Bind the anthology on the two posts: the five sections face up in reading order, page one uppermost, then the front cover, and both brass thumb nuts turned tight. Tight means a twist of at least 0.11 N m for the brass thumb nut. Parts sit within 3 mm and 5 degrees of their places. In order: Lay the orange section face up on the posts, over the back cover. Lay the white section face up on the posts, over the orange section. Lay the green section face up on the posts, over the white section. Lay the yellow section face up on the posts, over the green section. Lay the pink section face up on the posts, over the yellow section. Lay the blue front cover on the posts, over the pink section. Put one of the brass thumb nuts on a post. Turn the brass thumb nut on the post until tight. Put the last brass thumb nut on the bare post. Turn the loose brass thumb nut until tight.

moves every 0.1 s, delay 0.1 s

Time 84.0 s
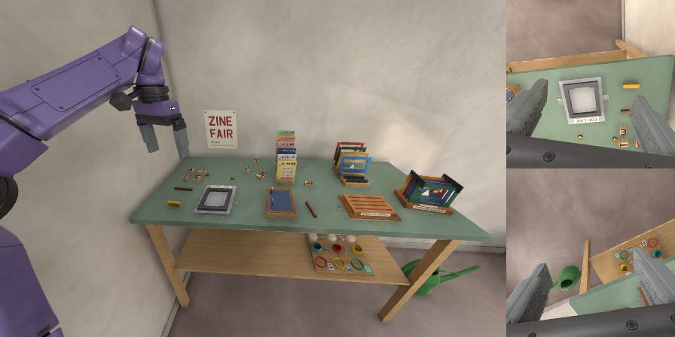C529 R648552289500600500406500535094e580520245 L443546353500600500406500535094e405531290

hold
R500498500 L500498500
R500492500e500492500 L500492500e500492500
R500484500e500484500 L500484500e500484500
R500475500e500476500 L500475500e500476500
R500469499e502474499 L500469499e503471499
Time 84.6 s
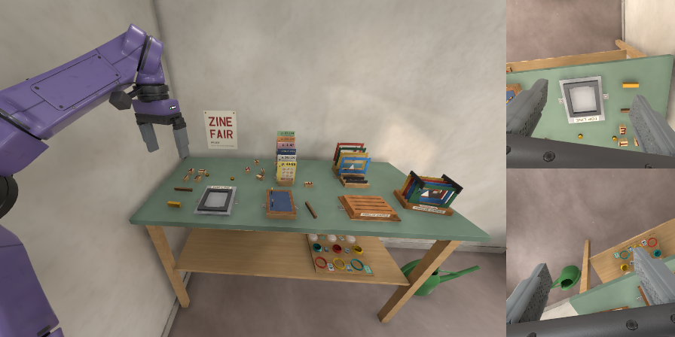C529 R648552289500600500406500535094e581520245 L443546353500600500406500535094e405531290

R500468500e503474499 L500468499e504470499
R500471500e502474499 L500471500e502471499
R500473500e501474500 L500472500e501473500
R500474500e500474500 L500474500e500474500
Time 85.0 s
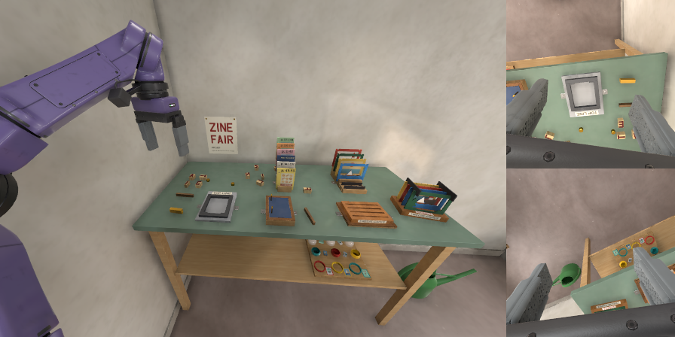C529 R648550290500600500406500535094e581520244 L443544353500600500406500535094e406530290

R500474500e500474500 L500474500e500474500
R500475500e500474500 L500475500e499475500
R500475500e500474500 L500475500e499474500
R500476500e499474501 L500476500e498476501
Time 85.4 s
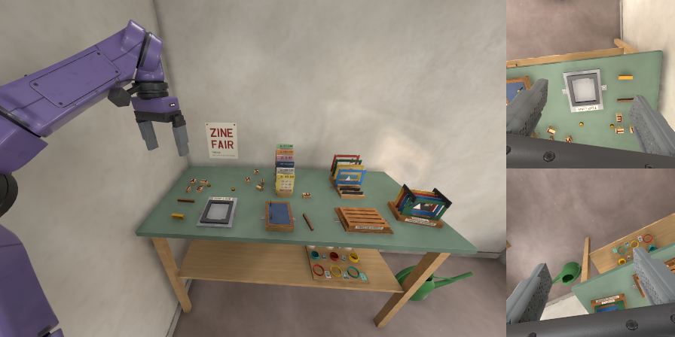C529 R648550290500600500406500535094e581519244 L443544353500600500406500535094e406529290

R500480500e496473502 L500481500e495479501
R500488500e496481502 L500488500e495486502
Re498490501
hold
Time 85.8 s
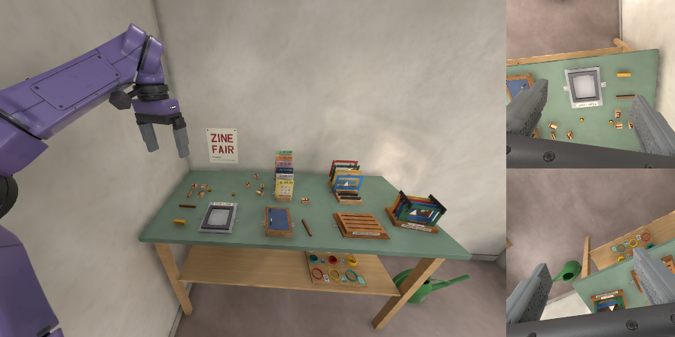C529 R648552290500600500406500535094e580520245 L443546353500600500406500535094e405531290

hold
hold
R500499499
hold
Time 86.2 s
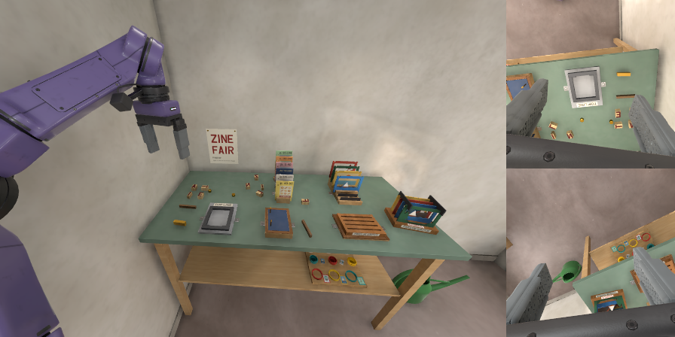C529 R648552290500600500406500535094e580520245 L443546353500600500406500535094e405531290

B505500500
B516500500
B530500501
B542500501
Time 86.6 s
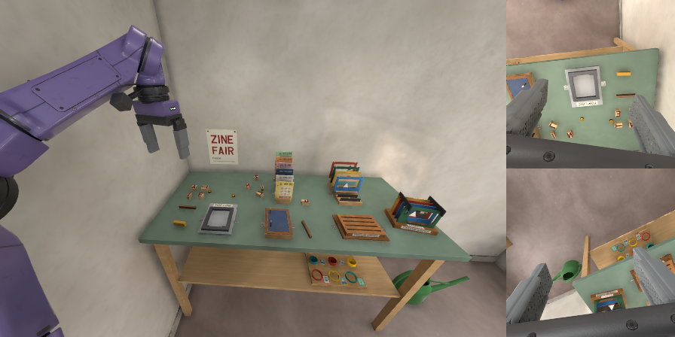C529 R648551290500600500406500535094e581520246 L443546353500600500406500535094e406531292

B553500501
B561500501
B566500502
B568500502
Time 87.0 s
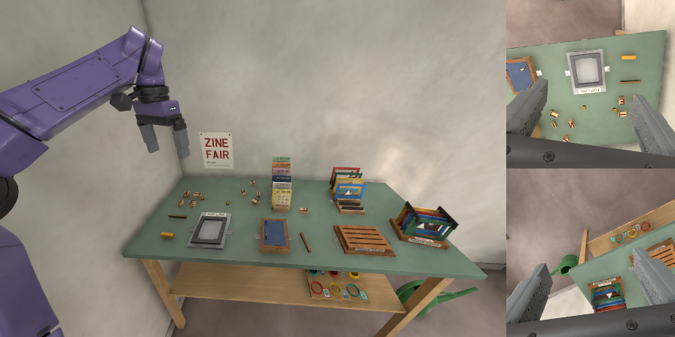C529 R648552289500600500406500535094e580520245 L443546353500600500406500535094e405531290

B567500502
B562500502
B554500502
B544500501
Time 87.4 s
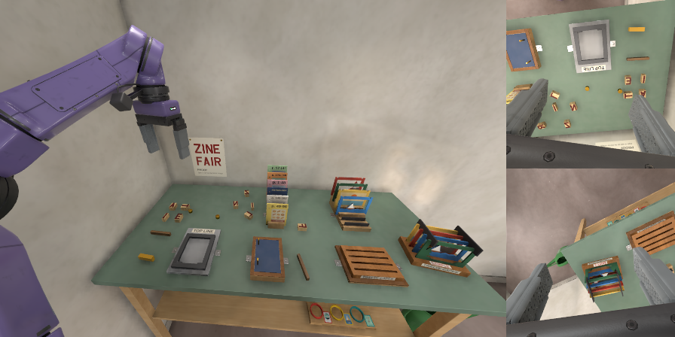C529 R648552289500600500406500535094e580520244 L443546353500600500406500535094e405531289

B533500501
B519500500
hold
hold
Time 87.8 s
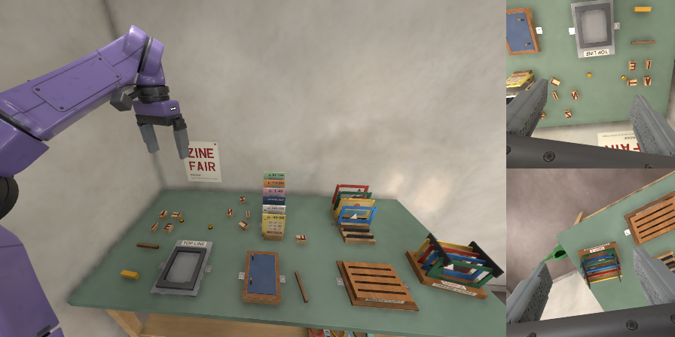C529 R648552289500600500406500535094e580520244 L443546353500600499406500535094e405531289

hold
hold
hold
hold
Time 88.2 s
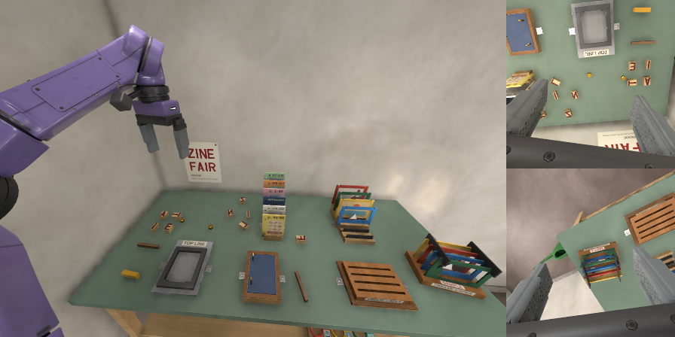C529 R648552289500600500406500535094e581520245 L443546353500600500406500535094e405531291

hold
hold
hold
hold
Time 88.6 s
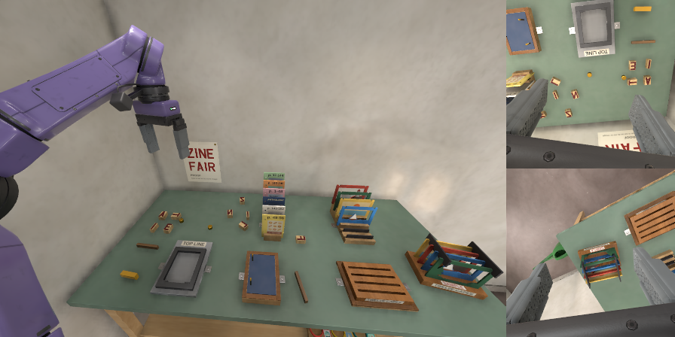C529 R648552289500600500406500535094e580520245 L443546353500600500406500535094e405531290

hold
hold
hold
L499501501502502502500
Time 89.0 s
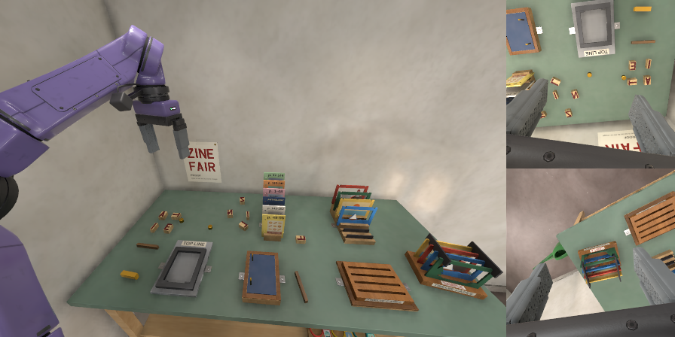C529 R648552289500600500406500535094e580520245 L443546353500600500406500535094e405531290

L499502504504504505500
L499503507506506508500
L500503511508509511500
L501503514511512514500e504496498
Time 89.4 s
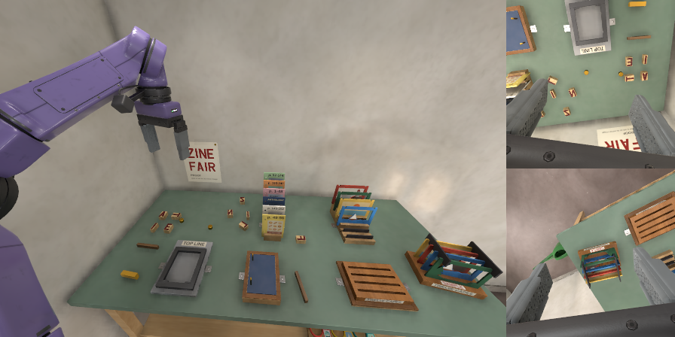C529 R648552289500600500406500535094e580520245 L443547355494600505408493539094e406531290

L502502517514515517500e504495497
L504501520516518519500e504495496
L507498523518521521500e504495497
L513495526520525523500e505495497
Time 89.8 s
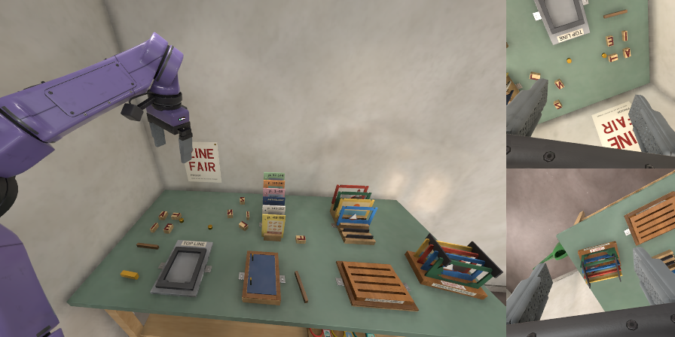C529 R648552289500600500406500535094e580520245 L443548360479596520418472550094e407529289

L521491528522528525500e505494497
L530488528523532527500e506493497
L542485526525535529500e507493496
L555484522525540530500e507493496
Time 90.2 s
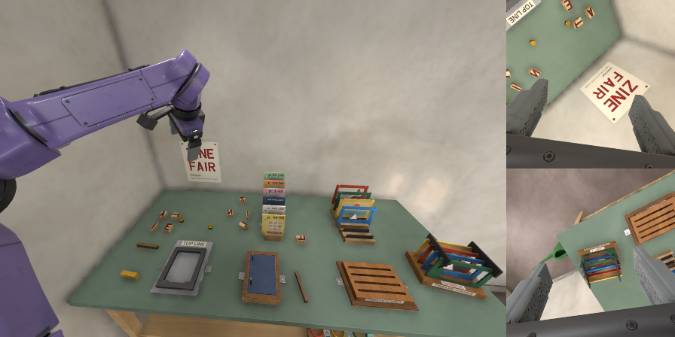C529 R648552289500600500406500535094e580520245 L449545369465579550449439560094e409527288

L569485514526544530500e507493495
L583489504525548531500e507492495
L596496490524551531500e507493494
L605506475523555532500e508493495
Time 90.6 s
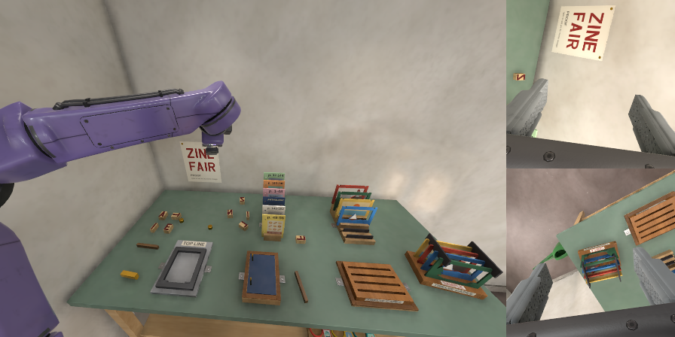C529 R648552289500600500406500535094e580520245 L474540375480543588513412545094e412524287

L610516459522557530500e507494495
L607526445520558527500e504496497
L598533435517558522500e501499499
L585534430513557518500e497503502
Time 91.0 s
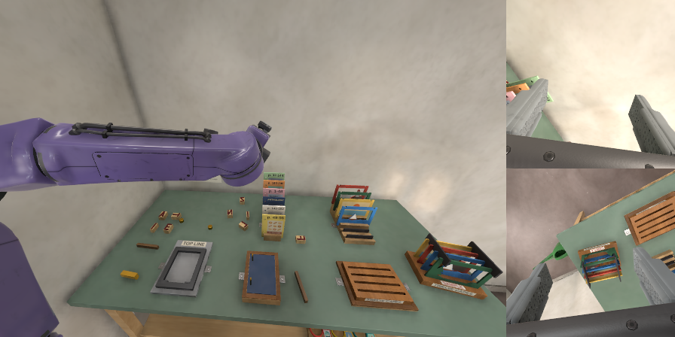C529 R648552289500600500406500535094e580520245 L507544365524522595556417505094e415522285

L572532429512555516500e495505506
L561527430514554518500e496507509
L552524432521554522500e499506511
L542524435528554526500
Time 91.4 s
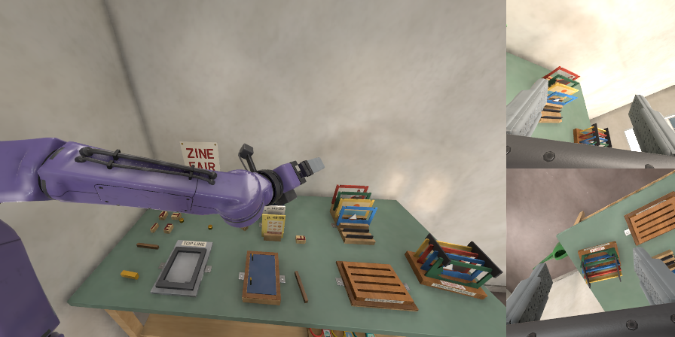C529 R648552289500600500406500535094e580520245 L534555341573519566559434453094e415523286

L531526438535553528500
L519532443538553528500
L507537449539552528500
L495543457539551527500
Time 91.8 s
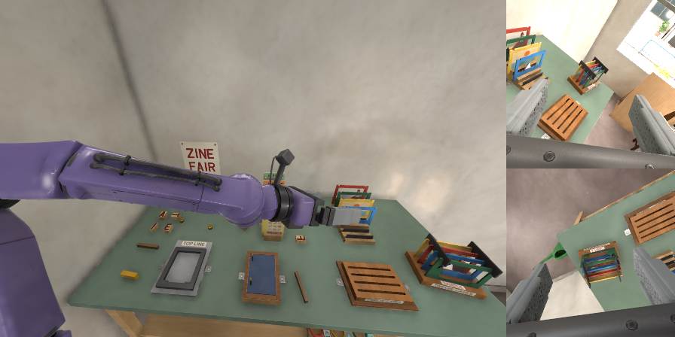C529 R648552289500600500406500535094e580520245 L546564319593531521529476407094e416524290

L484546466538549527500e509505512
L474548475536547526500
L467547486533545526500
L461545495531543525500e508504511
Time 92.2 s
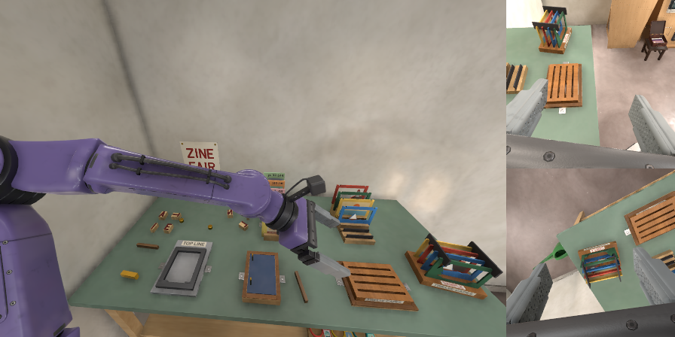C529 R648552289500600500406500535094e580520245 L543579306581558489472520406094e419525294

L459541504528541525500e508504511
L457536511526538524500e508505510
L457531517524535523500e508504508
L458525520521532522500e507503507
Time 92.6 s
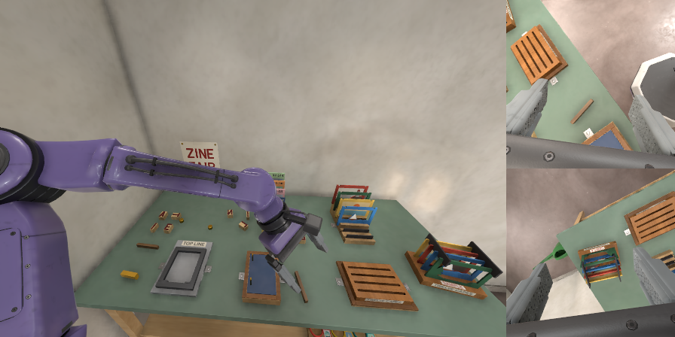C529 R648552289500600500406500535094e580520245 L529594306551584480425532442094e422527297

L461520523519529521500e507502507
L465515524516526519500e507502506
L469511524514522517500e506502505
L473507522512519515500e505502504
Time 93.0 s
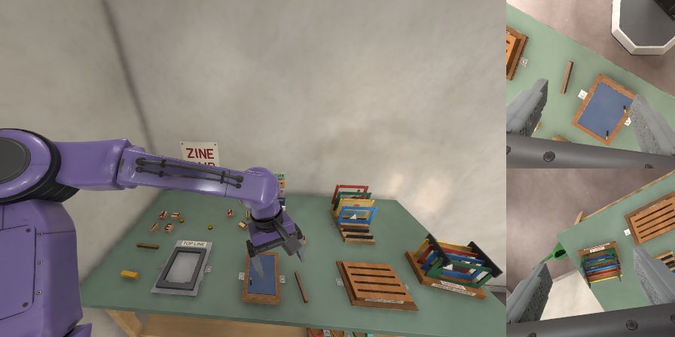C529 R648552289500600500406500535094e580520245 L514602313520597489403518484094e424528300

L477504519510515513500e505501503
L482502516508512511500e504501503
L487501512505509508500
L492501508503506505500
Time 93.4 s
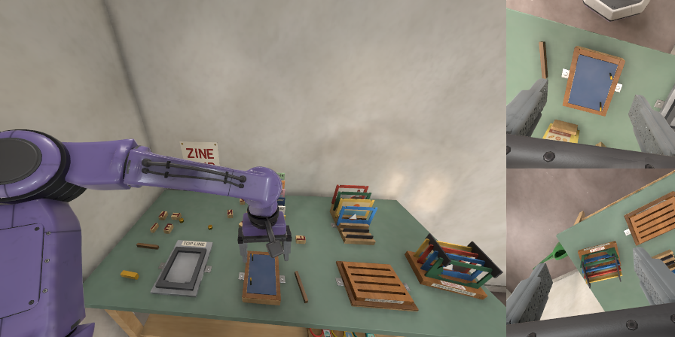C529 R648552289500600500406500535094e580520245 L507604319505600497400505501094e425529301

L496501504502503503500
hold
hold
L502499510505500500500
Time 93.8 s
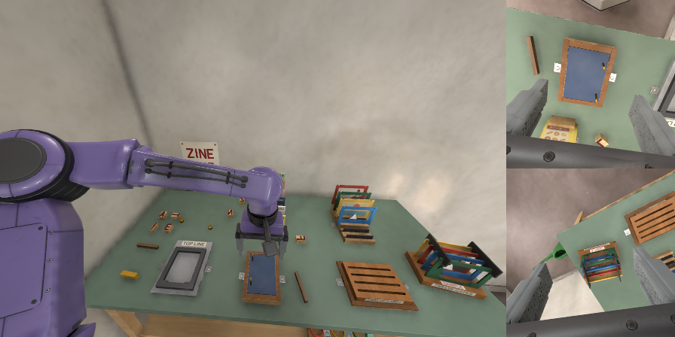C529 R648552289500600500406500535094e580520245 L505604321500600500400500507094e426529301

L505498521510500499500
L508498535517500498500e507497499
L510497543521500498500e509497499
L511496548523500498500e511497499
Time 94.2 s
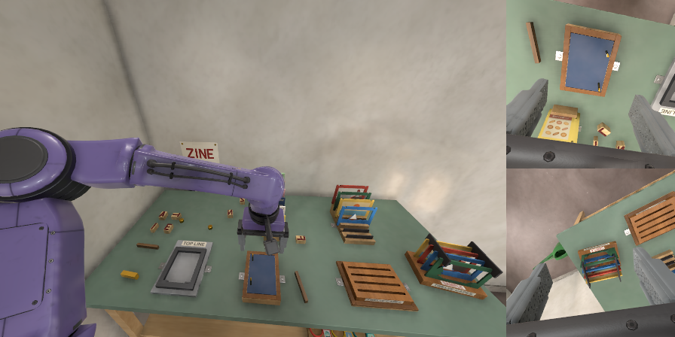C529 R648552289500600500406500535094e580520245 L506604327501600510400500507094e427528301

L511495549524500498500e514496499
L511495549525500498500e515496499
L511495549525500498500e516496500
L511495549525500498500e518497500
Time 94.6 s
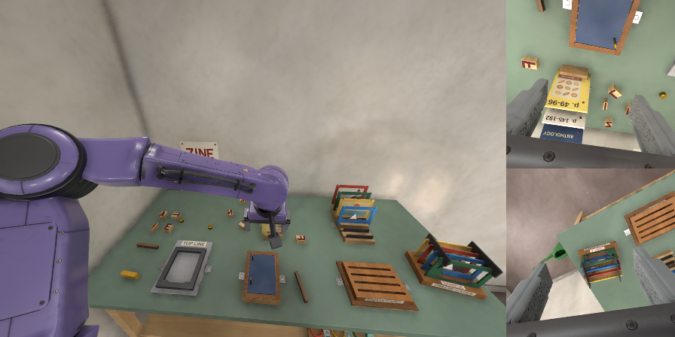C529 R648552289500600500406500535094e580520245 L510603345502592539400500507094e433526301

L511494549525500498500e519497501
L511494549525500498500e521499501
L511493549525500498500e523500502
L511493548525500498500e524502503
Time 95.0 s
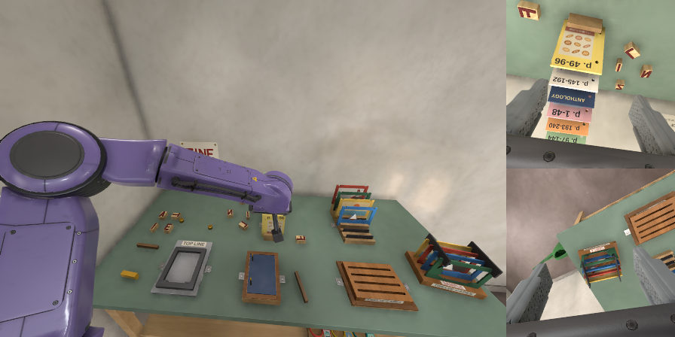C529 R648552289500600500406500535094e580520245 L513601360503579561400500506094e438526301

L512493547525500498500e525504505
L511493547525500498500
L511493547525501498500
L511493547524501498500
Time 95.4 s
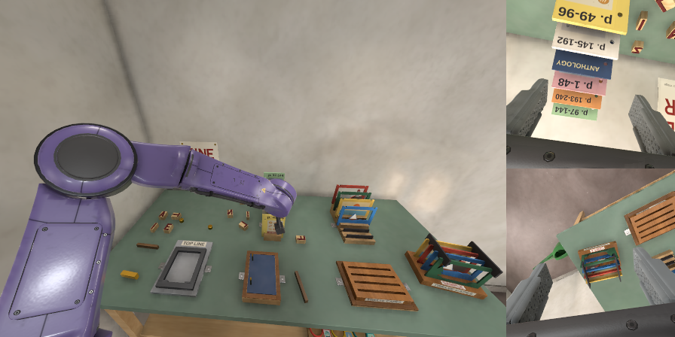C529 R648552289500600500406500535094e580520245 L517598379505556583400500506094e449528303

L511495545523501498500
L509502540518500498500
L506509532512500499500e516521516
L503510520
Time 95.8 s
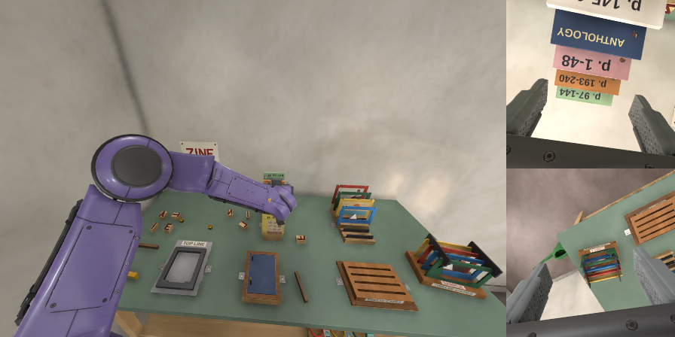C529 R648552289500600500406500535094e580520245 L521598393506534594400500506094e457534308

L500506510
hold
hold
hold
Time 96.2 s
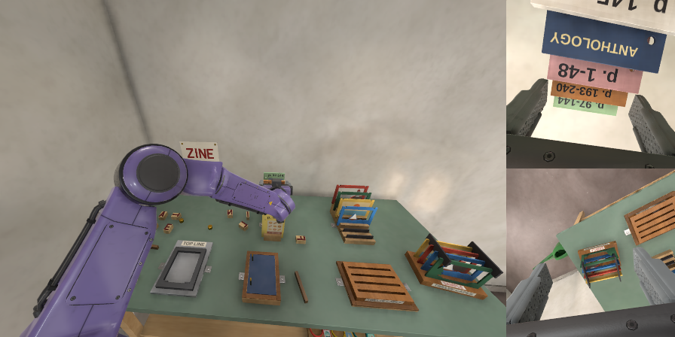C529 R648552289500600500406500535094e580520245 L521600397506531595400500506094e458536309

hold
L501502502
L501502503
L501503504
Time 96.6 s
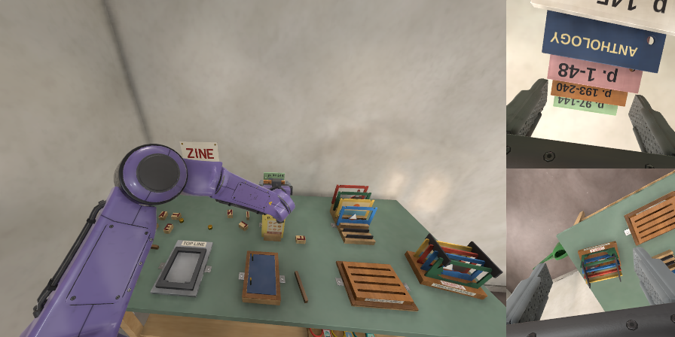C529 R648552289500600500406500535094e580520245 L521600397506531595400500506094e458536310

L500502505
L500502506
L500502507
L500502506
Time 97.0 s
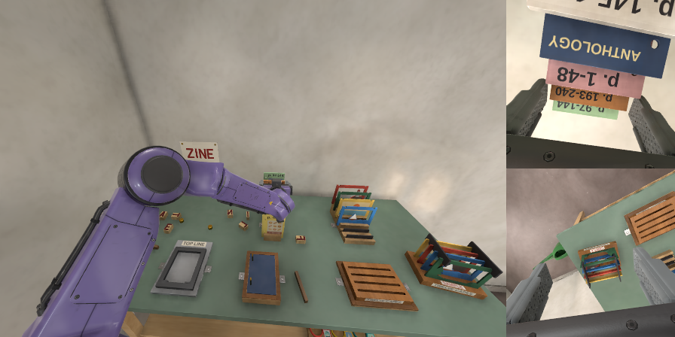C529 R648552289500600500406500535094e580520245 L521601399506531595400500506094e458538311

hold
hold
hold
L500500500500500500488
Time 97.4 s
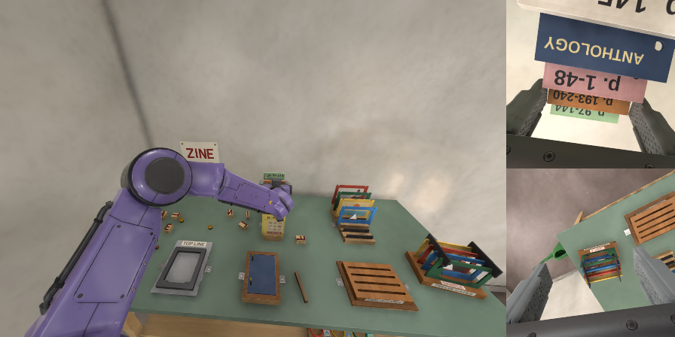C529 R648552289500600500406500535094e580520245 L521601401506531595400500506094e459538311

hold
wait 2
L500500500
L500492500
L500482500
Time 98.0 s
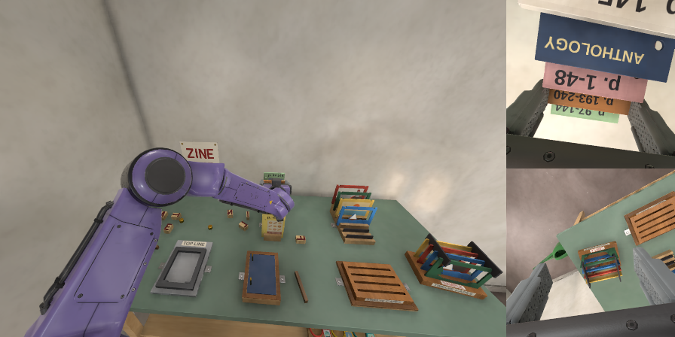C529 R648552289500600500406500535094e580520245 L521601401506531595400500506090e459538311

L500468500
L500458500
L500448500
L499441500e486482486
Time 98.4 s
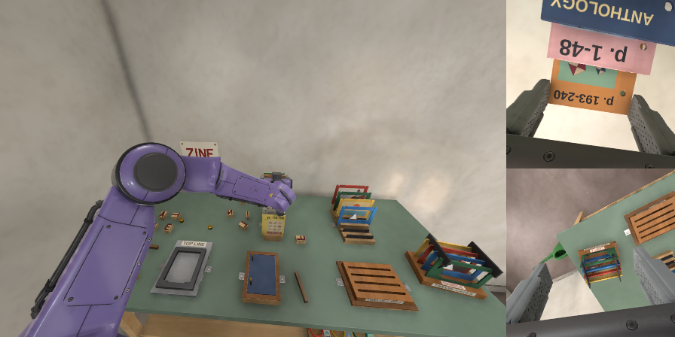C529 R648552289500600500406500535094e580520245 L521591401506531595400500506090e456533307

L498443496496500500500e482482486
L497451490491500500500e480485487
L495472484485500500500
L494497478481501500500
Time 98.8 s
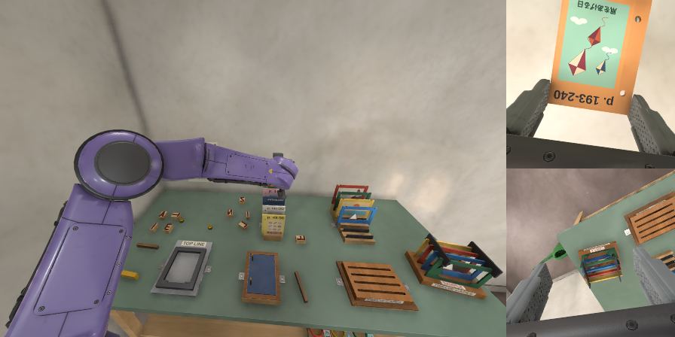C529 R648552289500600500406500535094e580520245 L521574400506535594400500506090e452528304

L494515476478501501500
L494524475477501501500
L494527475477501501500
L493527474477501501500
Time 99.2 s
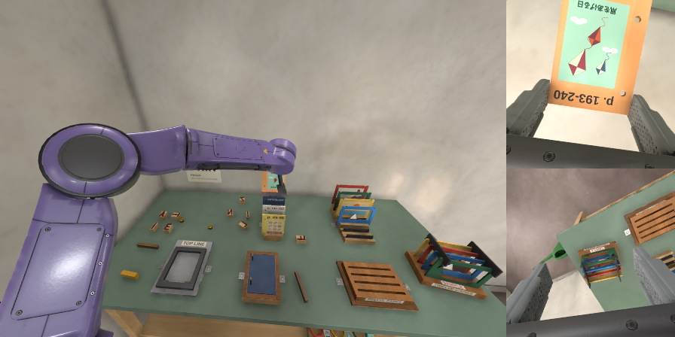C529 R648552289500600500406500535094e580520245 L519576391506559581400501507090e445527303

L493527473477501501500e488508509
L493526473477500501500e489509510
L493528472477500501500
L493529472476500501500
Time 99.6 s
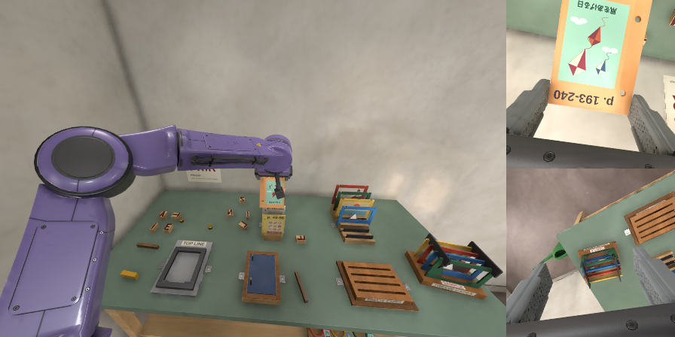C529 R648552289500600500406500535094e580520245 L517584383507576565400502508090e442529305

L493530471476501501500
L493531470476501501500
L492532469477501501500
L492534469477501501500e493515512
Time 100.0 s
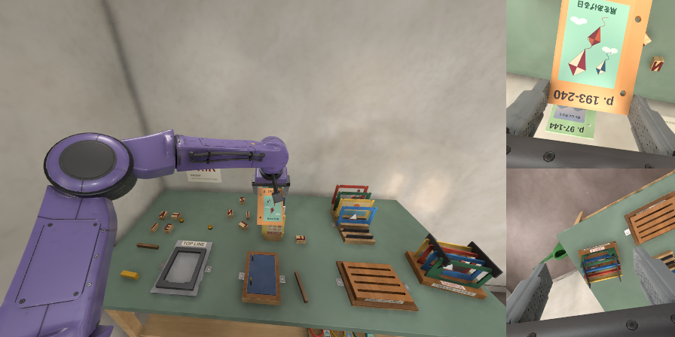C529 R648552289500600500406500535094e580520245 L515594373506591542400503508090e439532308

L492535468477501501500e493517513
L492536468477501501500e494518513
L492537467477500501500e496518512
L491537467477500501500e497519513
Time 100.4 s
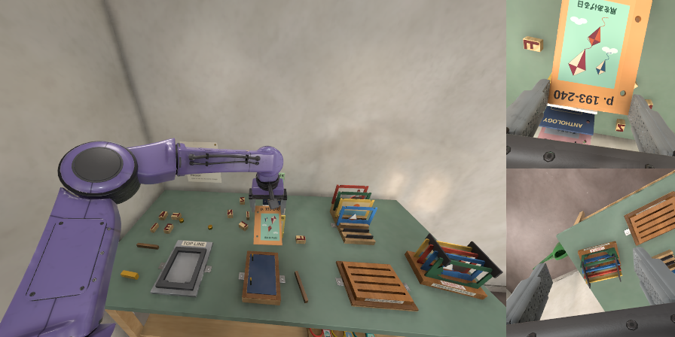C529 R648552289500600500406500535094e580520245 L512606362506599516400505508090e437537312

L491537466477500501500
L491536467477501501500
L493538472480501501500
L495539479484501500500
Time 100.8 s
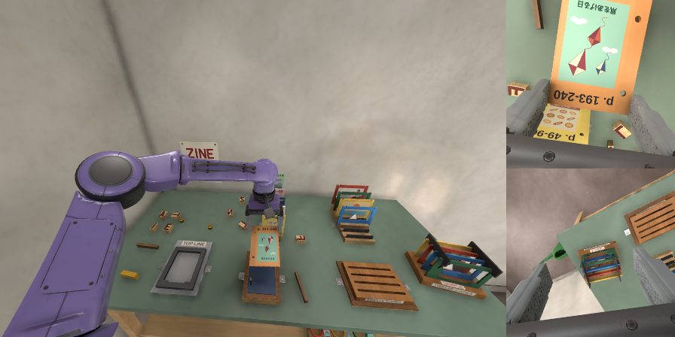C529 R648552289500600500406500535094e580520245 L509619350505599489400506507090e436543316

L497534487490500500500
L498525493e500514507
L499515498e500510505
L500510499
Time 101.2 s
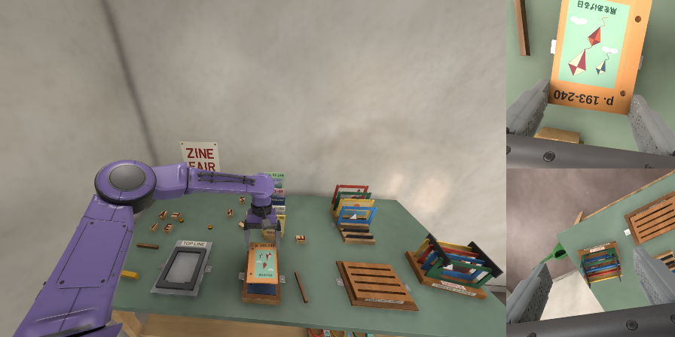C529 R648552289500600500406500535094e580520245 L508631345504596474400506507090e437549319

hold
hold
hold
hold
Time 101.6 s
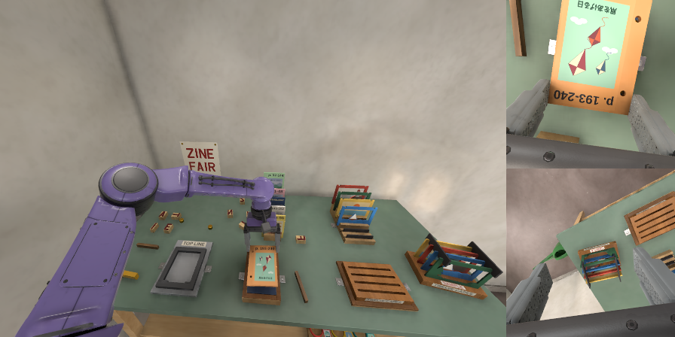C529 R648552289500600500406500535094e580520245 L508633345505596474400506507090e437551320

L499500500
L499501501500501501500
L499503501
L499504501
L499506500
L500506500
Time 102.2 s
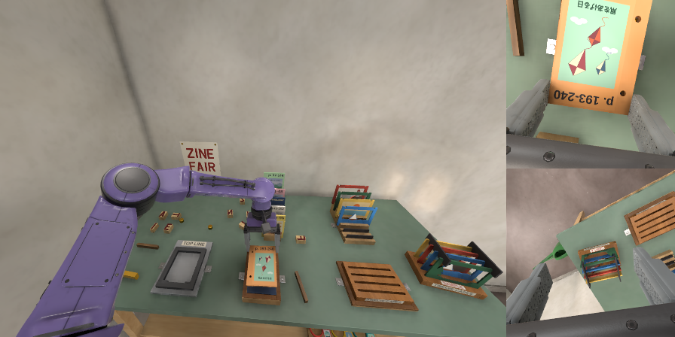C529 R648552289500600500406500535094e580520245 L508634345503597474400506508090e437552320

L500507500
L500507500500500500500
L500507499
L500507499
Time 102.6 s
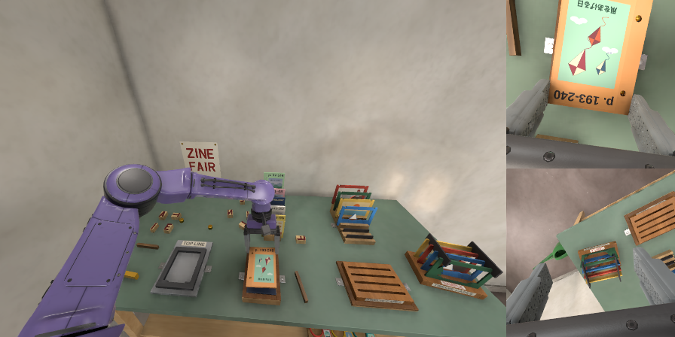C529 R648552289500600500406500535094e580520245 L507637345503597474400505508090e438552321

L500507499
L499507500499500501500
L500507500499500502500
L500507500499500503500
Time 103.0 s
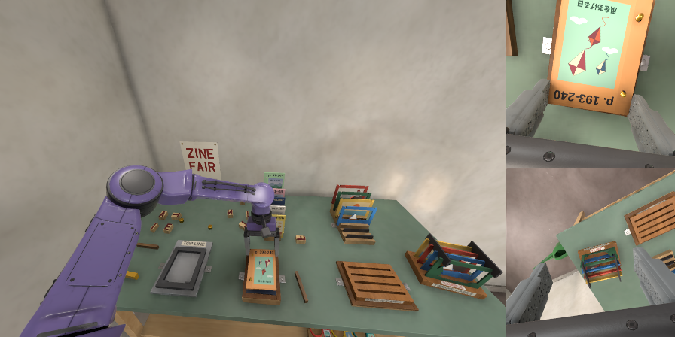C529 R648552289500600500406500535094e580520245 L507639345503596474400505507090e438553321

L500507500
L500507500499500502500
L500507500499500502500
L500507500499500502500
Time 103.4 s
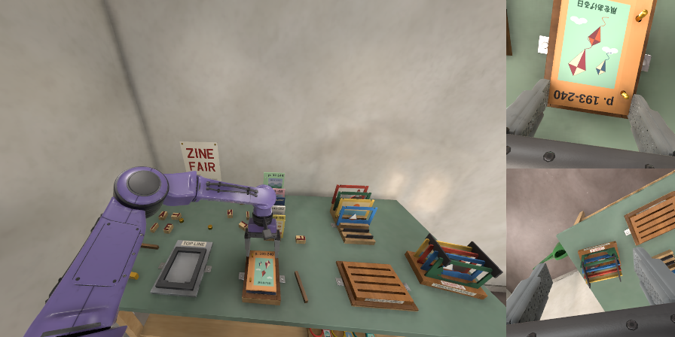C529 R648552289500600500406500535094e580520245 L507642345500596472400502507090e441555322

L500507500499500502500
L500506500499500502500
hold
hold
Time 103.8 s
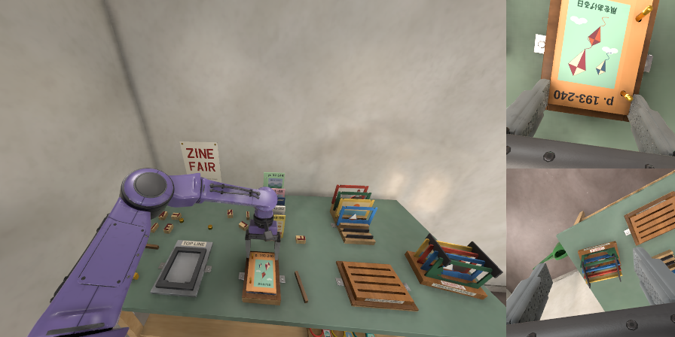C529 R648552289500600500406500535094e580520245 L507644345498596471400500507090e443556322

hold
L500500500500500500510
hold
hold
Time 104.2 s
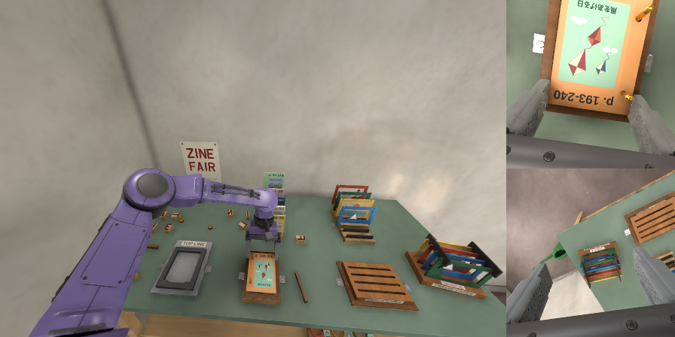C529 R648552289500600500406500535094e580520245 L507644345497596471400499507094e443556322

L500492501502500500500
L501481502504500500500e494490496
L502476506509500499500
L504479510515500499500
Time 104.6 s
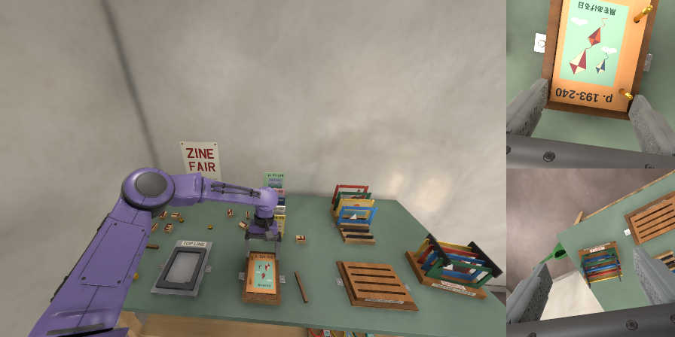C529 R648552289500600500406500535094e580520245 L508641345497596474400499507094e442553321

L505486513520500498500
L506489514522500498500
L507489515523500498500
L507488515523500498500e501479488
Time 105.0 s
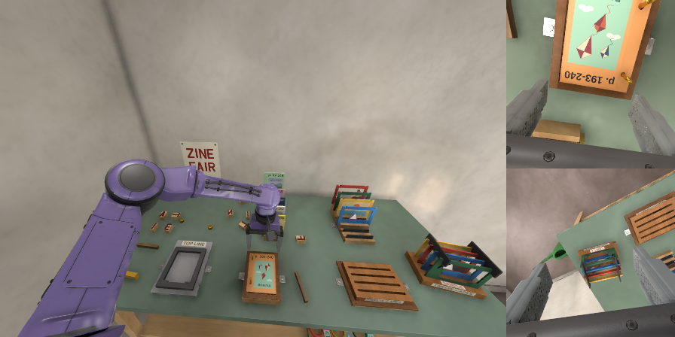C529 R648552289500600500406500535094e580520245 L509636349499600493400500507094e441548319

L506488515523500498500e503480488
L506488514523500498500e505480487
L506488514523500499500e508479486
L507487514523500498500
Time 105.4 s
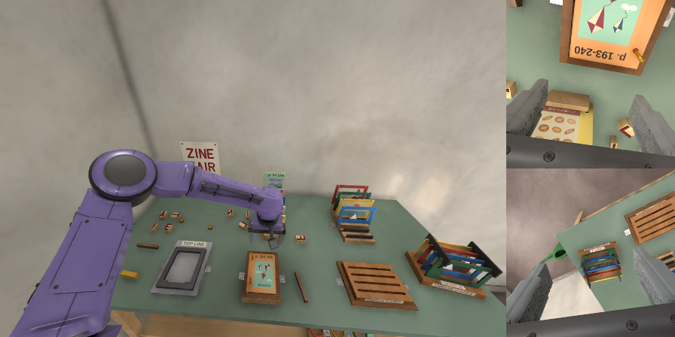C529 R648552289500600500406500535094e580520245 L511632354501598520400500507094e442540315

L507486515522500498500
L506486515522500498500
L506486514522500498500
L506486514523500499500
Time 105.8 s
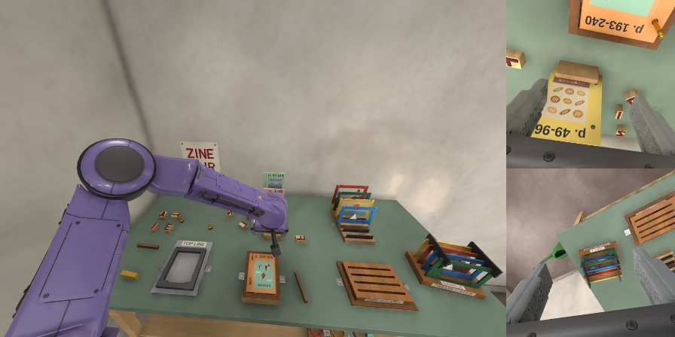C529 R648552289500600500406500535094e580520245 L514628359503589545400500507094e446534309

L506485514523500499500e524486482
L506485513523500499500e524489484
L506485513523500498500e523493486
L506484513523500498500
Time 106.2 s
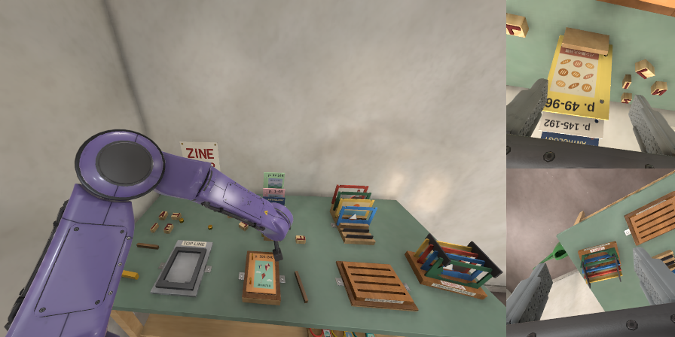C529 R648552289500600500406500535094e580520245 L515623364504574567400499507094e454528303

L506484513523500498500
L506484512523500498500
L506484512523500498500
L506485512523500498500
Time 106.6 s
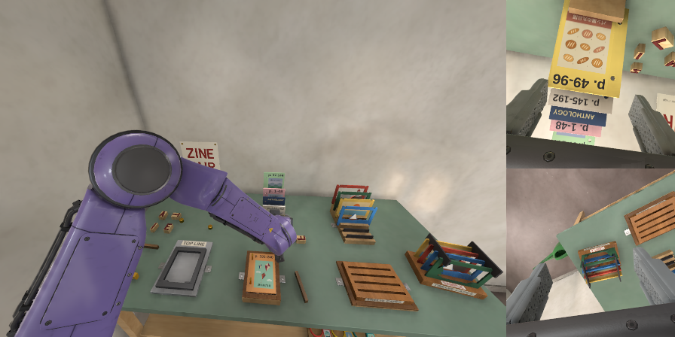C529 R648552289500600500406500535094e580520245 L518617369505550586400499506094e465527298

L506492514518500498500
L505503518512500499500
L503508516506500499500
L500507510503500500500
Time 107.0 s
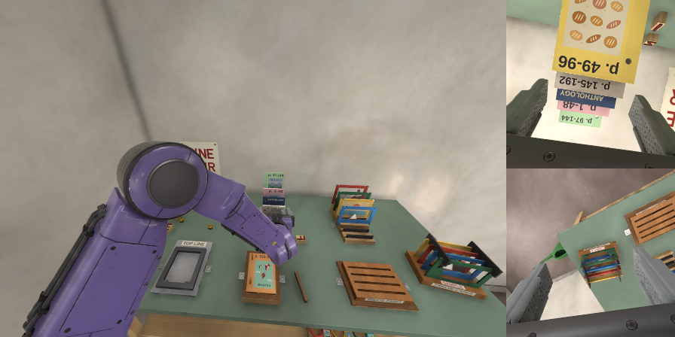C529 R648552289500600500406500535094e580520245 L520614374506533594400500506094e471530298

hold
hold
L500500499
hold
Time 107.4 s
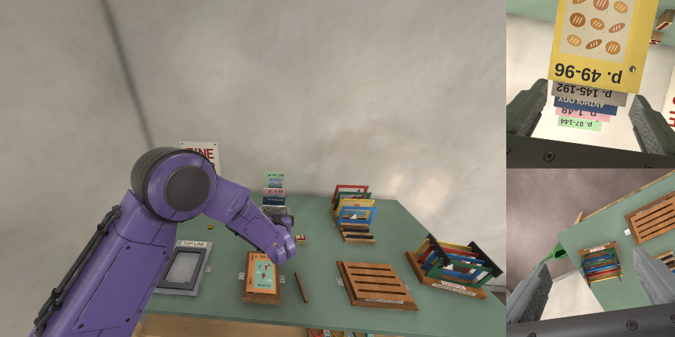C529 R648552289500600500406500535094e580520245 L520616376506531595400500506094e472532300

L500501501
L500501503
L500501504
L500502506
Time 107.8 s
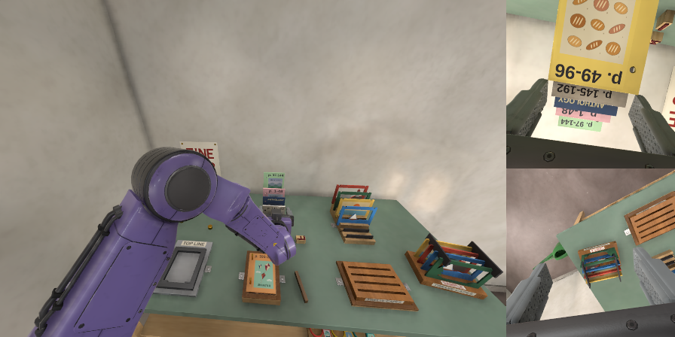C529 R648552289500600500406500535094e580520245 L520616376506531595400500506094e472532300

L501502507
L500503507
L500502506
L500501504
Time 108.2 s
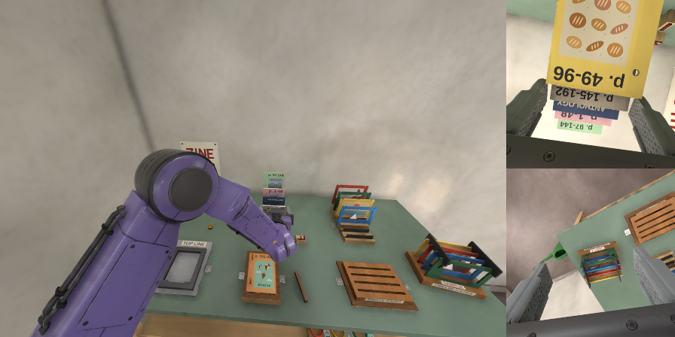C529 R648552289500600500406500535094e580520245 L520617378506531595400500506094e473533301

L500500503
L500500501
hold
hold
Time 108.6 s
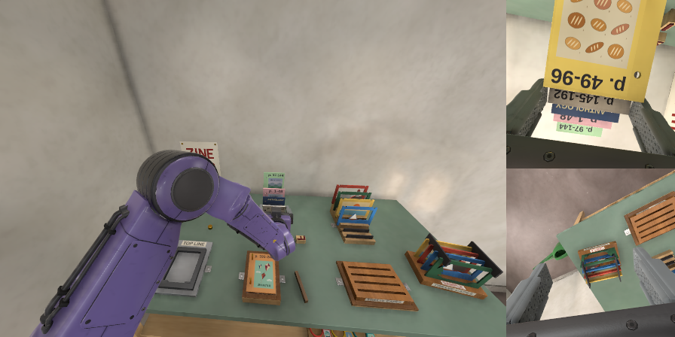C529 R648552289500600500406500535094e580520245 L520618380506531595400500506094e473534302

L500500500500500500488
hold
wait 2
L500495499
L500485499
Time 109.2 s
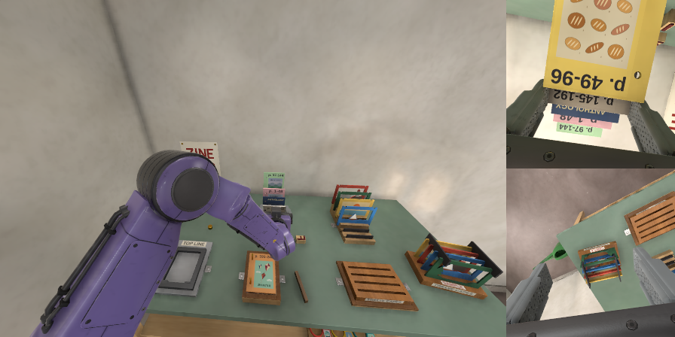C529 R648552289500600500406500535094e580520245 L520618380506531595400500506090e473534302

L500472500e486485492
L500461500
L500451500
L500443500
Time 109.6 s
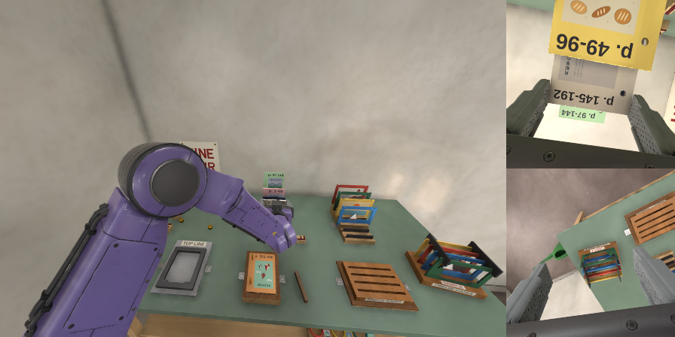C529 R648552289500600500406500535094e580520245 L520606380506531595400500506090e467528298

L499441499498500500500
L497446496493500500500
L496461492487500501500e466482487
L495483488482501501500
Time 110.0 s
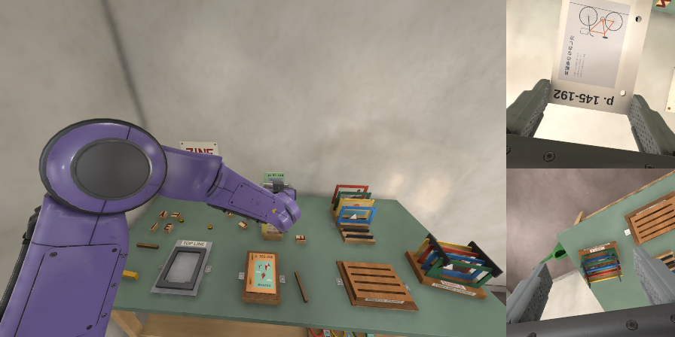C529 R648552289500600500406500535094e580520245 L519589379506535593400500506090e461521292

L495503486479501501500
L494515486478501500500
L494518485477501501500
L494518484477501501500
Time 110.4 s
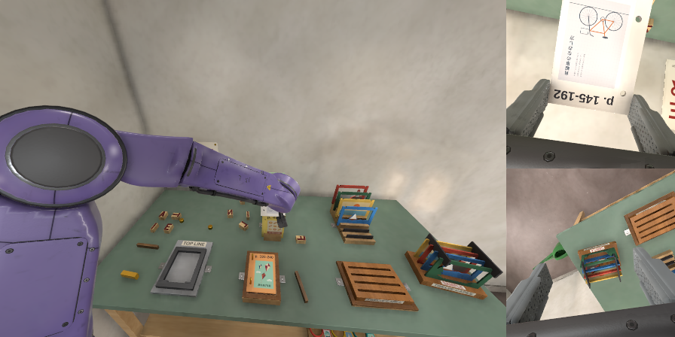C529 R648552289500600500406500535094e580520245 L518589374506556582400501507090e451519291

L495518483477501501500
L494518483477501501500e481513519
L494518483477501501500
L493520483476501501500
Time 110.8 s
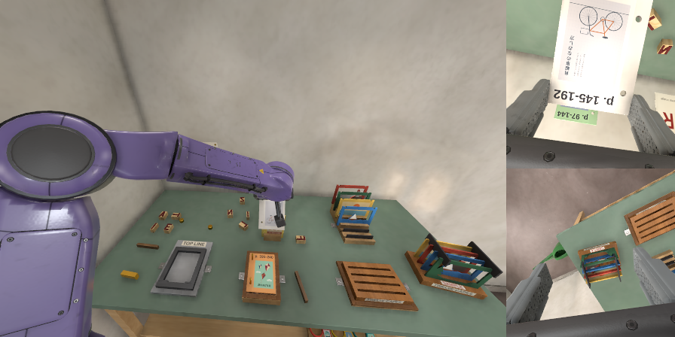C529 R648552289500600500406500535094e580520245 L516596368507577564400502508090e444521296

L493521482477500501500
L494522481477500501500
L493523480477500501500
L493524480477501501500
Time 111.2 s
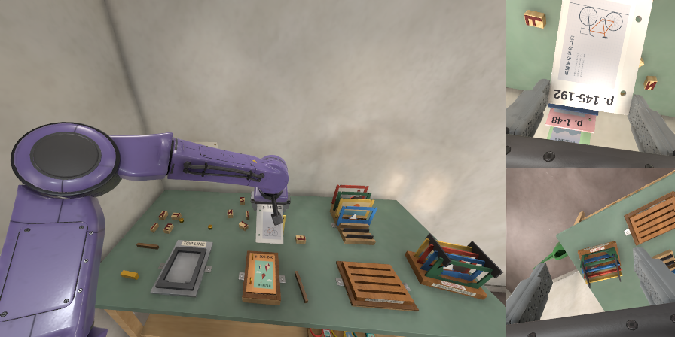C529 R648552289500600500406500535094e580520245 L514603362506591541400503508090e440526302

L492525480477501501500e493520519
L492526481477501501500
L492527480477501501500
L493527480477501501500
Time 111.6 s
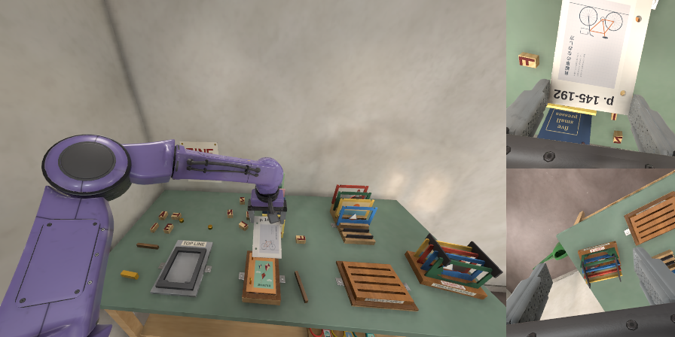C529 R648552289500600500406500535094e580520245 L511611355505599515400504508090e438533308

L493528479477500501500
L493527479477500501500
L493529480479500501500
L494532484483501500500e501525516
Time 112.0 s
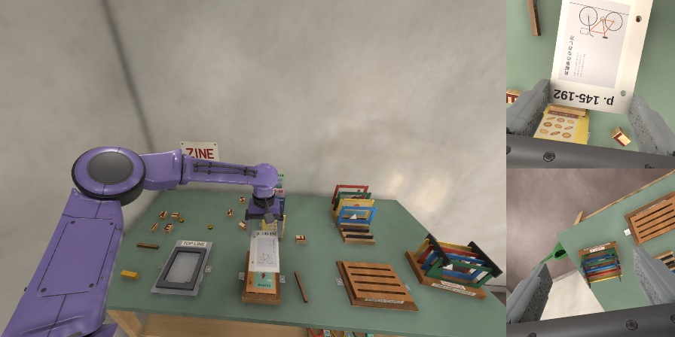C529 R648552289500600500406500535094e580520245 L509622347504599484400505507090e438541315

L496532489488501500500
L498527494
L499518498
L500511500
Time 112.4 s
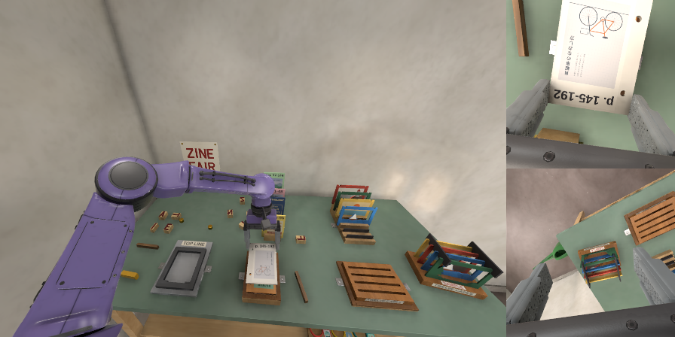C529 R648552289500600500406500535094e580520244 L508631345504596474400506507090e438547318

L500506500
L500503500
hold
hold
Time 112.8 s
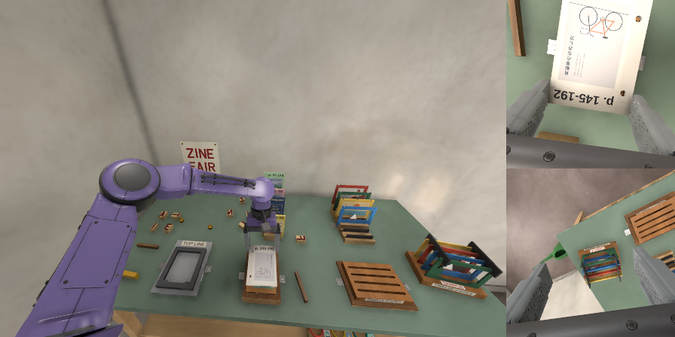C529 R648552289500600500406500535094e580520245 L508633345504597474400506507090e439548319

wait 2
L500500500
L500502501499500501500
L500504501
L499506500
L499507499
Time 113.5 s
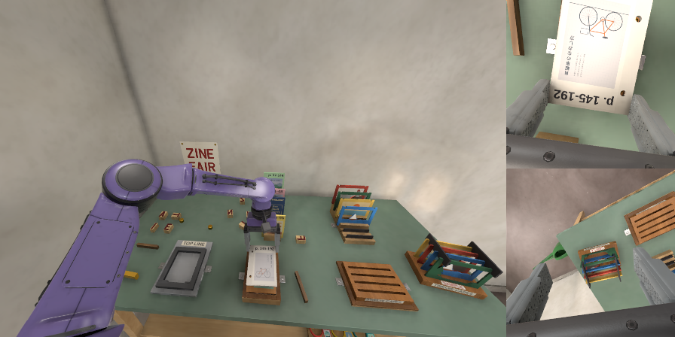C529 R648552289500600500406500535094e580520245 L508634345503596473400505507090e440549319

L499507499
L500507500
L500507500
L500507500
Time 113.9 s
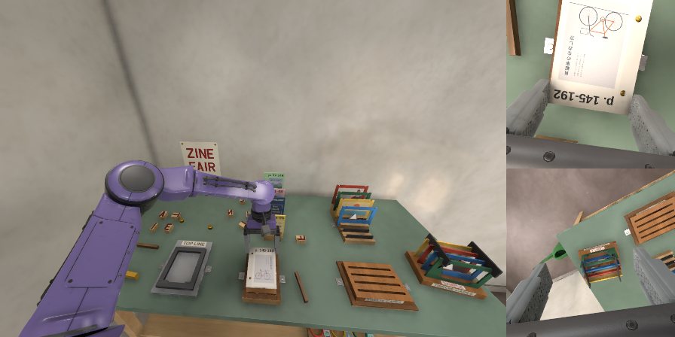C529 R648552289500600500406500535094e580520245 L507637345503596473400505507090e440550320

L500507500
L500507499500500501500
L500507500499500502500
L500507500499500503500
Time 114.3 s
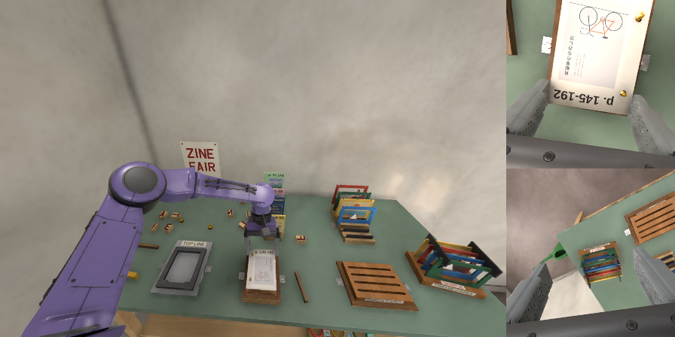C529 R648552289500600500406500535094e580520245 L507639345503596473400505507090e441550320

L500507500499500503500
L500506500499500503500
L500506500499500503500
L500506500499500503500
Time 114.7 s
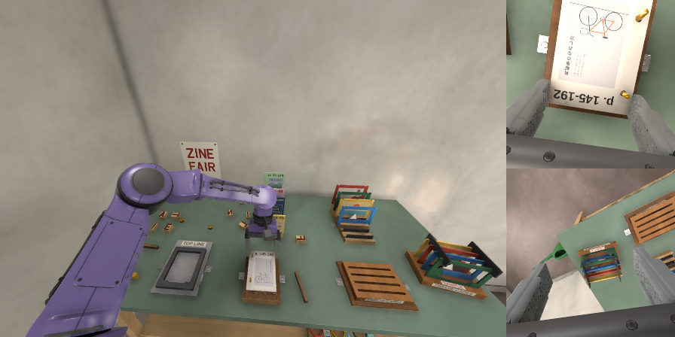C529 R648552289500600500406500535094e580520245 L507642345499596472400501507090e443552321

hold
hold
hold
hold
L500500499500500500510
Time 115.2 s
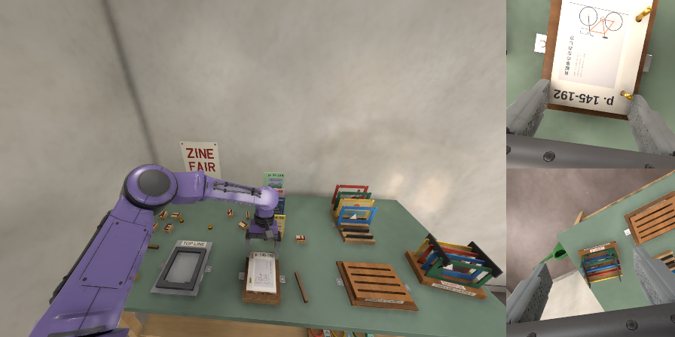C529 R648552289500600500406500535094e580520245 L507643345497596471400499507090e445552321

Le497503501
L500494501501500500500
L500482504502500500500
L502471509507500499500
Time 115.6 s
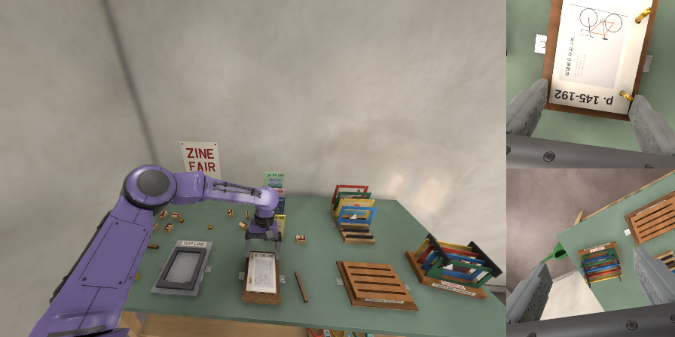C529 R648552289500600500406500535094e580520245 L507643345497596471400499507094e445553321

L504469516514500499500
L506471522519500498500
L507473525522500498500
L507473527523500498500e498478487
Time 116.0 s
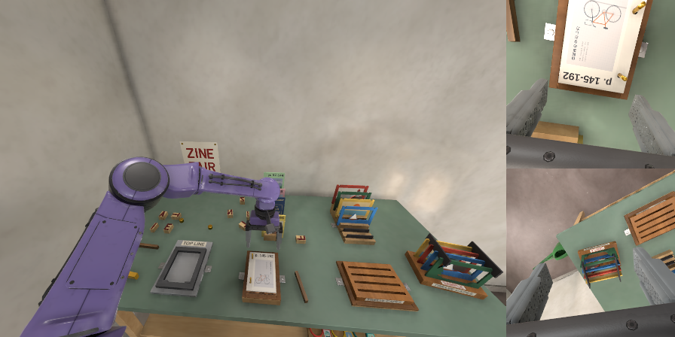C529 R648552289500600500406500535094e580520245 L509633350498599484400499507094e444546318

L507473527523500499500e499479487
L507473527523500498500
L507473527523500498500
L507473527523500498500
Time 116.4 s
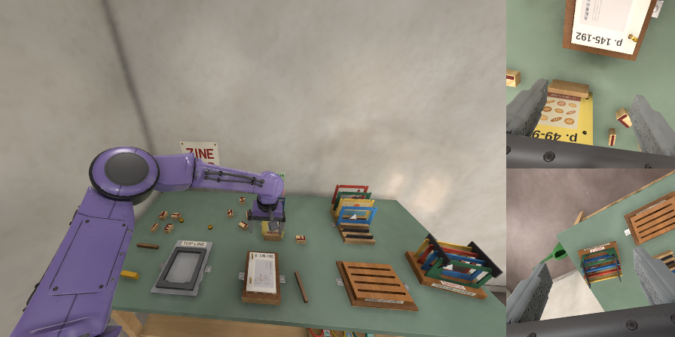C529 R648552289500600500406500535094e580520245 L511624359500599511400499507094e443539313

L507474527523500498500
L507475528523500499500
L507475529523500498500e509486486
L507475529523500499500e511488487
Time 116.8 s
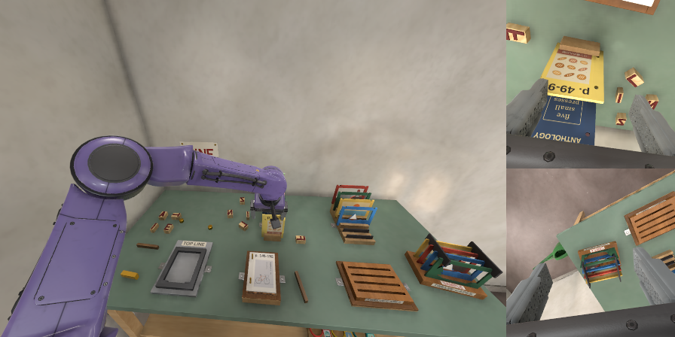C529 R648552289500600500406500535094e580520245 L513616368502593537400500507094e445532308

L507476529523500498500
L507477529523500498500
L507477529523500498500
L507477529523500498500
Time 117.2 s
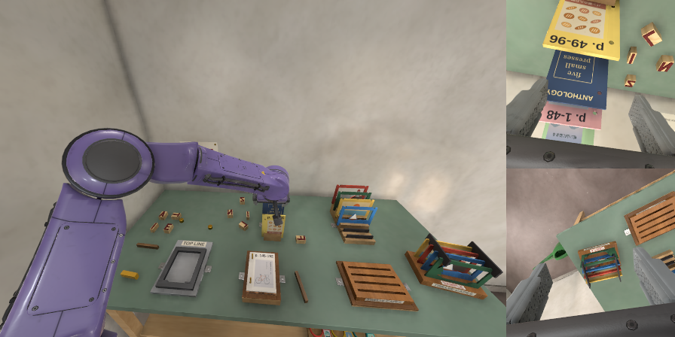C529 R648552289500600500406500535094e580520245 L516607378504579561400500506094e450528304

L507478529523500499500e523495489
L507478529523500498500
L507479529523500498500
L507479529523500498500
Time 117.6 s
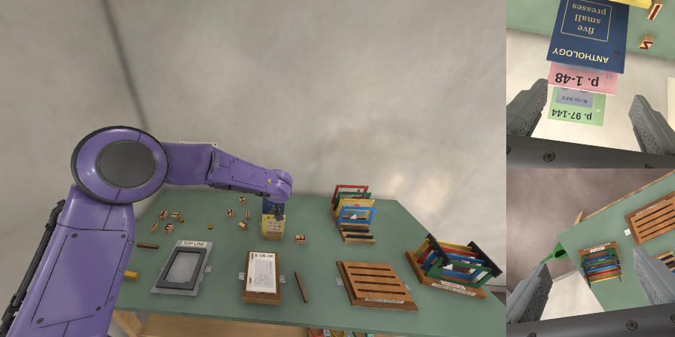C529 R648552289500600500406500535094e580520245 L518599390505558582400500506094e459526299

L507479529523500499500
L507486528520500499500
L505498527514500499500
L503506521
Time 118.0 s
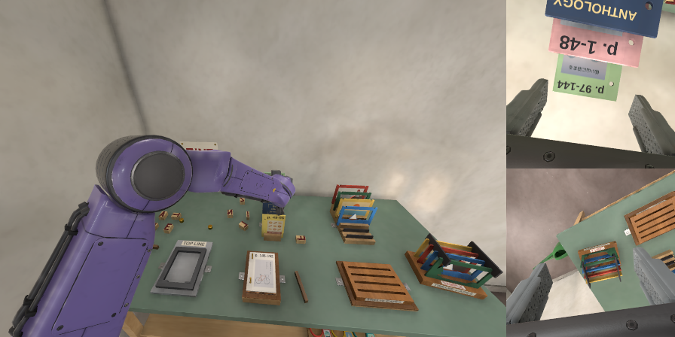C529 R648552289500600500406500535094e580520245 L520593398506537593400500506094e465528299

L501507513
hold
L500501500501500500500
hold
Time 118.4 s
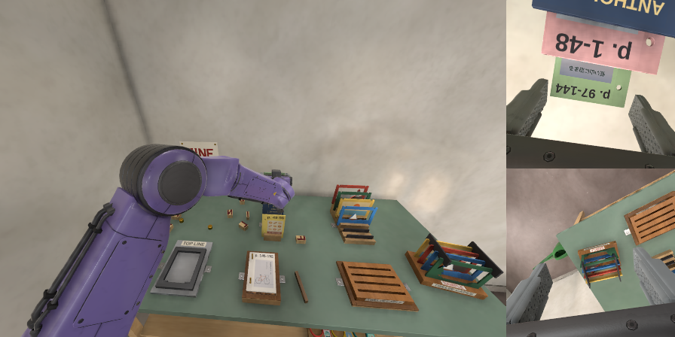C529 R648552289500600500406500535094e580520244 L521595404506532595400500506094e468532301

hold
hold
L500500502
L500500503
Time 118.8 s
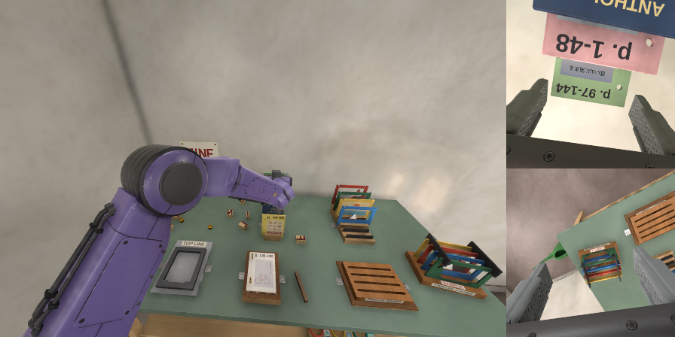C529 R648552289500600500406500535094e580520245 L521595404506531595400500506094e469532302

L501500505
L501501506
L501502507
L500503507
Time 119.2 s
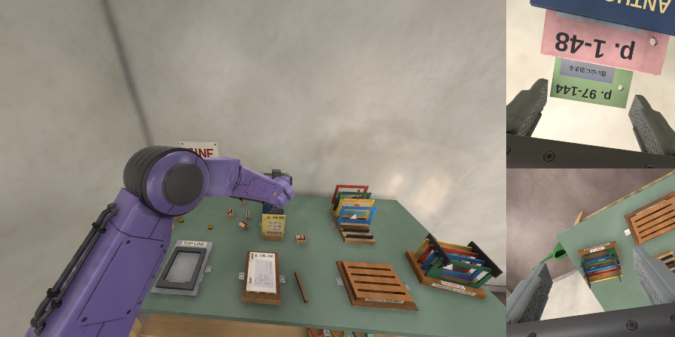C529 R648552289500600500406500535094e580520245 L522595406506531595400500506094e469533303

L500503507
hold
hold
hold
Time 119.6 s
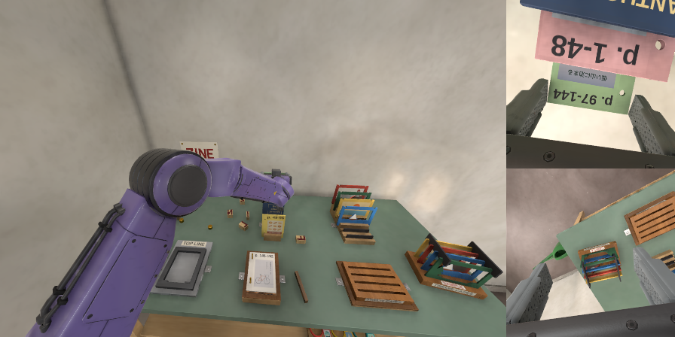C529 R648552289500600500406500535094e580520245 L522596408506531595400500506094e469534304

L500500500500500500488
hold
hold
hold
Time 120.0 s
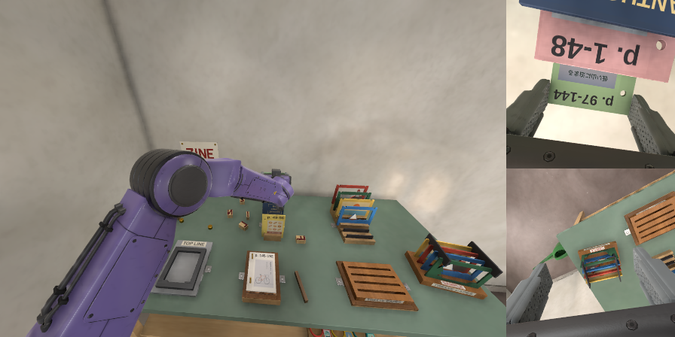C529 R648552289500600500406500535094e580520245 L522596408506531595400500506090e469534304

L500499500
L500492500
L500481500
L500466500e489488493
L500455500
L499446497498500500500
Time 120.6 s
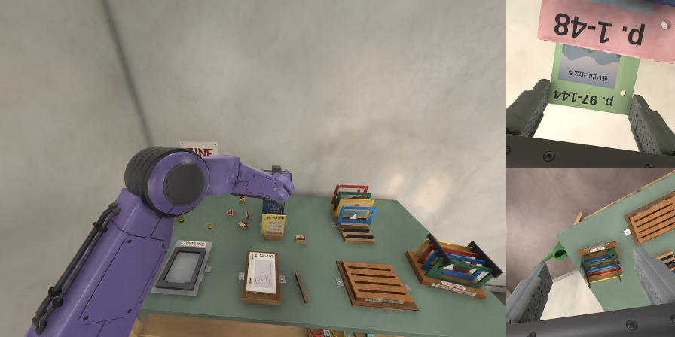C529 R648552289500600500406500535094e580520244 L522591408506531595400500506090e468532302

L498442494496501500500
L496454486490500500500
L494477478484501500500e472487495
L494501470479501501500e471492501
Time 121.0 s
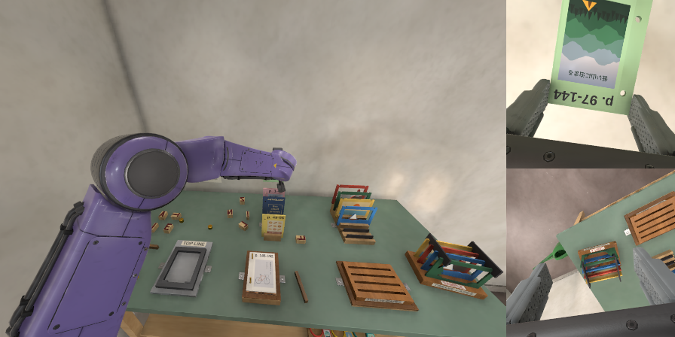C529 R648552289500600500406500535094e580520245 L521572406506535593400500506090e462526298

L493514467476501501500
L493520466476501501500
L492521466475501501500
L492522465476501501500
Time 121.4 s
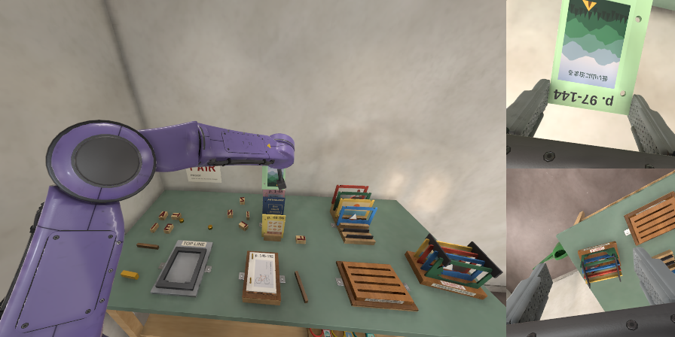C529 R648552289500600500406500535094e580520245 L519574395507558581400501507090e453524298

L492522465475501501500
L492524465475501501500e484507510
L492526465475501502500e486509511
L492529465476500502500e488510511
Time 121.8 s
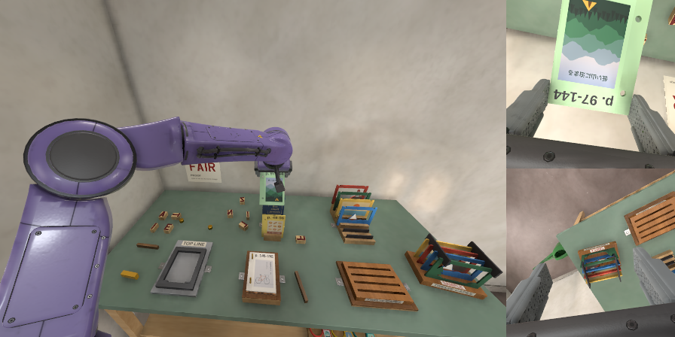C529 R648552289500600500406500535094e580520245 L516582382507580559400503508090e445525301

L491533465476500502500
L491536464476500501500
L491538464475501501500
L491541465475501501500
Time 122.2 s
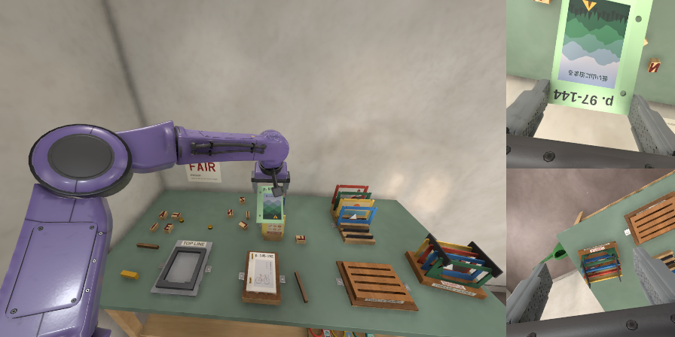C529 R648552289500600500406500535094e580520245 L514591372506592538400504508090e442528303

L491543465475501502500
L490546465476500502500e495520518
L491546465476500502500
L491546465476500501500
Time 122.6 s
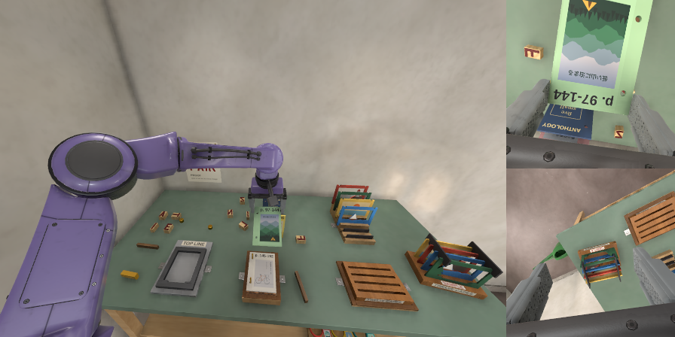C529 R648552289500600500406500535094e580520245 L511607358505600507400505508090e440534310

L491545466476501501500
L492545471479501501500
L494544478484501501500e500525517
L496537486490500500500e500521513
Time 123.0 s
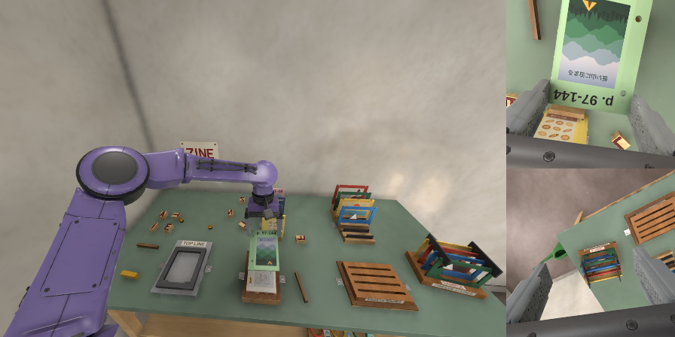C529 R648552289500600500406500535094e581520245 L508621348504598482400506507090e440540314

L498527493
L499516498
L500510499
hold
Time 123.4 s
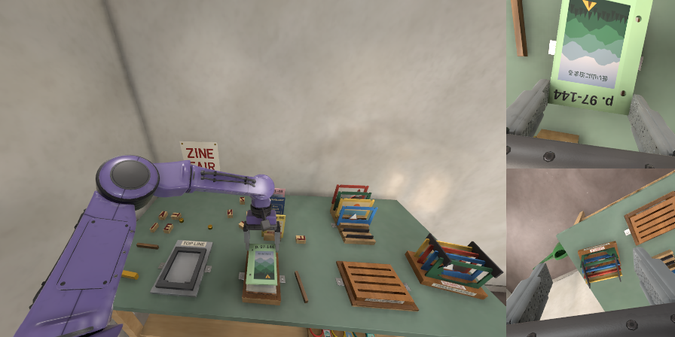C529 R648552289500600500406500535094e580520245 L507632345504596474400506507090e440546318

hold
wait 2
L499500500
L499502501
L499503501500500501500
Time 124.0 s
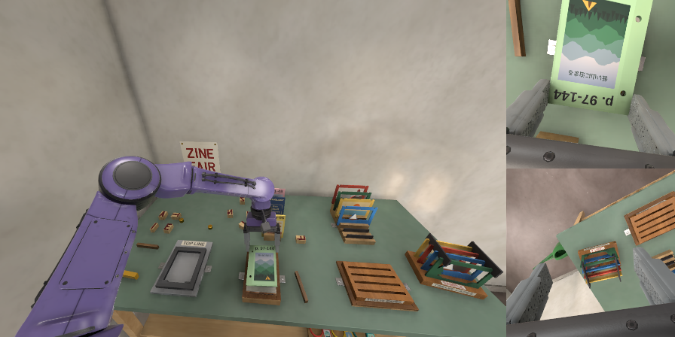C529 R648552289500600500406500535094e580520245 L507633345504596474400506507090e440546318

L499505501
L500506500
L500507500
L500507500
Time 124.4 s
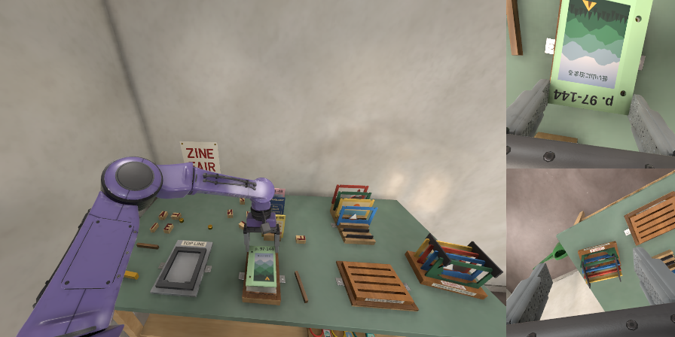C529 R648552289500600500406500535094e580520245 L507635345503596474400505507090e441547318

L500507500
L500507500
L499507500
L499507500
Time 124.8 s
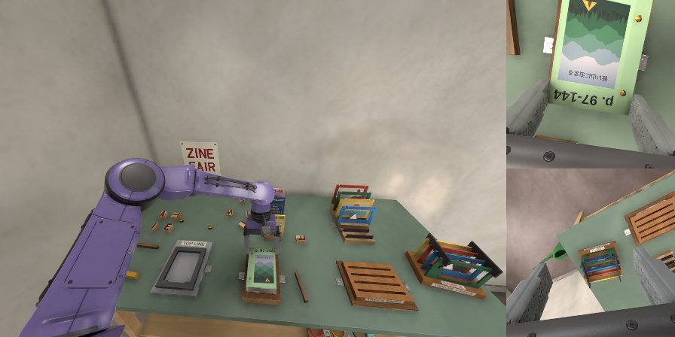C529 R648552289500600500406500535094e580520245 L507637345504596474400505507090e441548319

L499507500499500502500
L500507499498500503500
L500507500498500504500
L500507500498501504500
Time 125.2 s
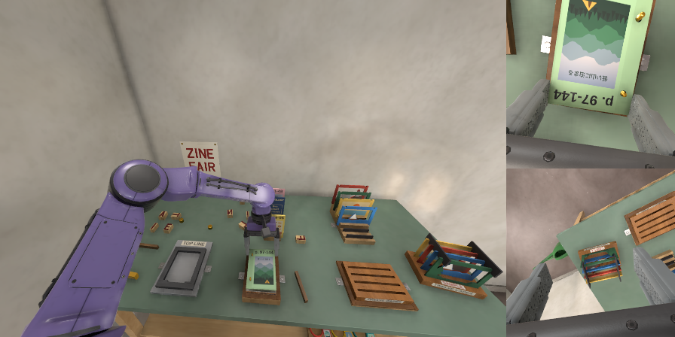C529 R648552289500600500406500535094e580520245 L507639345502596473400504507090e443549320

L500506500499500504500
hold
L499502500
hold
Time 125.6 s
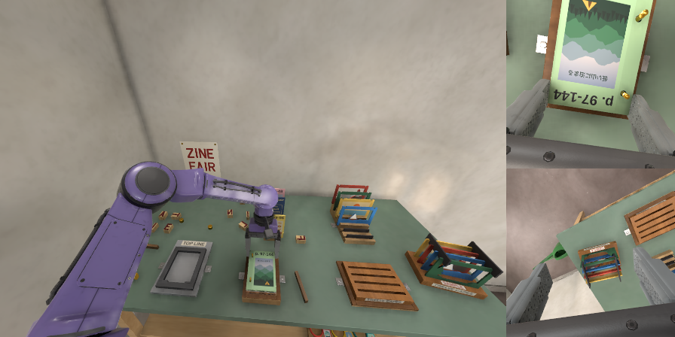C529 R648552289500600500406500535094e580520245 L507642345498596471400500507090e446550320

hold
L500500500500500500510
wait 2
L500492500501501500500
L500481501503501500500e494490496
L502477504509500499500
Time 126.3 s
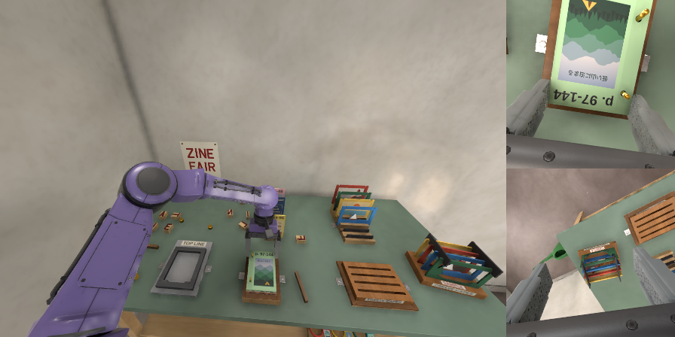C529 R648552289500600500406500535094e580520245 L507642345498596472400499507093e446550320

L504482508515500498500
L506490510520500498500
L506493511522500498500
L507493511523500499500
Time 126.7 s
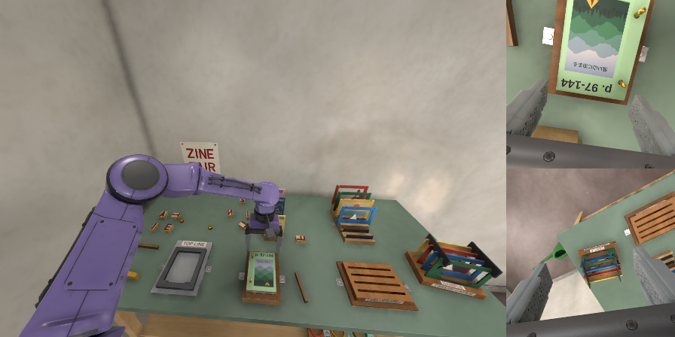C529 R648552289500600500406500535094e580520245 L508636347499599486400500507094e444544317

L507492511523500498500e505478483
L506492511523500498500e508478482
L506492511523500498500e510478481
L506492511523500499500
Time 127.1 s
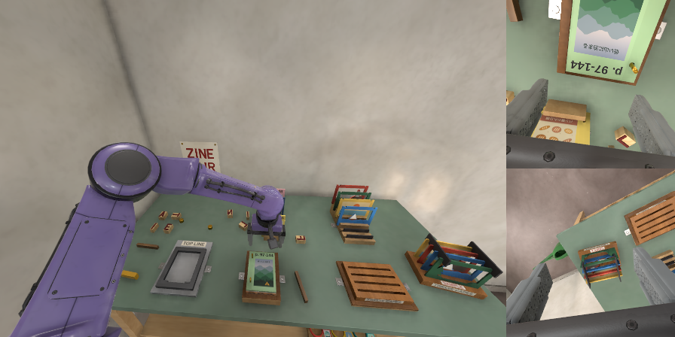C529 R648552289500600500406500535094e580520245 L511633351501599513400500507094e446536311

L506491511523500499500
L506491511523500498500
L506490511522500498500
L506490510522500498500e535482467
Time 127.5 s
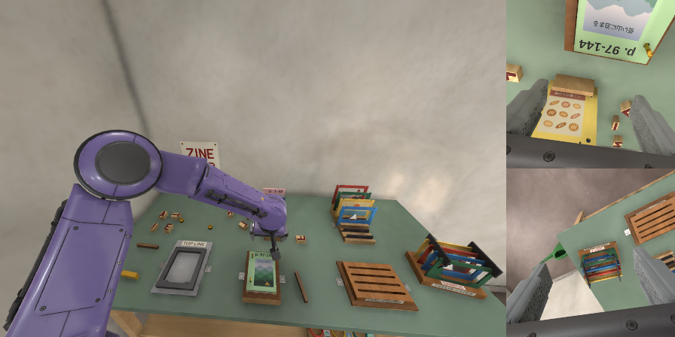C529 R648552289500600500406500535094e580520245 L513630355502592539400499506094e453528303

L506489510522500498500e540485464
L506489510523501498500e544490461
L506489510523500499500e541495466
L506489509523500499500e531501477
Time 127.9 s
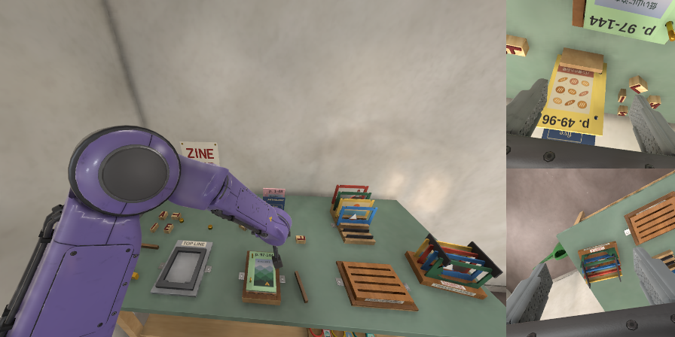C529 R648552289500600500406500535094e580520245 L515626359504576565400500507094e469522288

L506488509523500498500e521505490
L506488510523500498500e514507500
L506488509523500497500e512509506
L506488509523500498500e511512510
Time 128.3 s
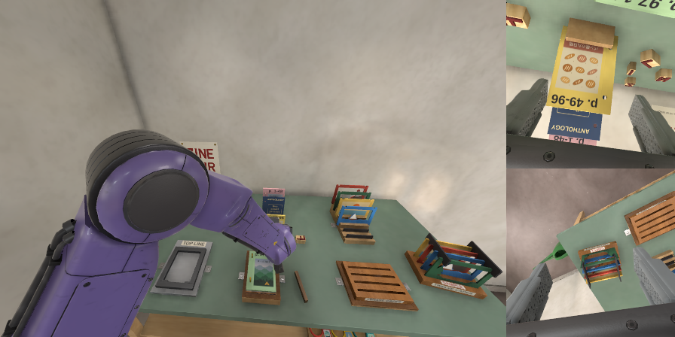C529 R648552289500600500406500535094e580520245 L516623362505559581400499507094e474523286

L507489508522501498500e506515519
L506496511518501498500e497520532
L505505516512500498500e489525541
L501510516507500499500e489522535
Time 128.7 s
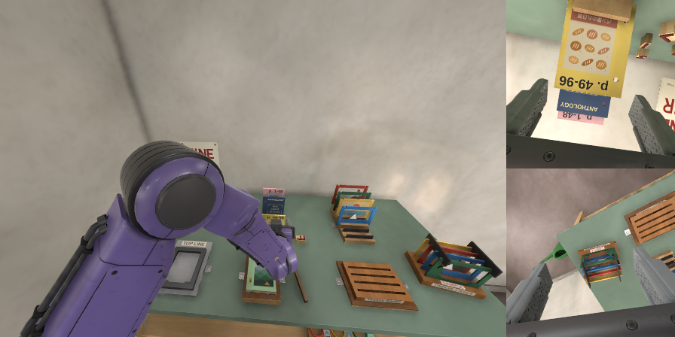C529 R648552289500600500406500535094e580520245 L519619365507537593400500507094e476528292

L500507511e493514520
hold
hold
hold
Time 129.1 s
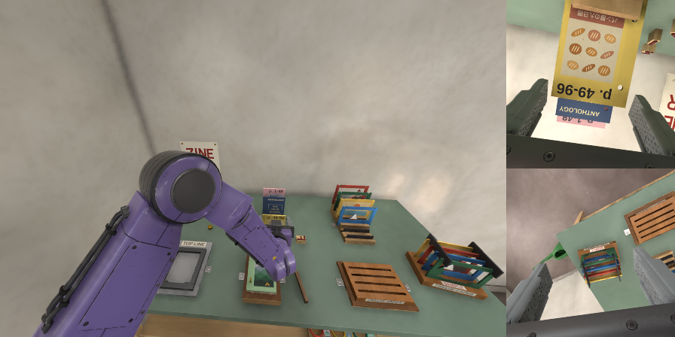C529 R648552289500600500406500535094e581520244 L519622369507531595400500507094e474534300

hold
L499501501
L499502503
L499502504
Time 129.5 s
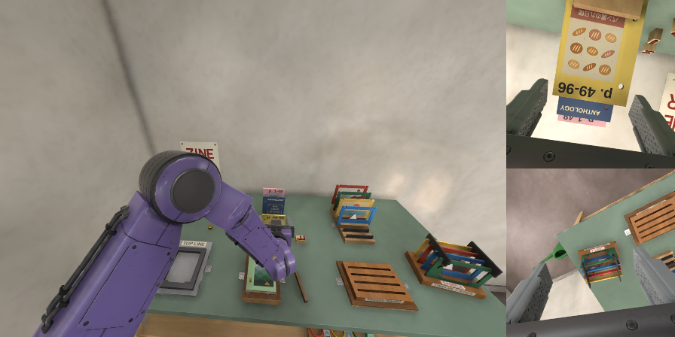C529 R648552289500600500406500535094e580520245 L519622369507531595400500507094e474534301

L500502505
L500502506
L500502507
L500502507
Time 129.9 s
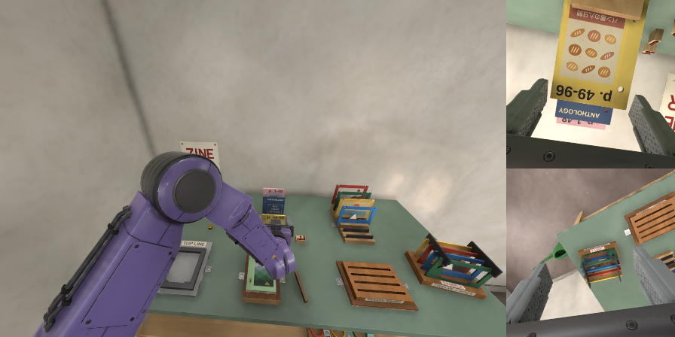C529 R648552289500600500406500535094e580520245 L519623371507531595400500507094e474535302

L500502506
hold
hold
hold
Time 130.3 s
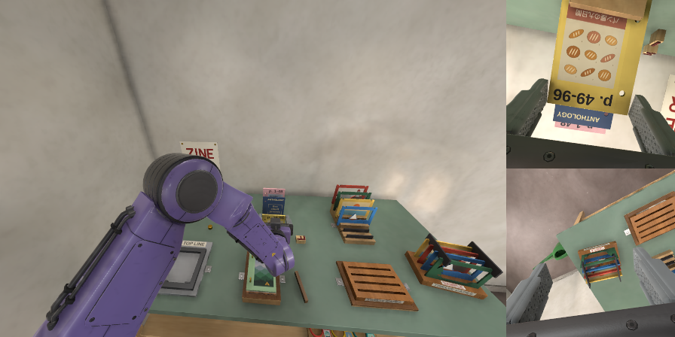C529 R648552289500600500406500535094e580520245 L519623373507531595400500507094e474536302

L500500500500500500488
hold
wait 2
L500499500
L500490500
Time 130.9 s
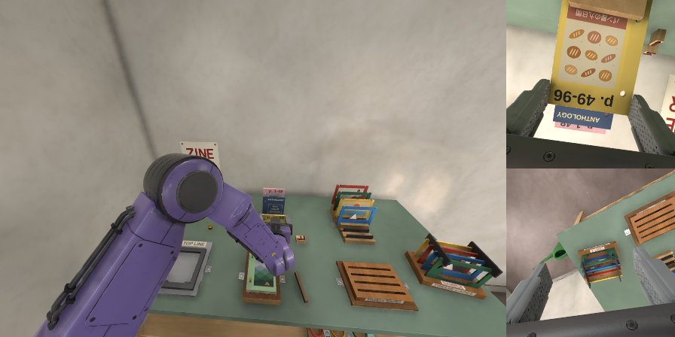C529 R648552289500600500406500535094e580520245 L519623373507531595400500507090e474536302

L500478500
L500465499498500500500
L499460497496500500500
L497468493490500501500
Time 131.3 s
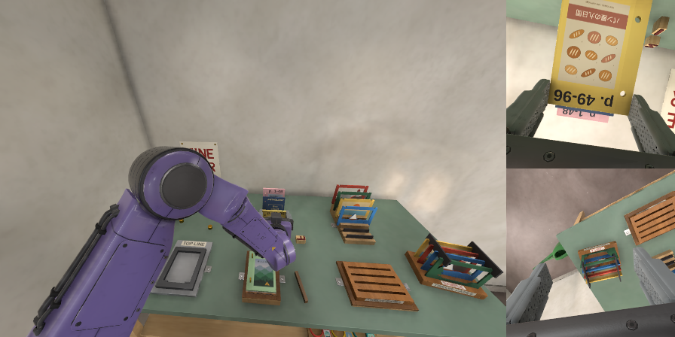C529 R648552289500600500406500535094e580520245 L519616373507532594400500507090e471532300

L495482489484500501500e466481493
L494494486479500501500
L494499485477500501500
L494499484476501500500
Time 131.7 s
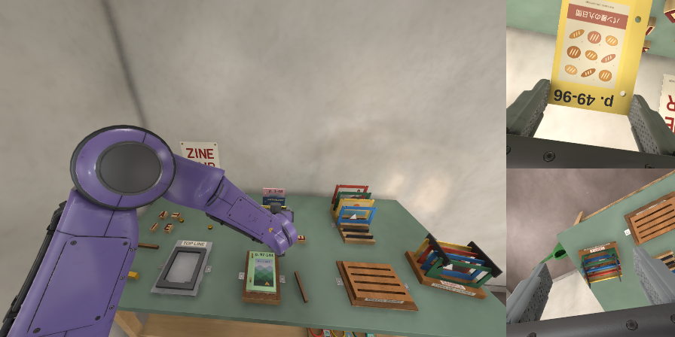C529 R648552289500600500406500535094e580520245 L518609369506549587400500507090e461524297

L494499483476501500500
L494499482476501500500
L494499482476501501500e469506511
L494501483476501501500
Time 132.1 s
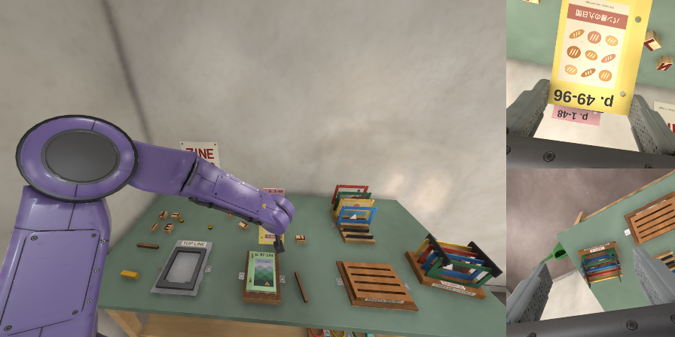C529 R648552289500600500406500535094e580520245 L516609363507571570400502508090e450522297

L494503484476501501500
L493506484476501501500
L493508484476501502500
L493510484476501502500
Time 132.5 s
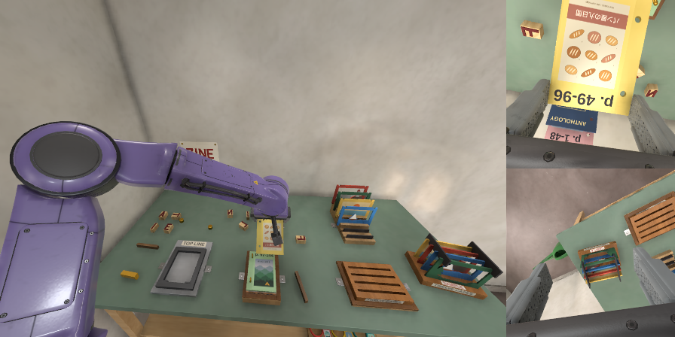C529 R648552289500600500406500535094e580520245 L513611357507590544400504508090e439527303

L493512485476500501500e489520519
L493515485476500501500e491522520
L493517486476500501500
L493519486476501501500
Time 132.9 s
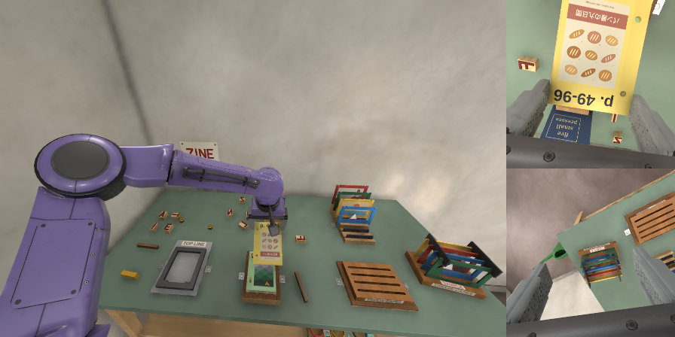C529 R648552289500600500406500535094e580520245 L511615351506598517400504507090e436534309

L493519487476501501500
L493519487476501501500
L493520487477500501500
L494525488480500501500
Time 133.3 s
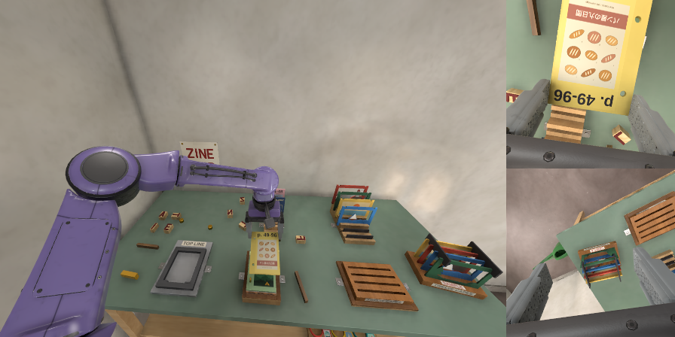C529 R648552289500600500406500535094e580520245 L509621347505600492400505507090e436539313

L495529491484500501500e504525515
L496528494490500501500
L498522497495500500500
L499514499
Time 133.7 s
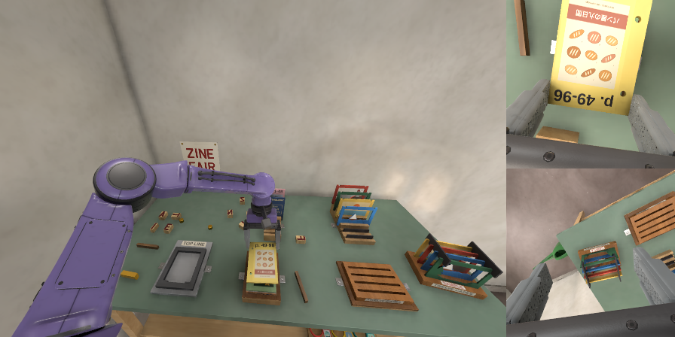C529 R648552289500600500406500535094e580520245 L507630344504596474400506506090e437547318

L500508500
L500504500
hold
hold
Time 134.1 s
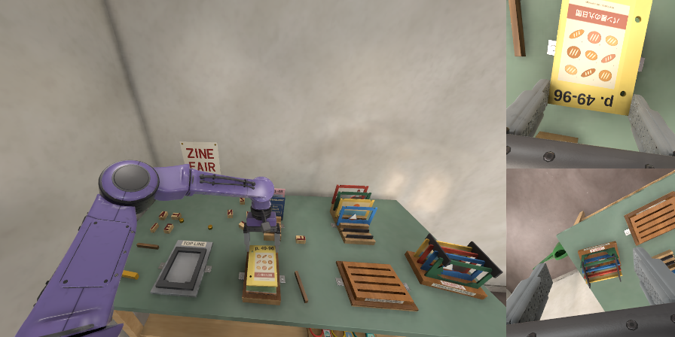C529 R648552289500600500406500535094e580520245 L507633345504596474400506506090e438549319

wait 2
L500500500
L500502500500501500500
L500504500499501500500
L500505500
L500506500
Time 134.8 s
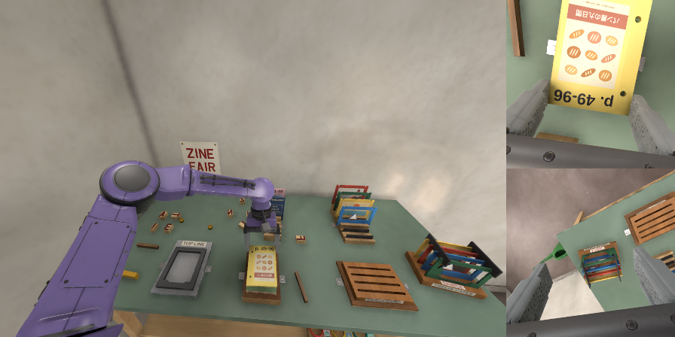C529 R648552289500600500406500535094e580520245 L507634345504596473400506507090e438550320

L500506500
L499507500
L499507500
L499508500
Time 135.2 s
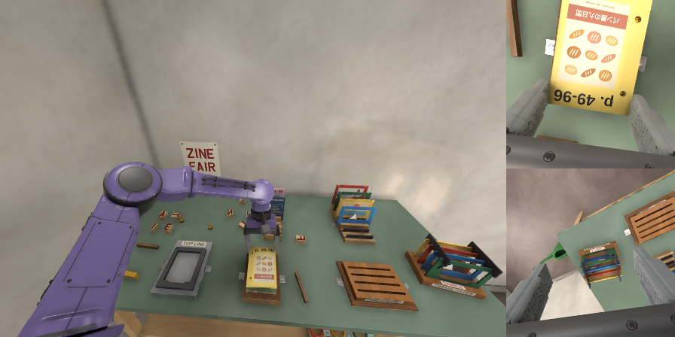C529 R648552289500600500406500535094e580520245 L507636345504596473400506507090e439551320

L500508500
L500507500500500502500
L500506500499500504500
L500506500498500506500
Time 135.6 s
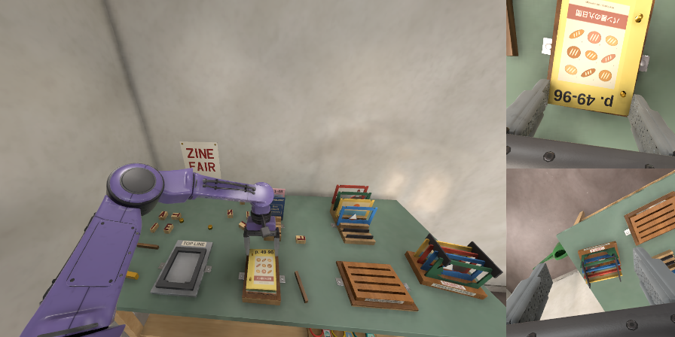C529 R648552289500600500406500535094e580520245 L507639345504596473400506507090e439552321

L500505500498500505500
hold
L500501500
hold
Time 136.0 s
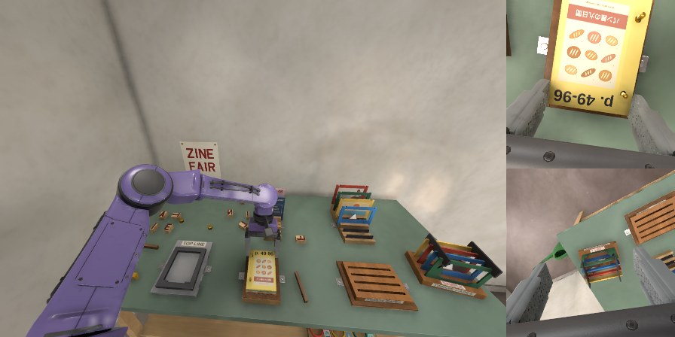C529 R648552289500600500406500535094e580520245 L507641345498596471400500507090e443553321

hold
hold
L500500500500500500510
hold
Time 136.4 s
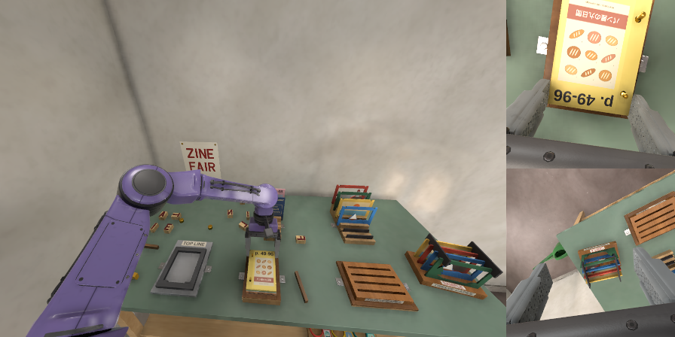C529 R648552289500600500406500535094e580520245 L507641345498596471400500507093e443553321

L500494501501500500500
L501482502503500500500
L502475507507500499500e495485493
L504476513514500499500e495483492
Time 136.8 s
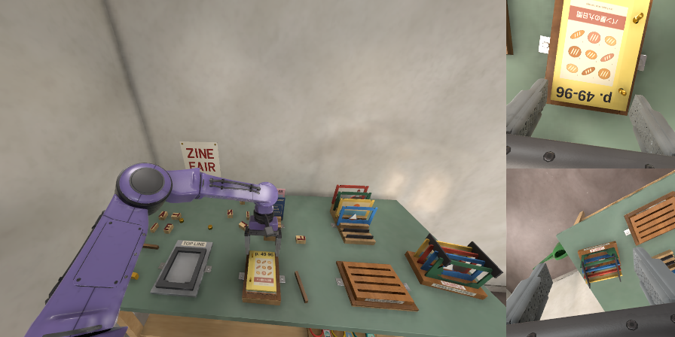C529 R648552289500600500406500535094e580520245 L508638345498596473400500507094e443552320

L506482518519500499500
L507485521522500499500
L507485522523500498500
L507485523523500498500
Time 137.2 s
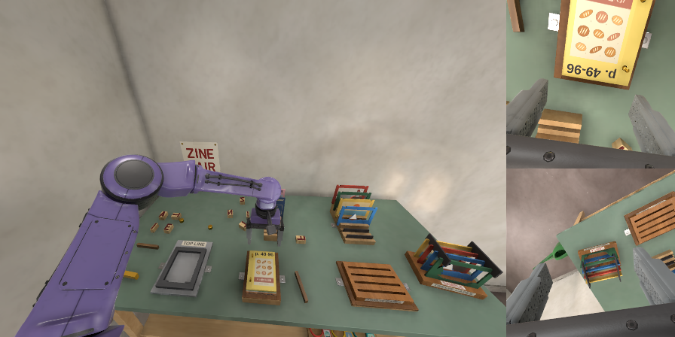C529 R648552289500600500406500535094e580520245 L509631351499600494400500507094e442545317

L507484522523500498500
L507484522523500498500e504482488
L507484522523500498500e505483487
L507484522523500498500e507483487
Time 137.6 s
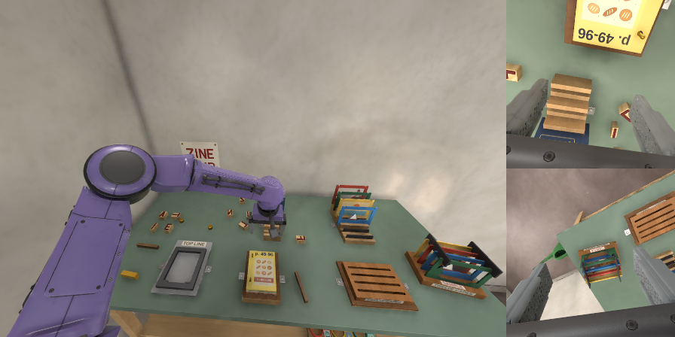C529 R648552289500600500406500535094e580520245 L512626359501598521400500507094e443538313

L507483522523500498500e510483485
L507482521523500499500
L507482521523500498500
L507482521523500499500
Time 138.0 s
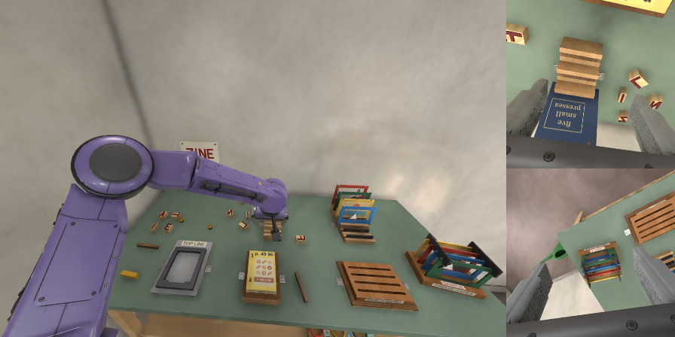C529 R648552289500600500406500535094e580520245 L514620367503589546400500507094e446532308

L506482521523500498500
L507481521523500499500e522488484
L507481520523500498500
L507481520523500499500
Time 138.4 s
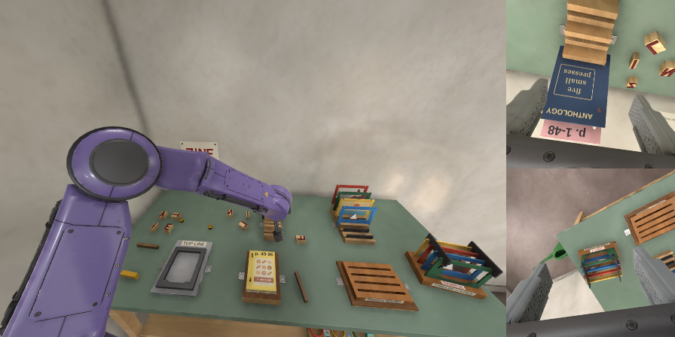C529 R648552289500600500406500535094e580520245 L517613375504570571400500506094e455527301

L506481520523500498500
L507480519523500498500
L506480519523500498500
L507480519522500498500
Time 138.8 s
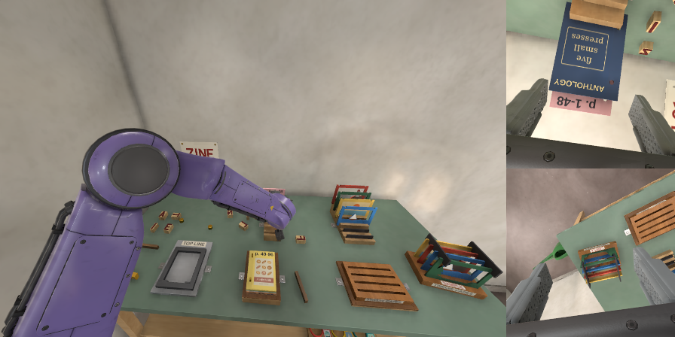C529 R648552289500600500406500535094e580520245 L519608381505552585400500506094e461525298

L506488520519500499500
L505499521514500499500
L503507519
hold
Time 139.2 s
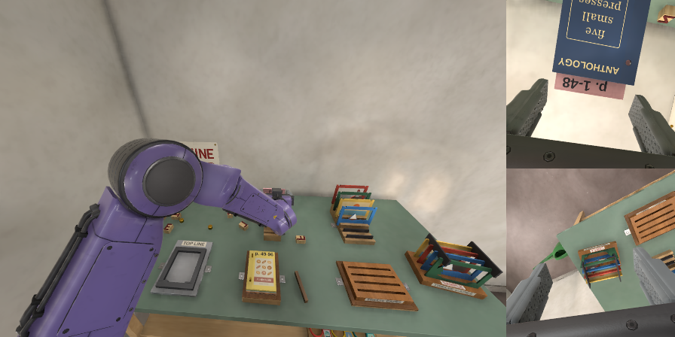C529 R648552289500600500406500535094e580520245 L521605389506532595400500506094e469530299

L500503505
hold
hold
hold
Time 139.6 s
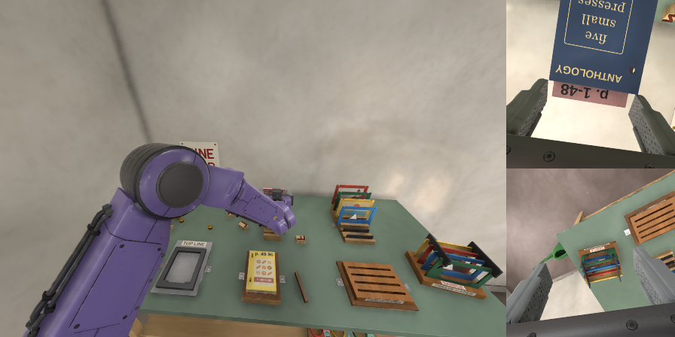C529 R648552289500600500406500535094e580520245 L521606390506532595400500506094e470530300

L500500501
L499500503
L499500505
L500501506
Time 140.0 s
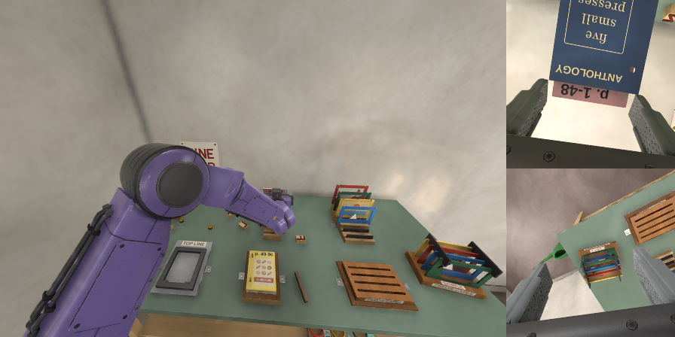C529 R648552289500600500406500535094e580520245 L521606390506532595400500506094e470531300

L500502507
L500503507
L500503507
hold
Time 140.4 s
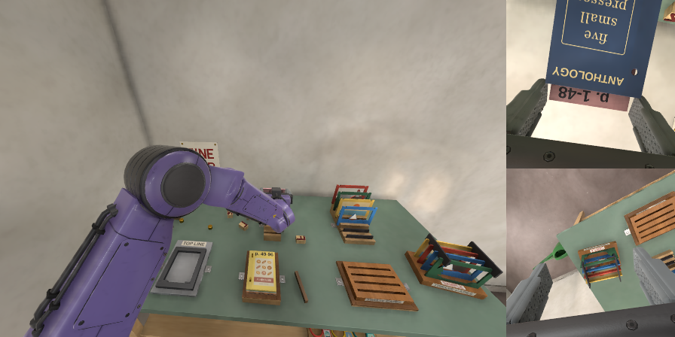C529 R648552289500600500406500535094e580520245 L521606393506532595400500506094e470532301

hold
L500500501
hold
hold
L500500500500500500488
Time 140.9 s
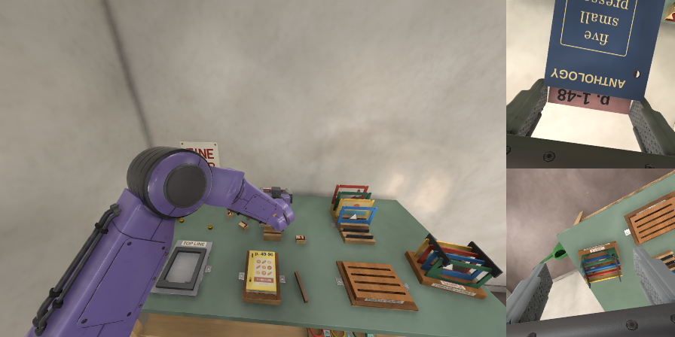C529 R648552289500600500406500535094e580520245 L521607394506532595400500506094e470533302

hold
hold
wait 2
L500492500
L500481500e491492496
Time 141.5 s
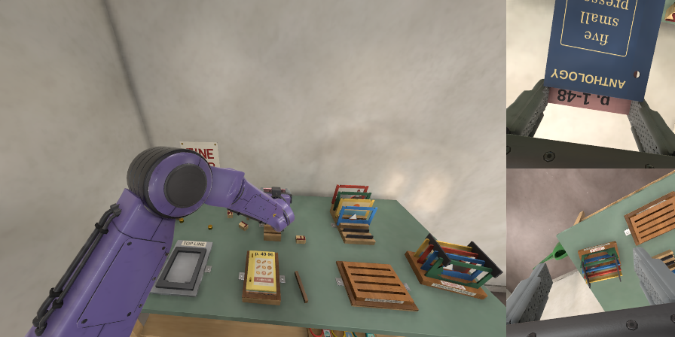C529 R648552289500600500406500535094e580520245 L521606394506532595400500506090e470532301

L500468500
L499458499
L500449499
L499442499
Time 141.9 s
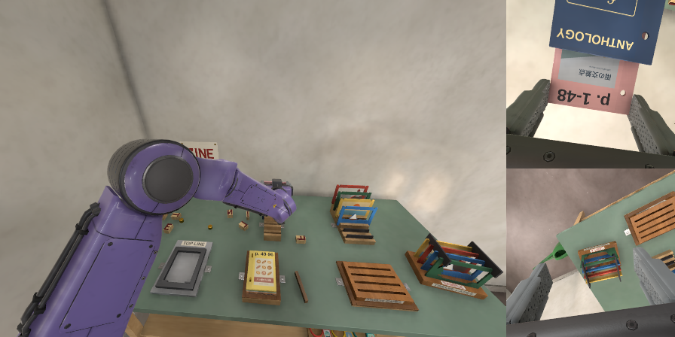C529 R648552289500600500406500535094e580520245 L521596394506532595400500506090e467529299

L499443496497500500500
L497450492492500500500e475481484
L496470486486501500500e472487492
L494494482481501501500
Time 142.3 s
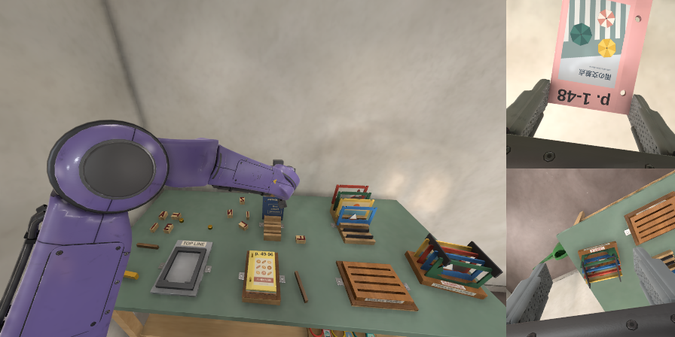C529 R648552289500600500406500535094e580520245 L520578392506537593400500506090e460522292

L494513480478501501500
L494522479477501501500
L494523478477501501500
L493524477477501501500
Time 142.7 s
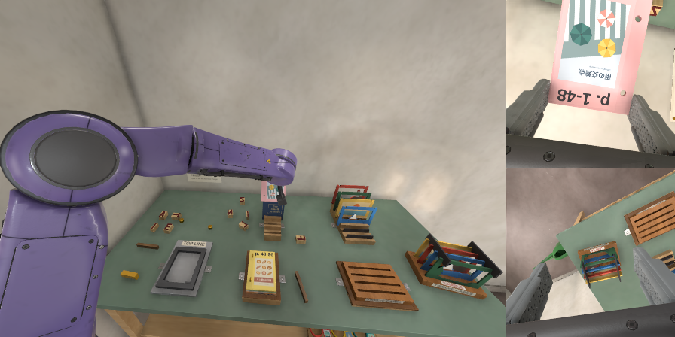C529 R648552289500600500406500535094e580520245 L518582384507561579400501508090e450520294

L493523476477501501500
L493524477477500501500e483512517
L493525476477500501500
L493526476477501501500
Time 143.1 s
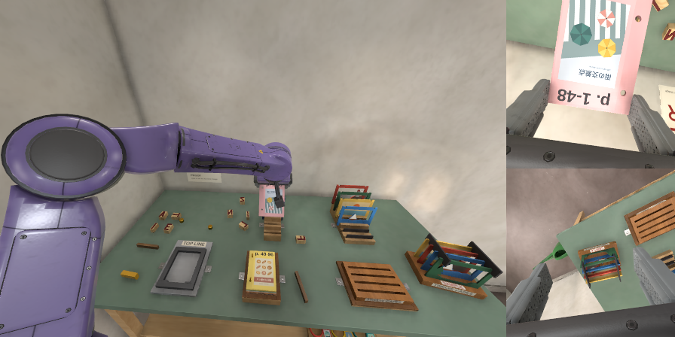C529 R648552289500600500406500535094e580520245 L516589377507578562400502508090e446522297

L493527475477501501500
L493528474477501501500
L493529473477501501500
L492530473477501501500
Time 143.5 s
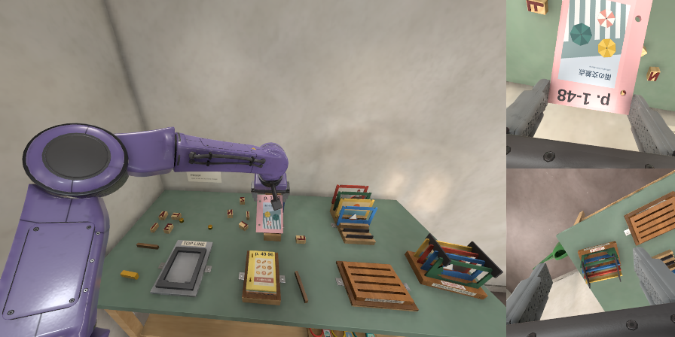C529 R648552289500600500406500535094e580520245 L514598368506592539400503508090e442527303

L492532473476501501500e494518517
L492533472477500501500e494519518
L492534472477500501500
L492534471477500501500
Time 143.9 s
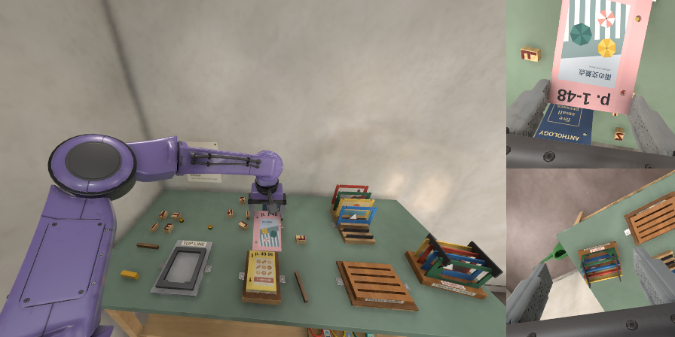C529 R648552289500600500406500535094e580520245 L511609359506599513400505508090e440532308

L492534471477501501500
L492533471477501501500
L493535475480501501500
L494537481484500501500
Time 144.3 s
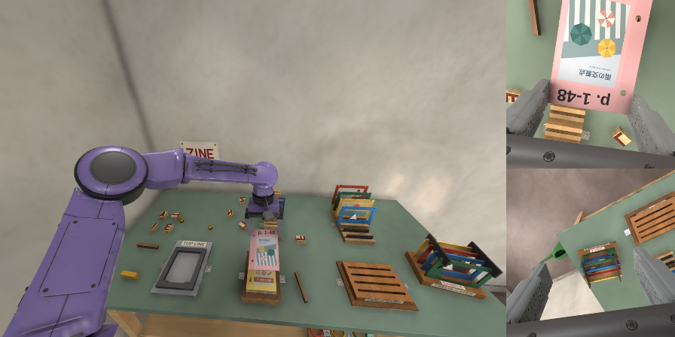C529 R648552289500600500406500535094e580520245 L508622348504598483400506507090e439541315

L496533488490500500500e501520512
L498525494e500515509
L499516498
L500510499
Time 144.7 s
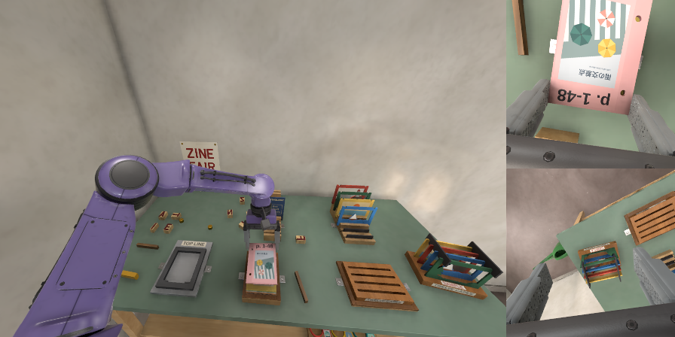C529 R648552289500600500406500535094e580520245 L507631345504596474400506507090e439546317

L500505500
hold
hold
hold
L500500500
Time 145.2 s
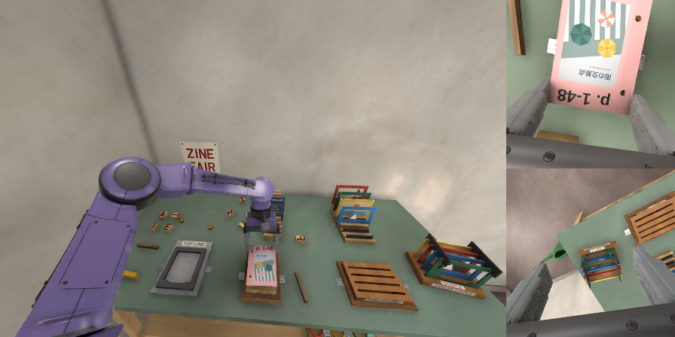C529 R648552289500600500406500535094e580520245 L507634345504597474400506507090e439547318

L500502500499500501500
L500504500
L500506500
L500506500
L500506500499500500500
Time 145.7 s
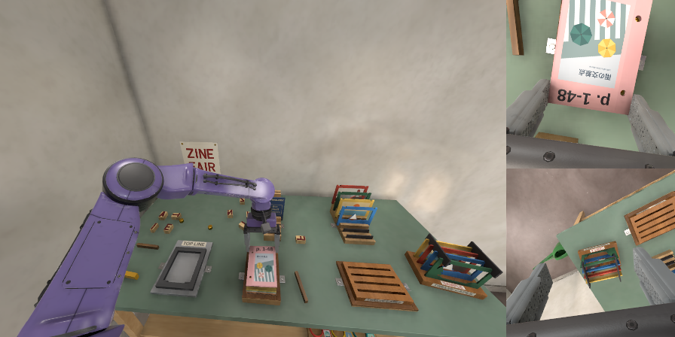C529 R648552289500600500406500535094e580520245 L507635345504596473400506507090e440548319

L499506500
L499507499
L500508500
L500508500500500501500
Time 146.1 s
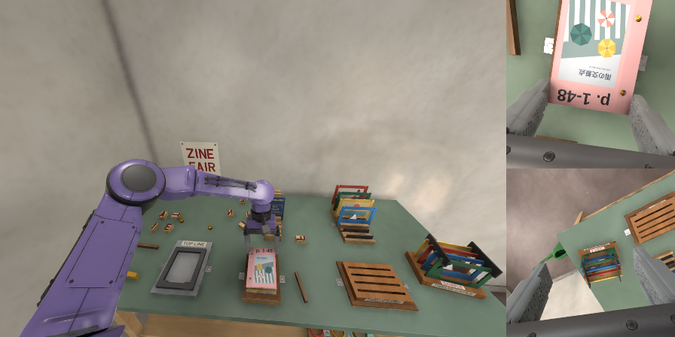C529 R648552289500600500406500535094e580520245 L507637345504596473400506507090e441549319

L500507500498500504500
L500505500498500507500
hold
hold
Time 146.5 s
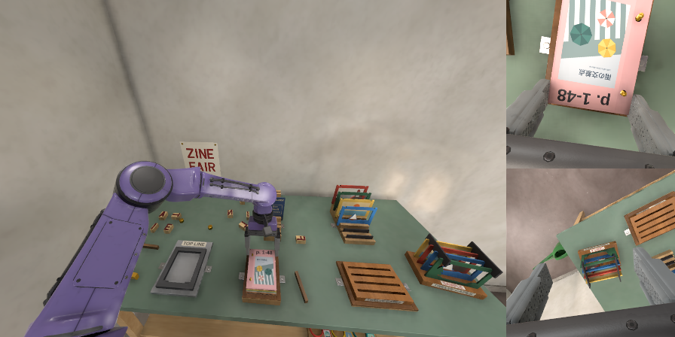C529 R648552289500600500406500535094e580520245 L507640345498596471400500507090e445550320

hold
hold
hold
L500500500499500500510
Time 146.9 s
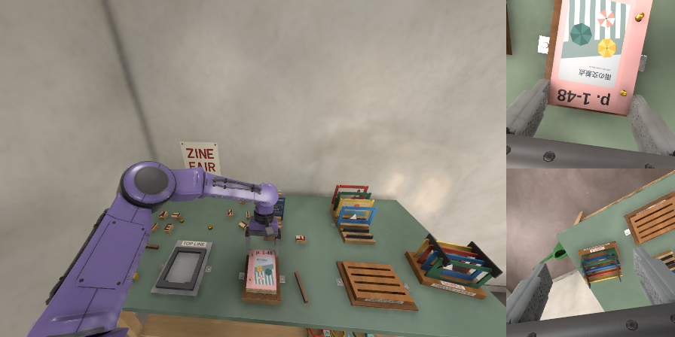C529 R648552289500600500406500535094e580520245 L508640345498596471400499507090e446550320

hold
hold
L500492501502500500500
L501481503504500500500
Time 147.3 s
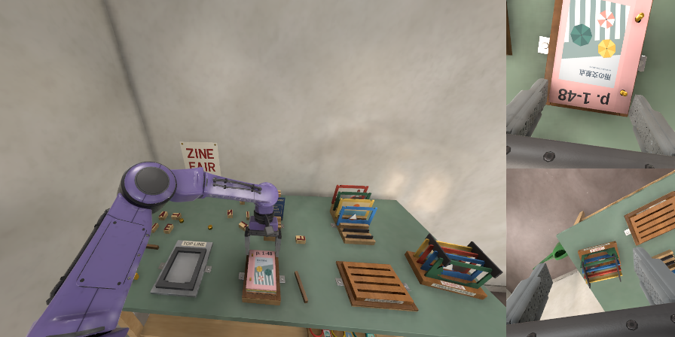C529 R648552289500600500406500535094e580520245 L507640345497595470400499507094e446550320

L503476507510500499500e493483491
L505479512515500499500
L506485516520500498500
L506488518522500498500
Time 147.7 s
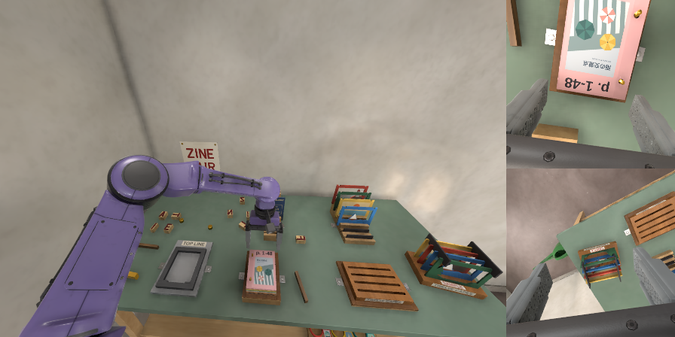C529 R648552289500600500406500535094e580520245 L509632349498599485400499506094e444544317

L506489518523500498500
L506488518523500498500
L507488518523501498500e504481485
L507487518523501498500e506481485
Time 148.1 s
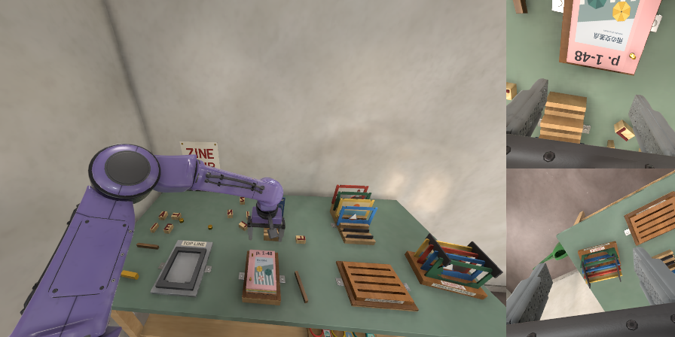C529 R648552289500600500406500535094e580520245 L511629354500600509400500506094e444538313

L507488518522500498500e509482484
L507487518522500498500e513480482
L506487518523500499500e517480480
L507485518523500499500
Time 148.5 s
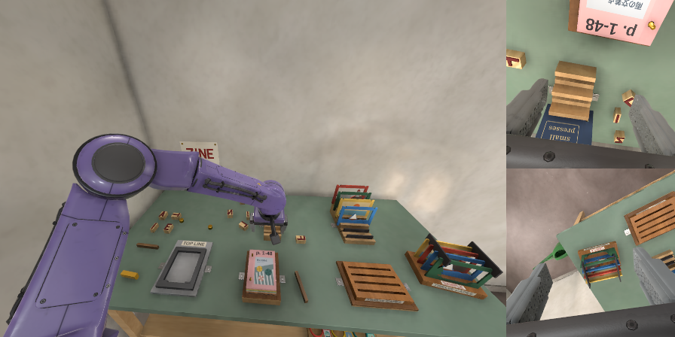C529 R648552289500600500406500535094e580520245 L513625360503594535400500507094e447532307

L506485517523500499500
L506485517523500498500
L506485517523500498500
L507485517523500498500e535490471
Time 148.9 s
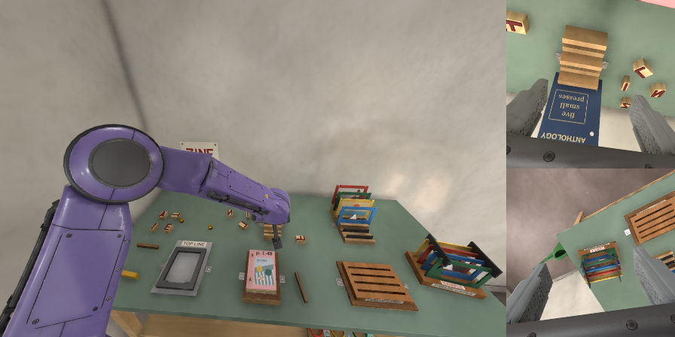C529 R648552289500600500406500535094e580520245 L515620367504581559400500507094e455525300

L507485517523500498500e536494473
L507484516523500498500e535498476
L506484516523500498500e529502484
L506484515523500499500e519506495
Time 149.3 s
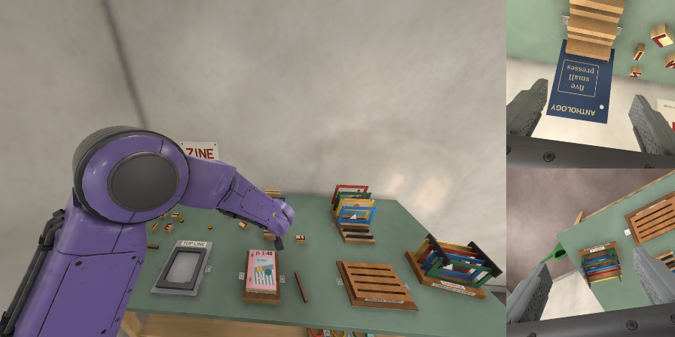C529 R648552289500600500406500535094e580520245 L517615373505562578400500506094e467522290

L506484516523500498500e511509506
L507484516522500498500e506511513
L506492518518501498500e503515521
L505503519513501499500e498519528
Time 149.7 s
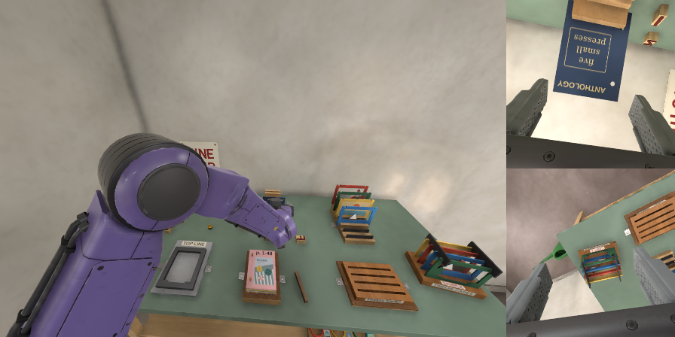C529 R648552289500600500406500535094e580520245 L519609378506540592400500506094e472525290

L502508516e497518525
L501507510e497511515
hold
hold
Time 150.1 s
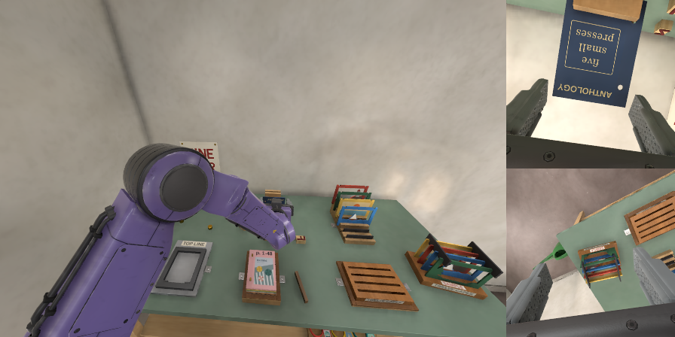C529 R648552289500600500406500535094e580520244 L520611383507532595400500507094e472530298

hold
hold
L499500502
L499500504
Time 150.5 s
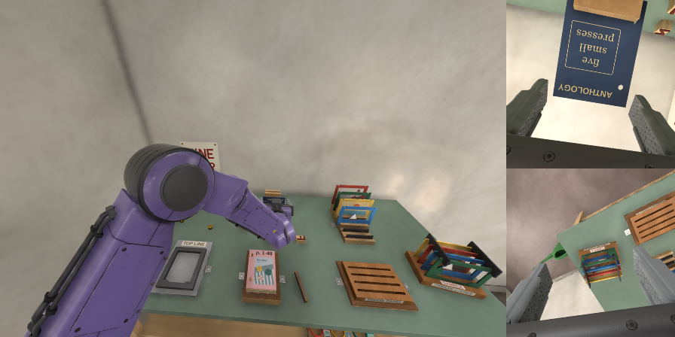C529 R648552289500600500406500535094e580520245 L520611383507532595400500507094e472531298

L499500505
L500500506
L500501506
L500502507
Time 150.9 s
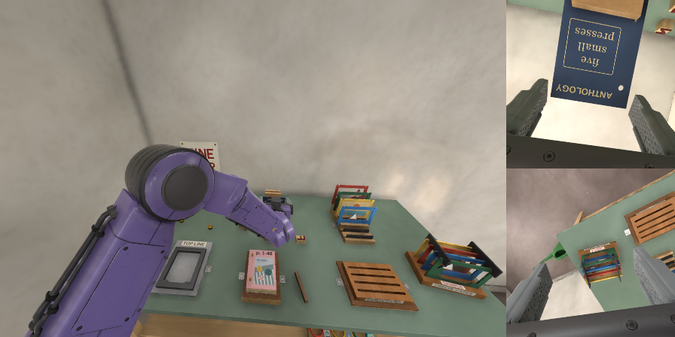C529 R648552289500600500406500535094e580520245 L520611385507532595400500507094e472531299

L500503507
hold
hold
hold
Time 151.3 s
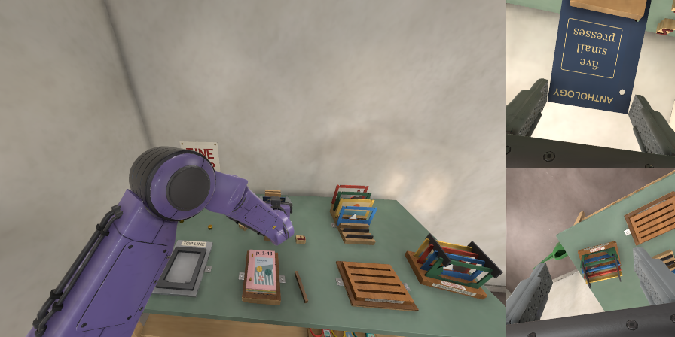C529 R648552289500600500406500535094e580520245 L520612387507532595400500507094e472532300

hold
L500500500500500500488
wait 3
L500495500
L500484500
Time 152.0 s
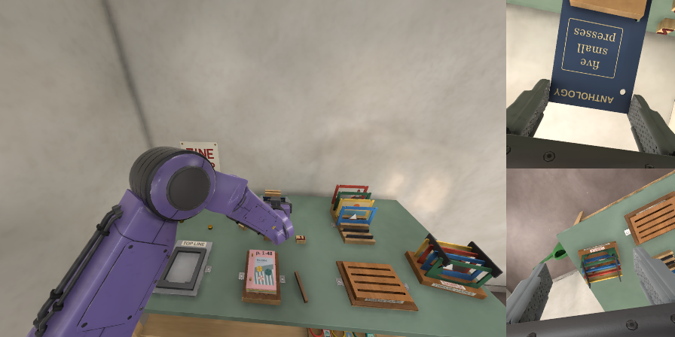C529 R648552289500600500406500535094e580520245 L520612387507532595400500507090e472532300

L500472499
L499463497498500500500
L497467494493499500500
L495482490486499501500
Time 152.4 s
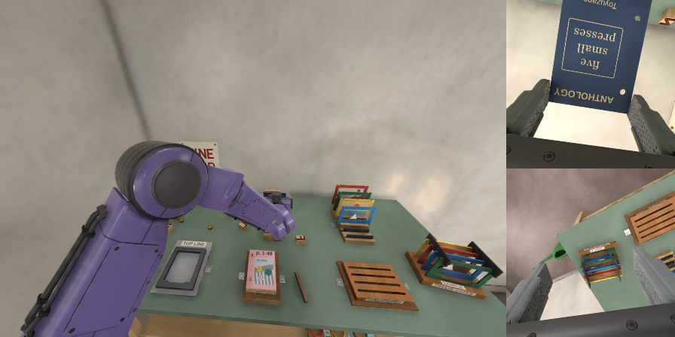C529 R648552289500600500406500535094e580520245 L520603386507533594400500507090e467526296

L494499485480499501500e476488496
L495509482477500501500e474493502
L495512481476500501500e473497506
L495512480476501502500e473500510
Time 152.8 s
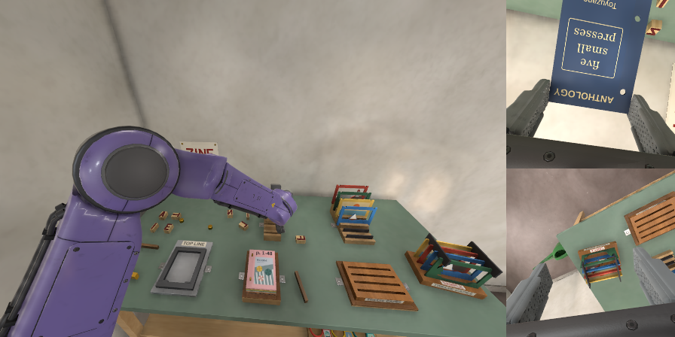C529 R648552289500600500406500535094e580520245 L518601382505550586400500506090e461523295

L494512480476501502500
L494512479475500502500
L493512479475500502500
L493512479475500502500
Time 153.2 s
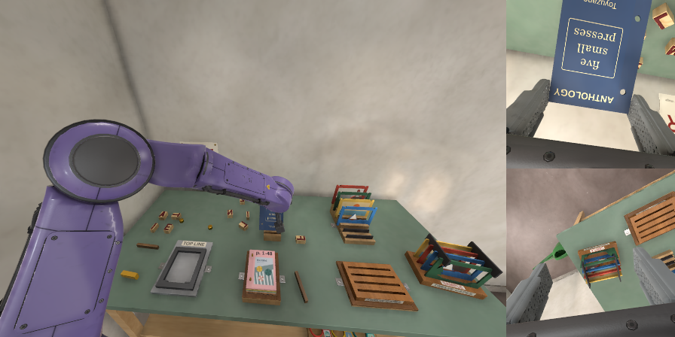C529 R648552289500600500406500535094e580520245 L517605375505572569400500507090e453524298

L493514478476500502500
L493515478476500501500e483516518
L493516477476500501500e485518518
L492516476476500501500e488518518
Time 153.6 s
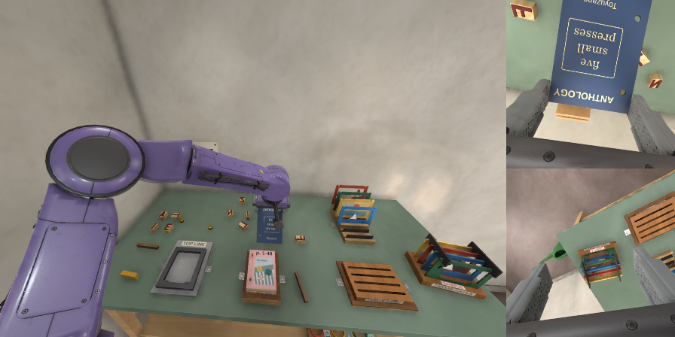C529 R648552289500600500406500535094e580520245 L515610368503589546400500507090e446528304

L492518476476500502500e492518516
L492519475476500502500
L492519475476500502500
L493519474476500502500
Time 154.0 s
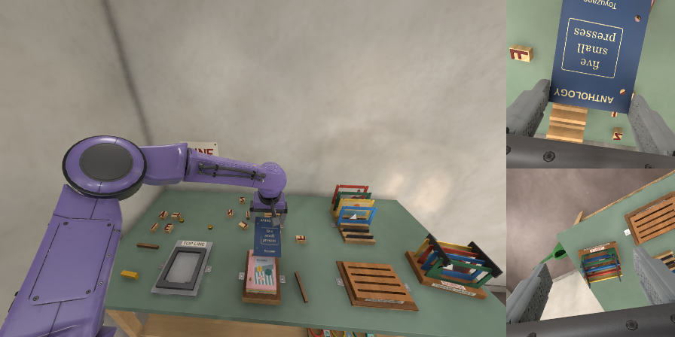C529 R648552289500600500406500535094e580520245 L512616359502598519400500506090e443534309

L492520474475500502500
L492520474475500502500
L492522476477500502500
L494527481482500501500e501523515
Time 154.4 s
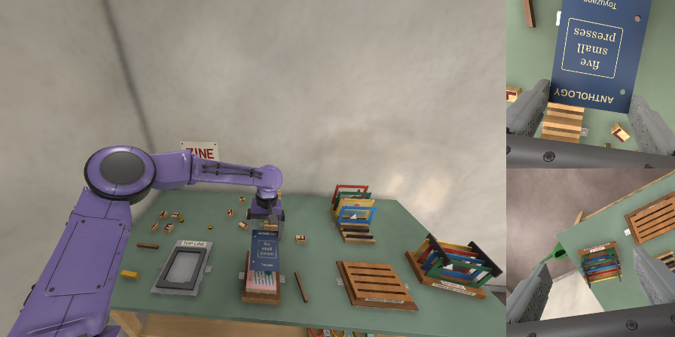C529 R648552289500600500406500535094e580520245 L509622351500599490400500506090e442540314

L496529486487500501500
L498525492
L499518497
L500511500
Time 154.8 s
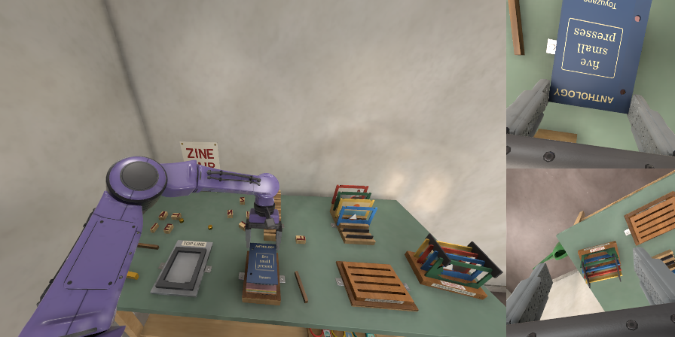C529 R648552289500600500406500535094e580520245 L508632345498596472400500507090e443547318

L500507500
L500503500
hold
hold
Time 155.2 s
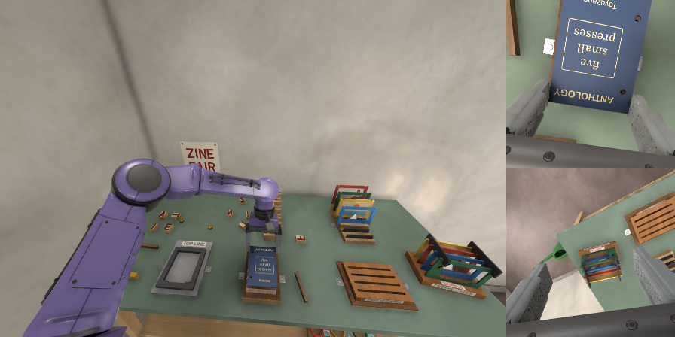C529 R648552289500600500406500535094e580520245 L508635345498596472400500506090e444548319

hold
L500500500
L500502501499500500500
L499504501498500500500
L499505501
L500506500
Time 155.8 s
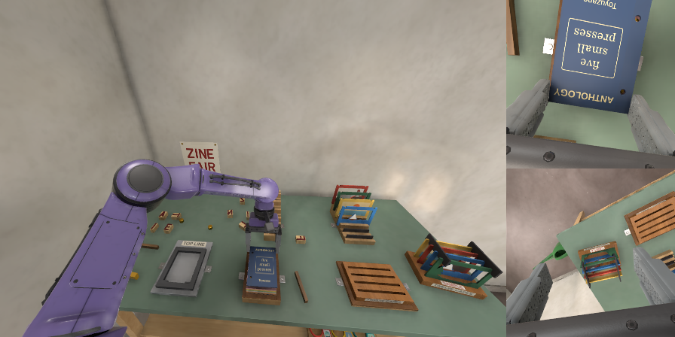C529 R648552289500600500406500535094e580520245 L508635345498596471400500506090e444549320

L500507500
L500507500
L500505500
L500503500
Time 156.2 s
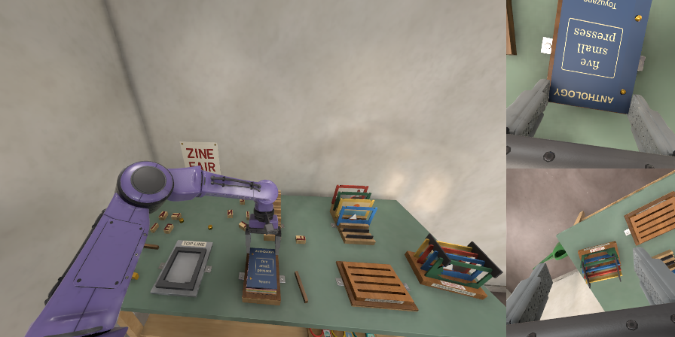C529 R648552289500600500406500535094e580520245 L508638345498595470400500506090e445550320

hold
hold
hold
L500500499500500500510
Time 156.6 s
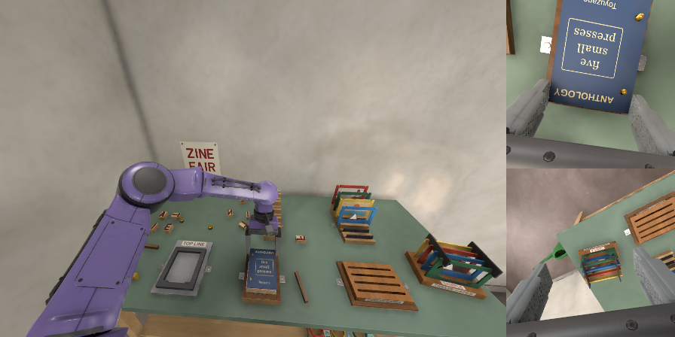C529 R648552289500600500406500535094e580520245 L508639345498595470400500506090e445551320

hold
L500497500
L500488500
L497481502501499500500
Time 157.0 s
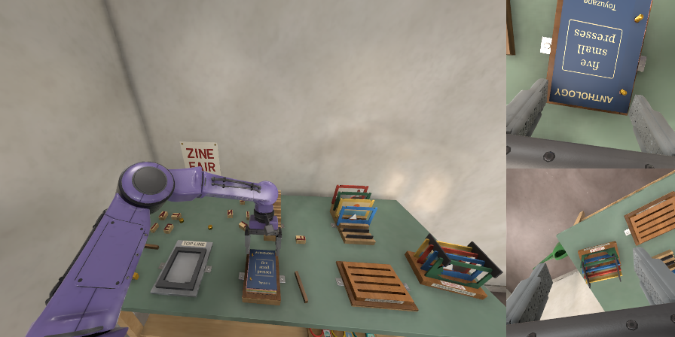C529 R648552289500600500406500535094e580520245 L508638345498595470400500506094e445550320

L488478509503497500500e486490495
L476483517505493500500e477491494
L462491527506488500500e469494495
L452499534507484500460e466496494
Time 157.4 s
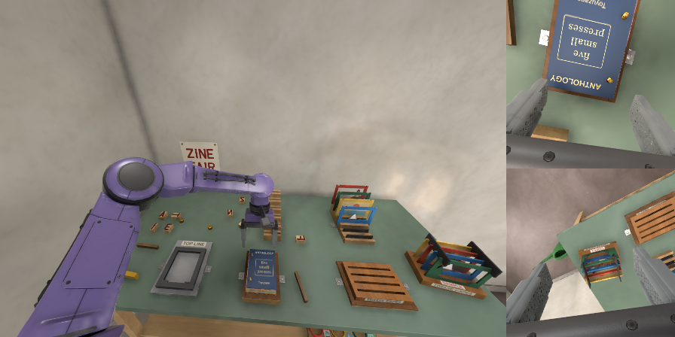C529 R648552289500600500406500535094e580520245 L503632349500597474400500502094e441547319

L448503538508481501460e466499494
L446505539508481502464
L446504539508481502500
L446504538508481502500
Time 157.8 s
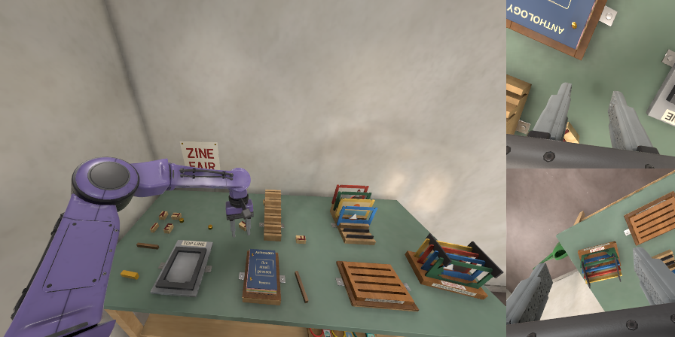C529 R648552289500600500406500535094e581520245 L486632361503598483402500480044e430546316

L446504538508481502500e477503495
L445504538507481503500e480506497
L445504539507482504500e483508498
L447508537507482504500
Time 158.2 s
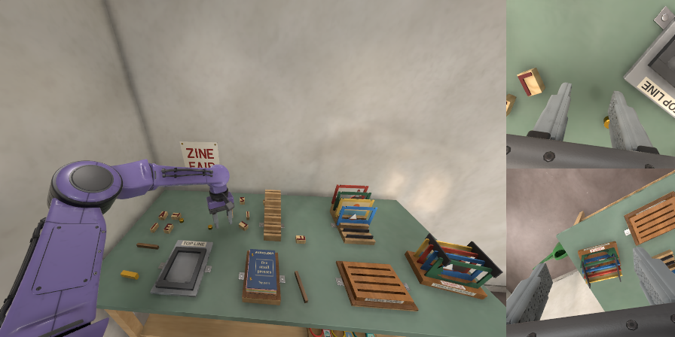C529 R648552289500600500406500535094e580520245 L467634374504600492409500459044e421547315

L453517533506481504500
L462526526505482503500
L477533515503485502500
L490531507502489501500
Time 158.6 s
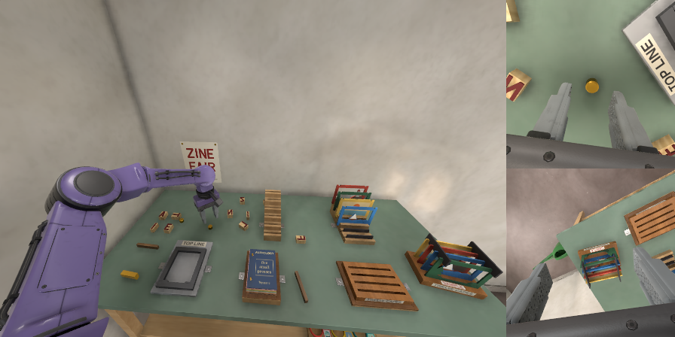C529 R648552289500600500406500535094e580520245 L451640385501600499420500440044e418551315

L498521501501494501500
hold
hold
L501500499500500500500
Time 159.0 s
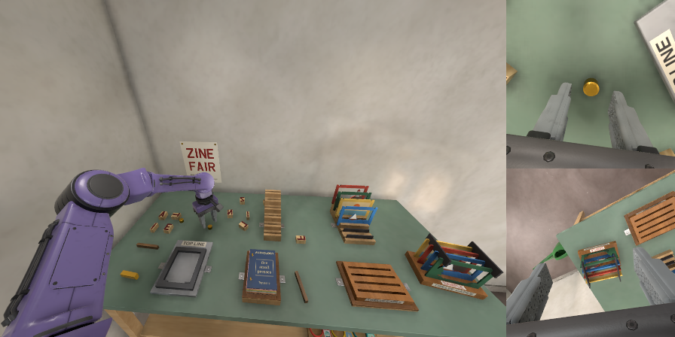C529 R648552289500600500406500535094e580520245 L450647386500600500425500434044e420554317

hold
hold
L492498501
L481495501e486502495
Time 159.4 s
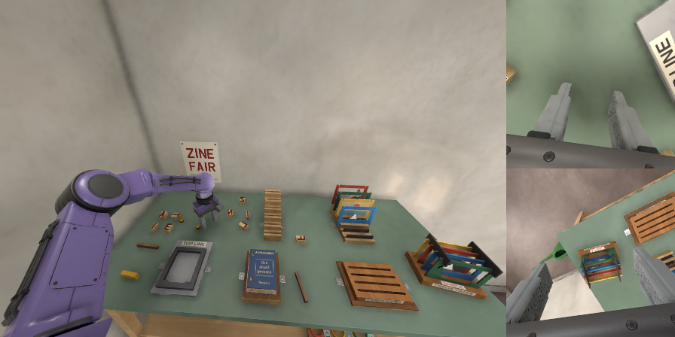C529 R648552289500600500406500535094e580520245 L449647386500600500425500434044e420554317

L468492500
L462492500
L468499500
L480507500
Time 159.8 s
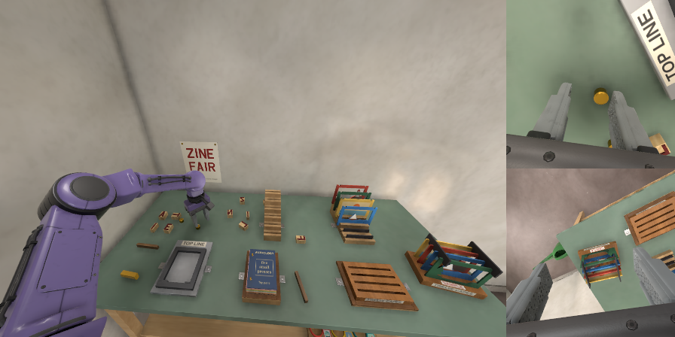C529 R648552289500600500406500535094e581520245 L440644386500600500425500434044e414554315

L492509500499500500500
hold
hold
hold
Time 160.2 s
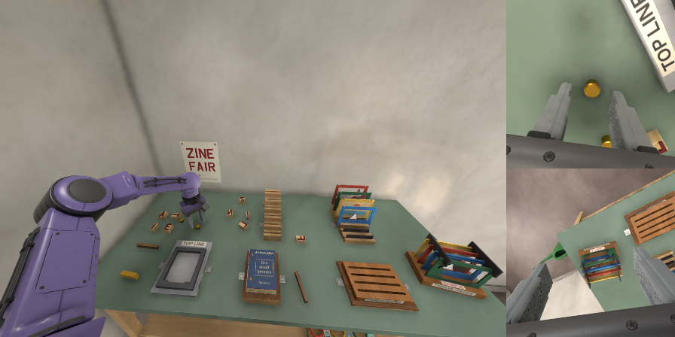C529 R648552289500600500406500535094e580520245 L436647386500600499425500434044e412556314

hold
L499507498
L499514498
L499519498
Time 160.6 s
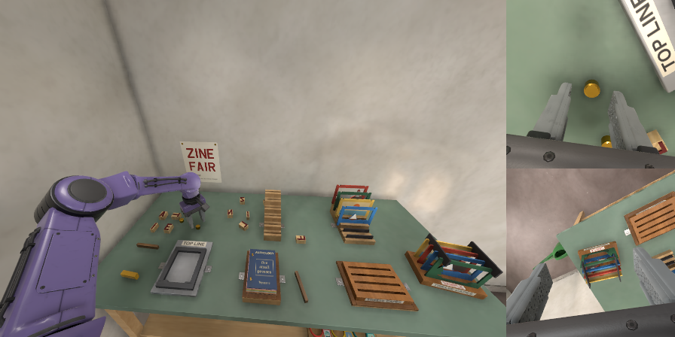C529 R648552289500600500406500535094e580520245 L436648386500600499425500434044e412556315

L499518499
L500512500
hold
hold
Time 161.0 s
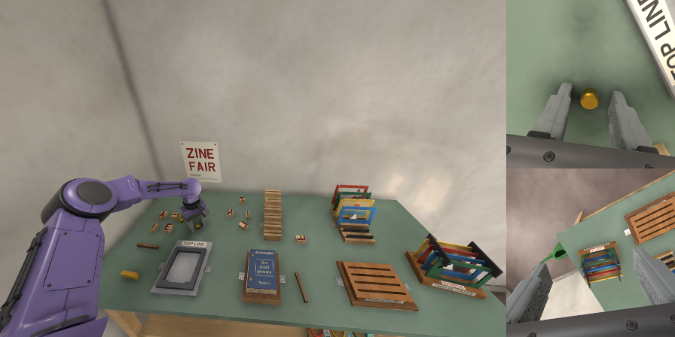C529 R648552289500600500406500535094e580520245 L436653386500600499425500434044e413558316

hold
L500499499500500500467
hold
hold
L500500500
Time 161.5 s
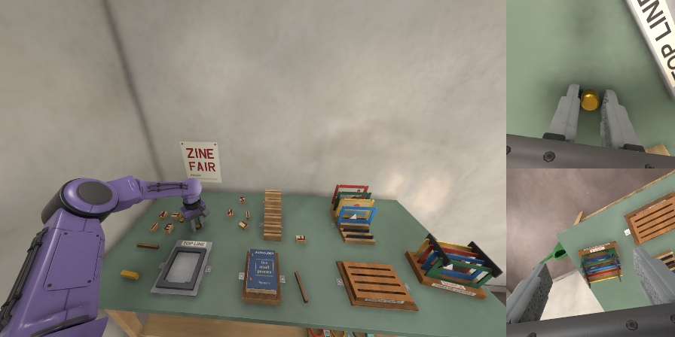C529 R648552289500600500406500535094e580520245 L436653385500600499425500434019e413558316

L500498500
L500490500
L500480500e494493494
L500468500500497500500
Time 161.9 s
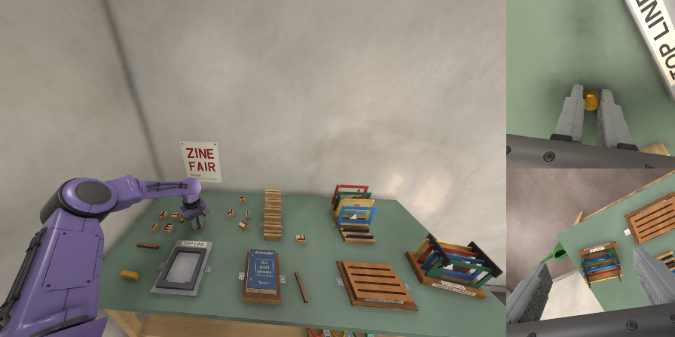C529 R648552289500600500406500535094e580520245 L436652385500600499425500434019e413558315

L502460498500494500500
L511459492500489500500
L522463484500485500500
L535473475500483500500e506473488
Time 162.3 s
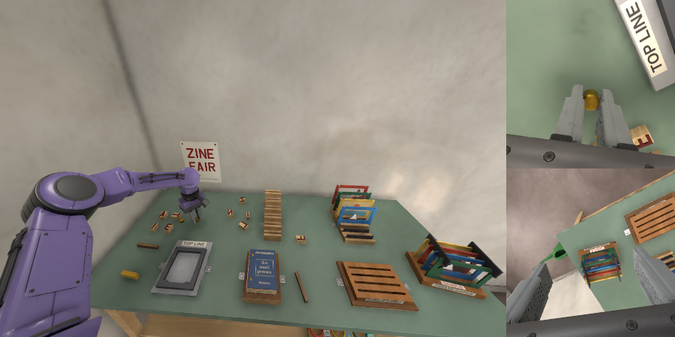C529 R648552289500600500406500535094e581520245 L439638384500600500432500426019e412550311

L544483468500482500500e510473489
L549490464500482500500e515474490
L551493462500482500500e521473491
L551494462499482500500e524474491
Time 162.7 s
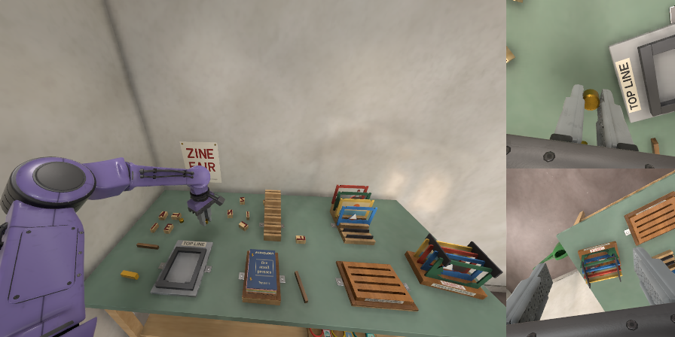C529 R648552289500600500406500535094e580520245 L452633374500600501447501415019e414542308

L552494462499482499500e527475492
L552494463500482499500e530476491
L552494462500482499500e532477490
L552493462500482500500e535479489
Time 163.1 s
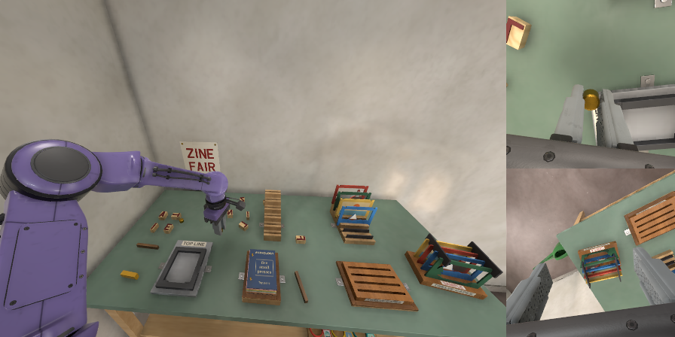C529 R648552289500600500406500535094e580520245 L472631360500600501469501405019e426531304

L551493462500482500500e537480488
L551493462500482500500e538482487
L549495464500482499500
L538501472499485499500
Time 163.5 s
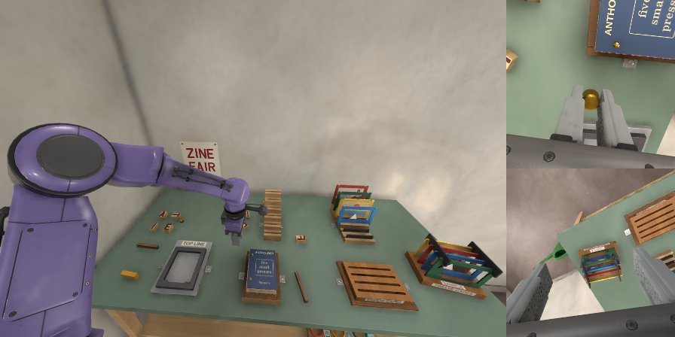C529 R648552289500600500406500535094e580520245 L488629348499600501488501401019e436526301

L525508481499488499500
L512509491e518498498
Le511499498
L501501500500499500500
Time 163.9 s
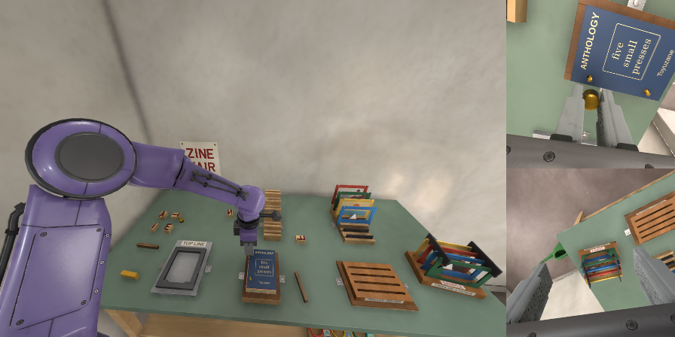C529 R648552289500600500406500535094e580520245 L496631342500600500501500400019e447523298

hold
hold
hold
L501502501
L502504501
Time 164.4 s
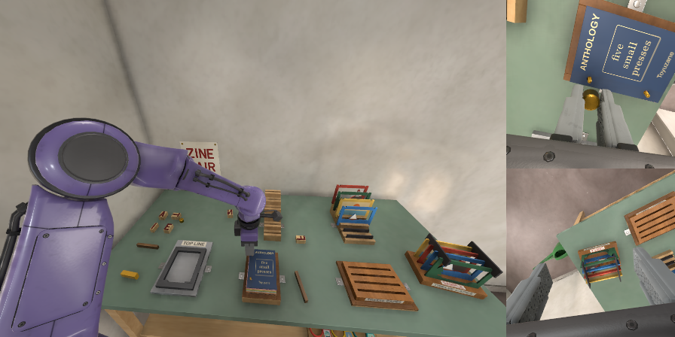C529 R648552289500600500406500535094e580520245 L496631342500600500501500400019e447523298

L504505501e508501501
L505505501e510501500
L505505502e511501500
L504506501e509501500
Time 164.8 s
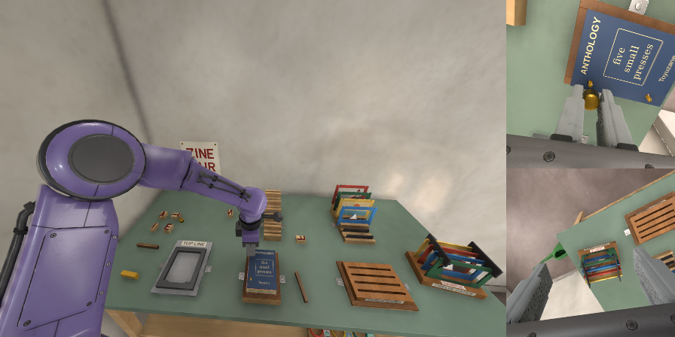C529 R648552289500600500406500535094e580520245 L498632342500600500502500400019e450524299

L502506501
L501507500
L500507500
L500507500
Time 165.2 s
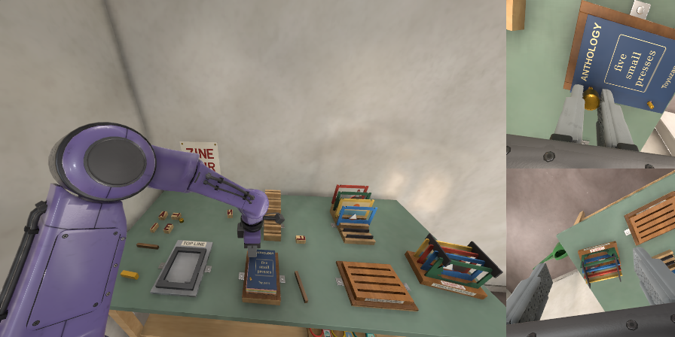C529 R648552289500600500406500535094e580520245 L499634343500600500501500400019e452524299

L500507500
L500507500
L500507500
L500505500
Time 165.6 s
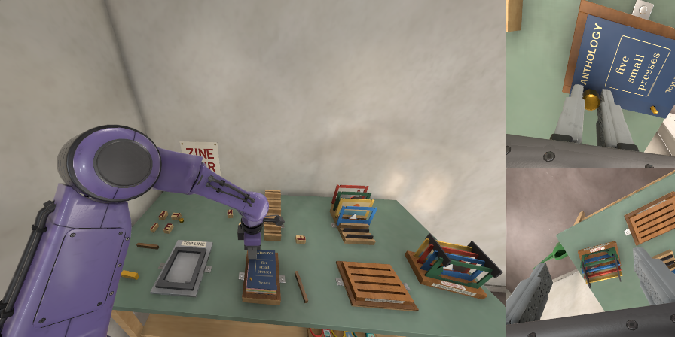C529 R648552289500600500406500535094e580520245 L499637343500600500501500400019e453525300

L500500500
hold
hold
hold
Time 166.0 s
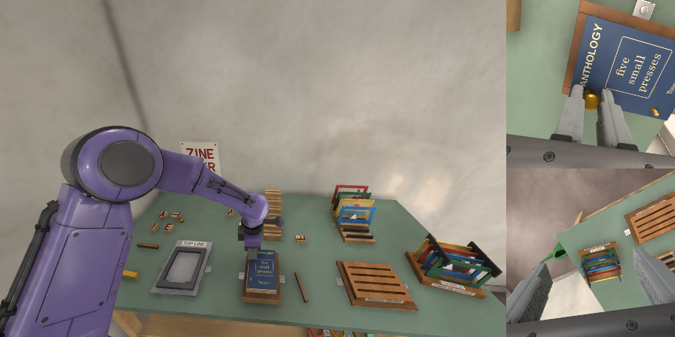C529 R648552289500600500406500535094e580520245 L499637343500600500501500400019e454526300

hold
hold
L500500500500522500500
L500500500500544500500
L499500500500562500500e471512517
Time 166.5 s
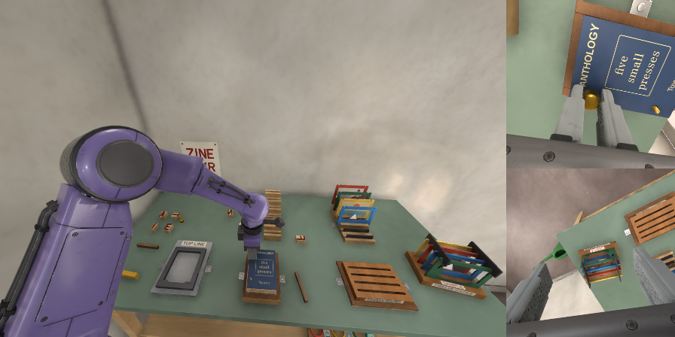C529 R648552289500600500406500535094e580520245 L499637343500600500490500401019e453526300

L499500500500566500500
L499500500500567499500e467518519
L500500500500567500500
L500500500500567500500e470522518
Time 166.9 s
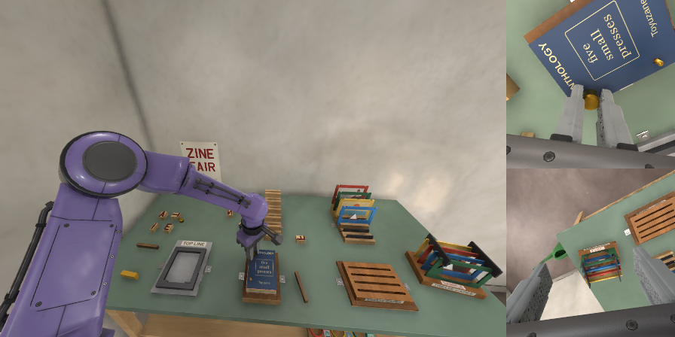C529 R648552289500600500406500535094e580520245 L499637343500600500417500444019e441532307

L499500500500567500500
L499500500500567500500
L499500500500567500500e477524513
L499500500500567500500
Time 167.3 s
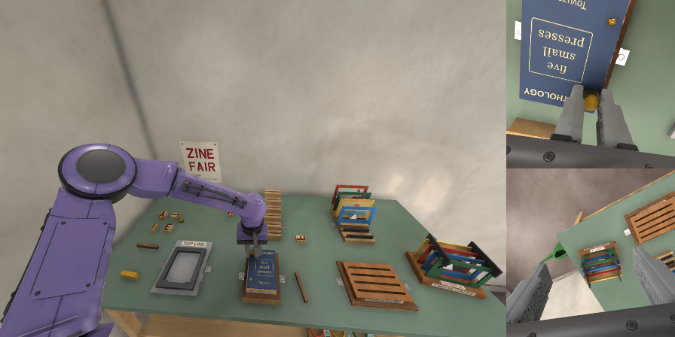C529 R648552289500600500406500535094e580520245 L499637343500600500401500511019e435537311

L499500500500567500500e480525512
L499500500500567500500
L499500500500567500500e485524510
L499500500500567500500
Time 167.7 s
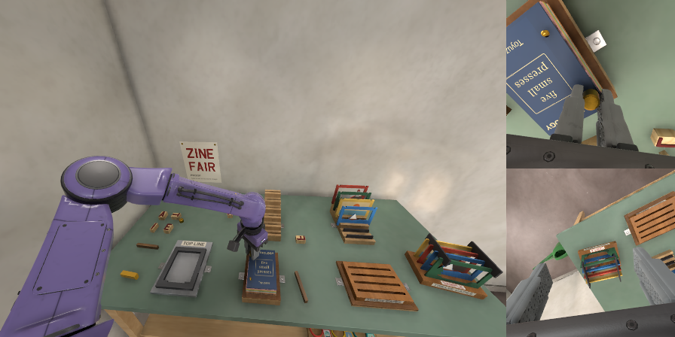C529 R648552289500600500406500535094e580520245 L499637343501600500438500578019e428545315

L499500500500567500500
L499500500500567500500e490520506
L499500500500567500500
L499500500500567500500e491522506
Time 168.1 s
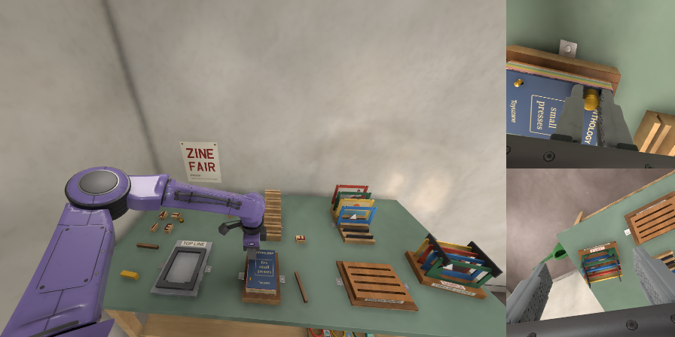C529 R648552289500600500406500535094e580520245 L498637343500600500522500598019e423554318

L499500500500567500500
L500501500500567500500
L500501500501567500500e495519504
L500501500501567500500
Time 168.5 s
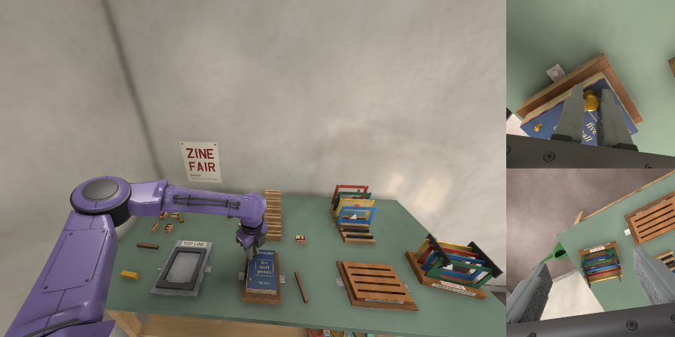C529 R648552289500600500406500535094e580520245 L498638343500600500585500553019e421560320

L500501500501567500500
L499501500500567500500e496518503
L499501500500567500500
L499501500500567500500
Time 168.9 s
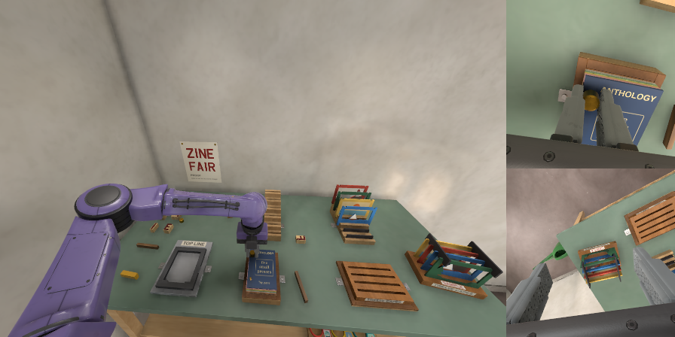C529 R648552289500600500406500535094e580520245 L499637343500600500599500486019e419565321

L499501500500567500500e497517502
L499501500500567500500
L499501500500567500500
L499501500500567500500
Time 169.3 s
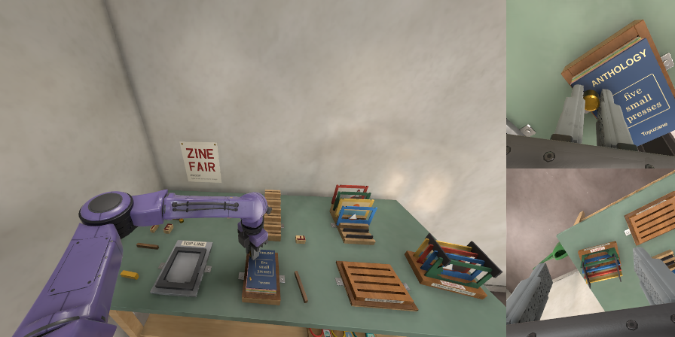C529 R648552289500600500406500535094e580520245 L499638343500600500560500420019e418571322

L499501500500564500500e499513501
L499501500500545500500
L499501500500524500500
hold
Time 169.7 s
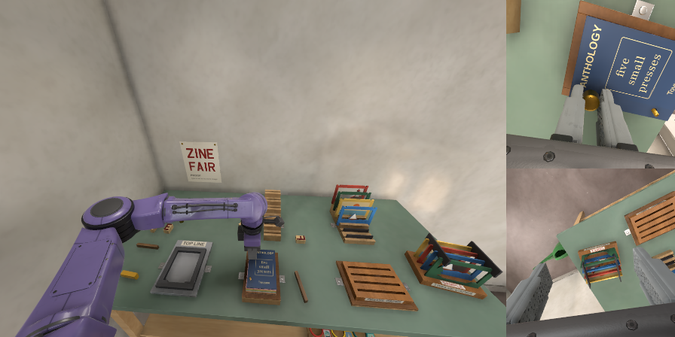C529 R648552289500600500406500535094e580520245 L499637343501600500497500400019e417574322

hold
hold
L499500500
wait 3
L499500500500500500510
L499500500500500500508
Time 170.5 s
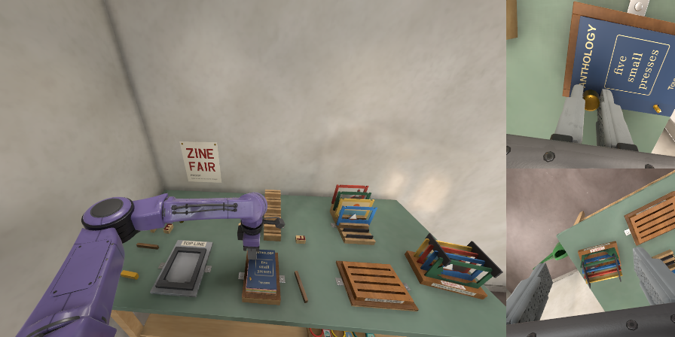C529 R648552289500600500406500535094e580520245 L499637343501600500494500400019e417575322

hold
hold
L501500500500498500500
L501500500500482500500
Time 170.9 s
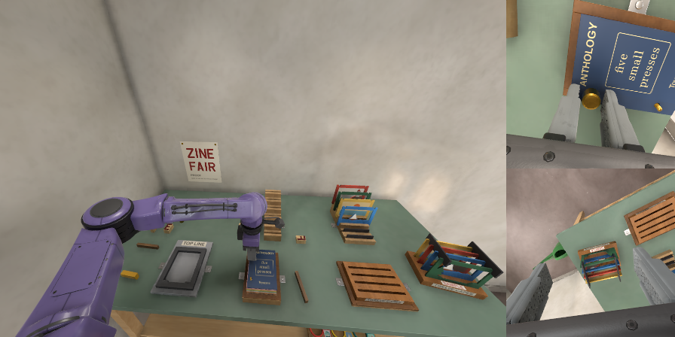C529 R648552289500600500406500535094e581520245 L499638343501600500493500400027e417575322

L500500500500461500500
L499500500500444500500e501488499
L499500500500437500500
L500500499500435500500
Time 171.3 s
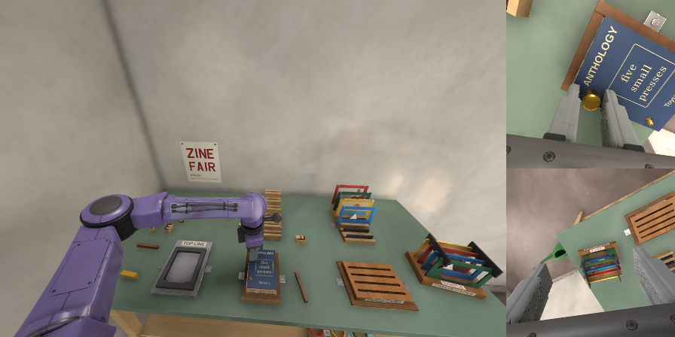C529 R648552289500600500406500535094e580520245 L499638343500600500528500404027e418572321

L500500500500434500500e503487499
L500500499499434500500
L500500500499434500500
L500499500500435500500e504485498
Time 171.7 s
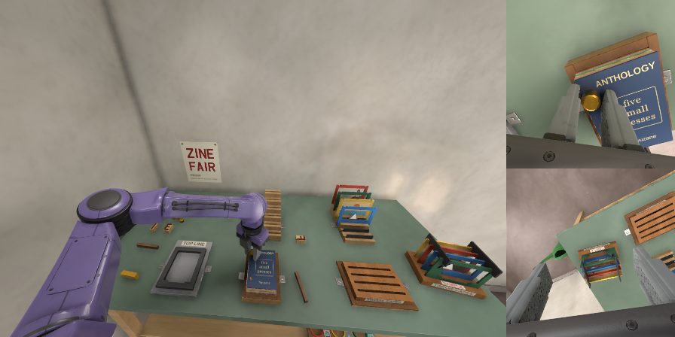C529 R648552289500600500406500535094e580520245 L499638343500600500592500460027e419566321

L500499500500435500500
L500499500500435500500
L500500500500434500500e505484497
L500500500500434500500
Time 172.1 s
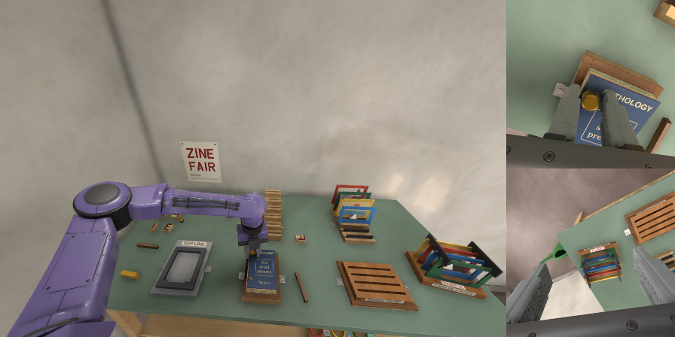C529 R648552289500600500406500535094e580520245 L499637343500600500594500535027e421561320

L500500500500434500500
L500499500500434500500e506483496
L500499500500435500500
L500500500500435500500
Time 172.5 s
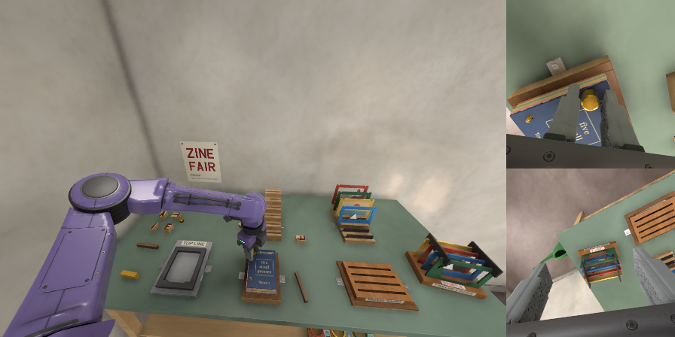C529 R648552289500600500406500535094e580520245 L499637343500600500550500586027e422556319

L500500500500435500500e509482495
L500500500500434500500
L500499500500434499500
L500500500500434499500e512479492
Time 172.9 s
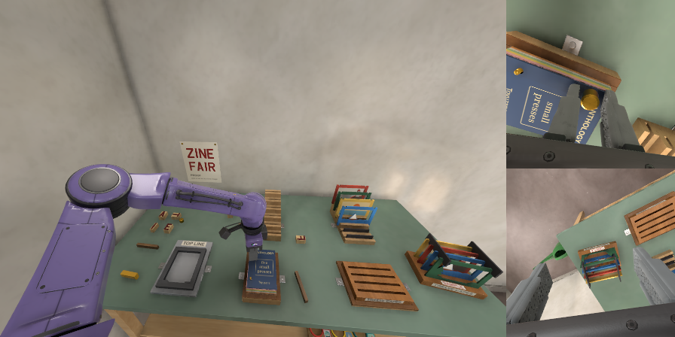C529 R648552289500600500406500535094e580520245 L499638343500600500476500597027e426550317

L500499499500435499500
L500500499499435500500
L500499500499435500500e518478489
L500500500499434500500
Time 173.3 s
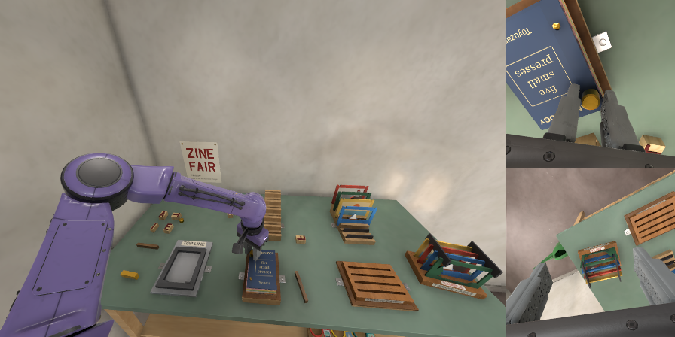C529 R648552289500600500406500535094e580520245 L499638343500600500415500552027e430542314

L500499500500434500500e519480488
L499499500500435500500
L500499500500435500500
L500500500500435500500e525481484
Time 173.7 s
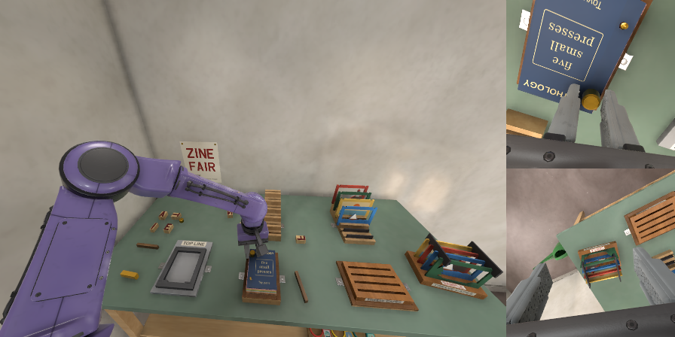C529 R648552289500600500406500535094e580520245 L499637343500600500403500477027e437535310

L500500500500436500500
L500500500500452500500
L500499500500473500500
hold
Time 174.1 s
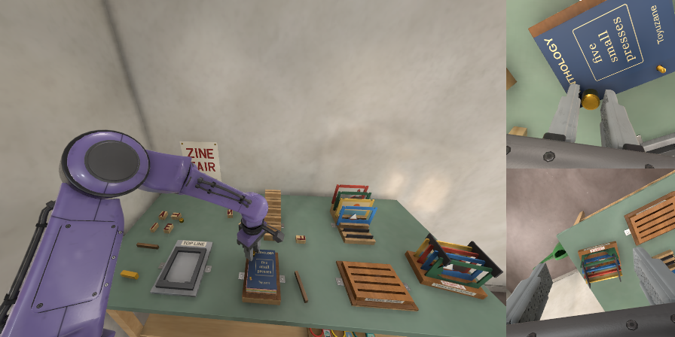C529 R648552289500600500406500535094e580520245 L499637343500600500447500415027e447528304

L499500500500499500484
hold
hold
L500500500
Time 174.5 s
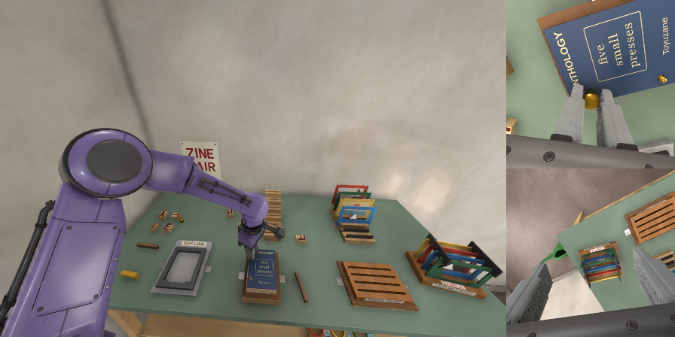C529 R648552289500600500406500535094e580520245 L499637343500600500450500414019e447528304

L500500500500501500500
L500500500500518500500
L500500500500541500500e480511512
L500500500500560500500
L499501500500568500500e469521519
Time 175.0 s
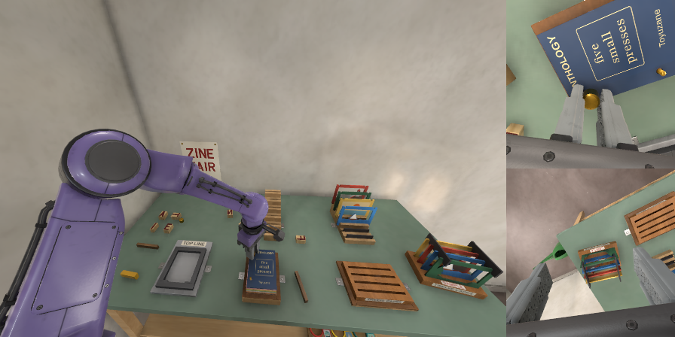C529 R648552289500600500406500535094e580520245 L499637343500600500435500424019e445529305

L499501500500570500500
L500501500500570500500e473524516
L500501500500570500500
L500501500500570500500e477526514
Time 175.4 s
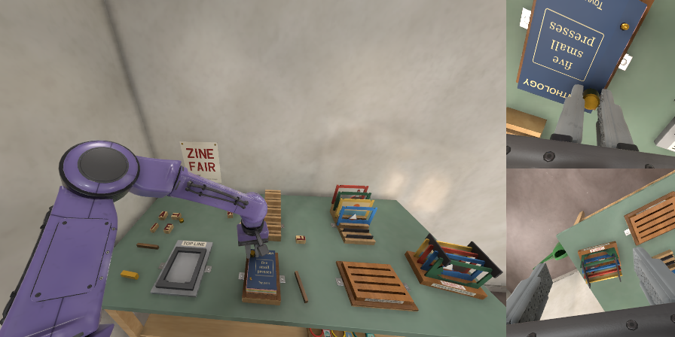C529 R648552289500600500406500535094e580520245 L499637343500600501400500505019e434539312

L500501500500570500500
L500501500500570500500e481526512
L500501500500570500500
L500501500500570500500e485525509
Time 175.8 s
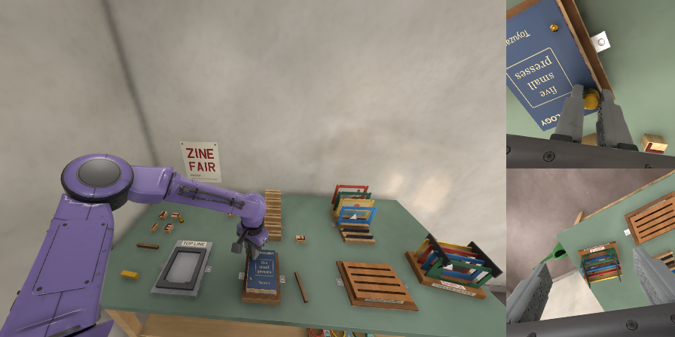C529 R648552289500600500406500535094e580520245 L499637343500600501429500570019e429545315

L500501500500570500500
L500501500500570500500e489523507
L500501500500569500500
L500501500500569500500e491522506
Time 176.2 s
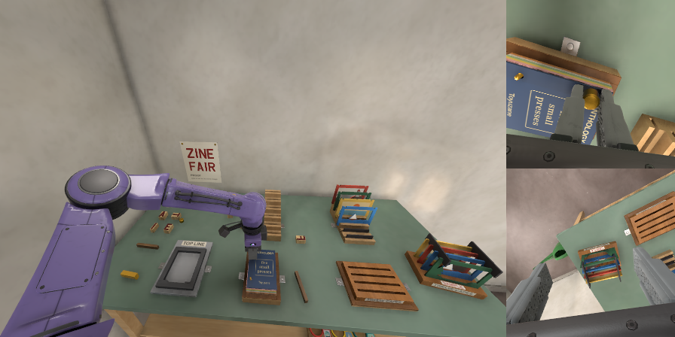C529 R648552289500600500406500535094e580520245 L499637343500600500504500600019e424553318

L500501500500570501500
L500501500500570501500
L500501500500570500500e494519504
L500501500500570500500
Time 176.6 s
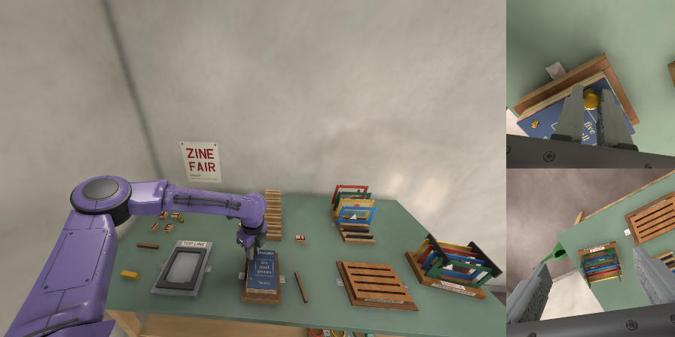C529 R648552289500600500406500535094e580520245 L499638343500600500576500565019e421559320

L500501500500570500500e493521503
L500501500500570500500
L500501500500570500500
L500501500500570500500e496517502
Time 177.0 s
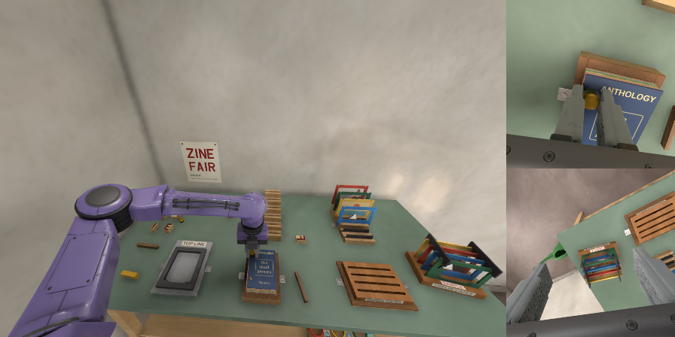C529 R648552289500600500406500535094e580520245 L499637343500600500599500488019e419565321

L500501500500570500500
L500501500500569500500
L500501500500552500500
L499501500500529500500
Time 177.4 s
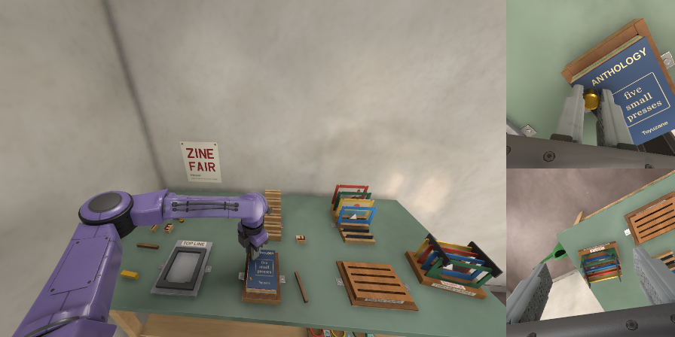C529 R648552289500600500406500535094e580520245 L499637343500600500559500419019e418571321

hold
L499501500500502500500
hold
hold
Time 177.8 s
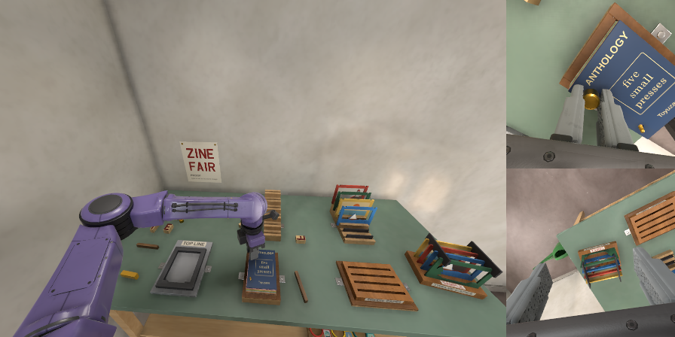C529 R648552289500600500406500535094e580520245 L499637343500600500536500407019e418572322

L500501500500523500500e500509501
L500501500500542500500
L500501500500541500500
L500501500500524500500
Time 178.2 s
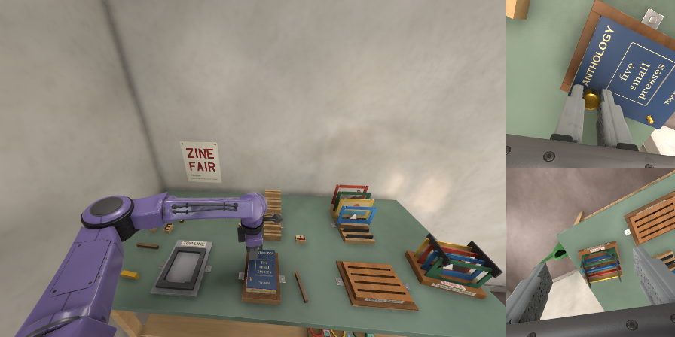C529 R648552289500600500406500535094e580520245 L499637343500600500508500400019e418574322

hold
hold
hold
L499501500500500500510
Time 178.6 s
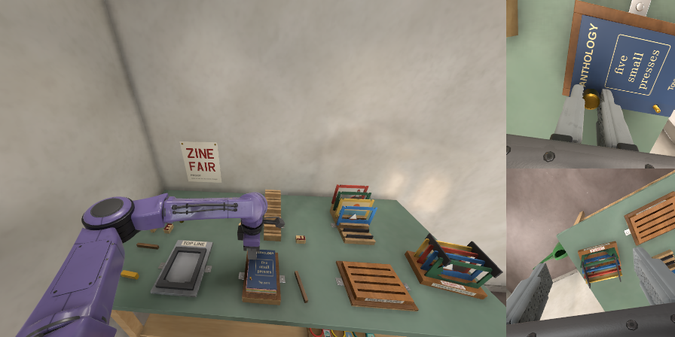C529 R648552289500600500406500535094e580520245 L499637343500600500495500400019e418575322

L499501500500500500507
hold
hold
L501499500500496500500
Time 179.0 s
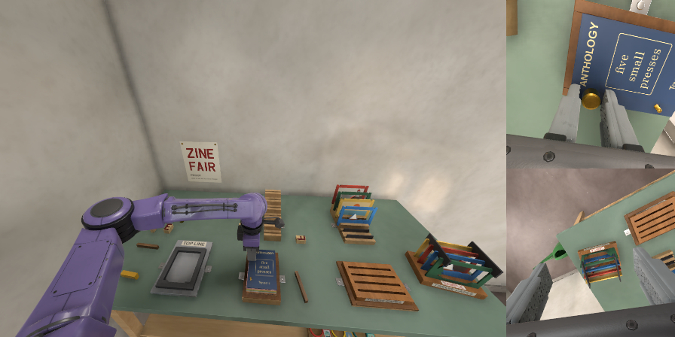C529 R648552289500600500406500535094e580520245 L499638343500600500495500400026e417575322

L501499500500477500500
L500500500500454500500e502493500
L500500500500437500500
L500500500500431500500
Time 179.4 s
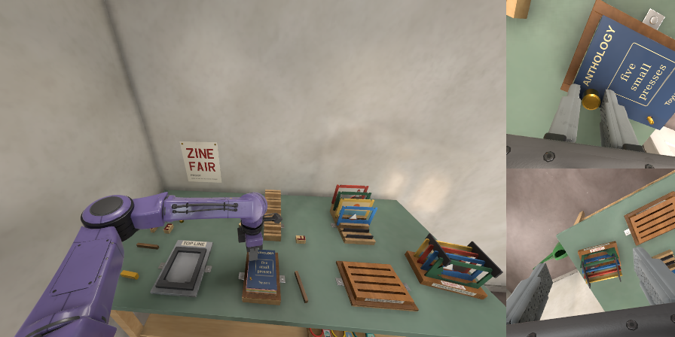C529 R648552289500600500406500535094e580520245 L499638343500600500527500404026e418573322

L500500500500430500500
L500500500500430500500e502484498
L500500500500430500500
L500499500500430500500e503487498
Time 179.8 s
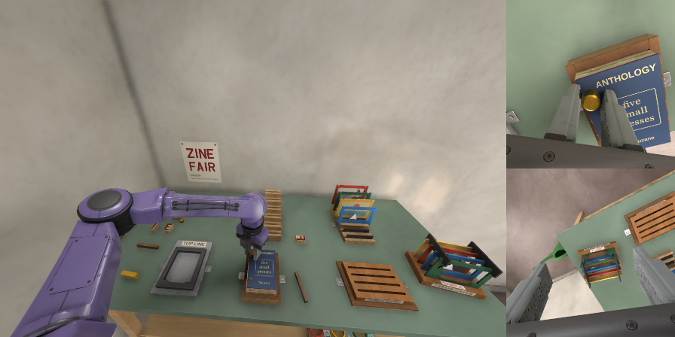C529 R648552289500600500406500535094e580520245 L499638343500600500589500454026e419568321

L500499500500430500500
L500500500500430500500
L500500499500430500500e505483497
L500500500500430500500
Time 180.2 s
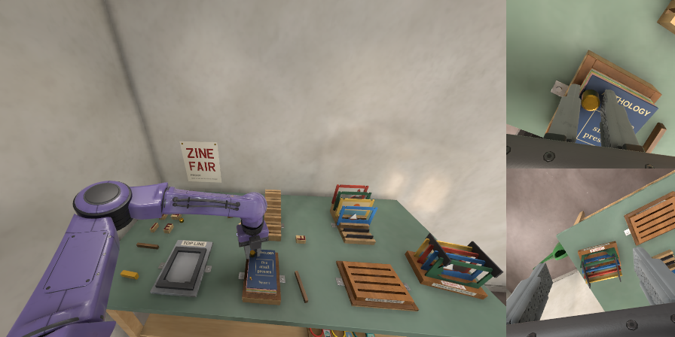C529 R648552289500600500406500535094e580520245 L499638343500600500594500534026e420563320

L500500500500430500500e505484497
L500499500500430500500
L500499500500430500500
L500500499500430500500e509480494
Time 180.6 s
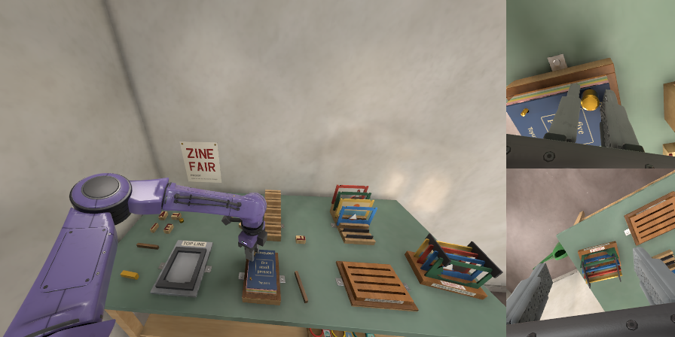C529 R648552289500600500406500535094e580520245 L499638343500600500538500592026e422557319

L500500500500430500500
L500500500500430499500e510481493
L500499500500430499500
L499499500500430500500e513479492
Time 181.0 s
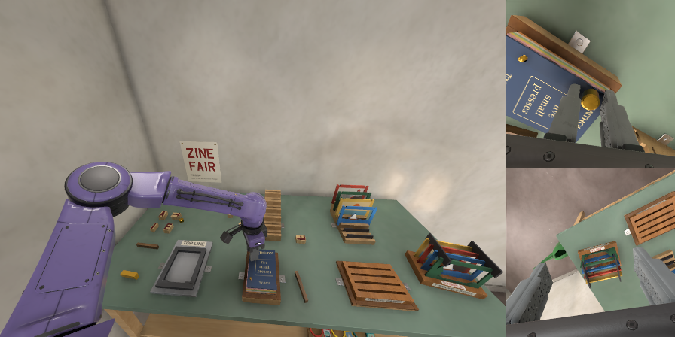C529 R648552289500600500406500535094e580520245 L499638343500600500457500591026e426549317

L500500499499430500500
L500500500499430500500
L500500500500430500500e519477488
L500499500500430500500
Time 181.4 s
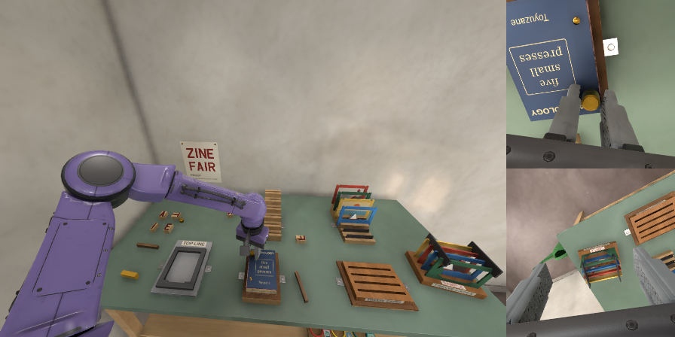C529 R648552289500600500406500535094e580520245 L499638343500600500402500520026e433540313

L500500500500431500500
L500500500500431500500e525478485
L500500500500430500500
L500499500500434500500e524482485
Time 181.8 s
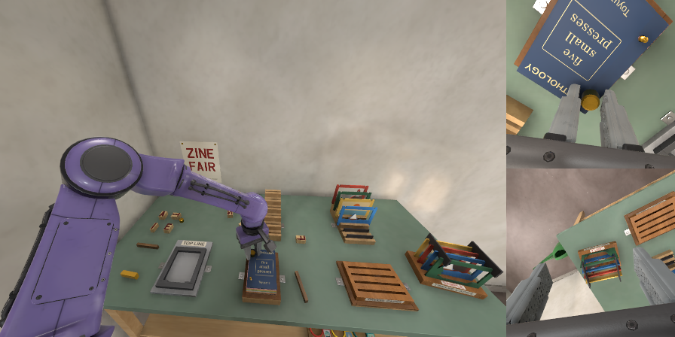C529 R648552289500600500406500535094e580520245 L499638343500600500413500450026e439534309

L500499500500453500500
L500500500500475500500
hold
L499500500500499500485
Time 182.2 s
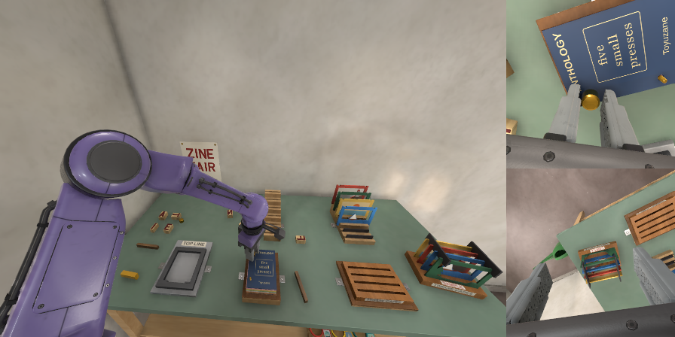C529 R648552289500600500406500535094e580520245 L499638343500600500450500413026e446529305

hold
hold
hold
L500500500500504500500
L500500500500523500500
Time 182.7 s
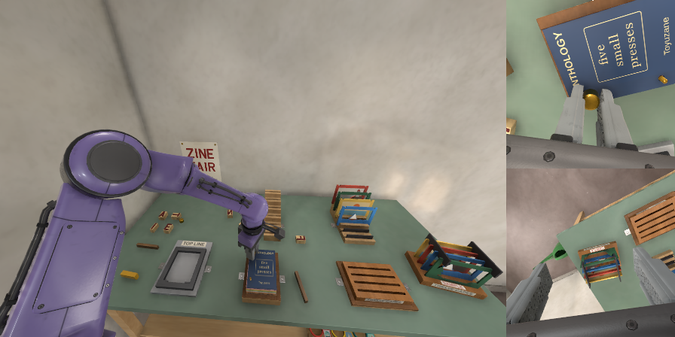C529 R648552289500600500406500535094e580520245 L499638343500600500450500413019e446529305

L500500500500546500500e480513512
L500500500500562500500
L500500500500568500500e471522517
L500500500500569499500
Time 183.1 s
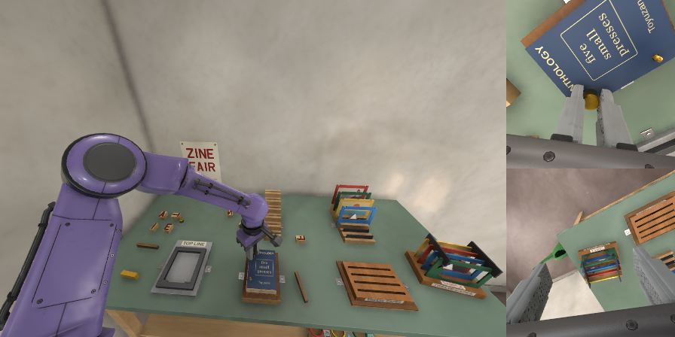C529 R648552289500600500406500535094e580520245 L499638343500600500419500441019e441532308

L500500500500570500500
L500500500500570500500e476525514
L500500500500570500500
L500500500500570500500
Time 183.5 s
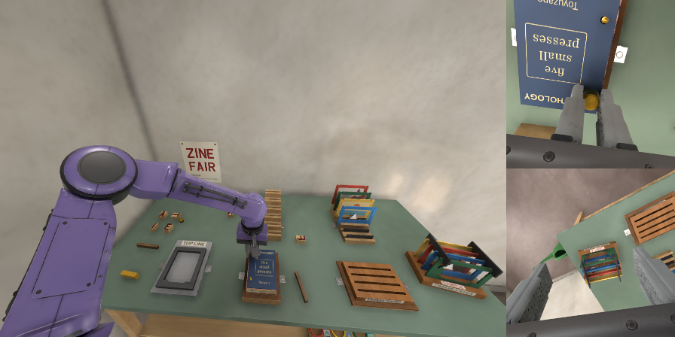C529 R648552289500600500406500535094e580520245 L499638343500600500402500519019e433540313

L499500500500570500500e483524510
L500500500500570500500
L500500500500570500500e485525509
L500500500500570500500
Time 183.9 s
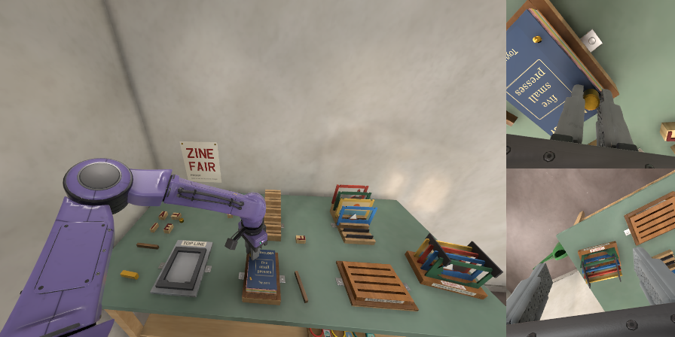C529 R648552289500600500406500535094e580520245 L499638343500600500448500585019e427548317

L500500500500570500500
L500500500500570500500e490520505
L500500500500570500500
L500500500500570500500e491522505
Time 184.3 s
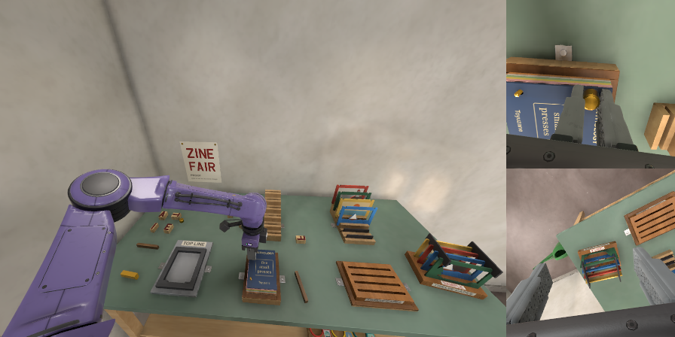C529 R648552289500600500406500535094e580520245 L499638343500600500528500596019e423555319

L500500500500570500500
L500500500500570500500
L500500500500570500500e494518503
L500500500500570500500
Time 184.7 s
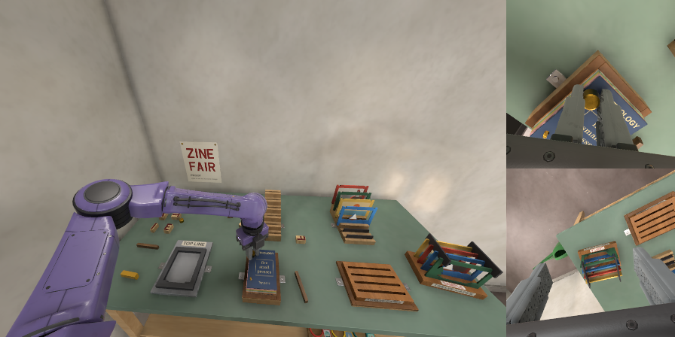C529 R648552289500600500406500535094e580520245 L499638343500600500590500544019e421562320

L500500500500570500500
L500501500500570500500e496517502
L500500500500570500500
L500501500500570500500
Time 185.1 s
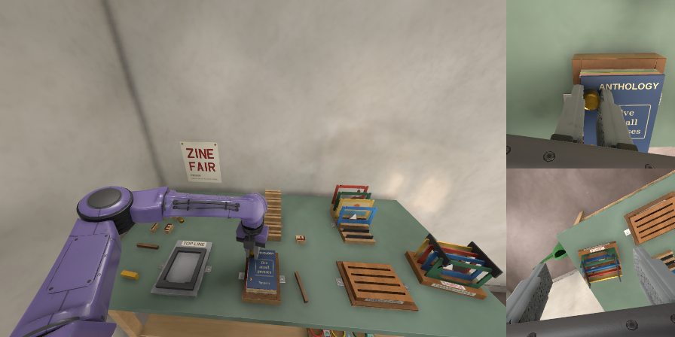C529 R648552289500600500406500535094e580520245 L499638343500600500593500464019e419567321

L500501500500570500500e496516501
L500501500500570500500
L500501500500566500500
L500501500500547500500
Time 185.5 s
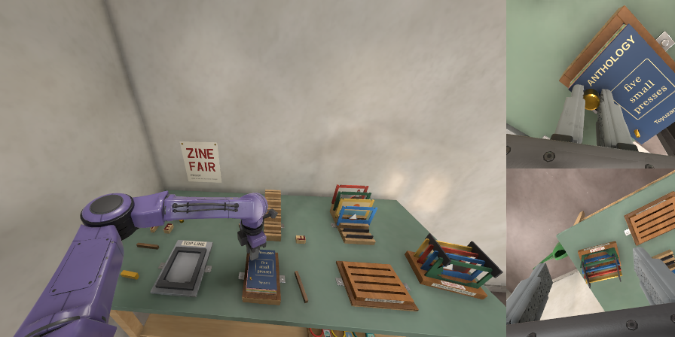C529 R648552289500600500406500535094e580520245 L499638343500600500537500407019e418573322

L500501500500525500500
hold
hold
hold
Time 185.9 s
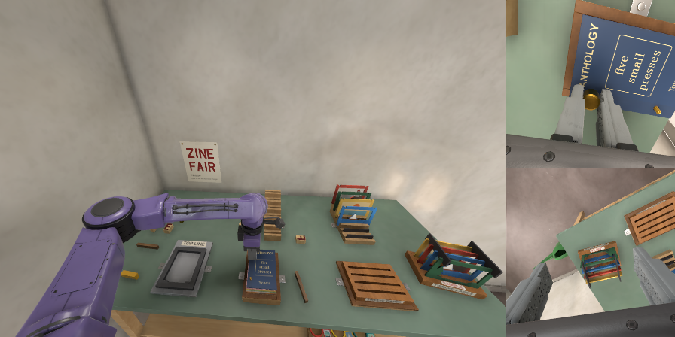C529 R648552289500600500406500535094e580520245 L499638343500600500496500400019e418575322

L500500500500500500510
L500500500500500500508
hold
L500500500
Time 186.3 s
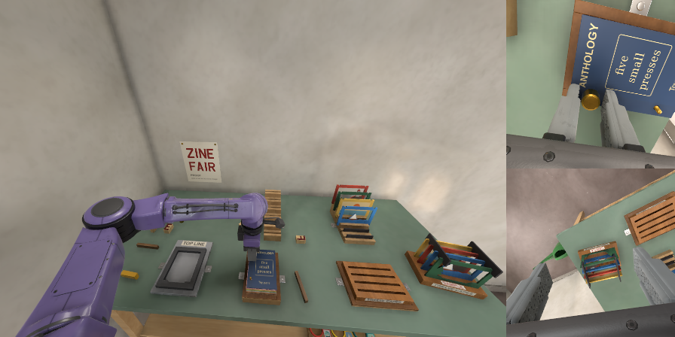C529 R648552289500600500406500535094e580520245 L499638343500600500495500400027e418575322

L500500500500496500500
L500500500500477500500e500499500
L500500500500455499500
L500500500500438499500
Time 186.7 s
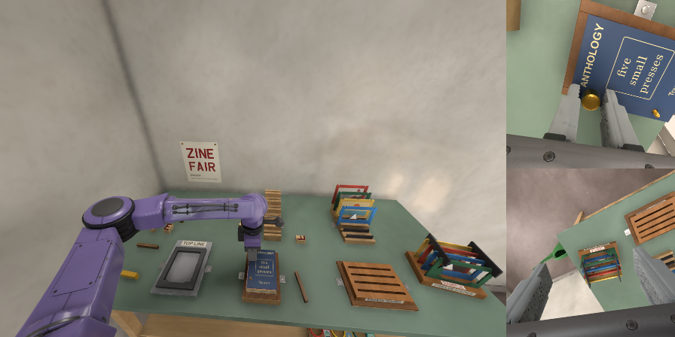C529 R648552289500600500406500535094e580520245 L499638343500600500509500400027e418574322

L500500500500432500500e501488499
L500500500500431500500
L500500500500430500500
L500499500500430500500
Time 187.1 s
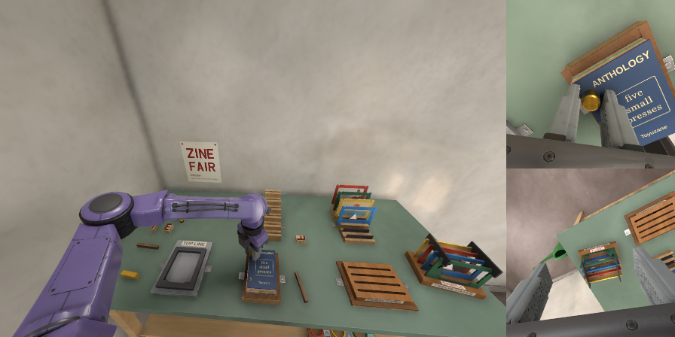C529 R648552289500600500406500535094e580520245 L499638343500600500577500436027e418571321

L500499500500430500500e503484498
L500499499500431500500
L500500500500431500500
L500500500500431500500e505483497
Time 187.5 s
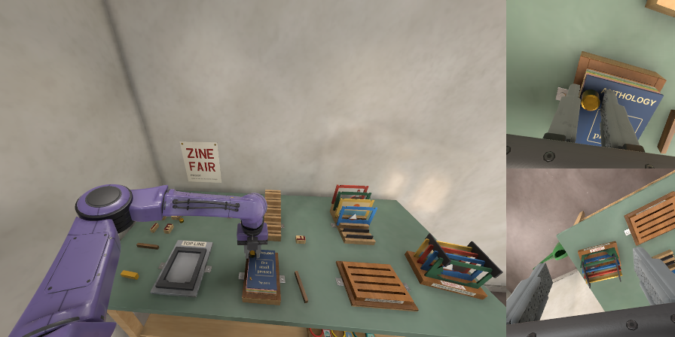C529 R648552289500600500406500535094e580520245 L499638343500600500599500513027e420565321

L500500500500430500500
L500500500500430499500e505485497
L500500500500430500500
L499500500499431499500
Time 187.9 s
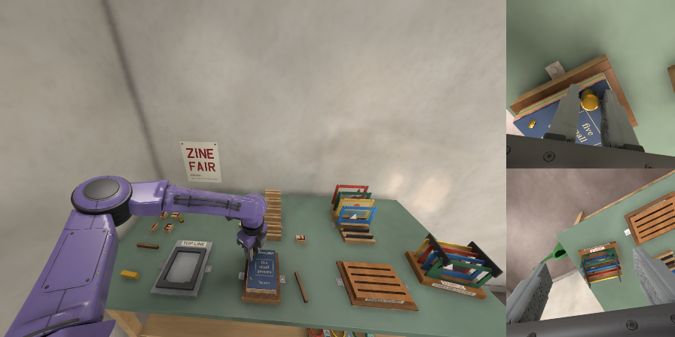C529 R648552289500600500406500535094e580520245 L499638343500600501558499582027e422559320

L499500499499431500500e509481495
L500499500500431500500
L500499499500431500500e511481494
L500499500500430500500
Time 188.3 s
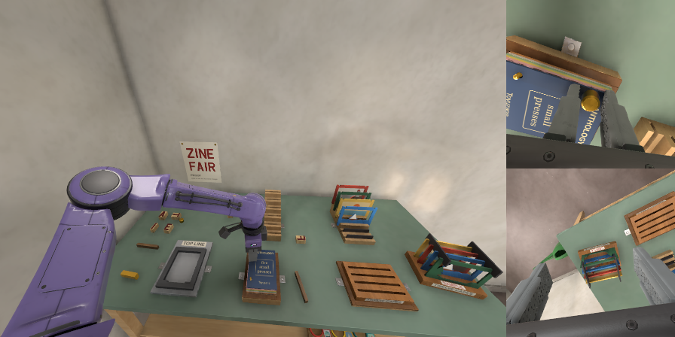C529 R648552289500600500406500535094e580520245 L499638343500600500480500598027e424552318

L500500500500430500500e512479492
L500500500500431500500
L500500500500431500500e516478490
L500499500500431499500
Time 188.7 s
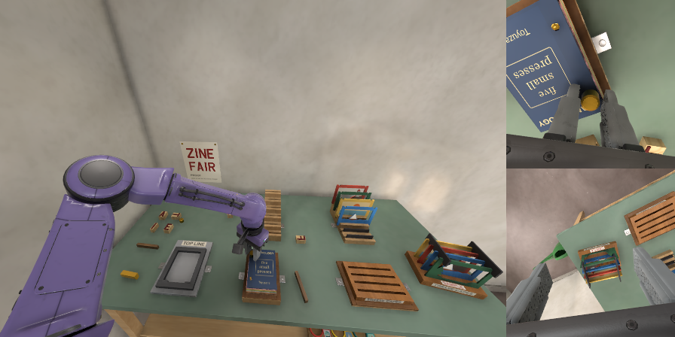C529 R648552289500600500406500535094e580520245 L499638343500600500415500552027e429545315

L500499500500430499500e519478488
L500499500500431500500
L500500500499434500500
L500500500500454500500e516486490
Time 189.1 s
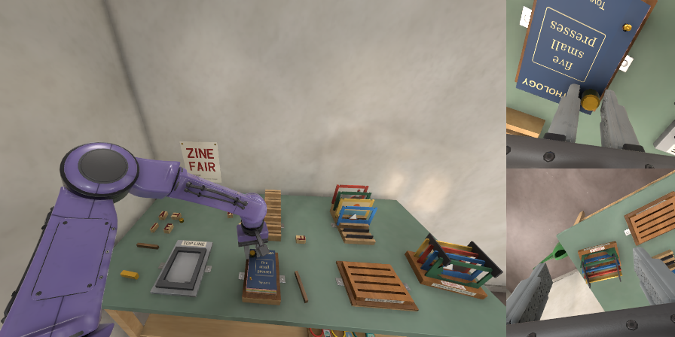C529 R648552289500600500406500535094e580520245 L499638343500600500404500473027e436537311

L500500500500475500500
hold
L499500500500499500484
hold
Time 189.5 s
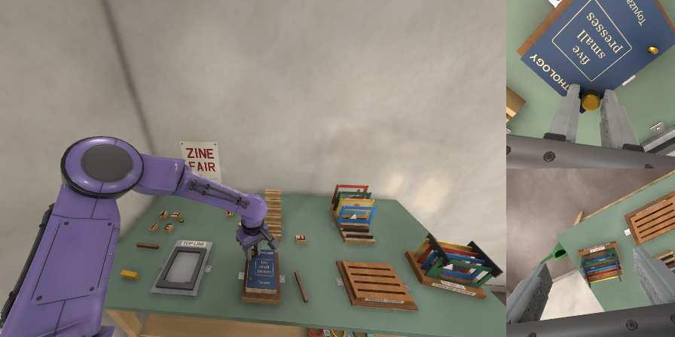C529 R648552289500600500406500535094e580520245 L499638343500600500417500444027e440533309

hold
hold
L500500500500504500500
L500500500500523500500
L500500500500545500500
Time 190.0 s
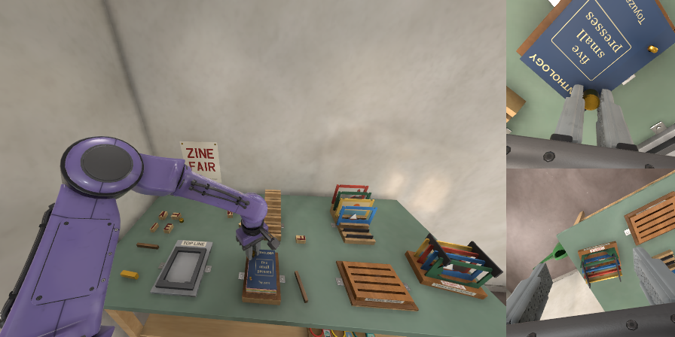C529 R648552289500600500406500535094e580520245 L499638343500600500416500445019e440533309

L500500500500562500500e477521514
L500500500500568500500
L500500500500569500500e476526514
L500500500500569500500
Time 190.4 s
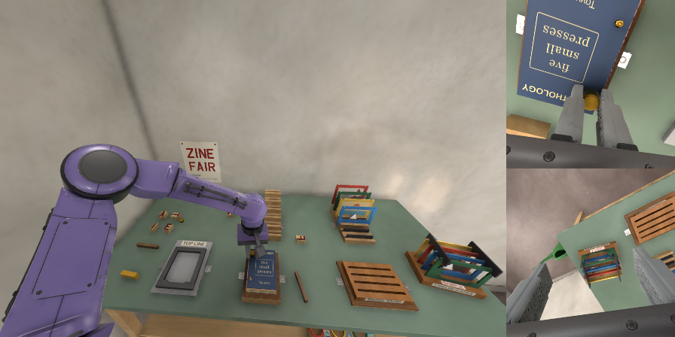C529 R648552289500600500406500535094e580520245 L499638343500600500400500503019e434539313

L500500500500569500500
L500500500500569500500e484524510
L500500500500569500500
L500500500500569500500
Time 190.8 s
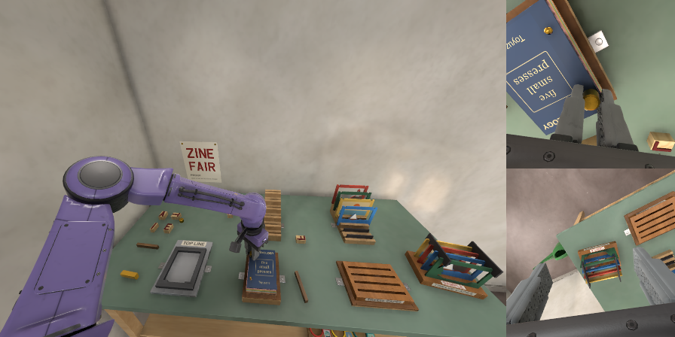C529 R648552289500600500406500535094e580520245 L499638343500600500434500575019e428547316

L499500500500569500500e489523507
L499500500500570500500
L499500500500570500500
L500500500500570500500e492520505
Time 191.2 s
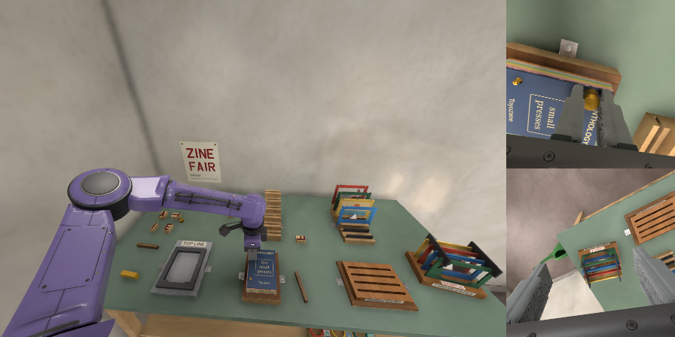C529 R648552289500600500406500535094e580520245 L499638343500600500510500600019e423555319

L500500500500569500500
L500500500501569500500
L500501500501569500500e494518503
L500501500501570500500
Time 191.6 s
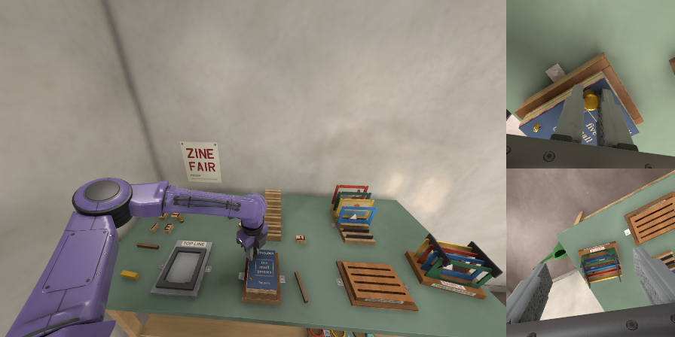C529 R648552289500600500406500535094e580520245 L499638343500600500579500561019e421561320

L500501500500570500500e495520503
L500501500500570500500
L500501500500569500500
L500501500500569500500e497517502
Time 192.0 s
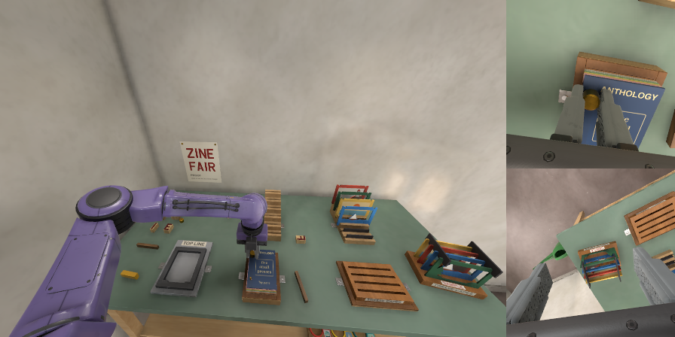C529 R648552289500600500406500535094e580520245 L499638343500600500598500483019e419567321

L500501500500569500500
L500501500500570500500
L500501500500570500500e498515501
L500501500500566500500
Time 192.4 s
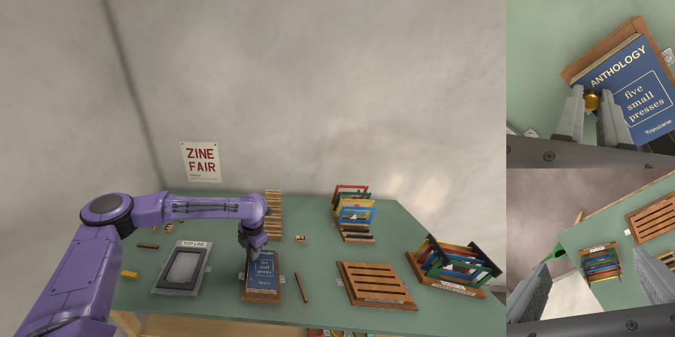C529 R648552289500600500406500535094e580520245 L499638343500600500555500416019e418572322

L500501500500546500500
L500501500500525500500
hold
hold
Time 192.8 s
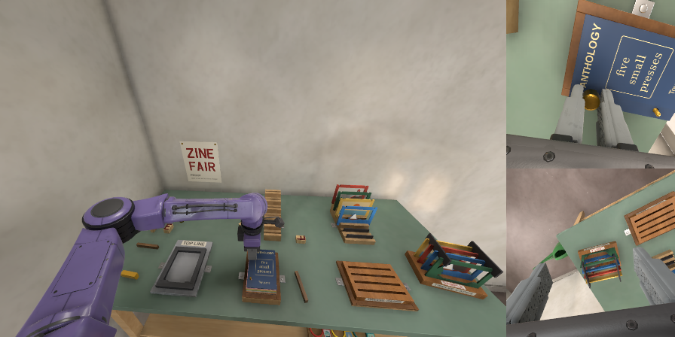C529 R648552289500600500406500535094e580520245 L499638343500600500497500400019e418575322

hold
L500501500500499500510
L500501500500499500508
hold
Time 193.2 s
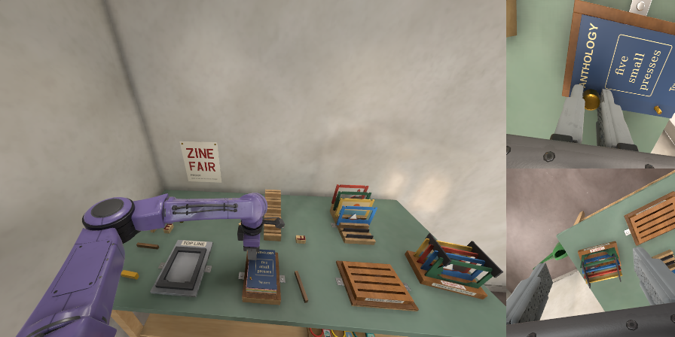C529 R648552289500600500406500535094e580520245 L499638343500600500495500400019e418575322

L500500500
L500499500500496500500
L500499500500477500500e500498500
L500500500500455500500
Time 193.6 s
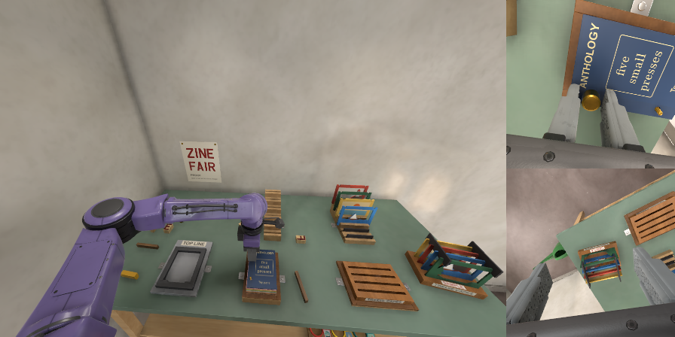C529 R648552289500600500406500535094e580520245 L499638343500600500497500400027e418575322

L500500500500439500500
L500500500500432500500e502486499
L500499500500431500500
L500500500500430500500
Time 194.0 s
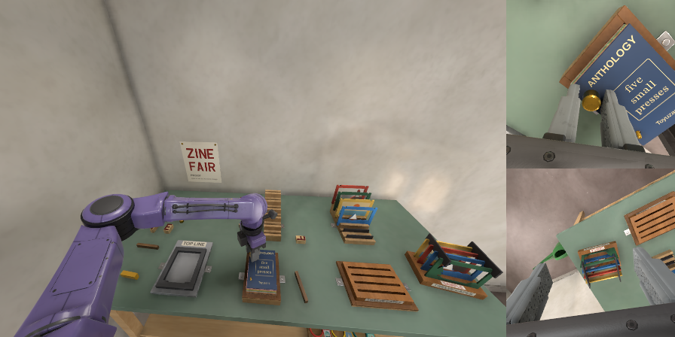C529 R648552289500600500406500535094e580520245 L499638343500600500562500422027e418571321

L500499500500431500500e502484498
L500500500500430500500
L500500499500431500500e503486498
L500500500500430500500
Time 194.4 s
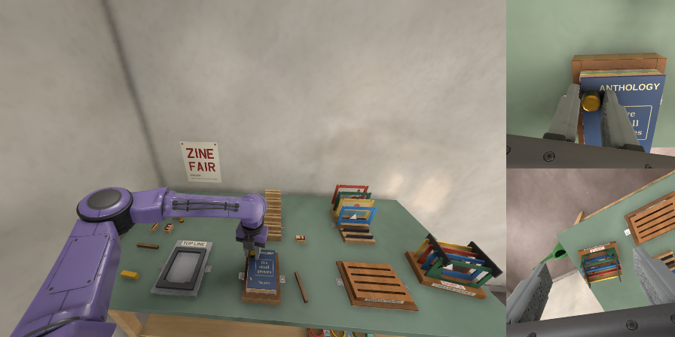C529 R648552289500600500406500535094e580520245 L499638343500600500600500493027e420565321

L500500500500431500500e503484497
L500499500500430500500
L500500500500431500500e506484497
L500500500500431500500
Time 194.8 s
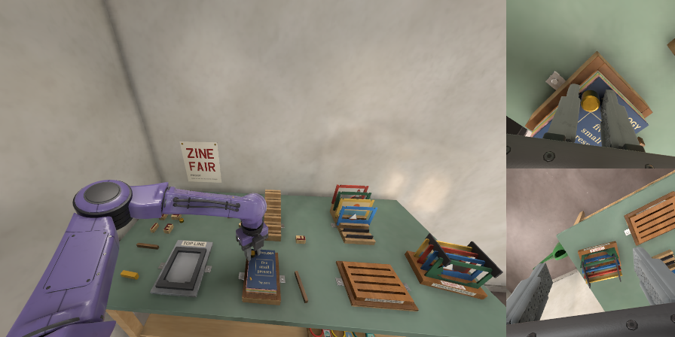C529 R648552289500600500406500535094e580520245 L499638343500600500573500568027e421559320

L500500500500431500500e507483496
L500499500500430500500
L500499499499430500500e509481495
L500500500500434499500
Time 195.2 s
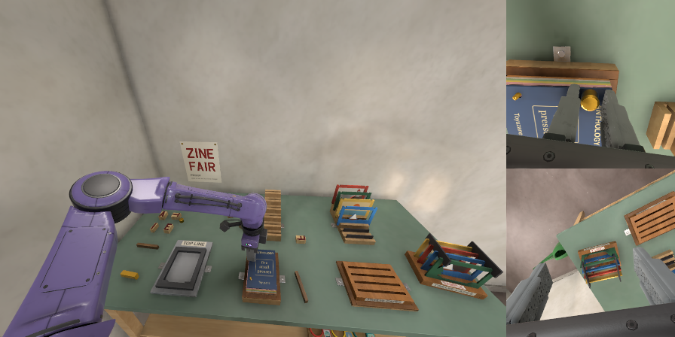C529 R648552289500600500406500535094e580520245 L499638343500600500511500599027e423555319

L500500500500453499500
hold
hold
L499500500500499500482
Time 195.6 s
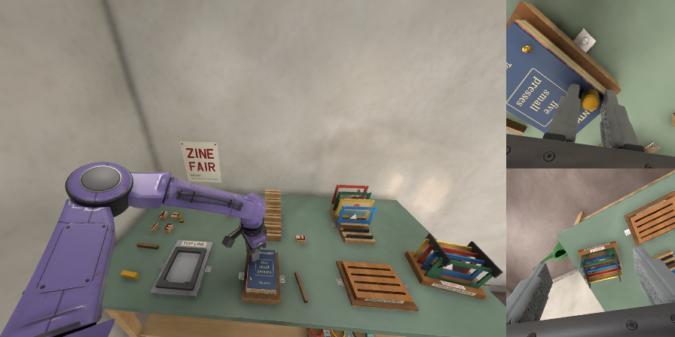C529 R648552289500600500406500535094e580520245 L499638343501600501451500587027e426549317

hold
hold
hold
L499500500500504500500
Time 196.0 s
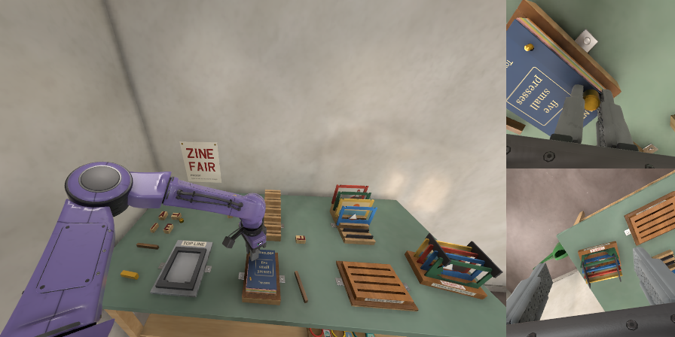C529 R648552289500600500406500535094e580520245 L499638343501600500450500587019e426549317

L499500500500521501500
L500500500500540501500e493514505
L500500500500555501500
L499500500500560500500
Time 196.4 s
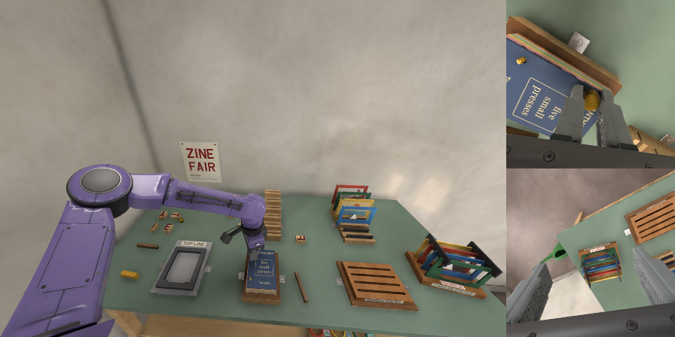C529 R648552289500600500406500535094e580520245 L499639343500600500476500597019e425551318

L499500500500562500500e491518504
L499500500500560500500
L499500500500550500500
L499500500500538500500e494511502
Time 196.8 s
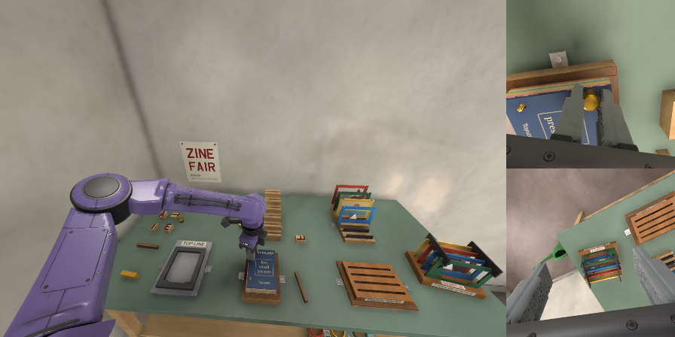C529 R648552289500600500406500535094e580520245 L499638343500600500546500589019e422557319

L499500500500529500500
L499499500500525500500
L499499500500524500500
L500499500500524500500
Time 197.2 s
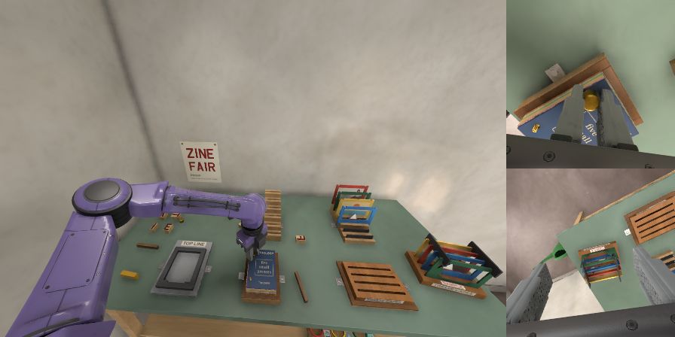C529 R648552289500600500406500535094e580520245 L499638343500600500577500564019e421561320

L500499501500525500500
L500499501500525500500e496508501
L499499501500525500500
L500499500501523500500
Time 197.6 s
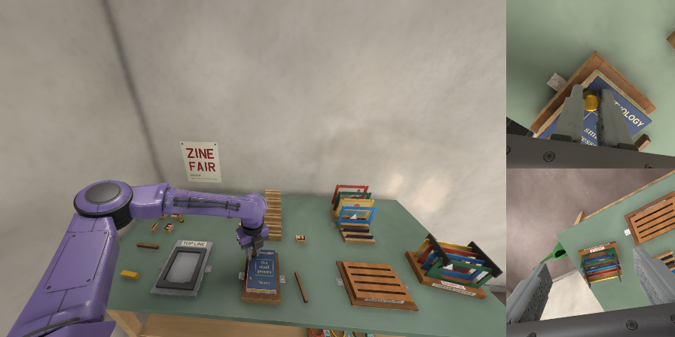C529 R648552289500600500406500535094e580520245 L499638343500600500591500542019e421562320

L500500500501519500500
L500500499500514500500
L500500499500510500500
L500500499500508500500
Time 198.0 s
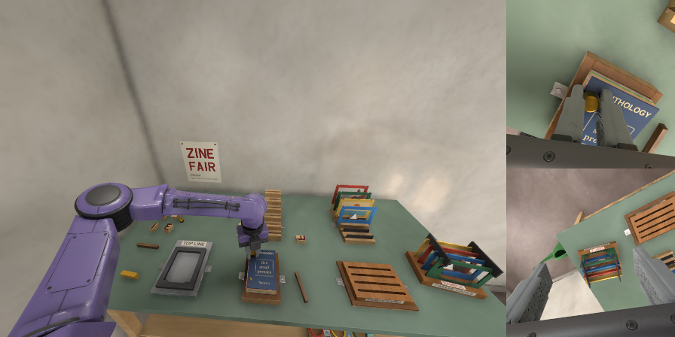C529 R648552289500600500406500535094e580520245 L499638343500600500598500522019e420564321

L499500499500508500500
L499500499500508500500
L499500500500509500500
L500500500500509500500
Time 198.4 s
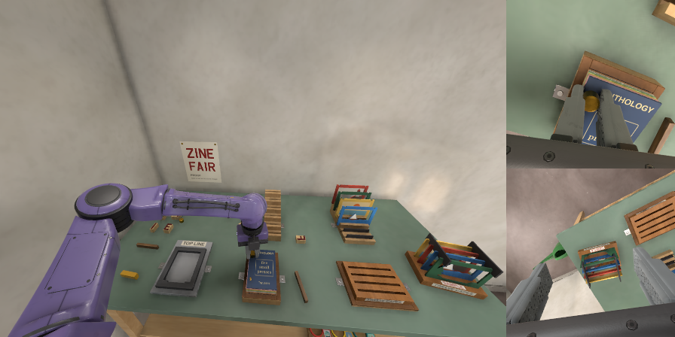C529 R648552289500600500406500535094e580520245 L499638343500600500599500513019e420564321

L500500500500508500500
L500500500500508500500
L500500500500508500500
L500500500500509500500e499506501
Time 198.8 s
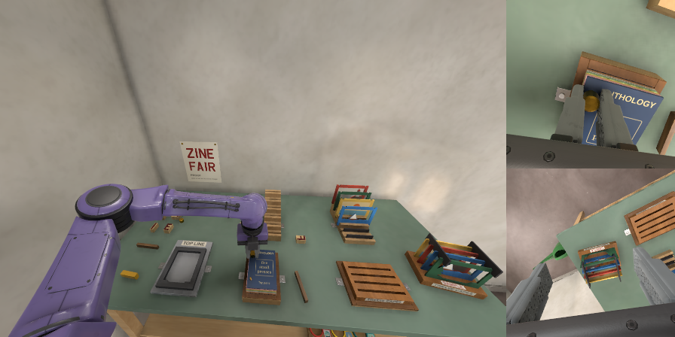C529 R648552289500600500406500535094e580520245 L499638343500600500600500503019e420565321

L499500500500509500500
L499500500500509500500
L499500500500508500500
L500500500500500500500
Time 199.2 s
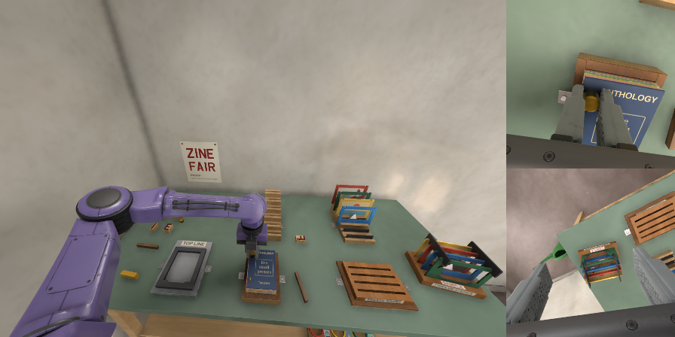C529 R648552289500600500406500535094e580520245 L499638343500600500600500493019e419566321

hold
hold
hold
hold
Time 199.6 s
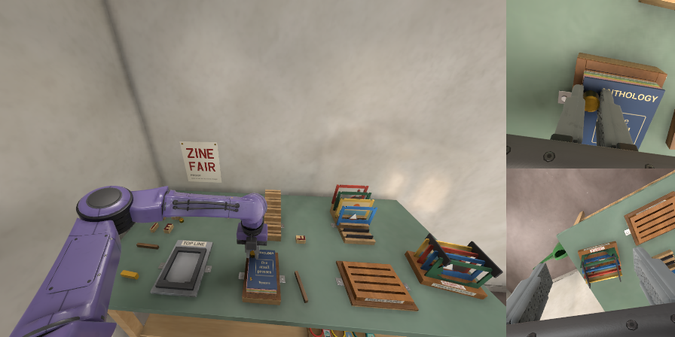C529 R648552289500600500406500535094e580520245 L499638343500600500600500494019e419566321

L500500500500499500512
hold
hold
L500494500500500500500
L499485500
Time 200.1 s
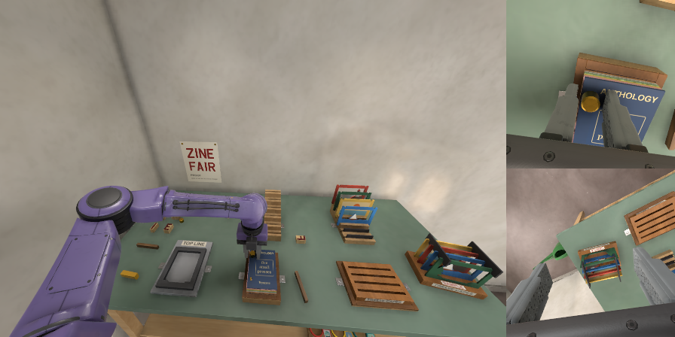C529 R648552289500600500406500535094e580520245 L499638343500600500600500494031e419566321

L493479503500499500500
L484478509500496500500
L471485518500491500500
L458493526500487500513e471505488
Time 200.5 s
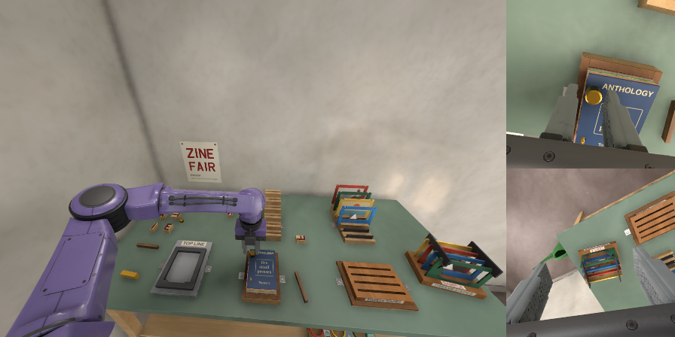C529 R648552289500600500406500535094e580520245 L496632345500600500600500497031e415563319

L449500531500485500500e468510486
L445503534500484500500e468511485
L445504534500484500500e472510485
L445503534500484500500e476509486
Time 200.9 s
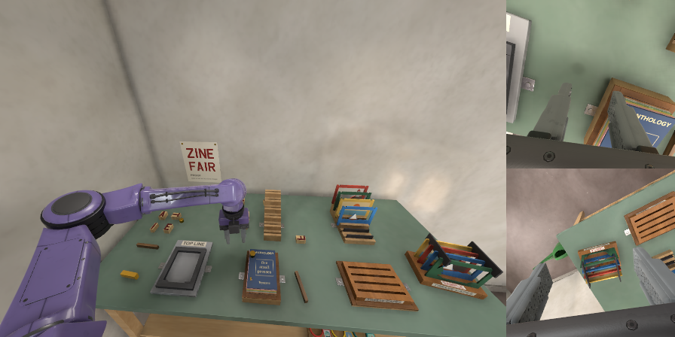C529 R648552289500600500406500535094e581520245 L482631353501600500599499512044e407566315

L445503534500484501500e479509487
L445503534500483501500
L445503534500483501500
L445503534500483500500
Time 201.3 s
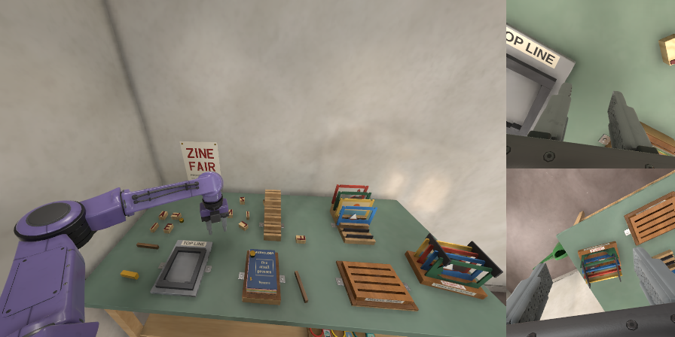C529 R648552289500600500406500535094e580520245 L463632365501600500595499531044e399569310

L445502534500484500500
L446503533500484500500
L445503533500484501500
L446503534501484501500e501506502
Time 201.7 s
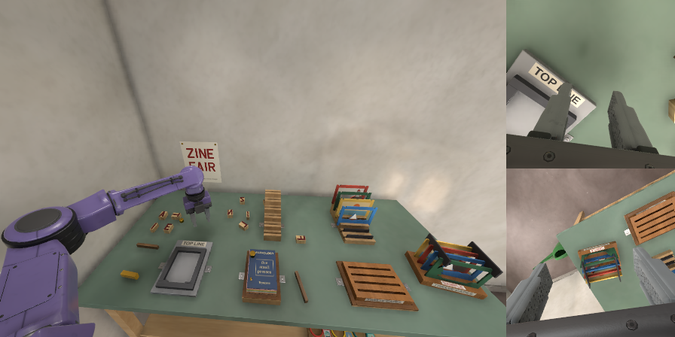C529 R648552289500600500406500535094e580520245 L444634377501600500587500549044e396570308

L446503534501483501500
L446504534500483500500
L450510531500483500500
L457520527500484500500
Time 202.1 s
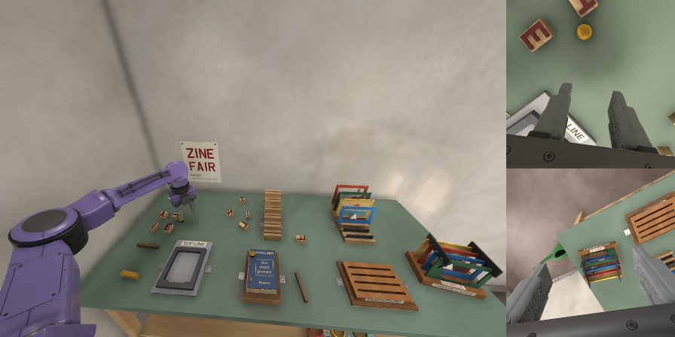C529 R648552289500600500406500535094e580520245 L425635388501600500576500565044e397572309

L471529519501486501500
L484533511501488501500
L495527504501492501500
L499516501
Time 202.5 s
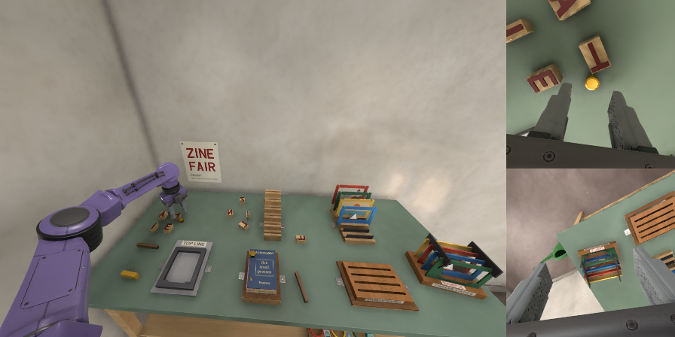C529 R648552289500600500406500535094e580520245 L413644396500600499562500578044e403576314

hold
hold
hold
L501501500
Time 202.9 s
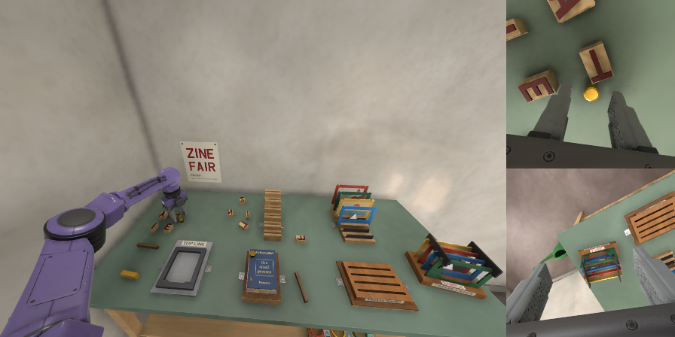C529 R648552289500600500406500535094e580520245 L413647396500600500560500580044e403576314

L503507500
L505513499
L504517499
L503517499
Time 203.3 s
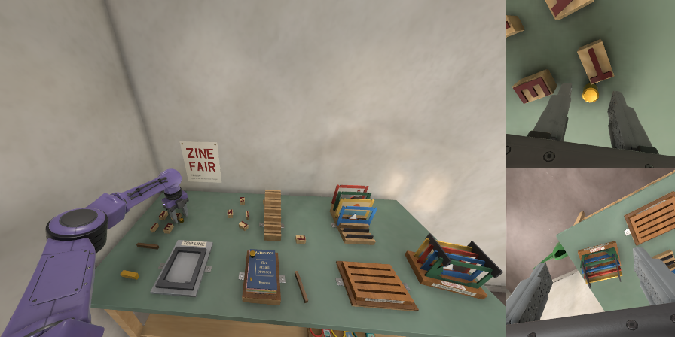C529 R648552289500600500406500535094e580520245 L414649396500600500560500580044e403577314

L501512500
L500506500
hold
hold
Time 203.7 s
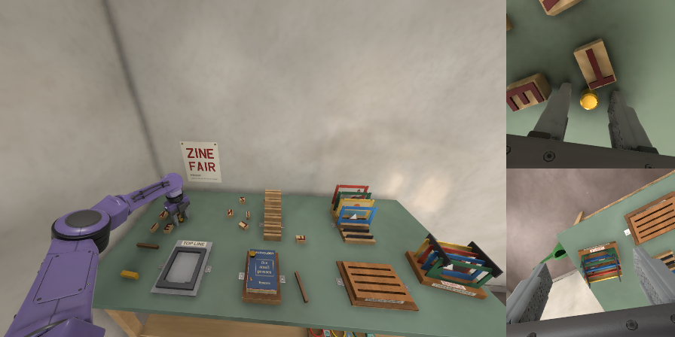C529 R648552289500600500406500535094e580520245 L414653396500600500560500580044e404578315

L500499499500500500467
hold
hold
L500500500
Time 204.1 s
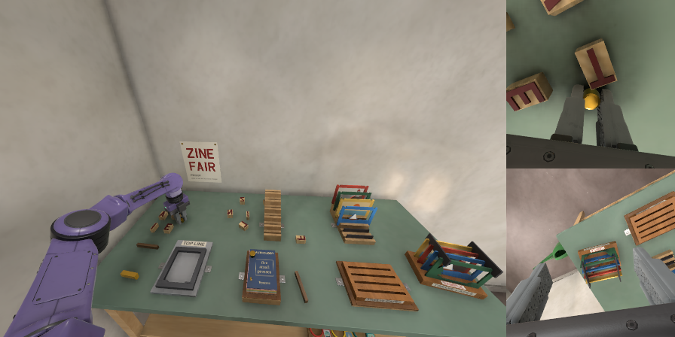C529 R648552289500600500406500535094e580520245 L414653395500600500561500580019e404578315

L500498500
L500489500
L500477500500498500500
L501464499500491500500e494490495
L504456497500480500500
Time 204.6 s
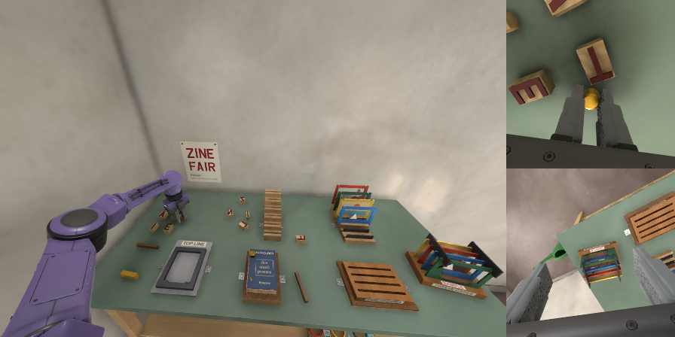C529 R648552289500600500406500535094e580520244 L414649395500600500560500580019e403577314

L515458487500465500500
L527466475500453500500
L540478464499446500500
L547487457499443499500e481491482
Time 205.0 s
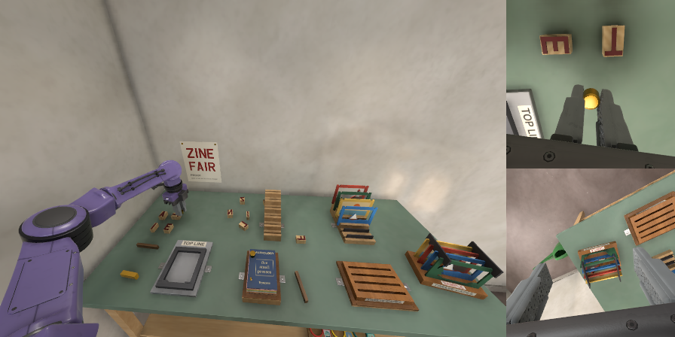C529 R648552289500600500406500535094e581520245 L420635391500600501522499598019e399571310

L551493453499442499500
L552495452499442499500
L552496452499442499500
L553496452499442499500
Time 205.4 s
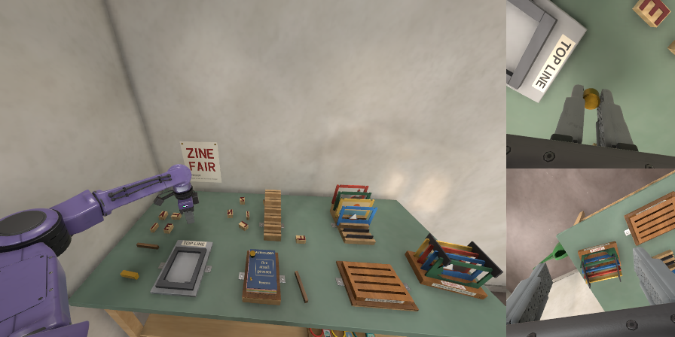C529 R648552289500600500406500535094e581520245 L437632375500600501456499590019e393568304

L553496452499442499500e501489498
L553496452499442499500e506485501
L553496452499442499500e510483504
L552495452499442499500e515478506
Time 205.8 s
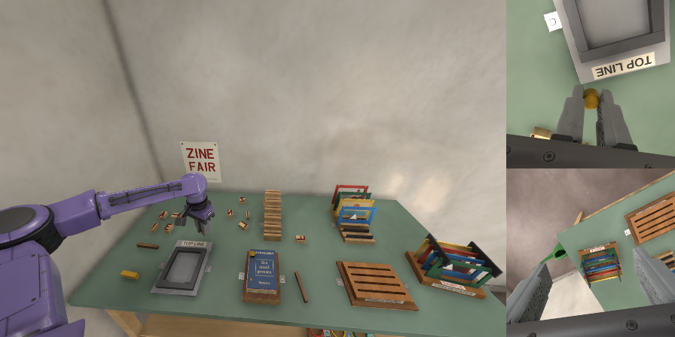C529 R648552289500600500406500535094e580520245 L454631360500600501409500542019e393564303

L552495452499442499500e520473507
L552495452499442499500e526468508
L552496452499442499500e532463507
L553496452499442499500e539461507
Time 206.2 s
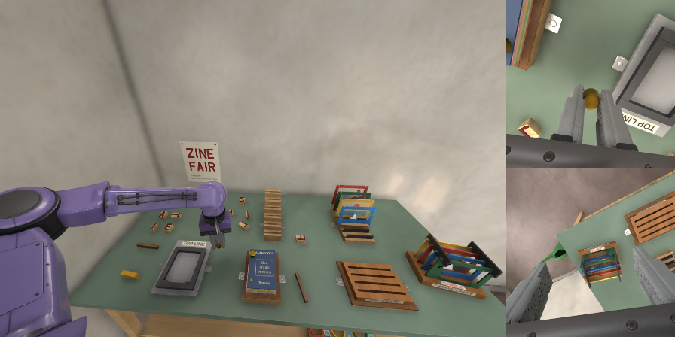C529 R648552289500600500406500535094e580520245 L472629344500600501403500475019e399556305

L553496452499442499500e545459505
L551496454499444499500e552455499
L541502463499452499500e553454492
L528508474499462500500e549460488
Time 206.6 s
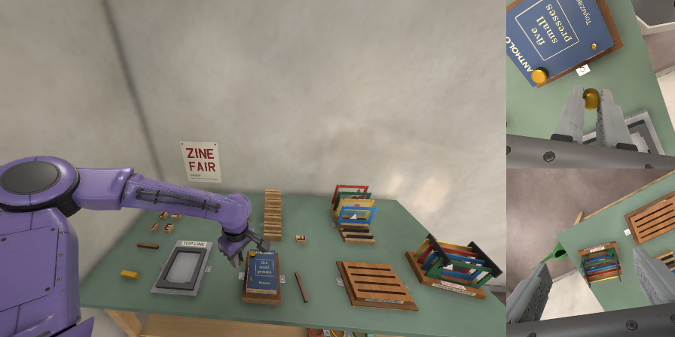C529 R648552289500600500406500535094e580520245 L491628326500600500445500416019e418537306

L515509487500477500500e533474490
L506506495e517488495
L501502499500497499500e504496498
hold
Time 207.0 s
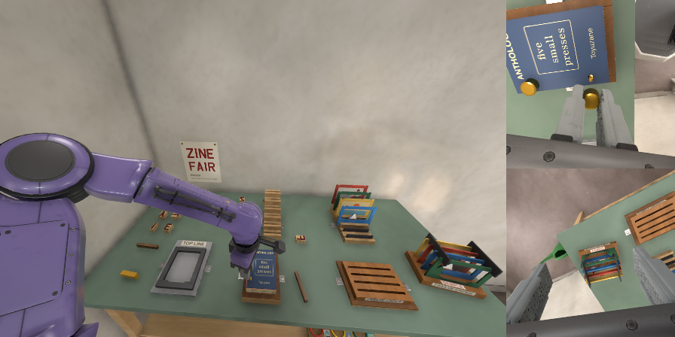C529 R648552289500600500406500535094e580520245 L495630323500600500463500407019e426531304

hold
hold
L502502499
L503504499
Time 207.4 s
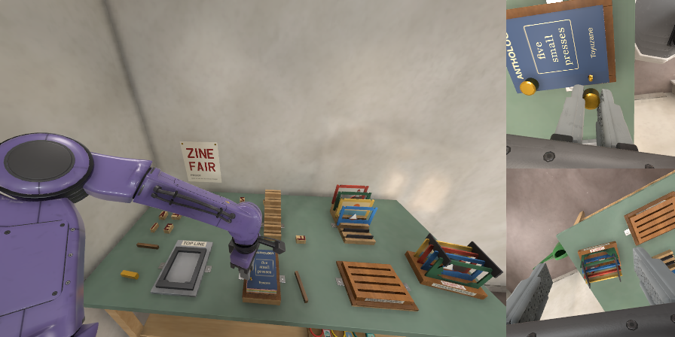C529 R648552289500600500406500535094e580520245 L495630323500600500463500407019e426531304

L504506499e510497500
L505506499e512496499
L505505499e512495499
L505505499e511497499
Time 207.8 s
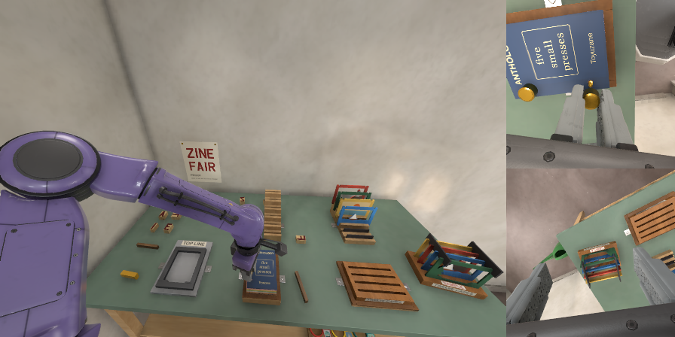C529 R648552289500600500406500535094e580520245 L496632323500600500463500407019e429530304

L503506499e509497500
L501507499e508498500
L500507500e507498500
L500507500e507499500
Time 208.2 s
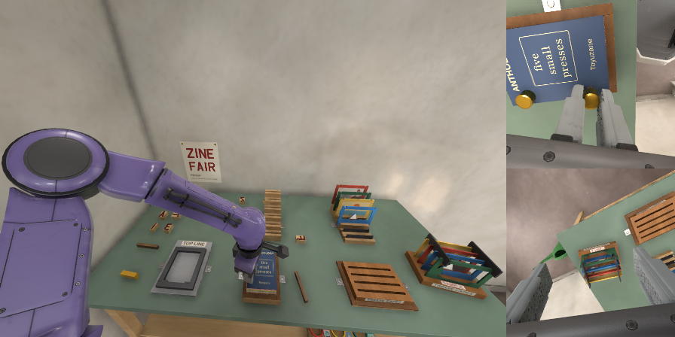C529 R648552289500600500406500535094e580520245 L497635323500600500463500407019e433529304

L500507500e507499500
L500507500e507499500
L500507500e507499500
L500506500e506499500
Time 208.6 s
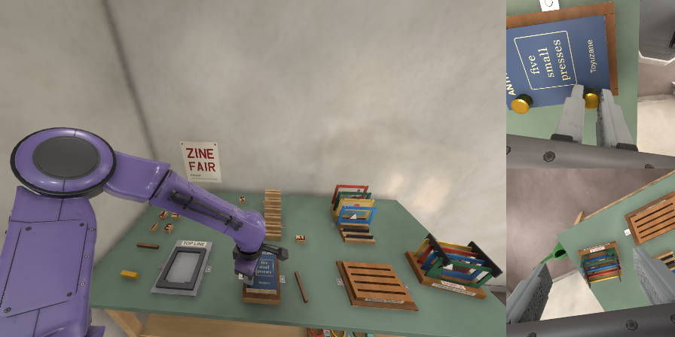C529 R648552289500600500406500535094e580520245 L497637323500600500463500407019e435528304

hold
L500500500
hold
hold
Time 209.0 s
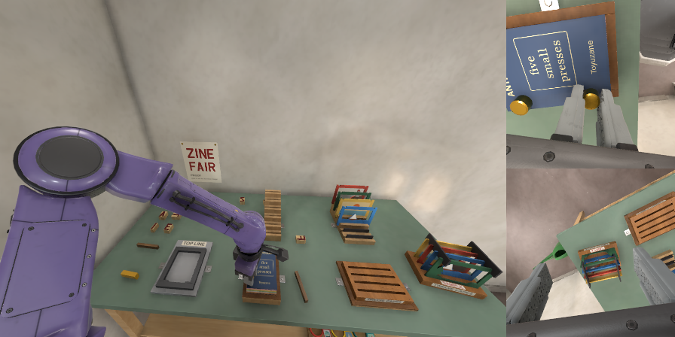C529 R648552289500600500406500535094e580520245 L497637323500600500463500407019e436528304

hold
hold
hold
L500500500500523500500e497503502
L500500500500546500500
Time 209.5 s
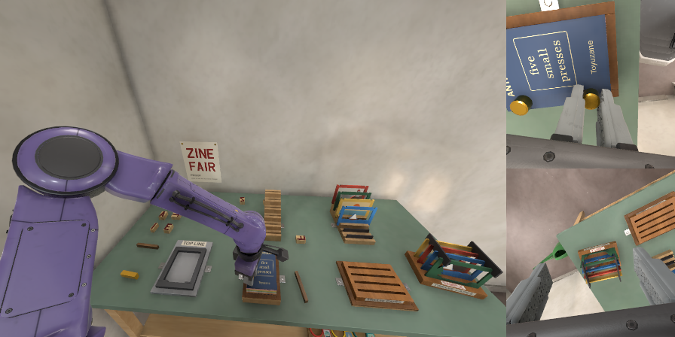C529 R648552289500600500406500535094e580520245 L497637323500600500463500407019e436528303

L500500500500564500500e481519515
L500500500500569500500
L500500500500570500500e477528519
L500500500500570500500
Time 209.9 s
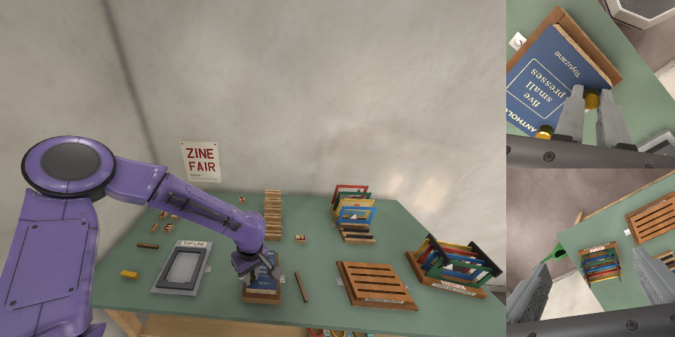C529 R648552289500600500406500535094e580520245 L497637323500600500411500454019e431533307

L501500500500570500500e481529516
L501500500500570500500
L500500500499570500500e485527513
L500500500500570500500
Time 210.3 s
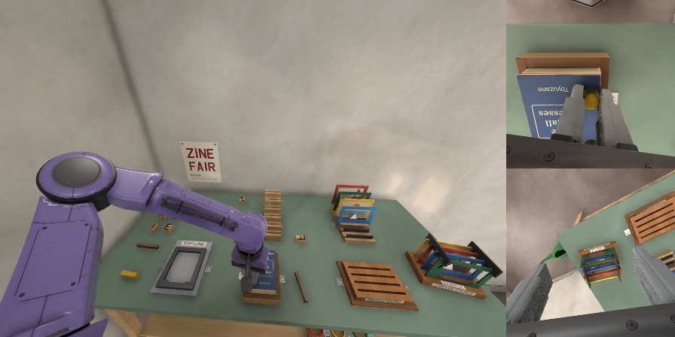C529 R648552289500600500406500535094e580520245 L498637323500600500411500545019e423544313

L500500500500569500500e489525510
L500500500500570500500
L500500500500570500500e491524508
L500500500500570500500
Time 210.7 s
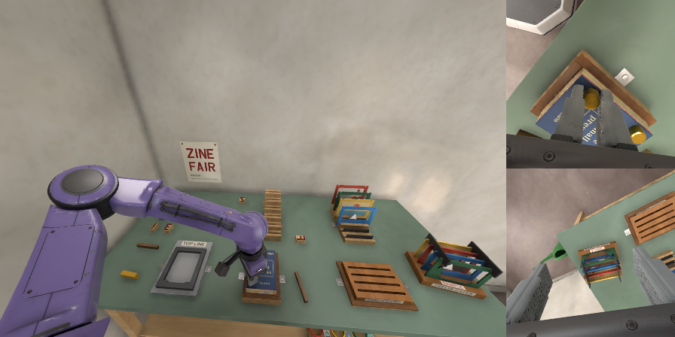C529 R648552289500600500406500535094e580520245 L498638323500600500462500593019e420550316

L500500500500570500500e492522506
L500500500500570500500
L500500500500570500500
L500500500500570500500e494519504
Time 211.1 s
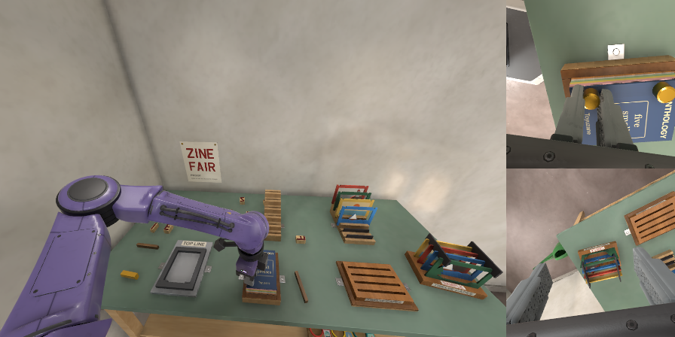C529 R648552289500600500406500535094e580520245 L498637323500600500543500590019e418557318

L499500500500570500500
L499500500500570500500
L499501500500570500500e494517502
L500501500500570500500
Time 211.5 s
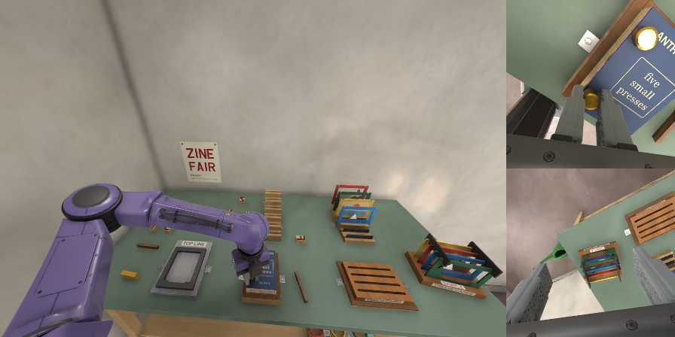C529 R648552289500600500406500535094e580520245 L497637322500600500598500520019e416564319

L500501500500570500500e495518502
L500501500500570500500
L500501500500570500500e497519502
L500501500500570500500
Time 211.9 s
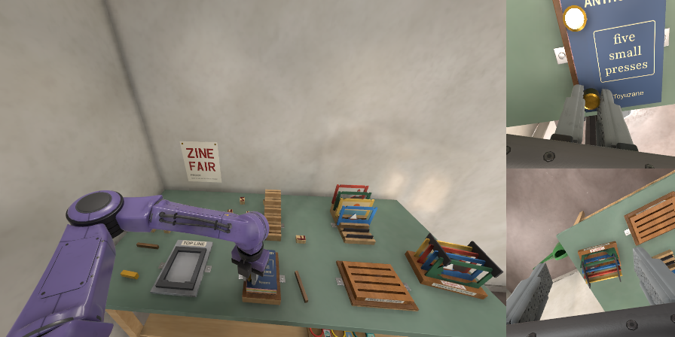C529 R648552289500600500406500535094e581520245 L497637323500600500586500450019e415568320

L500501500500571500500
L500501500500571500500e496515500
Re500501500 L500501500500571500500e498521501
L500501500500566500500
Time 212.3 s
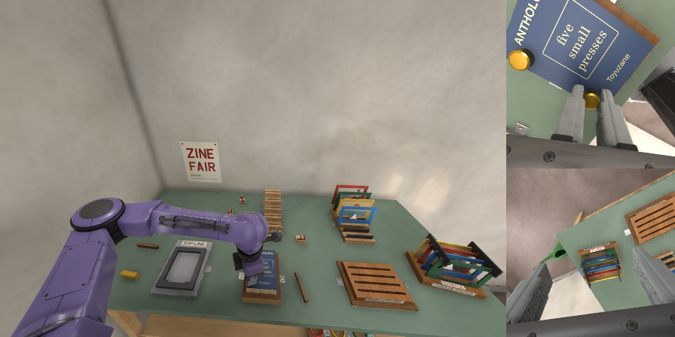C529 R648551289500600500406500535094e580520245 L497637323500600501521500402019e414574320

L500501500500547500500
hold
L500501500500508500500
hold
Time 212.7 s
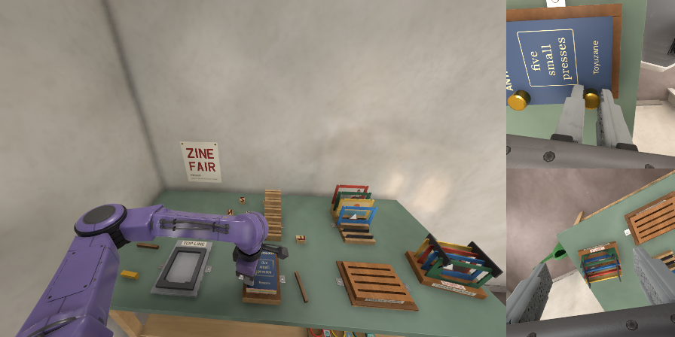C529 R648552289500600500406500535094e580520245 L497637323501600500470501405019e413579320

hold
L500501500500500500510
L500501500500500500508
L500500500500496500500
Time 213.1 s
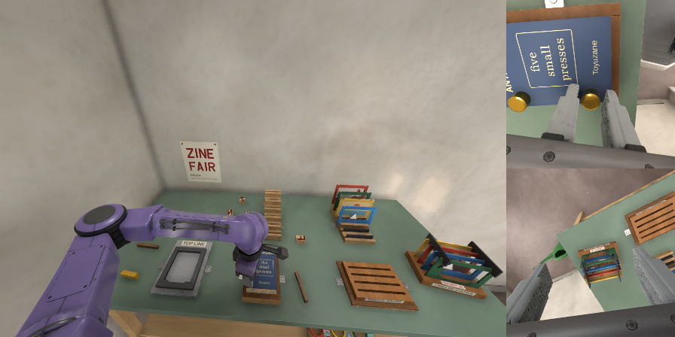C529 R648552289500600500406500535094e580520245 L497638323501600500469500405029e413579320

L500499499500478500500e500497500
L500499499499457500500
L500500500499442500500
L500500500500436500500e502488500
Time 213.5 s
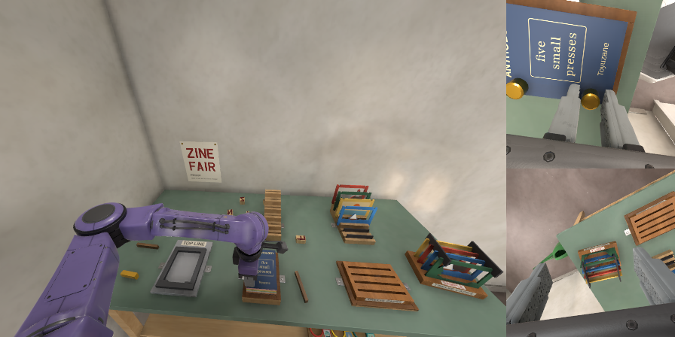C529 R648552289500600500406500535094e580520245 L497638323500600500507500400027e413577320

L500500500500435500500
L500500500500434500500
L500500500500434500500e501486499
L500500500500434500500
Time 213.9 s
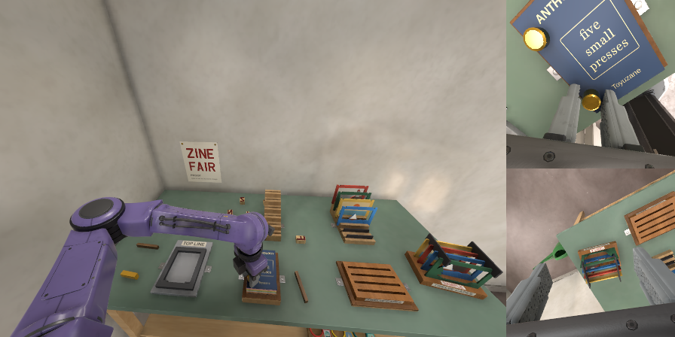C529 R648552289500600500406500535094e580520245 L497638323500600500575500434027e414572320

L500499499500435500500e502488499
L500499500500435500500
L500499500500435500500
L500500500500434500500e502484498
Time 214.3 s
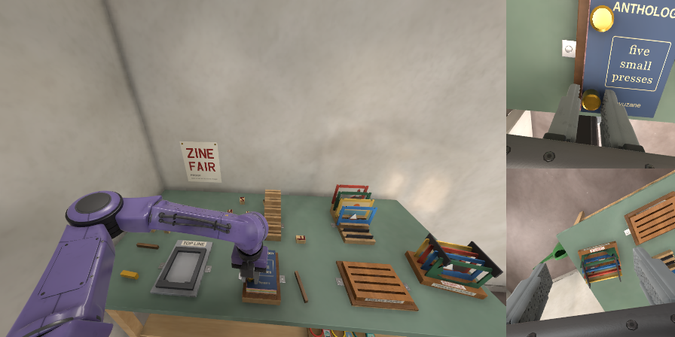C529 R648552289500600500406500535094e580520245 L497638323500600500600500505027e415567319

L500500500500434500500
L500500500500434500500e503487498
L500500500500435500500
L500500500500435500500
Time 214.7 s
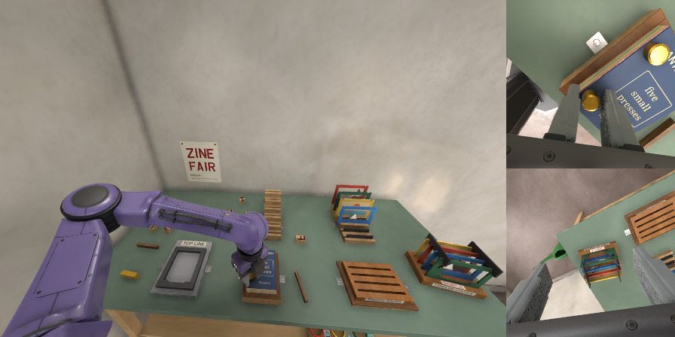C529 R648552289500600500406500535094e580520245 L497638323500600500574500567027e416563319

L500499500500435500500e504484497
L500499500500434500500
L500499499499434500500
L500500500500434500500e506481495
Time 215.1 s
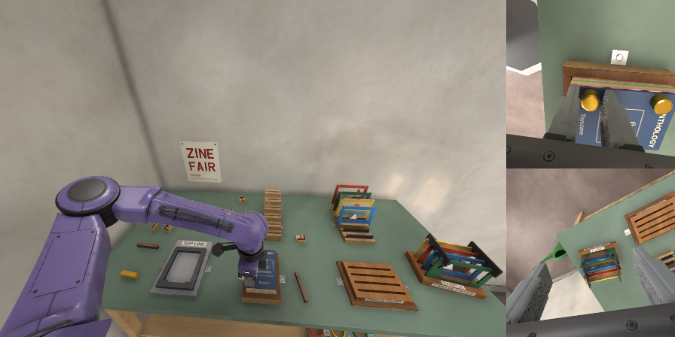C529 R648552289500600500406500535094e580520245 L497638323500600500507500600027e417558318

L500500500500435500500
L500500500500435500500e506484495
L500499500500435500500
L500499500500434500500e508480493
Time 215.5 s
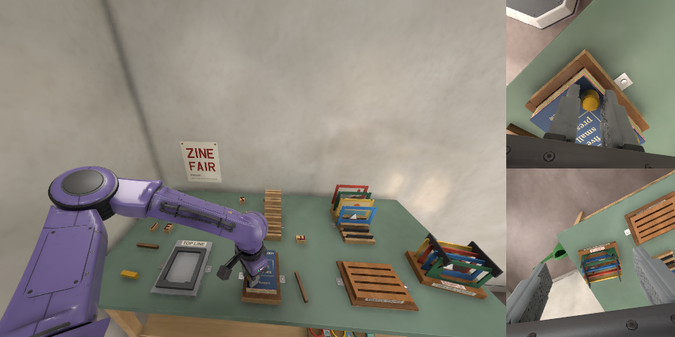C529 R648552289500600500406500535094e580520245 L497637323500600500435500576027e420551316

L500499500500434500500
L500500499500434500500e511478491
L500500500500435500500
L500500500500435500500e514478489
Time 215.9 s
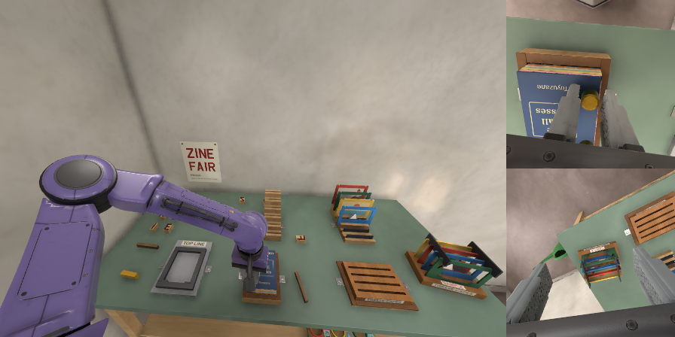C529 R648552289500600500406500535094e580520245 L497637323500600500400500508027e424544313

L500499500500435500500
L500499500500438500500e516478487
L500499500501456500500
L500500500
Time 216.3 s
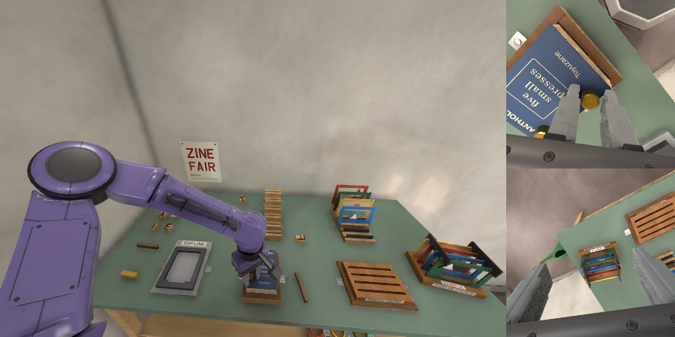C529 R648552289500600500406500535094e580520245 L497637323500600500422500438027e429536309

L500500500500493500500
L499500500500499500484
L499500500
hold
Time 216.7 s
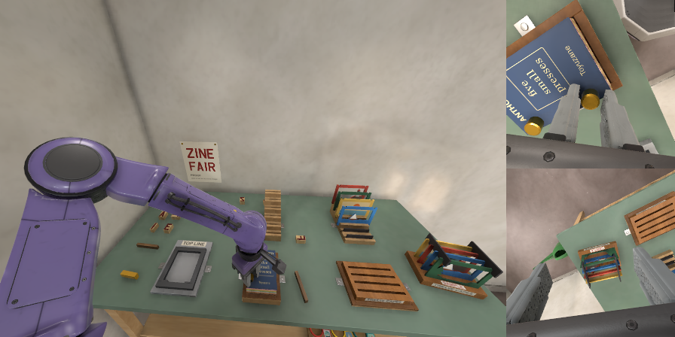C529 R648552289500600500406500535094e580520245 L497637323500600500430500429027e431534308

hold
hold
hold
hold
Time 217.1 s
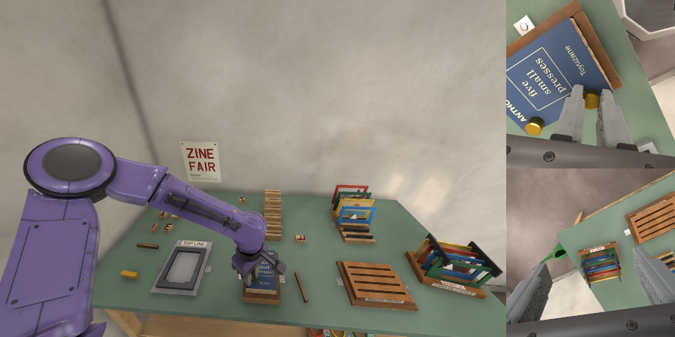C529 R648552289500600500406500535094e580520245 L497637323500600500430500429019e431533308

hold
L500500500500504500500
L500500500500523500500e491510507
L500500500500545500500
L500500500499562500500e481525515
L500500500499568500500
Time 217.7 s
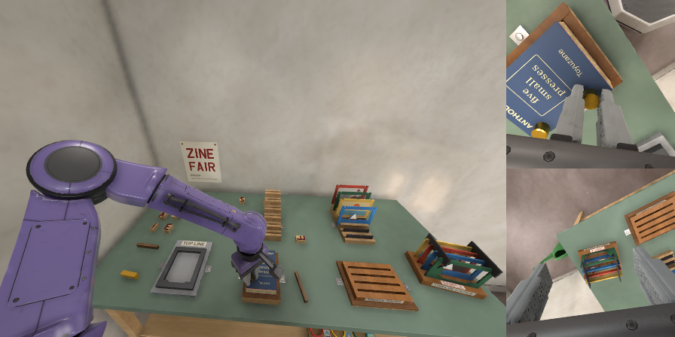C529 R648552289500600500406500535094e580520245 L497637323500600500416500446019e428536309

L500500500499570500500e482528513
L500500500500570500500
L500500500500570500500e486526510
L500500500500570500500
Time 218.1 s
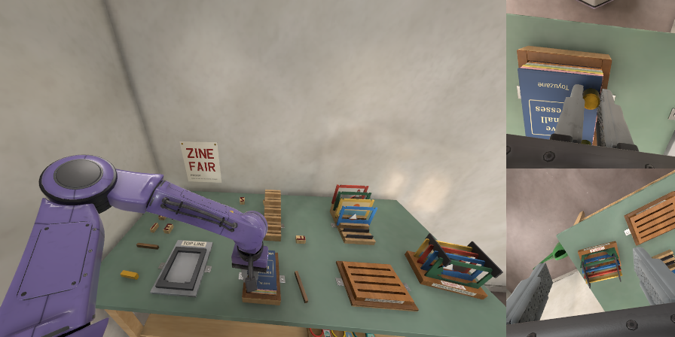C529 R648552289500600500406500535094e580520245 L497637323500600500403500524019e423545314

L499500500500570500500e488524508
L499500500500570500500
L499500500500570500500e491524507
L499501500500570500500
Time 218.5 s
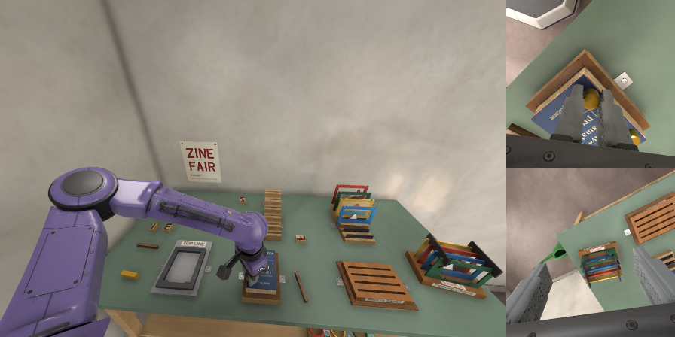C529 R648552289500600500406500535094e580520245 L497637323500600500452500588019e419553316

L499501500500570500500
L499501500500570500500e494519504
L499501500500570500500
L499501501500570500500e495518503
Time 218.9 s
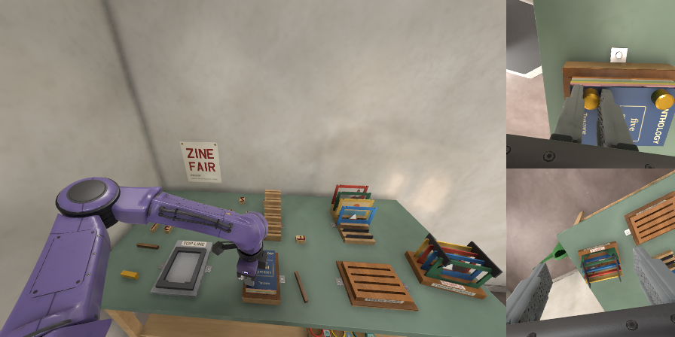C529 R648552289500600500406500535094e580520245 L497638323500600500532500595019e417559318

L499501501500570500500e496518503
L499501501500570500500
L499501501500570500500e498519503
L499501501500570500500
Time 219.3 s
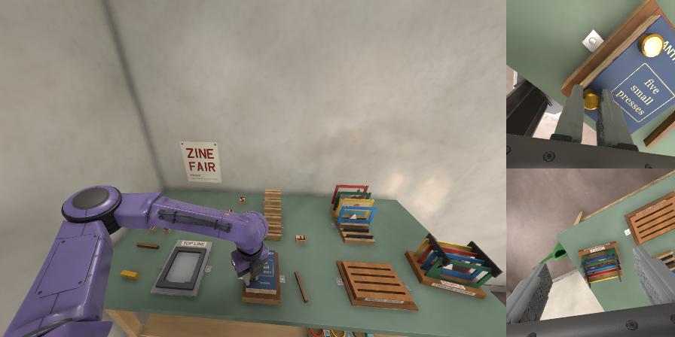C529 R648552289500600500406500535094e580520245 L497637323500600500592500540019e415565319

L500501501500570500500
L500501501500570500500e499515502
L500501500500570500500
L500501500500570500500
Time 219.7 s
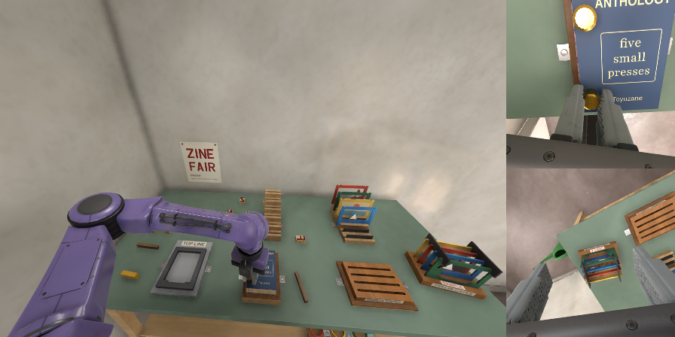C529 R648552289500600500406500535094e580520245 L497638323500600500591500460019e414571320

L500501500500570500500e498516501
L500501500500567500500
L499501500500547500500
L500501500500525500500
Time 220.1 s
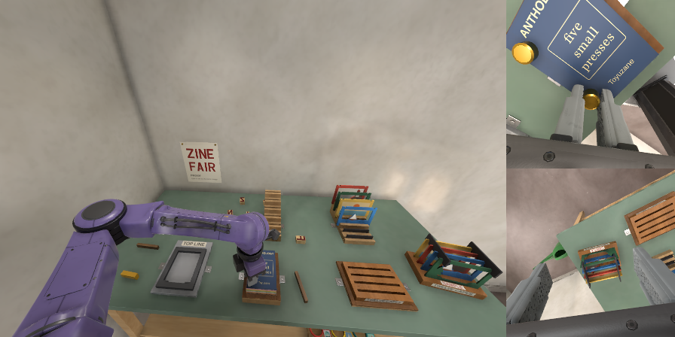C529 R648552289500600500406500535094e580520245 L497638323500600500533500406019e414576320

hold
hold
hold
L500501500500522500500
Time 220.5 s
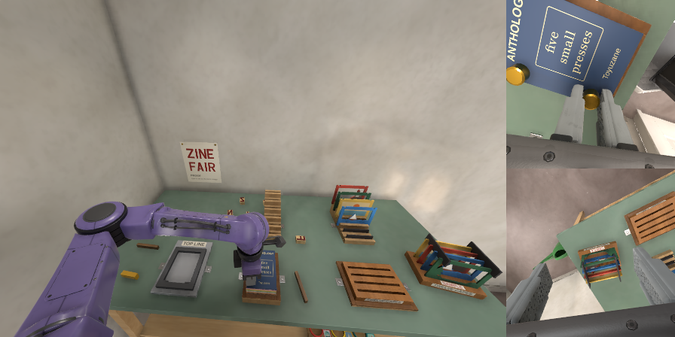C529 R648552289500600500406500535094e580520245 L497638323500600500511500401019e414577320

L500501500500542500500e498511500
L500501500500541500500
L500501500500524500500
hold
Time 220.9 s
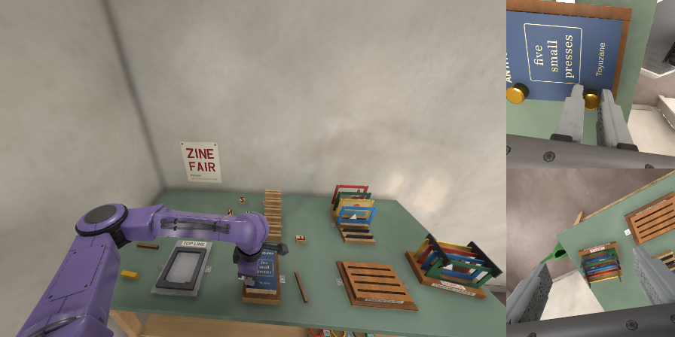C529 R648552289500600500406500535094e580520245 L497638323500600500477500403019e414579320

hold
hold
L500501500500500500510
L500501500500500500507
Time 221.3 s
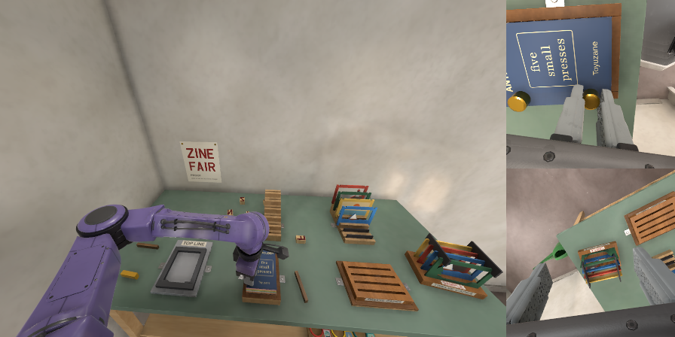C529 R648552289500600500406500535094e580520245 L497637323500600500470500405019e414580320

hold
hold
L500500499500496500500
L500499499500476500500
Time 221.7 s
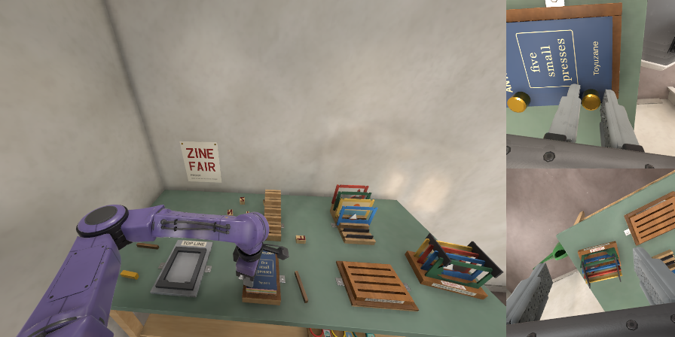C529 R648552289500600500406500535094e580520245 L497638323500600500470500405026e414580320

L500499500500454500500
L500500500500437499500e499488499
L500500500500432500500
L500500500500431500500
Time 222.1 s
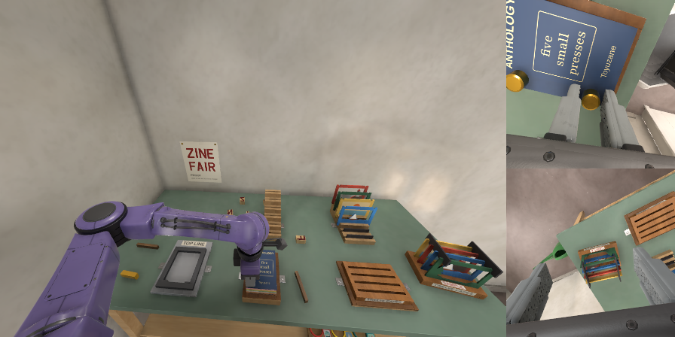C529 R648552289500600500406500535094e580520245 L497638323500600500512500401026e414576320

L500499500500430500500e500485499
L500500500500430500500
L500500500500430500500e501488499
L500500500500430500500
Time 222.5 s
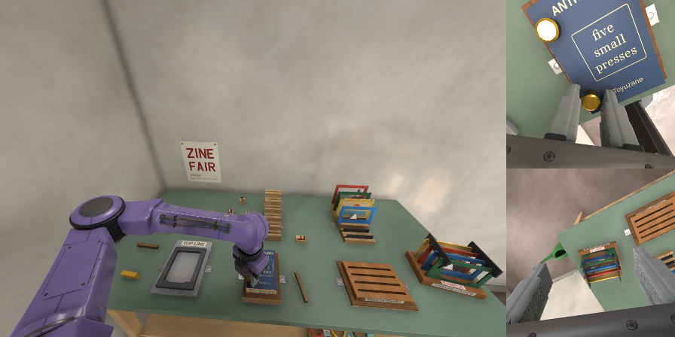C529 R648552289500600500406500535094e580520245 L497638323500600500581500441026e414572320

L500500500500430500500e501485498
L500500500500430500500
L500499500500430500500e503486498
L500499500500430500500
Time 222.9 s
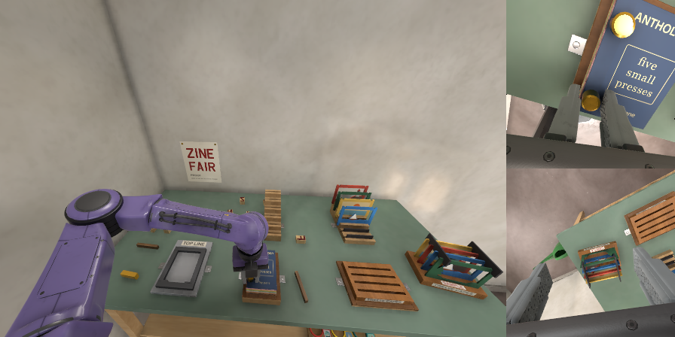C529 R648552289500600500406500535094e580520245 L497638323500600500596500529026e415565319

L500500500500430500500
L500500500500430500500e505483497
L500500500500430500500
L500499499500430500500e505483496
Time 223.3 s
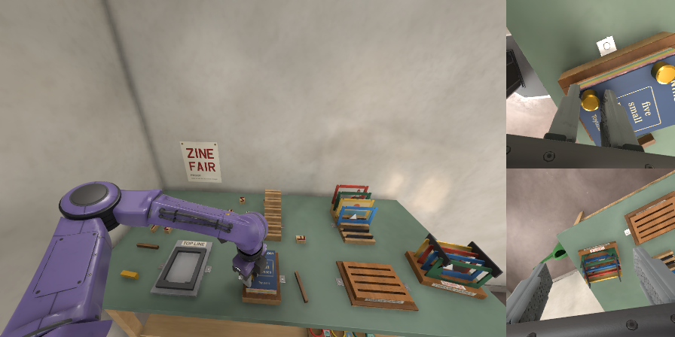C529 R648552289500600500406500535094e580520245 L497638323500600500552500585026e416561318

L500499500500430500500
L500500499500430500500e507483496
L500500500500430500500
L499500500500430500500
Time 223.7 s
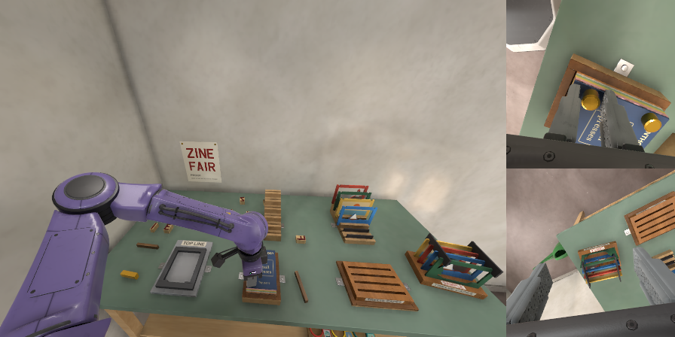C529 R648552289500600500406500535094e580520245 L497638323500600500472500596026e418554317

L500500500500430500500e509478493
L500499500500430500500
L500500500500430500500e511479492
L500499500500430500500
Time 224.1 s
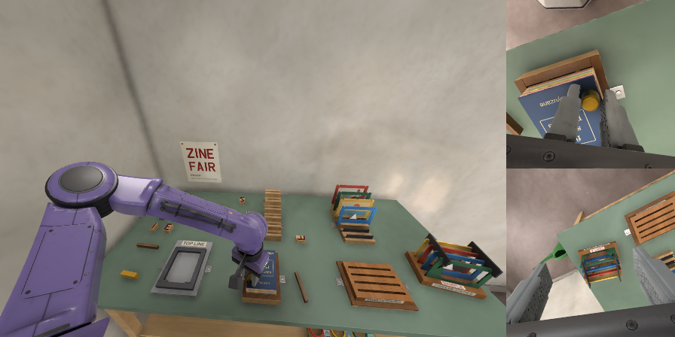C529 R648552289500600500406500535094e580520245 L497638323500600500410500544026e422547315

L500500500500430500500e514477489
L500499500500430500500
L500500500500434500500e516477487
L500500500500453499500
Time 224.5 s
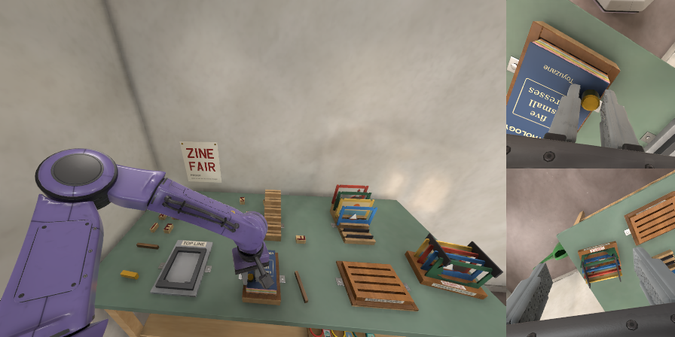C529 R648552289500600500406500535094e580520245 L497638323500600500407500464026e427539311

L500500500500475500500
hold
L499500500500499500485
hold
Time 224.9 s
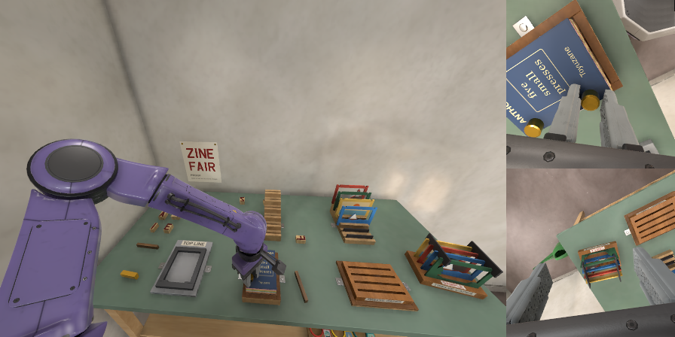C529 R648552289500600500406500535094e580520245 L497638323500600500430500429026e430534308

hold
hold
L500500500500504500500
L500500500500523500500
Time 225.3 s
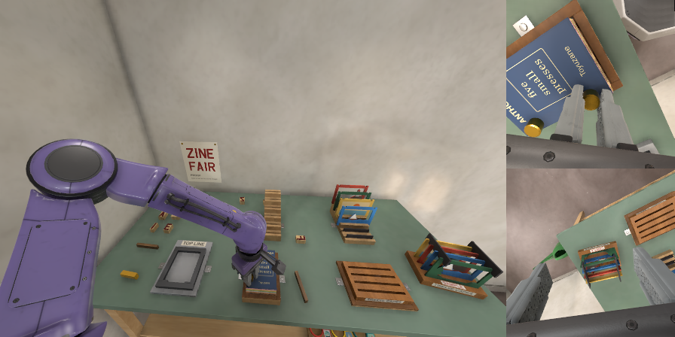C529 R648552289500600500406500535094e580520245 L497638323500600500429500429019e430534308

L500500500500545500500e486518511
L500500500500562500500
L500500500500568500500e481528514
L500500500500570500500
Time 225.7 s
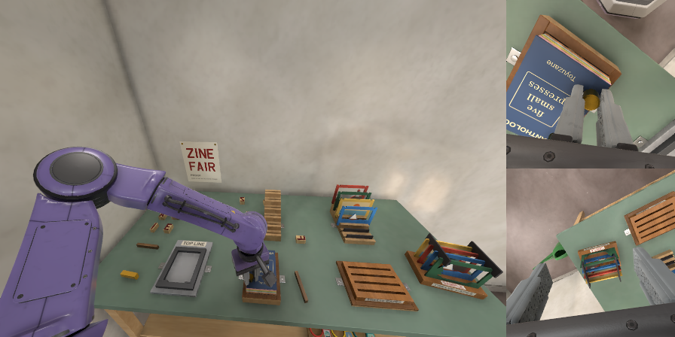C529 R648552289500600500406500535094e580520245 L497638323500600500404500473019e427539311

L500500500500570500500e484527511
L500500500500570500500
L500500500500570500500e488524509
L499500500500570500500
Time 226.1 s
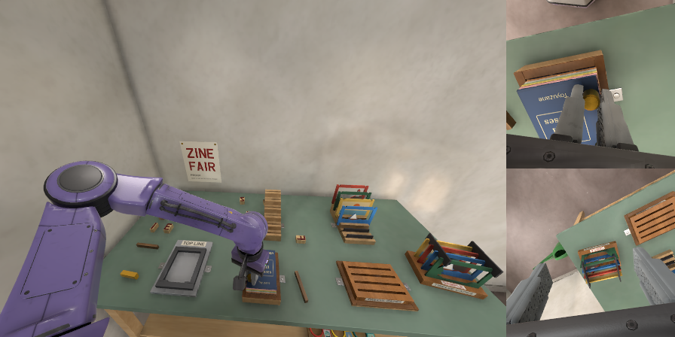C529 R648552289500600500406500535094e580520245 L497638323500600500415500553019e421548315

L499500500500570500500e491523507
L499500500500570500500
L499500500500570501500e494522506
L499500500500570501500
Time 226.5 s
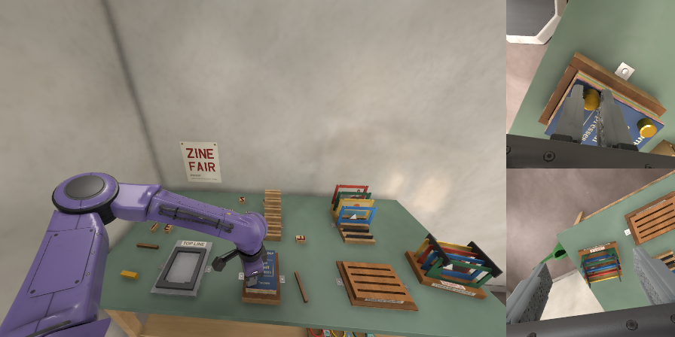C529 R648552289500600500406500535094e580520245 L497638323500600500492500600019e417557317

L499500500500570501500
L500500500500570500500e494517503
L500500500500570500500
L500500500500570500500e494519503
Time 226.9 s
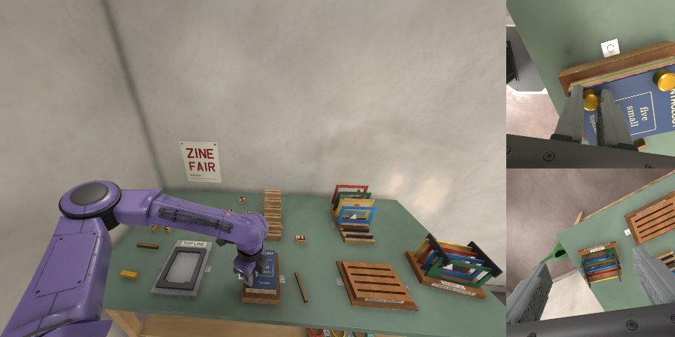C529 R648552289500600500406500535094e580520245 L497638323500600500560500580019e416561318

L499500500500570500500
L499500500500570500500e496518502
L499500500500570500500
L499500500500570500500e498518502
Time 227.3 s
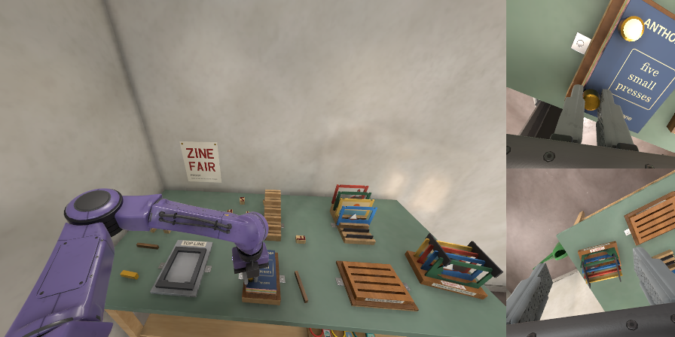C529 R648552289500600500406500535094e580520245 L497638323500600500600500500019e414568320

L499500500500570500500
L500500500500570500500
L500501500500570500500e499515501
L500501500500570500500
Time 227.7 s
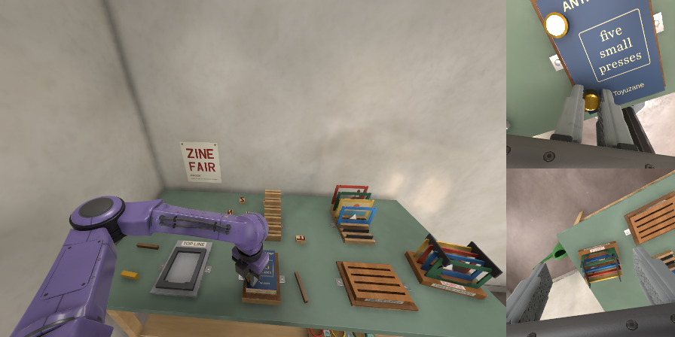C529 R648552289500600500406500535094e580520245 L497638323500600500568500426019e414574320

L500500500500570500500
L500501500500570500500e500516501
L500501500500567500500
L499501500500547500500
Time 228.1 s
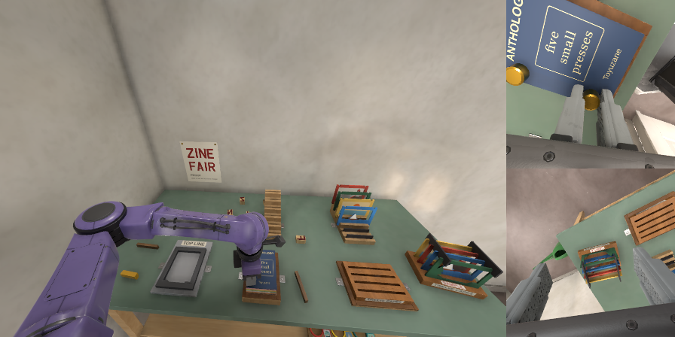C529 R648552289500600500406500535094e580520245 L497638323500600500502500400019e413577320

L499500500500525500500
hold
hold
hold
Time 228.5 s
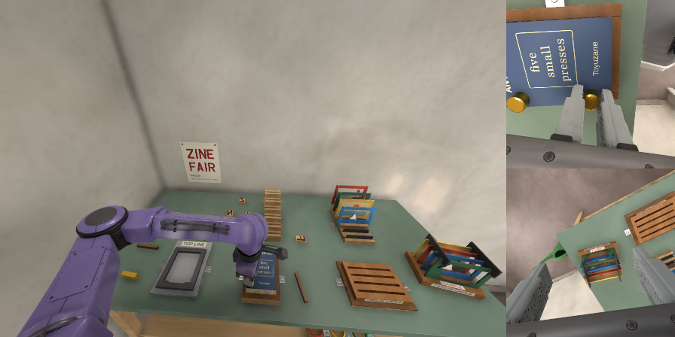C529 R648553289500600500406500535094e580520245 L497639323500600500470500405019e413580320

L500500500500500500510
L500500500500500500507
hold
hold
L500500500500496500500
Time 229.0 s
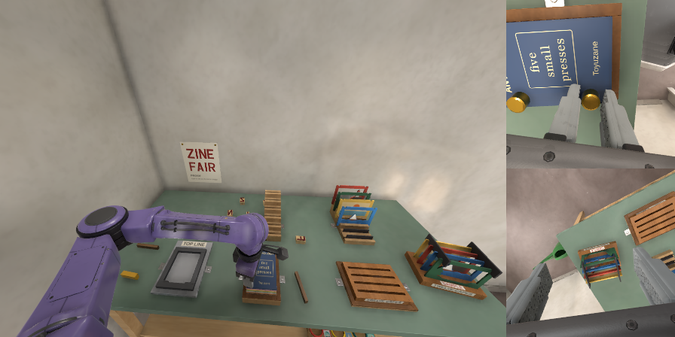C529 R648552289500600500406500535094e580520245 L497639323500600500470500405026e413580320

L500500500500478500500
L500500500500457500500e502492500
L500500500500441500500
L500500499500435500500e502490500
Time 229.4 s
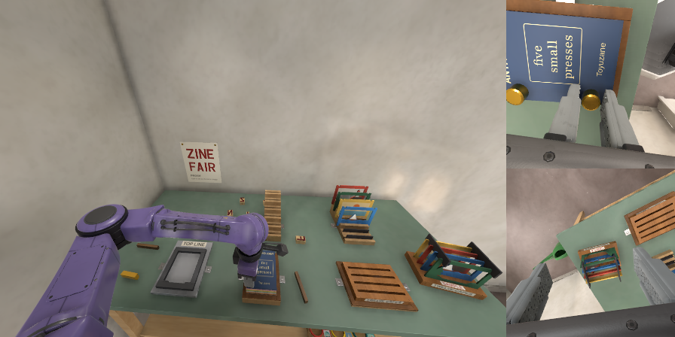C529 R648552289500600500406500535094e580520245 L497639323500600500491500400026e413579320

L500500500500434500500
L500500499500434500500
L499500500500434500500e503486499
L500499500500434500500
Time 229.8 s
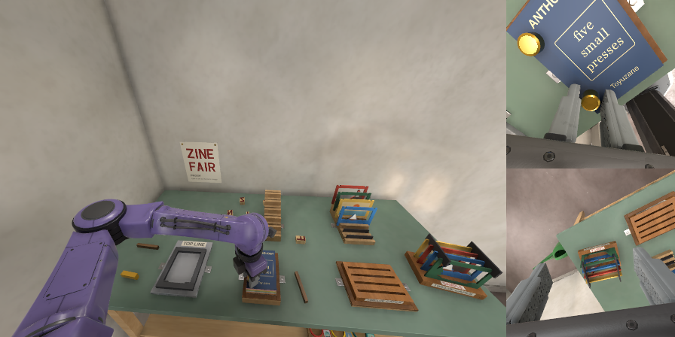C529 R648552289500600500406500535094e580520245 L497639323500600500563500422026e414575320

L500500500500434500500e502488499
L500499500500434500500
L500500500500434500500
L500500500500434500500e502485498
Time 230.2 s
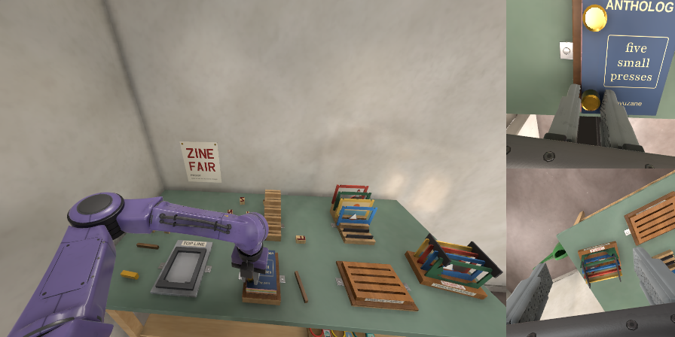C529 R648552289500600500406500535094e580520245 L497638323500600500599500489026e414569320

L500500500500434500500
L500500499500434500500e503487498
L500499500500434500500
L500500500500434500500e504486498
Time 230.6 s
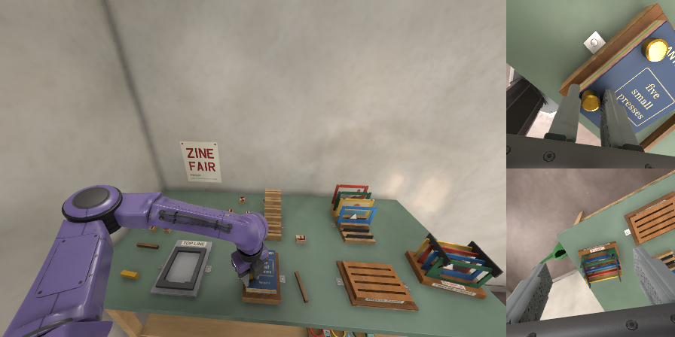C529 R648552289500600500406500535094e580520245 L497638323500600500578500562026e416564319

L500500500500434500500
L500500500500434500500
L500500500500434500500e505483496
L500499500500434500500
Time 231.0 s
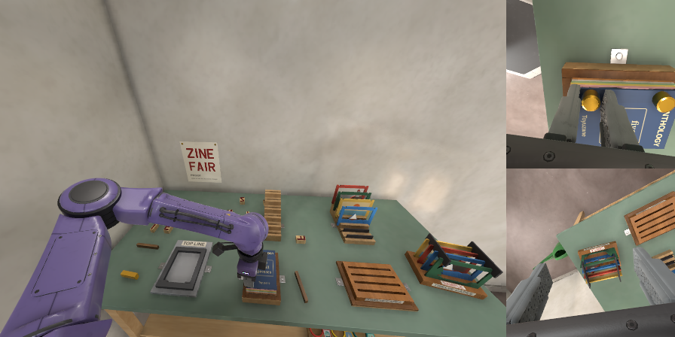C529 R648552289500600500406500535094e580520245 L497638323500600500502500600026e418557318

L500500499500434500500e506485496
L500499500500434500500
L500500500500434500500
L500499500500434500500e509479493
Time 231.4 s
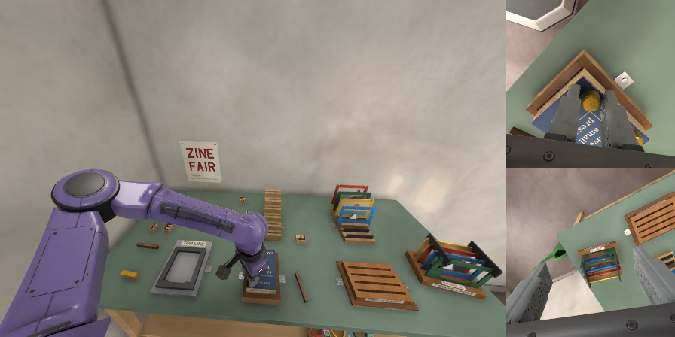C529 R648552289500600500406500535094e580520245 L497638322500600500439500579026e420552316

L500500500500434499500
L500500500500434499500e510480491
L499500500500434500500
L500499500500437500500e513478490
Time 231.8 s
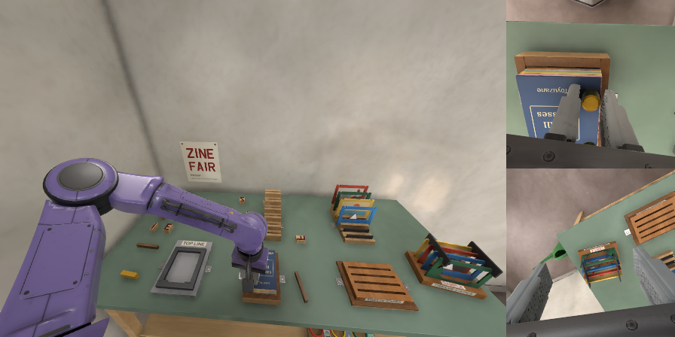C529 R648552289500600500406500535094e580520245 L497638323500600500401500513026e423545314

L500499500500455500500
hold
hold
L499500500500499500485
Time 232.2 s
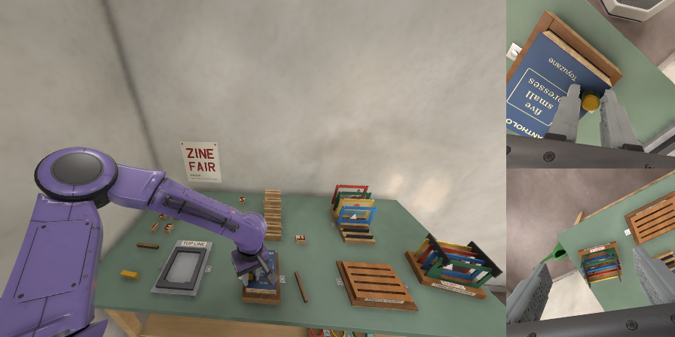C529 R648552289500600500406500535094e580520245 L497638323500600500411500455026e427539311

hold
hold
hold
L500500500500504500500
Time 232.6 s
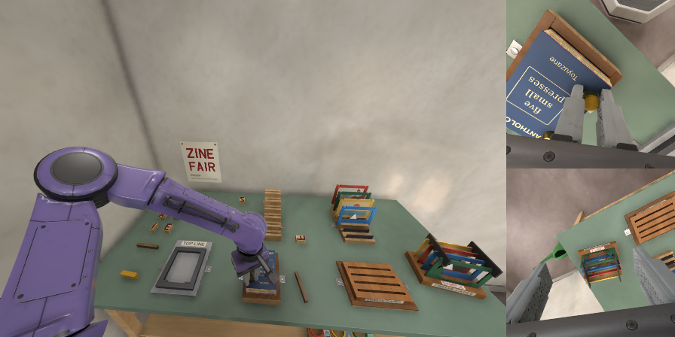C529 R648552289500600500406500535094e580520245 L497638323500600500411500455019e427539311

L500500500500522500500
L500500500500543500500e489516508
L500500500500559500500
L500500500500565500500e485525511
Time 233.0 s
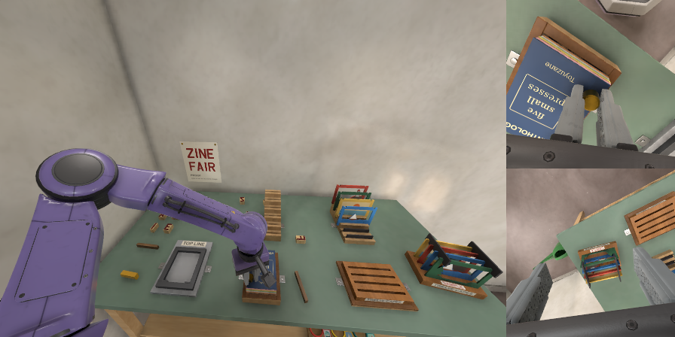C529 R648552289500600500406500535094e580520245 L497638323500600500403500474019e426541312

L500500500500566500500
L500500500500566500500e487524509
L500500500500566500500
L500500500499566500500e490522507
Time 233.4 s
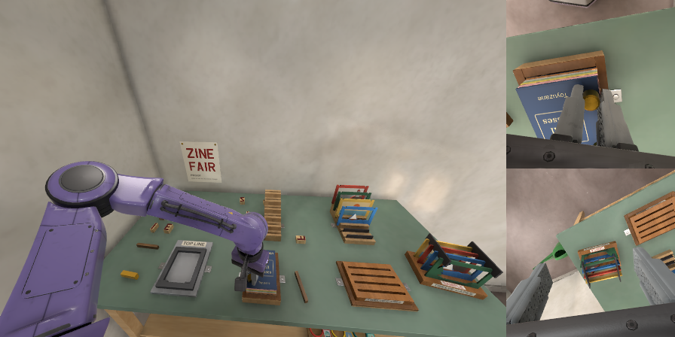C529 R648552289500600500406500535094e580520245 L497638323500600500413500549019e421549315

L500500500500566500500
L500500500500566500500e492521505
L500500500500566500500
L499500500500566500500e494520504
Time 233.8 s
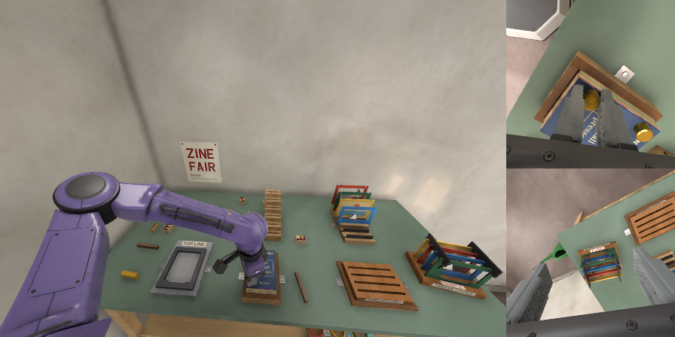C529 R648552289500600500406500535094e580520245 L497638323500600500473500596019e418556317

L500500500500566500500
L499500500500566500500e495517503
L500500500500566500500
L500500500500566500500e496517503
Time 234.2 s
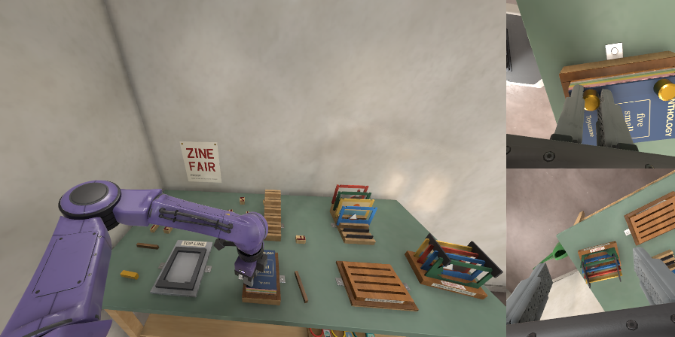C529 R648552289500600500406500535094e580520245 L497638323500600500557500582019e416563319

L500500500500566500500
L499500500500566500500e496517502
L499500500500566500500
L499501500500566500500e498517502
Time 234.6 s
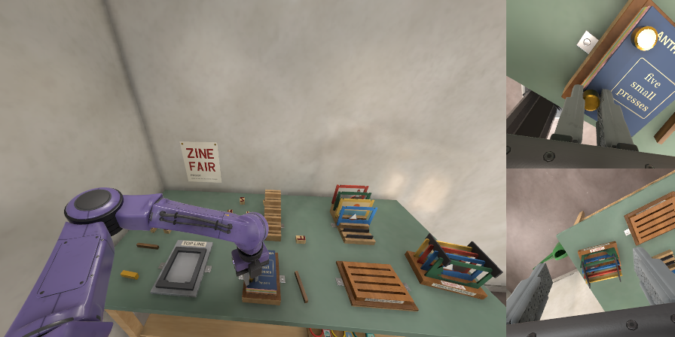C529 R648552289500600500406500535094e580520245 L497638323500600500596500528019e415567319

L500501500500566500500
L500501500500566500500
L499501500500566500500e499516501
L499501500500567500500
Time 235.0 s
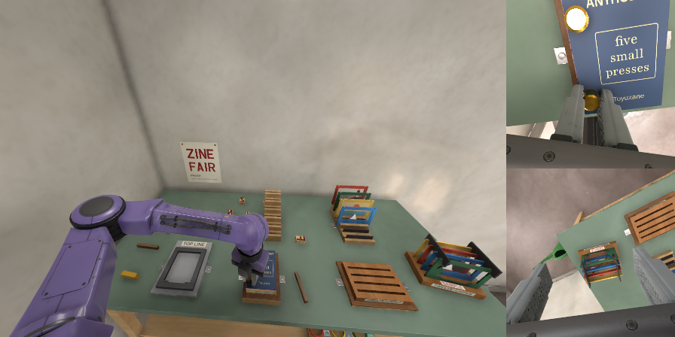C529 R648552289500600500406500535094e580520245 L497639323500600500588500453019e414572320

L499501500500567500500
L499501500500566500500e498513500
L499501500500566500500
L499501500500562500500
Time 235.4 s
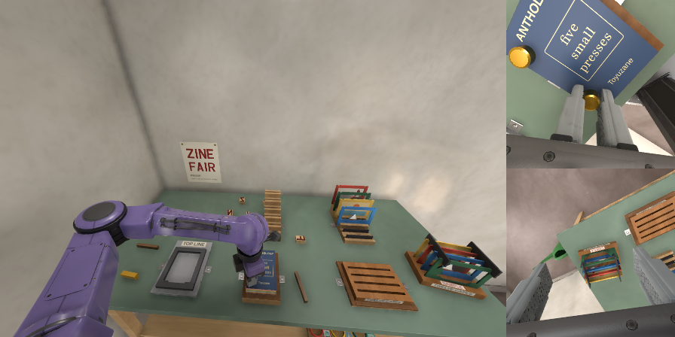C529 R648552289500600500406500535094e580520245 L497639323500600500528500404019e413577320

L500501500500545500500e498509500
hold
hold
hold
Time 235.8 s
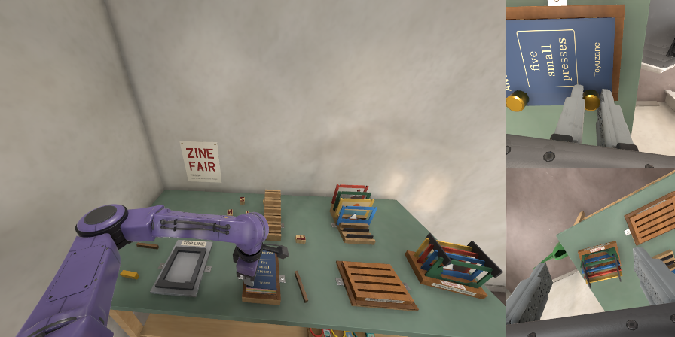C529 R648551289500600500406500535094e581520245 L497638323500600500471500404019e413580320

L499501500500500500500
hold
L499501500500500500510
L499501500500500500508
hold
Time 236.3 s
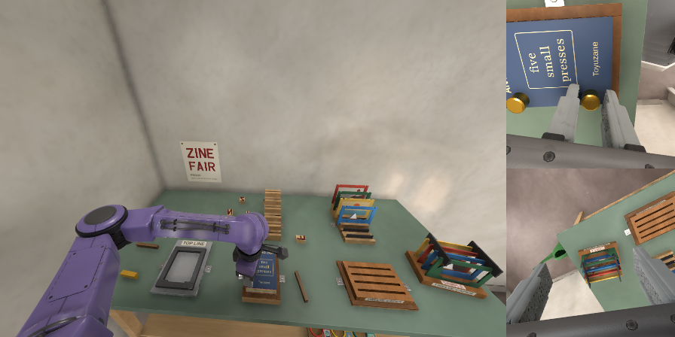C529 R648552289500600500406500535094e580520245 L497638323500600500470500405028e413580320

hold
L501499500500496500500
L501499500500477500500
L500500500500455500500e500492500
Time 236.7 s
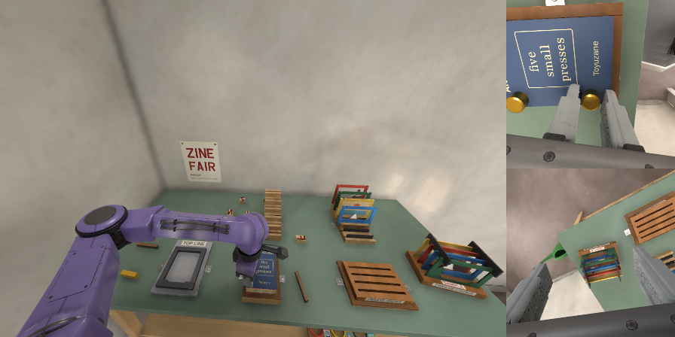C529 R648551289500600500406500535094e581520245 L497638323500600500473500404027e413580320

L500500500500438500500
L500500499500432500500e501490500
L500499500500431500500
L500500499500431500500
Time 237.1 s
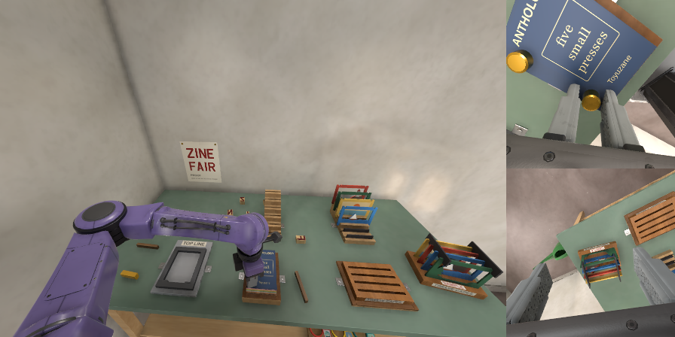C529 R648552289500600500406500535094e580520245 L497639323500600500550500413027e414576320

L500500500500431500500e501485499
L500500500500430500500
L500499500500430500500e502486499
L500499500500430500500
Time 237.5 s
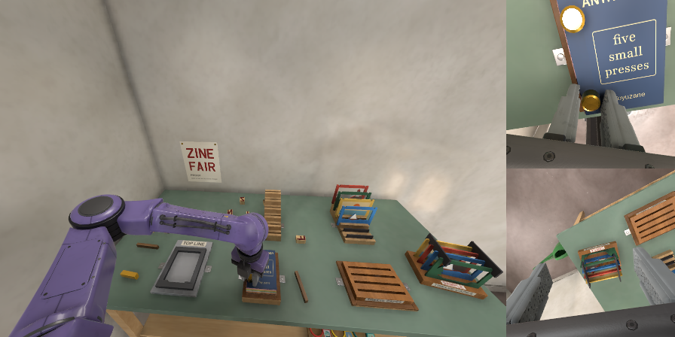C529 R648552289500600500406500535094e580520245 L497638323500600500594500467027e414572320

L500500500500431500500e504487499
L500500500500431500500
L500500500500431500500
L500499500500430500500e503483497
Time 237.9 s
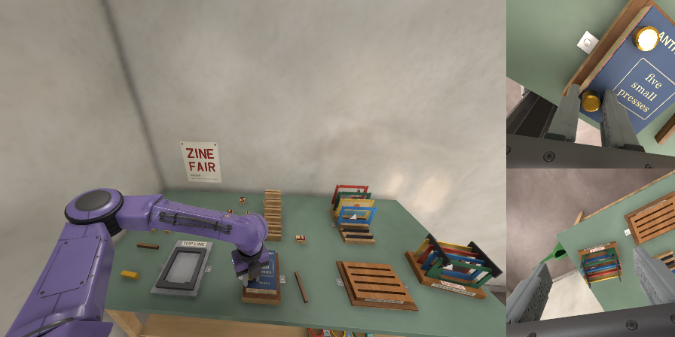C529 R648552289500600500406500535094e580520245 L497639323500600500588500547027e415567319

L500500499500430500500
L500500499500430500500e504485497
L500500500500431500500
L500500500500435500500e505484497
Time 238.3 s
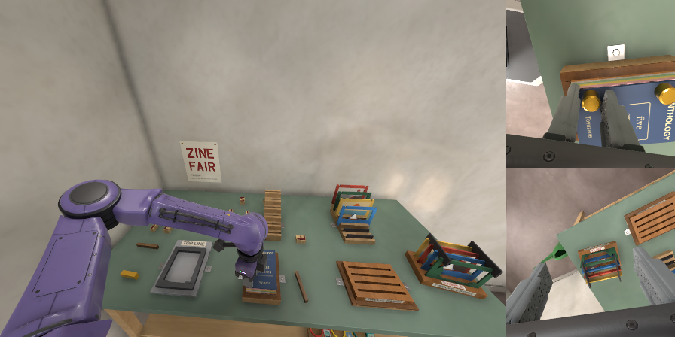C529 R648552289500600500406500535094e580520245 L497638322500600500516500599027e417559318

L500499501500453500500
hold
hold
L500500500500499500482
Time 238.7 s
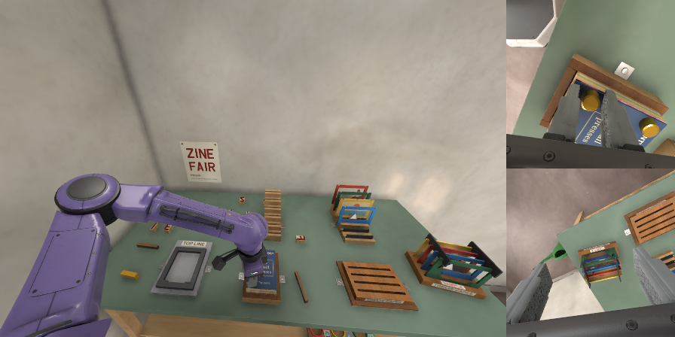C529 R648552289500600500406500535094e580520245 L497638323500600500475500597027e418556318

hold
hold
hold
L500500500500503500500
L500500500500520500500
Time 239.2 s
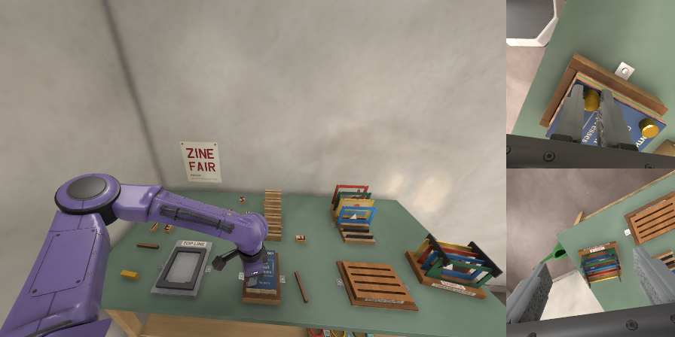C529 R648552289500600500406500535094e580520245 L497638323500600500475500597019e418556318

L500500500500540500500e496513503
L500500500500555500500
L500500500500561500500
L500500500500562500500e495516503
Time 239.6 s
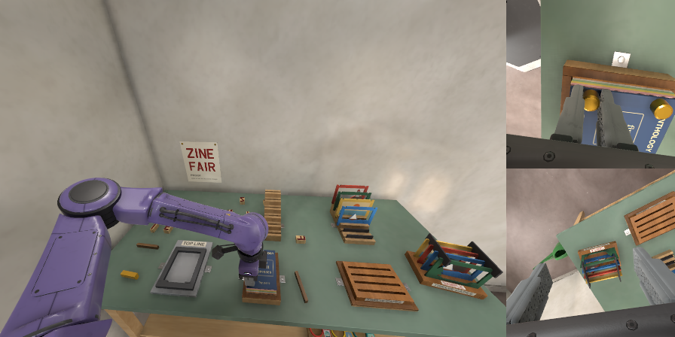C529 R648552289500600500406500535094e580520245 L497638323500600500528500596019e417560318

L500500500500560500500
L500500500500550500500
L500500500500538500500
L500500500500529500500e498509501
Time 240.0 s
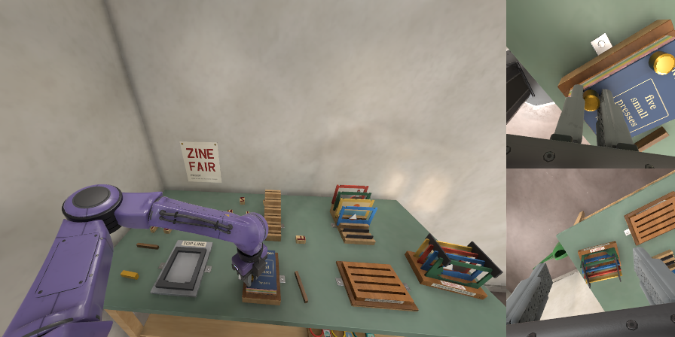C529 R648552289500600500406500535094e580520245 L497639323500600500576500565019e416564319

L500500500500525500500
L500500500500524500500
L500500500500524500500
L500500500500525500500
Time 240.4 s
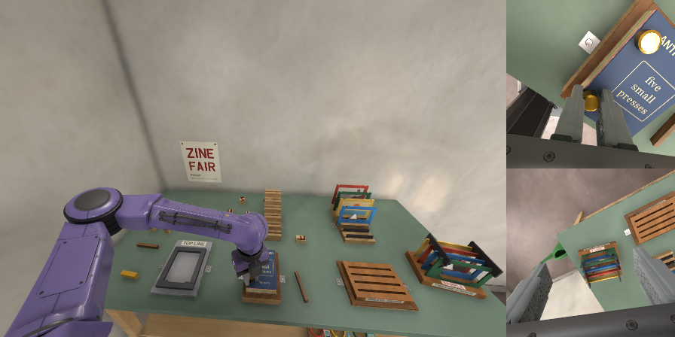C529 R648552289500600500406500535094e580520245 L497638323500600500592500539019e415566319

L500500500500525500500
L499500500500525500500e500508501
L499500500500524500500
L499500500500524500500
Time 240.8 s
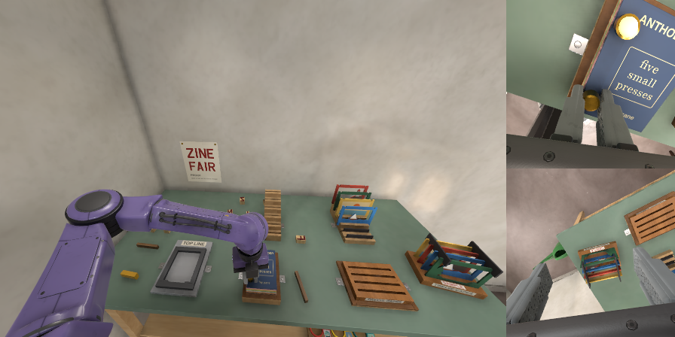C529 R648552289500600500406500535094e580520245 L497638323500600500599500511019e415568319

L499500500500524500500
L500500499500520500500
L500500499500514500500
L499500499500510500500
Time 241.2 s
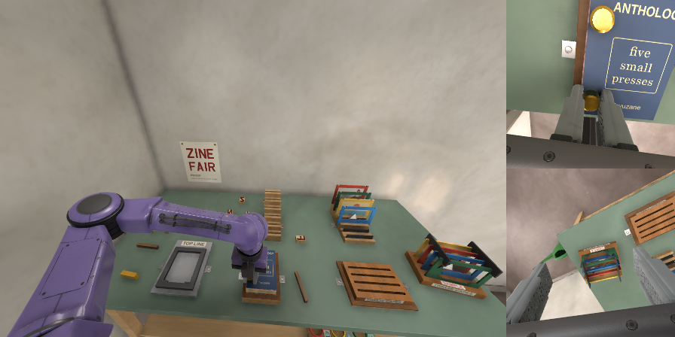C529 R648552289500600500406500535094e580520245 L497639323500600500599500483019e414570320

L499500500500508500500
L499500500500508500500
L499500500500509501500
L499500500500514500500e499506500
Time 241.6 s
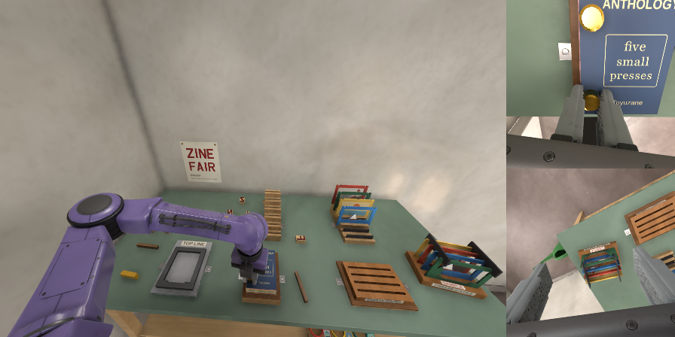C529 R648552289500600500406500535094e580520245 L497639323500600500597500475019e414570320

L500500500500519500500
L500500500500523500500
L500500500500523500500
L499500500500519500500
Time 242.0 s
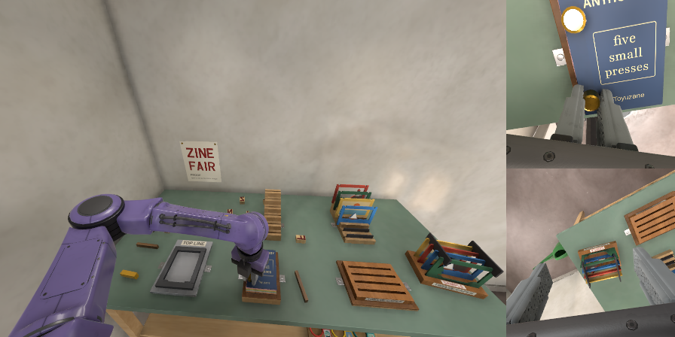C529 R648551289500600500406500535094e581520245 L497638323500600500587500451019e414571320

L500500500500498500500
L500500500500492500500
hold
hold
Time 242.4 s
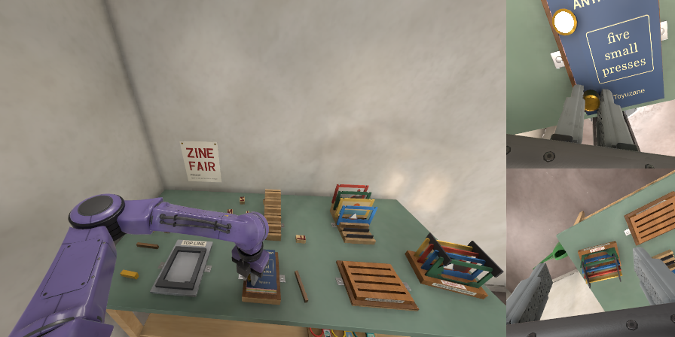C529 R648551289500600500406500535094e581520245 L498638323500600500587500452019e414571320

hold
L500500500500508500500
L500500500500516500500
L500500500500523500500e500508501
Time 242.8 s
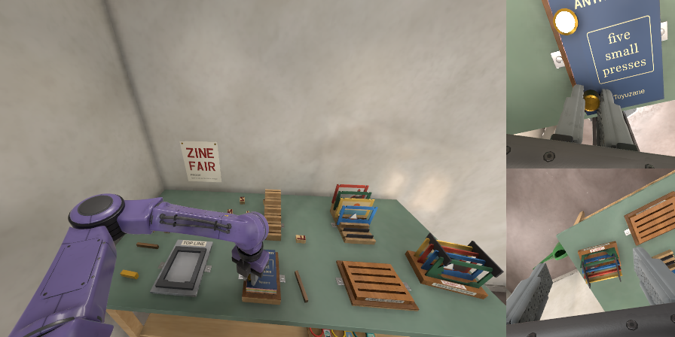C529 R648551289500600500406500535094e581520245 L498638323500600500586500449019e414571320

L500500500500525500500
L500500500500526500500
L500500499500525500500
L500500499500521500500
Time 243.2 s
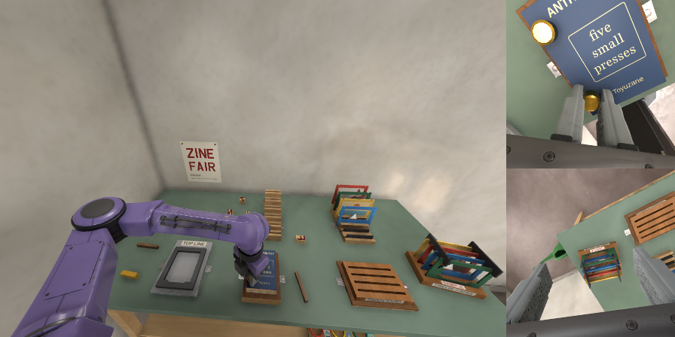C529 R648552289500600500406500535094e580520245 L498638323500600500568500427019e414574320

L500500499500515500500
L500500500500511500500
L500500500500509500500
L500500500500508500500
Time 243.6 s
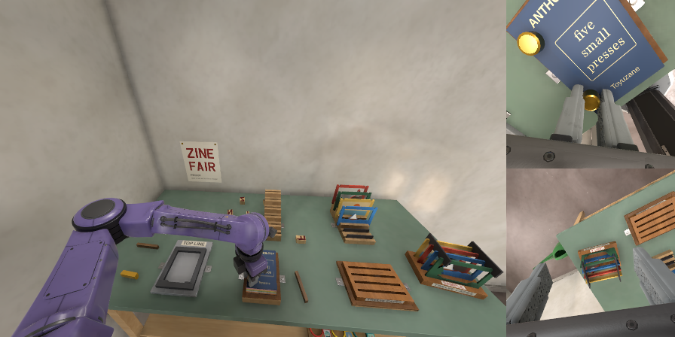C529 R648552289500600500406500535094e581520245 L498638323500600500553500415019e414574320

L500500500500509500500
L500500500500514500500
L500500499500520500500e498506500
L500500499500524500500
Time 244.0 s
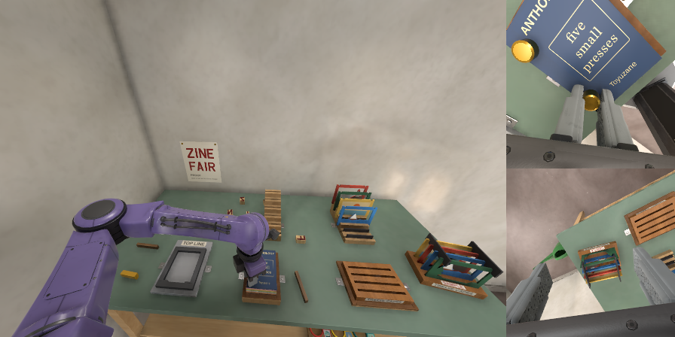C529 R648552289500600500406500535094e580520245 L497638323500600500542500409019e414575320

L500500499500524500500
L500500499500517500500
hold
hold
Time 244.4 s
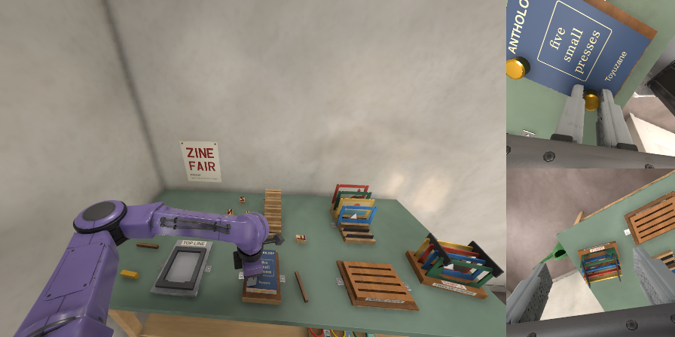C529 R648551289500600500406500535094e581520244 L497638322500600500519500402019e414576320

hold
L500500499500501500516
hold
hold
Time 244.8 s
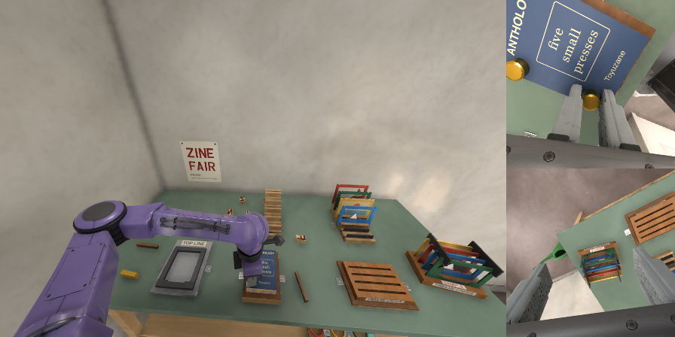C529 R648551289500600500406500535094e581520245 L497638322500600500518500402035e414576320

hold
L500499501
L500494501
L500489500500498500500
L500485500500490500500
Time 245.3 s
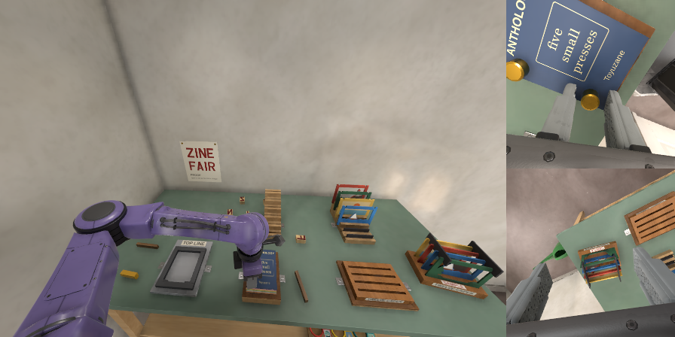C529 R648551289500600500406500535094e581520245 L497638322500600500517500401035e414576320

L500485502500479500500e500490499
L501487510500463500500e500488499
L501490518500451500500e501488499
L501494524500443500500e504489500
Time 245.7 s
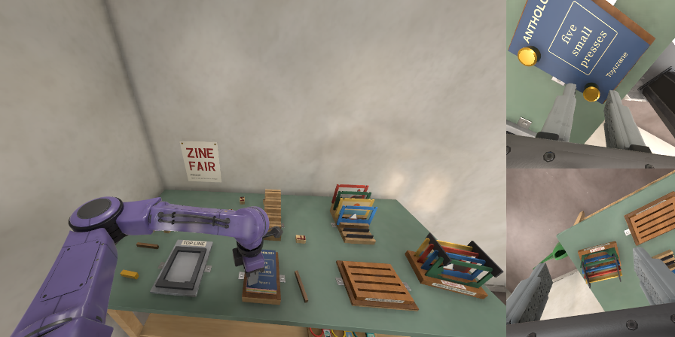C529 R648551289500600500406500535094e581520245 L497633323500600500537500407035e414573320

L501497527500440500500
L501499529500440500500
L501499529500440500500
L501500528500440500500e508489501
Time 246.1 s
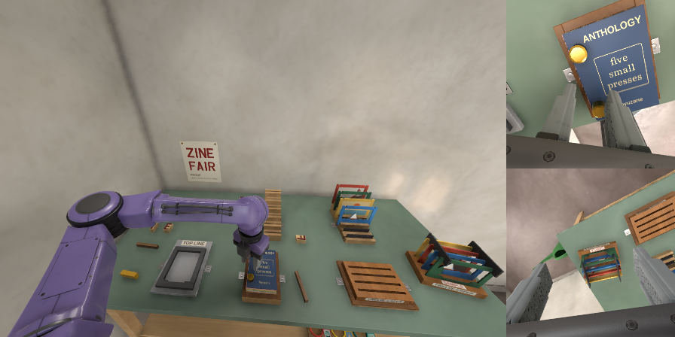C529 R648551289500600500406500535094e581520245 L498631332500600500588500452035e415568320

L501501526500440500500e507491501
L501506520501440500500e507493501
L501509513501441500500
L500511506501449500500
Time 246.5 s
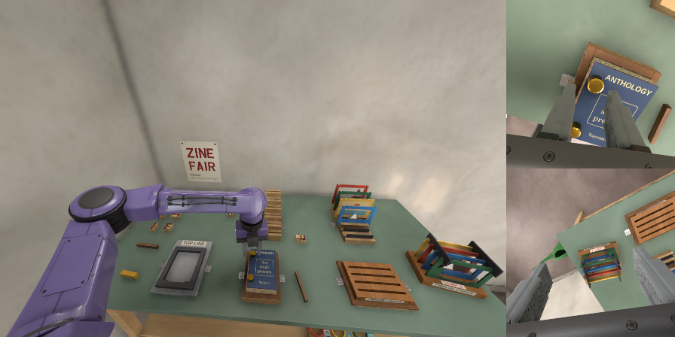C529 R648551289500600500406500535094e581520245 L498632341500600499598500521035e418565320

L500511502500461500500
L500511500500477500500
L500510499
L500507500
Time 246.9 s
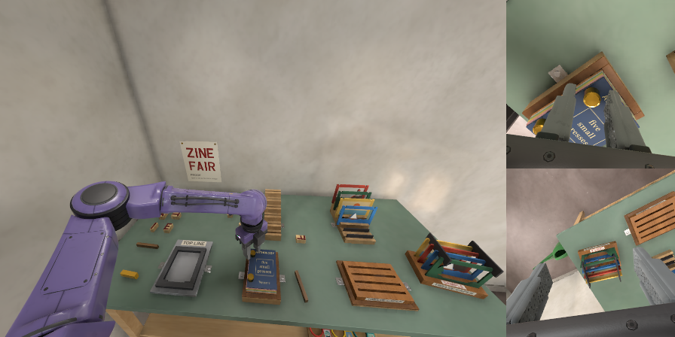C529 R648551289500600500406500535094e581520245 L498635343500600500575500566035e419562320

hold
L500501500
hold
hold
L500500500500500500474
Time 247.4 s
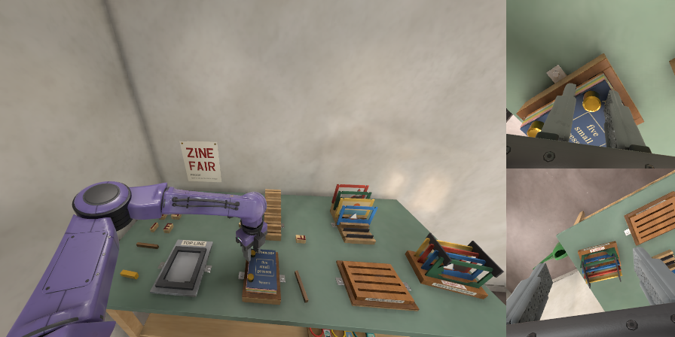C529 R648551289500600500406500535094e581520245 L498637343500600500573500568035e420563320

hold
hold
hold
L500500499500505500500
L500500500500514500500e497507501
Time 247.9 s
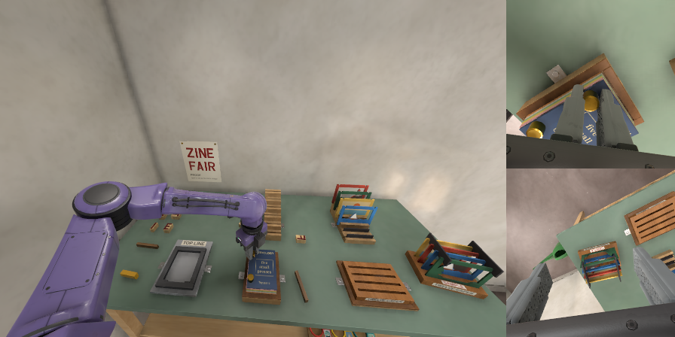C529 R648551289500600500406500535094e581520245 L498637343500600500573500568019e420563320

L500500500500523500500
L499500500500528500500
L500500500500530500500
L500500499500530500500
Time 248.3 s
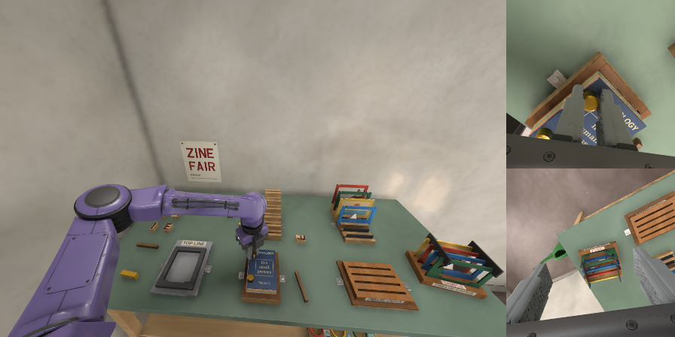C529 R648551289500600500406500535094e581520245 L498637343500600500586500551019e419565321

L500500499500530500500
L499500499500530500500e498509501
L499500499500527500500
L499500499500521500500
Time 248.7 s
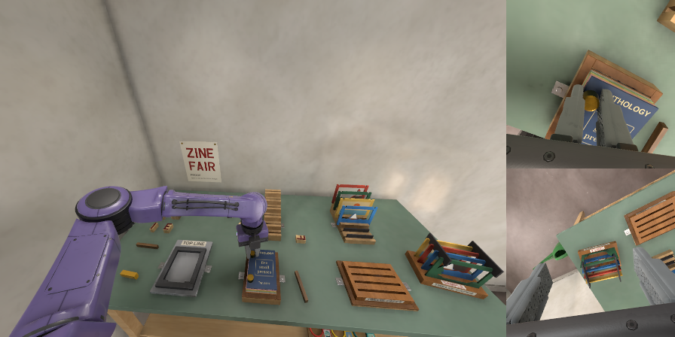C529 R648551289500600500406500535094e580520245 L499637343500600500598500519019e419567321

L499500500500514500500
L499500500500511500500
L499500500500510500500
L499500500500510500500
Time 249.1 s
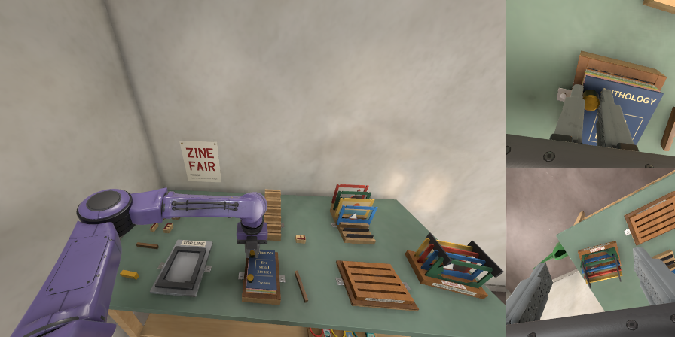C529 R648551289500600500406500535094e581520245 L499637343500600500600500498019e418569321

L499500500500513500500
L499500500500519500500
L498500500500525500500
L498500500500529500500e499509501
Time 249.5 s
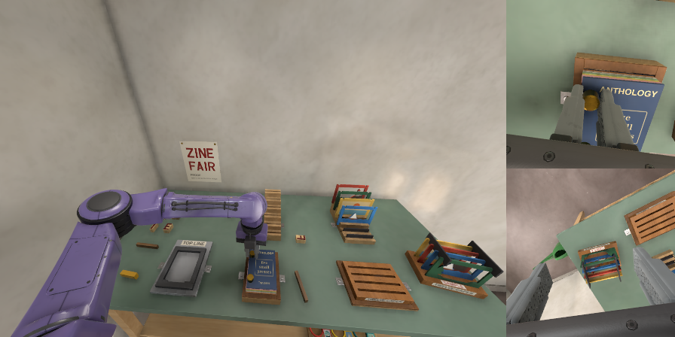C529 R648551289500600500406500535094e580520245 L499637343500600500598500482019e418569321

L498500500500530500500
L499500500500530501500
L499500500501524501500
L499500500501515501500
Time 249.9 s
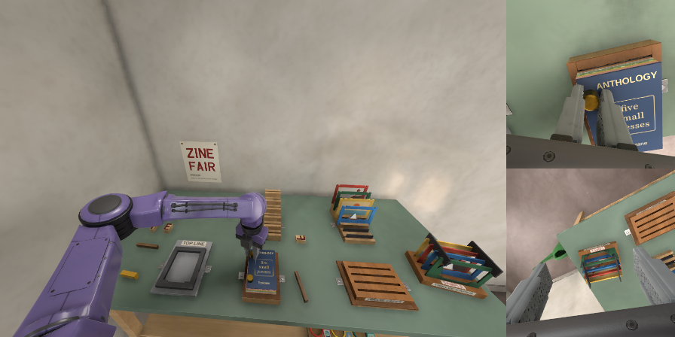C529 R648552289500600500406500535094e580520245 L499637343501600500587499451019e417572321

hold
L498500501500502500500
hold
hold
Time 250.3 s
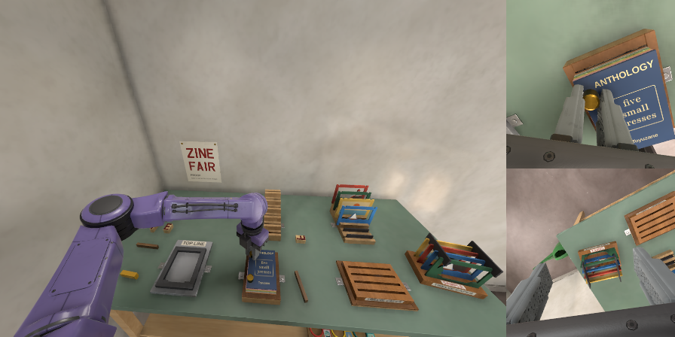C529 R648552289500600500406500535094e580520245 L499637342500600500580500440019e418572322

hold
L499500500500500500500
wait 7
L499500500500500500512
hold
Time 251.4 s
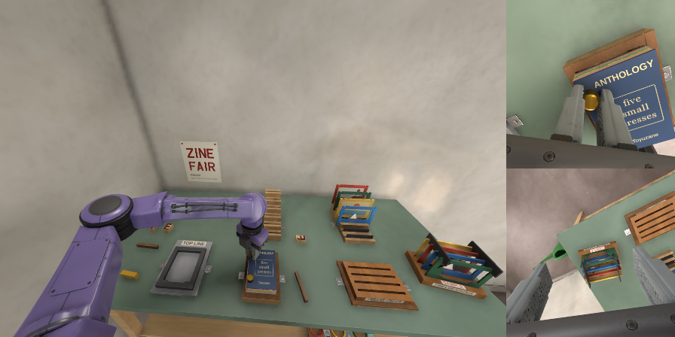C529 R648552289500600500406500535094e580520245 L499637342500600500579500439020e417573321

hold
hold
L501497500500500500540
L500489500500499500540
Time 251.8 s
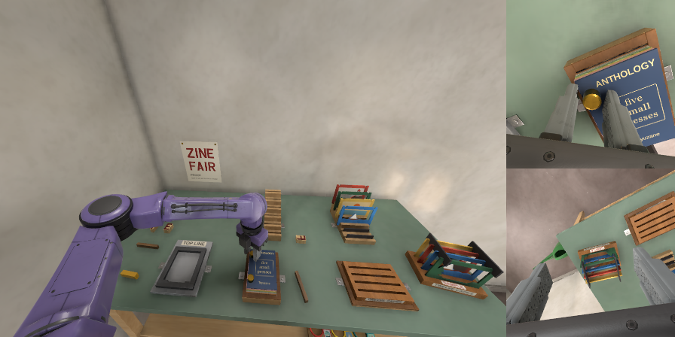C529 R648551289500600500406500535094e581520245 L499638342500600500579500439045e418573321

L499477501500499500534
L498462501
L494451502
L481448507e486481490
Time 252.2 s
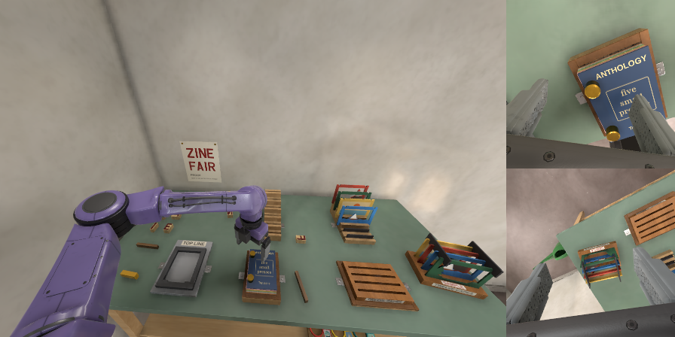C529 R648552289500600500406500535094e581520245 L498629343501600500580500440094e417569321

L466451512e475486485
L452457517e468493482
L448463519e468496481
L453470517
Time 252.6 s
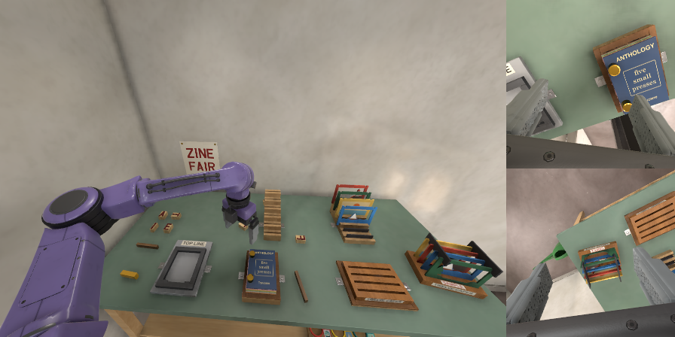C529 R648552289500600500406500535094e580520245 L487613347501600500580499440094e410564316

L463477514
L478487508
L490494504
hold
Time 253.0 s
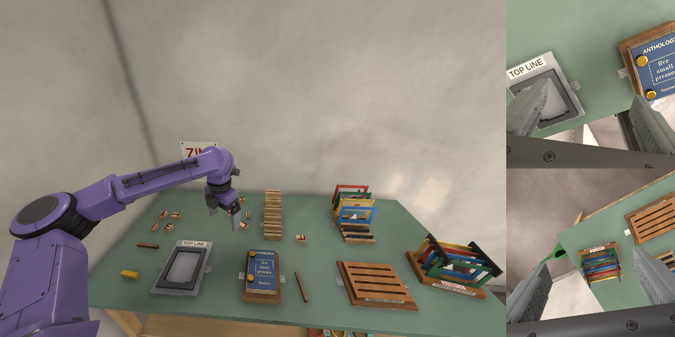C529 R648552289500600500406500535094e581520245 L475605351501600500580499440094e402563311

hold
hold
hold
hold
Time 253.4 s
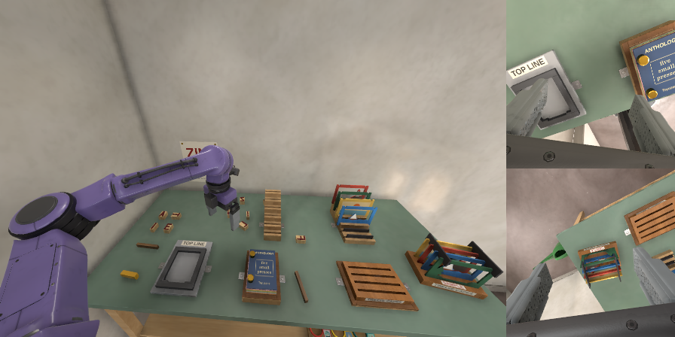C529 R648552289500600500406500535094e581520245 L475605351500600500580500440094e402563311

hold
hold
hold
hold
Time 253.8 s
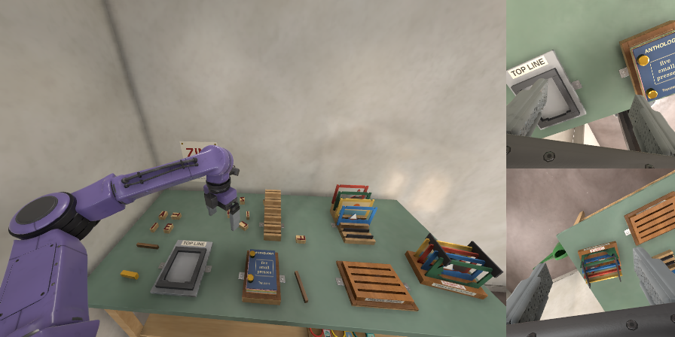C529 R648552289500600500406500535094e580520245 L475605351500600500580500440094e402563311

done
